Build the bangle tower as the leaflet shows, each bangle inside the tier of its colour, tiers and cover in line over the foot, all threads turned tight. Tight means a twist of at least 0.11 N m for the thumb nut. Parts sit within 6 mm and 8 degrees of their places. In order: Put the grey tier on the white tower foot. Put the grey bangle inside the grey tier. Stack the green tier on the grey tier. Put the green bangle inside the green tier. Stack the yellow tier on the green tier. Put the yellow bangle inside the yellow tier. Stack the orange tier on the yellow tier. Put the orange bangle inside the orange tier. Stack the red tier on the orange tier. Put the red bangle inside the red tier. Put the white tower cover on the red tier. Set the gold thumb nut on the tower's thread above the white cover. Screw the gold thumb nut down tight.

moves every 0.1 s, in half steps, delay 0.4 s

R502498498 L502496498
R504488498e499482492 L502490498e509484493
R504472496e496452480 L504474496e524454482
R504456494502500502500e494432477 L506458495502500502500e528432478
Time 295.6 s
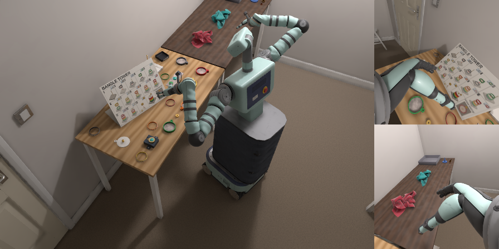C552 R598809725431567526550519584080t513490603i518589604m503590605e686776670 L467807561468554578579470553081t513510603i518411604m503411605e512824484

R504454496e495430486 L504454494e522428480
R502462498500500500500e494436497 L502462498500500500500e515430485
R500478502e492452501 L498476504e509446491
R497496506e490474499 Le504474496
L498500502
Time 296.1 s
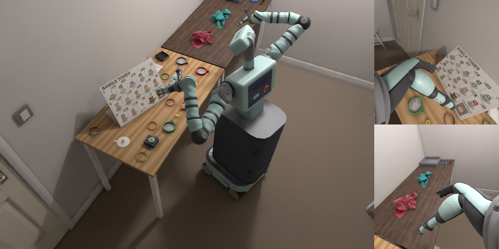C552 R598801725430566527550519584080t513490603i518589604m503590605e685763665 L467799560467553578579470553081t513510603i518411604m503411605e517811479

hold
R502494498500500500500 L502496498500500500500
hold
L504494498
R498498498498498502500
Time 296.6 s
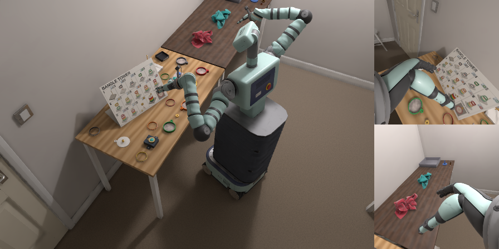C552 R597799726431567527551519584080t513490603i518589604m503590605e684756665 L466797561468553578579470553081t513510603i518411604m503411605e518804478

R490506495494494505500e499504506
R483512492487490509500e497504508
R475518490481488512500e497508512
R467520487476484520500e496512518
R459518484474482528500e498516522
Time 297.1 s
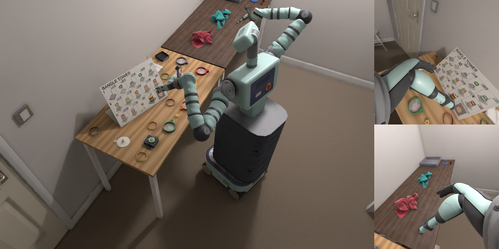C552 R596800725429566523548522585080t513490603i518589604m503590605e684756666 L467797561468553578579470553081t513510603i518411604m503411605e518804478

R455512486471480534500e498520526
R451506490470482544500e498524528
R448494498469488554500e497528530
R453484514469494560500e497534532
R463474535472504566500e497538534
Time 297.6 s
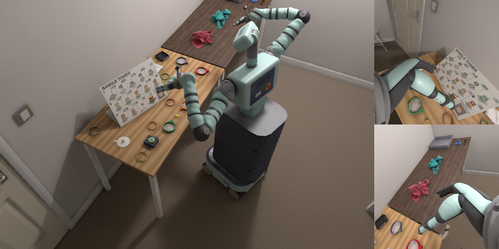C552 R585805721414552498527549583080t513490603i518589604m503590605e683760671 L466797561468553578579470553081t513510603i518411604m503411605e518804478

R481468563476518572500e497542534
R504472591478534574500
R536488617480552569500
R571512638483568561500
R608546650484584549500
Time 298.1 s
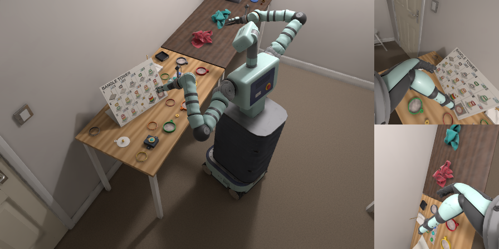C552 R573798728401493491489573567080t513490603i518589604m503590605e682770680 L466797561468553578579470553081t513510603i518411604m503411605e518804478

R644586643481596533500e498560524
R675622619477604514500e496558520
R694646585472610496500
R710652552468610475500
R724620533466608457500e499562508
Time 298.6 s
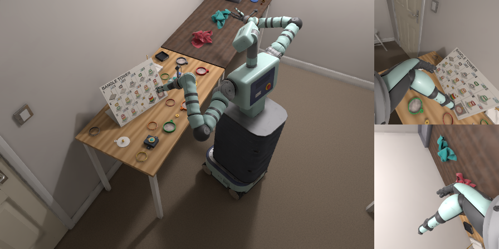C552 R598806767432450554494577563080t513490603i518589604m503590605e682785688 L467797561468553578579470553081t513510603i518411604m503411605e518804478

R736562530461606442500e497554508
R731514520451598442500e491538509
R711496496438586453500e489528509
R685500470426574470500e489528509
R655512445421564489500e489526507
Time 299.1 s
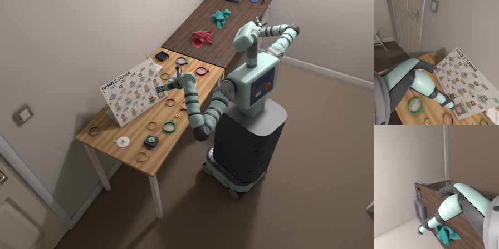C552 R659839784506480598562578512080t513490603i518589604m503590605e682800690 L467797561468553578579470553081t513510603i518411604m503411605e518804478

R626522430421552505500e489522507
R599526424424540518500e492520505
R575528424432530526500
R552528428439522531500
R535524437449516532500
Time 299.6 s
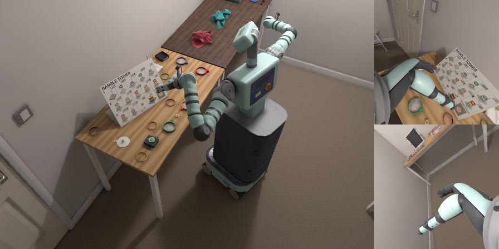C552 R708845773563536569558538428080t513490603i518589604m503590605e681805692 L467797561468553578579470553081t513510603i518411604m503411605e518804478

R524520448461510531500
R516514457472506528500
R509510469480504520500
R506504480487502513500
R503500490
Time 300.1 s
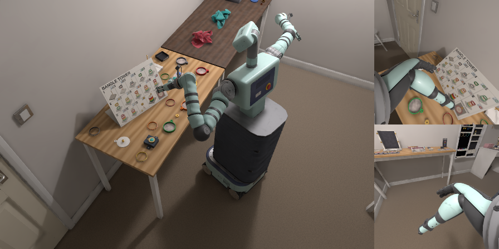C552 R721854754555579527537506407080t513490603i518589604m503590605e679809693 L467797561468553578579470553081t513510603i518411604m503411605e518804478

hold
hold
hold
hold
R500494496
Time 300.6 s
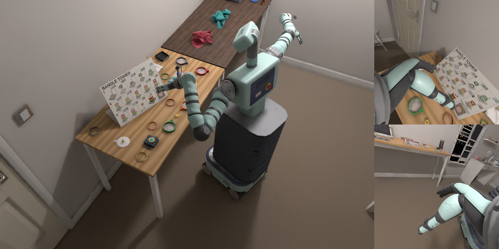C552 R722857749546587517534500406080t513490603i518589604m503590605e678810693 L467797561468554578579470553081t513510603i518411604m503411605e518804478

R500492496
R500494496
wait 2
B500500501
B500501508
B500503521
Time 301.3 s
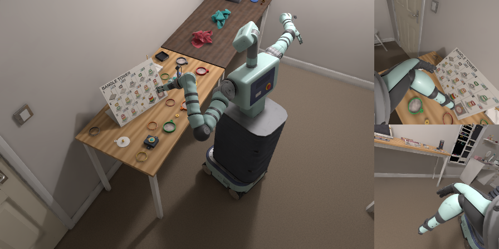C552 R722856749546587517534500406080t513490603i518589604m503590605e679810693 L467797561468553578579470553081t513510603i518411604m503411605e518804478

B500505535
B501506547
B501507557
B501508565
B500509570
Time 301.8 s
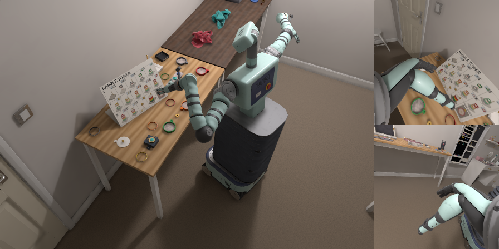C552 R711856755545587520540500408080t513490603i518589604m503590605e671810696 L467796552463554576576470558081t513510603i518411604m503411605e523804472

B500509572
B500509572
B501509568
B501508561
B500506552
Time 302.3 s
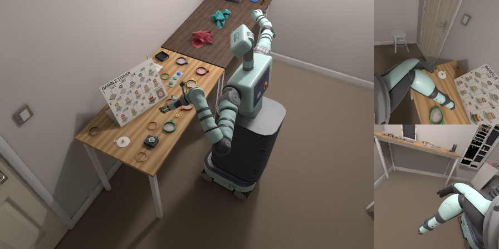C552 R660856773539587530562500421080t513490603i518589604m503590605e636810706 L474797516445554564559470575081t513510603i518411604m503411605e549804453

B500505541
B501504529
B500502515
B500501508
B501501513
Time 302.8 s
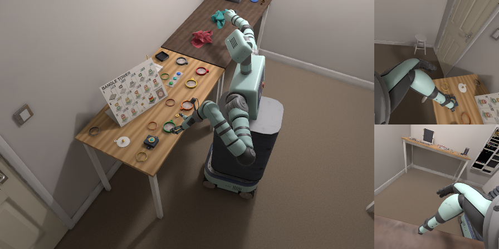C552 R613856778531587538577500437080t513490603i518589604m503590605e604810708 L488797486433553551541470586081t513510603i518411604m503411605e574804441

B503503527
B503504541
B504505553
B505507562
B505508568
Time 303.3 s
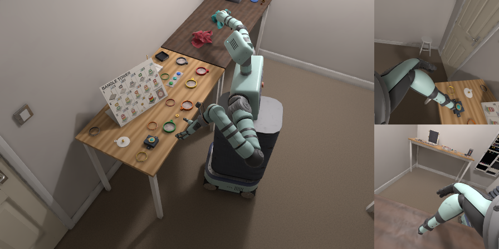C552 R598856778528587540582500442080t513490603i518589604m503590605e594810707 L494796479429553546535470589081t513510603i518411604m503411605e582804439

B505507571
B506507572
B506507570
B505507564
B504506556
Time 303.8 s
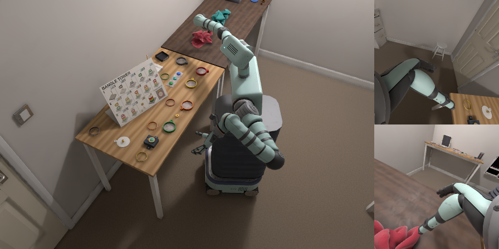C552 R544856768518587546593500463080t513490603i518589604m503590605e558810699 L515797453420554528513470595081t513510603i518411604m503411605e611804436

B503505546
B502504534
B502502520
hold
hold
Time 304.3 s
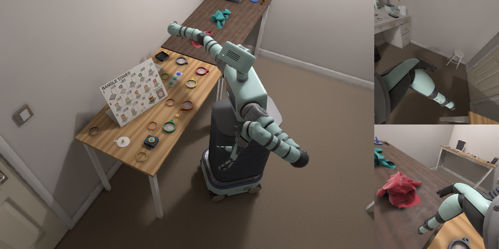C552 R497856748507587549599500486080t513490603i518589604m503590605e526810684 L541797434416553509491470595081t513510603i518411604m503411605e638804440

hold
hold
hold
hold
hold
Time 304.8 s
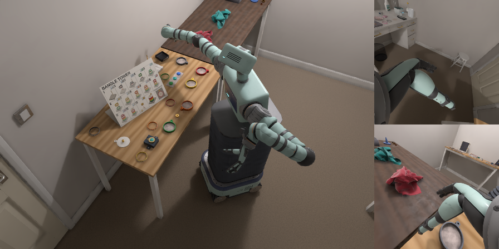C552 R490856744505587549599500489080t513490603i518589604m503590605e521810681 L545796432416554506487470595081t513510603i518411604m503411605e642804441

hold
R495514488498498502500
R486530471
R486540455496500502500
R489540441496504502500
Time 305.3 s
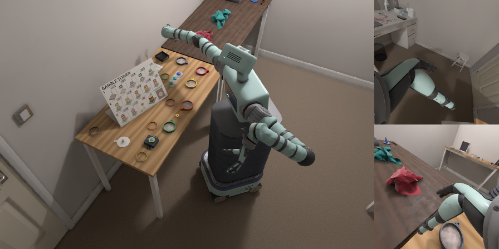C552 R490856744505587549599500489080t513490603i518589604m503590605e521810681 L545797432416554506487470595081t513510603i518411604m503411605e642804441

R504524428496514502500
R523504424496524502500
R536484433496530502500
R545472446496532500500
R544470458498532498500
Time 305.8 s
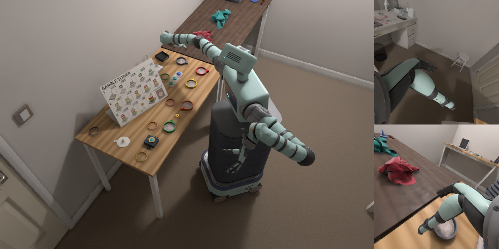C552 R487866730506589546599501485080t513490603i518589604m503590605e524811682 L545797432416554506487470595081t513510603i518411604m503411605e642804441

R541476467498528498500
R532492477498522498500
R521506486498514500500
R510506495498508500500
hold
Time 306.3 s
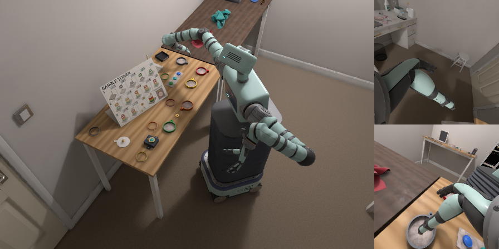C552 R497861716518589542592501460080t513490603i518589604m503590605e530796684 L545797432416554506487470595081t513510603i518411604m503411605e642804441

R502496500500500500500
hold
hold
Ri499500500m500494500
Ri498500500m500472495
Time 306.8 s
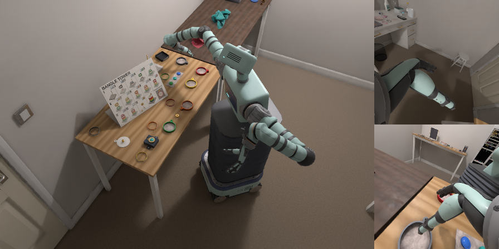C552 R500863714521589540589500454080t513490603i518589604m503590605e531795684 L545797432416554506487470595081t513510603i518411604m503411605e642804441

Ri496500500m501453477
Ri496500500m501456463
Rm502474466
hold
hold
Rm501499495
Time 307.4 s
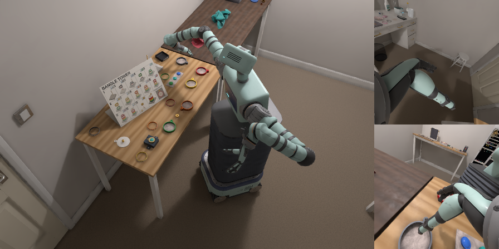C552 R500863714521589540589500454068t513490603i515589604m503552593e531795684 L545797432416554506487470595081t513510603i518411604m503411605e642804441

R502500498t500502501i500497501
R502508500t500508501i500492501
R502518500t500511501i500488501m500500499
R502528500t500512501i500489500
R502534500
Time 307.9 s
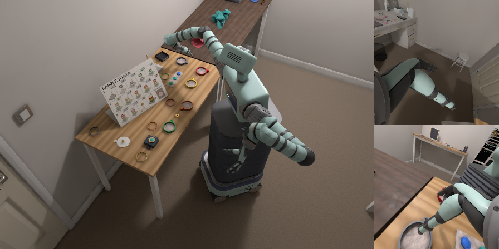C552 R500863714521589540589500454060t513489603i513588604m505536564e531796685 L545797432416553506487470595081t513510603i518411604m503411605e642804441

R502540500t500506499i500494499
R502542500t500503498i500491499
R502540500t500507499i500496500
R502538500t500510500i500495500
R502532500t500504500i500495500m500500499
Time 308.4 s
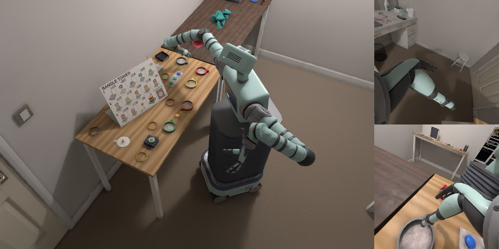C552 R500870714521589540589500454038t513504606i513573606m505536563e530804685 L545797432416553506487470595081t513510603i518411604m503411605e642804441

R502526500t500516498i501481496m500500498
R502520500t500502500i500499500m500501500
R502514498t500511499i500492499m500500499
R502508498t500496501i499509502m500500501
R502504500
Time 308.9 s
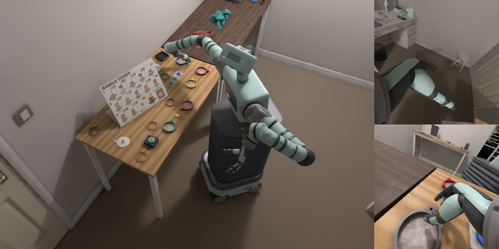C552 R500882714521589540589500454025t513512605i513564605m505536562e529813684 L545797432416553506487470595081t513510603i518411604m503411605e642804441

hold
Rt499495500
hold
Rt498496500
hold
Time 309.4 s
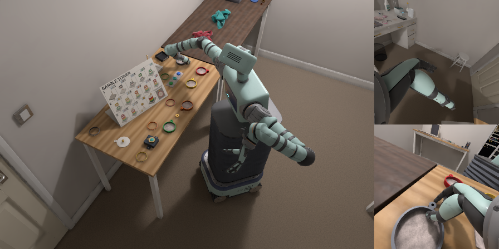C552 R500885714521589540589500454019t514518605i513563606m505536562e529816683 L545797432416553506487470595081t513510603i518411604m503411605e642804441

R500498502
R500498504t498498500
R500498504t498498500
hold
hold
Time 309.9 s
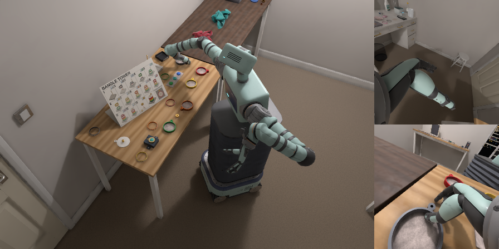C552 R500885714521589540589500454023t513514605i513564606m505536562e529816683 L545797432416553506487470595081t513510603i518411604m503411605e642804441

Rt498499500
Rt499502500i500496500
Rt500509500i500490500
Rt500512500i501487500
Rt500512500i500493500
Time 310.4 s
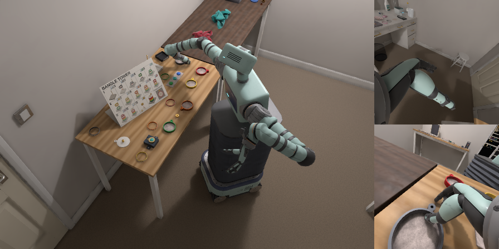C552 R499885715521589541589500454024t513513605i513564606m505536562e528816683 L545797432416553506487470595081t513510603i518411604m503411605e642804441

Ri500495500
Rt499503499i501493498m500500499
Rt500507497i502487496m500500497
Rt500511496i503484494
Rt500510497i502489496m500500497
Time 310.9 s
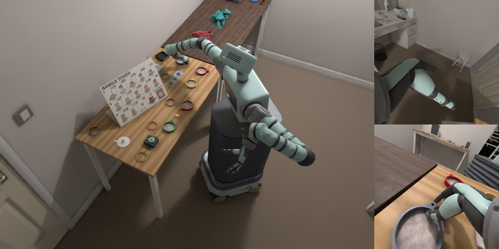C552 R499885715521589541589500454009t514523605i513555606m505536562e528816683 L545797432416553506487470595081t513510603i518411604m503411605e642804441

R502490500t499508498i501492498m500500497
R502480500t499507498i500493498
R502472500i500494499m500500497
R502466496t501507499
R503460484500500502500t502507499m500500497
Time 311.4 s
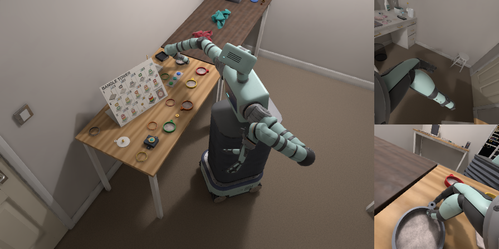C552 R499885715521589540589500454008t514523604i514551605m505537559e529816683 L545797432416554506487470595081t513510603i518411604m503411605e642804441

R503458468
R505464444500502502500i501493497m500501498
R505472420500504504500t502509498i502491497
R504480404498506504500t502511497i502490497m500501499
R503486398498508504500t502513497i502489497
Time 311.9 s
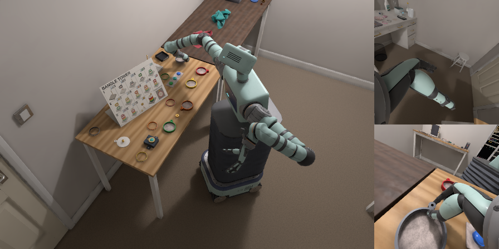C552 R499876711520589541589501454008t513523604i513552606m506537555e530806685 L545797432416554506487470595081t513510603i518411604m503411605e642804441

R501492396497508506500t502514496i502487496m500500499
R501498394497510506500t502515496i502486495
R501500394499512506500
R501500394499514506500
R499502394497516506500
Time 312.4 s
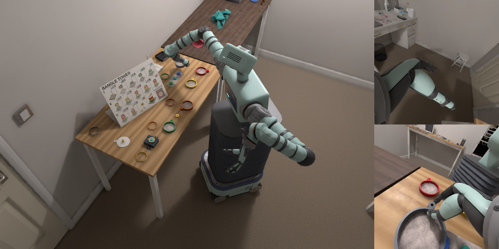C552 R499872686518590540587505450008t514524604i514551606m506538553e530795684 L545797432416554506487470595081t513510603i518411604m503411605e642804441

R497504393497518506500
R495506393499520506500
R493506395499524506500
R489504395500532504500
R487504397500538504500
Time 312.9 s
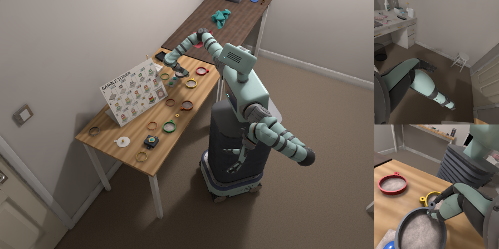C552 R498873657518591538579509439008t514524604i514551606m506538553e527801683 L545797432416554506487470595081t513510603i518411604m503411605e642804441

R482504406499544506500
R479504422499552506500
R478500446500556504500
R476496470498556502500
R474494494498556502500e523496514
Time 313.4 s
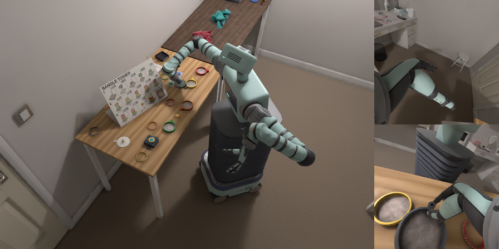C552 R495875629526591533556514418008t514524604i514551606m506538553e519813679 L545797432416554506487470595081t513510603i518411604m503411605e642804441

R475492512498554502500t503515495
R478490526498550502500t503512496i501488496
R481488535498544502500t503508498i500493498
R485490533498534500500t502506498i500494498
R490492527500524500500m500500501
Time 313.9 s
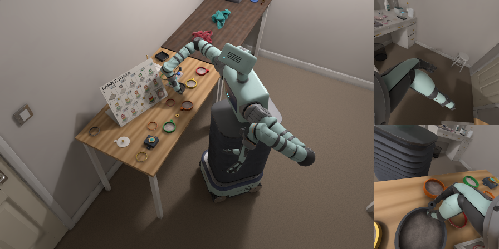C552 R488874622537591516507514401008t514524604i514551606m506538553e523813681 L545797432416553506488470595081t513510603i518411604m503411605e642804441

R495494516500514500500t500506498
R499496506
hold
hold
B499499500
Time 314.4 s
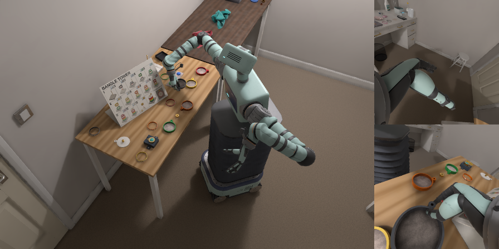C552 R484873629540592503479513403009t516523604i513551605m506538553e529806684 L545797432416553506487470595081t513510603i518411604m503411605e642804441

B493494500
B482484500
B472476500
B468474500
B473477500
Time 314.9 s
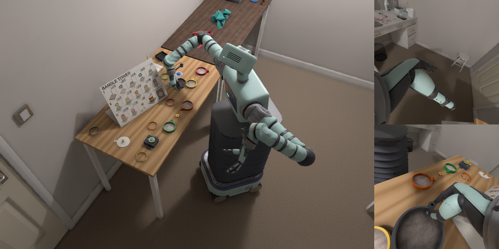C552 R485873630540591503479513403009t515523604i513551605m506538554e530806686 L545797432416554506487470594081t513510603i518411604m503411605e643804442

B484486500
hold
hold
hold
hold
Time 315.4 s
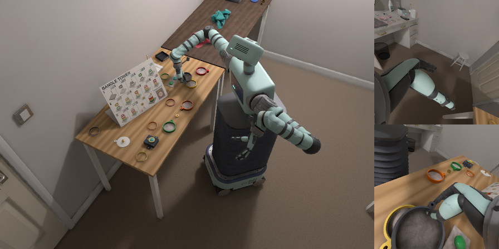C552 R497873648539592502478511403009t515523604i513551605m506538554e540806701 L558795451415553505488471595081t513510603i518411604m503411605e653804457

Rt499507499
hold
hold
hold
hold
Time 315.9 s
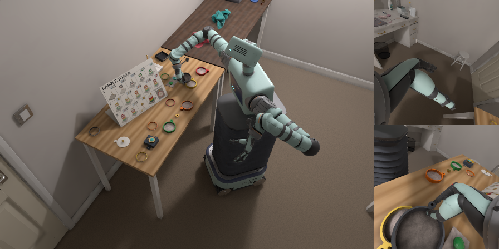C552 R495873645540592503479513403009t515523604i513551605m506538554e539806700 L555797447416553506487470595081t513510603i518411604m503411605e653804457

hold
R478496504500512498500
R451496510498526498500
R433494514496536498500t502508498i501493498
R422490521498544496500t502509498i501492498
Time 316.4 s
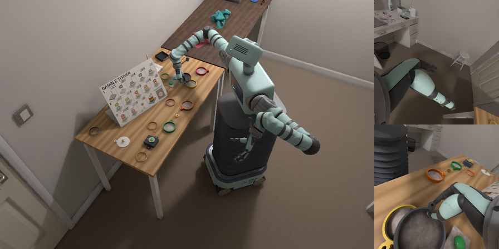C552 R495873645540592503479513403009t514523604i513551605m506538554e539806700 L555797448416554506487470595081t513510603i518411604m503411605e652804457

R415484527498550496500t502511497i502490497
R413480533496554498500t501512496i502489496m500500499
R416476539496556500500t501513496i502487496
R420472545496556502500t501514496i502486495
R424470550496556502500
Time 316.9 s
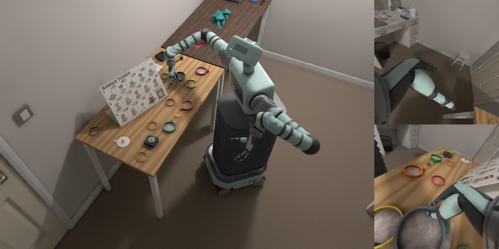C552 R476871650542590486447512416008t514523604i513551606m506538554e535811698 L555797448416554506487470595081t513510603i518411604m503411605e652804457

R427468552498556502500
R433464557498556504500
R437460561497556506500
R440458565500556504500
R444456568500556504500
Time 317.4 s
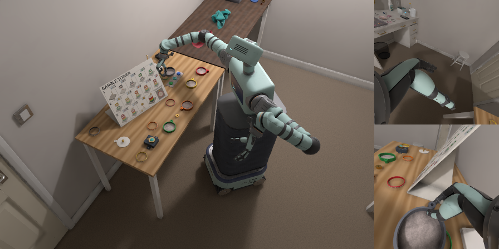C552 R453864662529588463412510454008t514524604i513551605m506538553e532811696 L555797448416553506487470595081t513510603i518411604m503411605e653804457

R448454572499554506500
R453456576501554508500
R457458581503556506500
R461460583503556506500
R469472580505550506500
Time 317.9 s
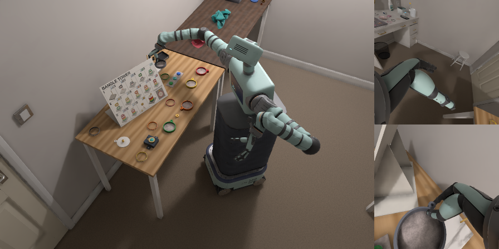C552 R436854680504588452400507504008t514524604i513551605m506538553e530805696 L555797448416553506487470595081t513510603i518411604m503411605e653804457

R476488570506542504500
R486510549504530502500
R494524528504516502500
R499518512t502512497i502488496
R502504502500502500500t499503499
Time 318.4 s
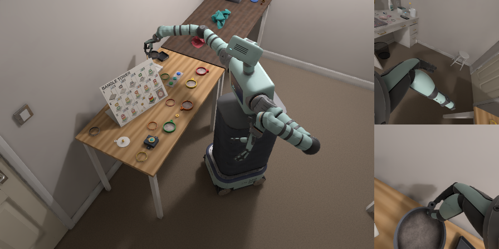C552 R426847702478589459413502549008t514524604i513551605m506538553e528801695 L555797448416553506487470595081t513510603i518411604m503411605e653804457

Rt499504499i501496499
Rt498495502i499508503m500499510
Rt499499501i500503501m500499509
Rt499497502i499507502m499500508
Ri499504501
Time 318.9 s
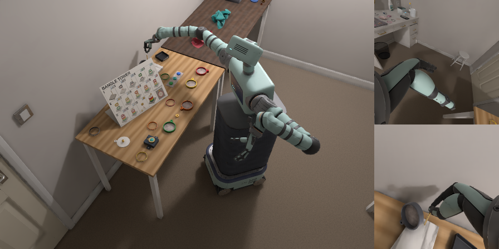C552 R425851705475589462417501556000t514532602i515542603m506538553e527803694 L555797448416553506487470595081t513510603i518411604m503411605e653804457

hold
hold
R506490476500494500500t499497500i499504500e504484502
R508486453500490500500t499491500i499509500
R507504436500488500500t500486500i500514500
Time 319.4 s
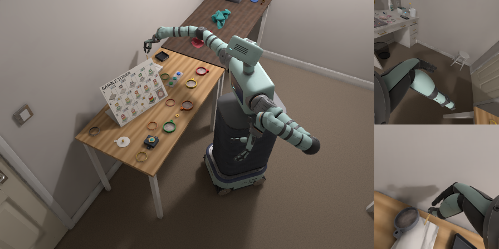C552 R425851705475589462417501556001t513529604i514549605m505537562e527803694 L555797448416553506487470595081t513510603i518411604m503411605e653804457

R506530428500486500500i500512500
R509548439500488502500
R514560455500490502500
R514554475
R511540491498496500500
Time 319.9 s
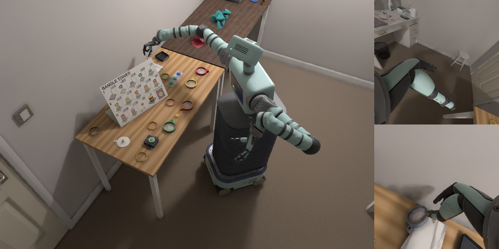C552 R426853692479589460412500548019t513518605i513561605m505537562e528801695 L556797448416553506487470595081t513510603i518411604m503411605e653804457

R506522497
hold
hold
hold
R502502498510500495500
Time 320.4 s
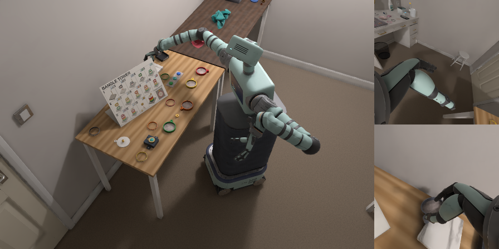C552 R428866686480589458410500543023t513515605i513564605m505537562e529806695 L555797448416553506487470595081t513510603i518411604m503411605e653804457

R500510496519500490500
R499516494525500486500
R497520492528500482500
R497522494528500482500
R499524494525500484500
R500522496519500490500
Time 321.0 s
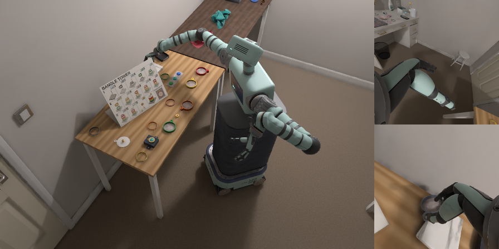C552 R428868685485593467410501543023t513515605i513564605m505537562e526806693 L555797448416553506487470595081t513510603i518411604m503411605e653804457

R500520498512500495500
R502520500
R502516500
R502512500500500500500
R502508500
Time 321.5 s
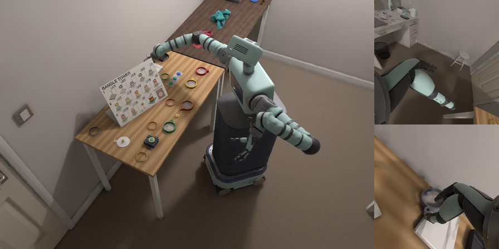C552 R427875685499599488410504543023t513515605i513564605m505537562e520810688 L555797448416554506487470595081t513510603i518411604m503411605e653804457

R502504500
R502502500
hold
hold
hold
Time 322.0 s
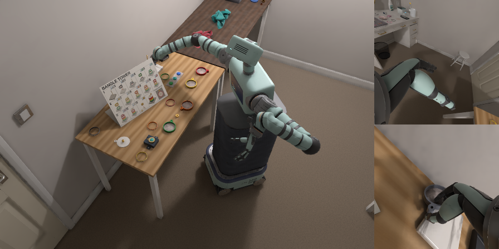C552 R427880685499599489410504544023t513515605i513564605m505537562e519813688 L555797448416553506487470595081t513510603i518411604m503411605e653804457

Rt500507500i500495500
Rt500512500i500489500
Rt500513500i500488500
Rt500503500i500495500
Rt500503499i500497499m500500499
Rt501509497i501492497m501500497
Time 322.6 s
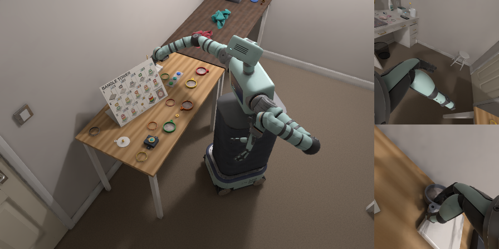C552 R427880685499599490410504544016t513520605i513560605m505537562e519813688 L555797448416553506487470595081t513510603i518411604m503411605e653804457

Rt501513496i501489496
Rt501511496m500500497
R502492500t501514496i502487496m500500497
R502484500
R502476500m500500497
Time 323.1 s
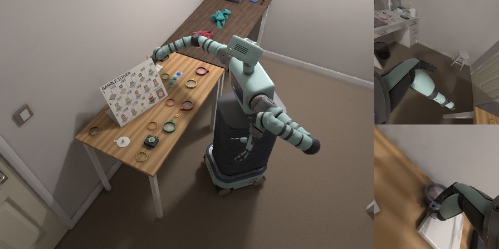C552 R427880685499599490410504544008t513525604i513554605m505537560e519813688 L555797448416553506487470595081t513510603i518411604m503411605e653804457

R502470498
R502468496500496500500
R502468496498490500500m500500498
R504474494494484501500
R507486489492478503500
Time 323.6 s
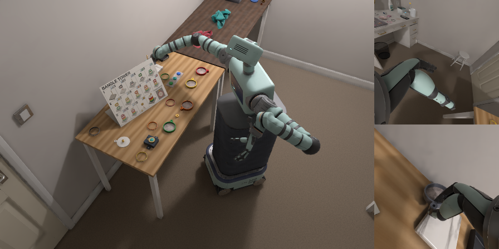C552 R427876685499599489410504544007t513526604i513554605m505537556e520811688 L555797448416553506487470595081t513510603i518411604m503411605e653804457

R509496483490474503500m500501498
R512498477488472503500
R514496471488470505500
R517494465486470505500
R521492464486472503500
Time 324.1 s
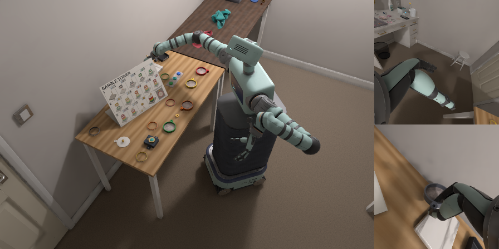C552 R428872682500599484404505528007t513526604i513554605m505537554e522809690 L555797448416553506487470595081t513510603i518411604m503411605e653804457

R521490464486474503500
R519490467488478503500
R516490473490484501500
R512492481494490499500
hold
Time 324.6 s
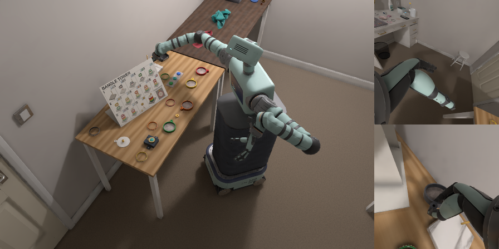C552 R433871672503596472400503500007t513526604i513554605m505538552e525810693 L555797448416553506487470595081t513510603i518411604m503411605e653804457

R504496498
Re498494500
hold
hold
hold
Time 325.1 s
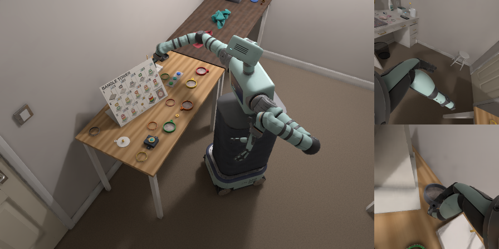C552 R435870668505595468400502492007t513526604i513554605m505538552e527811693 L555797448416554506487470595081t513510603i518411604m503411605e653804457

B498498495
B494491482
B488483465
R503500510498500502500 B483476450
R503500512 B481473443
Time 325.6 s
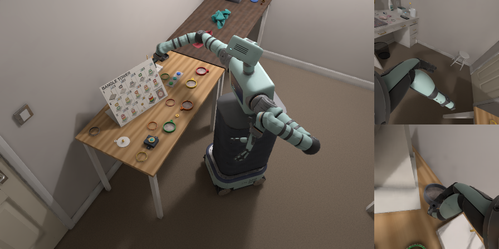C552 R436870669505595468400502493007t513526604i513554605m505538552e527810694 L555797448416554506488470595081t513510603i518411604m503411605e652804457

B481473443
B483477451
B488483465
B495492483
hold
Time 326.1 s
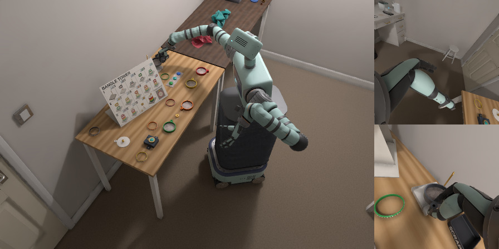C552 R461870713498594467401502511007t513526604i513554605m505538552e555810720 L538796474418554521505471595081t513510603i518411604m503411605e635804464

hold
hold
hold
hold
hold
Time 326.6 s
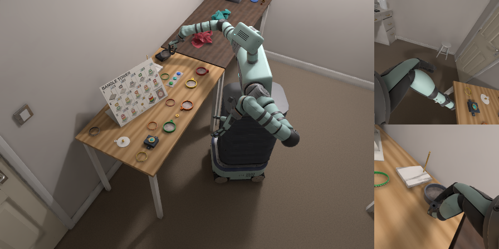C552 R471870726496595468401502517007t513526604i513554605m505538552e566810728 L532797482420554527512470595081t513510603i518411604m503411605e629804467

hold
hold
R507498489496494502500
R516500481492488503500
R522504480492482505500
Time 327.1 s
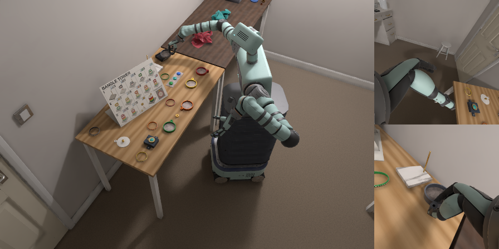C552 R471870726496594467401502517007t513526604i513554605m505538552e566810728 L533796483420553527512470595081t513510603i518411604m503411605e629804467

R526506478490478503500
R530508478488474501500
R534510481490472501500
R531516485490474501500
R529518488492476499500
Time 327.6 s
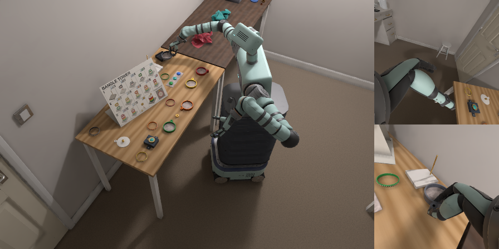C552 R475871721498592461400500504007t513526604i513554605m505538552e569813728 L533797483420553527512470595081t513510603i518411604m503411605e629804467

R525524492494482497500
R517526493496488498500
R508526497
R502524498
R502520500
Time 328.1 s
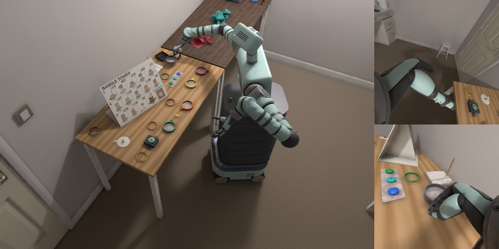C552 R483877717508588454402499482007t513526604i513554605m505538552e570820727 L533797483420553527512470595081t513510603i518411604m503411605e629804467

R502516500
R502510500
R502506498
hold
R502498500
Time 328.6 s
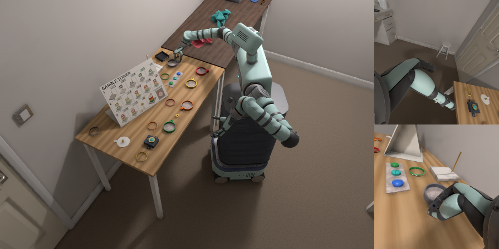C552 R484884717510588454402500479007t513526604i513554605m505538552e569825726 L533797483420553527512470595081t513510603i518411604m503411605e629804467

hold
hold
Rt501509497i501490497
R502494500t500503499i500496499
R502492500t500499500i500501500
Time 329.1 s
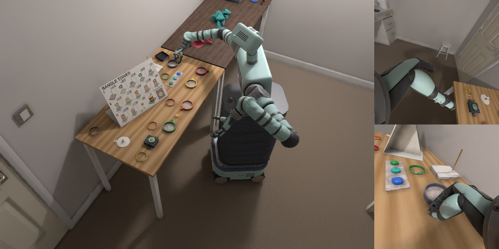C552 R484885717510588454402500479007t513526604i513554605m505538552e569826725 L533797483420553527512470595081t513510603i518411604m503411605e629804467

R502492498t500499500i500502500
R502490498t500499500i500502500
R502486500t500498500i500502500
R500476504t500493500i500505500m500500502
R499466506t500488500i500511500m500499505
R502456496500496500500t500489500i500509500
R504450478502490500500m500500505
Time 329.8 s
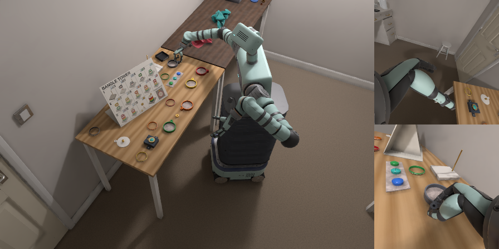C552 R484884717510588454402500479011t512524604i513557605m505538552e569825726 L533797483420553527512470595081t513510603i518411604m503411605e629804467

R508452451502480500500m500500505e503466506
R514462425504472500500
R524476408504462498500m500499503
R531486400504454498500
R539496399506450501500
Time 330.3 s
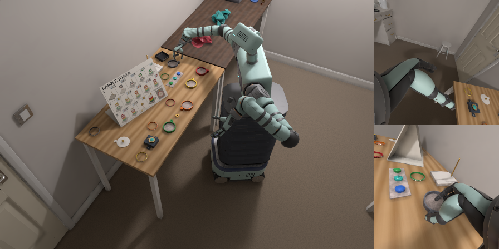C552 R484874714512589456403500474027t512512604i513567605m505537558e570818728 L533797483420553527512470595081t513510603i518411604m503411605e629804467

R546502402504448500500
R556504410504446500500
R563506419504444502500
R570508430504444502500
R577508440504444500500
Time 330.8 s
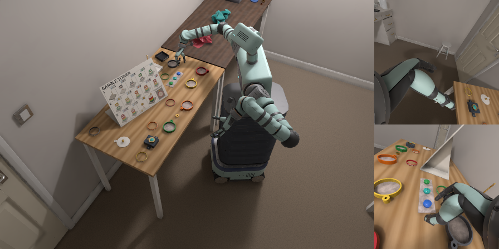C552 R492870689528591469421503438027t512512604i513567605m505536562e567817727 L533797483420554527512470595081t513510603i518411604m503411605e629804467

R584508453504442500500
R589506467502444500500
R590504482502448500500
R585502493502456500500
R568500500500466500500
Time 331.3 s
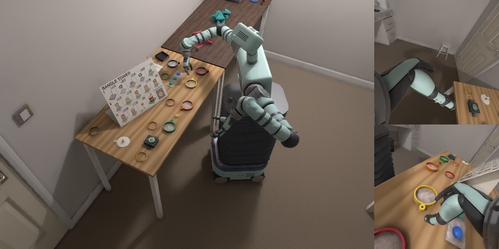C552 R511872669537592491463506407027t512512604i513567605m505536562e566819726 L533797483420553527512470595081t513510603i518411604m503411605e629804467

R550500504500476500500
R528500504500486500500
hold
hold
hold
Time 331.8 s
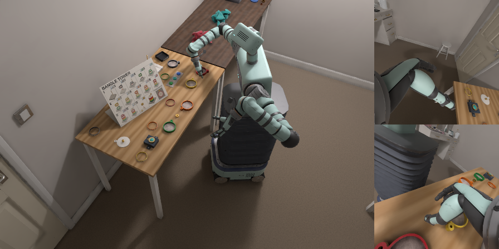C552 R532874666536593508502508400027t512512604i513567605m505536562e570816728 L533797483420553527512470595081t513510603i518411604m503411605e629804467

hold
hold
hold
R502498502
hold
hold
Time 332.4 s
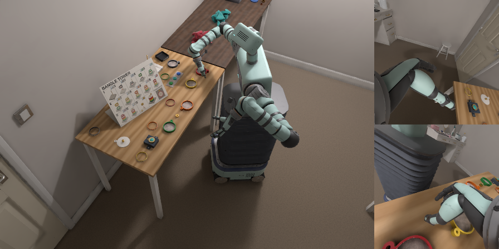C552 R534874667536593509506508400027t512512604i513567605m505536562e570816728 L533797483420553527512470595081t513510603i518411604m503411605e629804467

hold
B501502505
B506509518
B511518535
B515525550
B517528557
B517528557
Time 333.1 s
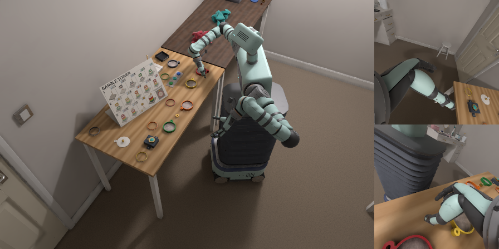C552 R533874666536593510507507401027t512512604i513567605m505536562e566816725 L534796482419553525510470595081t513510603i518411604m503411605e631804466

B515525550
B511518537
B505509519
hold
hold
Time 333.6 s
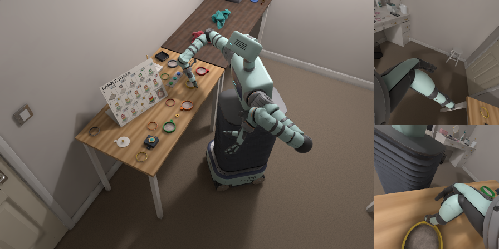C552 R513874634534593517527508404027t512512604i513567605m505536562e534816699 L550797453416554510492470595081t513510603i518411604m503411605e650804458

hold
hold
hold
hold
hold
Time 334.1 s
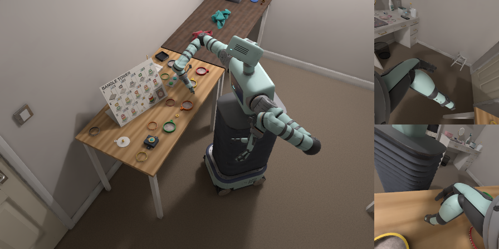C552 R510874626532593518531507405027t512512604i513567605m505536562e530816694 L556796448416553505487470595081t513510603i518411604m503411605e653804457

hold
hold
R514504505502488500500
R525508512502474498500
R530510521502464498500
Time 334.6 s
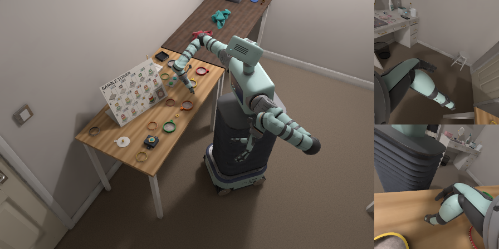C552 R510874626532593518531508405027t512512604i513567605m505536562e530816694 L556797447416553505487470595081t513510603i518411604m503411605e653804457

R530508531502458498500
R524504544504454498500
R517500558504450498500
R508496569504448496500
R497490578504448496500
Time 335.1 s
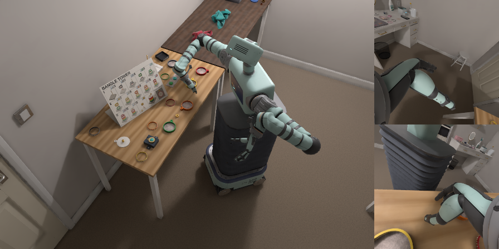C552 R515876630528592526551509414027t512512604i513567605m505536562e529817694 L556797447416553505487470595081t513510603i518411604m503411605e653804457

R489486587502448496500
R480482593502450498500
R472478594502454498500
R468476594504458496500
R464476593504460496500
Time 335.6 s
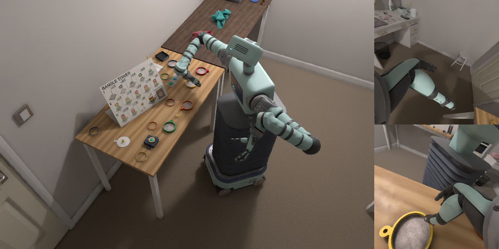C552 R516876648514591539585509448027t512512604i513567605m505536562e530810695 L556797448416553505487470595081t513510603i518411604m503411605e653804457

R460476591502464496500
R458476591502466498500
R456476591504468498500
R454478588504470498500e512494505
R452480588504472498500
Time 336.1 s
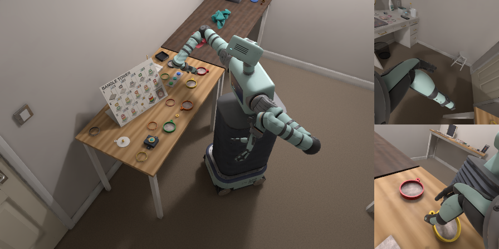C552 R508871674500590543599506487027t512512604i513567605m505536562e533800698 L556797448416553505487470595081t513510603i518411604m503411605e653804457

R450484588504474496500
R449490586504474498500
R453500578502478498500
R460508567502482498500
R472518546504488500500
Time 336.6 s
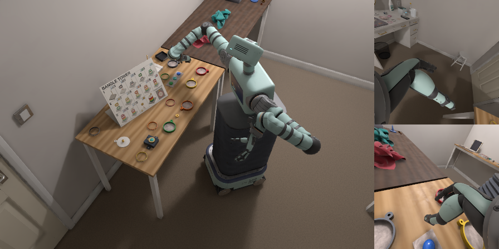C552 R495865698491590543599503515027t512512604i513567605m505536562e536798699 L556797448416553505487470595081t513510603i518411604m503411605e653804457

R486524525504492502500
R495516512
hold
hold
hold
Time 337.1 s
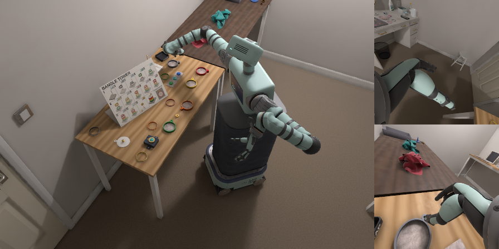C552 R484868716487590543595500531027t512512604i513567605m505536562e535807698 L556797448416553505487470595081t513510603i518411604m503411605e653804457

R500498500500500500500
hold
hold
hold
R504514498t501501500i500499500
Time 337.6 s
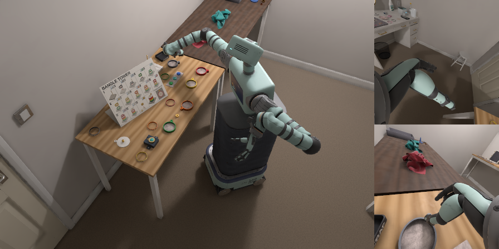C552 R484870717486589543595500532027t512512604i513567605m505536562e535808698 L556797448416553505487470595081t513510603i518411604m503411605e653804457

R504532496t501506500i500495500
R502538496t500502500i500498500
R502538496t500504500i500497500
R502534498t501509499i501491499m500500498
R502528500t500502500i500497500m499500500
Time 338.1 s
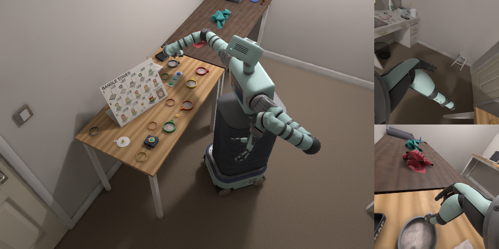C552 R484874716486589543595500532026t513513604i513566605m505536562e535811698 L556797448416553505487470595081t513510603i518411604m503411605e653804457

R502520500t500498500i500502500m500500501
R502514500
R502508500
R502504500
hold
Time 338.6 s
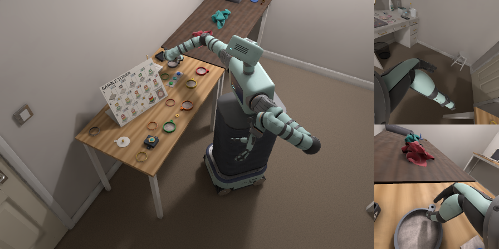C552 R484883716486589543595500532018t513518604i513561605m505536562e534819696 L556797448416553505487470595081t513510603i518411604m503411605e653804457

R502498498500502500500
hold
hold
hold
Rt500505500i500495500
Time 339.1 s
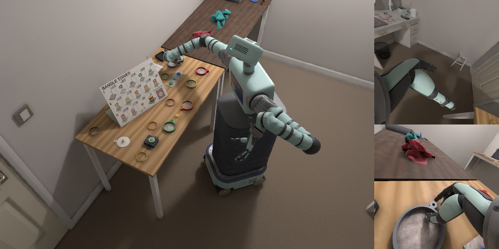C552 R484885716486589543595500531022t513515604i513564605m505536563e534820696 L556797448416553505487470595081t513510603i518411604m503411605e653804457

Rt500511500i500490500
Rt500511500i500489500
Rt499510500i500490500
Rt499502499i500497499m500500499
Rt500505498i501494498m500500498
Rt501510496i502490496m500500497
Rt501510497
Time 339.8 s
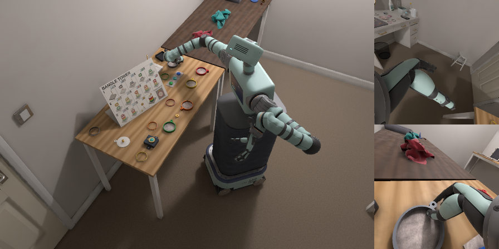C552 R484885716486589543595500531009t513524604i513555605m505536563e534820696 L556797448416553505487470595081t513510603i518411604m503411605e653804457

R502492500t500506499i501494499m500500497
R502486500t500504499i500496499m500500497
R502478500
R502470500m500500497
R509464493500502502500t501505499
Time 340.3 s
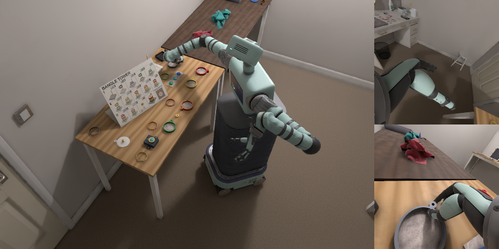C552 R484885716486589543595500531007t513525604i513554605m506537559e534820696 L556797448416554505487470595081t513510603i518411604m503411605e653804457

R520460482500506502500
R531464465498512500500t502506499i501495499m500501498
R545470448496520502500t502508498i501493498
R552476432496528504500t502509498i502492498m500501498
R557482421496534502500t501511497i501490497
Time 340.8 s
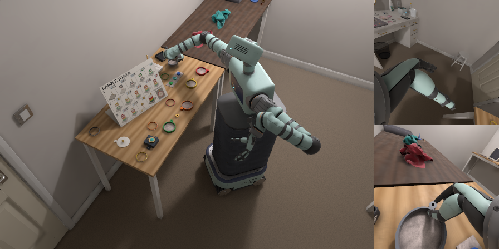C552 R486877714486589544596501529008t513524604i513554605m506537556e535812698 L556797448416554505487470595081t513510603i518411604m503411605e653804457

R556488412494538501500t501512497i501489497
R552494408494542503500t502513496i502488496
R544496405496548504500
R538500405496552504500t502513496i502487496
R530502404496556504500e492518497
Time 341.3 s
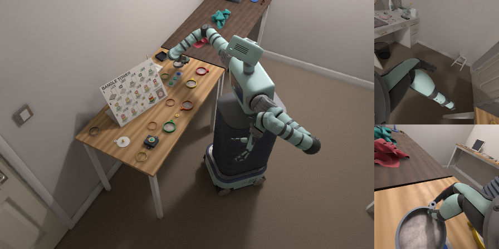C552 R499872694495590543600504503007t513525604i513553605m506538553e536800699 L556797448416553505487470595081t513510603i518411604m503411605e653803457

R520502407496560504500e490526495
R509504414496562504500
R498502424496562504500
R488504433498562504500
R477502440498562504500
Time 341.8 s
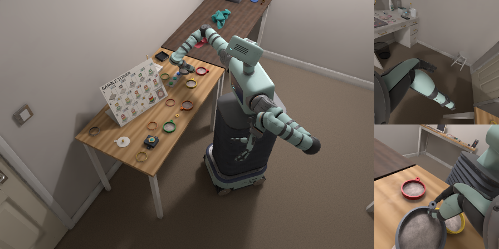C552 R508872668512591540589508456007t513526604i513553605m506538553e533802698 L556797448416554505487470595081t513510603i518411604m503411605e653804457

R468500449498562502500
R463500461498562502500
R456498470500562502500
R450496478500562502500
R445494485498562502500
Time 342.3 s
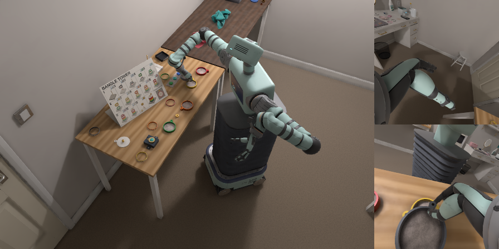C552 R504874650529592527550509414007t513526604i513553605m506538553e532807697 L556797448416553505487470595081t513510603i518411604m503411605e653803457

R440492495498562502500
R436488503500562502500
R433486510500562502500
R432486518498562502500
R430482526498562502500
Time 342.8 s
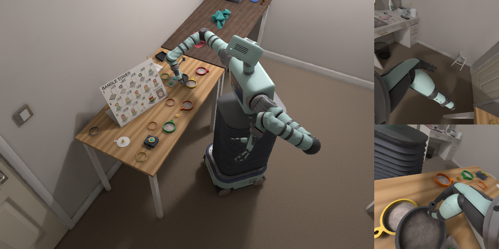C552 R490873644539592506494509401007t513526604i513553605m506538553e532807697 L556797448416553505487470595081t513510603i518411604m503411605e653804457

R427480532498562502500
R427478538498562502500
R428474546498562502500
R427472554498562504500
R429470560498562504500
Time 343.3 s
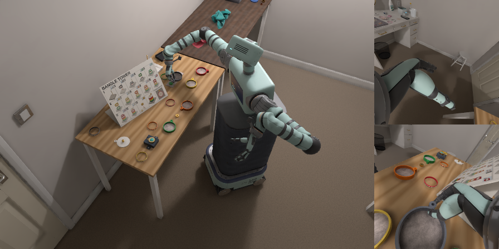C552 R471869649536592483440508420007t513526604i513553605m506538553e533805698 L556797448416553505487470595081t513510603i518411604m503411605e653804457

R430466564496560504500
R430464570496560504500
R433466575498560504500
R439464577498558504500
R445462580498558504500
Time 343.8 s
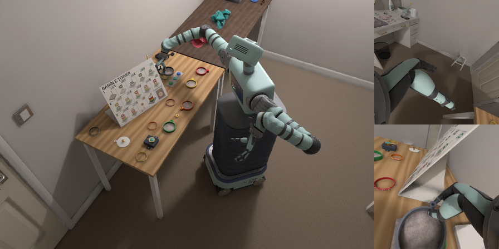C552 R451862664519591463406505465007t513526604i513553605m506538553e533801698 L556797448416553505487470595081t513510603i518411604m503411605e653804457

R449464584499556506500
R453464586499554506500
R459468585499550506500
R467476580499546506500
R476490566500538504500
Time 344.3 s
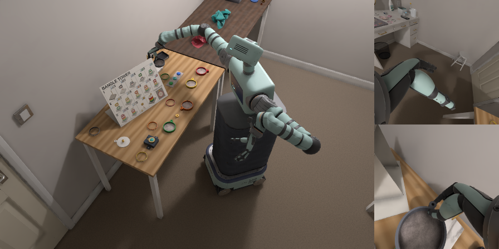C552 R434853685494590457402503518007t513526604i513553605m506538553e531799696 L556797448416553505487470595081t513510603i518411604m503411605e653804457

R486506547502526502500
R494512528502514502500
R499506512t502511497i502490497m500500499
Rt502507499i501494499
Rt501505499i500496499
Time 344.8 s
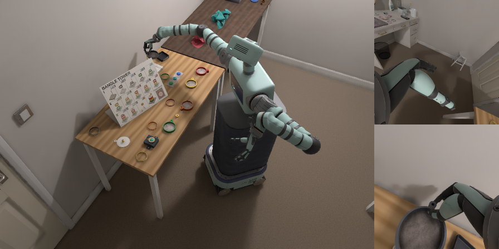C552 R425849704476589461415500553007t513526604i513553605m506538553e527800694 L556797448416553505487470595081t513510603i518411604m503411605e653804457

Ri500495499m500500501
R502496500500502500500
hold
hold
hold
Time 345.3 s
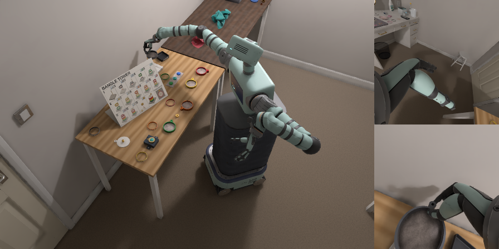C552 R425851706475589462416499555008t514525604i513554605m506538552e527801694 L556797448416553505487470595081t513510603i518411604m503411605e653804457

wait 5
R502494498
hold
hold
hold
R504504498498506498500
R506510499494512497500
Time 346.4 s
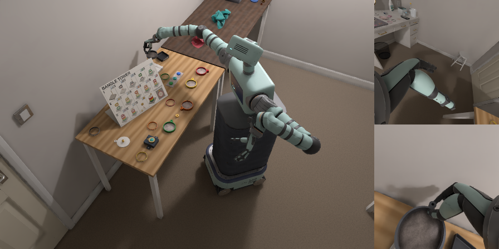C552 R425850706474589462417500555008t513525604i513554605m506538553e527801694 L556797448416553505487470595081t513510603i518411604m503411605e653804457

R506508501
R504506500
R502506498
R502506500
R502506500
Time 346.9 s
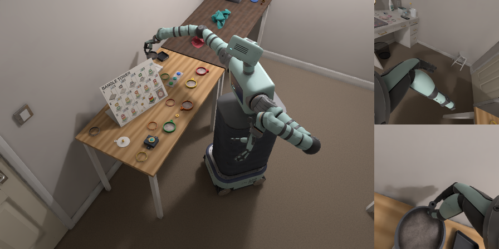C552 R425853706473588461420502560008t513525604i513554605m506538553e527800694 L556797448416554505487470595081t513510603i518411604m503411605e653804457

R502506500
R502508500e496496496
R502508500e496496496
R502502500500502500500e496506500
Re500506500
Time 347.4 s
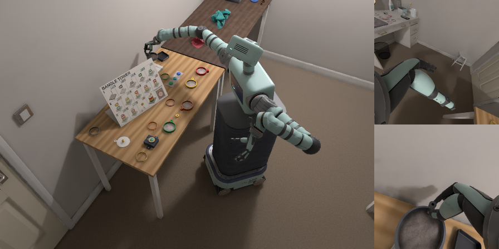C552 R425855706473588461420502560008t513525604i513554605m506538553e527802694 L556797448416553505487470595081t513510603i518411604m503411605e653804457

hold
hold
R504506498
R504516498
R502524500
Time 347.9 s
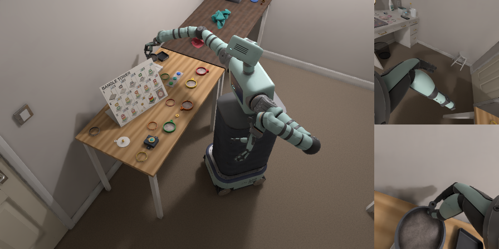C552 R425857706473588462420502560008t513525604i513554605m506538553e526802694 L556796448416553505487470595081t513510603i518411604m503411605e653803457

R502530500
R502534500
R502534500
R502532500
R502532498
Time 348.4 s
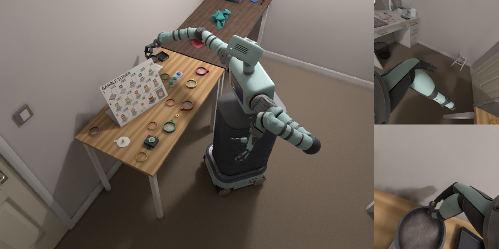C552 R425863706473588462420502560008t513525604i513554605m506538553e526805693 L556797448416553505487470595081t513510603i518411604m503411605e653803457

R502532498
R502532500
R502528500
R502522500
R502516498
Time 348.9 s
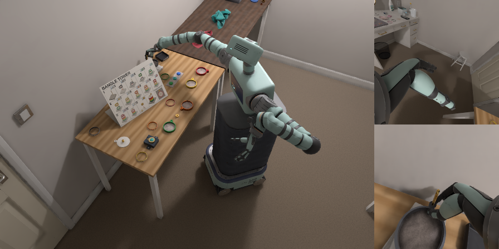C552 R425873705473588462420502560008t513525604i513554605m506538553e524812692 L556797448416553505487470595081t513510603i518411604m503411605e653803457

R502508500
R502502500
hold
hold
Rt500504499i501496499
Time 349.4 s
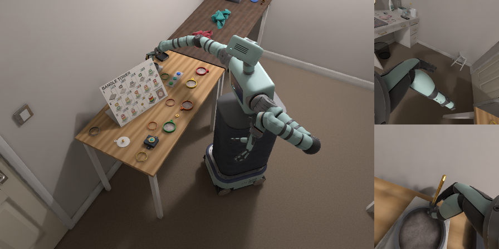C552 R425880706473588462420502560008t513525604i513554605m506538553e523817690 L556797448416553505487470595081t513510603i518411604m503411605e653803457

R502494498t500501500i500499500
R502492498t500499500i500501500
R502490500t500499500i500501500
R502488500t500498500i500502500
R502484500t500498500i500503500
R506476503t500494500i500506500m500500501
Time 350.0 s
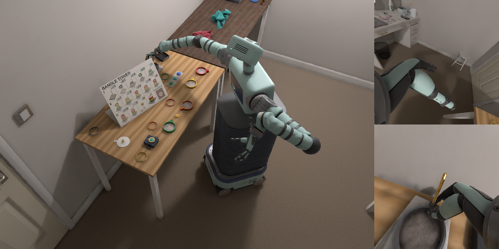C552 R425880706473588462420502560009t513525604i513555605m506538553e523817690 L556797448416553505487470595081t513510603i518411604m503411605e653803457

R507466507t500489500i500510500m500499504
R507456507t500484500i500515500m500500505
R505446506500502500500t500482500i500517500m500500505
R507434507500506498500t500481500i500518500m500500505
R511422509500512498500t500483499i500516499
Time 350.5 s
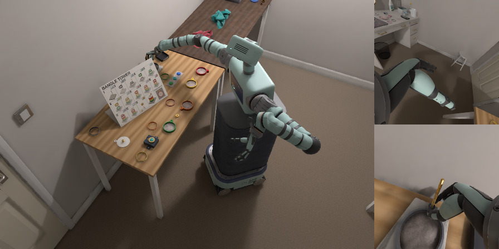C552 R426876706473588462420502560016t513520605i513560605m506538554e524813692 L556797448416554505487470595081t513510603i518411604m503411605e653803457

R511412509502518498500m500499503
R511406507502522498500
R508402501500524498500
R503404490500526498500
R494408477502528498500
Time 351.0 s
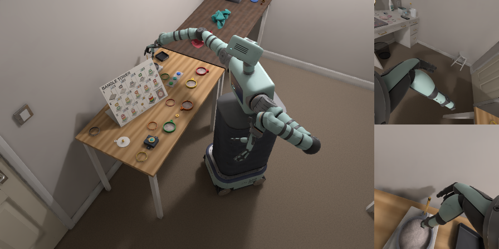C552 R427859709472589464425502566054t513494604i512586605m506537561e529799695 L556797448416554505487470595081t513510603i518411604m503411605e653803457

R487412467502528498500
R482416454500524498500
R478424448500522498500
R476434448502518498500
R478446452502514498500
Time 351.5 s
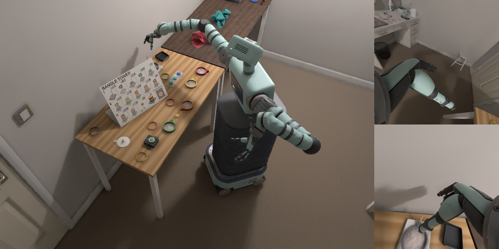C552 R427834706466590474443502582057t513491604i513586605m506536562e530788694 L556797448416553505487470595081t513510603i518411604m503411605e653803457

R483460460500510500500
R489470469500506500500e476496478
R495482484
R500492496
R502498500
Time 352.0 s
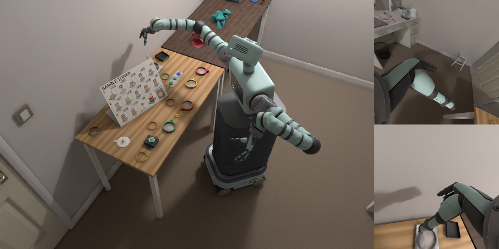C552 R420816693463591481459502591057t513491604i513586605m506536562e520789688 L556797448416554505487470595081t513510603i518411604m503411605e653803457

hold
hold
hold
B503502501
B510509505
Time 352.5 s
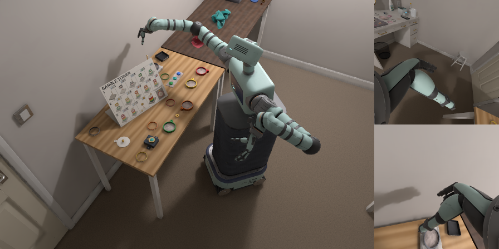C552 R419813690463591481460502592057t513491604i513586605m506536562e518789686 L556797448416553505487470595081t513510603i518411604m503411605e653804457

B521518510
B531526515
B538532519
B543537521
B545538521
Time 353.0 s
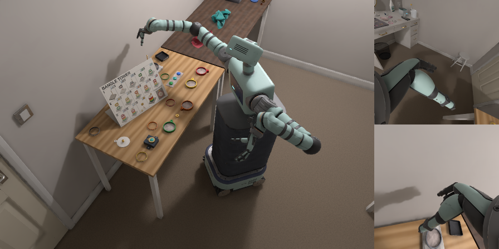C552 R415814684463591480459503591057t513491604i513586605m506536562e513789680 L556795444415553504486471595081t513510603i518411604m503411605e652804453

B543537521
B538533519
B532528516
B523520511
B513510506
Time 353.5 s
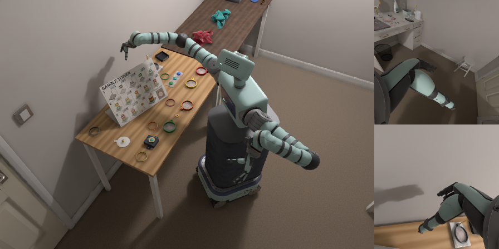C552 R390814641465591478452502588057t513491604i513586605m506536562e489789647 L549797412416554498478470593081t513510603i518411604m503411605e645804432

B507505503
B511507505
B521514510
B533522515
B542528518
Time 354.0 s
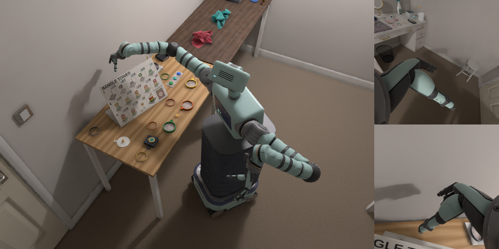C552 R380813621465591477449502586057t513491604i513586605m506536562e479788631 L548797398416553494475470592081t513510603i518411604m503411605e643804421

B547532520
B548533522
B547531521
B542528519
B535523516
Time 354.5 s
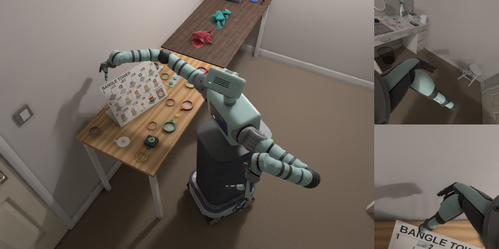C552 R363814590467591475443502582057t513491604i513586605m506536562e461789605 L543797377416554490469470590081t513510603i518411604m503411605e637804406

B525517511
B513509506
hold
hold
hold
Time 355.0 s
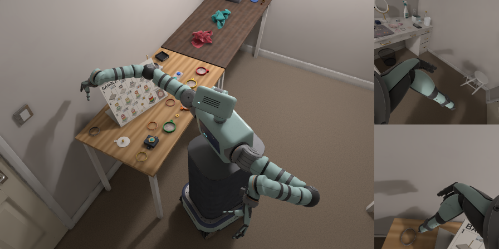C552 R347813554469591473438502579057t513491604i513586605m506536562e444788576 L540797353417554484464470588081t513510603i518411604m503411605e633804389

hold
hold
hold
hold
hold
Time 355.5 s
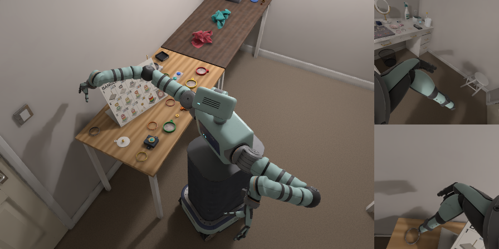C552 R347813554469591472438503578057t513491604i513586605m506536562e443789575 L541796355417553483463470588081t513510603i518411604m503411605e633804388

hold
hold
R499518490500506500500
R496540482502512502500
R494558477502516502500
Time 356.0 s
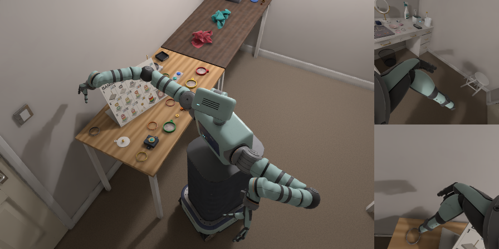C552 R347813553469591472438502578057t513491604i513586605m506536562e443789575 L541797354417553484463470588081t513510603i518411604m503411605e633804388

R494570477502518502500
R496580480502522502500
R500586482502526502500
R501590486502528502500
R503592490500526502500
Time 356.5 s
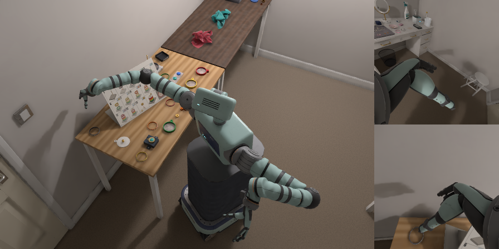C552 R345826549465591477447501585057t513491604i513586605m506536562e440794571 L541797354417554484463470588081t513510603i518411604m503411605e633804388

R506592497500524502500
R508588501500520502500
R508580503498514502500
R508572505500510502500e494530479
R504556502500506500500
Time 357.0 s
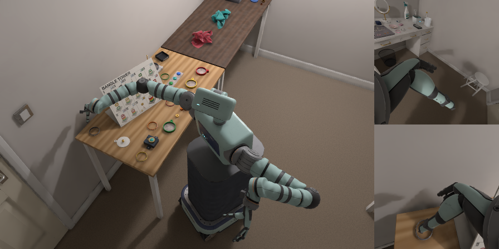C552 R344852546459590487470500595057t513491604i513586605m506536562e436806564 L541797354417554484463470588081t513510603i518411604m503411605e633804388

R502538500
R504520502
hold
hold
hold
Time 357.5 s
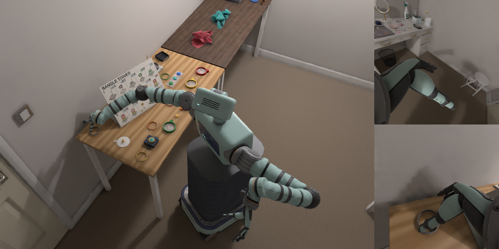C552 R345871546457590490478500598057t513491604i513586605m506536562e435814559 L541797354417553484463470588081t513510603i518411604m503411605e633804388

hold
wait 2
R504514500
R506532501
R506538501500500502500
R506538503
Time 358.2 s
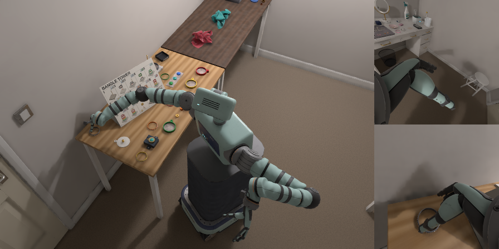C552 R345872546457590490478500598057t513491604i513586605m506536562e435814559 L541797354417553484463470588081t513510603i518411604m503411605e633804388

R504534502
R504528500
R502520502
R502514500
R502508500
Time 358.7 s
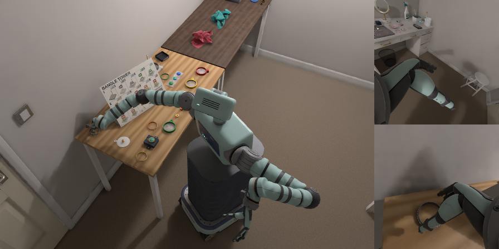C552 R346882546457590490478500598057t513491604i513586605m506536562e435820557 L541797354417553484463470588081t513510603i518411604m503411605e633804388

R502504500
hold
hold
hold
hold
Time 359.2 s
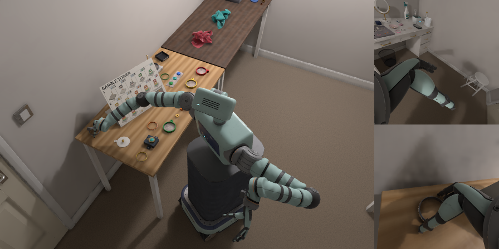C552 R346886546457590490478500598057t513491604i513586605m506536562e435822555 L541797354417553484463470588081t513510603i518411604m503411605e633804388

hold
R506496501
R508496501
R506496501
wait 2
R502496500
hold
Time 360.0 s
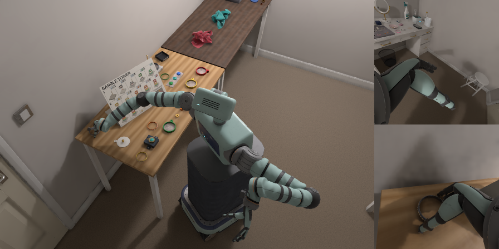C552 R347886546457590490478500598057t513491604i513586605m506536562e435822556 L541797354417553484463470588081t513510603i518411604m503411605e633804388

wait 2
Rt500508501i500494501
Rt500514501i500489501
Rt500514500i500489500
Rt499511500
Rt500501500i500502500
Rt500506501i500496502m500500498
Rt501511501i501489502m500500497
Ri501488502
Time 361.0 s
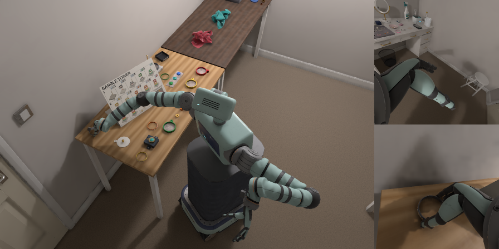C552 R347886546457590490478500598044t513501604i513578606m506536562e435822556 L541797354417553484463470588081t513510603i518411604m503411605e633804388

R502494502t500513500i501487500m500500497
R502486500m500500497
R502478500
R502470500t500513500i500489501m500500497
R500460502
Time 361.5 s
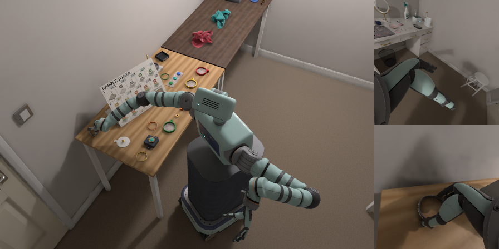C552 R347886546457590490478500598043t513502605i513578607m506536560e435822557 L541797354417553484463470588081t513510603i518411604m503411605e633804388

R500450502
R498440500m500500498
R492426501500500498500
R488416501e494460499
R486408499500498498500m500501499
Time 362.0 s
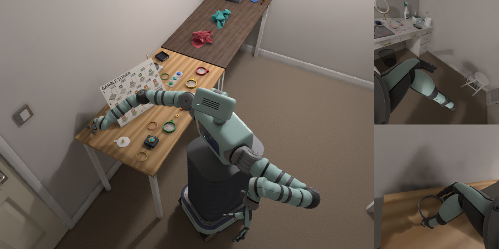C552 R347879546457590490478500598042t513502605i513578606m506536556e436817559 L541797354417553484463470588081t513510603i518411604m503411605e633804388

R486404501500498498500
R486404503500498496500
R490402505
R494402505500498498500
R499402508
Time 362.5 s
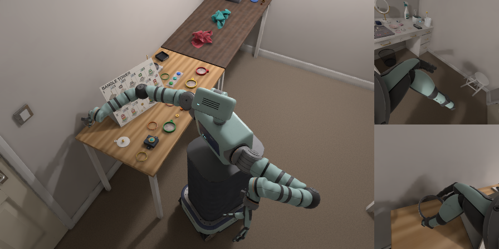C552 R344857546458590490477500597042t513502605i512578606m506537554e434807560 L541797354417553484463470588081t513510603i518411604m503411605e633804388

R507402511498500498500
R513408513
R517420511498502498500
R521434512
R519450510
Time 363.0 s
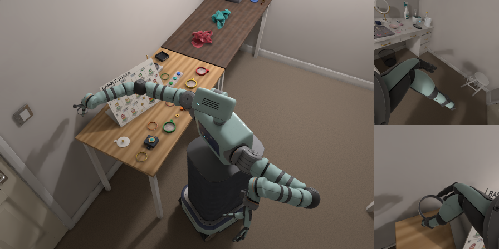C552 R342831547461591489476501597043t513502605i512578606m506537553e434797559 L541797354417553484463470588081t513510603i518411604m503411605e633804388

R515468507500502500500e507482509
R508486505
hold
hold
hold
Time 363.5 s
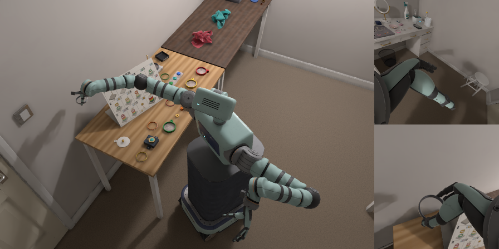C552 R346813550462592488477503597043t513502605i512578606m506537553e435790562 L541797354417553484463470588081t513510603i518411604m503411605e633804388

hold
B499499497
B497498487
B495495472
B492492458
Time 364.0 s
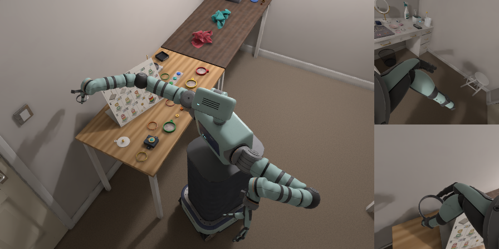C552 R347812550462592489478503597043t513502605i512578606m506537553e436790562 L541797354417554484463470588081t513510603i518411604m503411605e633804388

B489490447
B487489438
B486488432
B485488429
B485488429
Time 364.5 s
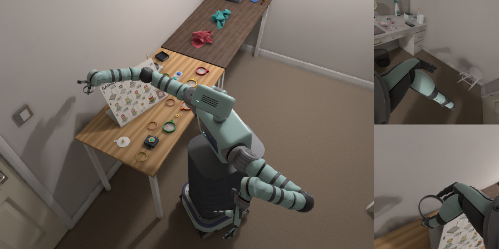C552 R357812579461592494490502599043t513502605i512578606m506537553e447790580 L525797360416554494474470592081t513510603i518411604m503411605e621804383

B486488433
B488489439
R502496498 B489491448
B492493460
B495495473
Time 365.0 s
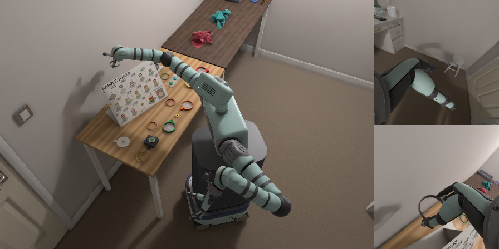C552 R391812638460592504516503599043t513502605i512578606m506537553e478790614 L496797382417553516500470595081t513510603i518411604m503411605e594804378

B498498487
hold
hold
hold
hold
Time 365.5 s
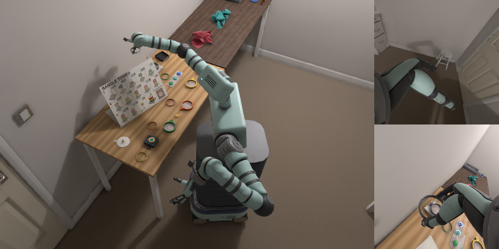C552 R414813663461592509529503596043t513502605i512578606m506537553e496790628 L484796395420553527512470595081t513510603i518411604m503411605e580804379

hold
hold
hold
hold
R515512513
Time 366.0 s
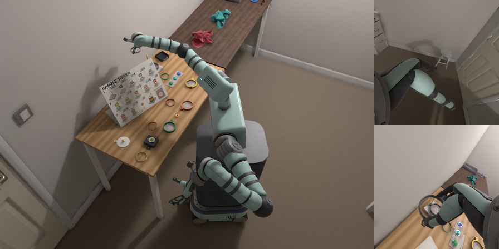C552 R414812662461592509529503596043t513502605i512578606m506537553e496790628 L484797395420553527512470595081t513510603i518411604m503411605e580804379

R532530529498498500500
R543544540
R548554548498496500500
R552562555498494498500
R553566559498494498500
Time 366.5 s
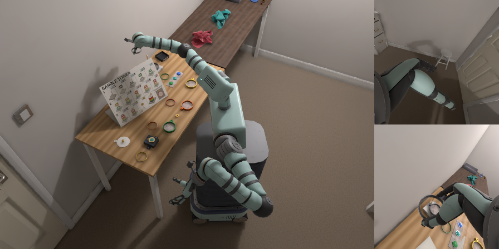C552 R417816665462592509529503596043t513502605i512578606m506537553e500791630 L483797395420554527512470595081t513510603i518411604m503411605e580804379

R551568559500494500500
R549570560500494502500
R545574560500492502500
R537576559502488502500
R521580556504486504500
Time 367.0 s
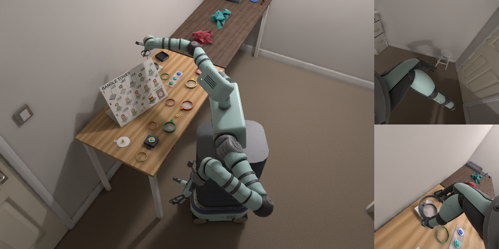C552 R430834680462592506524504597043t513502605i512578606m506537553e515792638 L484797395420553527512470595081t513510603i518411604m503411605e580804379

R508584551506484504500
R495584534505486506500
R487578515503490506500
R488562503504494504500
R492544497
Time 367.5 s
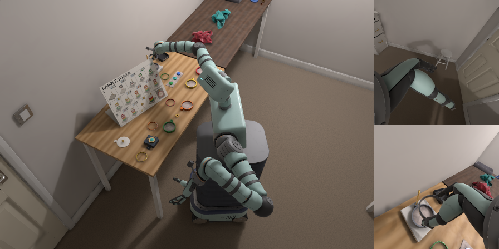C552 R438857696459591503512502599043t513502605i512578606m506537553e519799640 L484797395420553527512470595081t513510603i518411604m503411605e580804379

R496520498
R500502498
hold
R502496498500498500500
hold
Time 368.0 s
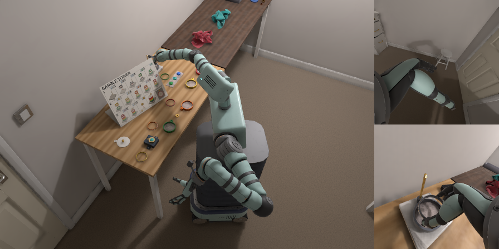C552 R435873698456590503507500600043t513502605i512578606m506537553e514810638 L483797395420554527512470595081t513510603i518411604m503411605e580804379

Rt502512500i501487501m500501499
hold
hold
R502500498
R500506498
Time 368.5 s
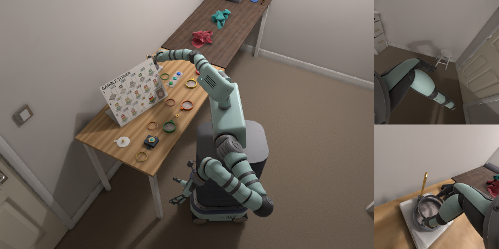C552 R435873698456590503506500600043t513502605i513578606m506538553e514810638 L484797395420553527512470595081t513510603i518411604m503411605e580804379

R500508498
R502510498t499512501
R502510498
R502508498
R502504498
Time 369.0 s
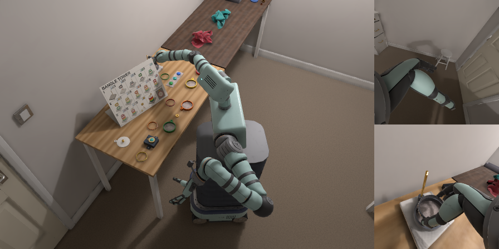C552 R435875698456590503506500600043t514502605i513578606m506538552e514811638 L484797395420553527512470595081t513510603i518411604m503411605e580804379

R502502498
hold
hold
Rt501509500i500491501
R502498500t500503500i500497500
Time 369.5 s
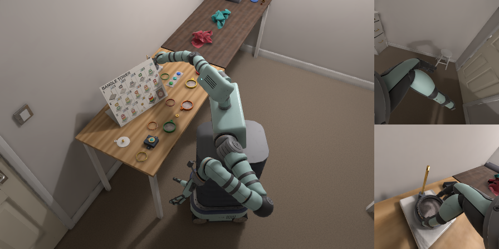C552 R435877698456590503506500600043t513502605i513578606m506538552e513813637 L484797395420553527512470595081t513510603i518411604m503411605e580804379

Rt500499500i500501500
R502494500t500499500i500501500
R502490498t500498500i500502500
R502484498t500498500i500502500
R506474499i500502500e506478504
R510464499t500496500i500502500m500499504
R508448499t500496500i500502500m500499505
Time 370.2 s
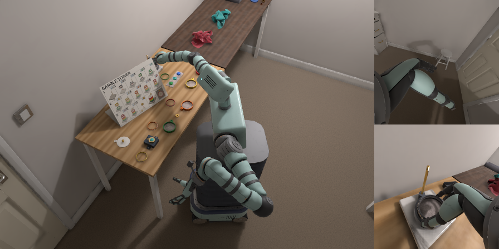C552 R435876698456590503506500600047t513499605i514580606m506538552e514812637 L483797395420554527512470595081t513510603i518411604m503411605e580804379

R504434498i500502499m500498507
R502420498m500499506
R500410498t500499500i500503499
R502406498i499504499m500500503
R502410498
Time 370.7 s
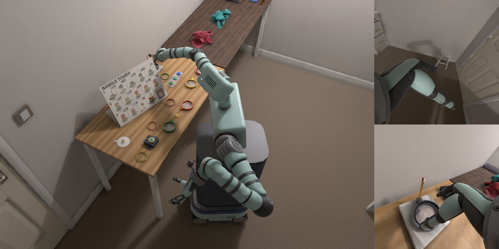C552 R437865698456590503506500600053t513494605i513582606m506537557e517804639 L484797395420553527512470595081t513510603i518411604m503411605e580804379

R502428498
R502446500
R502470500
hold
hold
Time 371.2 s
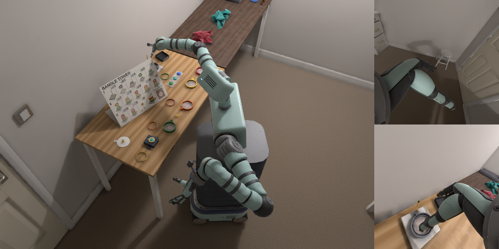C552 R436842697456590503506500600054t513493604i513585605m506536562e521793640 L484797395420553527512470595081t513510603i518411604m503411605e580803379

hold
R500496498
R495494492500498500500
R486490481500496500500
R476484470500492498500e490512499
R471476459500490498500e490522499 Le502498500
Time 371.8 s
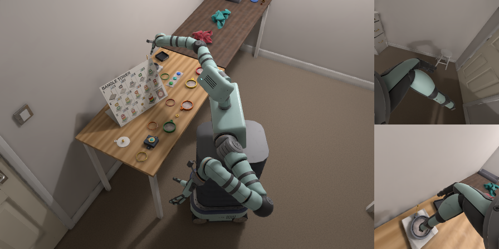C552 R436839698456590503506500600054t513493604i513585605m506536562e521792640 L484797395420553527512470595081t513510603i518411604m503411605e580803379

R470470457500488498500e488524497
R473462460500488500500e488530497
R483456464500490500500e490534499
R498452476e496536498
R513454489500498502500e498538500
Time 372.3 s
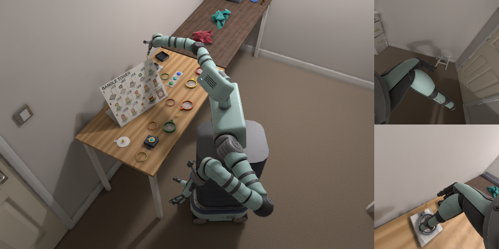C552 R429835689458591499498500600055t513493604i513585605m506536562e519796639 L484797395420554527512470595081t513510603i518411604m503411605e580803379

R528454504500502502500e502538500
R541460518500504502500e506540501
R550468524498508502500e508536501
R554474529498510500500e508530499
R550480526498508500500e506526499
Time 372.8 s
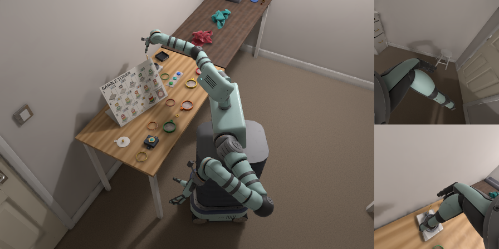C552 R430823684458591497494500600055t513493604i513585605m506536562e518806639 L484797395420553527512470595081t513510603i518411604m503411605e580803379

R540488519498508500500e506516501
R527492512e504510500
R512494505
hold
hold
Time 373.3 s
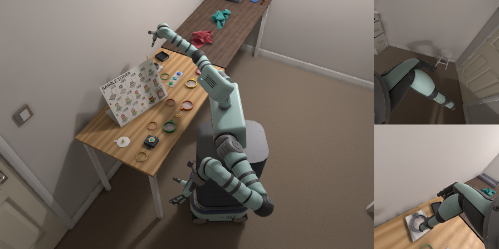C552 R443818691457590499501502600055t513493604i513585605m506536562e521813640 L484797395420553527512470595081t513510603i518411604m503411605e580803379

hold
B500502499
B502512495
B506526488
B509539481
B511549477
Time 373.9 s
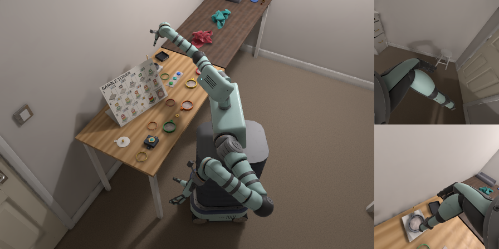C552 R444817692457590499502502600055t513493604i513585605m506536562e521814639 L483797395420553527512470595081t513510603i518411604m503411605e580803378

B512554475
B512554475
B511548478
B508539482
B505526487
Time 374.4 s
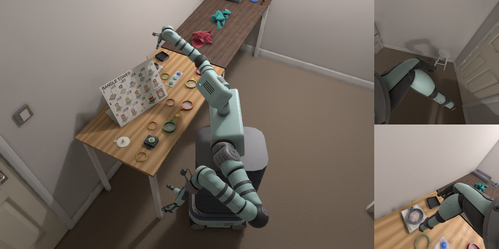C552 R452817680457590502508502600055t513493604i513585605m506536562e526814620 L473797380422553532518470594081t513510603i518411604m503411605e566804355

B503512494
B501509496
B501519492
B503534485
B504546479
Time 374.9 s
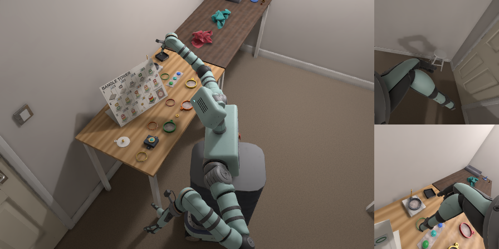C552 R459816665457590505515502599055t513493604i513585605m506536562e529814604 L459797365424553538525470592081t513510603i518411604m503411605e553803337

B504554476
B504556476
B504552477
B504544480
B503532486
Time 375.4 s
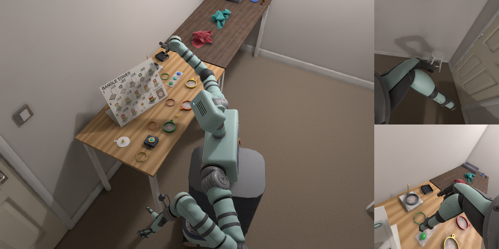C552 R467817654458590507520502598055t513493604i513585605m506536562e533814585 L451796355426554541529470591081t513510603i518411604m503411605e541804318

B502517492
hold
hold
hold
hold
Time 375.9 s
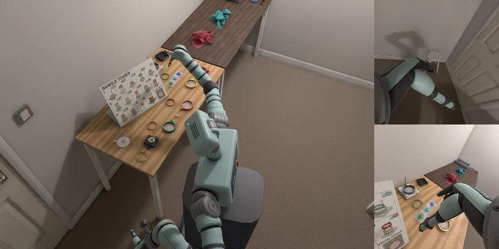C552 R475817635458590510527502596055t513493604i513585605m506536562e536814566 L437797338430553547536470588081t513510603i518411604m503411605e527803298

hold
hold
hold
hold
hold
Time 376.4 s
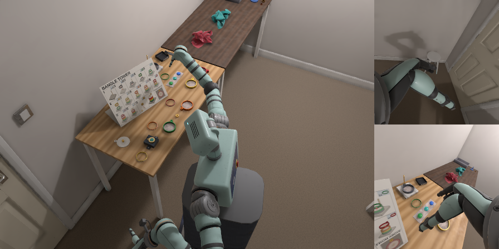C552 R476818637458590510528502596055t513493604i513585605m506536562e536814566 L438796339430554547536470588081t513510603i518411604m503411605e527803298

R501516486500498500500
R499534468502496500500
R498546456502496502500
R498554448
R499560438500496500500
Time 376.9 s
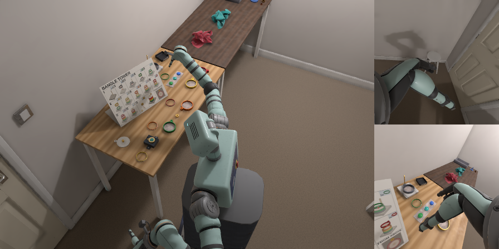C552 R475818636458590510527502596055t513493604i513585605m506536562e537815566 L438796339430553547536470588081t513510603i518411604m503411605e527803298

R498562430502494500500
R498558424
R499554420500498502500
R499550416
R499546414
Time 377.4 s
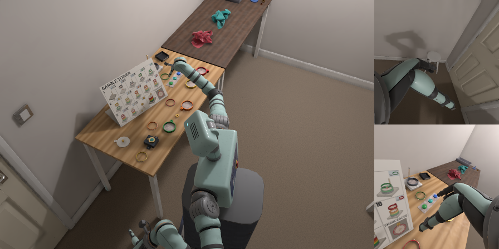C552 R474833622457590510524500597055t513493604i513585605m506536562e546830561 L438797339430554547536470588081t513510603i518411604m503411605e527803298

R497542411
R498538409
R500536410500500500500
R500534408
R500534408498502500500e498536474
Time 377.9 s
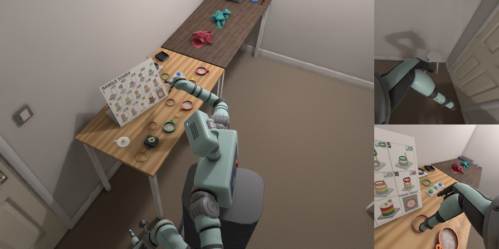C552 R473848599456589511523499597055t513493604i513585605m506536562e553843555 L438797339430554547536470588081t513510603i518411604m503411605e527803298

R501536412498504500500e494536471
R500542426e493544461
R501548442498502500500e492554449
R501546464e498546452
R502536482e505530464
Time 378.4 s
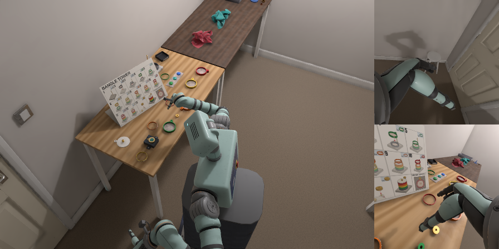C552 R473858574456589512524499597055t513493604i513585605m506536562e554853547 L437797339430554547536470588081t513510603i518411604m503411605e527803298

R503520494e504514482
Re501504494
hold
hold
hold
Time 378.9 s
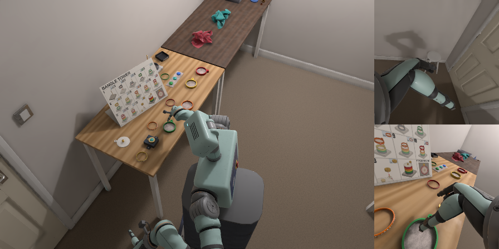C552 R472870563456589512526500597055t513493604i513585605m506536562e553863537 L437797339430553547536470588081t513510603i518411604m503411605e527803298

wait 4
R502498502
hold
hold
hold
R504514500t500506500i500495500
R508532503t500511500i500489500
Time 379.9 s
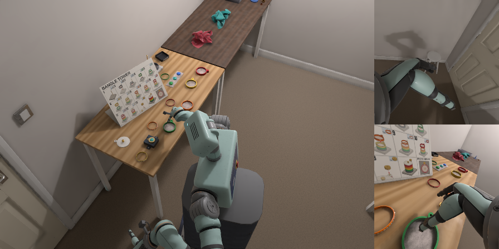C552 R472870563456589512526500597055t513493604i513585605m506536562e554862537 L437797339430553547536470588081t513510603i518411604m503411605e527803298

R510538503t500511500i500489500
R510538503t500510500i500489500e524490506
R506534503500502502500t500511500i500489500e518490506
R504528500t500502500i500498500
R502520500500500500500t500506500i501494500m500500499
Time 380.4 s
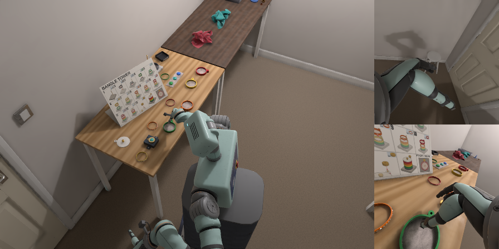C552 R473877564456589512526500597040t513503605i513575605m506536562e557861537 L437797339430553547536470588081t513510603i518411604m503411605e527803298

R502514500t500501500i500497500m499500500
R502508500
R502504500t500503500m500500501e501508490
Rt500504499i500494499m500501500e499510490
Rt500510498i501489498m500500498
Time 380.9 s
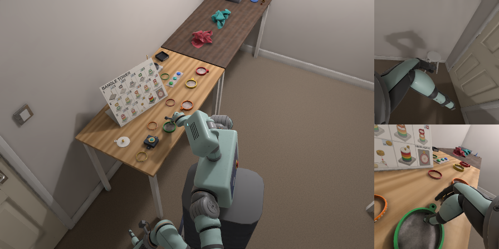C552 R474884564456589512526500596027t513511605i513566606m506536562e560860537 L438797339430553547536470588081t513510603i518411604m503411605e527803298

Rt500514497i501486497m500500497
Rt499499500i500504500m500500501
hold
Ri499510502m500500502
Rt500495501
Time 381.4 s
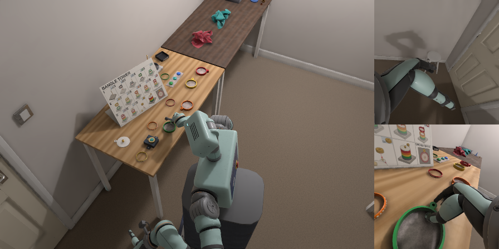C552 R474885564456589512526500596013t513520603i513555604m505536560e560861536 L437797339430553547536470588081t513510603i518411604m503411605e527803298

Rt500497501
Rt500502501i500497500
Rt499509500i500491500
Rt499513500i500487500
Rt499506500i500493500
Rt500508498i501493498m500500499
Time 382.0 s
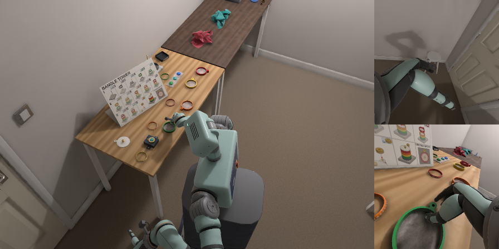C552 R474885564456589512526500596023t513514605i513564606m505536562e560861536 L438797339430553547536470588081t513510603i518411604m503411605e527803298

Rt500512496i502489496m500500498
Rt501517495i503485495m500500497
R502490500t500511497i501490497
R502482500t500506499i501494499m500500497
R500474500i500494499
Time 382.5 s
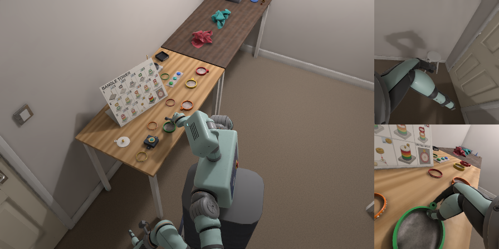C552 R474885564456589512526500596008t513524604i513554605m505536561e560861536 L438797339430553547536470588081t513510603i518411604m503411605e527803298

R502466500m500500497
R504458504
R505450512500498500500e493492511
R509446531500492500500m500500498
R514446551498488500500t502509498i501493498
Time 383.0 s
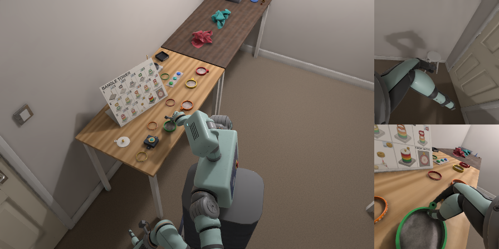C552 R474880564456589512526500597008t513524605i513554605m505537557e559862535 L437797339430553547536470588081t513510603i518411604m503411605e527803298

R520456570498484500500t502510497i501491497m500501498
R525464582498482502500t502512497i501490497
R527466589500480502500t502513496i502489496m500501498
R527468589502480502500t502514496i502487496
R525468586502480500500t502515495i502487495
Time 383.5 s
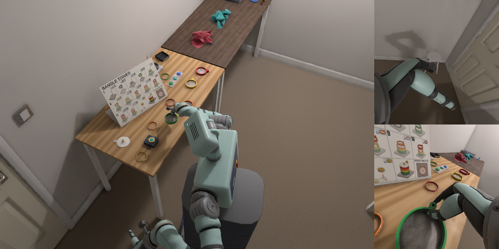C552 R477868575456589507518501598008t513524605i513553605m505537555e562855542 L437797339430553547536470588081t513510603i518411604m503411605e527803298

R525466584500482500500
R524464576500484502500
R521464564502486502500
R516468550502490500500t502512497i502489497
R511474533502492500500t501507498i501493498
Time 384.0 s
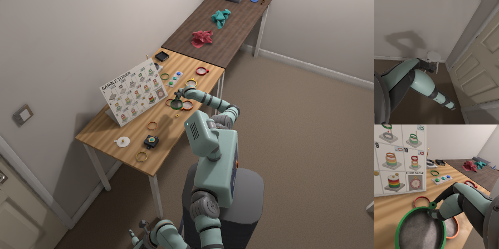C552 R484859599454589498499502600007t513525604i513553605m505538553e571842549 L438797339430553547536470588081t513510603i518411604m503411605e527803298

R505484516t501505499i501494499
R502492504m500500501
hold
hold
hold
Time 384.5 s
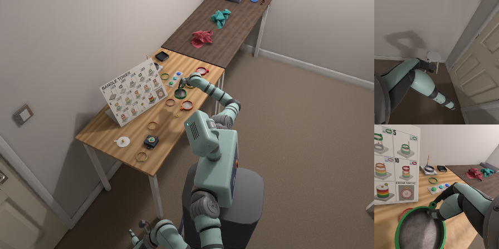C552 R488852611454589494489501599008t513525604i513554605m505538553e571837552 L438797339430553547536470588081t513510603i518411604m503411605e527803298

hold
hold
R502498496
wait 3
R500496500 B499497502
B497487507
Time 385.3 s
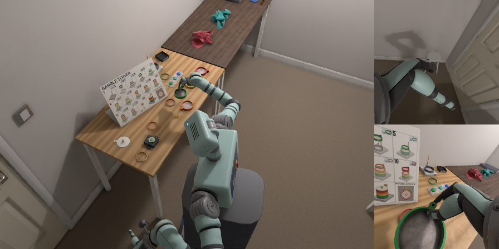C552 R488852610454589494489501599009t513524605i513553605m505538553e571837552 L438797339430553547536470588081t513510603i518411604m503411605e527803298

B495472514
B493459521
B491450527
B489445530
B489444530
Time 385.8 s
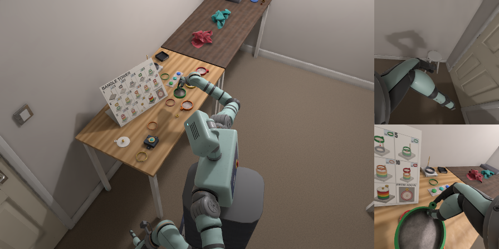C552 R485851613455589494487500599009t513524605i513553605m505538553e570837558 L441798340429553546534469589081t513510603i518411604m503411605e532803304

B490446528
B492453525
B493464520
B495477513
B498489506
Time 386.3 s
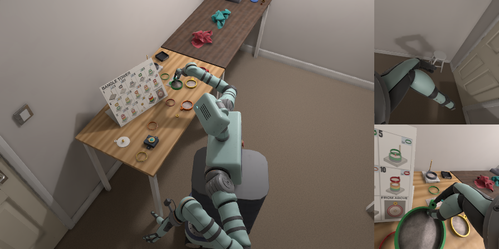C552 R478853636455589488476501597009t513524605i513553605m505538553e568837588 L464796360424553537524470592081t513510603i518411604m503411605e557803331

B497491505
B493482510
B488468518
B484456524
B481448528
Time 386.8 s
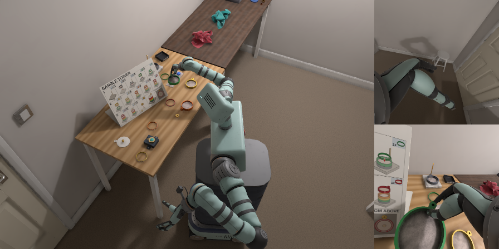C552 R473852643456589486472501596009t513524605i513553605m505538553e565837601 L472797366422553534520470593081t513510603i518411604m503411605e568804344

B479445530
B480447530
B483452528
B486461523
B489473516
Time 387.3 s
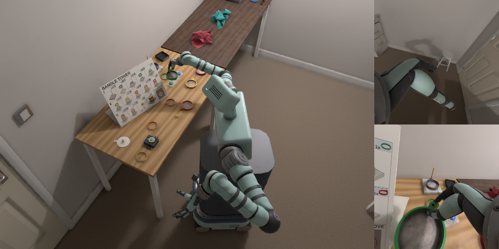C552 R468853660457589482463501593009t513524605i513553605m505538553e563837625 L493796385420553526511471595081t513510603i518411604m503411605e589803368

B494486508
B496492504
B493487508
B486476515
B479464522
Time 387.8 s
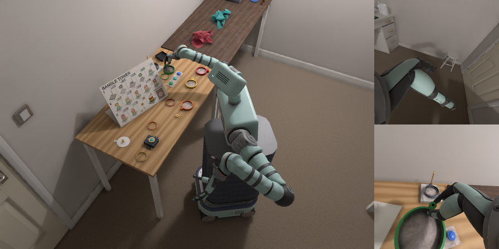C552 R462853671459588478456501590009t513524605i513553605m505538553e560837643 L508796398418553520504471596081t513510603i518411604m503411605e605803389

B473455527
B471450530
B471450530
B473454529
B477460525
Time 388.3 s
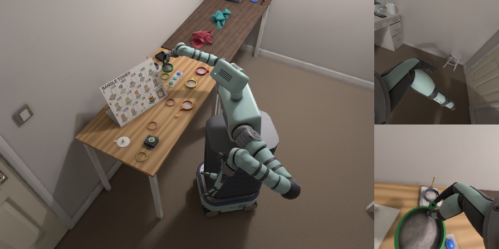C552 R459852678460589476450501587009t513524605i513553605m505538553e559837658 L522797409417553515498470595081t513510603i518411604m503411605e620803408

B482470519
B489482511
hold
hold
hold
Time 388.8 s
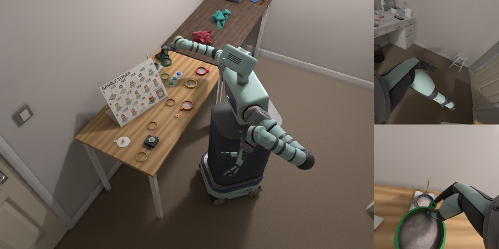C552 R454853692463588472442501581009t513524605i513553605m505538553e555837681 L544796431416553506488471595081t513510603i518411604m503411605e641803438

hold
hold
Rt502507498i501495498
hold
hold
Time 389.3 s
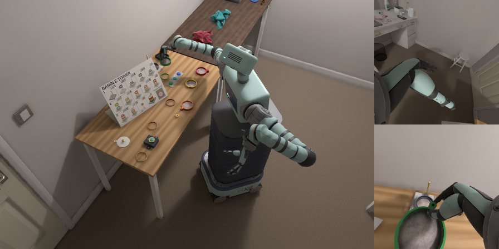C552 R453852691463589473441501581009t513524605i513553605m505538553e555837682 L545797430416554506487470594081t513510603i518411604m503411605e643803440

hold
hold
R487496507500492500500
R470496518500484500500
R452492524500480500500
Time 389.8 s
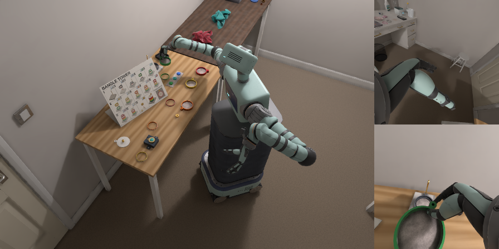C552 R454852692463589472441501581008t514525604i513554605m505538554e555837682 L545797431416553506487470595081t513510603i518411604m503411605e643803440

R437484529500476500500t500508498i500493498
R429476534500474500500t501509498i501491498
R423474536502474500500t500511497i501490497
R427478534502478502500t501512497i502488497m500500499
R437486529502484502500t501514496i502487496
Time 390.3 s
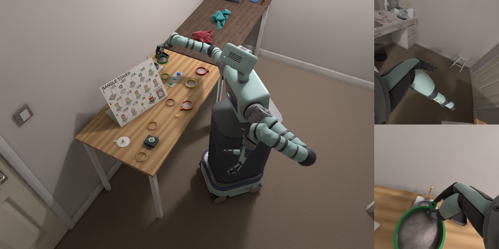C552 R443851697468589467430502571008t514525604i513554605m505538554e544833682 L545797431416553506488470595081t513510603i518411604m503411605e643803440

R458502519504490502500i502486496
R479516508504494502500
R494514501
R500502500t501512496i502489496
Rt501507498i501493498
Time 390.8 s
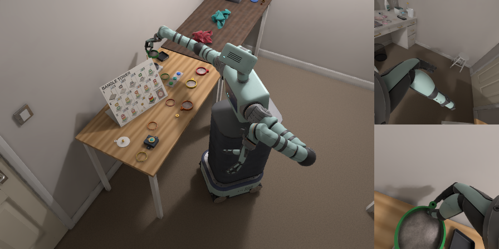C552 R426848705475589462418501557007t514526604i513553605m505538553e521824676 L545797431416554506487470595081t513510603i518411604m503411605e643803440

Rt501506499i501495499
Rm500500501
hold
hold
hold
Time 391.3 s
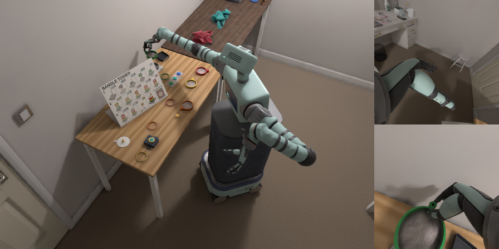C552 R425851705474589462417500556008t514525604i513554605m505538553e519824675 L545797431416553506487470595081t513510603i518411604m503411605e643803440

hold
hold
R502494500
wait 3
R506504501500506496500
R508510501501510492500
R506508501
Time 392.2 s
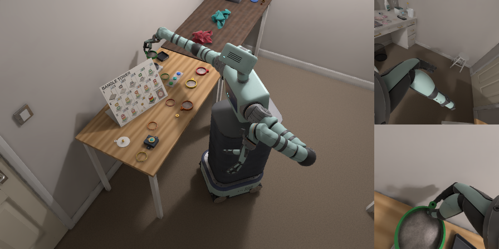C552 R425850705474589462417500556008t514525605i513554605m505538553e519824675 L545797431416553506487470595081t513510603i518411604m503411605e643803440

R502506500
R502506500
R502504500
R502504500
R502506498
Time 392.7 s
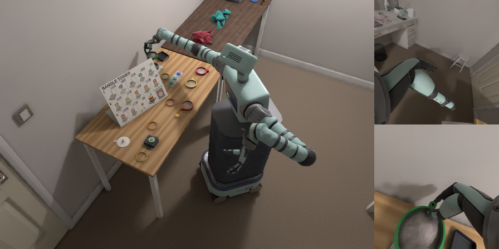C552 R425853706476590464420503560008t514525605i513554605m505538553e520825675 L545797431416553506487470595081t513510603i518411604m503411605e643803440

R502508498
R502508500t500506498m500500501
R502504500
hold
hold
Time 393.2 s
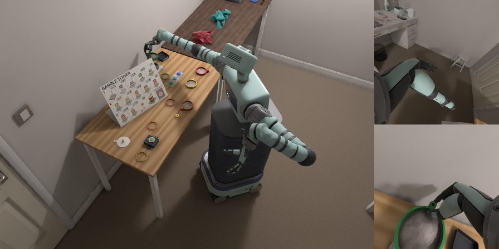C552 R425856706476590464420503560008t514525605i513554605m505538553e520826675 L545797431416553506487470595081t513510603i518411604m503411605e643803440

hold
R502506498
R502516498500502500500
R502524500
R502530500
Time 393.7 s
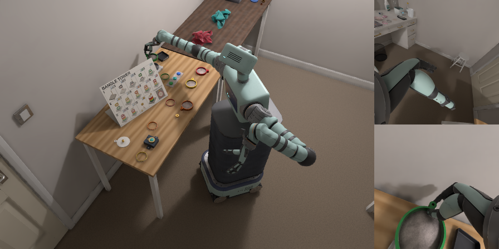C552 R425857706476590464420503559008t514525604i513554605m505538554e520826675 L545797431416553506487470595081t513510603i518411604m503411605e643803440

R502532500500502500500
R502532498
R502532498
R502532500
R502528500
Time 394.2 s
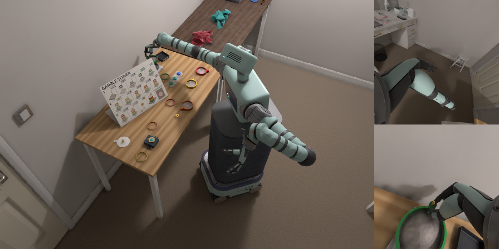C552 R425864706476590464420503560008t513525604i513554605m505538554e520830673 L545797431416553506487470595081t513510603i518411604m503411605e643803440

R504522500
R504516498
R502510498500502500500
R502502500
hold
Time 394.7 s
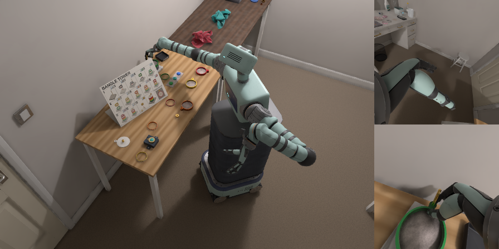C552 R425873706475590464421503561008t513525604i513554605m505538554e519833671 L545797431416553506487470595081t513510603i518411604m503411605e643803440

hold
Rt501504499i501495499
R502494500t500501500i500498500
Rt500499500i500501500
R502492500t500499500i500501500
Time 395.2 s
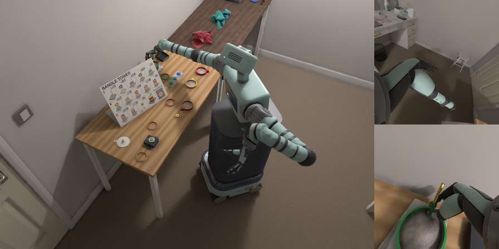C552 R425876706475590464421503561008t513525604i513554605m505538554e518833671 L545797431416553506487470595081t513510603i518411604m503411605e643803440

R502488500t500498500i500502500
R502484500t500498500i500503500
R504476502t500495500i500506500m500500501
R507466507t500489500i500510500m500499504
R513460511500502500500t500485500i500514500m500500505
R521458516502508500500t500482500i500517500m500500505
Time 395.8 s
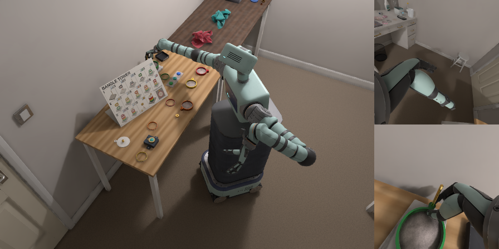C552 R425874706475590464421503561012t513523605i513557606m505538554e519833671 L545797431416553506487470595081t513510603i518411604m503411605e643803440

R535468519502516500500t500481500i500518500m500500504
R546480520502524502500t500482499i500516498m500499503
R552490502502528500500
R554494480500530500500
R552494458500530500500i500503499m500500501e567518516
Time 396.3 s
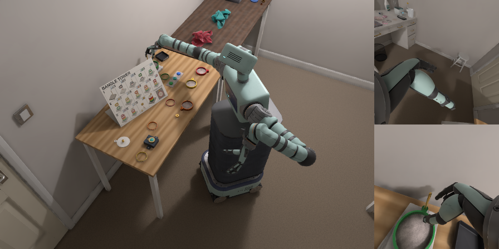C552 R430865709473590467425502567042t513503605i513577606m505537560e525831676 L545797431416554506488470595081t513510603i518411604m503411605e643803440

R549492440500532500500
R548492428500532498500
R547494420500530498500
R547498416500528498500
R545504418500526498500
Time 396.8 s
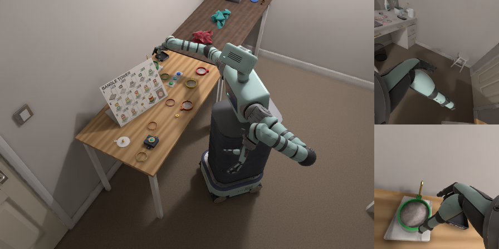C552 R443863702464591478448501585057t513491604i513585605m505536562e545835682 L545797431416553506487470595081t513510603i518411604m503411605e642803440

R538516427500524498500
R531526440500520498500
R521532462498512498500
R512532481498506500500
R505520492
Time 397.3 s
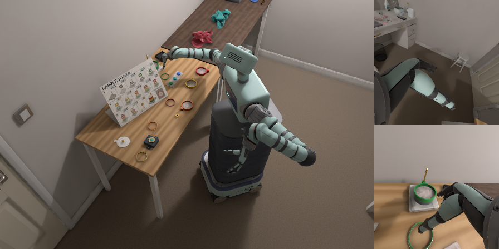C552 R455865681460591489472500596057t513491604i513585605m505536563e551841679 L545797431416553506487470595081t513510603i518411604m503411605e642803440

hold
R502498500
hold
hold
hold
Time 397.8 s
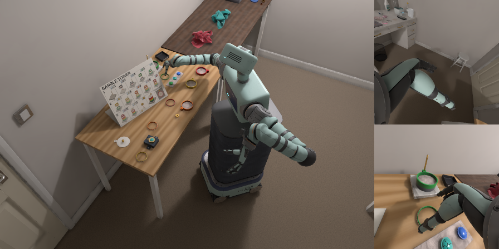C552 R458871675460591491478500598057t513491604i513585605m505536563e552846676 L545797431416553506487470595081t513510603i518411604m503411605e642803440

hold
hold
hold
R500498502
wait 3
R504514502
R506530504500500498500
R506538504
R504538504
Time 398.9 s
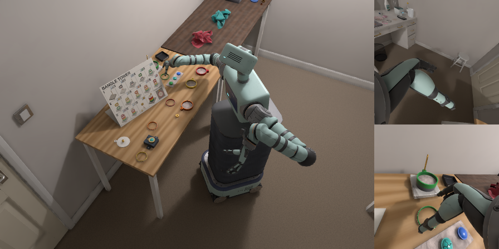C552 R458872676460591491478500598057t513491604i513585605m505536563e551846676 L545797431416553506487470595081t513510603i518411604m503411605e642803440

R504534502
R504528502
R502520500
R502514500
R502508500
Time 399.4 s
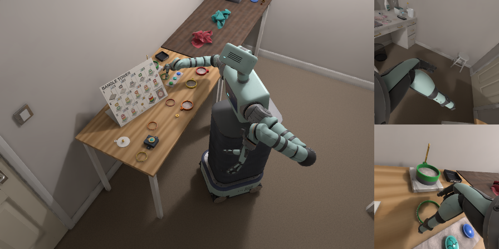C552 R459882677461591491478500598057t513491604i513585605m505536563e554849675 L545797431416553506488470595081t513510603i518411604m503411605e642803440

R502504500
hold
hold
hold
hold
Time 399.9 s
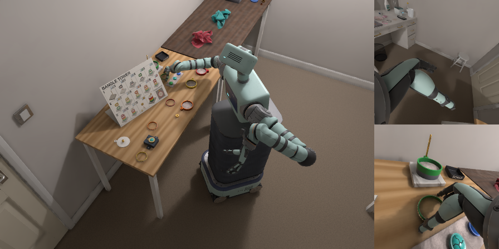C552 R459886677461591491478500598057t513491604i513585605m505536563e554850674 L545797431416553506487470595081t513510603i518411604m503411605e642803440

hold
Rt500508501i500495500
Rt500514501i500489500
Rt500514501i500490500
Rt500510500
Rt499500500i500502500
Rt500505501i500496502m500500498
Rt500510501i501489502m500500497
Rt500511501i501487502
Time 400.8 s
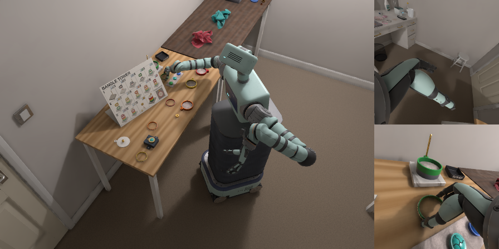C552 R459886677461591491478500598043t513501605i513578606m505536563e554850674 L545797431416553506488470595081t513510603i518411604m503411605e642803440

R500494500t500512500i500488501m500500497
R500486500m500500497e497490506
R502478500
R502470500m500500497
R502462502
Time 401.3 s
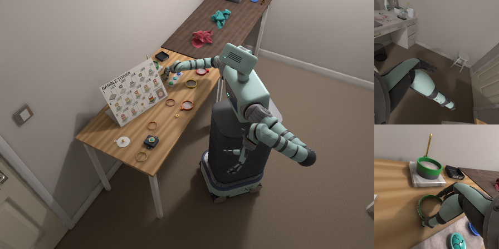C552 R459886677461591491478500598042t513502605i513577607m505536560e554850674 L545797431416553506488470595081t513510603i518411604m503411605e642803440

R499454506
R493446511m500500498
R486438521502498500500
R473438534e472468518
R458444545m500501498e461466515
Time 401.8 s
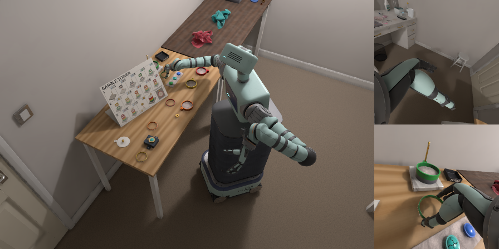C552 R459879677461591491478500598042t513502605i512577607m505536556e553847676 L545797431416553506487470595081t513510603i518411604m503411605e643803440

R447458552500502502500e451470506
R437476555500504502500
R437494551
R444506543502502500500
R457518532502502500500
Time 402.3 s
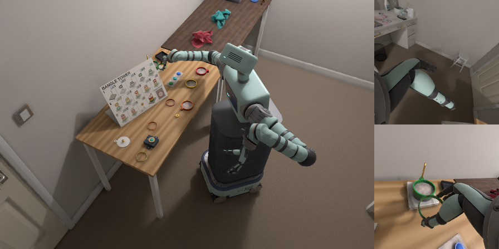C552 R451864686461591491477500597042t513502605i512577607m506537553e544840679 L545797431416553506488470595081t513510603i518411604m503411605e643803440

R476526520
R491522509
hold
hold
hold
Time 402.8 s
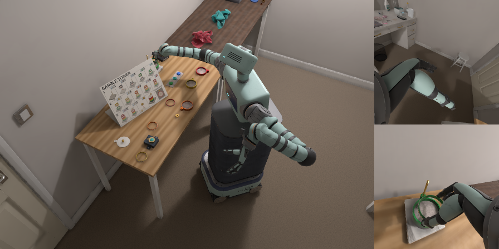C552 R436866698461592492480500598043t513502605i512577607m505538553e532837676 L545797431416554506488470595081t513510603i518411604m503411605e643803440

hold
hold
hold
hold
R502502500
R502506500
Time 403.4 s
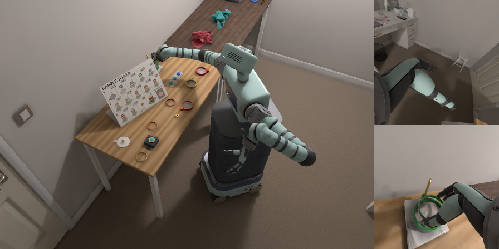C552 R435868698460591492480500598043t513502605i512577607m505538553e532838676 L545797431416553506487470595081t513510603i518411604m503411605e643803440

R502510500
R502512500
R500510500
R502508500
R502504500
R502504500
hold
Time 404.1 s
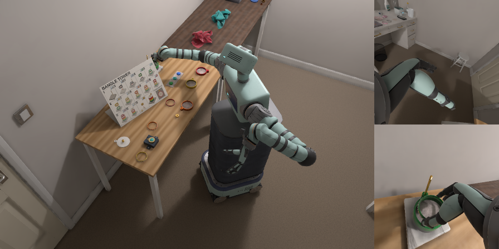C552 R435871698460592492480500598043t513502605i512577607m505538553e532839675 L545797431416553506487470595081t513510603i518411604m503411605e643803440

hold
Rt498512500
hold
Rt498509501i501492501
Rt499503500i500497500
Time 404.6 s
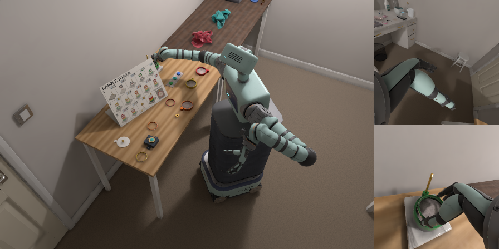C552 R435872698460591492480500598043t514502605i513578607m505538553e532839675 L545797431416553506488470595081t513510603i518411604m503411605e643803440

R500500500t500499500i500501500
Rt500499500i500501500
R502496500t500498500i500502500
R502490500t500498500i500502500
R502484500t500498500i500502500
R506474503t500496500i500502500m500499502
R512466503t499496500i500502500m500500505
R518456500500502500500t499496500i500502500m500500505
R526454500500504500500i500503499m500500505e519484518
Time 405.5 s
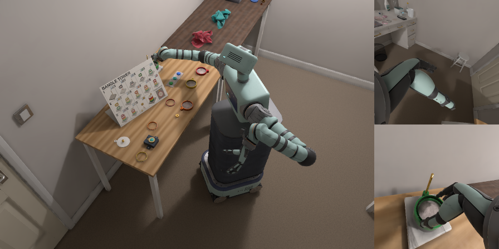C552 R435871698460591492480500598048t514499605i513581606m505538553e532839675 L545797431416554506487470595081t513510603i518411604m503411605e643803440

R550468500500508502500m500500505
R578488499500512502500
R595506498498516502500i500503499m500500503
R602518501498518502500
R604524501500520502500
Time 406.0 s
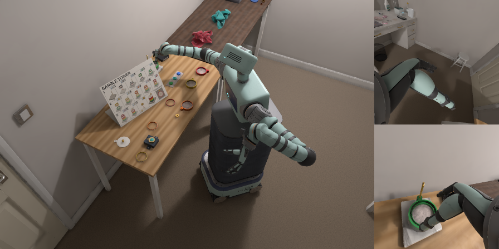C552 R442862699459591494483499599053t513494605i513582606m505537559e538836679 L545797431416554506487470595081t513510603i518411604m503411605e642803440

R604524499500524502500e585524491
R605520497500524502500
R603516497500524502500
R595514494500524500500
R585512493500522500500e562516477
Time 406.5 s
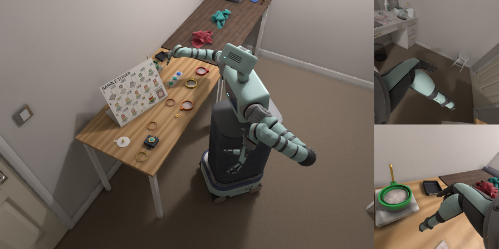C552 R469866698456590501501500600053t513494605i513582606m505537562e561843679 L545797431416553506487470595081t513510603i518411604m503411605e642803440

R567508496500518500500
R549506496498514500500e532522473
R526504496498508500500e516520477
hold
hold
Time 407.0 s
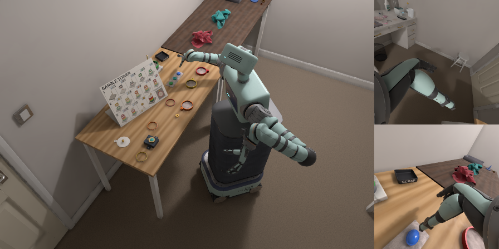C552 R493870696455589510521500598053t513494605i513582606m505537562e580848673 L545797431416553506487470595081t513510603i518411604m503411605e642803440

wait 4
R500498500
hold
hold
B499504500
B497515500
B495530501
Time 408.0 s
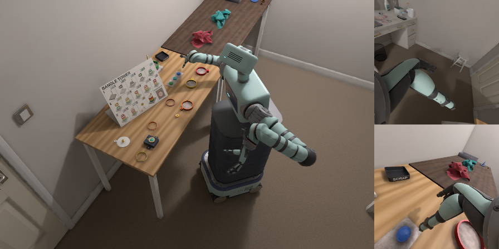C552 R496870696456589511524500597053t513494605i513583606m505537562e582851670 L545797431416553506488470595081t513510603i518411604m503411605e643803440

B493544501
B491551501
B491552501
B492546501
B494535501
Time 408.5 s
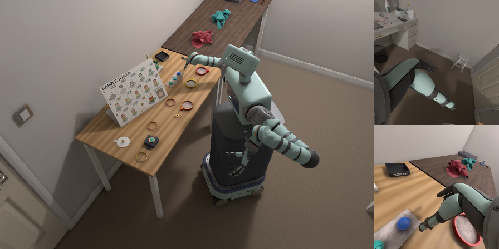C552 R501871686456589510524501597054t513494605i513584606m505537562e587851659 L550796421416554505487471595081t513510603i518411604m503411605e648803430

B496520501
hold
hold
hold
hold
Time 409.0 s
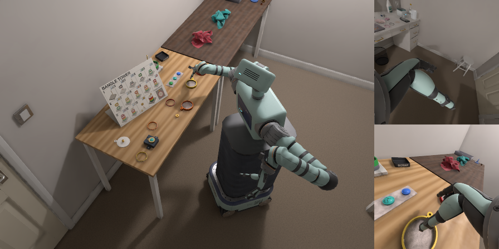C552 R511869663455589511524500597054t513494605i513584606m505537562e597850639 L562797399415553506487470594081t513510603i518411604m503411605e658803410

hold
hold
hold
hold
hold
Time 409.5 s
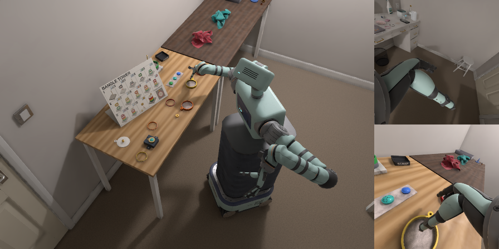C552 R511871665456589510524500597054t513494605i513584606m505537562e597851639 L561797400416553505487470595081t513510603i518411604m503411605e658803410

hold
hold
hold
hold
hold
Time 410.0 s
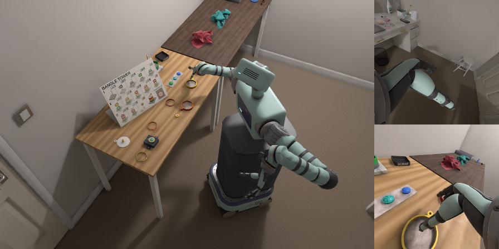C552 R511871665456589510524500597054t513494605i513584606m505537562e597851639 L561797400416553505487470595081t513510603i518411604m503411605e658803410

hold
R502514504t500505500i500496500
R503532506t500511500i500491500
R505540506t500511500i500491500
R505538506t500510500
R504534504t500510500i500494499e508498499
R502528502t500509499i500492499e504498500
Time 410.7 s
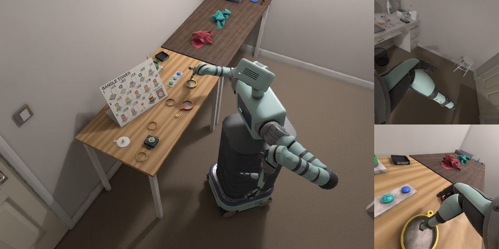C552 R511874665456589510524500597047t513499605i513579607m505537562e598851639 L561797400416553505487470595081t513510603i518411604m503411605e658803410

R500520500t500499500i500495500e502500498
R500514500t500503500i500497500
R502510500t499500500i500498500
R502504500t500503500i500497500
R500500500i500497500
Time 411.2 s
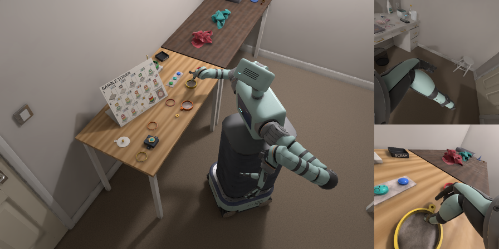C552 R512883666456589510524500597027t513512604i513567605m505537562e600851638 L561797400416553505487470595081t513510603i518411604m503411605e658803410

Rt500507499i500492499m500500499
Rt500513498i501487498m500500497
Rt500501500i500501500m500500501
Rm500500501
hold
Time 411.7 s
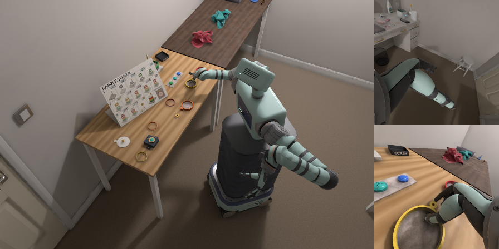C552 R512885666456589510524500597024t513513605i513563605m505537562e600851637 L561797400416553505487470595081t513510603i518411604m503411605e658803410

Rt500496500
Rt499497500
Rt499503500i500497500
Rt500510500i500491500
Rt499512500i500488500
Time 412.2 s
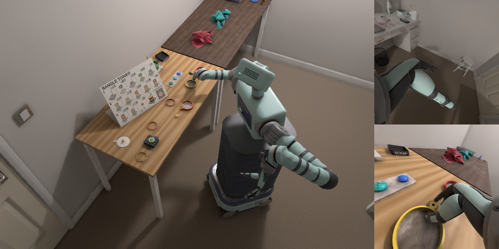C552 R512885666456589510524500597023t513515604i513564605m506537562e600851637 L561797400416553505487470595081t513510603i518411604m503411605e658803410

Rt499511500i500489500
Rt500504499i501495499
Rt500507498i501492497m500500498
R500498502m500500497
R500490500t500505498i501495498
R500482500m500500497
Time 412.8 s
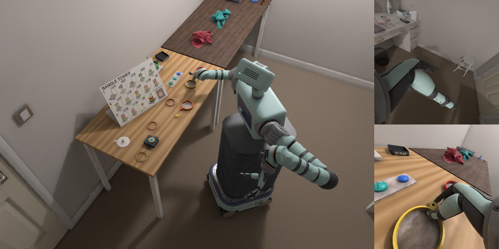C552 R512885666456589510524500597009t513524605i513555606m506537562e600851637 L561797400416553505487470595081t513510603i518411604m503411605e658803410

R500474500i501496499m500500497
R500466502t501505499
R496456506500496500500e495488514
R489450511500492500500t501507499i500494499m500500497e492480521
R478448524500484500500t502509498i501492498e489468529
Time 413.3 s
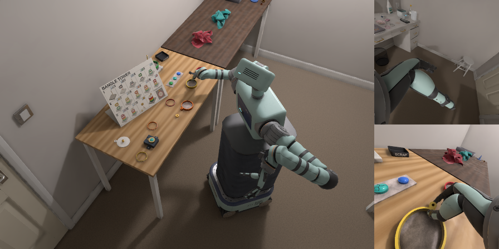C552 R512882666456589510524500597009t512524604i513553605m506537558e600851638 L561797400416553505487470595081t513510603i518411604m503411605e658803410

R465450539500476500500t502510497i501491497e487456537
R460458551500470500500t502511497i502489497m500501498e485452537
R457464555500466500500t502513496i502488496e487452533
R459464555500466500500
R461464555500466502500t502514496i502487496
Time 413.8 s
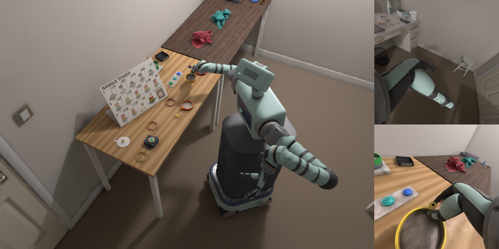C552 R507869671455589505512500599008t513524604i513553605m506537554e597844644 L561797400416553505487470595081t513510603i518411604m503411605e658803410

R467464553502468504500
R472466548502472504500
R479470536502478502500
R488476525502486502500
R495486514500492502500t502511497i501489497
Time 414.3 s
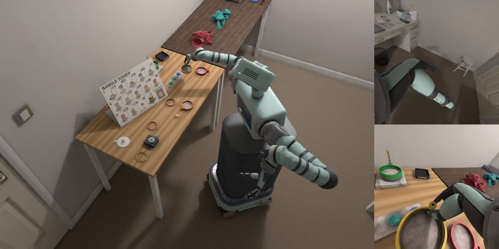C552 R496860686456589490480501598008t513525604i514553605m506538553e592833652 L561797400416553505487470595081t513510603i518411604m503411605e658803410

Rt502507498i500494498
Rt502505499i500495499
hold
Rt501505499m500500501
hold
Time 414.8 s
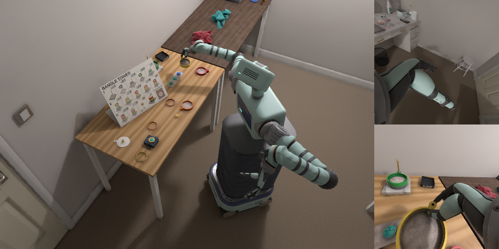C552 R492856692456589485468500595008t513525604i513553605m506538553e590829654 L561797400416553505487470595081t513510603i518411604m503411605e658803410

hold
hold
hold
B500496504
B501485516
B503470531
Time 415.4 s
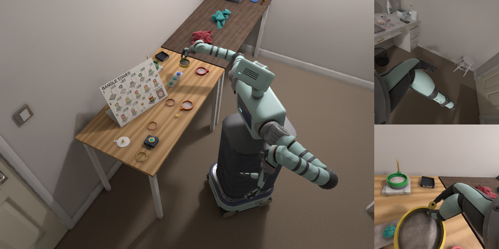C552 R493856692456589485468500595009t514524604i513554605m506538554e590829654 L561797400416553505487470595081t513510603i518411604m503411605e658803410

B505457544
B506448552
B506447554
B505451550
B504461540
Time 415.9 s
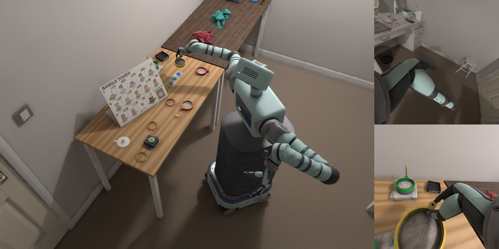C552 R475855691457589482460499592009t514524604i513553605m506538554e574829663 L569797406415553498479470593081t513510603i518411604m503411605e664803426

B503475526
B501490511
R507488491
hold
hold
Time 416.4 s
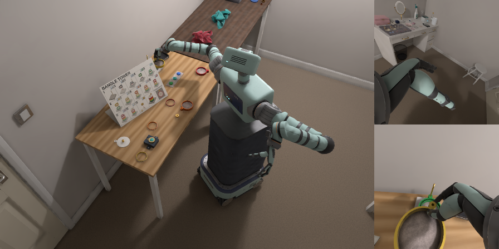C552 R439857691461589474445501584009t514524604i513554605m506538554e543829677 L578796426417554484464471588081t513510603i518411604m503411605e671804458

hold
hold
hold
hold
hold
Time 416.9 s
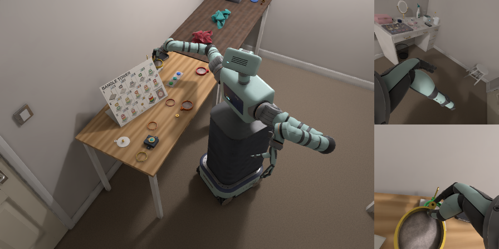C552 R439856689461589475445500584009t514524604i513554605m506538554e543829677 L579797424417553484464470588081t513510603i518411604m503411605e671803459

hold
R492488505500492500500
R483480511500486500500
R476474518500480500500
R472470526502476500500
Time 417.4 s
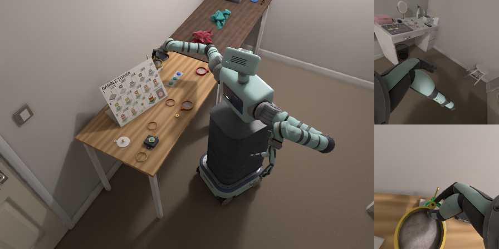C552 R439856690461589475445500584009t514524604i513554605m506538554e543829677 L579797425417553484464470588081t513510603i518411604m503411605e671803459

R467470533502472500500
R464474541500472498500
R466480543500474500500t501508498i501493498
R470490542500476500500t501509497i501492497m500500499
R479506530502484500500t501511497i501490497
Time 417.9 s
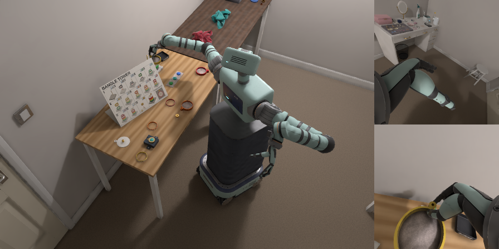C552 R432850696468589468429500571009t514524604i513553605m506538554e534824678 L579797425417553484464470588081t513510603i518411604m503411605e671803459

R488516519502490500500t501512496i501489496
R497510510t501513496i502488496
R502502502t501514496i502487496
Rt501511497i502489497
Rt501507498i501494498
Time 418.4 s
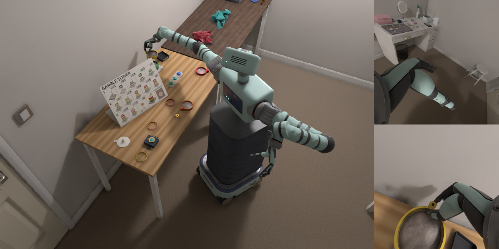C552 R425850705475589462417501556008t514525604i513553605m506538553e520821675 L579797425417553484464470588081t513510603i518411604m503411605e671803459

Rt501505499i501495499
Rm500500501
hold
hold
hold
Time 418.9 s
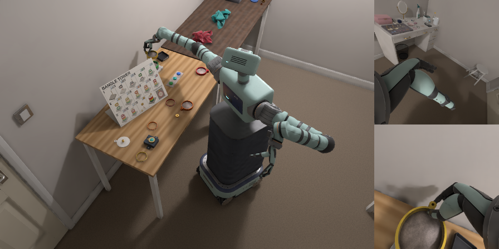C552 R425851705475589462417500556008t513525604i513554605m506538553e519821674 L579797425417553484463470588081t513510603i518411604m503411605e671803459

hold
R502494500
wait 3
R502500500498510496500
R502506502499516494500
R502504500498512496500
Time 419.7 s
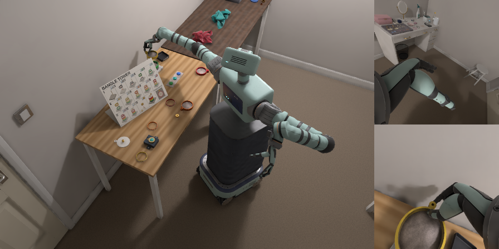C552 R425851705475589462417500556009t513524604i513554605m506538554e519821674 L579797425417553484463470588081t513510603i518411604m503411605e671803459

R500502500
R500502500
R502504498
R502504498
R502504500
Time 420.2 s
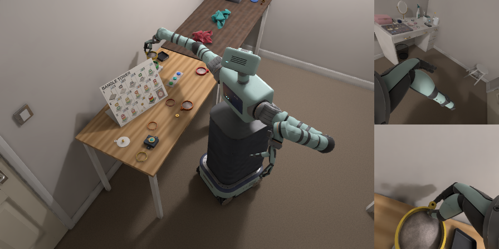C552 R425852706475589463422504562009t513524604i513554605m506538554e520821675 L579797425417553484463470588081t513510603i518411604m503411605e671803459

R502506500
R502506500
R502508500
R502508498
R502504498
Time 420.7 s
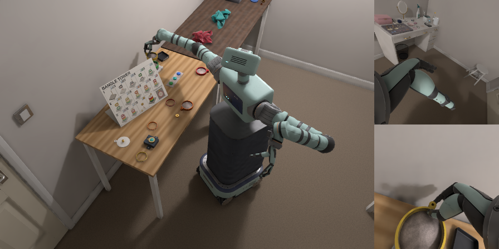C552 R425855706475589463422504562009t513524604i513554605m506538554e520822674 L579797425417553484463470588081t513510603i518411604m503411605e671803459

hold
hold
hold
R500504500
R500514500
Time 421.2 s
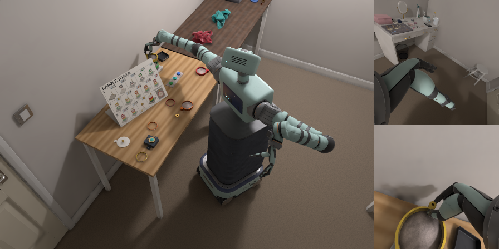C552 R425857706475589463422504562009t513524604i513554605m506538554e520823674 L579797425417553484463470588081t513510603i518411604m503411605e671803459

R502524500
R502528500
R502530498
R502530498
R502526500
R502522500
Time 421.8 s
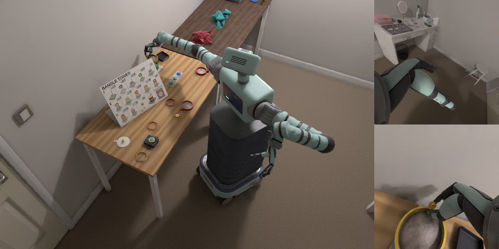C552 R425862706475589463422504562009t513524604i513554605m506538554e519826673 L579797425417553484464470588081t513510603i518411604m503411605e671803459

R502516498
R502508500
hold
hold
hold
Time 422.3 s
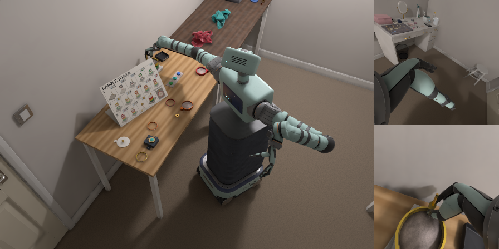C552 R425870706475589463422504562009t513524604i513554605m506538554e518830671 L579797425417553484463470588081t513510603i518411604m503411605e671803459

Rt501503499i500497499
Rt501500500i500499500
R502492498t500499500i500501500
R502490498t500498500i500502500
R502488500t500498500i500503500
R502484500t500497500i500503500
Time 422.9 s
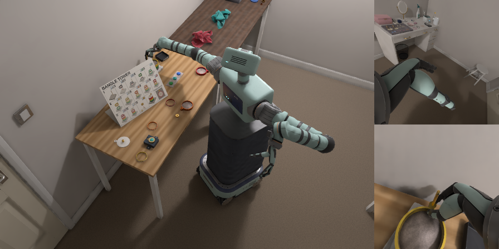C552 R425871706475589463422504562009t514524604i513554605m506538554e518830671 L579797425417553484463470588081t513510603i518411604m503411605e671803459

R504476504t500492500i500509500m500499503
R507466509500498500500t500487500i500513500m500500505
R515456511500496500500t499483500i500517500
R527448514500490500500t499481500i500518500m499500505
R552442521502480502500t500481499i500518499
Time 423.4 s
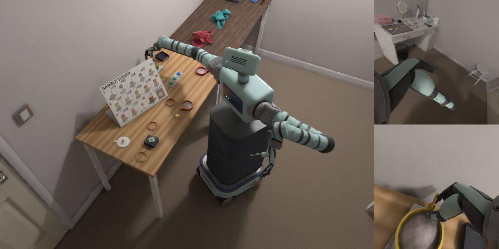C552 R425868706475589463422504562016t513520604i513559605m506538554e519828672 L579797425417553484463470588081t513510603i518411604m503411605e671803459

R576438523502470504500t500486499i500513499m500499503
R593442512500462504500
R599450496500456502500
R595462470500454502500m500500501
R587472445498456502500
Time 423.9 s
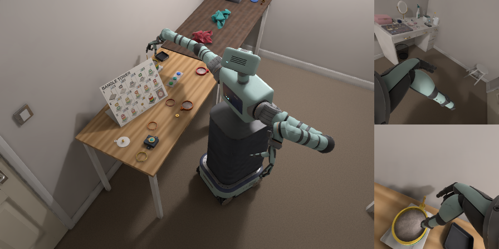C552 R437854711479589460414502550054t513494604i513585605m505537561e526823676 L579797425417553484463470588081t513510603i518411604m503411605e671803459

R577480418498458502500
R565488397498460502500
R550496384496466500500
R537502375496472500500e543526490
R523506369496476500500e533528487
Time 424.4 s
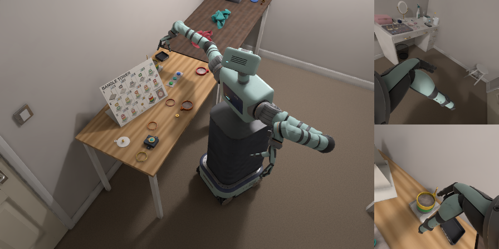C552 R461845699494589456401499512058t513491604i513586605m505537562e546825679 L579797425417553484463470588081t513510603i518411604m503411605e671803459

R513508369496480500500e521524488
R507510368498484498500e509524489
R503510368498486498500
R495510367496488500500
R491512367496492500500
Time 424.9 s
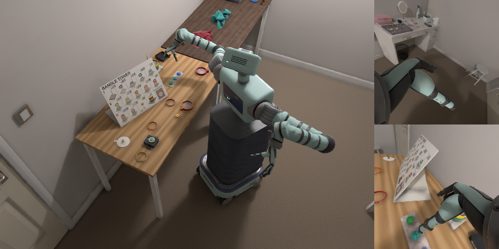C552 R470846666504589455401498487058t513491604i513586605m505537562e558832676 L579797425417553484463470588081t513510603i518411604m503411605e671803459

R489512367498494500500e460522493
R485512368498494500500e443524489
R481510368e429520488
R481510368e417516485
R479510370e407514480
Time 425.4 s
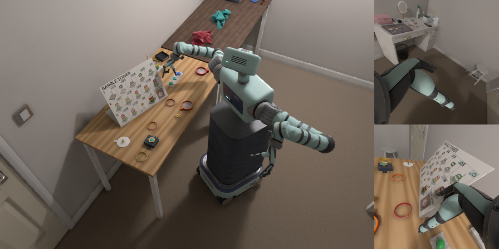C552 R469849630509589456402499478058t513491604i513586605m505537562e553836674 L579797425417553484463470588081t513510603i518411604m503411605e671803459

R475510369e394512469
R473510369e387512454
R473510371500502502500e387516440
R471510373500504502500e388520422
R469510373498506500500e396526407
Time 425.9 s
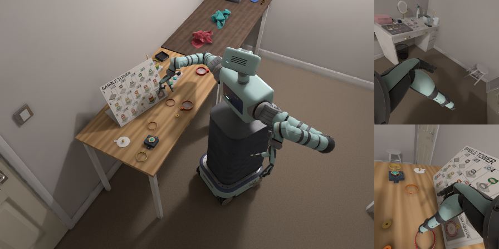C552 R462853594511589456403500477058t513491604i513586605m505537563e528840670 L579797425417553484463470588081t513510603i518411604m503411605e671803459

R467508373498506500500e409530392
R465508373500506502500e424532379
R465508373500508502500e437528372
R462508374498510502500e451522371
R460508374498510502500e461514368
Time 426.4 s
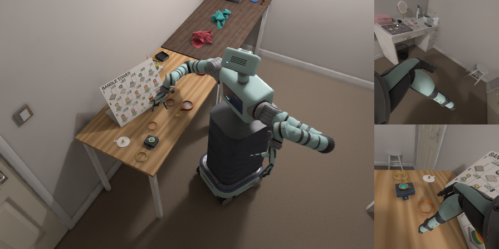C552 R453858560509589456402501480058t513491604i513586605m505537563e499846648 L579797424417554484463470588081t513510603i518411604m503411605e670803459

R458510376500512502500
R456512378500514502500
R456514380500514502500
R457518388500514502500
R460522400500516502500
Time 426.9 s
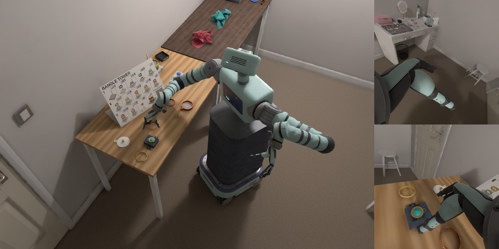C552 R441861526505590456401501489058t513491604i513586605m505537563e485851613 L579797424417554484463470588081t513510603i518411604m503411605e671803459

R470528427498512502500
R480530454498508504500
R490516479
R497502494500502502500
R500496500
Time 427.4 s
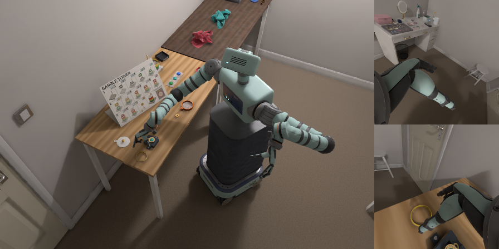C552 R429869498501590457400501502058t513491604i513586605m505537563e483845584 L579797424417553484463470588081t513510603i518411604m503411605e671803459

hold
hold
hold
R500498504
hold
hold
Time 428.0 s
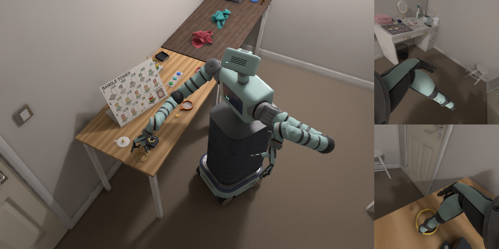C552 R427871495498590456400500504058t513491604i513586605m505537563e484844580 L579797424417553484464470588081t513510603i518411604m503411605e671803459

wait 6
R504514504
R507532507
R509538507
R509540507e505510508
R506534504
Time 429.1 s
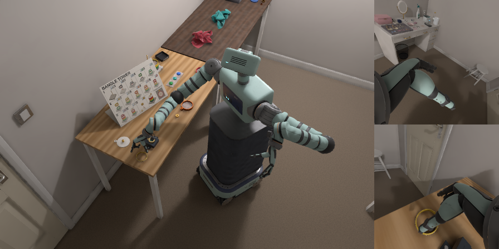C552 R427873495498590457400500504058t513491604i513586605m505537563e484845581 L579797424417553484464470588081t513510603i518411604m503411605e671803459

R502528504
R502520504
R502514504
R502508502
R502504502
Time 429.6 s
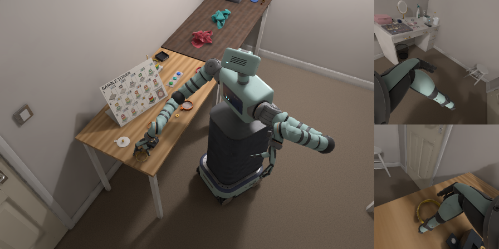C552 R429883496498590456400500504058t513491604i513586605m505537563e486848582 L579797424417553484464470588081t513510603i518411604m503411605e671803459

hold
hold
hold
hold
hold
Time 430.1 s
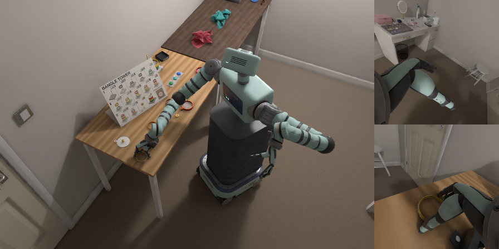C552 R429886496498590456400500504058t513491604i513586605m505537563e487848582 L579797424417553484464470588081t513510603i518411604m503411605e671803459

Rt500508501i500494501
Rt500514501i500489501
Rt500514500i500489500
Rt500510500
Rt500500501i500503500
Rt500505501i500497502m500500498
R500498502t500510501i500490502m500500497
Ri500487501
R500494502t500511500m500500497
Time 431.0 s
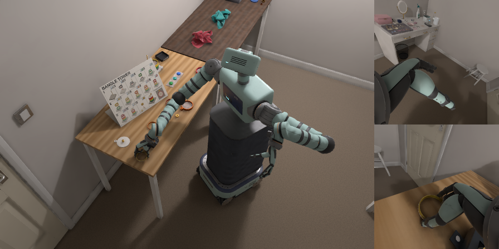C552 R429886496498590456400500504043t513501604i513578605m505537563e487848582 L579797424417553484464470588081t513510603i518411604m503411605e671803459

R500486502t500512500m500500497
R502478502i501490501
R502470504i501489501m500500497
R502460504
R502448504
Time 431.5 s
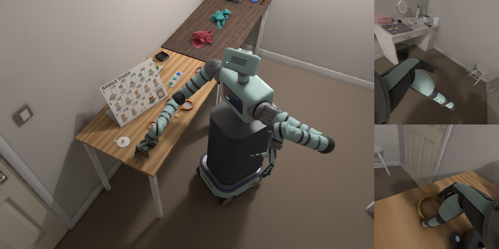C552 R429886496498590456400500504042t513502605i512577606m505537559e486848582 L579797424417553484464470588081t513510603i518411604m503411605e671803459

R507438513498498500500m500500498
R514428527498496500500e486494527
R518432550500494500500
R522442574m500501498
R522452590500500498500
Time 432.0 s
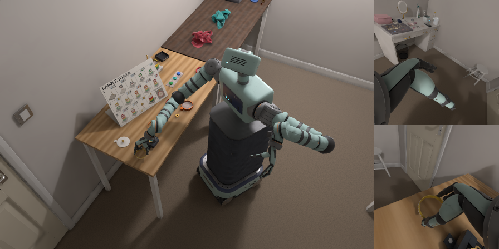C552 R429875497498590456400500504042t513502605i513578606m505537555e485847584 L579797424417553484464470588081t513510603i518411604m503411605e671803459

R520460596500502498500
R520464598500504498500
R518466600500506498500e508506577
R518470600500508498500e508500577
R516470600500508498500
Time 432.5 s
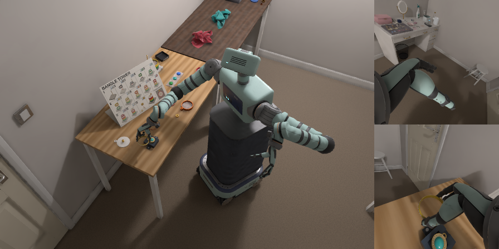C552 R435860514499590456400500502043t513502605i513578606m505538553e484850600 L579797424417553484464470588081t513510603i518411604m503411605e671803459

R515470602500508500500
R513470602500510500500
R512472595500510498500
R511474585500508498500
R510478571500508498500
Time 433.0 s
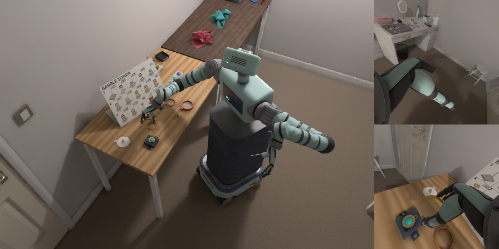C552 R440851541497589455400500508043t513502605i513578606m505538553e488851622 L579797424417553484464470588081t513510603i518411604m503411605e671803459

R507482557500506498500
R505488537500504500500
R503494516
hold
hold
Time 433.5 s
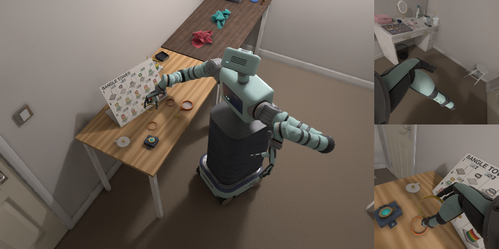C552 R443845564494589455401501516043t513502605i513578606m505538553e493847639 L579797425417553484464470588081t513510603i518411604m503411605e671803459

B499499499
B493495492
B482488479
B469480466
B459474456
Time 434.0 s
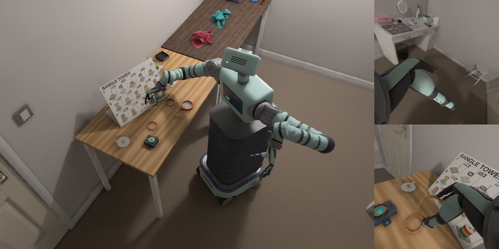C552 R444844567493589455401501517043t513502605i513578606m505538553e494847640 L579797424417553484464470588081t513510603i518411604m503411605e671803459

B454471450
B453471448
B458473453
B466478462
B477485474
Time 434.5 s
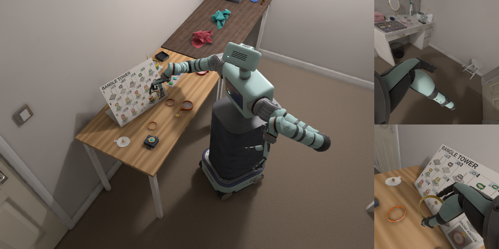C552 R453844600488589456404501528043t513502605i513578606m505538553e516847672 L571797443416553494474470592081t513510603i518411604m503411605e666803468

B490494488
hold
hold
hold
hold
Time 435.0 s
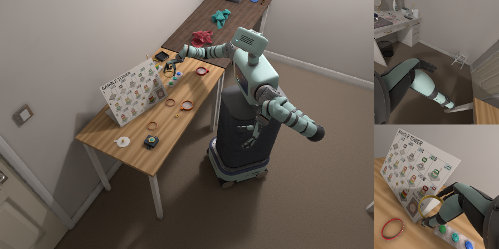C552 R471844640481589458409501542043t513502605i513578606m505538553e538847696 L566796467416553505488471595081t513510603i518411604m503411605e662803475

hold
hold
hold
hold
hold
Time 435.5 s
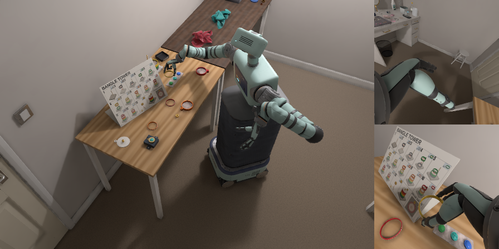C552 R470844638482589458409501542043t513502605i513578606m505538553e538847696 L564797465416554506487470595081t513510603i518411604m503411605e662803475

R500502526500508500500
R498510552500518500500
R492514570500524502500
R483516583500528502500
R472516590500530500500
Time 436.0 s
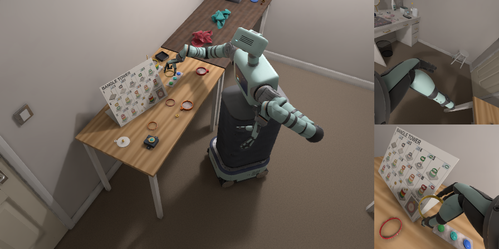C552 R470844639482589458409501542043t513502605i513578606m505538553e539847697 L564797465416554506487470595081t513510603i518411604m503411605e662803475

R462512593500532500500e516506505
R454510594500532500500
R448508592502532500500
R442506587504530500500
R439508583504528500500
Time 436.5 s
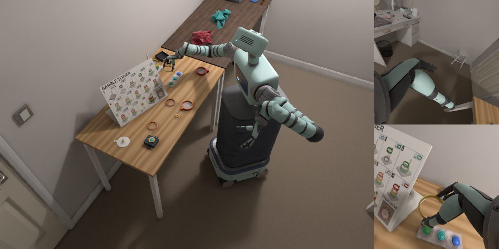C552 R465849660472589464423501563043t513502605i513578606m505538553e547848701 L565797466416553506487470595081t513510603i518411604m503411605e662803475

R433512579502526500500
R431516574502524500500
R439526561502520500500
R450538546504516500500
R468542525502510502500
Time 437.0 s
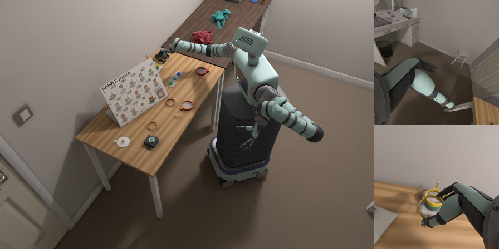C552 R449852685464589474443501582043t513502605i513578606m505538553e541845700 L564797466416553506487470595081t513510603i518411604m503411605e662803475

R485538511502504502500
R496520504
hold
hold
hold
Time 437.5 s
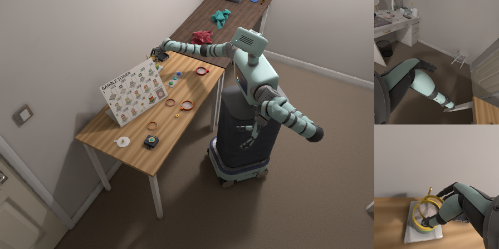C552 R436862698461590480455501589043t513502605i513578606m505538553e535844696 L564797466416554506487470595081t513510603i518411604m503411605e662803475

hold
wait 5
R504496498
hold
hold
hold
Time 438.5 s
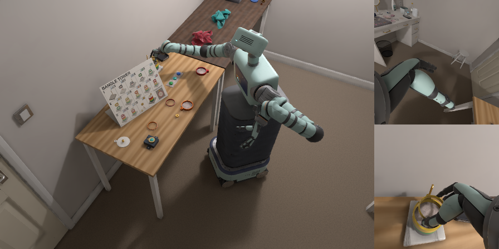C552 R435864698461590481455500590043t513502605i513578606m505538553e535844696 L564797466416553506487470595081t513510603i518411604m503411605e662803475

R500502500
R498506500
R500510498
R500510498
R502510500
R502508500
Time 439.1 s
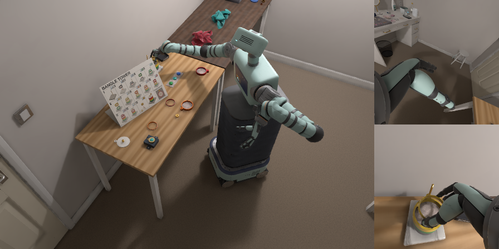C552 R435864698461590481456500590043t513502605i513578606m505538553e535845696 L564797466416553506487470595081t513510603i518411604m503411605e662803475

R502506502
R502502502
R502500500
hold
hold
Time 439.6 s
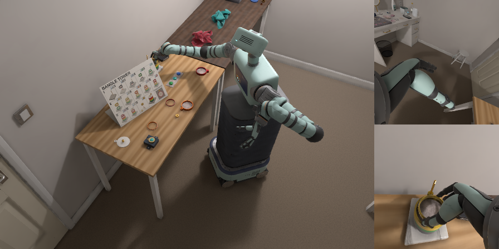C552 R435868698460590481455500590043t513502605i513578606m505538553e536846695 L564797466416553506487470595081t513510603i518411604m503411605e662803475

Rt500506500i500494500
R502498502t500501500i500500501
R502496502t500499500i500501500
R500492500t500498500i500502500
R500490500t500498500i500502500
R502486500t500497501i500502500
R508474503t500495500i500502499m500499503
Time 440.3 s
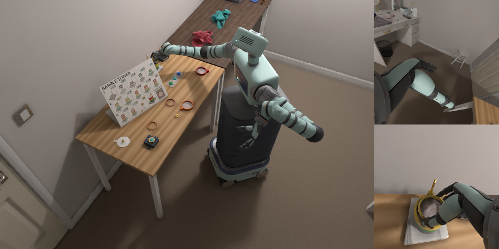C552 R435868698461590481455500590045t513501605i513579606m505538553e536846695 L564797466416553506487470595081t513510603i518411604m503411605e662803475

R512466503i500502500m500499506e501488512
R517460493500498500500t500497499i500502499m500498506
R524460480500492500500i500504499m500499506
R539472463500486502500m500500504
R555488446500480502500t500499500m500501503
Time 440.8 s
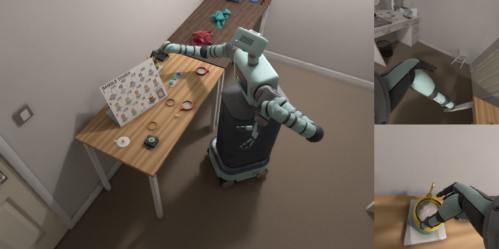C552 R436863698460590481455500590050t513496605i513581606m505537555e536844697 L564797466416553506487470595081t513510603i518411604m503411605e662803475

R562502435500474502500
R564510429500470502500
R566518427500468500500m500500501
R565522425500466500500e547516512
R561522423498464502500e545512512
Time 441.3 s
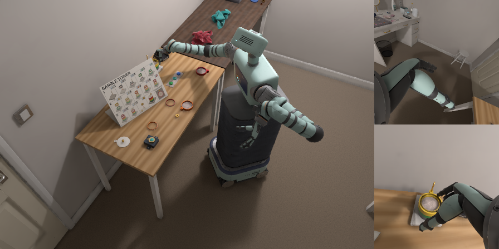C552 R447858686462589476442498582055t513494604i513585605m505537562e544847700 L565797466416553506487470595081t513510603i518411604m503411605e662803475

R561524423498464502500
R559524423498462500500
R555524420498460500500
R551522418498458500500
R549518416498456500500
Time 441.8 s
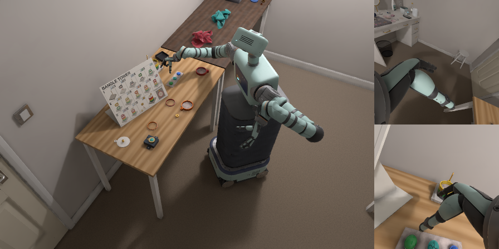C552 R464864665470589465420496560054t513494605i513585605m505537562e557852703 L565797466416553506487470595081t513510603i518411604m503411605e662803475

R547514414498454500500
R544512411498452500500
R538506407498450500500
R534498407498448498500
R528490404498448498500
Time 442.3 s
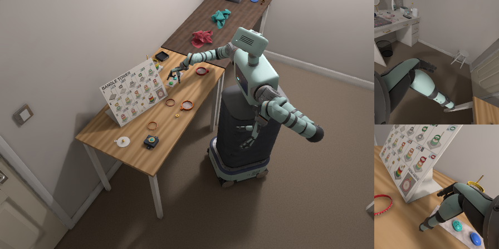C552 R478870641486589456403496524054t513494605i513585605m505537562e561854702 L564797466416553506487470595081t513510603i518411604m503411605e662803475

R522486404500448498500
R518480401500446498500
R512474403500448498500
R508478410500454498500e427492442
R505488422500460498500e441498441
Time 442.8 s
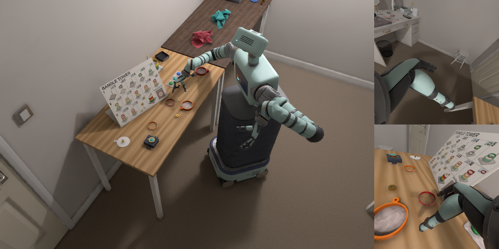C552 R487870615509589455403498477054t513494605i513585605m505537562e548853698 L564797466416553506487470595081t513510603i518411604m503411605e662803475

R503504446500472498500e464504455
R501518470500484500500
R499514488
hold
hold
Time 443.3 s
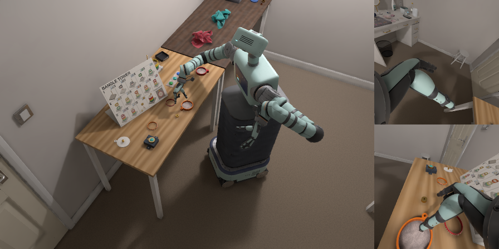C552 R489868593527589463419500441054t513494605i513585605m505537562e531851685 L564797465416554506487470595081t513510603i518411604m503411605e662803475

R502498502
hold
hold
hold
hold
hold
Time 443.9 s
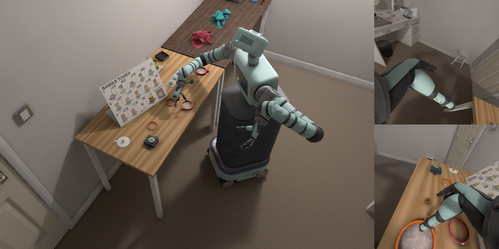C552 R489870591528589464421500439054t513494605i513585605m505537562e531852683 L565797466416553506487470595081t513510603i518411604m503411605e662803475

R502498504
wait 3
R504514504t500505500i500495500
R505532506t500511500i500489500
R507540509500498500500t500511500i500489500
R505540508t500510500i500490500
R503536506t500510500i500489500
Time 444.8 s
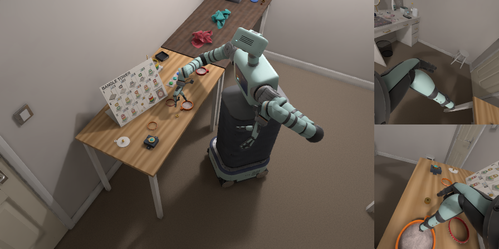C552 R489870592527589464421500439054t513494605i513585605m505537562e532853683 L565797466416553506487470595081t513510603i518411604m503411605e662803475

R504530504t500501500i500499500
R502522502t500504500i500496500m500500499
R502514500t500501500i500497500m499500500
R502508500m499500500
R502504502t500503500m500500501
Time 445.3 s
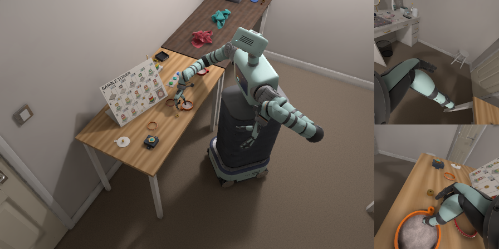C552 R490881593528589464422500438030t513509605i513568606m505537562e537857684 L565797466416553506487470595081t513510603i518411604m503411605e662803475

Rt500503500
Rt500503499i500496499m501500500
Rt500508499i500490499m500500498
Rt500513498i501486497m500500497
Rt500501500i500503500m499500500
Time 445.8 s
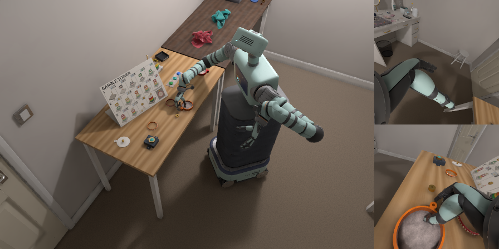C552 R490885593528589464422500438027t513511605i513565606m505537563e538858683 L565797466416553506487470595081t513510603i518411604m503411605e662803475

Rm500500501
Rt500494501
hold
Rt500503500i500498500
Rt500509500i500492500
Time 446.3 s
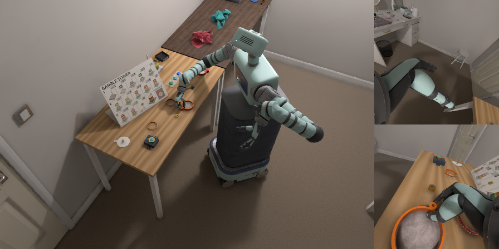C552 R490885593528589464422500438015t513519604i513558604m505537561e538858683 L564797466416553506487470595081t513510603i518411604m503411605e662803475

Rt500513500i500489500
Ri500489500
Rt500503499i500498499
Rt500506498i501495498m500500499
Rt500509497i501492497m500500497
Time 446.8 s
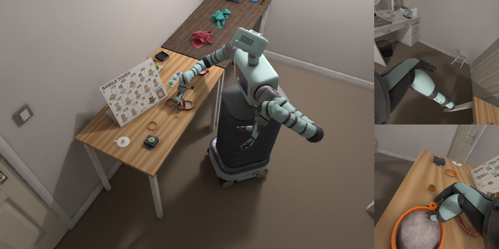C552 R490885593528589464422500438012t513522605i513557605m505537562e538858683 L565797466416553506487470595081t513510603i518411604m503411605e662803475

Rt500505498i501496499
Rt500505499i500495499m500500497
R502490502m500500497
R502482502
R500474500
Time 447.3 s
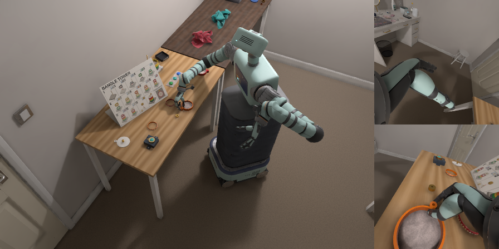C552 R490885593528589464422500438008t513525604i513555605m505537560e538858683 L564797466416553506487470595081t513510603i518411604m503411605e662803475

R500466502t501506498i501495499m500500497
R499456512500502500500e489486509
R496450524500506498500
R490450543500512498500
R484452565498518500500t501507498i501493498m500501499
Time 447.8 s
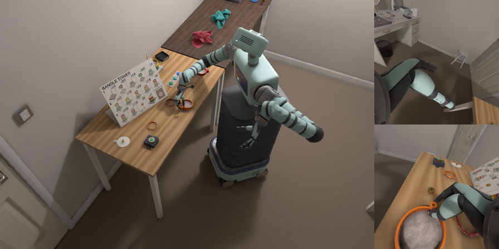C552 R490880593528589464422500438008t513525604i513555605m505537556e536856684 L565797466416553506487470595081t513510603i518411604m503411605e662803475

R479460581498522500500t501509498i501491498
R472466590500526500500t501510497i501490497m500501499e529468555
R468470594500528500500t502512497i502489497e534470551
R466474593500528500500t502513496i502487496e532470547
R464476591502528500500t502514496e529472541
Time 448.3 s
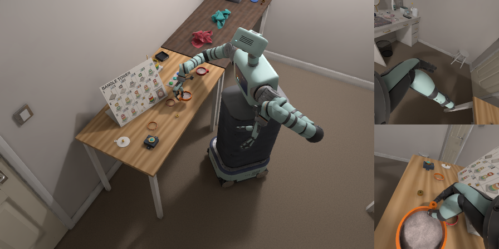C552 R487868607523589460414500449008t513525604i513555605m505538554e538848695 L565797466416553506487470595081t513510603i518411604m503411605e662803475

R460476589502528500500t502513496
R456478589500530500500
R454478588500530502500
R454476588502528502500e513480517
R453476586502528500500e507482513
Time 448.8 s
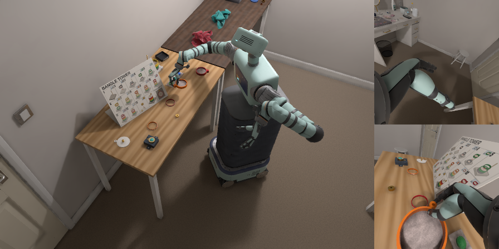C552 R476861633512589456403500474007t513526604i513554605m505538553e547840707 L564797466416553506487470595081t513510603i518411604m503411605e662803475

R449478584500528500500e499482508
R447478582500530500500e494482505
R447476582502530500500e488482503
R445476580502528500500
R443476577502528500500
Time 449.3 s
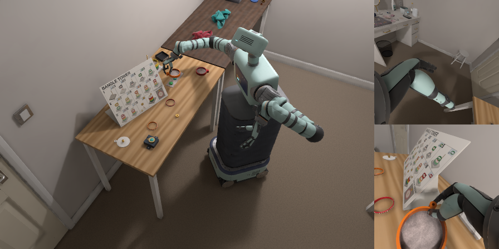C552 R463855657499589454400500501007t513526604i513554605m505538553e550834712 L565797466416553506487470595081t513510603i518411604m503411605e662803475

R441476577502528500500
R441476577502526500500
R439478575500526500500
R437482575500528502500
R438486573502526502500
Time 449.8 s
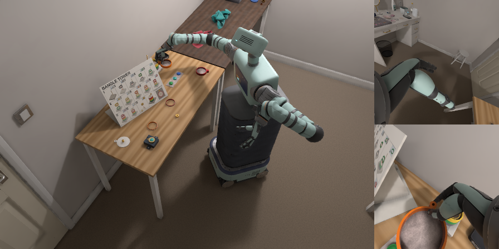C552 R447849679488589456404500527007t513526604i513554605m505538553e544828712 L564797466416553506487470595081t513510603i518411604m503411605e662803475

R442498565502524500500
R449510554502520500500
R467522535502514500500
R484528519504508500500
R494518505
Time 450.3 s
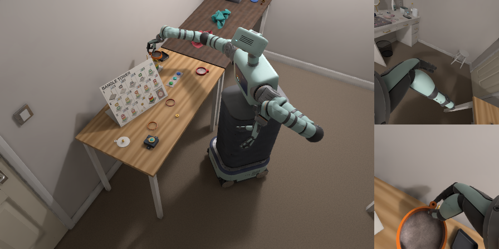C552 R430846700478589459413501549007t513526604i513554605m505538553e533824706 L564797466416553506487470595081t513510603i518411604m503411605e662803475

R500504500t503511497i501489497m500500499
Rt502506499i500494499
Rt502505499i500495499
Rm500500501
hold
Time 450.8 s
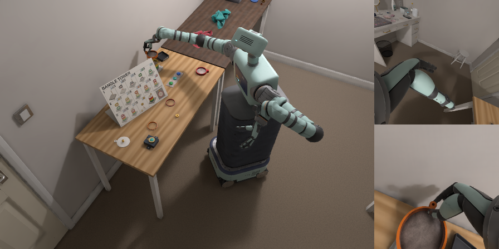C552 R425851706475589462417500555007t513526604i513554605m505538553e528825702 L564797466416553506487470595081t513510603i518411604m503411605e662803475

hold
hold
hold
R502496498
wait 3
R504500500498504500500
R506504501498506498500
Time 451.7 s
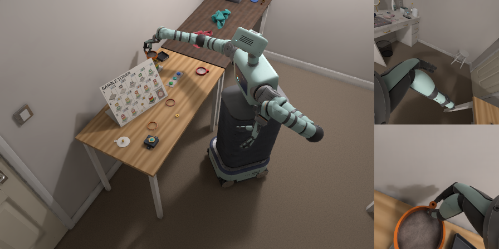C552 R425851705475589462417500555008t514525604i513555605m505538553e528825702 L564797466416553506487470595081t513510603i518411604m503411605e662803475

R504504500500504498500
R502504500t500506499
R502504498
R504506498
R502506500
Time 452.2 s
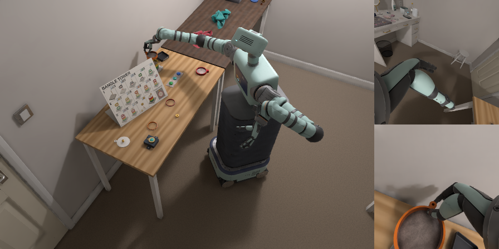C552 R425852705475589463418501557008t514525604i513555605m505538553e529825702 L564797466416553506487470595081t513510603i518411604m503411605e662803475

R502506500
R502508500
R502508500
R502504500
hold
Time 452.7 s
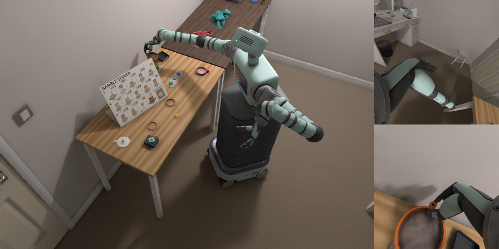C552 R425855705475589463418501558008t513525605i513555605m505538553e529826702 L564797466416553506487470595081t513510603i518411604m503411605e662803475

hold
hold
R502504500
R502514500500502500500
R502522498
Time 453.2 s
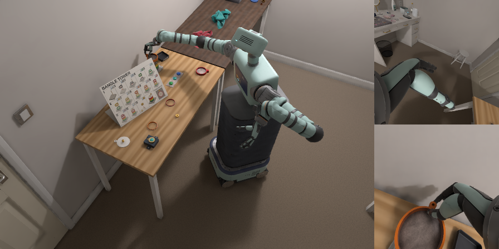C552 R425857705475589463418501558008t513525605i513555605m505538553e529827702 L564797466416553506487470595081t513510603i518411604m503411605e662803475

R502524498500502500500
R504524500
R504520500
R502514500
R502508500
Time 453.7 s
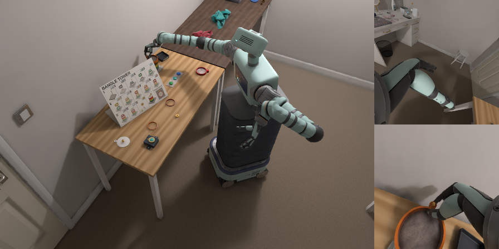C552 R425862705475589463419501559008t513525605i513555605m505538553e529829701 L564797466416553506487470595081t513510603i518411604m503411605e662803475

hold
hold
hold
Rt500503499i501497499
R502494498t500499500i500499500
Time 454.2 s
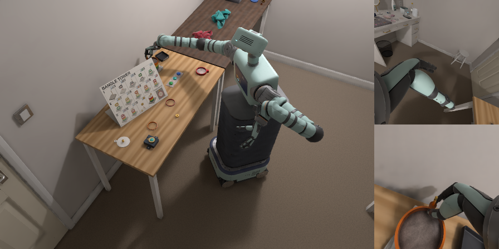C552 R425866705475589463419501559008t513525605i513555605m505538553e529831700 L564797466416553506487470595081t513510603i518411604m503411605e662803475

R502492500i500501500
R502492500t500498500i500502500
R502488500t500498500i500502500
R502484500t500497500i500503500
R504476502t500491500i500508500m500499503
R507466507t500486500i500513500m500499506
R508454503t500483500i500517500m500499506
R508442495t500482500i500518500m500500505
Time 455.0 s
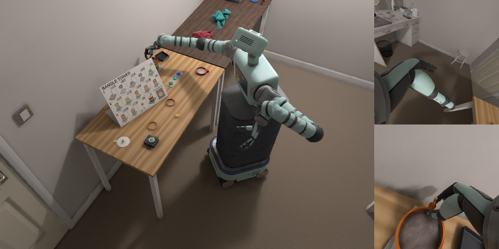C552 R425865705475589463419501559012t513523605i513557605m505538553e529830701 L564797466416553506487470595081t513510603i518411604m503411605e662803475

R511428483500498502500t500481499i500518499m500500504
R514418473500496502500t500485499
R517412463500494500500
R518410453500492500500
R519412445498490500500
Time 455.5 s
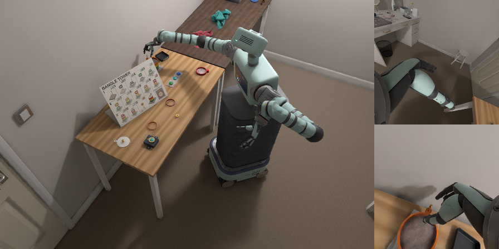C552 R427853705474589463419501559042t513503605i512578606m505537560e531825704 L564797466416553506487470595081t513510603i518411604m503411605e662803475

R519416437498490500500
R520424429500490500500
R521430423500490500500
R519438417498490500500
R517448413498488500500e472486478
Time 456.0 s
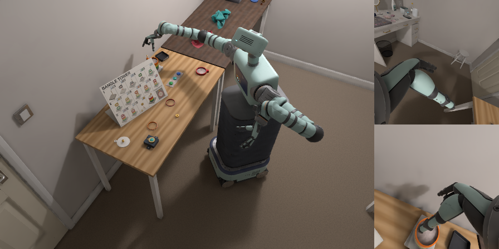C552 R431830693476589462415500553058t513491604i512587604m505537562e530816707 L564797466416553506487470595081t513510603i518411604m503411605e662803475

R516456409500488500500
R514464405500488500500
R512476401498488500500
R513484399498488500500
R513494399500488500500
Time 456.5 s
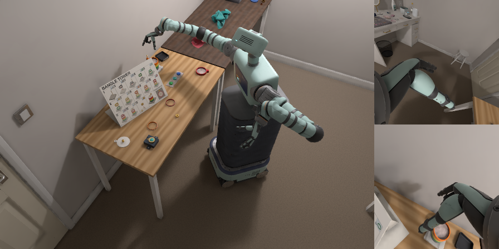C552 R435813670480589460411500545058t513491604i512587604m505537562e524810703 L564797466416553506487470595081t513510603i518411604m503411605e662803475

R511502399500488500500
R508510400498488500500e464518447
R508516400498490500500
R508524402500490500500
R506530404500490500500
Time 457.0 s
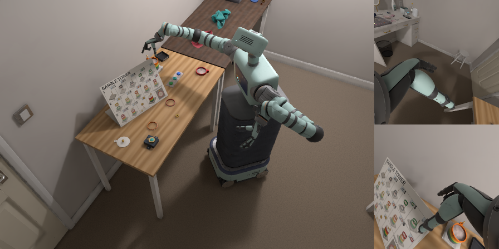C552 R438810642485590458406500535058t513491604i512587604m505537562e515809692 L564797466416554506487470595081t513510603i518411604m503411605e662803475

R506536406498490500500
R506538410498490502500
R505544412500490502500
R505548412500490500500
R505552416500490500500
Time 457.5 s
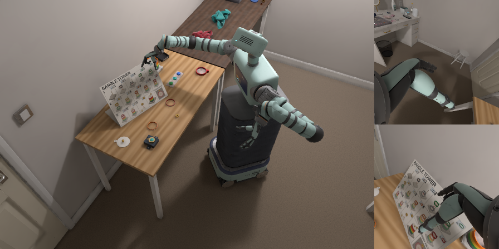C552 R439817614489590457403501525058t513491604i512587604m505537562e507815677 L564797466416554506487470595081t513510603i518411604m503411605e662803475

R505556418500492502500
R505560422498492502500
R504562424498492500500
R504566428500492500500
R504570430500492502500
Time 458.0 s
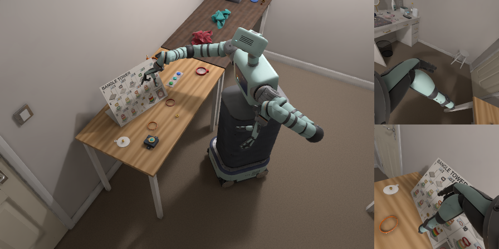C552 R440831589493590457401500516058t513491604i512587604m505537562e503822660 L564797465416554506487470595081t513510603i518411604m503411605e662803475

R504574434498492502500
R503574438498494502500
R502572450500496502500
R503568462500496500500
R502554478498496500500
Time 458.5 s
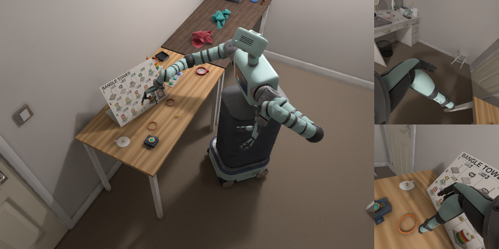C552 R440850567496590456400500508058t513491604i512587604m505537562e505830645 L565797465416553506487470595081t513510603i518411604m503411605e662803475

R503540490
R502522498
hold
hold
hold
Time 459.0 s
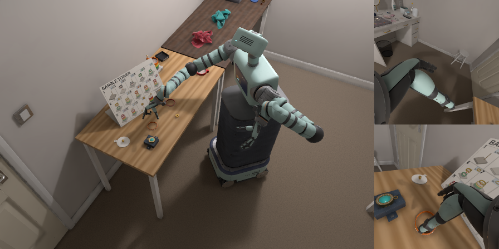C552 R440869555498590456400500504058t513491604i512587604m505537562e508835635 L565797465416553506487470595081t513510603i518411604m503411605e662803475

hold
hold
R499496506
hold
hold
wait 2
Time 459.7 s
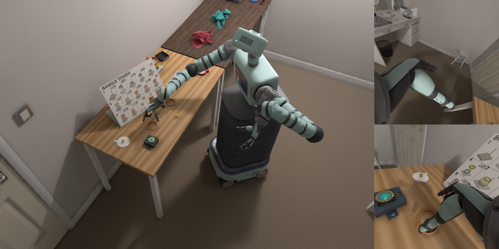C552 R440871555498589455400500504058t513491604i512587604m505537562e508835635 L565797465416553506487470595081t513510603i518411604m503411605e662803475

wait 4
R504514504
R507534507
R509540507
R507540507
R504536504
R504530504
R504522502
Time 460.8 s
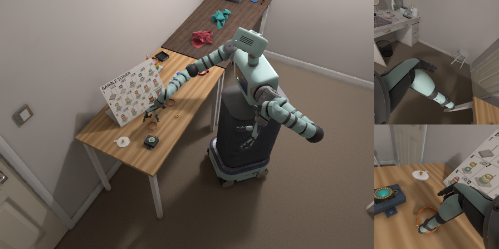C552 R441876556498590455400500504058t513491604i512587604m505537562e510838636 L565797465416553506487470595081t513510603i518411604m503411605e662803475

R502514502
R502508502
R502504504
hold
hold
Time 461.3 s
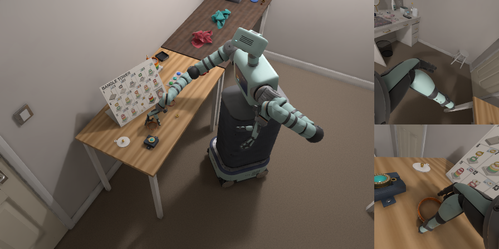C552 R442885557498589455400500504058t513491604i512587604m505537562e512841635 L565797465416553506487470595081t513510603i518411604m503411605e662803475

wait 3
Rt500509501i500495501
Rt500514501i500489501
Rt500514501i500487501
Rt500511500i500489500
Rt499501500i500499500
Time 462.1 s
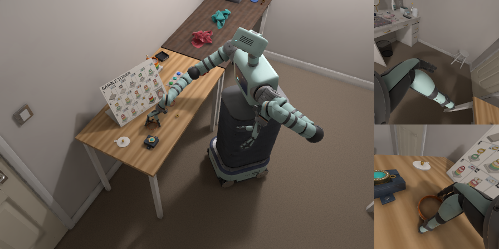C552 R442886557498589455400500504056t513492604i512586605m505537562e512841635 L565797465416553506487470595081t513510603i518411604m503411605e662803475

Rt500507501i501494501m500500498
Rt500513501i501488502m500500497
Rt500514501i501487502
R502494500t500515500i500486500m500500497
R500486500m500500497
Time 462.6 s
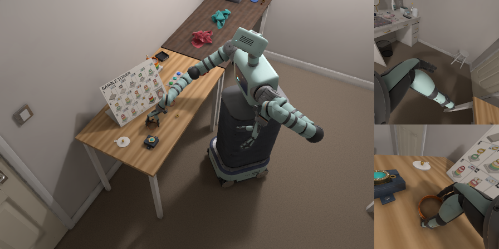C552 R442886557498589455400500504045t513500604i512579605m505537562e512841635 L565797465416553506487470595081t513510603i518411604m503411605e662803475

R500476502e492488503
R502470502m500500497
R505460506500500500500
R511452517500502500500
R519446532500506500500m500500498
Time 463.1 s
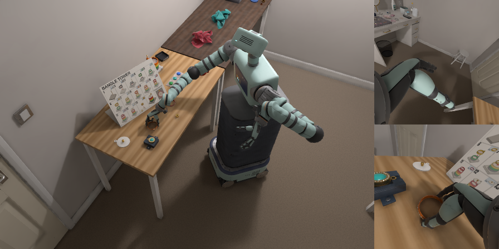C552 R442884557498590456400500504043t513501605i512578605m505537557e511840635 L564797465416553506487470595081t513510603i518411604m503411605e662803475

R530442549500510500500
R539442565500512500500
R542444578500514500500t501514500m500501498e506508573
R545448584500518500500e510506573
R545452588500520498500
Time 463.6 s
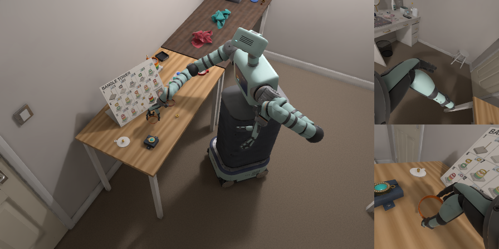C552 R446871563496590456400500509043t513501605i512578605m505537554e510840644 L565797465416553506487470595081t513510603i518411604m503411605e662803475

R542458592500520498500
R542462594500520500500
R538464596500522500500
R536466597500524498500
R532470599500526498500e522490566
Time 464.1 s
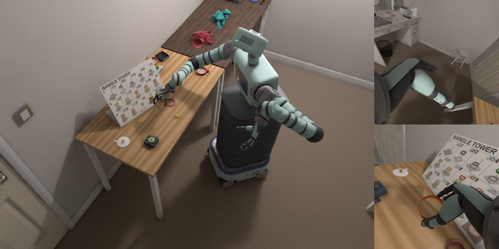C552 R457858586488589457403499525044t513501605i512578605m505538552e514843664 L565797465416553506487470595081t513510603i518411604m503411605e662803475

R527472603502526498500
R521474604502528498500
R517478606500528500500
R511480605500530500500
R503482607502530498500
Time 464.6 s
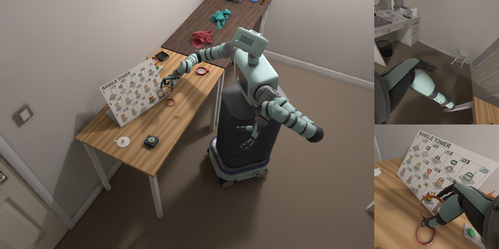C552 R467850612479589460411499546044t513501605i512578605m505538552e521841683 L565797466416553506487470595081t513510603i518411604m503411605e662803475

R495486606502530498500
R487490605500532500500
R479494605500534500500
R469496604502532500500
R461498601502532500500e521492518
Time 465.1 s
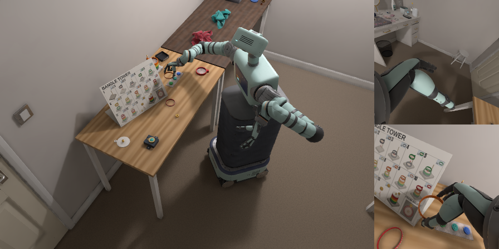C552 R469845641469589468427499568044t513501605i512578605m505538552e532834700 L565797466416553506487470595081t513510603i518411604m503411605e662803475

R456502597500532500500
R448506594500530500500
R442512589502528500500
R439516585502528500500
R435522579500528500500
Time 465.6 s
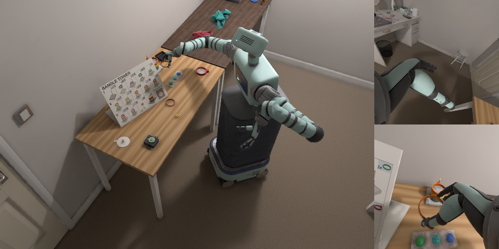C552 R460844669461589478450500587044t513501605i512578605m505538552e539830708 L565797466416553506487470595081t513510603i518411604m503411605e662803475

R436528571500524500500
R441534559502520502500
R456538542502514502500
R474538526500508502500
R487528513500504502500
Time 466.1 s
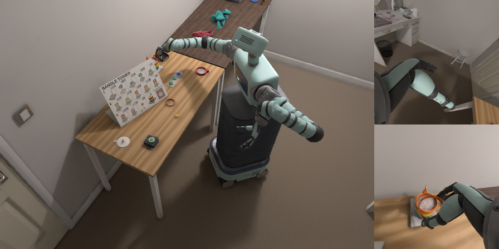C552 R443850691458590488473500596044t513501605i512578605m505538552e534830704 L564797466416553506487470595081t513510603i518411604m503411605e662803475

R496512506
hold
hold
hold
hold
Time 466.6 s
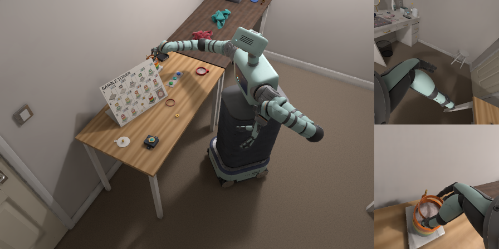C552 R435859698457590492480500598044t513501605i512578605m505538552e530832700 L564797466416553506487470595081t513510603i518411604m503411605e662803475

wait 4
R504498498
hold
R502496498
hold
hold
R502502502
R502506502
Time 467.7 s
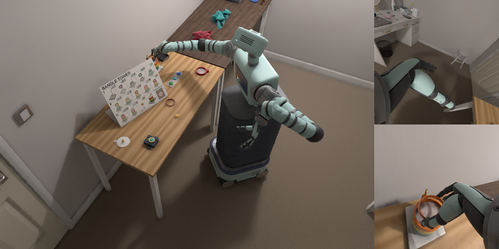C552 R436859698456590492480499598044t513501605i512578605m505538552e530832700 L564797466416553506487470595081t513510603i518411604m503411605e662803475

R502510500
R500512500
R500512500
R502510500
R504506500
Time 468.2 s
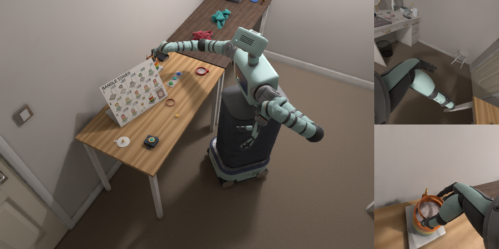C552 R436860698456590492480499598044t513501605i512578605m505538552e531833700 L564797466416553506487470595081t513510603i518411604m503411605e662803475

R502502500
R502500500
hold
hold
Rt501510501i501490501
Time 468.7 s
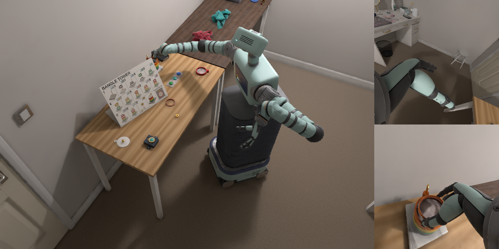C552 R435863698456590492480499598044t513502605i512578605m505538552e531834700 L564797466416553506487470595081t513510603i518411604m503411605e662803475

R502498502t500503500i500497500
R502496502t500499500i500501500
R500494500t500499500i500501500
R500488500t500498500i500502500
R504484500t500498500i500502500
R508476501t500495500i500505500m500500502
R512466501t500495500m500499505
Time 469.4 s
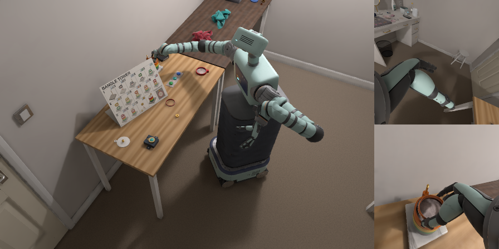C552 R435863698456590492480499598046t513500604i513580605m505538552e531834700 L564797466416554506487470595081t513510603i518411604m503411605e662803475

R519460492500492500500e508484519
R528462478500480500500m500500505e520482528
R547476464500464500500m500500505e543486540
R564490451500452498500m500500505
R577504444500442498500
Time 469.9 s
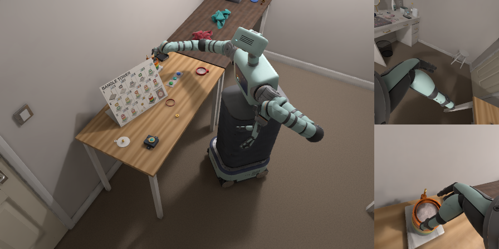C552 R438856697456590491478499597054t513494604i513586605m505537556e532832702 L564797466416554506487470595081t513510603i518411604m503411605e662803475

R583512443498436498500
R583518445498434498500
R583522449498436500500
R582524453498436500500
R580526457500434498500
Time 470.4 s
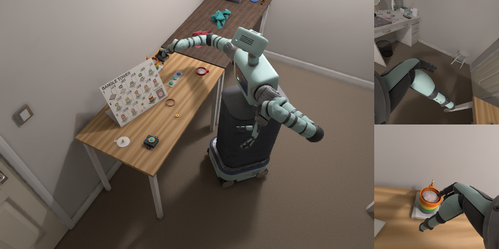C552 R455855683466590473436499577054t513494604i513585605m505537562e549828714 L565797466416553506487470595081t513510603i518411604m503411605e662803475

R580526461500434498500
R579524463498434500500e555492513
R577524466498436500500e545490510
R575524470498436498500e533484509
R572522474498434498500e522490504
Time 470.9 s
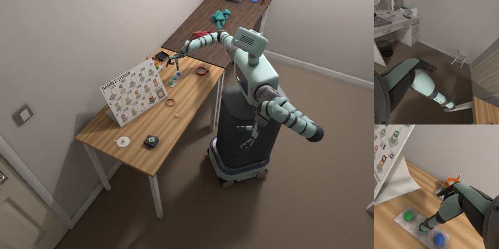C552 R478863669488590459404500526054t513494604i513585605m505537562e569827720 L564797466416553506487470595081t513510603i518411604m503411605e662803475

R570522476500434500500
R568520480500436500500
R566518483498436498500
R563516487498434498500
R563516489500434498500
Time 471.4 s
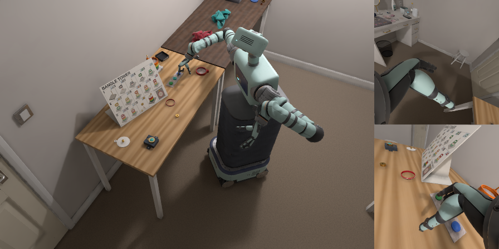C552 R499870661515590460406500466054t513494604i513585605m505537562e578825722 L565797466416553506487470595081t513510603i518411604m503411605e662803475

R561514493500436500500
R556510497500436500500e478504496
R554508499500434498500
R552506502500434498500
R549504508500436498500
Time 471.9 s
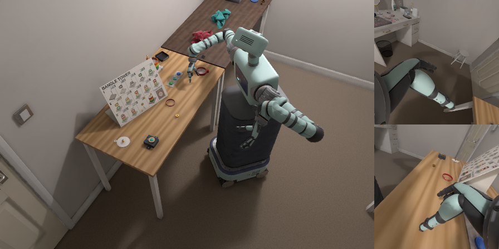C552 R517875657535590476442500418054t513494604i513585605m505537562e576826722 L565797466416553506487470595081t513510603i518411604m503411605e662803475

R547502512500436498500
R545498514500434498500
R541494518500434500500
R536492523500436500500
R532490527500436498500e466484495
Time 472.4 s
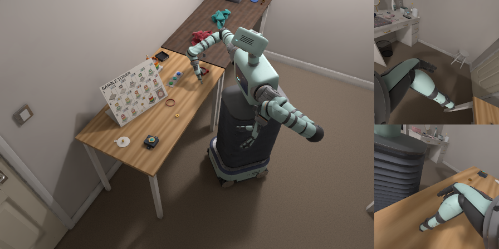C552 R531877659543590501500501400054t513494604i513585605m505537562e568823721 L565797466416553506487470595081t513510603i518411604m503411605e662803475

R528486530500436498500e468482495
R525482536500436498500e470474495
R521480540502436498500
R516478544502436500500
R510474549500436498500
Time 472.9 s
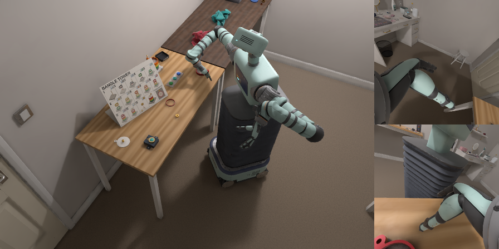C552 R540875666535590526558501419054t513494604i513585605m505537562e559818721 L564797466416554506487470595081t513510603i518411604m503411605e662803475

R503474554500438498500
R497478556502442498500
R495484554502446500500e498454498
R492498544502458500500
R493512532502472500500
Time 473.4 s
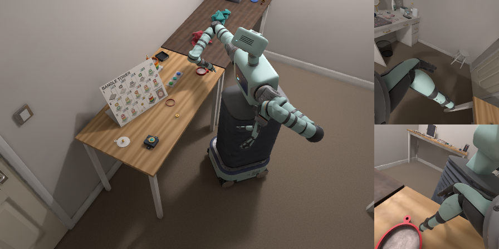C552 R543869679515590542594500467054t513494604i513585605m505537562e554807720 L564797466416553506487470595081t513510603i518411604m503411605e662803475

R496510518500486500500
R499502506
hold
hold
hold
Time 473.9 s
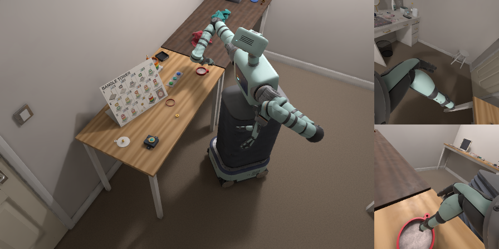C552 R541870689500589545600500500054t513494604i513585605m505537562e554802721 L565797466416553506487470595081t513510603i518411604m503411605e662803475

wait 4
R502516500t500506500i500495500
R502534502502500500500t500511500i500489500
R502538502t500512500i500489500e494534496
R502538500t500510500i500489500
R502534500t500511500i500489500
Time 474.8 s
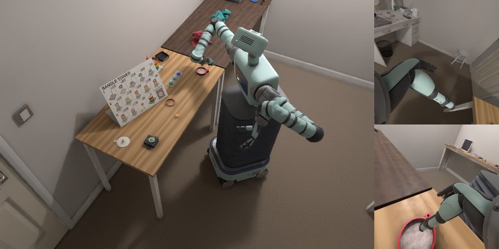C552 R541872689500589545600500500053t513495605i513584605m505537562e554804721 L565797466416553506487470595081t513510603i518411604m503411605e662803475

R502530500t500503500i500497500
R502522500t500507499i500494499m500500498
R502514500t500501500i500497500m500499500
R502508500t500503500m500500501
R502504500t500502500i500497500m500500501
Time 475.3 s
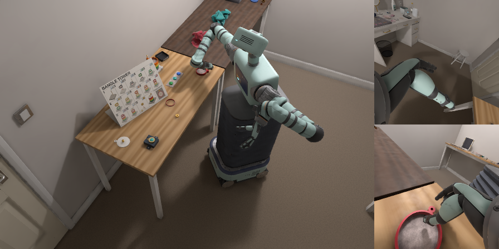C552 R541882690500589546600500500028t513511605i513567606m505537562e554814720 L564797466416553506487470595081t513510603i518411604m503411605e662803475

Rt501508499i501491499m500500498
Rt500502500i500498500m499500500
Rt499500500i500502500m500500501
Rt499497500
hold
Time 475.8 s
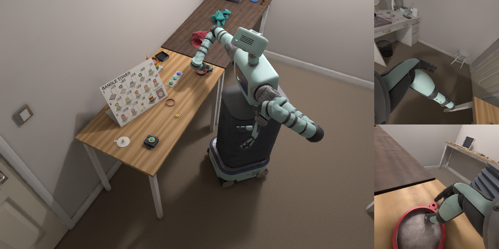C552 R541885690500589546600500500022t513515604i513562605m505537562e555817720 L565797466416553506487470595081t513510603i518411604m503411605e662803475

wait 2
Rt500503500i500498500
Rt500509500i500492500
Rt500512500i500489500
Rt500511500i500489500
Rt500502500i500497500m500500499
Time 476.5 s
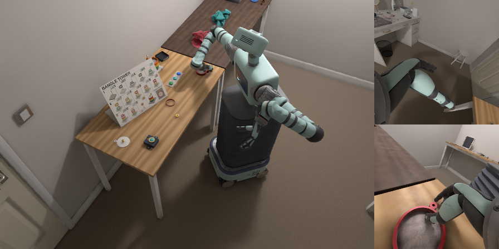C552 R541885690500589546600500500022t513515604i513564605m505537563e555817720 L564797466416553506487470595081t513510603i518411604m503411605e662803475

Rt500506498i501494498m500500498
Rt501512496i502488496m500500497
Rt501511496i502489496
Rt501506498i501495498m500500497
R500490500t500503499i500496499
R500482500t500504499i500496499m500500497
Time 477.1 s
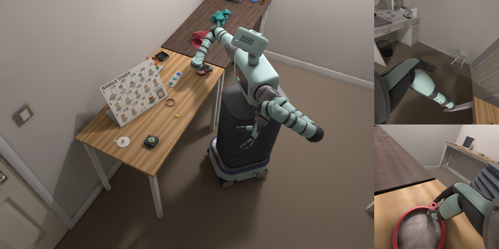C552 R541885690500589546600500500008t513525604i513554605m506537561e555817720 L565797466416553506487470595081t513510603i518411604m503411605e662803475

R502474502
R502466500t501506499i501494499m500500497
R505462488500508500500t501507499
R508462473500520502500m500500498
R507474460498534502500t501509498i501492498m500500498
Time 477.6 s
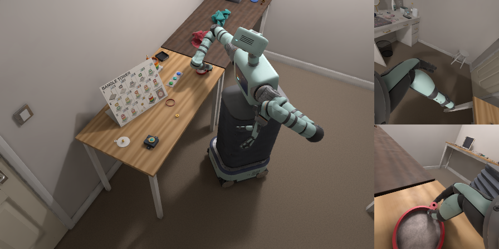C552 R541882690500589546600500500009t513524604i513554605m506537557e554813720 L564797466416553506487470595081t513510603i518411604m503411605e662803475

R504488452498544502500t501510497i501490497e492512495
R496496448498550502500t501511497i501489497m500501498e493526493
R490500449500554502500t502513496i502488496e496522498
R482502454500556502500t501513496i502487496e498524496
R475504458498556502500t501514496i502486496
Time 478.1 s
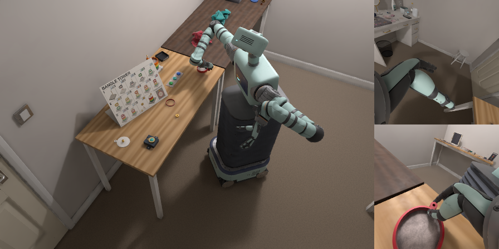C552 R542875681509589544597501477008t513525604i513554605m506537554e552809719 L565797466416553506487470595081t513510603i518411604m503411605e662803475

R471502463498556502500
R466500469500556502500
R460498477500556502500
R456498480500556502500
R451496484500556502500
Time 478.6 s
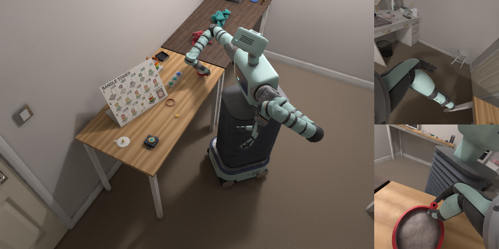C552 R537876668529589534572502431008t513525604i513553605m506538553e551815719 L564797466416553506487470595081t513510603i518411604m503411605e662803475

R447492489500556502500
R442490495500556502500
R440488499500556502500e510506503
R436486503500556502500
R433484506500556502500
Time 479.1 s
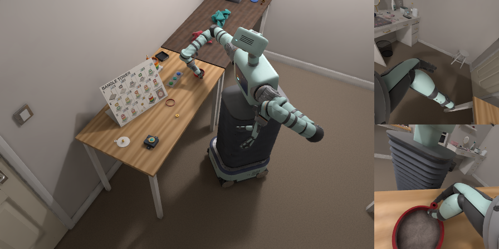C552 R524875663542590514526503404007t513525604i513553605m506538553e552816719 L564797466416553506487470595081t513510603i518411604m503411605e662803475

R431482510500556500500
R429480514500556500500
R424476520502556502500
R424476524502556502500
R422474525500556502500
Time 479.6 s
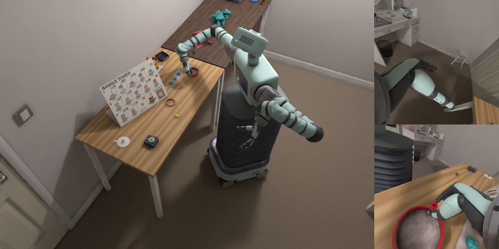C552 R505872663544589490473503404007t513525604i513553605m506538553e554816719 L564797466416553506487470595081t513510603i518411604m503411605e662803475

R421472529500556502500
R419470533500556502500
R417468537500556502500
R416466539500556502500
R416466543502556502500
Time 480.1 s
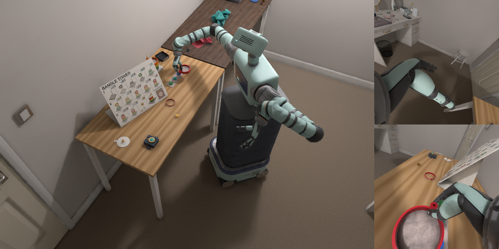C552 R483866669533589469427503431007t513525604i513553605m506538553e553813719 L564797466416553506487470595081t513510603i518411604m503411605e662803475

R416464547502558502500
R418462549500558502500
R417464551500556502500
R419464555502556502500
R419466559502556502500
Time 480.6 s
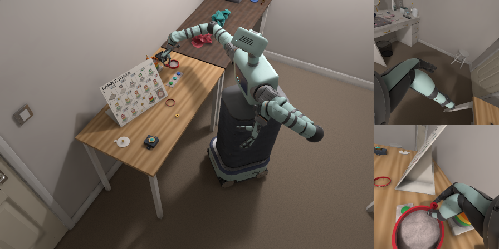C552 R458857680512589456402502479007t513525604i513553605m506538553e547807718 L564797466416553506487470595081t513510603i518411604m503411605e662803475

R421468560502556504500
R431478556502552504500
R441488551502546502500
R461506539504532500500
R478520526504520500500
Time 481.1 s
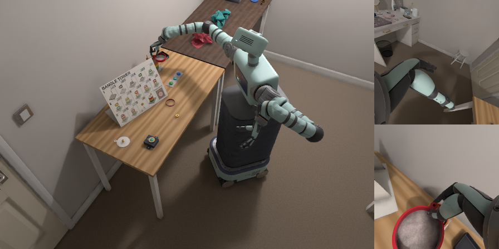C552 R435848696487588455405501531007t513525604i513553605m506538553e537805712 L564797466416553506487470595081t513510603i518411604m503411605e662803475

R491514513502510502500
R500502504
hold
hold
R502496498
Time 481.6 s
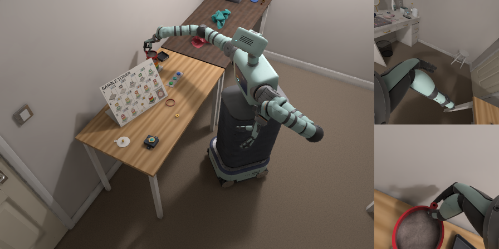C552 R424850705475588461416500555007t513525604i513553605m506538553e530809707 L564797466416554506487470595081t513510603i518411604m503411605e662803475

hold
hold
hold
hold
R504502500498494500500
R504506500496486500500
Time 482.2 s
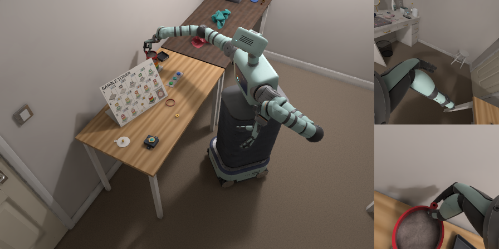C552 R424851705474589461416500555007t513525604i513553605m506538553e530809707 L564797466416554506487470595081t513510603i518411604m503411605e662803475

R502504500496490500500
R502504500
R502502500
R502502500
R504504500
R504506500
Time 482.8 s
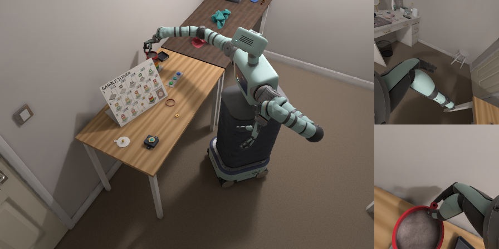C552 R425852705477588458413501549007t513525604i513553605m506538553e529811707 L564797466416553506487470595081t513510603i518411604m503411605e662803475

R502506498
R502508498
R502510500
R502508500
R502504500
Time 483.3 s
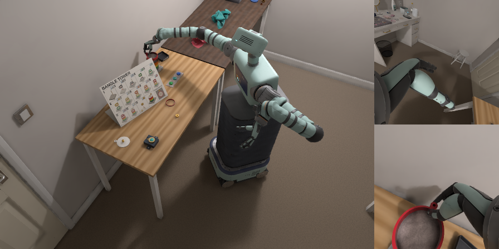C552 R425855705477588458413501549007t513525604i513553605m506538553e529812706 L564797466416553506487470595081t513510603i518411604m503411605e662803475

hold
hold
hold
R502502500
R502510500500498500500
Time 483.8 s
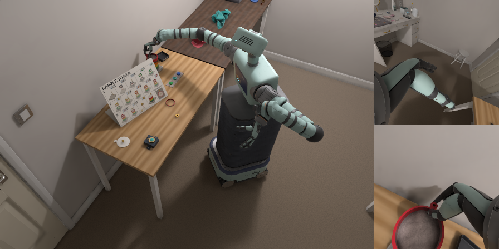C552 R425857705477588458413501549007t513525604i513553605m506538553e529813706 L564797466416553506487470595081t513510603i518411604m503411605e662803475

R502514500
R502514500
R502512500
R504506500
hold
hold
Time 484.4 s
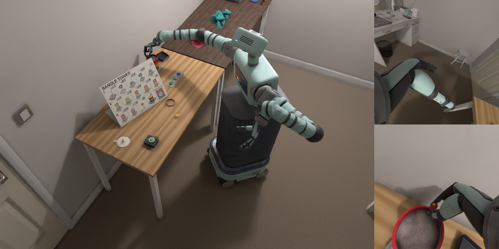C552 R425861705478588457413501548007t513525604i513553605m506538553e528815705 L564797466416553506487470595081t513510603i518411604m503411605e662803475

R502496500t502510497i502489496
R502494500t501504499i501496499
R502492500t500499500i500501500
R502492500i500502500
R502490498t500498500i500502500
R502484500t500498500i500502500
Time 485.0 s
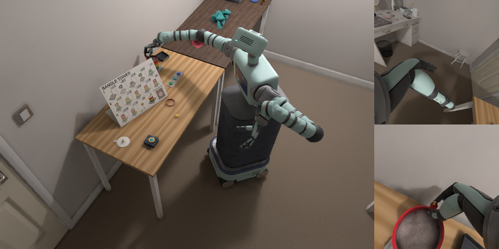C552 R425862705478588457413501549008t513525604i513553605m506538553e528816705 L564797466416553506487470595081t513510603i518411604m503411605e662803475

R506474504t500494500i500505500m500500501
R508466505500498500500t500489500i500510500m500499505
R510458495502494498500t500485500i500515500m500498506
R513454483504488498500t500482500i500517500m500499506
R525460462508474497500t500481500i500518500m500500505
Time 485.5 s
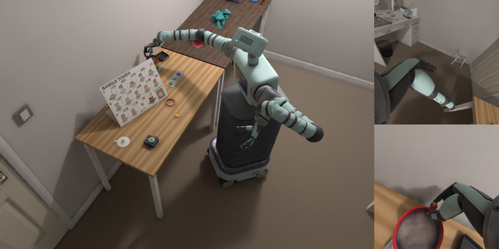C552 R425859705478588457413501549012t513522604i513556605m506538553e529814706 L564797466416553506487470595081t513510603i518411604m503411605e662803475

R541472443512462495500t500482499i500517499
R554484434517456493500e525474518
R564494431518452496500m500500501e526470520
R570502430518452496500
R572506428518452498500
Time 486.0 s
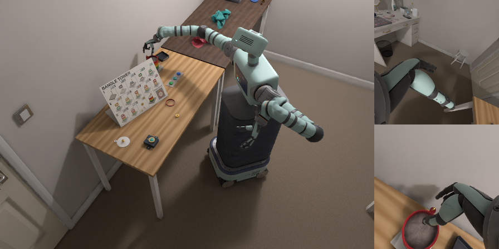C552 R429850700486590459406501535046t513499605i513580606m506536560e532808709 L564797466416553506487470595081t513510603i518411604m503411605e662803475

R572506428520452500500
R574510428520452502500
R574510428520452504500
R574510428520454506500
R571510424519454508500
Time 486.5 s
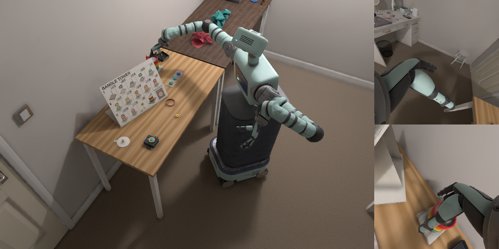C552 R447850681503597475400501492059t513490604i513588604m506536562e540800714 L564797466416554506487470595081t513510603i518411604m503411605e662803475

R569510420519454510500
R563512417519454512500
R556512412519454516500
R546512408517454517500
R538512407515456517500
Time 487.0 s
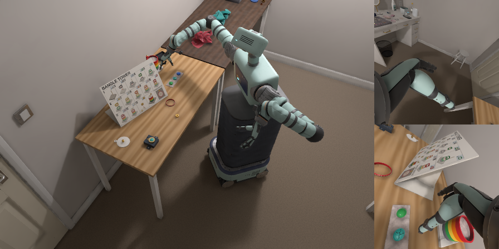C552 R466854661503600498413502451059t513490604i513588604m506536562e543795716 L565797466416553506487470595081t513510603i518411604m503411605e662803475

R522514404512460519500
R508516402510462521500
R494520405508464521500
R484524410506468519500
R478530424505476516500
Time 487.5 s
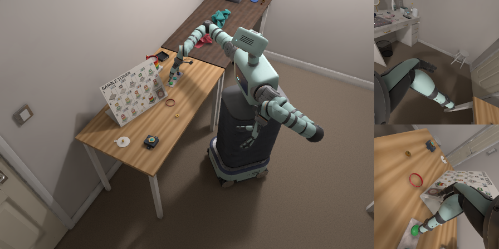C552 R478858636485598513441502420059t513490604i513588604m506536562e534810710 L564797466416554506487470595081t513510603i518411604m503411605e662803475

R475536440503482512500
R481536462501488508500
R489532483
R496520496
hold
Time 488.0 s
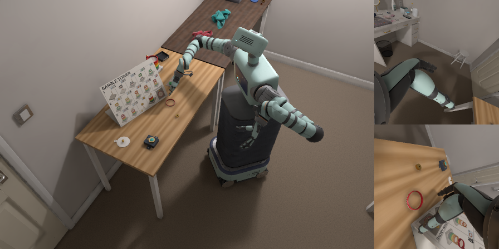C552 R473865612465593514466501406059t513490604i513588604m506536562e522827695 L564797466416554506487470595081t513510603i518411604m503411605e662803475

hold
hold
hold
hold
hold
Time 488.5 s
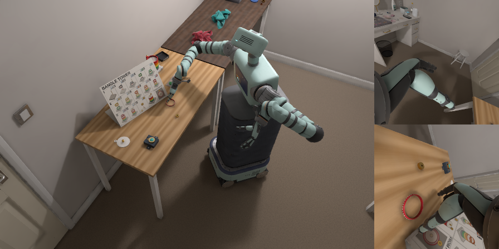C552 R470871608462592513469500405059t513490604i513588604m506536562e522831692 L565797466416553506487470595081t513510603i518411604m503411605e662803475

hold
R502514502500498502500
R504532502
R504540502
R502540502
R502534502
R502528502
R504522500
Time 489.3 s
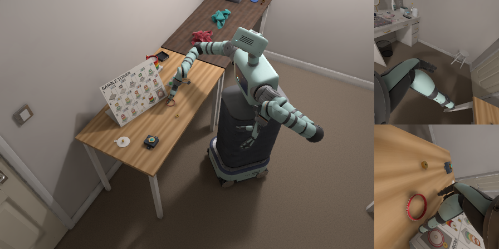C552 R470877608461591512470500405059t513490604i513588604m506536562e523835692 L565797466416553506487470595081t513510603i518411604m503411605e662803475

R502514500
R500508502
R502504502
hold
R502498500498498500500
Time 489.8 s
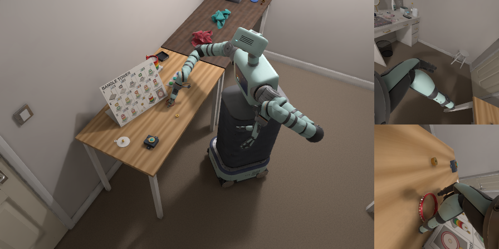C552 R471885608461591512470500405059t513490604i513588604m506536562e525839691 L565797466416553506487470595081t513510603i518411604m503411605e662803475

hold
R500496502500500500500
hold
hold
hold
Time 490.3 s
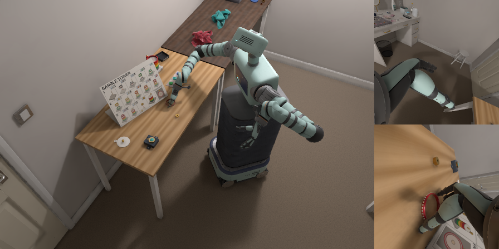C552 R471886608461592511471500404059t513490604i513588604m506536562e526839691 L565797466416553506487470595081t513510603i518411604m503411605e662803475

Rt500509501i500492501
Rt500514501i500486501
Rt500514501i500487501
Rt500511500i500490500
Rt500501500i500498500
Rt500506501i501492501m500500498
Rt500512501i501487501m500500497
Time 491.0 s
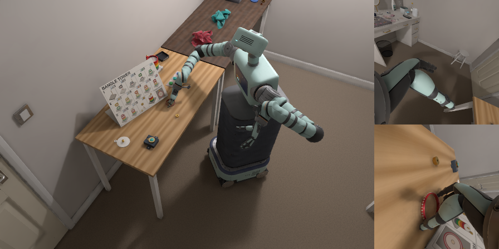C552 R471886608461591512471500404045t513500605i513578606m506536562e526839691 L565797466416553506487470595081t513510603i518411604m503411605e662803475

Rt500514501
R502494502t500515500i500486500m500500497
R502486502m500500497
R502478500
R502470500t501513500i501486500m500500497
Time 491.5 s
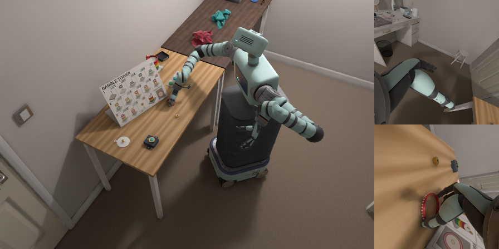C552 R471886608461591512471500404043t513501605i513576606m506537560e526839691 L565797466416553506487470595081t513510603i518411604m503411605e662803475

R503462506
R509452513500498500500
R514442529500494500500t500514500m500501498
R520438552498492500500
R520442572498490498500
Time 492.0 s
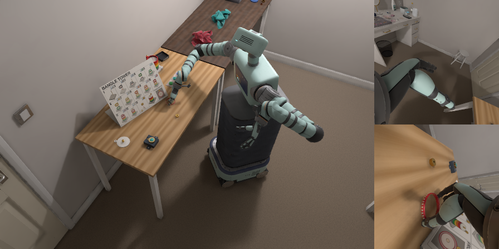C552 R471881608461591512471500404042t513501605i512576606m506537556e524836692 L564797466416553506487470595081t513510603i518411604m503411605e662803475

R514448590498488498500
R504454599500488498500
R491462602500490498500e552414549
R477466600498492498500
R463470599
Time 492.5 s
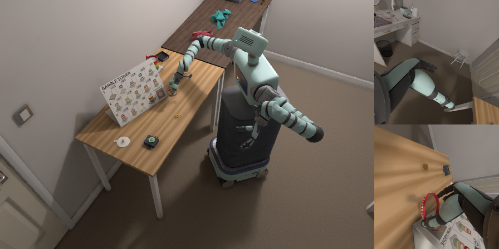C552 R475866621461592508478499403043t513501605i513576606m506538553e531817707 L565797466416553506487470595081t513510603i518411604m503411605e662803475

R454474596500498500500
R448476592
R442476587500502502500
R439478585502506502500
R437478583502508500500
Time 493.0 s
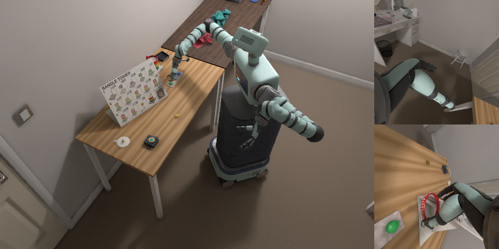C552 R470857649462592504485498401043t513501605i513576606m506538553e542799715 L565797466416553506487470595081t513510603i518411604m503411605e662803475

R437480583502510500500
R437482583502510502500
R437484583502512502500
R441490579504514502500
R450502572504514502500
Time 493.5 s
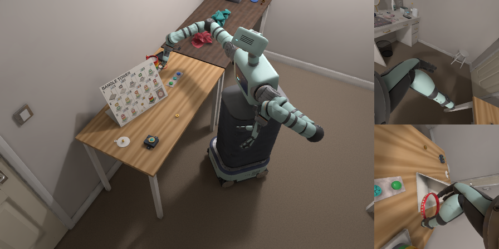C552 R453852673462592506481498402043t513501605i513576606m506538553e540803714 L564797466416553506487470595081t513510603i518411604m503411605e662803475

R463516555504510500500
R481528533504506500500
R493526513
R500512504
hold
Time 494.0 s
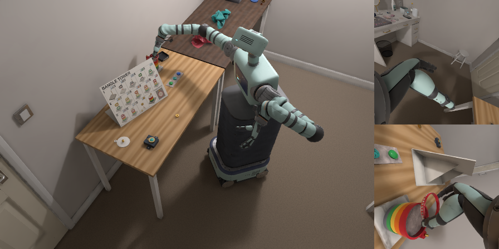C552 R437850695461592510471499404043t513501605i513576606m506538553e530810707 L564797466416553506487470595081t513510603i518411604m503411605e662803475

R502496498500502500500
hold
hold
hold
hold
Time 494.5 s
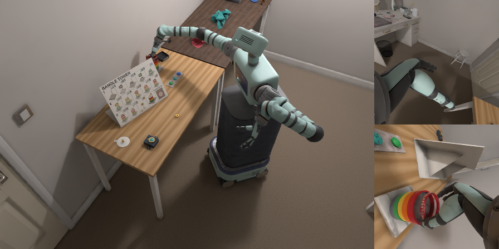C552 R436855698461591512469500405043t513501605i513576606m506538553e529812706 L564797466416553506487470595081t513510603i518411604m503411605e662803475

R500500498
R500504498
R500508500
R500512500
R502510498
R504506498
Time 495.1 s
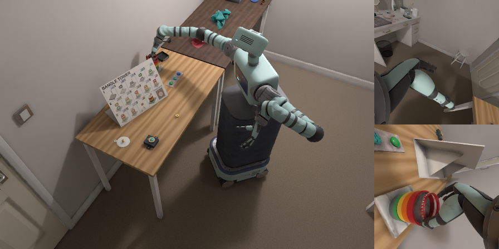C552 R435856698462592512468500405043t513501605i513576606m506538553e528813706 L564797466416553506487470595081t513510603i518411604m503411605e662803475

R502502500
R502500500
hold
hold
Rt501511500i501490500
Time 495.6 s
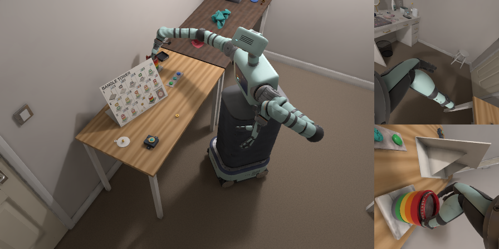C552 R435859698462592512468500405043t513501605i513576606m506538553e528815705 L564797466416553506487470595081t513510603i518411604m503411605e662803475

Rt500504500i500497500
R502494500t500499500i500501500
R502492500i500501500
R502490500t500498500i500501500
R502484500t500498500i500502500
R506474499t500494500i500506500m500500501
R510464497t500495500i500506500m500499505
R508454497m500499506e505472510
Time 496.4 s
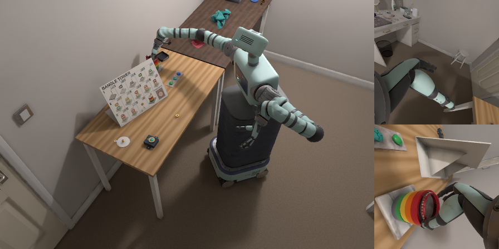C552 R435858698462592512468500405046t512499604i513578605m506538553e528814705 L564797466416554506487470595081t513510603i518411604m503411605e662803475

R503446494m500499506
R499432486500498500500m500500505
R498420480500496502500
R499416470500496502500
R497412460500494500500
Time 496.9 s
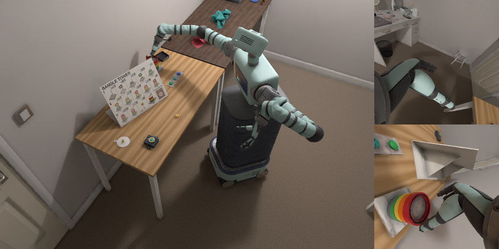C552 R436848697462592512468500405054t512493604i513585605m506536559e530809707 L565797466416554506487470595081t513510603i518411604m503411605e662803475

R494410453500494500500
R492414449500494502500
R492424451500494502500
R494434455500494502500
R495448465500494500500
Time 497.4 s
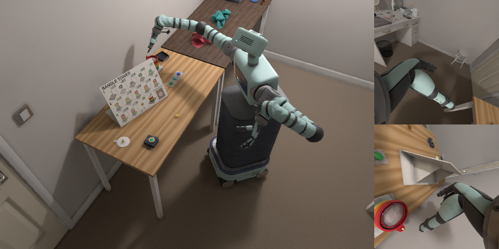C552 R434826688461591511473500404054t512494604i513585605m506537562e526800705 L565797466416553506487470595081t513510603i518411604m503411605e662803475

R498460476500496500500
R499478486
R502492496
hold
hold
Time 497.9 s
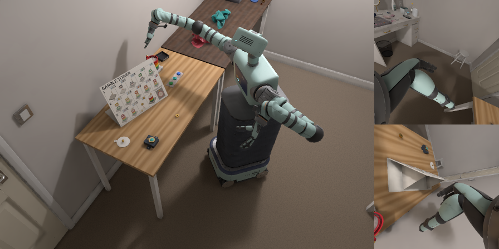C552 R432810677459591509478500403054t512494604i513585605m506537562e520795698 L564797466416554506487470595081t513510603i518411604m503411605e662803475

B500500501
B505503510
B513507527
B520511543
B525515554
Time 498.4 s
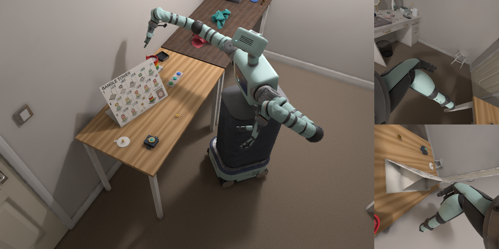C552 R432809676459591509478500402054t512494604i513585605m506537562e519794698 L565797466416553506487470595081t513510603i518411604m503411605e662803475

B527517559
B525515556
B520512545
B513508530
R507494511 B506503514
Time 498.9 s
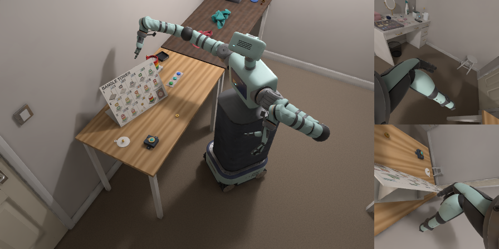C552 R412810636459591502494500400054t512493604i513585605m506537562e495795672 L578797450416554492472470591081t513510603i518411604m503411605e673803476

B507502513
B515504528
B523506545
B529508555
B531509558
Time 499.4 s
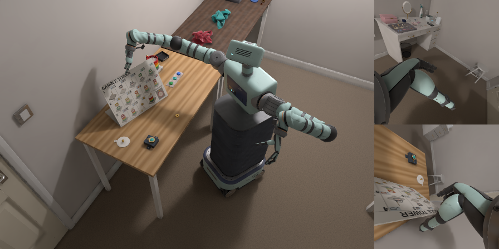C552 R405808609458591498505500400054t512494604i513585605m506537562e482794653 L590796442417553482462470588081t513510603i518411604m503411605e680804478

B529508554
B523506544
B513503527
hold
hold
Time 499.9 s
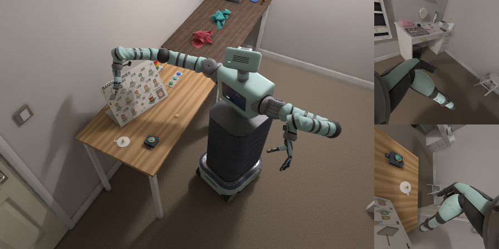C552 R391810556460591490525500403054t512493604i513585605m506537562e460795616 L605797429423554467445470578081t513510603i518411604m503411605e689803484

hold
hold
hold
hold
hold
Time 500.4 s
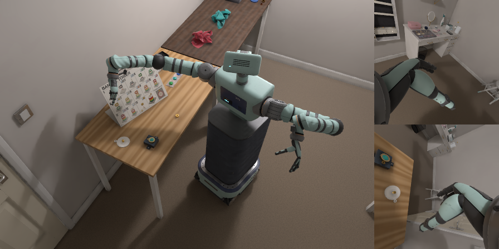C552 R391808546460591487529500404054t512493604i513585605m506537562e456794608 L612796430424553463442470576081t513510603i518411604m503411605e691804486

hold
hold
hold
R505520488500498500500
R508544479
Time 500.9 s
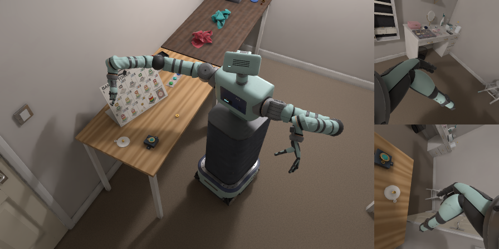C552 R391809545460591488529500404054t512493604i513585605m506537562e456794608 L611797429424553463442470576081t513510603i518411604m503411605e691803486

R511560471500496502500
R513572467500494502500
R515582463500494500500
R515588461498494500500
R515592461
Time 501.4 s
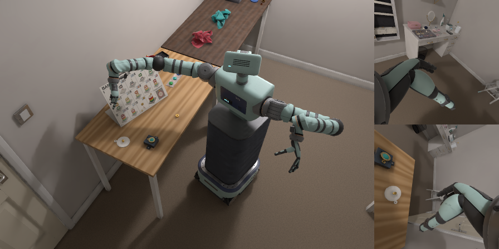C552 R392818541460591487531500405054t512493604i513585605m506537562e456799608 L611797429424554463442470576081t513510603i518411604m503411605e691803486

R515592463500496502500
R513594469500494502500
R512594473
R510588479500498500500
R505576486500498500500e506534480
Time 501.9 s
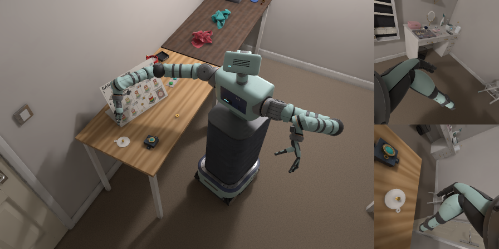C552 R395843530460590485536500407054t512493604i513585605m506537562e456812605 L611797429424554463442470576081t513510603i518411604m503411605e691803486

R503560494
R502542498
R502520500
R502504502
hold
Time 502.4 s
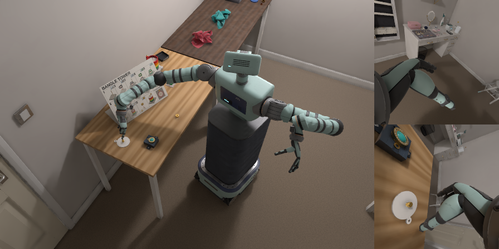C552 R397867525461590484538500408054t512493604i513585605m506537562e457823600 L611797429424553463442470576081t513510603i518411604m503411605e691804486

hold
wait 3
R502514502500498502500t500506500i500495500
R504530502t500512500i500490500
R504538500t500512500i500489500
R502538500t500511500i500490500
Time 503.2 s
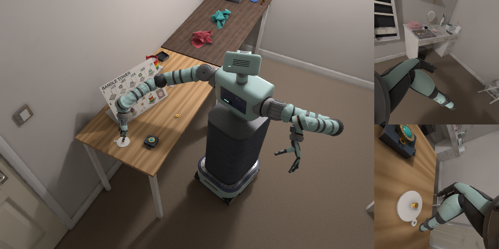C552 R397870524460590484538500408054t512493604i513585605m506537562e458825599 L611797429424553463442470576081t513510603i518411604m503411605e691803486

R502534502t500512500i500489500
R502528502t500503500i500499500
R502520502t501506500i501495500m500500499
R502514502t500501500i500497500m499500500
R502508502t500503500
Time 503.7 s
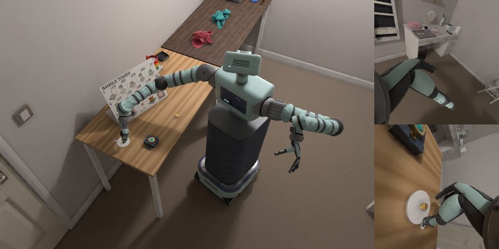C552 R397880524460590483539500408031t512509605i513570606m506537562e459830597 L611797429424553463442470576081t513510603i518411604m503411605e691803486

R502504500t500500499m500500501
Rt500506499i500493499m500500499
Rt500501500i500498500m500500501
Rt500504500i500495499m500501500
Rt500499500i500502500m500500501
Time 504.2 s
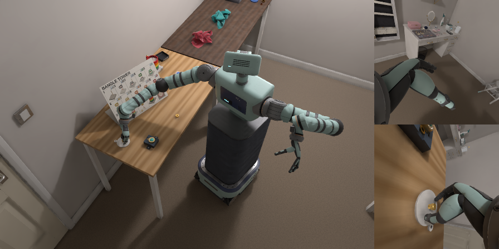C552 R397885524460590483539500408025t513513605i513565606m505537562e460832596 L611797429424553463442470576081t513510603i518411604m503411605e691804486

hold
Rt500499500
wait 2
Rt500505500i500495500
Rt500511500i500489500
Rt500511500i500488500
Rt500510500i500490500
Rt500502500i500496499m500500499
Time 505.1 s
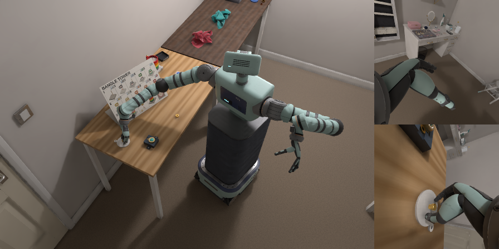C552 R397885524460590483539500408021t513516604i513562605m505537563e460832596 L611797429424553463442470576081t513510603i518411604m503411605e691803486

Rt500505499i501493498m500500498
Rt501507498i502492497m500500497
Rt501508497
R502492502t501510497i501492497m500500497
R502484502
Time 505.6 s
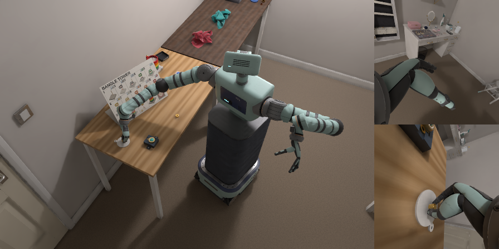C552 R397885524460590483539500408005t513526604i513551605m505537562e460832596 L611797429424553463442470576081t513510603i518411604m503411605e691803486

R502476502t501509498m500500497
R500470500i501492498
R504460504500498500500
R509448507498496500500m500500497
R518440520498494500500
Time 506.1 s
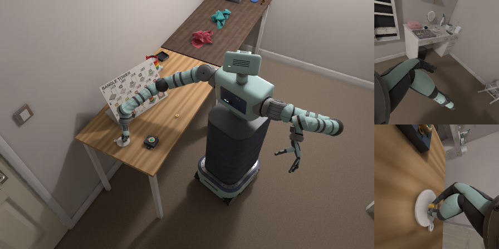C552 R397882524460590483539500408004t513527604i513550605m505537558e460831597 L611797429424553463442470576081t513510603i518411604m503411605e691804486

R533436533496492500500e499468560
R548434548494488497500m500501498e505464579
R561436559494484497500e513462587
R567438562496484500500
R565436562496486500500
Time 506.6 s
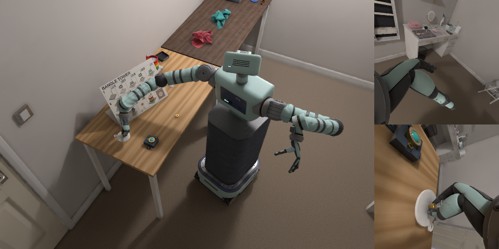C552 R401869528460590480543499410004t513527604i513551605m505537554e459825607 L611797429424554463442470576081t513510603i518411604m503411605e691803486

R563432560498488498500
R560426555498490498500
R556422553498492498500
R554416549e536432549 Le500498500
R547416540502498500500e535460541
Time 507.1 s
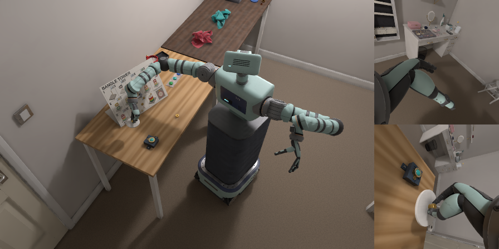C552 R419851544463589473554496416004t513527604i513551605m505538553e465811631 L611797429424553463442470576081t513510603i518411604m503411605e691803486

R539420533e526486530
R530430527502500500500e518496522
R518444522
R511462515
hold
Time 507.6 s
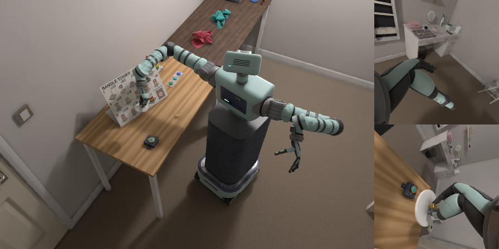C552 R433830555464589471557497418004t513527604i513551605m505538553e475797644 L611797429424553463442470576081t513510603i518411604m503411605e691803486

R502494502
hold
hold
B496499496
B486496486
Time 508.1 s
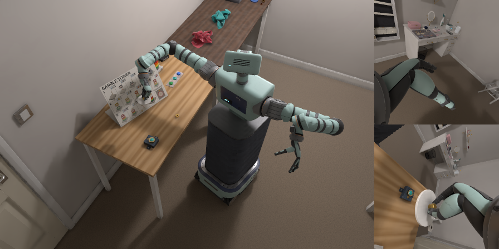C552 R435822558464589472557497418004t513527604i513551605m505538553e476797646 L611797429424554463442470576081t513510603i518411604m503411605e691803486

B472492473
B459489461
B450487452
B446487448
B447487450
R501498492502500500500 B454488456
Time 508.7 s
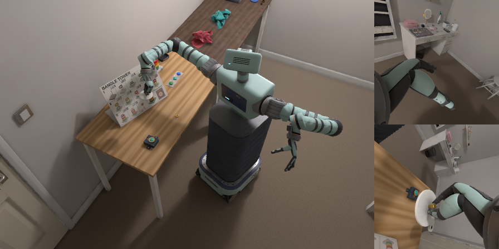C552 R440822578462589476550498413004t513527604i513551605m505538553e489798665 L606797436422554469448470580081t513510603i518411604m503411605e691804489

B466491467
R495498490 B480495480
hold
hold
hold
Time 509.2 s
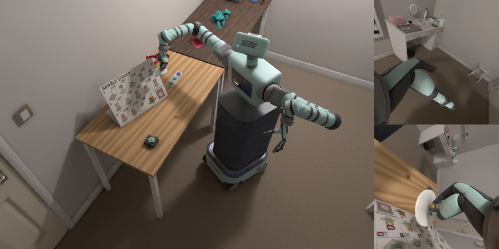C552 R461821629458589482534497406004t513527604i513551605m505538553e521797702 L599796460417553482462470588081t513510603i518411604m503411605e690803494

hold
hold
hold
hold
hold
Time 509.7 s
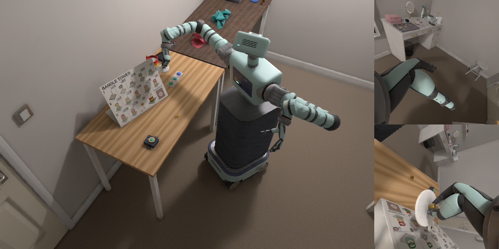C552 R461822629458589483533498406004t513527604i513551605m505538553e524797704 L597797459417554484463470588081t513510603i518411604m503411605e690803494

R513498517502504500500
R525498542502508500500
R524500568502512500500
R517504584502516500500
R500510592502518500500
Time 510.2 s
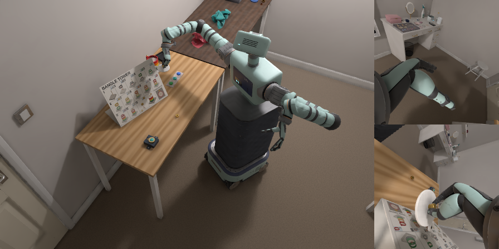C552 R462822632458589484532498405004t513527604i513551605m505538553e525798705 L597797460417554484463470588081t513510603i518411604m503411605e690803494

R484514595504516500500
R470516594504516500500
R460518591502516498500
R454520588502516498500
R449524586502514500500e492494497
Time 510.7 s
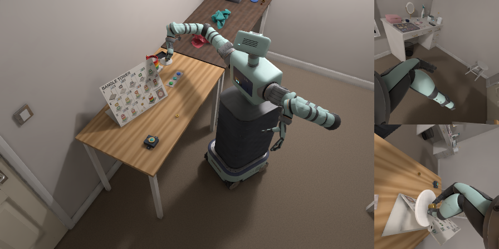C552 R464824654455589491519500402004t513527604i513551605m505538553e536810711 L598797460417553484464470588081t513510603i518411604m503411605e690803494

R445528582502514500500e481492492
R443530579502514500500
R442534573502512500500
R442542567500512500500
R449548556500510500500
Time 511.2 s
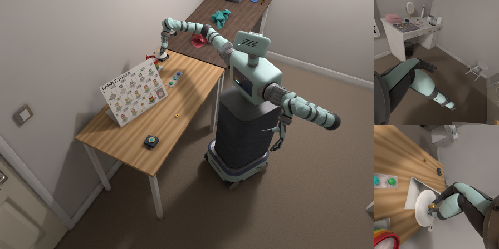C552 R451832679456590498505500400004t513527604i513551605m505538553e535811711 L598797460417553484464470588081t513510603i518411604m503411605e690803494

R458550545502508500500
R474544528
R487536513502504502500
R497520506
hold
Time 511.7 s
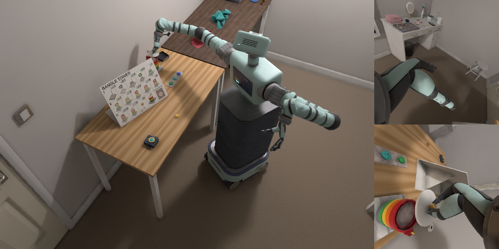C552 R437845696457590501496500400004t513527604i513551605m505538553e524813704 L598797460417553484463470588081t513510603i518411604m503411605e690803494

hold
hold
hold
hold
hold
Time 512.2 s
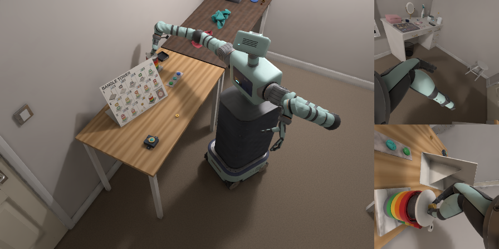C552 R435850698456590503494500400004t513527604i513551605m505538553e522816703 L598797460417553484463470588081t513510603i518411604m503411605e690803494

R504502502498496500500
R505508506496494502500
R504508504
R502506502
R502504500
R502504498
R504506500500498500500
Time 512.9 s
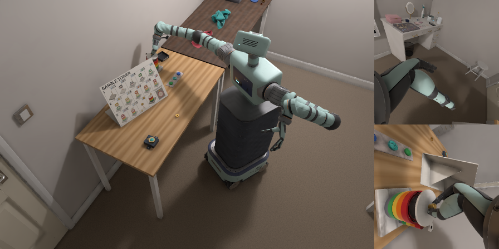C552 R435852698456590500497499400004t513527604i513551605m505538553e522817702 L598797460417554484463470588081t513510603i518411604m503411605e690803494

R504506500
R502508500500500500500
R502510500
R502506500
hold
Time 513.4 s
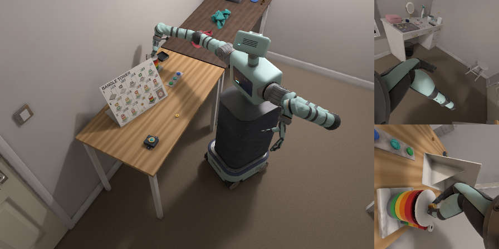C552 R436855698456590500498498400004t513527604i513551605m505538553e521818701 L598797460417553484463470588081t513510603i518411604m503411605e690803494

hold
hold
hold
hold
hold
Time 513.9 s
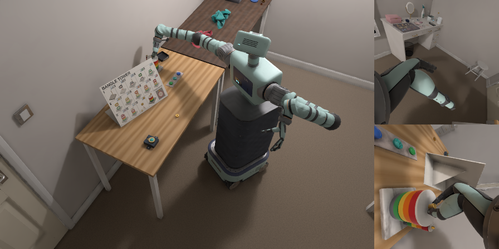C552 R435857698456590500498499400004t513527604i513551605m505538553e521819701 L598797460417554484463470588081t513510603i518411604m503411605e690803494

hold
hold
R504494498t500504499i501495499
R504492498t499500500i500499500
R502492500t500499500i500501500
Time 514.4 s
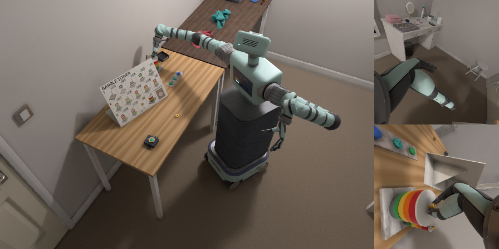C552 R435857698456590500498499400004t513527604i513551605m505538553e521819701 L598797460417553484463470588081t513510603i518411604m503411605e690803494

R502490500t500498500i500502500
R502488500t501498500i500502500
R502484500t501497500i500503500
R506474501t500492500i500508500m500499503
R512466499t500491500i500509500
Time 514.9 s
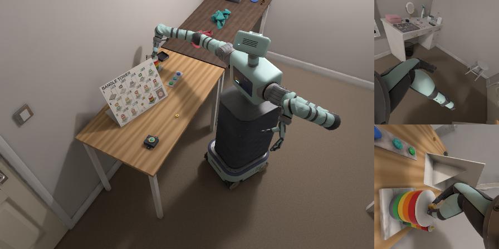C552 R436856698456590500498498400007t513526604i513552606m505538553e521819701 L598797460417553484463470588081t513510603i518411604m503411605e690803494

R519460492m500498506
R526458480498502498500t500496500m500499506
R541472463499506494500m500500505
R555488446501508494500m500501503
R562504433499508492500m500501502e564500531
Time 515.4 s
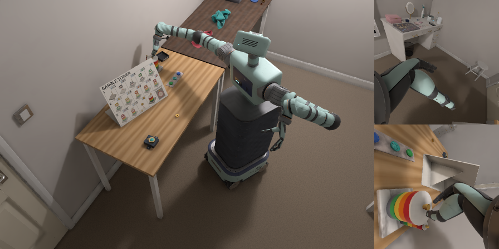C552 R437851698456590500497499400018t513518605i513561606m505537556e524816704 L598797460417554484463470588081t513510603i518411604m503411605e690803494

R563516425497510490500e556502525
R559524421497512490500e545514516
R555528420497512490500e535512511
R551532418497512490500e525504508
R547534416497512490500
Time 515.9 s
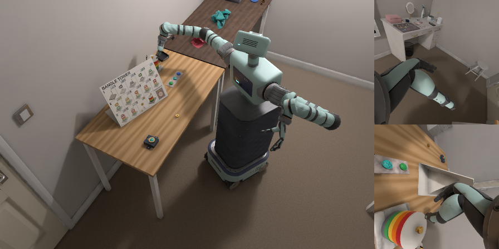C552 R450847684461592503491499400022t513515604i513563606m505537562e539815711 L598797460417553484463470588081t513510603i518411604m503411605e690803494

R543534415497514490500
R539532413497516490500
R538530411495516490500
R534528409495516492500
R530524406495518492500
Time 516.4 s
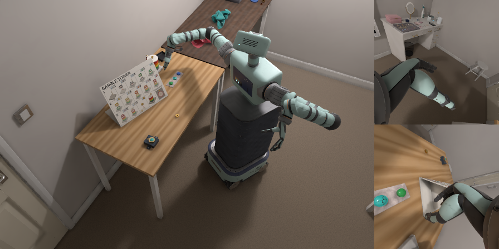C552 R464856661470595506478499402022t513515604i513563606m505537562e544816713 L598797460417553484463470588081t513510603i518411604m503411605e690803494

R528520406495518490500e442488475
R526516404495518490500e437506467
R522514404495520492500e433526456
R520508403495520492500e436546450
R520504401495520490500e437566438
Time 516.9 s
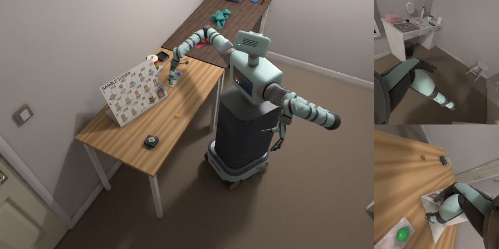C552 R473865636480598507462499407022t513515604i513563606m505537562e533811710 L598797460417553484463470588081t513510603i518411604m503411605e690803494

R517498399493522491500e440572429
R517492399493522491500e443570417
R516490401495520492500e445564409
R516488403495520494500
R515492413493520493500
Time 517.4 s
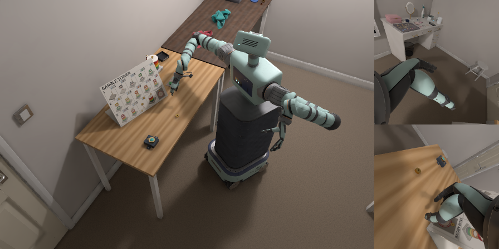C552 R478868609491599506445500417022t513515604i513563606m505537562e515825694 L598797460417554484463470588081t513510603i518411604m503411605e690803494

R514500425495518494500
R512514449496512496500
R506522474496506498500
R503516492
R502504500
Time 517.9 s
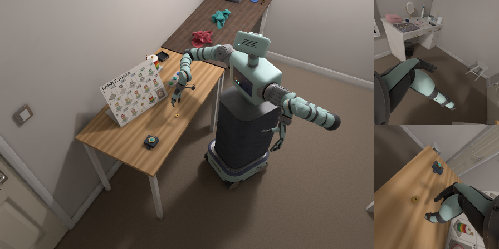C552 R482867583499600502430500429022t513515604i513563606m505537562e503839670 L598797460417554484463470588081t513510603i518411604m503411605e690803494

hold
hold
hold
hold
R500498504
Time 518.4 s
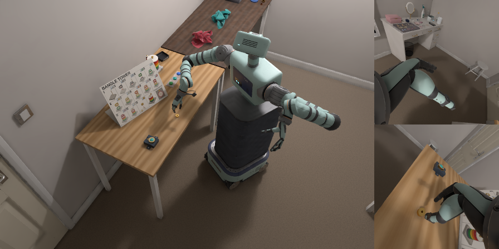C552 R483871577500600500427500432022t513515604i513563606m505537562e503842666 L598797460417553484463470588081t513510603i518411604m503411605e690803494

R498500504
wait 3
Ri500501500
Rt500495501i501507501m499500508
Rt500486501i503516501m499508526
Rt500479500i504522499m499530540
Rt500479498i503518498m500550534
Ri505511498m501545518
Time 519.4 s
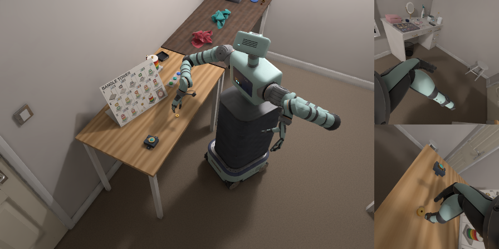C552 R483871577500600500427500432022t513515605i513563606m505537562e503842666 L598797460417553484463470588081t513510603i518411604m503411605e690803494

Rm501526503
Ri503502499m501511499
hold
R502504502t500504501i500495500m500494500
R502520502t500510501i500491500m500488500
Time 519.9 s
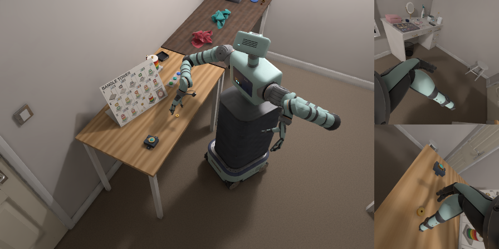C552 R483871577500600500427500432080t513491604i518588605m505583606e503842666 L598797460417553484463470588081t513510603i518411604m503411605e690803494

R500534502t500513501i500491500m500488500
R500540502500500502500t500513500m500488500
R500538502t500511500i500493499m500488500
R502532502t500511500i500491499m500489500
R502524502t500506500i500490500m500495500
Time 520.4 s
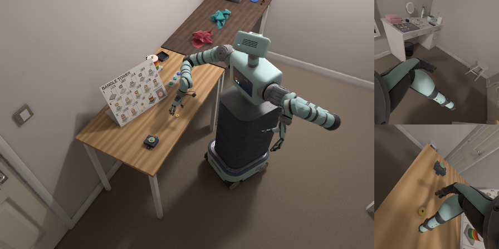C552 R483875577501600500427500432071t513496605i520579607m505580605e505844667 L598797460417553484463470588081t513510603i518411604m503411605e690803494

R500518502t500504500i500495500m500497500
R500512502t500499500i500499500m500499500
R502508502t500504500i500499500m500497500
Rt500502500m500499500
Rt500504500i500497500m500498500
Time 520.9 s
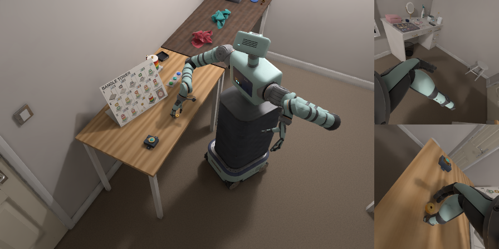C552 R483884577500600500427500432043t513511605i520567605m505566605e508848667 L598797460417553484463470588081t513510603i518411604m503411605e690803494

Rt500501500i500499500m500501500
hold
hold
hold
Rt500505500i500495500m500495500
Rt500511500i500489500m500489500
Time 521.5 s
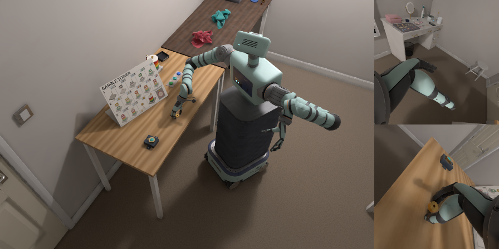C552 R483886577500600500427500432038t513514605i520565605m505565605e509849667 L598797460417553484463470588081t513510603i518411604m503411605e690803494

Rt500507500i500493500m500493500
Rt500506499i500498499m500498499
Rt500509498i500496499m500497499
Rt500509498m500496499
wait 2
R500494502i499496499
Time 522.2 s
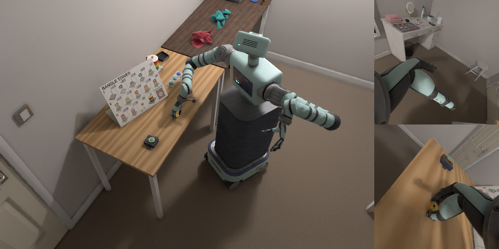C552 R483886577500600500427500432023t513522604i520557605m505557605e509849667 L598797460417553484463470588081t513510603i518411604m503411605e690803494

R500488500t501506498m500497499
R502478500
R502470502
R499462506
R495452512500502500500
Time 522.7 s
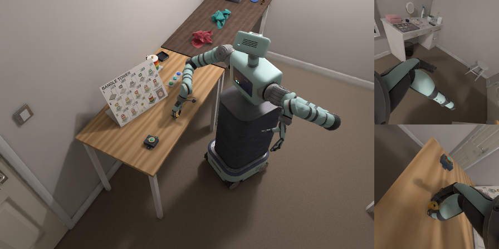C552 R483886577500600500427500432018t513525604i520555605m505555605e509849667 L598797460417553484463470588081t513510603i518411604m503411605e690803494

R490446525
R486438541500502500500
R483434557
R480436573500504500500
R479438581
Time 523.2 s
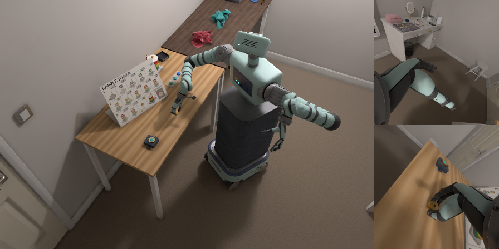C552 R482876579500600500426500433018t513525604i520555605m505555605e505843669 L598797460417553484463470588081t513510603i518411604m503411605e690803494

R479442585500504498500e524428574
R481446587500506498500e536426573
R480448589500506500500e544422570
R480450591502506500500e553430567
R482454591502506500500e556452553
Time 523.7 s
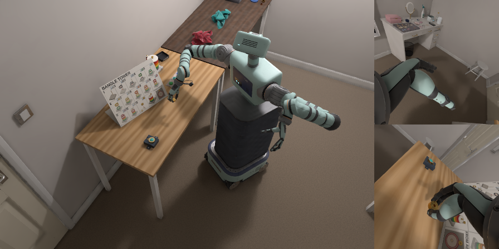C552 R477859597500600500424500434018t513525604i520555605m505555605e508825687 L598797460417553484464470588081t513510603i518411604m503411605e690803494

R480458591e560486547
R478462594500506500500e559512539
R476464596500508500500e554524531
R474468598502508500500e544526522
R472470598502506500500
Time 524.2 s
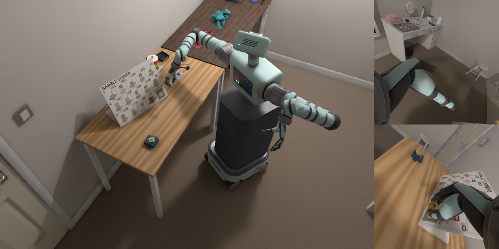C552 R472846621500600500421500438018t513525604i520555605m505555605e523811704 L598797460417553484464470588081t513510603i518411604m503411605e690803494

R470476598502506500500
R466480597502508500500
R462484597502508500500
R458490595502506500500
R454496594502506500500
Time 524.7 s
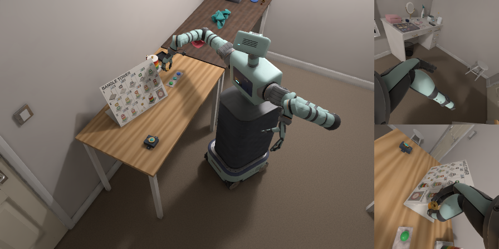C552 R465837647500600499418499442018t513525604i520555605m505555605e535816710 L598797460417553484464470588081t513510603i518411604m503411605e690803494

R450502592502508500500
R444508588e477510486
R441514583502506500500
R437522579502506500500
R435530575502506500500
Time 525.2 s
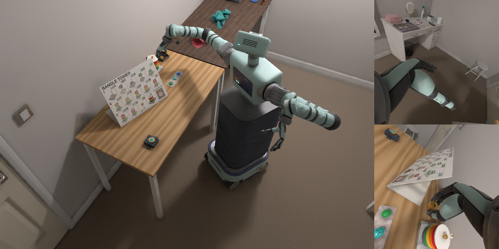C552 R454834673500600499415499447018t513525604i520555605m505555605e536817710 L598797460417553484464470588081t513510603i518411604m503411605e690803494

R434536569
R437542561502504500500
R444548549
R457550534
R474546518
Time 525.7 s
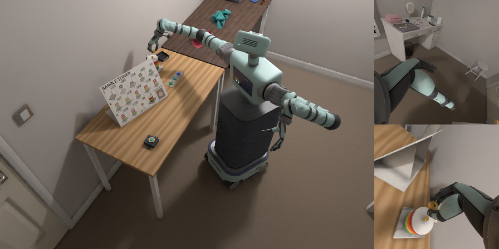C552 R437839695500600499413500451018t513525604i520555605m505555605e523816703 L598797460417553484464470588081t513510603i518411604m503411605e690803494

R489534507
R498516502
hold
hold
hold
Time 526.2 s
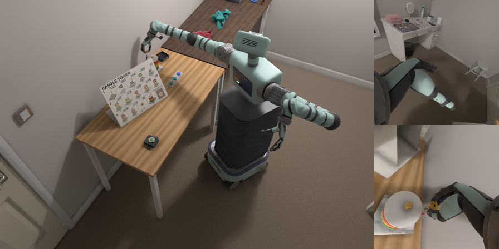C552 R425852705500600499412500452018t513525604i520555605m505555605e511816693 L597797460417554484463470588081t513510603i518411604m503411605e690803494

hold
hold
hold
hold
hold
R504496498
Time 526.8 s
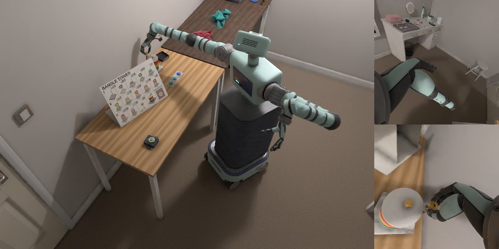C552 R424853705500600500412500452018t513525604i520555605m505555605e510817693 L598797460417553484463470588081t513510603i518411604m503411605e690803494

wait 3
R504498498498500504500
R504500498494500505500t500505499i500496499m500497499
R502502500
R502504500498500502500
R502506500
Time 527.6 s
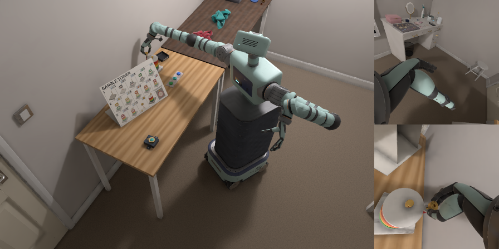C552 R425853705499600499412499452018t513525604i520555605m505555605e512817693 L598797460417554484463470588081t513510603i518411604m503411605e690803494

R502506500
R502502500
R504502500
R504502500
R502500500
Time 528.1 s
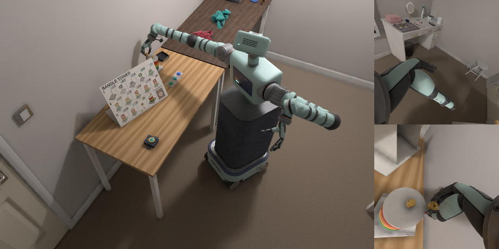C552 R425855705497600497412496452018t513524604i520555605m505555605e512819693 L598797460417554484463470588081t513510603i518411604m503411605e690803494

R502500498
hold
hold
hold
R502496498504500496500t502508499i499495499m500496499
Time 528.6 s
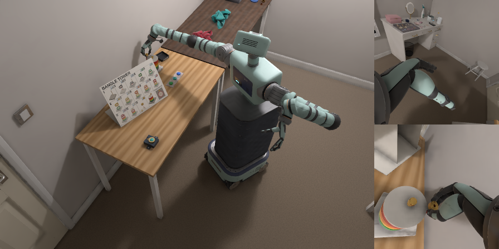C552 R425857705497600497412496452018t513524604i520555605m505555605e512820693 L598797460417554484463470588081t513510603i518411604m503411605e690803494

R500498498506508495500
R500498498504542496500t502509498m500495498
R502496500502578498500t502510498i499495499
R502498500500592500500
R502498498500594502500e524480524
R502498498500596502500
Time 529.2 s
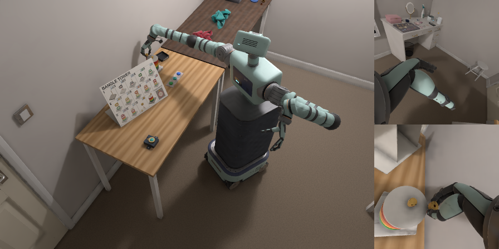C552 R424857705500600500409500459017t513524604i520553605m505554605e514820695 L598797460417553484463470588081t513510603i518411604m503411605e690803494

R502498498500596502500
R502498500500596502500
R502498500500598500500
R502498502500598500500
R502496502500594500500
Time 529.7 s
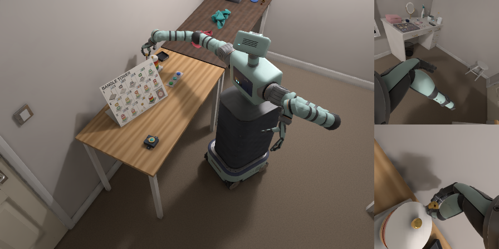C552 R424857705501600500410500543016t514525604i520554605m506555604e518815700 L598797460417553484463470588081t513510603i518411604m503411605e690803494

R502496500500584500500
R504498500500568500500t499508497m499496499
R504498500500538500500t499507498i499497499
R504496500502512500500m500497500
Rt499508498m500497499
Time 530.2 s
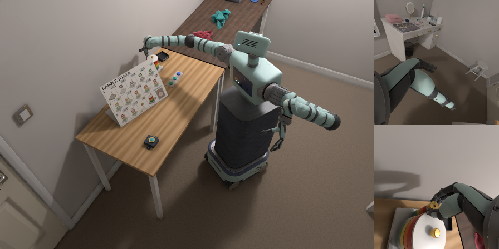C552 R424857705500600500478500598016t514525605i520553605m506554604e503818684 L598797460417554484463470588081t513510603i518411604m503411605e690803494

Rt500509498i499496499m500496499
Rt500510497i499495498m500495498
hold
Rt499510497
hold
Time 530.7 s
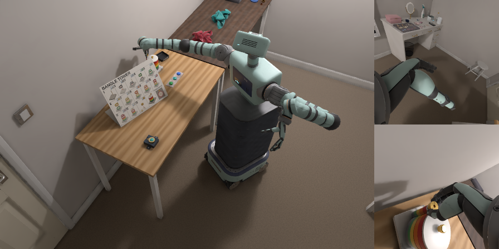C552 R424857705500600500503500600017t514524604i520554605m505554605e499817678 L598797460417553484463470588081t513510603i518411604m503411605e690803495

hold
R504496500500494500500t500505499i500498500m500498500
R504494500500486500500t501500500i500500501m500499500
R504494500498476500500t500499500i500501500m500501500
R504494500498462502500t499498500i500501500m500502500
R504494502498440502500i500502499m500503499
R504494500498418500500t499498500i500503500m500503500
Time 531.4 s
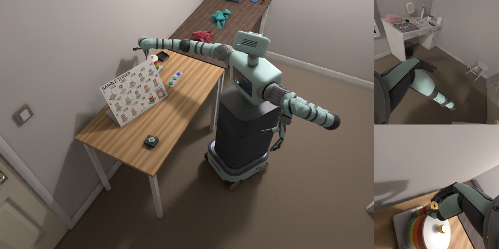C552 R424857705500600501499499600018t514524605i520554605m505554605e500817679 L597797460417554484463470588081t513510603i518411604m503411605e690803495

R502496500500408500500t499492500i500508500m500507500
R502496498500406500500m500507501
R500496498498406500500t499494500e547496540
R500496500498406500500
R502494500498406502500i500501500m500501500
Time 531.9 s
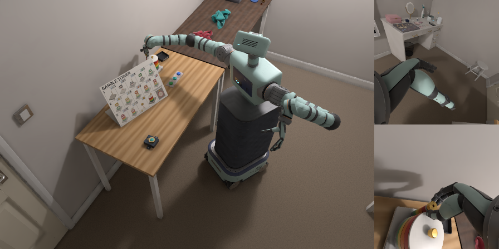C552 R425856705500600501441500581025t514520605i520558605m506559605e513815695 L598797460417553484464470588081t513510603i518411604m503411605e690803494

R502494500498408502500
R502496502500408500500
R502496502500412500500
R500498500500430502500
R500502498502452502500
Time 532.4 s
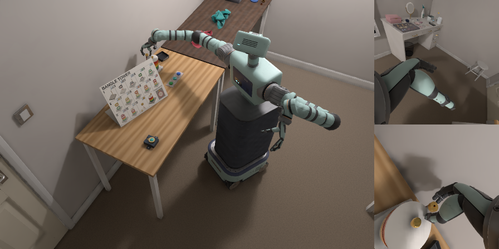C552 R424856705501600500400501506037t513514605i520564605m506564605e520817701 L598797460417553484463470588081t513510603i518411604m503411605e690803494

R502500498502476500500
R504496500
hold
hold
Rt500504500i500498500m500497500
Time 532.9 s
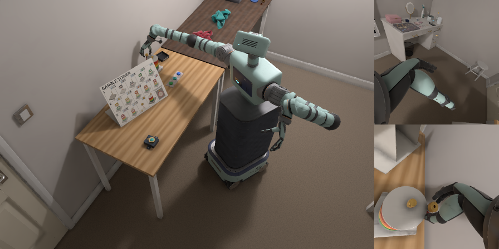C552 R424857705500600500412500452037t513514605i520564605m506564605e511818693 L597797460417554484463470588081t513510603i518411604m503411605e690803494

Rt500509500i500492500m500491500
Rt500504500i500496500m500496500
Rt500506499i500497500m500497499
Rt500502500i500498500m500497500
Rt500504500i500495500m500495500
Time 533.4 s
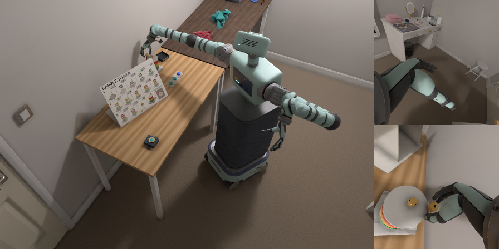C552 R424857705500600500412500452031t513517605i520562605m506561606e511818693 L598797460417553484463470588081t513510603i518411604m503411605e690803494

Rt500503500
Rt499500500i500499500m500499500
Rt500503499i500500499m500498499
Rt500508498i499498499m500496498
R502496500500506500500t501509498
R502496502500540500500i499497500m499495499
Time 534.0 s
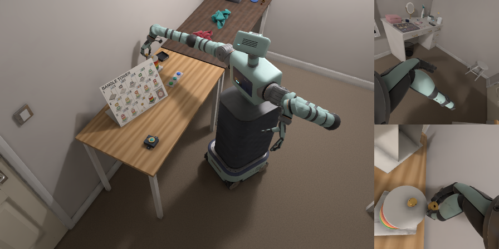C552 R424857705500600500412500452020t513523605i520555605m506555606e511818693 L598797460417554484463470588081t513510603i518411604m503411605e690803494

R502496500500574500500t501508498
R504496500500588502500t500509497i500496499m500495498e547494540
R504498500500592502500m500495498
R502498498500592502500i500495499
R502496498500592500500
R502496500500592500500
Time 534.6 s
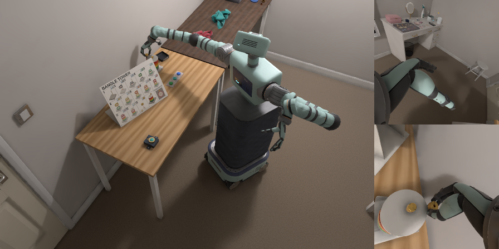C552 R424857705501600501401501488017t514525604i520555605m505555606e519818700 L598797460417553484463470588081t513510603i518411604m503411605e690803494

R502496500500592502500
R502496500500592502500
R502496500500590500500
R502496500500580500500
R502496500500566500500
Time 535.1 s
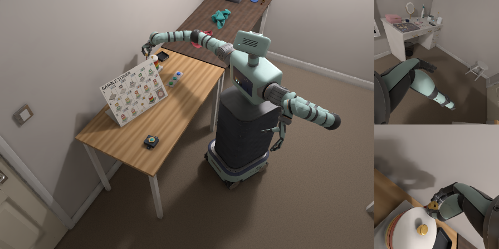C552 R424857705501600500427500568016t513525604i521554605m505554605e514814697 L598797460417554484463470588081t513510603i518411604m503411605e690803494

R504496500500538500500
hold
hold
hold
hold
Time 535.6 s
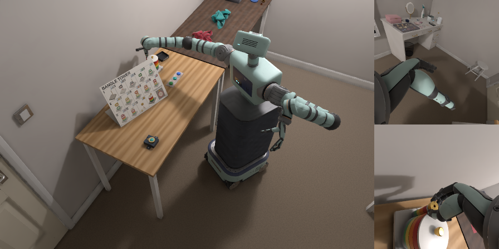C552 R424857705500600500491500600016t513525604i521554605m505554605e501817682 L597797460417554484463470588081t513510603i518411604m503411605e690803495

hold
hold
R504494500500494500500t500505499i499498499m500498499
R504492500500488500500t500499500i500499500m500499500
R504492500500478502500i500501500m500501500
R502490500500464502500t500498500i500502500m500502500
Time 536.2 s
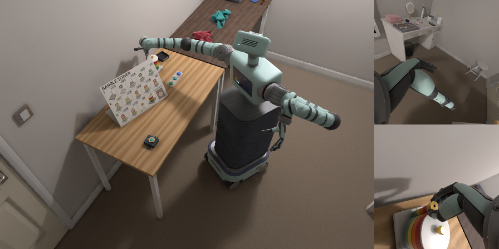C552 R424857705500600500493500600016t513525604i521554605m505554605e501817682 L598797460417554484463470588081t513510603i518411604m503411605e690803495

R502492500500444500500t500498500i500502500m500503500
R502496500500424500500t500498500i500503500m500503500
R504496500498414500500t499492500i500508500m500508500
R504496500498412500500
R502496500498412500500t500495500i499506500
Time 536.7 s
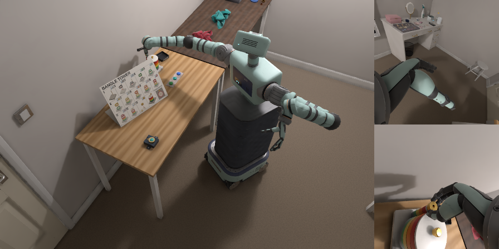C552 R424856705500600501463499593021t513522604i521556605m505556605e508816690 L598797460417553484463470588081t513510603i518411604m503411605e690803495

R500496500498412500500
R500496502500414502500
R502496502500414502500t500499501
R502498502500414500500
R502498502500416500500
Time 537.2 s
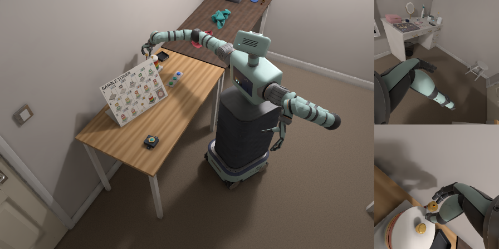C552 R424856705501600500407501535036t513515604i520564605m505564605e520813701 L598797460417553484463470588081t513510603i518411604m503411605e690803494

R502500500500432500500
R502502498502454500500
R502498498502476500500
hold
hold
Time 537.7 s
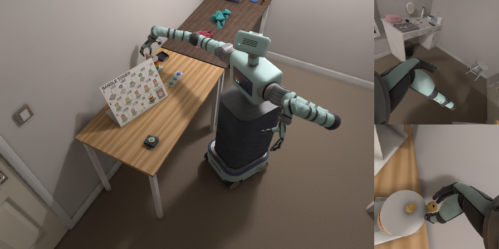C552 R424857705500600499408500461037t513514605i520564605m505564605e514818695 L598797460417553484463470588081t513510603i518411604m503411605e690803494

hold
Rt500504500i500497500m500497500
Rt500510500i500492500m500492500
Rt500504499i500495500m500496500
Rt500507498m500497499
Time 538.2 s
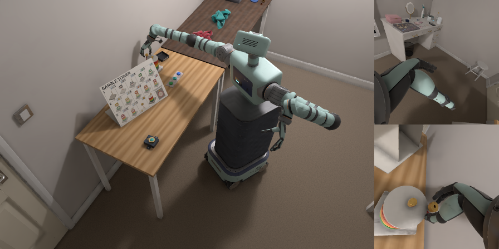C552 R424857705500600500412500452037t513514605i520564605m505564605e511817693 L598797460417553484463470588081t513510603i518411604m503411605e690803494

Rt500502500i500498500m500498500
Rt500503500i500495500m500495500
Rt500497501
Rt500501500i500499500m501500500
Rt500504499i500500499m500500499
Rt501509498i500498499m500498499
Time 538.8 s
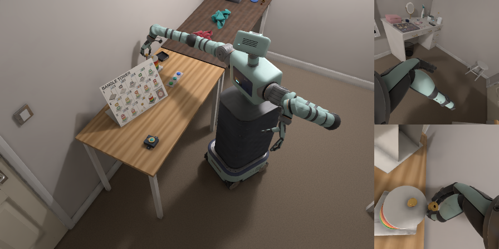C552 R424857705500600500412500452023t513522604i520558605m505558605e511817693 L598797460417553484463470588081t513510603i518411604m503411605e690803494

R504496500500506500500t501512497i499495499m500495498
R502496502500540500500
R502496502500574500500
R504496500500588502500e547488542
R502498498500592502500
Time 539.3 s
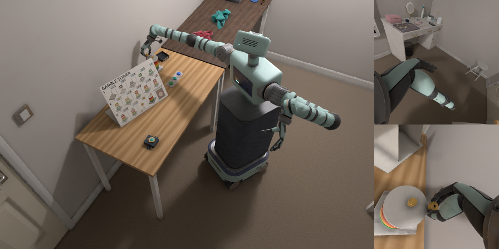C552 R424857705500600500411501454018t513524604i520554605m505555605e512818694 L598797460417553484463470588081t513510603i518411604m503411605e690803494

R502498498500592502500t500509498
R502496500500592502500
R502496500500592500500
R502496502500592500500
R502496502500592502500
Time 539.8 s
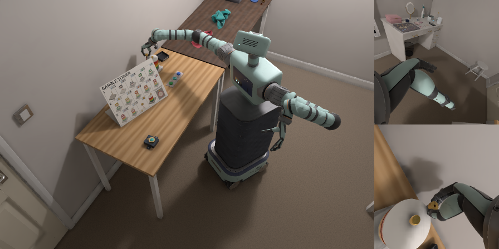C552 R424857705500600500405500531017t513525604i520554605m506555605e520813702 L598797460417553484463470588081t513510603i518411604m503411605e690803494

R502496502500590502500
R504496502500580500500t500507498i500496499m499496499
R504496500500566500500t500507498i500497499m499497499
R504496500502538500500t500506498
hold
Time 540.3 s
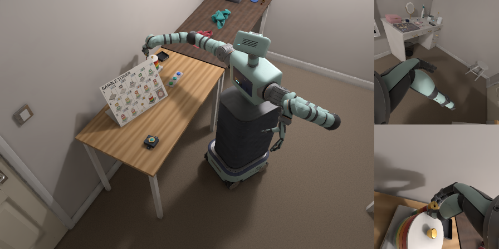C552 R424857705500600500463500593017t513525604i520554605m506555604e508814691 L598797460417554484463470588081t513510603i518411604m503411605e690803494

Rt500507498
Rt500508498
Rt500509498i499496499m500496499
Rt500510498
Ri499495499
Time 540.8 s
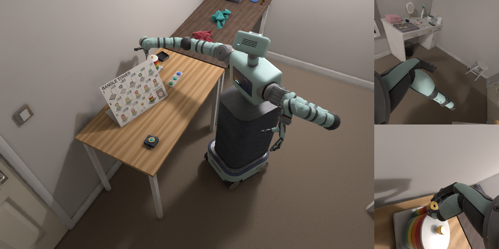C552 R424857705500600501493499600017t513524604i520554605m505554605e501816682 L598797460417554484463470588081t513510603i518411604m503411605e690803495

Rm500495499
R504496500
hold
Rt500507498i499496499m500496499
R504496500498494500500t500502499i500499499m500499499
R504494500498486500500t500499500i500501500m500501500
R504492500500476500500t500499500i500501500m500502500
R504492500500464502500t500499500i500502500m500502500
R502494502498442502500t500498500i500503500m500503500
R502496502498422500500t500494500i500506500m500506500
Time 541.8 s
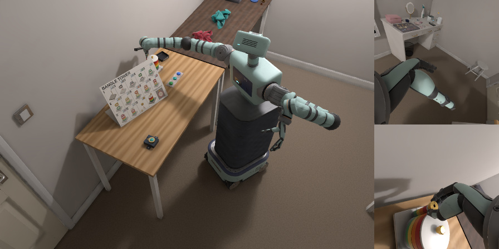C552 R424857705500600500490500600018t513524604i520554605m505555605e502815684 L597797460417554484463470588081t513510603i518411604m503411605e690803495

R502496500500414500500t499492500i500508500m500507500
R502496498500412500500
R502496498498412500500
R502496500498412500500e532512523
R502494502500412502500
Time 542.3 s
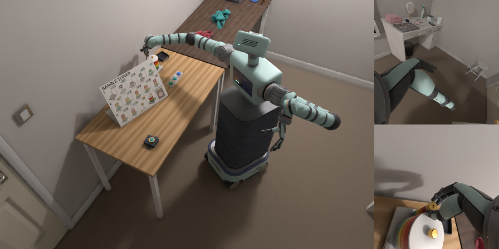C552 R424856705500600500442500581027t513520605i520559605m505560605e514811697 L598797460417553484464470588081t513510603i518411604m503411605e690803494

R502496502500412502500
R502496502498412500500
R500498502500416500500
R500500498500434502500
R502500498500454500500
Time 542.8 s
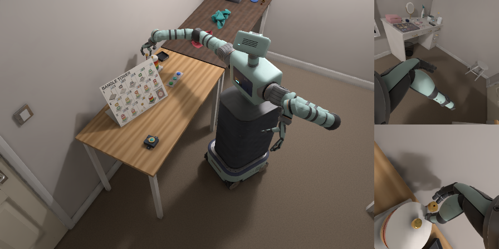C552 R425856705500600501401500511037t513514605i520564605m505564605e521815702 L598797460417553484463470588081t513510603i518411604m503411605e690803494

R504500500502476500500
hold
hold
hold
R502496500t500504500i500497500m500497500
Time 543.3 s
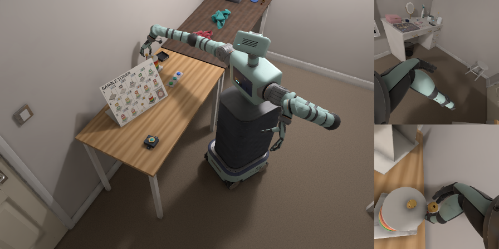C552 R424857705500600499412500452037t513514605i520564605m505564605e511817693 L597797460417554484463470588081t513510603i518411604m503411605e690803494

Rt500510500i500491500m500492500
Rt500504500i500495500m500496500
Rt500506499i499498499m500498499
Rt500502500i499498500m500498500
Rt500504500i500495500m500495500
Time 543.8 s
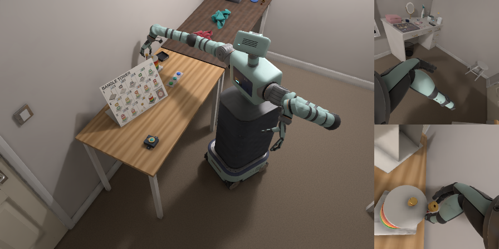C552 R424857705500600500412500452034t513516605i520563605m505562605e511817693 L598797460417553484463470588081t513510603i518411604m503411605e690803494

Rt500503500i500496500m500496500
Rt500503500i500496500m500496500
Rt500503499i500500499m500499499
Rt501507498i499498499m500497499
R502496500500506500500t501509497i499497499m500497498
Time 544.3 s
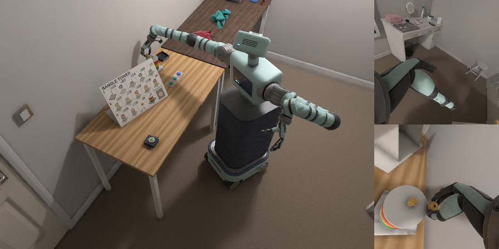C552 R424857705500600500412500452019t513523605i520555605m505555605e511817693 L598797460417553484463470588081t513510603i518411604m503411605e690803494

R502496500500538500500i499496499m500496498
R502496500500574500500t501509498
R504496498500588500500i500495499m500497499
R502496498500590502500e524466524
R502496496500592502500
R502496498498594502500
R500496500498594502500
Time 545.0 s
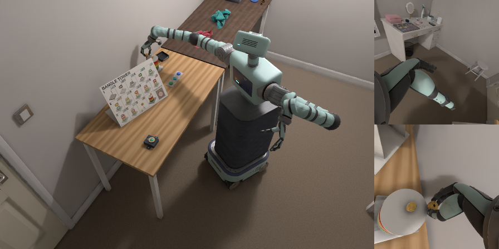C552 R424857705501600501401501488017t513525604i520555605m505554604e520815701 L598797460417553484463470588081t513510603i518411604m503411605e690803494

R500496500500594500500
R502496500500592500500
R502496500500590500500
R502496500500582500500
R502494500500566498500
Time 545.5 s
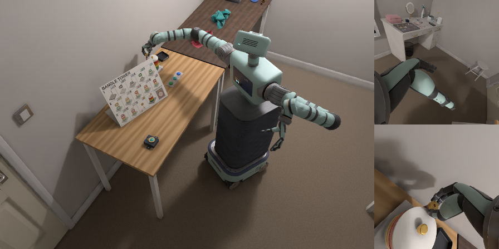C552 R425857705500600500427500568016t512526604i520555605m505554604e515810698 L598797460417553484463470588081t513510603i518411604m503411605e690803494

R502494500500538498500
Rt503510497i499496499m500498500
R504496500
hold
hold
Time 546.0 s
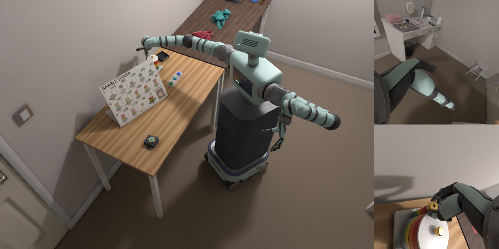C552 R424857705500600500490500600016t512525604i520554605m505554604e502815683 L598797460417554484463470588081t513510603i518411604m503411605e690803494

hold
hold
R502494500500496500500t501505499i499498500m500499500
R502494500500488500500t500499500i500499500m500499500
R502492500500476500500i500501500m500501500
R502492502500464500500t500498500i500501500m500502500
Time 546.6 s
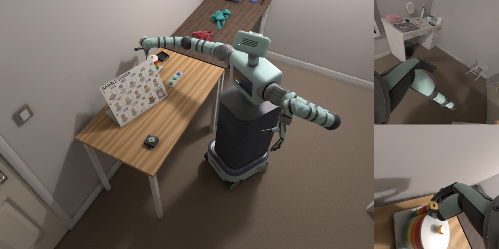C552 R424857705500600500492500600016t513525604i520555605m505554605e502815683 L598797460417553484463470588081t513510603i518411604m503411605e690803495

R502494502498444500500t500498500i500502500m500503500
R504496500498422500500t500498500i500503500m500503500
R504496500500414500500t500492500i500508500m500508500
R502496500500412500500i500506500
R502496500498410500500i500505500e539498533
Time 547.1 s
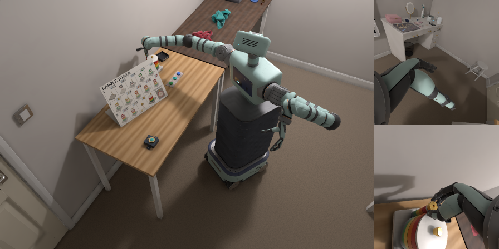C552 R424856705500600500470500595020t513523604i520556605m505556605e508812691 L598797460417553484463470588081t513510603i518411604m503411605e690803495

R502496500498410500500
R502496502498412502500 L502498500
R502496502498414502500
R502498502500412500500
R502498500502414500500
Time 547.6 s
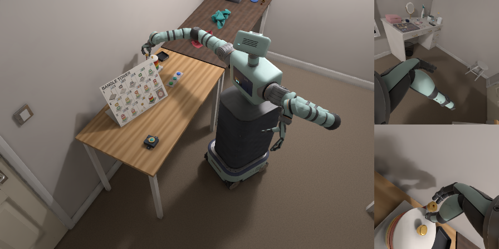C552 R425856705501600501409501542036t513515604i520564606m505564605e520809702 L598797460417553484463470588081t513510603i518411604m503411605e690803494

R502500498500432500500
R502502498500454500500
R502500500502476500500
hold
hold
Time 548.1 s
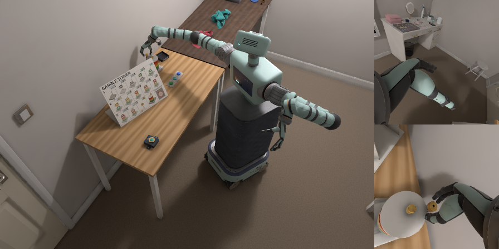C552 R424856705500600500407500464037t513515604i520564606m505564605e514817696 L598797460417553484463470588081t513510603i518411604m503411605e690803494

hold
Rt500503500i500497500m500497500
Rt500509500i500491500m500492500
Rt500502500i500497500m500498500
Rt500506499i499497499m500498499
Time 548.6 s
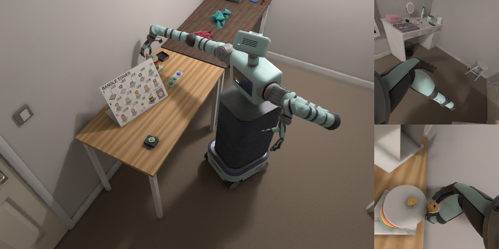C552 R424857705500600500413500450037t513515604i520564606m505564605e510816693 L598797460417553484463470588081t513510603i518411604m503411605e690803495

Rt500503500i500496500m500496500
Ri500495500
Rt500503500
Rt500504500i500497500m500496500
Rt500503499i500498499m500499499
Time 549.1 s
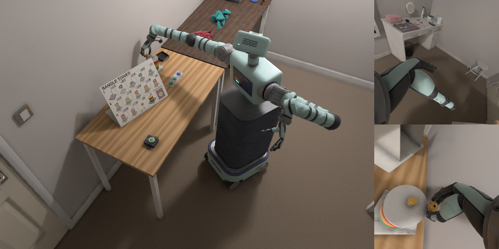C552 R424857705500600500413501450026t513520604i520559605m505560605e510816693 L598797460417554484463470588081t513510603i518411604m503411605e690803495

Rt500506499i499496499m500497499
R502496500500506500500t501508498m500497498
R502496502500540500500t501509498i499495499m500495499
R504496500500574500500
R504496498500590502500t500510498i499494499m500495499
R502496498500592502500t500509497i499494498
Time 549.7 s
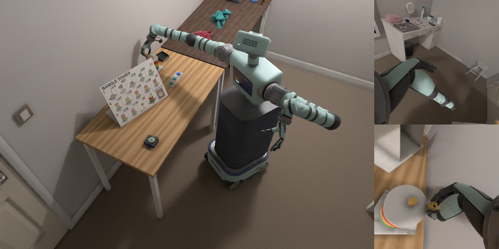C552 R424857705500600500413501451018t513524604i520554605m505555605e511816693 L598797460417554484463470588081t513510603i518411604m503411605e690803495

R502496498500592502500
R502496498500594502500e483476491
R502496500500594502500
R502496500500594502500
R504496500500594500500
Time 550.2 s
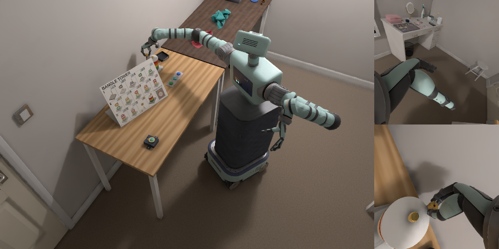C552 R424857705501600500402501521016t513525604i520554605m506555605e520808702 L598797460417553484463470588081t513510603i518411604m503411605e690803494

R504496500500590500500
R502494500502580500500
R504494500502566498500
R504496500500538500500
R504496500500512500500
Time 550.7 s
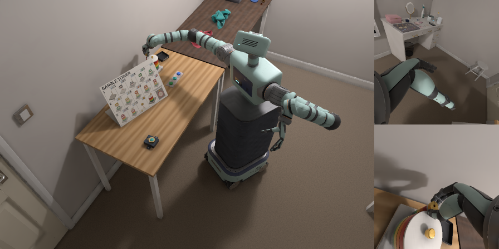C552 R424857705500600499455501589016t513525604i520553605m506554605e509812692 L598797460417554484463470588081t513510603i518411604m503411605e690803494

hold
hold
hold
hold
hold
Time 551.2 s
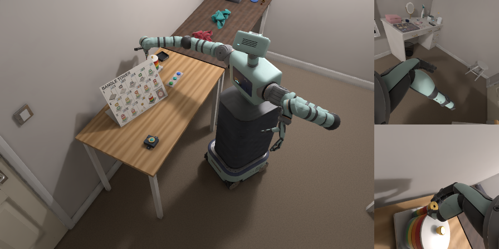C552 R424857705500600500493500600016t513524604i520553605m506554605e501814683 L598797460417554484463470588081t513510603i518411604m503411605e690803495

R504494498500494500500t500507498i500497499m500496498
R504492498500486500500t500503500i500499500m500499500
R504492500500476500500t500499500i500501500m500501500
R504490500500464502500t500499500m500501500
R504492500500442502500t499498500i500502500m500502500
R502494500500422500500t499498500i500502500m500503500
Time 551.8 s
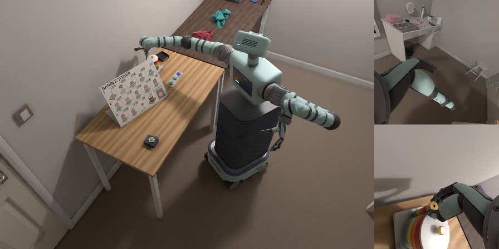C552 R424857705501600500488500599017t514524604i520554605m506554605e503814684 L597797460417554484463470588081t513510603i518411604m503411605e690803495

R502496500498414500500t499494500i500506500m500507500
R502496500498412500500t500493500i500508500m500508500
R502496498498412500500t500494500
R500496500498412500500
R500496500500410502500
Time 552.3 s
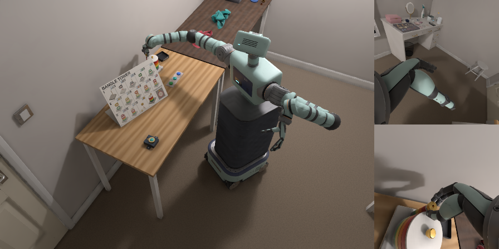C552 R425856705500600501435500576024t513521604i520557605m506558606e514808697 L598797460417553484464470588081t513510603i518411604m503411605e690803495

R502494502500412502500
R502496504500414500500
R502498502500416500500
R502500498500432500500
R502502498500454500500
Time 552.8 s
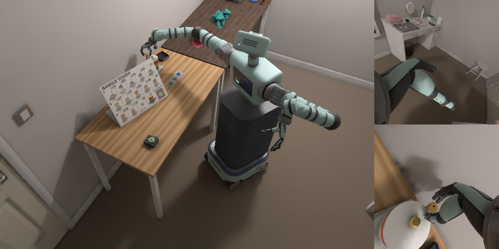C552 R424856705500600500400500503036t513515604i520564605m506564606e521811702 L598797460417553484463470588081t513510603i518411604m503411605e690803494

R502500498500476500500
R504496500502492500500
hold
hold
Rt500503500i500497500m500497500
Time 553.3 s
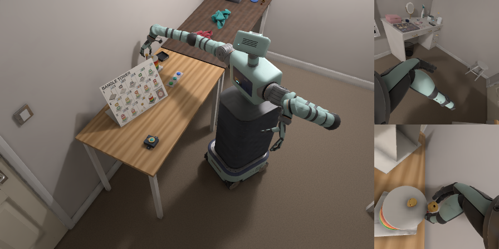C552 R424857705500600499413500451037t513515604i520564605m506564606e511816693 L597797460417554484463470588081t513510603i518411604m503411605e690803494

Rt500509500i500492500m500491500
Rt500502500i500498500m500498500
Rt500506499i499498499m499497499
Rt500502500i499496500m500496500
Rt500503500
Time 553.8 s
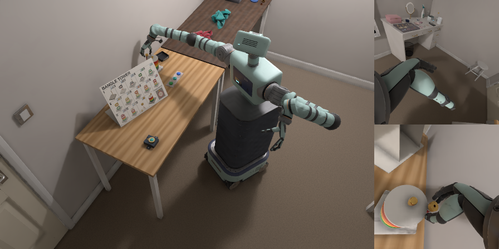C552 R424857705500600500413500451031t513517604i520561605m506561606e511816693 L598797460417554484463470588081t513510603i518411604m503411605e690803494

Rt499502500m500495500
Rt499503500i500496500m500499499
Rt500503500
Rt500499500i500499499m500498499
Rt500503499i500498499m500496499
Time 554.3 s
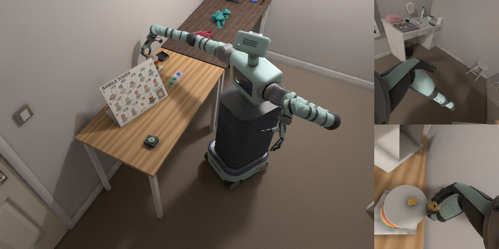C552 R424857705500600500413500451020t513523604i520555605m506555606e511816693 L598797460417554484463470588081t513510603i518411604m503411605e690803494

R502496500t501507498i500496499m500494499
R502496500500506500500t501510498i499494499
R502494502500540500500t501505499i499496499m500496499
R504494502500574500500t501506499
R504496498500588502500
R504496498500592502500t500507498i500495499m499496499
R504496496500592502500t500508498e503456506
R502498498500592502500t501508498i499494499m499495498
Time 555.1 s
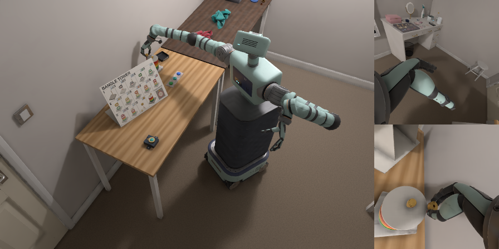C552 R424857705501600501405501470017t513524604i520554605m506553605e518814699 L597797460417554484463470588081t513510603i518411604m503411605e690803495

R502496498500594500500
R502494500500594500500i499494498
R502496502500594500500
R502496500502590500500
R502496498502580500500
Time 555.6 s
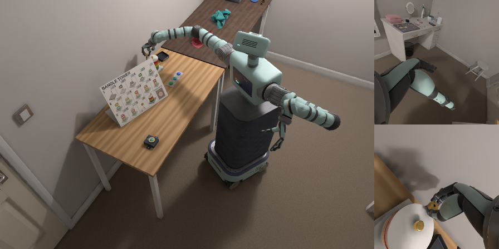C552 R424857705500600500416500554016t512525604i520554605m505554605e517805700 L598797460417554484463470588081t513510603i518411604m503411605e689803494

R502494498502566500500
R502494500502538500500
hold
R504496500500502500500
hold
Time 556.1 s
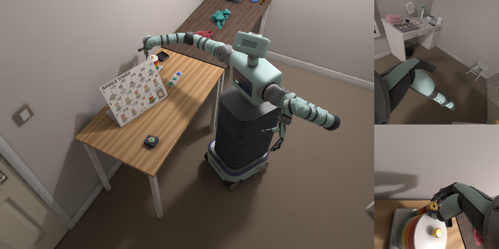C552 R424857705500600500482500598016t512524604i520553605m505552605e503813686 L598797460417554484463470588081t513510603i518411604m503411605e689803494

Rt502506498i499497499m501498499
hold
hold
R502494498500494500500t501503500i500498500m500499500
R502492498500488500500t500500501i500499500m499500500
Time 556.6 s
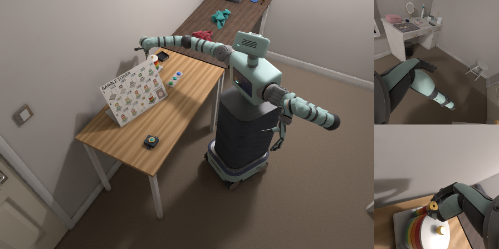C552 R424857705500600500493500600017t512524604i520554605m505553605e502813684 L598797460417553484463470588081t513510603i518411604m503411605e690803494

R502492500500478500500t500499500i500501500m499500500
R502492500500464500500t500498500m500501500
R502492500500442500500t500498500i500502500m500502500
R502494500498422500500t500497500i500503500m500503500
R504496500498414500500t500493500i500508500m500510500
R504496500498410500500
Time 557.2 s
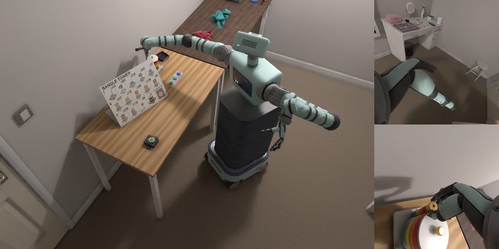C552 R424857705500600501480499598019t512522604i520555605m505554605e505812689 L598797460417554484463470588081t513510603i518411604m503411605e689803494

R502496500498410500500
R500496500500412500500
R500496502500412502500
R502496504498412502500
R504496504500412500500
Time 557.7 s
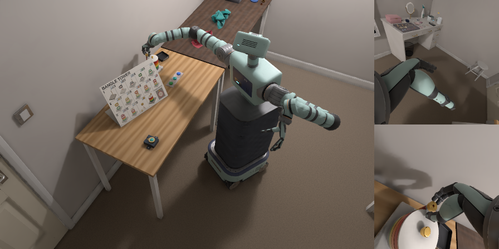C552 R425856705501600500417501556034t512516604i520562605m505563605e518804701 L598797460417553484463470588081t513510603i518411604m503411605e689803494

R502498502500414500500
R502502498500432500500
R502502496502454500500
R502498498502476500500
hold
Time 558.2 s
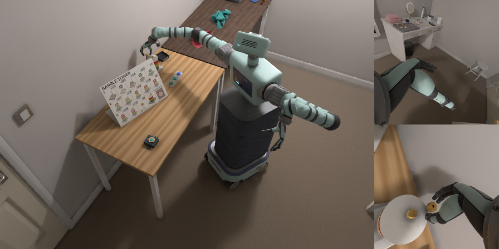C552 R425856705500600500403500477036t512515604i520564605m505565605e516814698 L598797460417553484464470588081t513510603i518411604m503411605e689803494

hold
hold
R502498500500500500500t500503500i500497500m500497500
Rt500509500i500492500m500492500
R502496500t500504500i500496500m500496500
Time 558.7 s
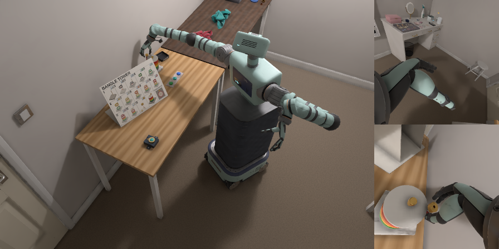C552 R424857705500600500414500449036t512515604i520564605m505565605e511815693 L598797460417554484463470588081t513510603i518411604m503411605e689803494

Rt501505499m500498499
Rt500501500i500498500m500498500
Rt500503500i500495500m500495500
hold
Rt500503500i500496500m500495500
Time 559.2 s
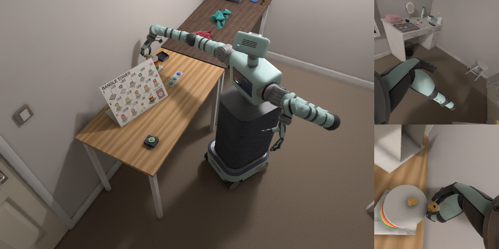C552 R424857705500600500414500449025t512520604i520558605m505559605e510815693 L598797460417554484463470588081t513510603i518411604m503411605e689803494

Rt500499500i500499500m501500500
Rt500504499i499498499m500498499
Rt501508498i499496499m500497498
Rt501510497i499495498m500495498
R502496500500506500500t501509498
R502496502500540500500t500507499i499496499
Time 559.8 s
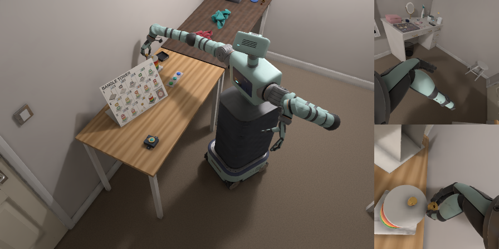C552 R424857705500600500414500449018t513523604i520554605m505555605e510815693 L598797460417554484463470588081t513510603i518411604m503411605e689803494

R502494502502576500500t500505499m500497499
R504496500500590502500t499507498
R504496498500592502500t499508498i499495499m499496499e524448522
R504498498500592500500t500509498
R502498500500594502500t501508498m500494498
R502498500500594502500i499494498
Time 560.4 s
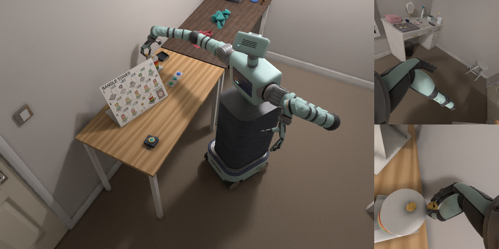C552 R424857705501600501401501485017t513524604i520554605m506555605e520811702 L598797460417553484463470588081t513510603i518411604m503411605e689803494

R502496502502594500500
R502496502502594500500
R504496502502592500500
R504496500502582500500
R504496500502568500500
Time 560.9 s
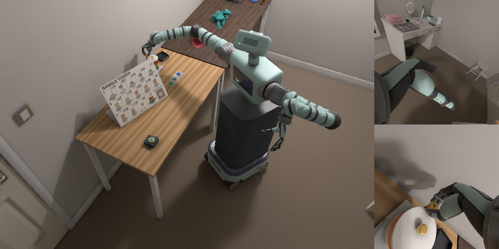C552 R424857705500600499426501567016t513525604i520554605m506555605e514805698 L598797460417554484463470588081t513510603i518411604m503411605e690802495

R504496500500538500500
R504496498500512500500
hold
R504496500
hold
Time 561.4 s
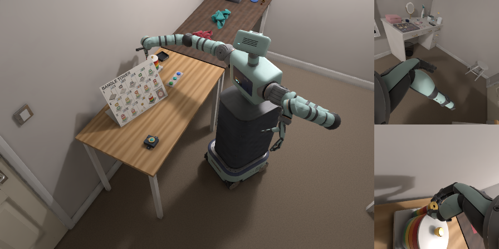C552 R424857705500600500491500600016t513524604i520553605m506554605e502812683 L597797460417554484463470588081t513510603i518411604m503411605e690802495

hold
hold
hold
R504494498500494500500t499504499i500498499m500498499
R504494498500486500500t500501500i500500501m500499500
R504492500500476500500t500499500i500501500m500501500
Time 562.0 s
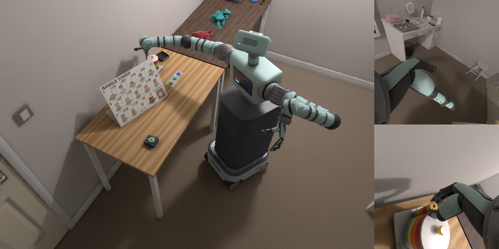C552 R424857705500600500493500600016t513524604i520553605m506554605e501812683 L598797460417554484463470588081t513510603i518411604m503411605e690802495

R504490502500464502500t500498500i500501500m500502500
R502492500500442502500t499498500i500502499m500502500
R502494500498422500500t499497500i500503500m500503500
R504496500498412500500t499492500i500508500m500508500
R502496500500410500500t499493500
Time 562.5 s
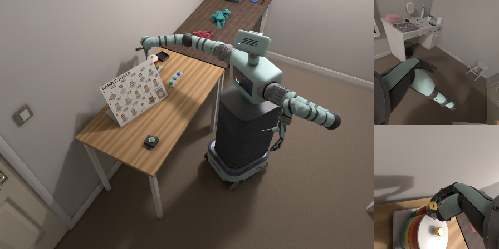C552 R424856705500600501476499597020t514522604i520555605m506555605e505811688 L598797460417554484463470588081t513510603i518411604m503411605e690802495

R500496498500410500500i500506500
R500496498498412500500
R500494500498412502500
R502494502498412502500
R502496504500414500500
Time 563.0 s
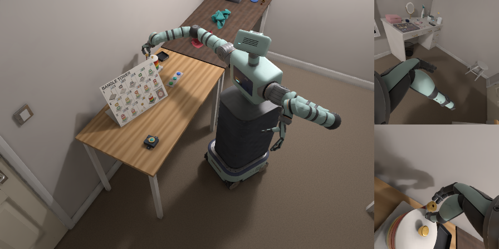C552 R425856705501600501414500550035t513515604i520563605m506564605e518803701 L598797460417553484463470588081t513510603i518411604m503411605e690802495

R502496504500416500500
R502500500500432502500
R500502496500452502500
R502500498502476500500
hold
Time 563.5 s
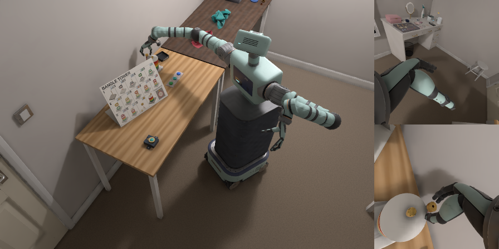C552 R424856706501600500404501471037t513515604i520564605m506564605e516813699 L598797460417553484464470588081t513510603i518411604m503411605e690802495

hold
R502494500500500500500
R502496500
hold
Rt500503500i500497500m499497500
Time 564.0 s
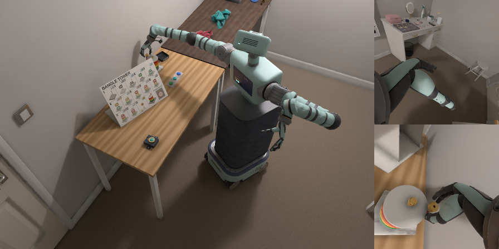C552 R424857705500600500413500451037t513515604i520564605m506564605e511814694 L598797460417553484463470588081t513510603i518411604m503411605e690802495

Rt500509500i500492500m499492500
Rt500504500i500496500m500496500
Rt500506499
Rt500501500i500498500m500498500
Rt500503500i500495500m500495500
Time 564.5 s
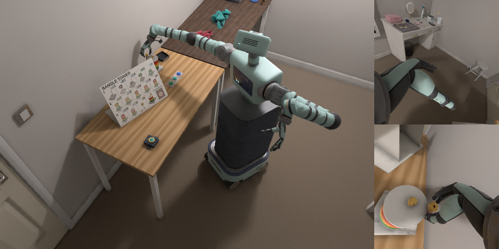C552 R424857705500600500413500451031t513517604i520561605m505561605e511814693 L598797460417554484463470588081t513510603i518411604m503411605e690802495

hold
Rt500503500i500496500m500495500
Rt500499500i500499500m500499500
Rt500504499i499498499m500498499
Rt501508498i499496499m500497498
Rt501509498m500496498
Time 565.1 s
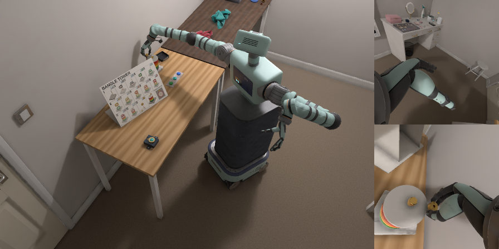C552 R424857705500600500413500451019t513523604i520555605m505555605e511814693 L598797460417554484463470588081t513510603i518411604m503411605e690802495

R502496500500506500500i499495499m500495499
R502494502502540500500t500508498i499494499
R502494502502576500500t501509498
R504496498500588502500t500510497i499494498
R504496496498590502500
R502498496498592502500m499496498
R502498498500592500500t502509498
R502496500500592500500
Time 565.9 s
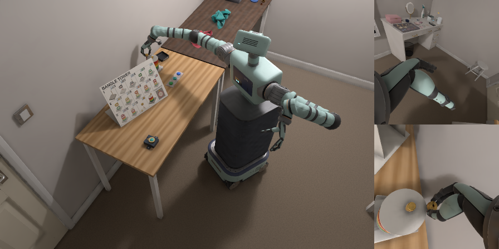C552 R424857705501600501401501487016t513524604i520554606m506553605e520809702 L598797460417553484463470588081t513510603i518411604m503411605e690802495

R502496500502594500500
R502496500502594500500
R502496500502592500500
R502496500502582500500
R502496500502566500500
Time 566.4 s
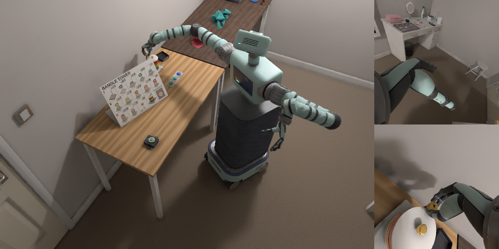C552 R424857705500600499426501568016t512525604i520554605m505553605e514804697 L598797460417554484463470588081t513510603i518411604m503411605e690802495

R502496500502538500500
hold
R504496500500502500500
hold
hold
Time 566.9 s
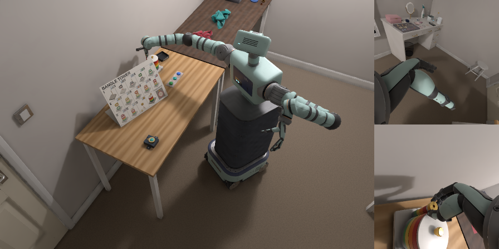C552 R424857705500600500490500600016t512524604i520553605m505553605e502811684 L598797460417554484463470588081t513510603i518411604m503411605e690802495

hold
hold
R502494500500494500500t501505499i500497500m500498500
R502494500500488500500t500499500i500499500m500499500
R502492500500478500500i500501500m500501500
R502492500500464500500t500498500i500502500m500502500
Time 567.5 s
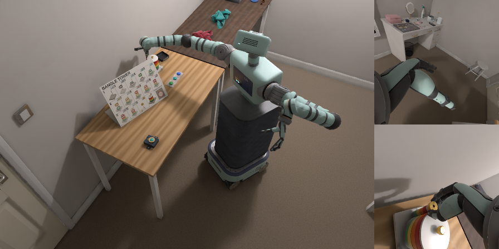C552 R424857705500600500493500600016t512524604i520554605m505553605e502811683 L598797460417553484463470588081t513510603i518411604m503411605e690802495

R504492500500442500500t500498500i500502500m500503500
R504494500500422500500t500497500i500503500m500503500
R504496500498414500500t500493500i500507500m500509500
R502496500498412500500i500507500
R500496500498410500500
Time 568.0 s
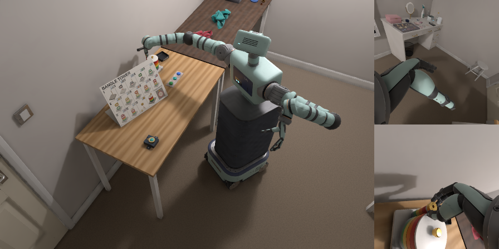C552 R424856705500600500463500593021t512522604i520556606m505555605e508808692 L598797460417554484463470588081t513510603i518411604m503411605e690802495

R500496500498410502500
R502494502500412502500t501499500m501501500
R502494502500414502500e505556506
R502496504498414500500
R502498504500414500500
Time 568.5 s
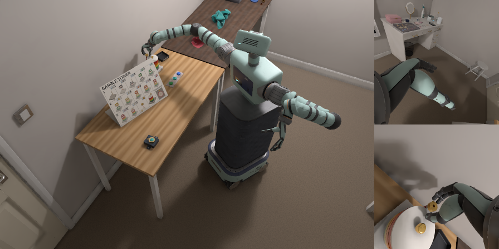C552 R424856705501600500406501534035t512515604i520563606m505564605e519801702 L598797460417553484463470588081t513510603i518411604m503411605e690802495

R500500500500430500500
R502504498500454500500
R504500496502476500500
hold
hold
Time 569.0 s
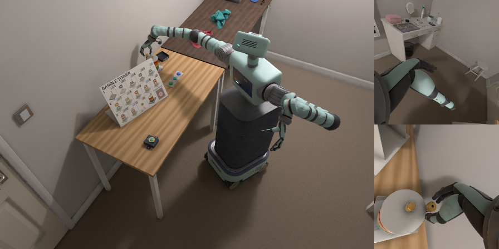C552 R424856705500600500409500459036t513515604i520564606m506564605e514814696 L597796460417554484463470588081t513510603i518411604m503411605e689803494

R502496502
hold
hold
Rt500503500i500496500m500497500
Rt500508500i500491500m500492500
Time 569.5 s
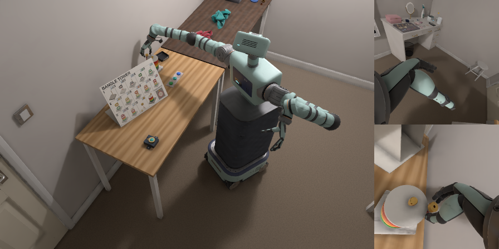C552 R425857705500600500414500449036t513515604i520564606m506564605e511814694 L598797460417553484463470588081t513510603i518411604m503411605e690803494

Rt500511500i500494500m500489500
Rt500504500i500494500m500495500
Rt500503500i500496500m500495500
Rt500500499i500498499m500499499
Rt500505499i499497499m499497499
Rt501509498i499496499m499495498
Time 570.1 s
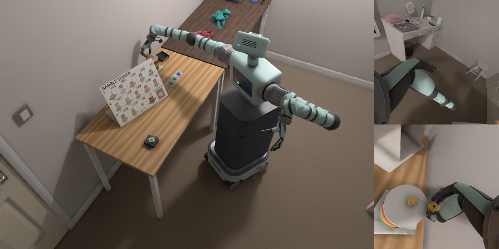C552 R424857705500600501414501450021t513523604i520557606m506556605e511814694 L598797460417553484463470588081t513510603i518411604m503411605e689803494

R504496500500506500500t501509498i499496499
R502494502500540500500t501509498i499495499m500494498
R502494502500576500500
R504496500500590502500t499509497
R504496498500592502500i499494498
R504498498500592502500
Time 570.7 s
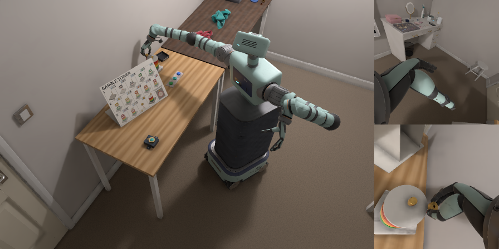C552 R424857705501600501411501455017t513525604i520554605m505555605e514814697 L598797460417554484463470588081t513510603i518411604m503411605e690803494

R502498498500592502500
R504496500500594500500
R504496502500596500500
R502496502502594500500
R504496500502592500500
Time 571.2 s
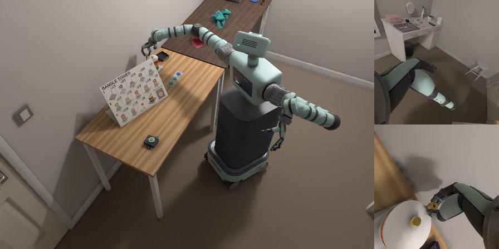C552 R424857705501600500407501537016t512525604i520554605m505555605e518800701 L598797460417554484463470588081t513510603i518411604m503411605e689803494

R504496500502582500500
R504494500502566500500
R504494498502538500500
hold
hold
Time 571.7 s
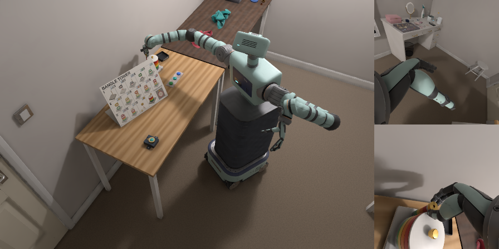C552 R424857705500600499470501595016t513524604i520553605m505554605e505809689 L597797460417554484463470588081t513510603i518411604m503411605e690803494

hold
hold
hold
hold
R504494500500494500500t500507499i499497500m500496499
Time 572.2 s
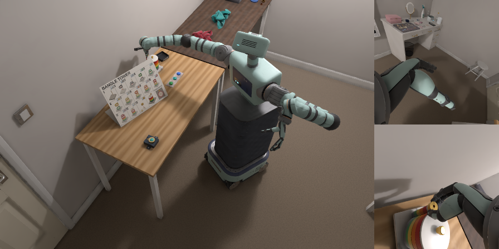C552 R424857705500600500493500600016t512524604i520553605m505554605e501811684 L598796460417553484463470588081t513510603i518411604m503411605e690803494

R504492500500486500500t500502500i500499500m500499500
R504492500500476500500t500499500i500501500m500501500
R504492500498464500500m500501500
R504492500498442500500t499498499i500502499m500502499
R504494500500422500500t499498500i500502500m500503500
R502494500500414502500t499494500i500507500m500507500
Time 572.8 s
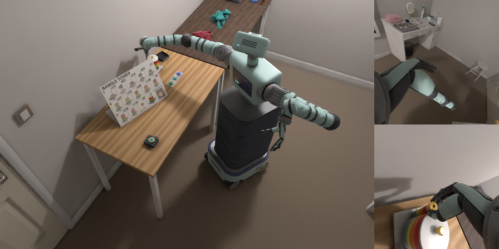C552 R424857705500600501486499599018t513524604i520554606m505555606e503810687 L598797460417554484463470588081t513510603i518411604m503411605e690803494

R502496500498412500500t500493500i500508500m500508500
R502496498498410500500t500494500m500506500
R500496498498412502500
R500494500498412502500
R500494502500412502500
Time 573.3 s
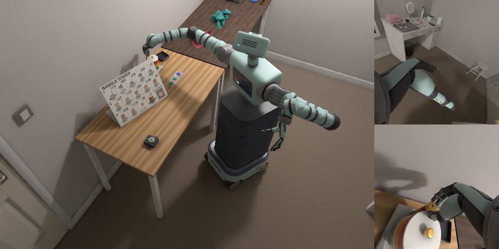C552 R425856705500600501430500571027t512519604i520559605m505560605e516801699 L598797460417553484464470588081t513510603i518411604m503411605e690803494

R502496504500414500500
R502498502500416500500
R502500498500432502500
R502502498500454502500
R502500498502476500500
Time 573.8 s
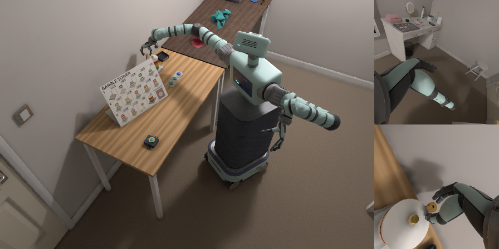C552 R424856705501600501400501496036t512515604i520564605m505564605e519808701 L598797460417553484463470588081t513510603i518411604m503411605e689803494

hold
hold
hold
Rt501502500i500498500m500497500
Rt501508500i500492500m500492500
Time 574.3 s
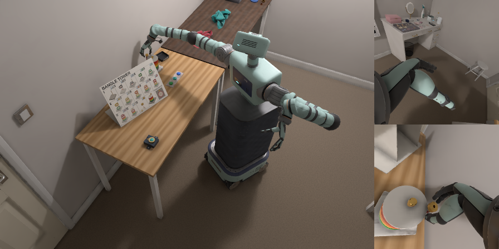C552 R424857705500600500412500452036t512515604i520564605m505564605e512814695 L597797460417554484463470588081t513510603i518411604m503411605e689803494

Rt500504500i500496500m500496500
Rt500505500i499499500
Rt500500501i500499500m500498500
Rt500502500i500496500m500495500
Rt500503500i500496500
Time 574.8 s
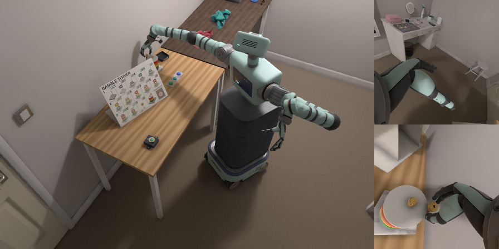C552 R424857705500600501412500452028t513518604i520560605m505560605e512814695 L598797460417554484463470588081t513510603i518411604m503411605e689803494

Rt500504500i500496500m500495500
Rt500504500i500496500m500497500
Rt500499500i500499500m500499500
Rt500503499m500498499
Rt501507498i499498499m500496498
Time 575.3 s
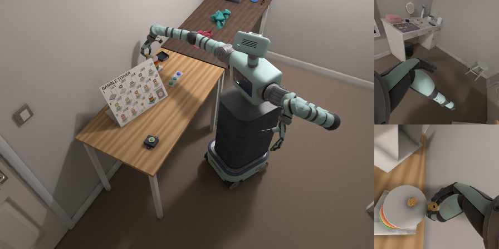C552 R424857705500600501412500452020t513522604i520556605m505555605e512814695 L598797460417553484463470588081t513510603i518411604m503411605e689803494

R502496502500506500500t501509498m500495498
R502496502500540500500t501509498i499496499m500495498
R504494500500574500500
R504496498500588502500t500509498i500496499
R502496498500590502500i500495499m499495498
R502496496498590502500
R502496498498592500500
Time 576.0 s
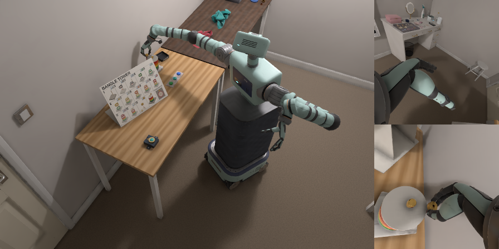C552 R424857706501600501404501472017t513524604i520555605m506553605e518810701 L597797460417554484463470588081t513510603i518411604m503411605e689803494

R502496500500592500500
R502496500502592500500
R502496500502592500500
R502496500502590500500
R502496500502580500500
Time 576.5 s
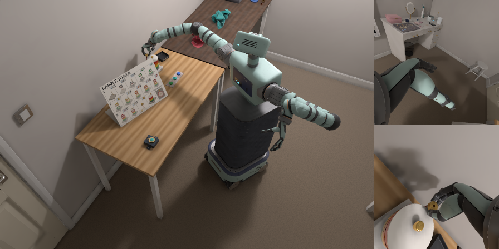C552 R425857705501600499416501555016t512525604i520554605m505554605e516799699 L598797460417554484463470588081t513510603i518411604m503411605e689803494

R502496498502566500500
R502496498500538500500
R502496498500512500500t502510498i499496499
hold
hold
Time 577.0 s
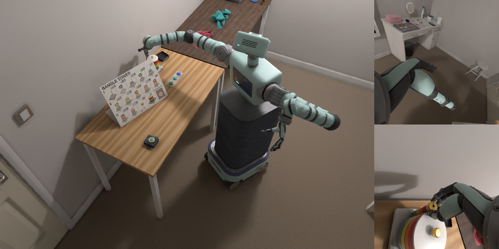C552 R424857705500600500482500598016t512524604i520554605m505553605e503810686 L598797460417554484463470588081t513510603i518411604m503411605e690803494

R502496500
hold
hold
hold
R502494500500494500500t501505499i499498499m500498499
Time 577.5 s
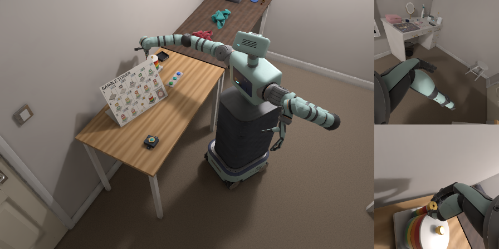C552 R424857705500600500492500600016t512524604i520554605m505553605e502811684 L598797460417553484463470588081t513510603i518411604m503411605e690803494

R502494500500488500500t500501500i500500501m500499500
R502492500500478500500t500499500i500501500m500501500
R502492500500464500500t500498500i500501500m500502500
R502494500500442500500t500498500i500502500m500503500
R502494502498420500500t500497500i500503500m500503500
R504496500498410500500t500492500i500508500m500508500
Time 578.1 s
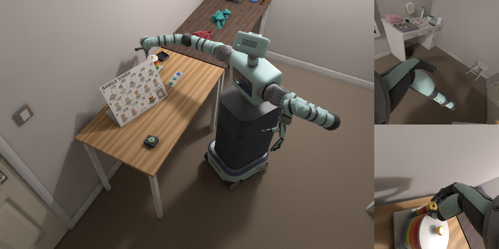C552 R424857705500600500486500599018t512524605i520555606m505554605e504809687 L598797460417554484463470588081t513510603i518411604m503411605e690803494

R504496500498408500500m500508500
R502496500498406500500
R500494500498408502500m501503500
R500494502500410502500t501499500
R500496504500408502500
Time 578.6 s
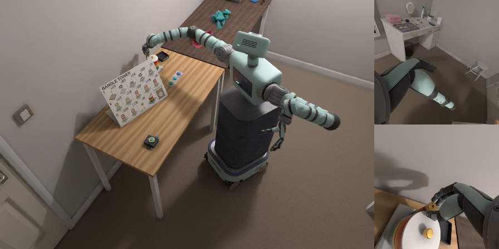C552 R425856705501600500427500568029t512518605i520561606m505560605e516799699 L598797460417553484463470588081t513510603i518411604m503411605e690803494

R501496506498408500500
R502498502500412500500
R502502498500430502500
R502504496500452500500
R504500498502476500500
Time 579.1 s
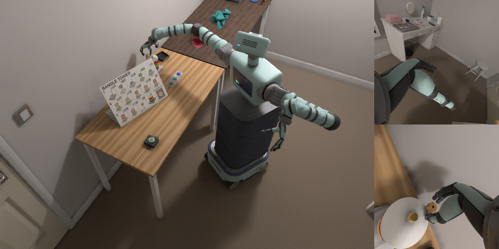C552 R424856705501600500401501488037t513514605i520564606m506564605e518809700 L598797460417553484464470588081t513510603i518411604m503411605e689803494

R504496498
hold
R504496502
hold
hold
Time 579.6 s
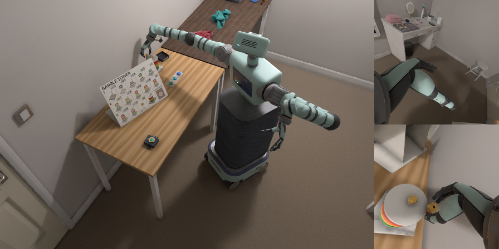C552 R424857705500600500417500443037t513514605i520564606m506564605e509813692 L597797460417554484463470588081t513510603i518411604m503411605e689803494

Rt500506500i500493500m500494500
Rt500512500i500488500m500489500
Rt500512500i500488500m500488500
Rt500504499i500497499m500498499
Rt501510497i499495498m499496498
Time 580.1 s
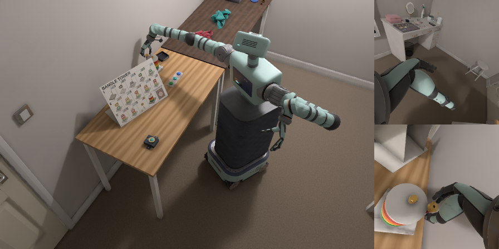C552 R424857705500600500417500444037t513514605i520564606m506564605e509813692 L598797460417554484463470588081t513510603i518411604m503411605e689803494

Rt501517494i498492497m499492496
Rt502521493i498490497m499490496
hold
R500494502500518500500i499490497
R500494504500552500500m500491497
R502494502500576500500t501519493
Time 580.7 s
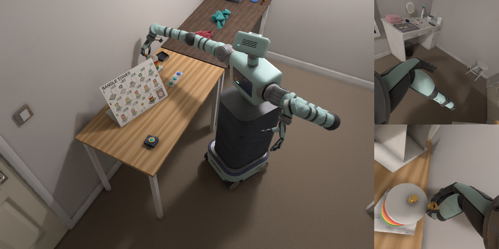C552 R424857705500600500417500444016t513525604i520553605m505554604e509813692 L598797460417553484463470588081t513510603i518411604m503411605e689803494

R504494498500584502500
R504496496500588502500
R502498496498588500500
R502496496498586502500
R502496498500576502500t505518493i498492497m500489495
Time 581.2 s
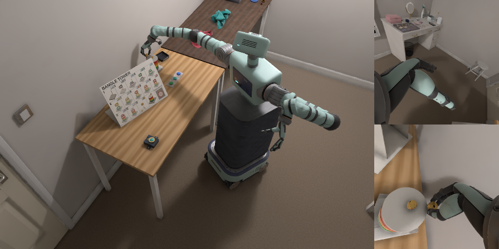C552 R424857706501600501402501483015t513526604i521553605m505555605e519806702 L598797460417553484463470588081t513510603i518411604m503411605e690803494

R502496500502556502500
R502494500502530500500t507518493
Rt508517494m499490496
Rt508518494
Rt508519493m499489496
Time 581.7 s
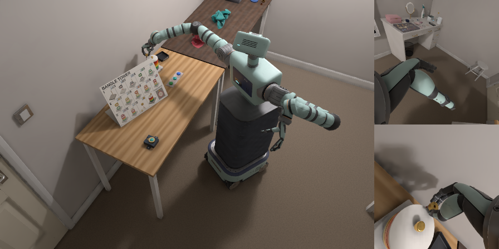C552 R424857705500600500416500555014t509526604i521552605m505555605e516798699 L598797460417554484463470588081t513510603i518411604m503411605e689803494

hold
Ri498492497
hold
hold
hold
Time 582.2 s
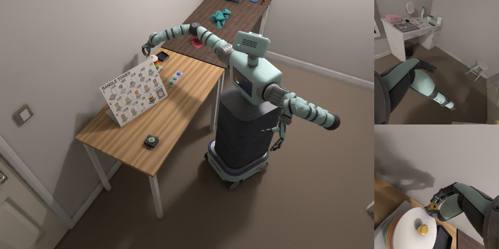C552 R424857705500600501421500562015t510526604i521552605m505555605e516798699 L598797460417553484463470588081t513510603i518411604m503411605e690803494

hold
hold
Rt508519493
hold
hold
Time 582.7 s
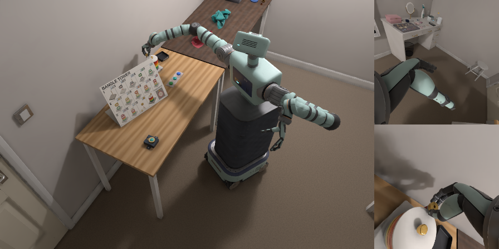C552 R424857705500600501421500561015t511526604i521552605m505555605e516798699 L598797460417554484463470588081t513510603i518411604m503411605e689803494

R504494498498536500500
R504494498498570500500
R502496498502582500500i497490496
R502494498502578500500
R502494498502548500500
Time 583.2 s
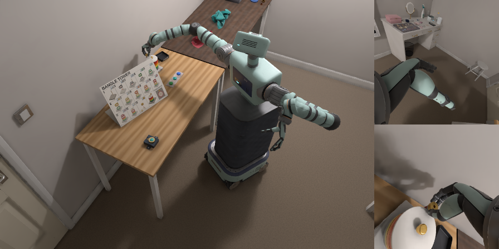C552 R424857705500600500424500565015t512526604i521552605m505554605e515800698 L598796460417553484463470588081t513510603i518411604m503411605e689803494

hold
hold
hold
hold
R502494498
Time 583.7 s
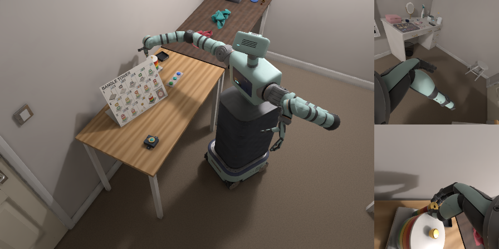C552 R424857705500600500472500596015t512526604i520552605m505555605e506808690 L597797460417554484463470588081t513510603i518411604m503411605e690803494

hold
hold
hold
hold
R502494500500528502500
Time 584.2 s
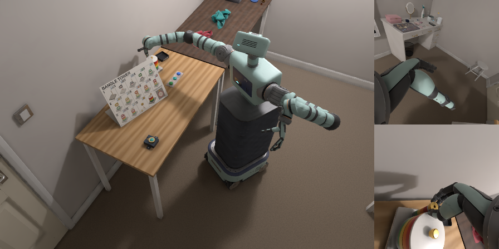C552 R424857705500600500472500596015t512526604i520552605m505555605e506808690 L598797460417553484463470588081t513510603i518411604m503411605e690803494

R502494500500552502500
R502494498500538500500
hold
R504494498
hold
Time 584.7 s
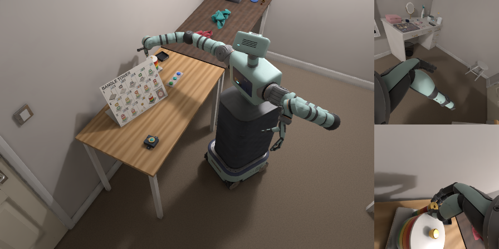C552 R424857705500600500485500599015t512526604i520552605m505555605e502810685 L598796460417553484463470588081t513510603i518411604m503411605e690803494

hold
hold
hold
Rt504510498i499495499m500494498
Rt499500500i500499500m500499500
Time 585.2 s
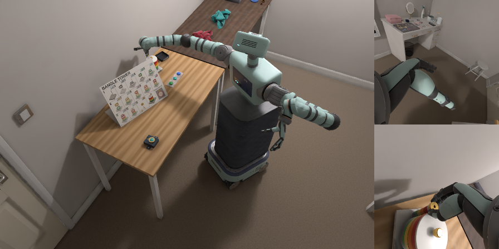C552 R424857705500600500496500600015t512526604i520552605m505555605e501811683 L598796460417553484463470588081t513510603i518411604m503411605e690803494

Rt500499500i500501500m500501500
Rt500499500i500502500m500502500
Rt501498500i500502500m500502500
Rt501498500i500503500m500502500
Rt501492500i500508500m500507500
Ri499509500
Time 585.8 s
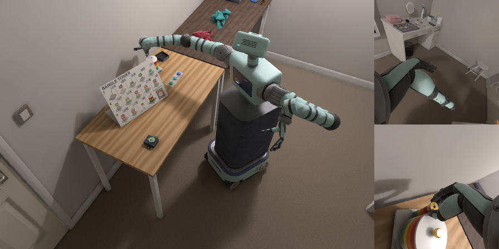C552 R424857705500600500496500600020t511524604i520555605m504558606e501810683 L598797460417554484463470588081t513510603i518411604m503411605e690803494

Ri500506500m501504499
Ri500502500
Rm501500500
hold
hold
hold
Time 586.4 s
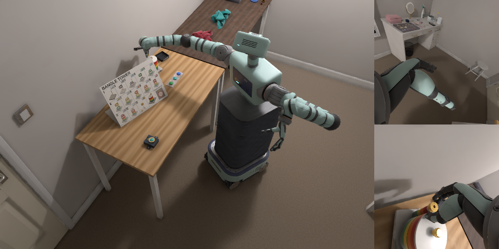C552 R424857705500600500496500600035t512516604i520563605m506564605e501810683 L598797460417553484463470588081t513510603i518411604m503411605e690803494

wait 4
R502498500
hold
hold
hold
R504496502500494500500t501499500i500501500
R504494502500488500500
R506492501500478500500
R506492501500466500500
R506494503500448500500
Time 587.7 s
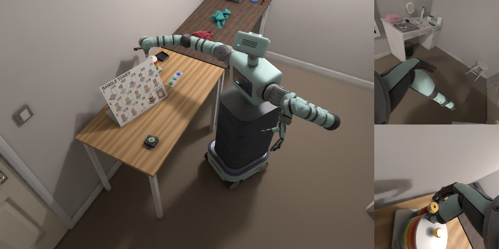C552 R424857705500600500494500600035t512516604i520563605m506564605e501810683 L598797460417554484463470588081t513510603i518411604m503411605e690803494

R504496502498432500500
R502496500498426500500
R502496500500428502500
R502498500500442502500
R500500500498458500500
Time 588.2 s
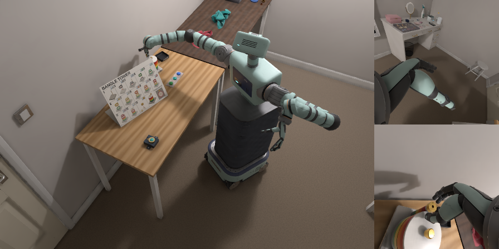C552 R425856706501600500455500589036t513515604i520564605m506564605e510805694 L598797460417553484463470588081t513510603i518411604m503411605e690803494

R500500500498478500500
hold
hold
R502496500500500500500
hold
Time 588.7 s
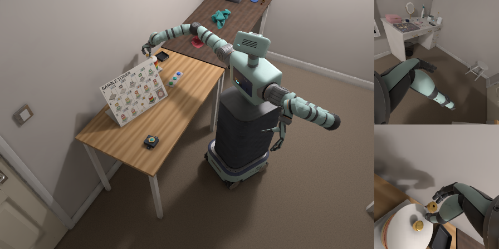C552 R425857705500600500419500559036t513515604i520564605m506564605e517798699 L598797460417553484463470588081t513510603i518411604m503411605e689803494

R504496500t500502500i500498500m500497500
Rt500508500i500492500m500491500
R502496500t500512500i500488500m500488500
Ri500489500m500494500
Rt500503500i500495500m500494499
Ri499499500m500497499
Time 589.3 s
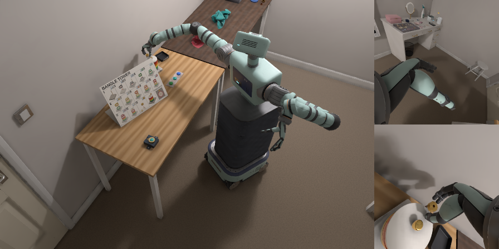C552 R425857705500600500419500559031t513517604i520562605m506561605e517797699 L598797460417553484463470588081t513510603i518411604m503411605e689803494

Rt501509497i499496498m499493497
Rt501517494i498492497m499491496
Rt502520493i498490496m499489495
R502498500500510500500
R502500500500522500500i499490497m500489496
R504500500500536502500
R504500500500546500500
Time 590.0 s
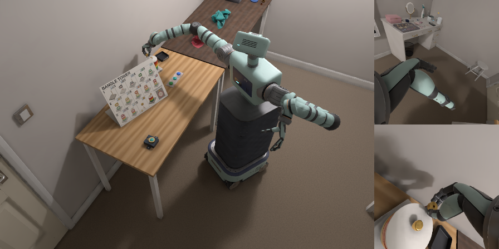C552 R425857705500600500419500559015t513525604i520554605m505554605e517797699 L598797460417554484463470588081t513510603i518411604m503411605e689803494

R502500500500548500500
R502500500500542500500
R502500500500524500500
Rt508518494i497490497
hold
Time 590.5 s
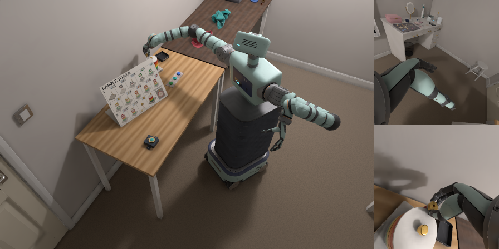C552 R425857705500600500444500583014t509526603i521553605m505553605e512803696 L598797460417553484463470588081t513510603i518411604m503411605e689803494

hold
Rt510519494
hold
hold
Rt505510498i499495499m500494498
R504498500t499500500i500499500m500499500
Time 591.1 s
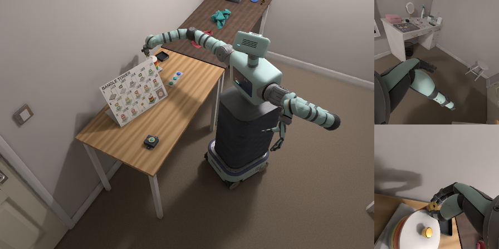C552 R425857705500600500453500588014t508526603i520553605m506553605e510805694 L598797460417553484463470588081t513510603i518411604m503411605e690803494

R504496500t500499500i500501500m500501500
R502496500t500498500i500501500m500502500
Rt500498500i500502500
Rt501497500i500503500m500503500
Rt502491500i500509500m500508500
Rt503492501m500508500
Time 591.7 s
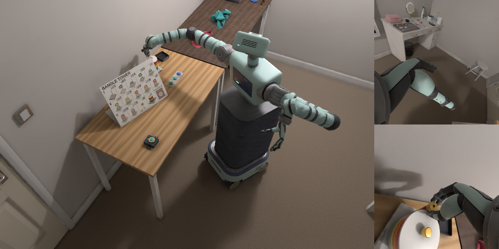C552 R425857705500600500453500588019t508523604i521555606m506556606e511804694 L598797460417554484463470588081t513510603i518411604m503411605e689803494

R502496500t503494501
hold
Rt502499500
hold
R502496500500498500500
R502494500500488500500
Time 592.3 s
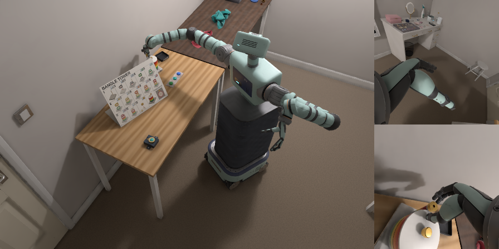C552 R425857705500600500453500588036t512515605i521564606m506564606e510804694 L598797460417553484463470588081t513510603i518411604m503411605e690803494

R502492500500470500500
R504494502500440500500
R504496502500418500500
R502496500500430502500
R502496500500456502500
R500498500500480500500
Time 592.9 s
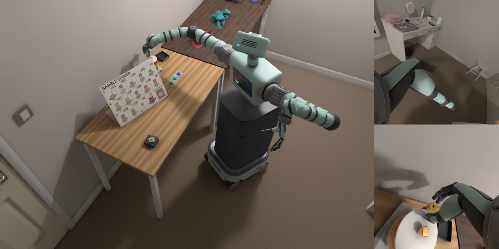C552 R425857705500600500432500574036t512515605i521564606m506564606e514800698 L598797460417554484463470588081t513510603i518411604m503411605e690803494

hold
hold
hold
Rt500503500i499496500m500496500
R504496500t500509500i499491500m500490500
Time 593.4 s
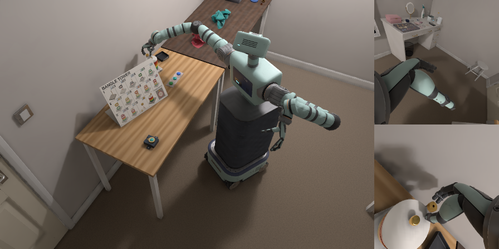C552 R425857705500600501410500544036t512515605i521564606m506564606e518796700 L598797460417554484463470588081t513510603i518411604m503411605e689803494

Rt500512500i500488500m500488500
Rt500505499i500497499m499497499
Rt501514496i499493498m499493497
Rt503524491i498489496m499488494
Rt504530487i498485495m499485493
R502496500498508500500
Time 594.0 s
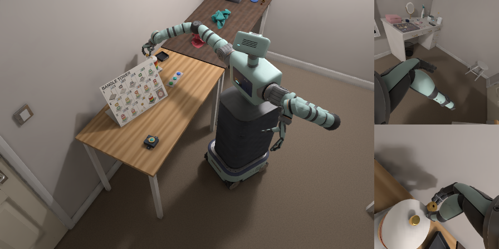C552 R425857705500600501410500544019t512523605i520555606m506555606e518796700 L598797460417553484463470588081t513510603i518411604m503411605e689803494

R502498500498516500500i498486495m500486494
R502498500500524500500t503528487
R502498500502530500500m500486494
R502498500500530500500
R502498500500530500500t504521492i498489497m499488495
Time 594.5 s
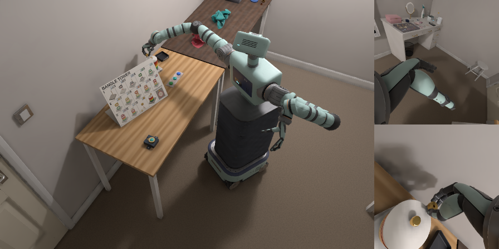C552 R425857705500600500413500549014t513526604i520553605m504553604e518796700 L598797460417553484463470588081t513510603i518411604m503411605e689803494

R502498502500526500500t506522492
R502496502500520500500t507524490i497487496m500486494
R504496502500512500500t509528487i497486494m500485493
Rt509527488
Ri497487495
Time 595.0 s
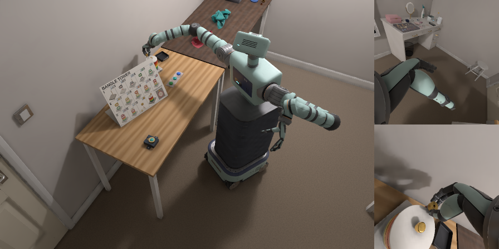C552 R425857705500600500429500571014t509526603i521552605m505554605e515800698 L598797460417554484463470588081t513510603i518411604m503411605e689803494

Rt510526488
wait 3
R502498502500514500500t510525489m498486494
R502498502500526500500t511525489
R502498500500532500500i496488495
R502498500500532500500t512524490
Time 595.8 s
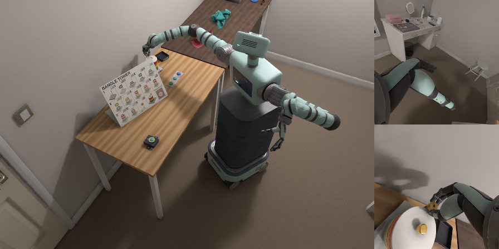C552 R425857705500600500433500574013t509527603i522552605m506554605e514800698 L598797460417553484463470588081t513510603i518411604m503411605e690803494

R504498500500526500500m500487494
R504496500500520500500
R502496500500512500500
hold
hold
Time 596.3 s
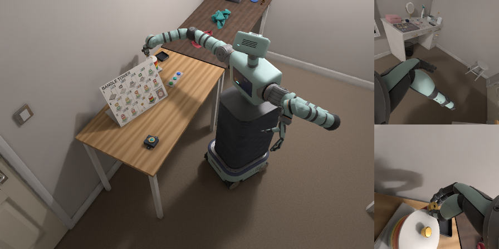C552 R425857705500600500454500589013t509527603i521552605m504554605e510805694 L598797460417554484463470588081t513510603i518411604m503411605e689803494

Rt513524490
hold
hold
hold
hold
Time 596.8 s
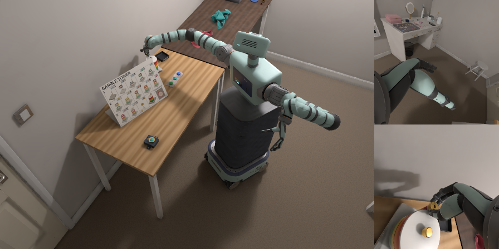C552 R425857705500600500459500591014t510526604i521552604m505554605e509806693 L598797460417553484463470588081t513510603i518411604m503411605e689803494

hold
hold
hold
hold
hold
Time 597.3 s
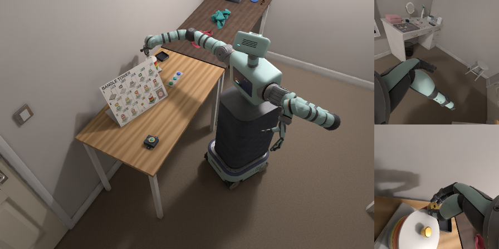C552 R425857705500600500459500591014t512526604i521552605m505554605e509806693 L598797460417553484463470588081t513510603i518411604m503411605e689803494

hold
Rt509520492i497490496m500489495
Rt503508498i499496499m500496499
Rt500499500i500501500m500501500
Rt500499500m500501500
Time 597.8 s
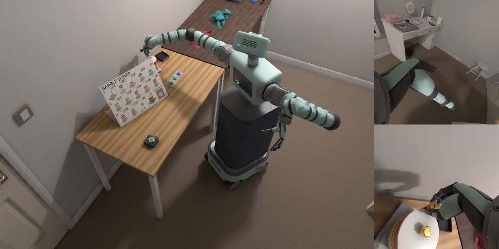C552 R425857705500600500459500591014t512526604i521552605m505554605e509806693 L598797460417553484463470588081t513510603i518411604m503411605e689803494

R502498500t500498500i500502500m500502500
Rt501498500i500502500m500502500
Rt501494500i500505500m500505500
Rt501490500i500511500m500510500
Rt500492500i499509500m501507500
Ri499505500m501503500
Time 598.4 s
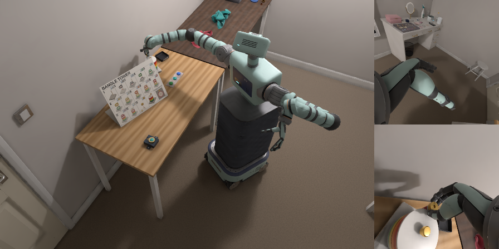C552 R425857705500600500459500591020t512523604i521555605m505557605e509806693 L598797460417553484463470588081t513510603i518411604m503411605e690803494

hold
hold
hold
hold
hold
hold
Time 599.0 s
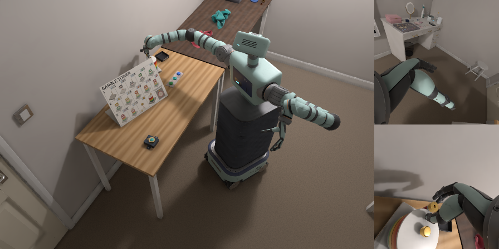C552 R425857705500600500459500591037t512514604i520564605m506564605e509806693 L598797460417553484463470588081t513510603i518411604m503411605e690803494

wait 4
R502488500
R502478500
R504470500
R504466500
R504462500
R504458498
R509452493502498498500
R513446487503498494500
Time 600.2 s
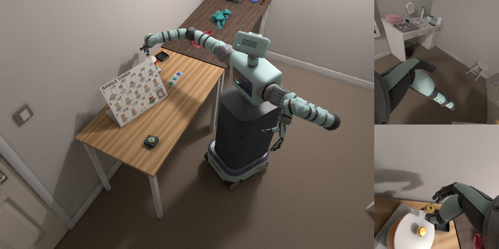C552 R425852705500600500459500591037t512514604i520564605m506564605e509803693 L598797460417553484463470588081t513510603i518411604m503411605e690803494

R520442480503496492500
R526442472505494490500
R533440465505492488500
R540442459505492486500
R544446456507492485500
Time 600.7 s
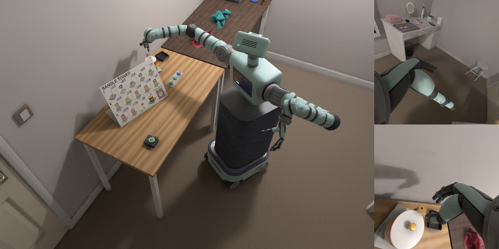C552 R428839702503600502457500590037t512514604i520564605m506564605e510796694 L598797460417554484463470588081t513510603i518411604m503411605e690803494

R544450452509490485500
R542456451509490485500
R540464459507492485500
R524478476503494490500
R511492493
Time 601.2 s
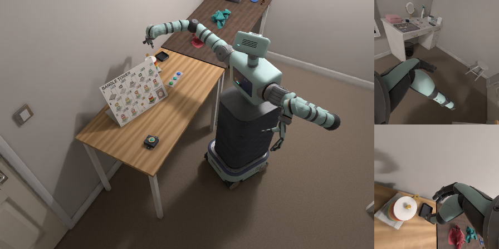C552 R438824691515598510450499587037t512514604i520564605m506564605e513788694 L598797460417553484463470588081t513510603i518411604m503411605e689803494

R504498500
hold
hold
hold
hold
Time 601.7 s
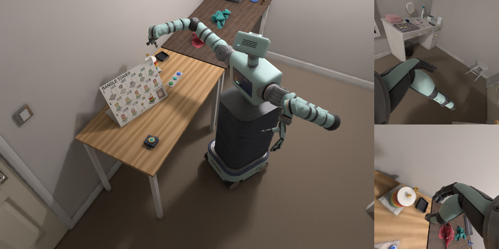C552 R444820685522597514446500584037t512514604i520564605m506564605e513785694 L598797460417553484463470588081t513510603i518411604m503411605e690803494

hold
hold
hold
hold
hold
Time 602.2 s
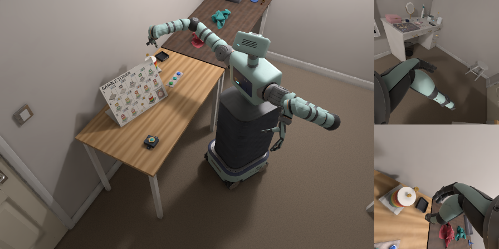C552 R443820685522597514446500584037t512514604i520564605m506564605e513786694 L598797460417553484463470588081t513510603i518411604m503411605e690803494

hold
hold
hold
hold
hold
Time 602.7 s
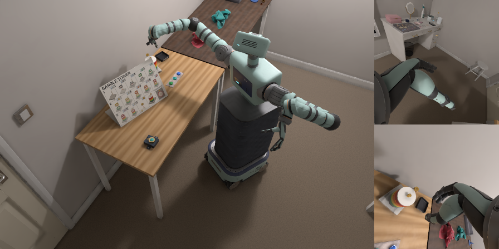C552 R443820685522597514446500584037t512514604i520564605m506564605e513786694 L598797460417553484463470588081t513510603i518411604m503411605e690803494

done
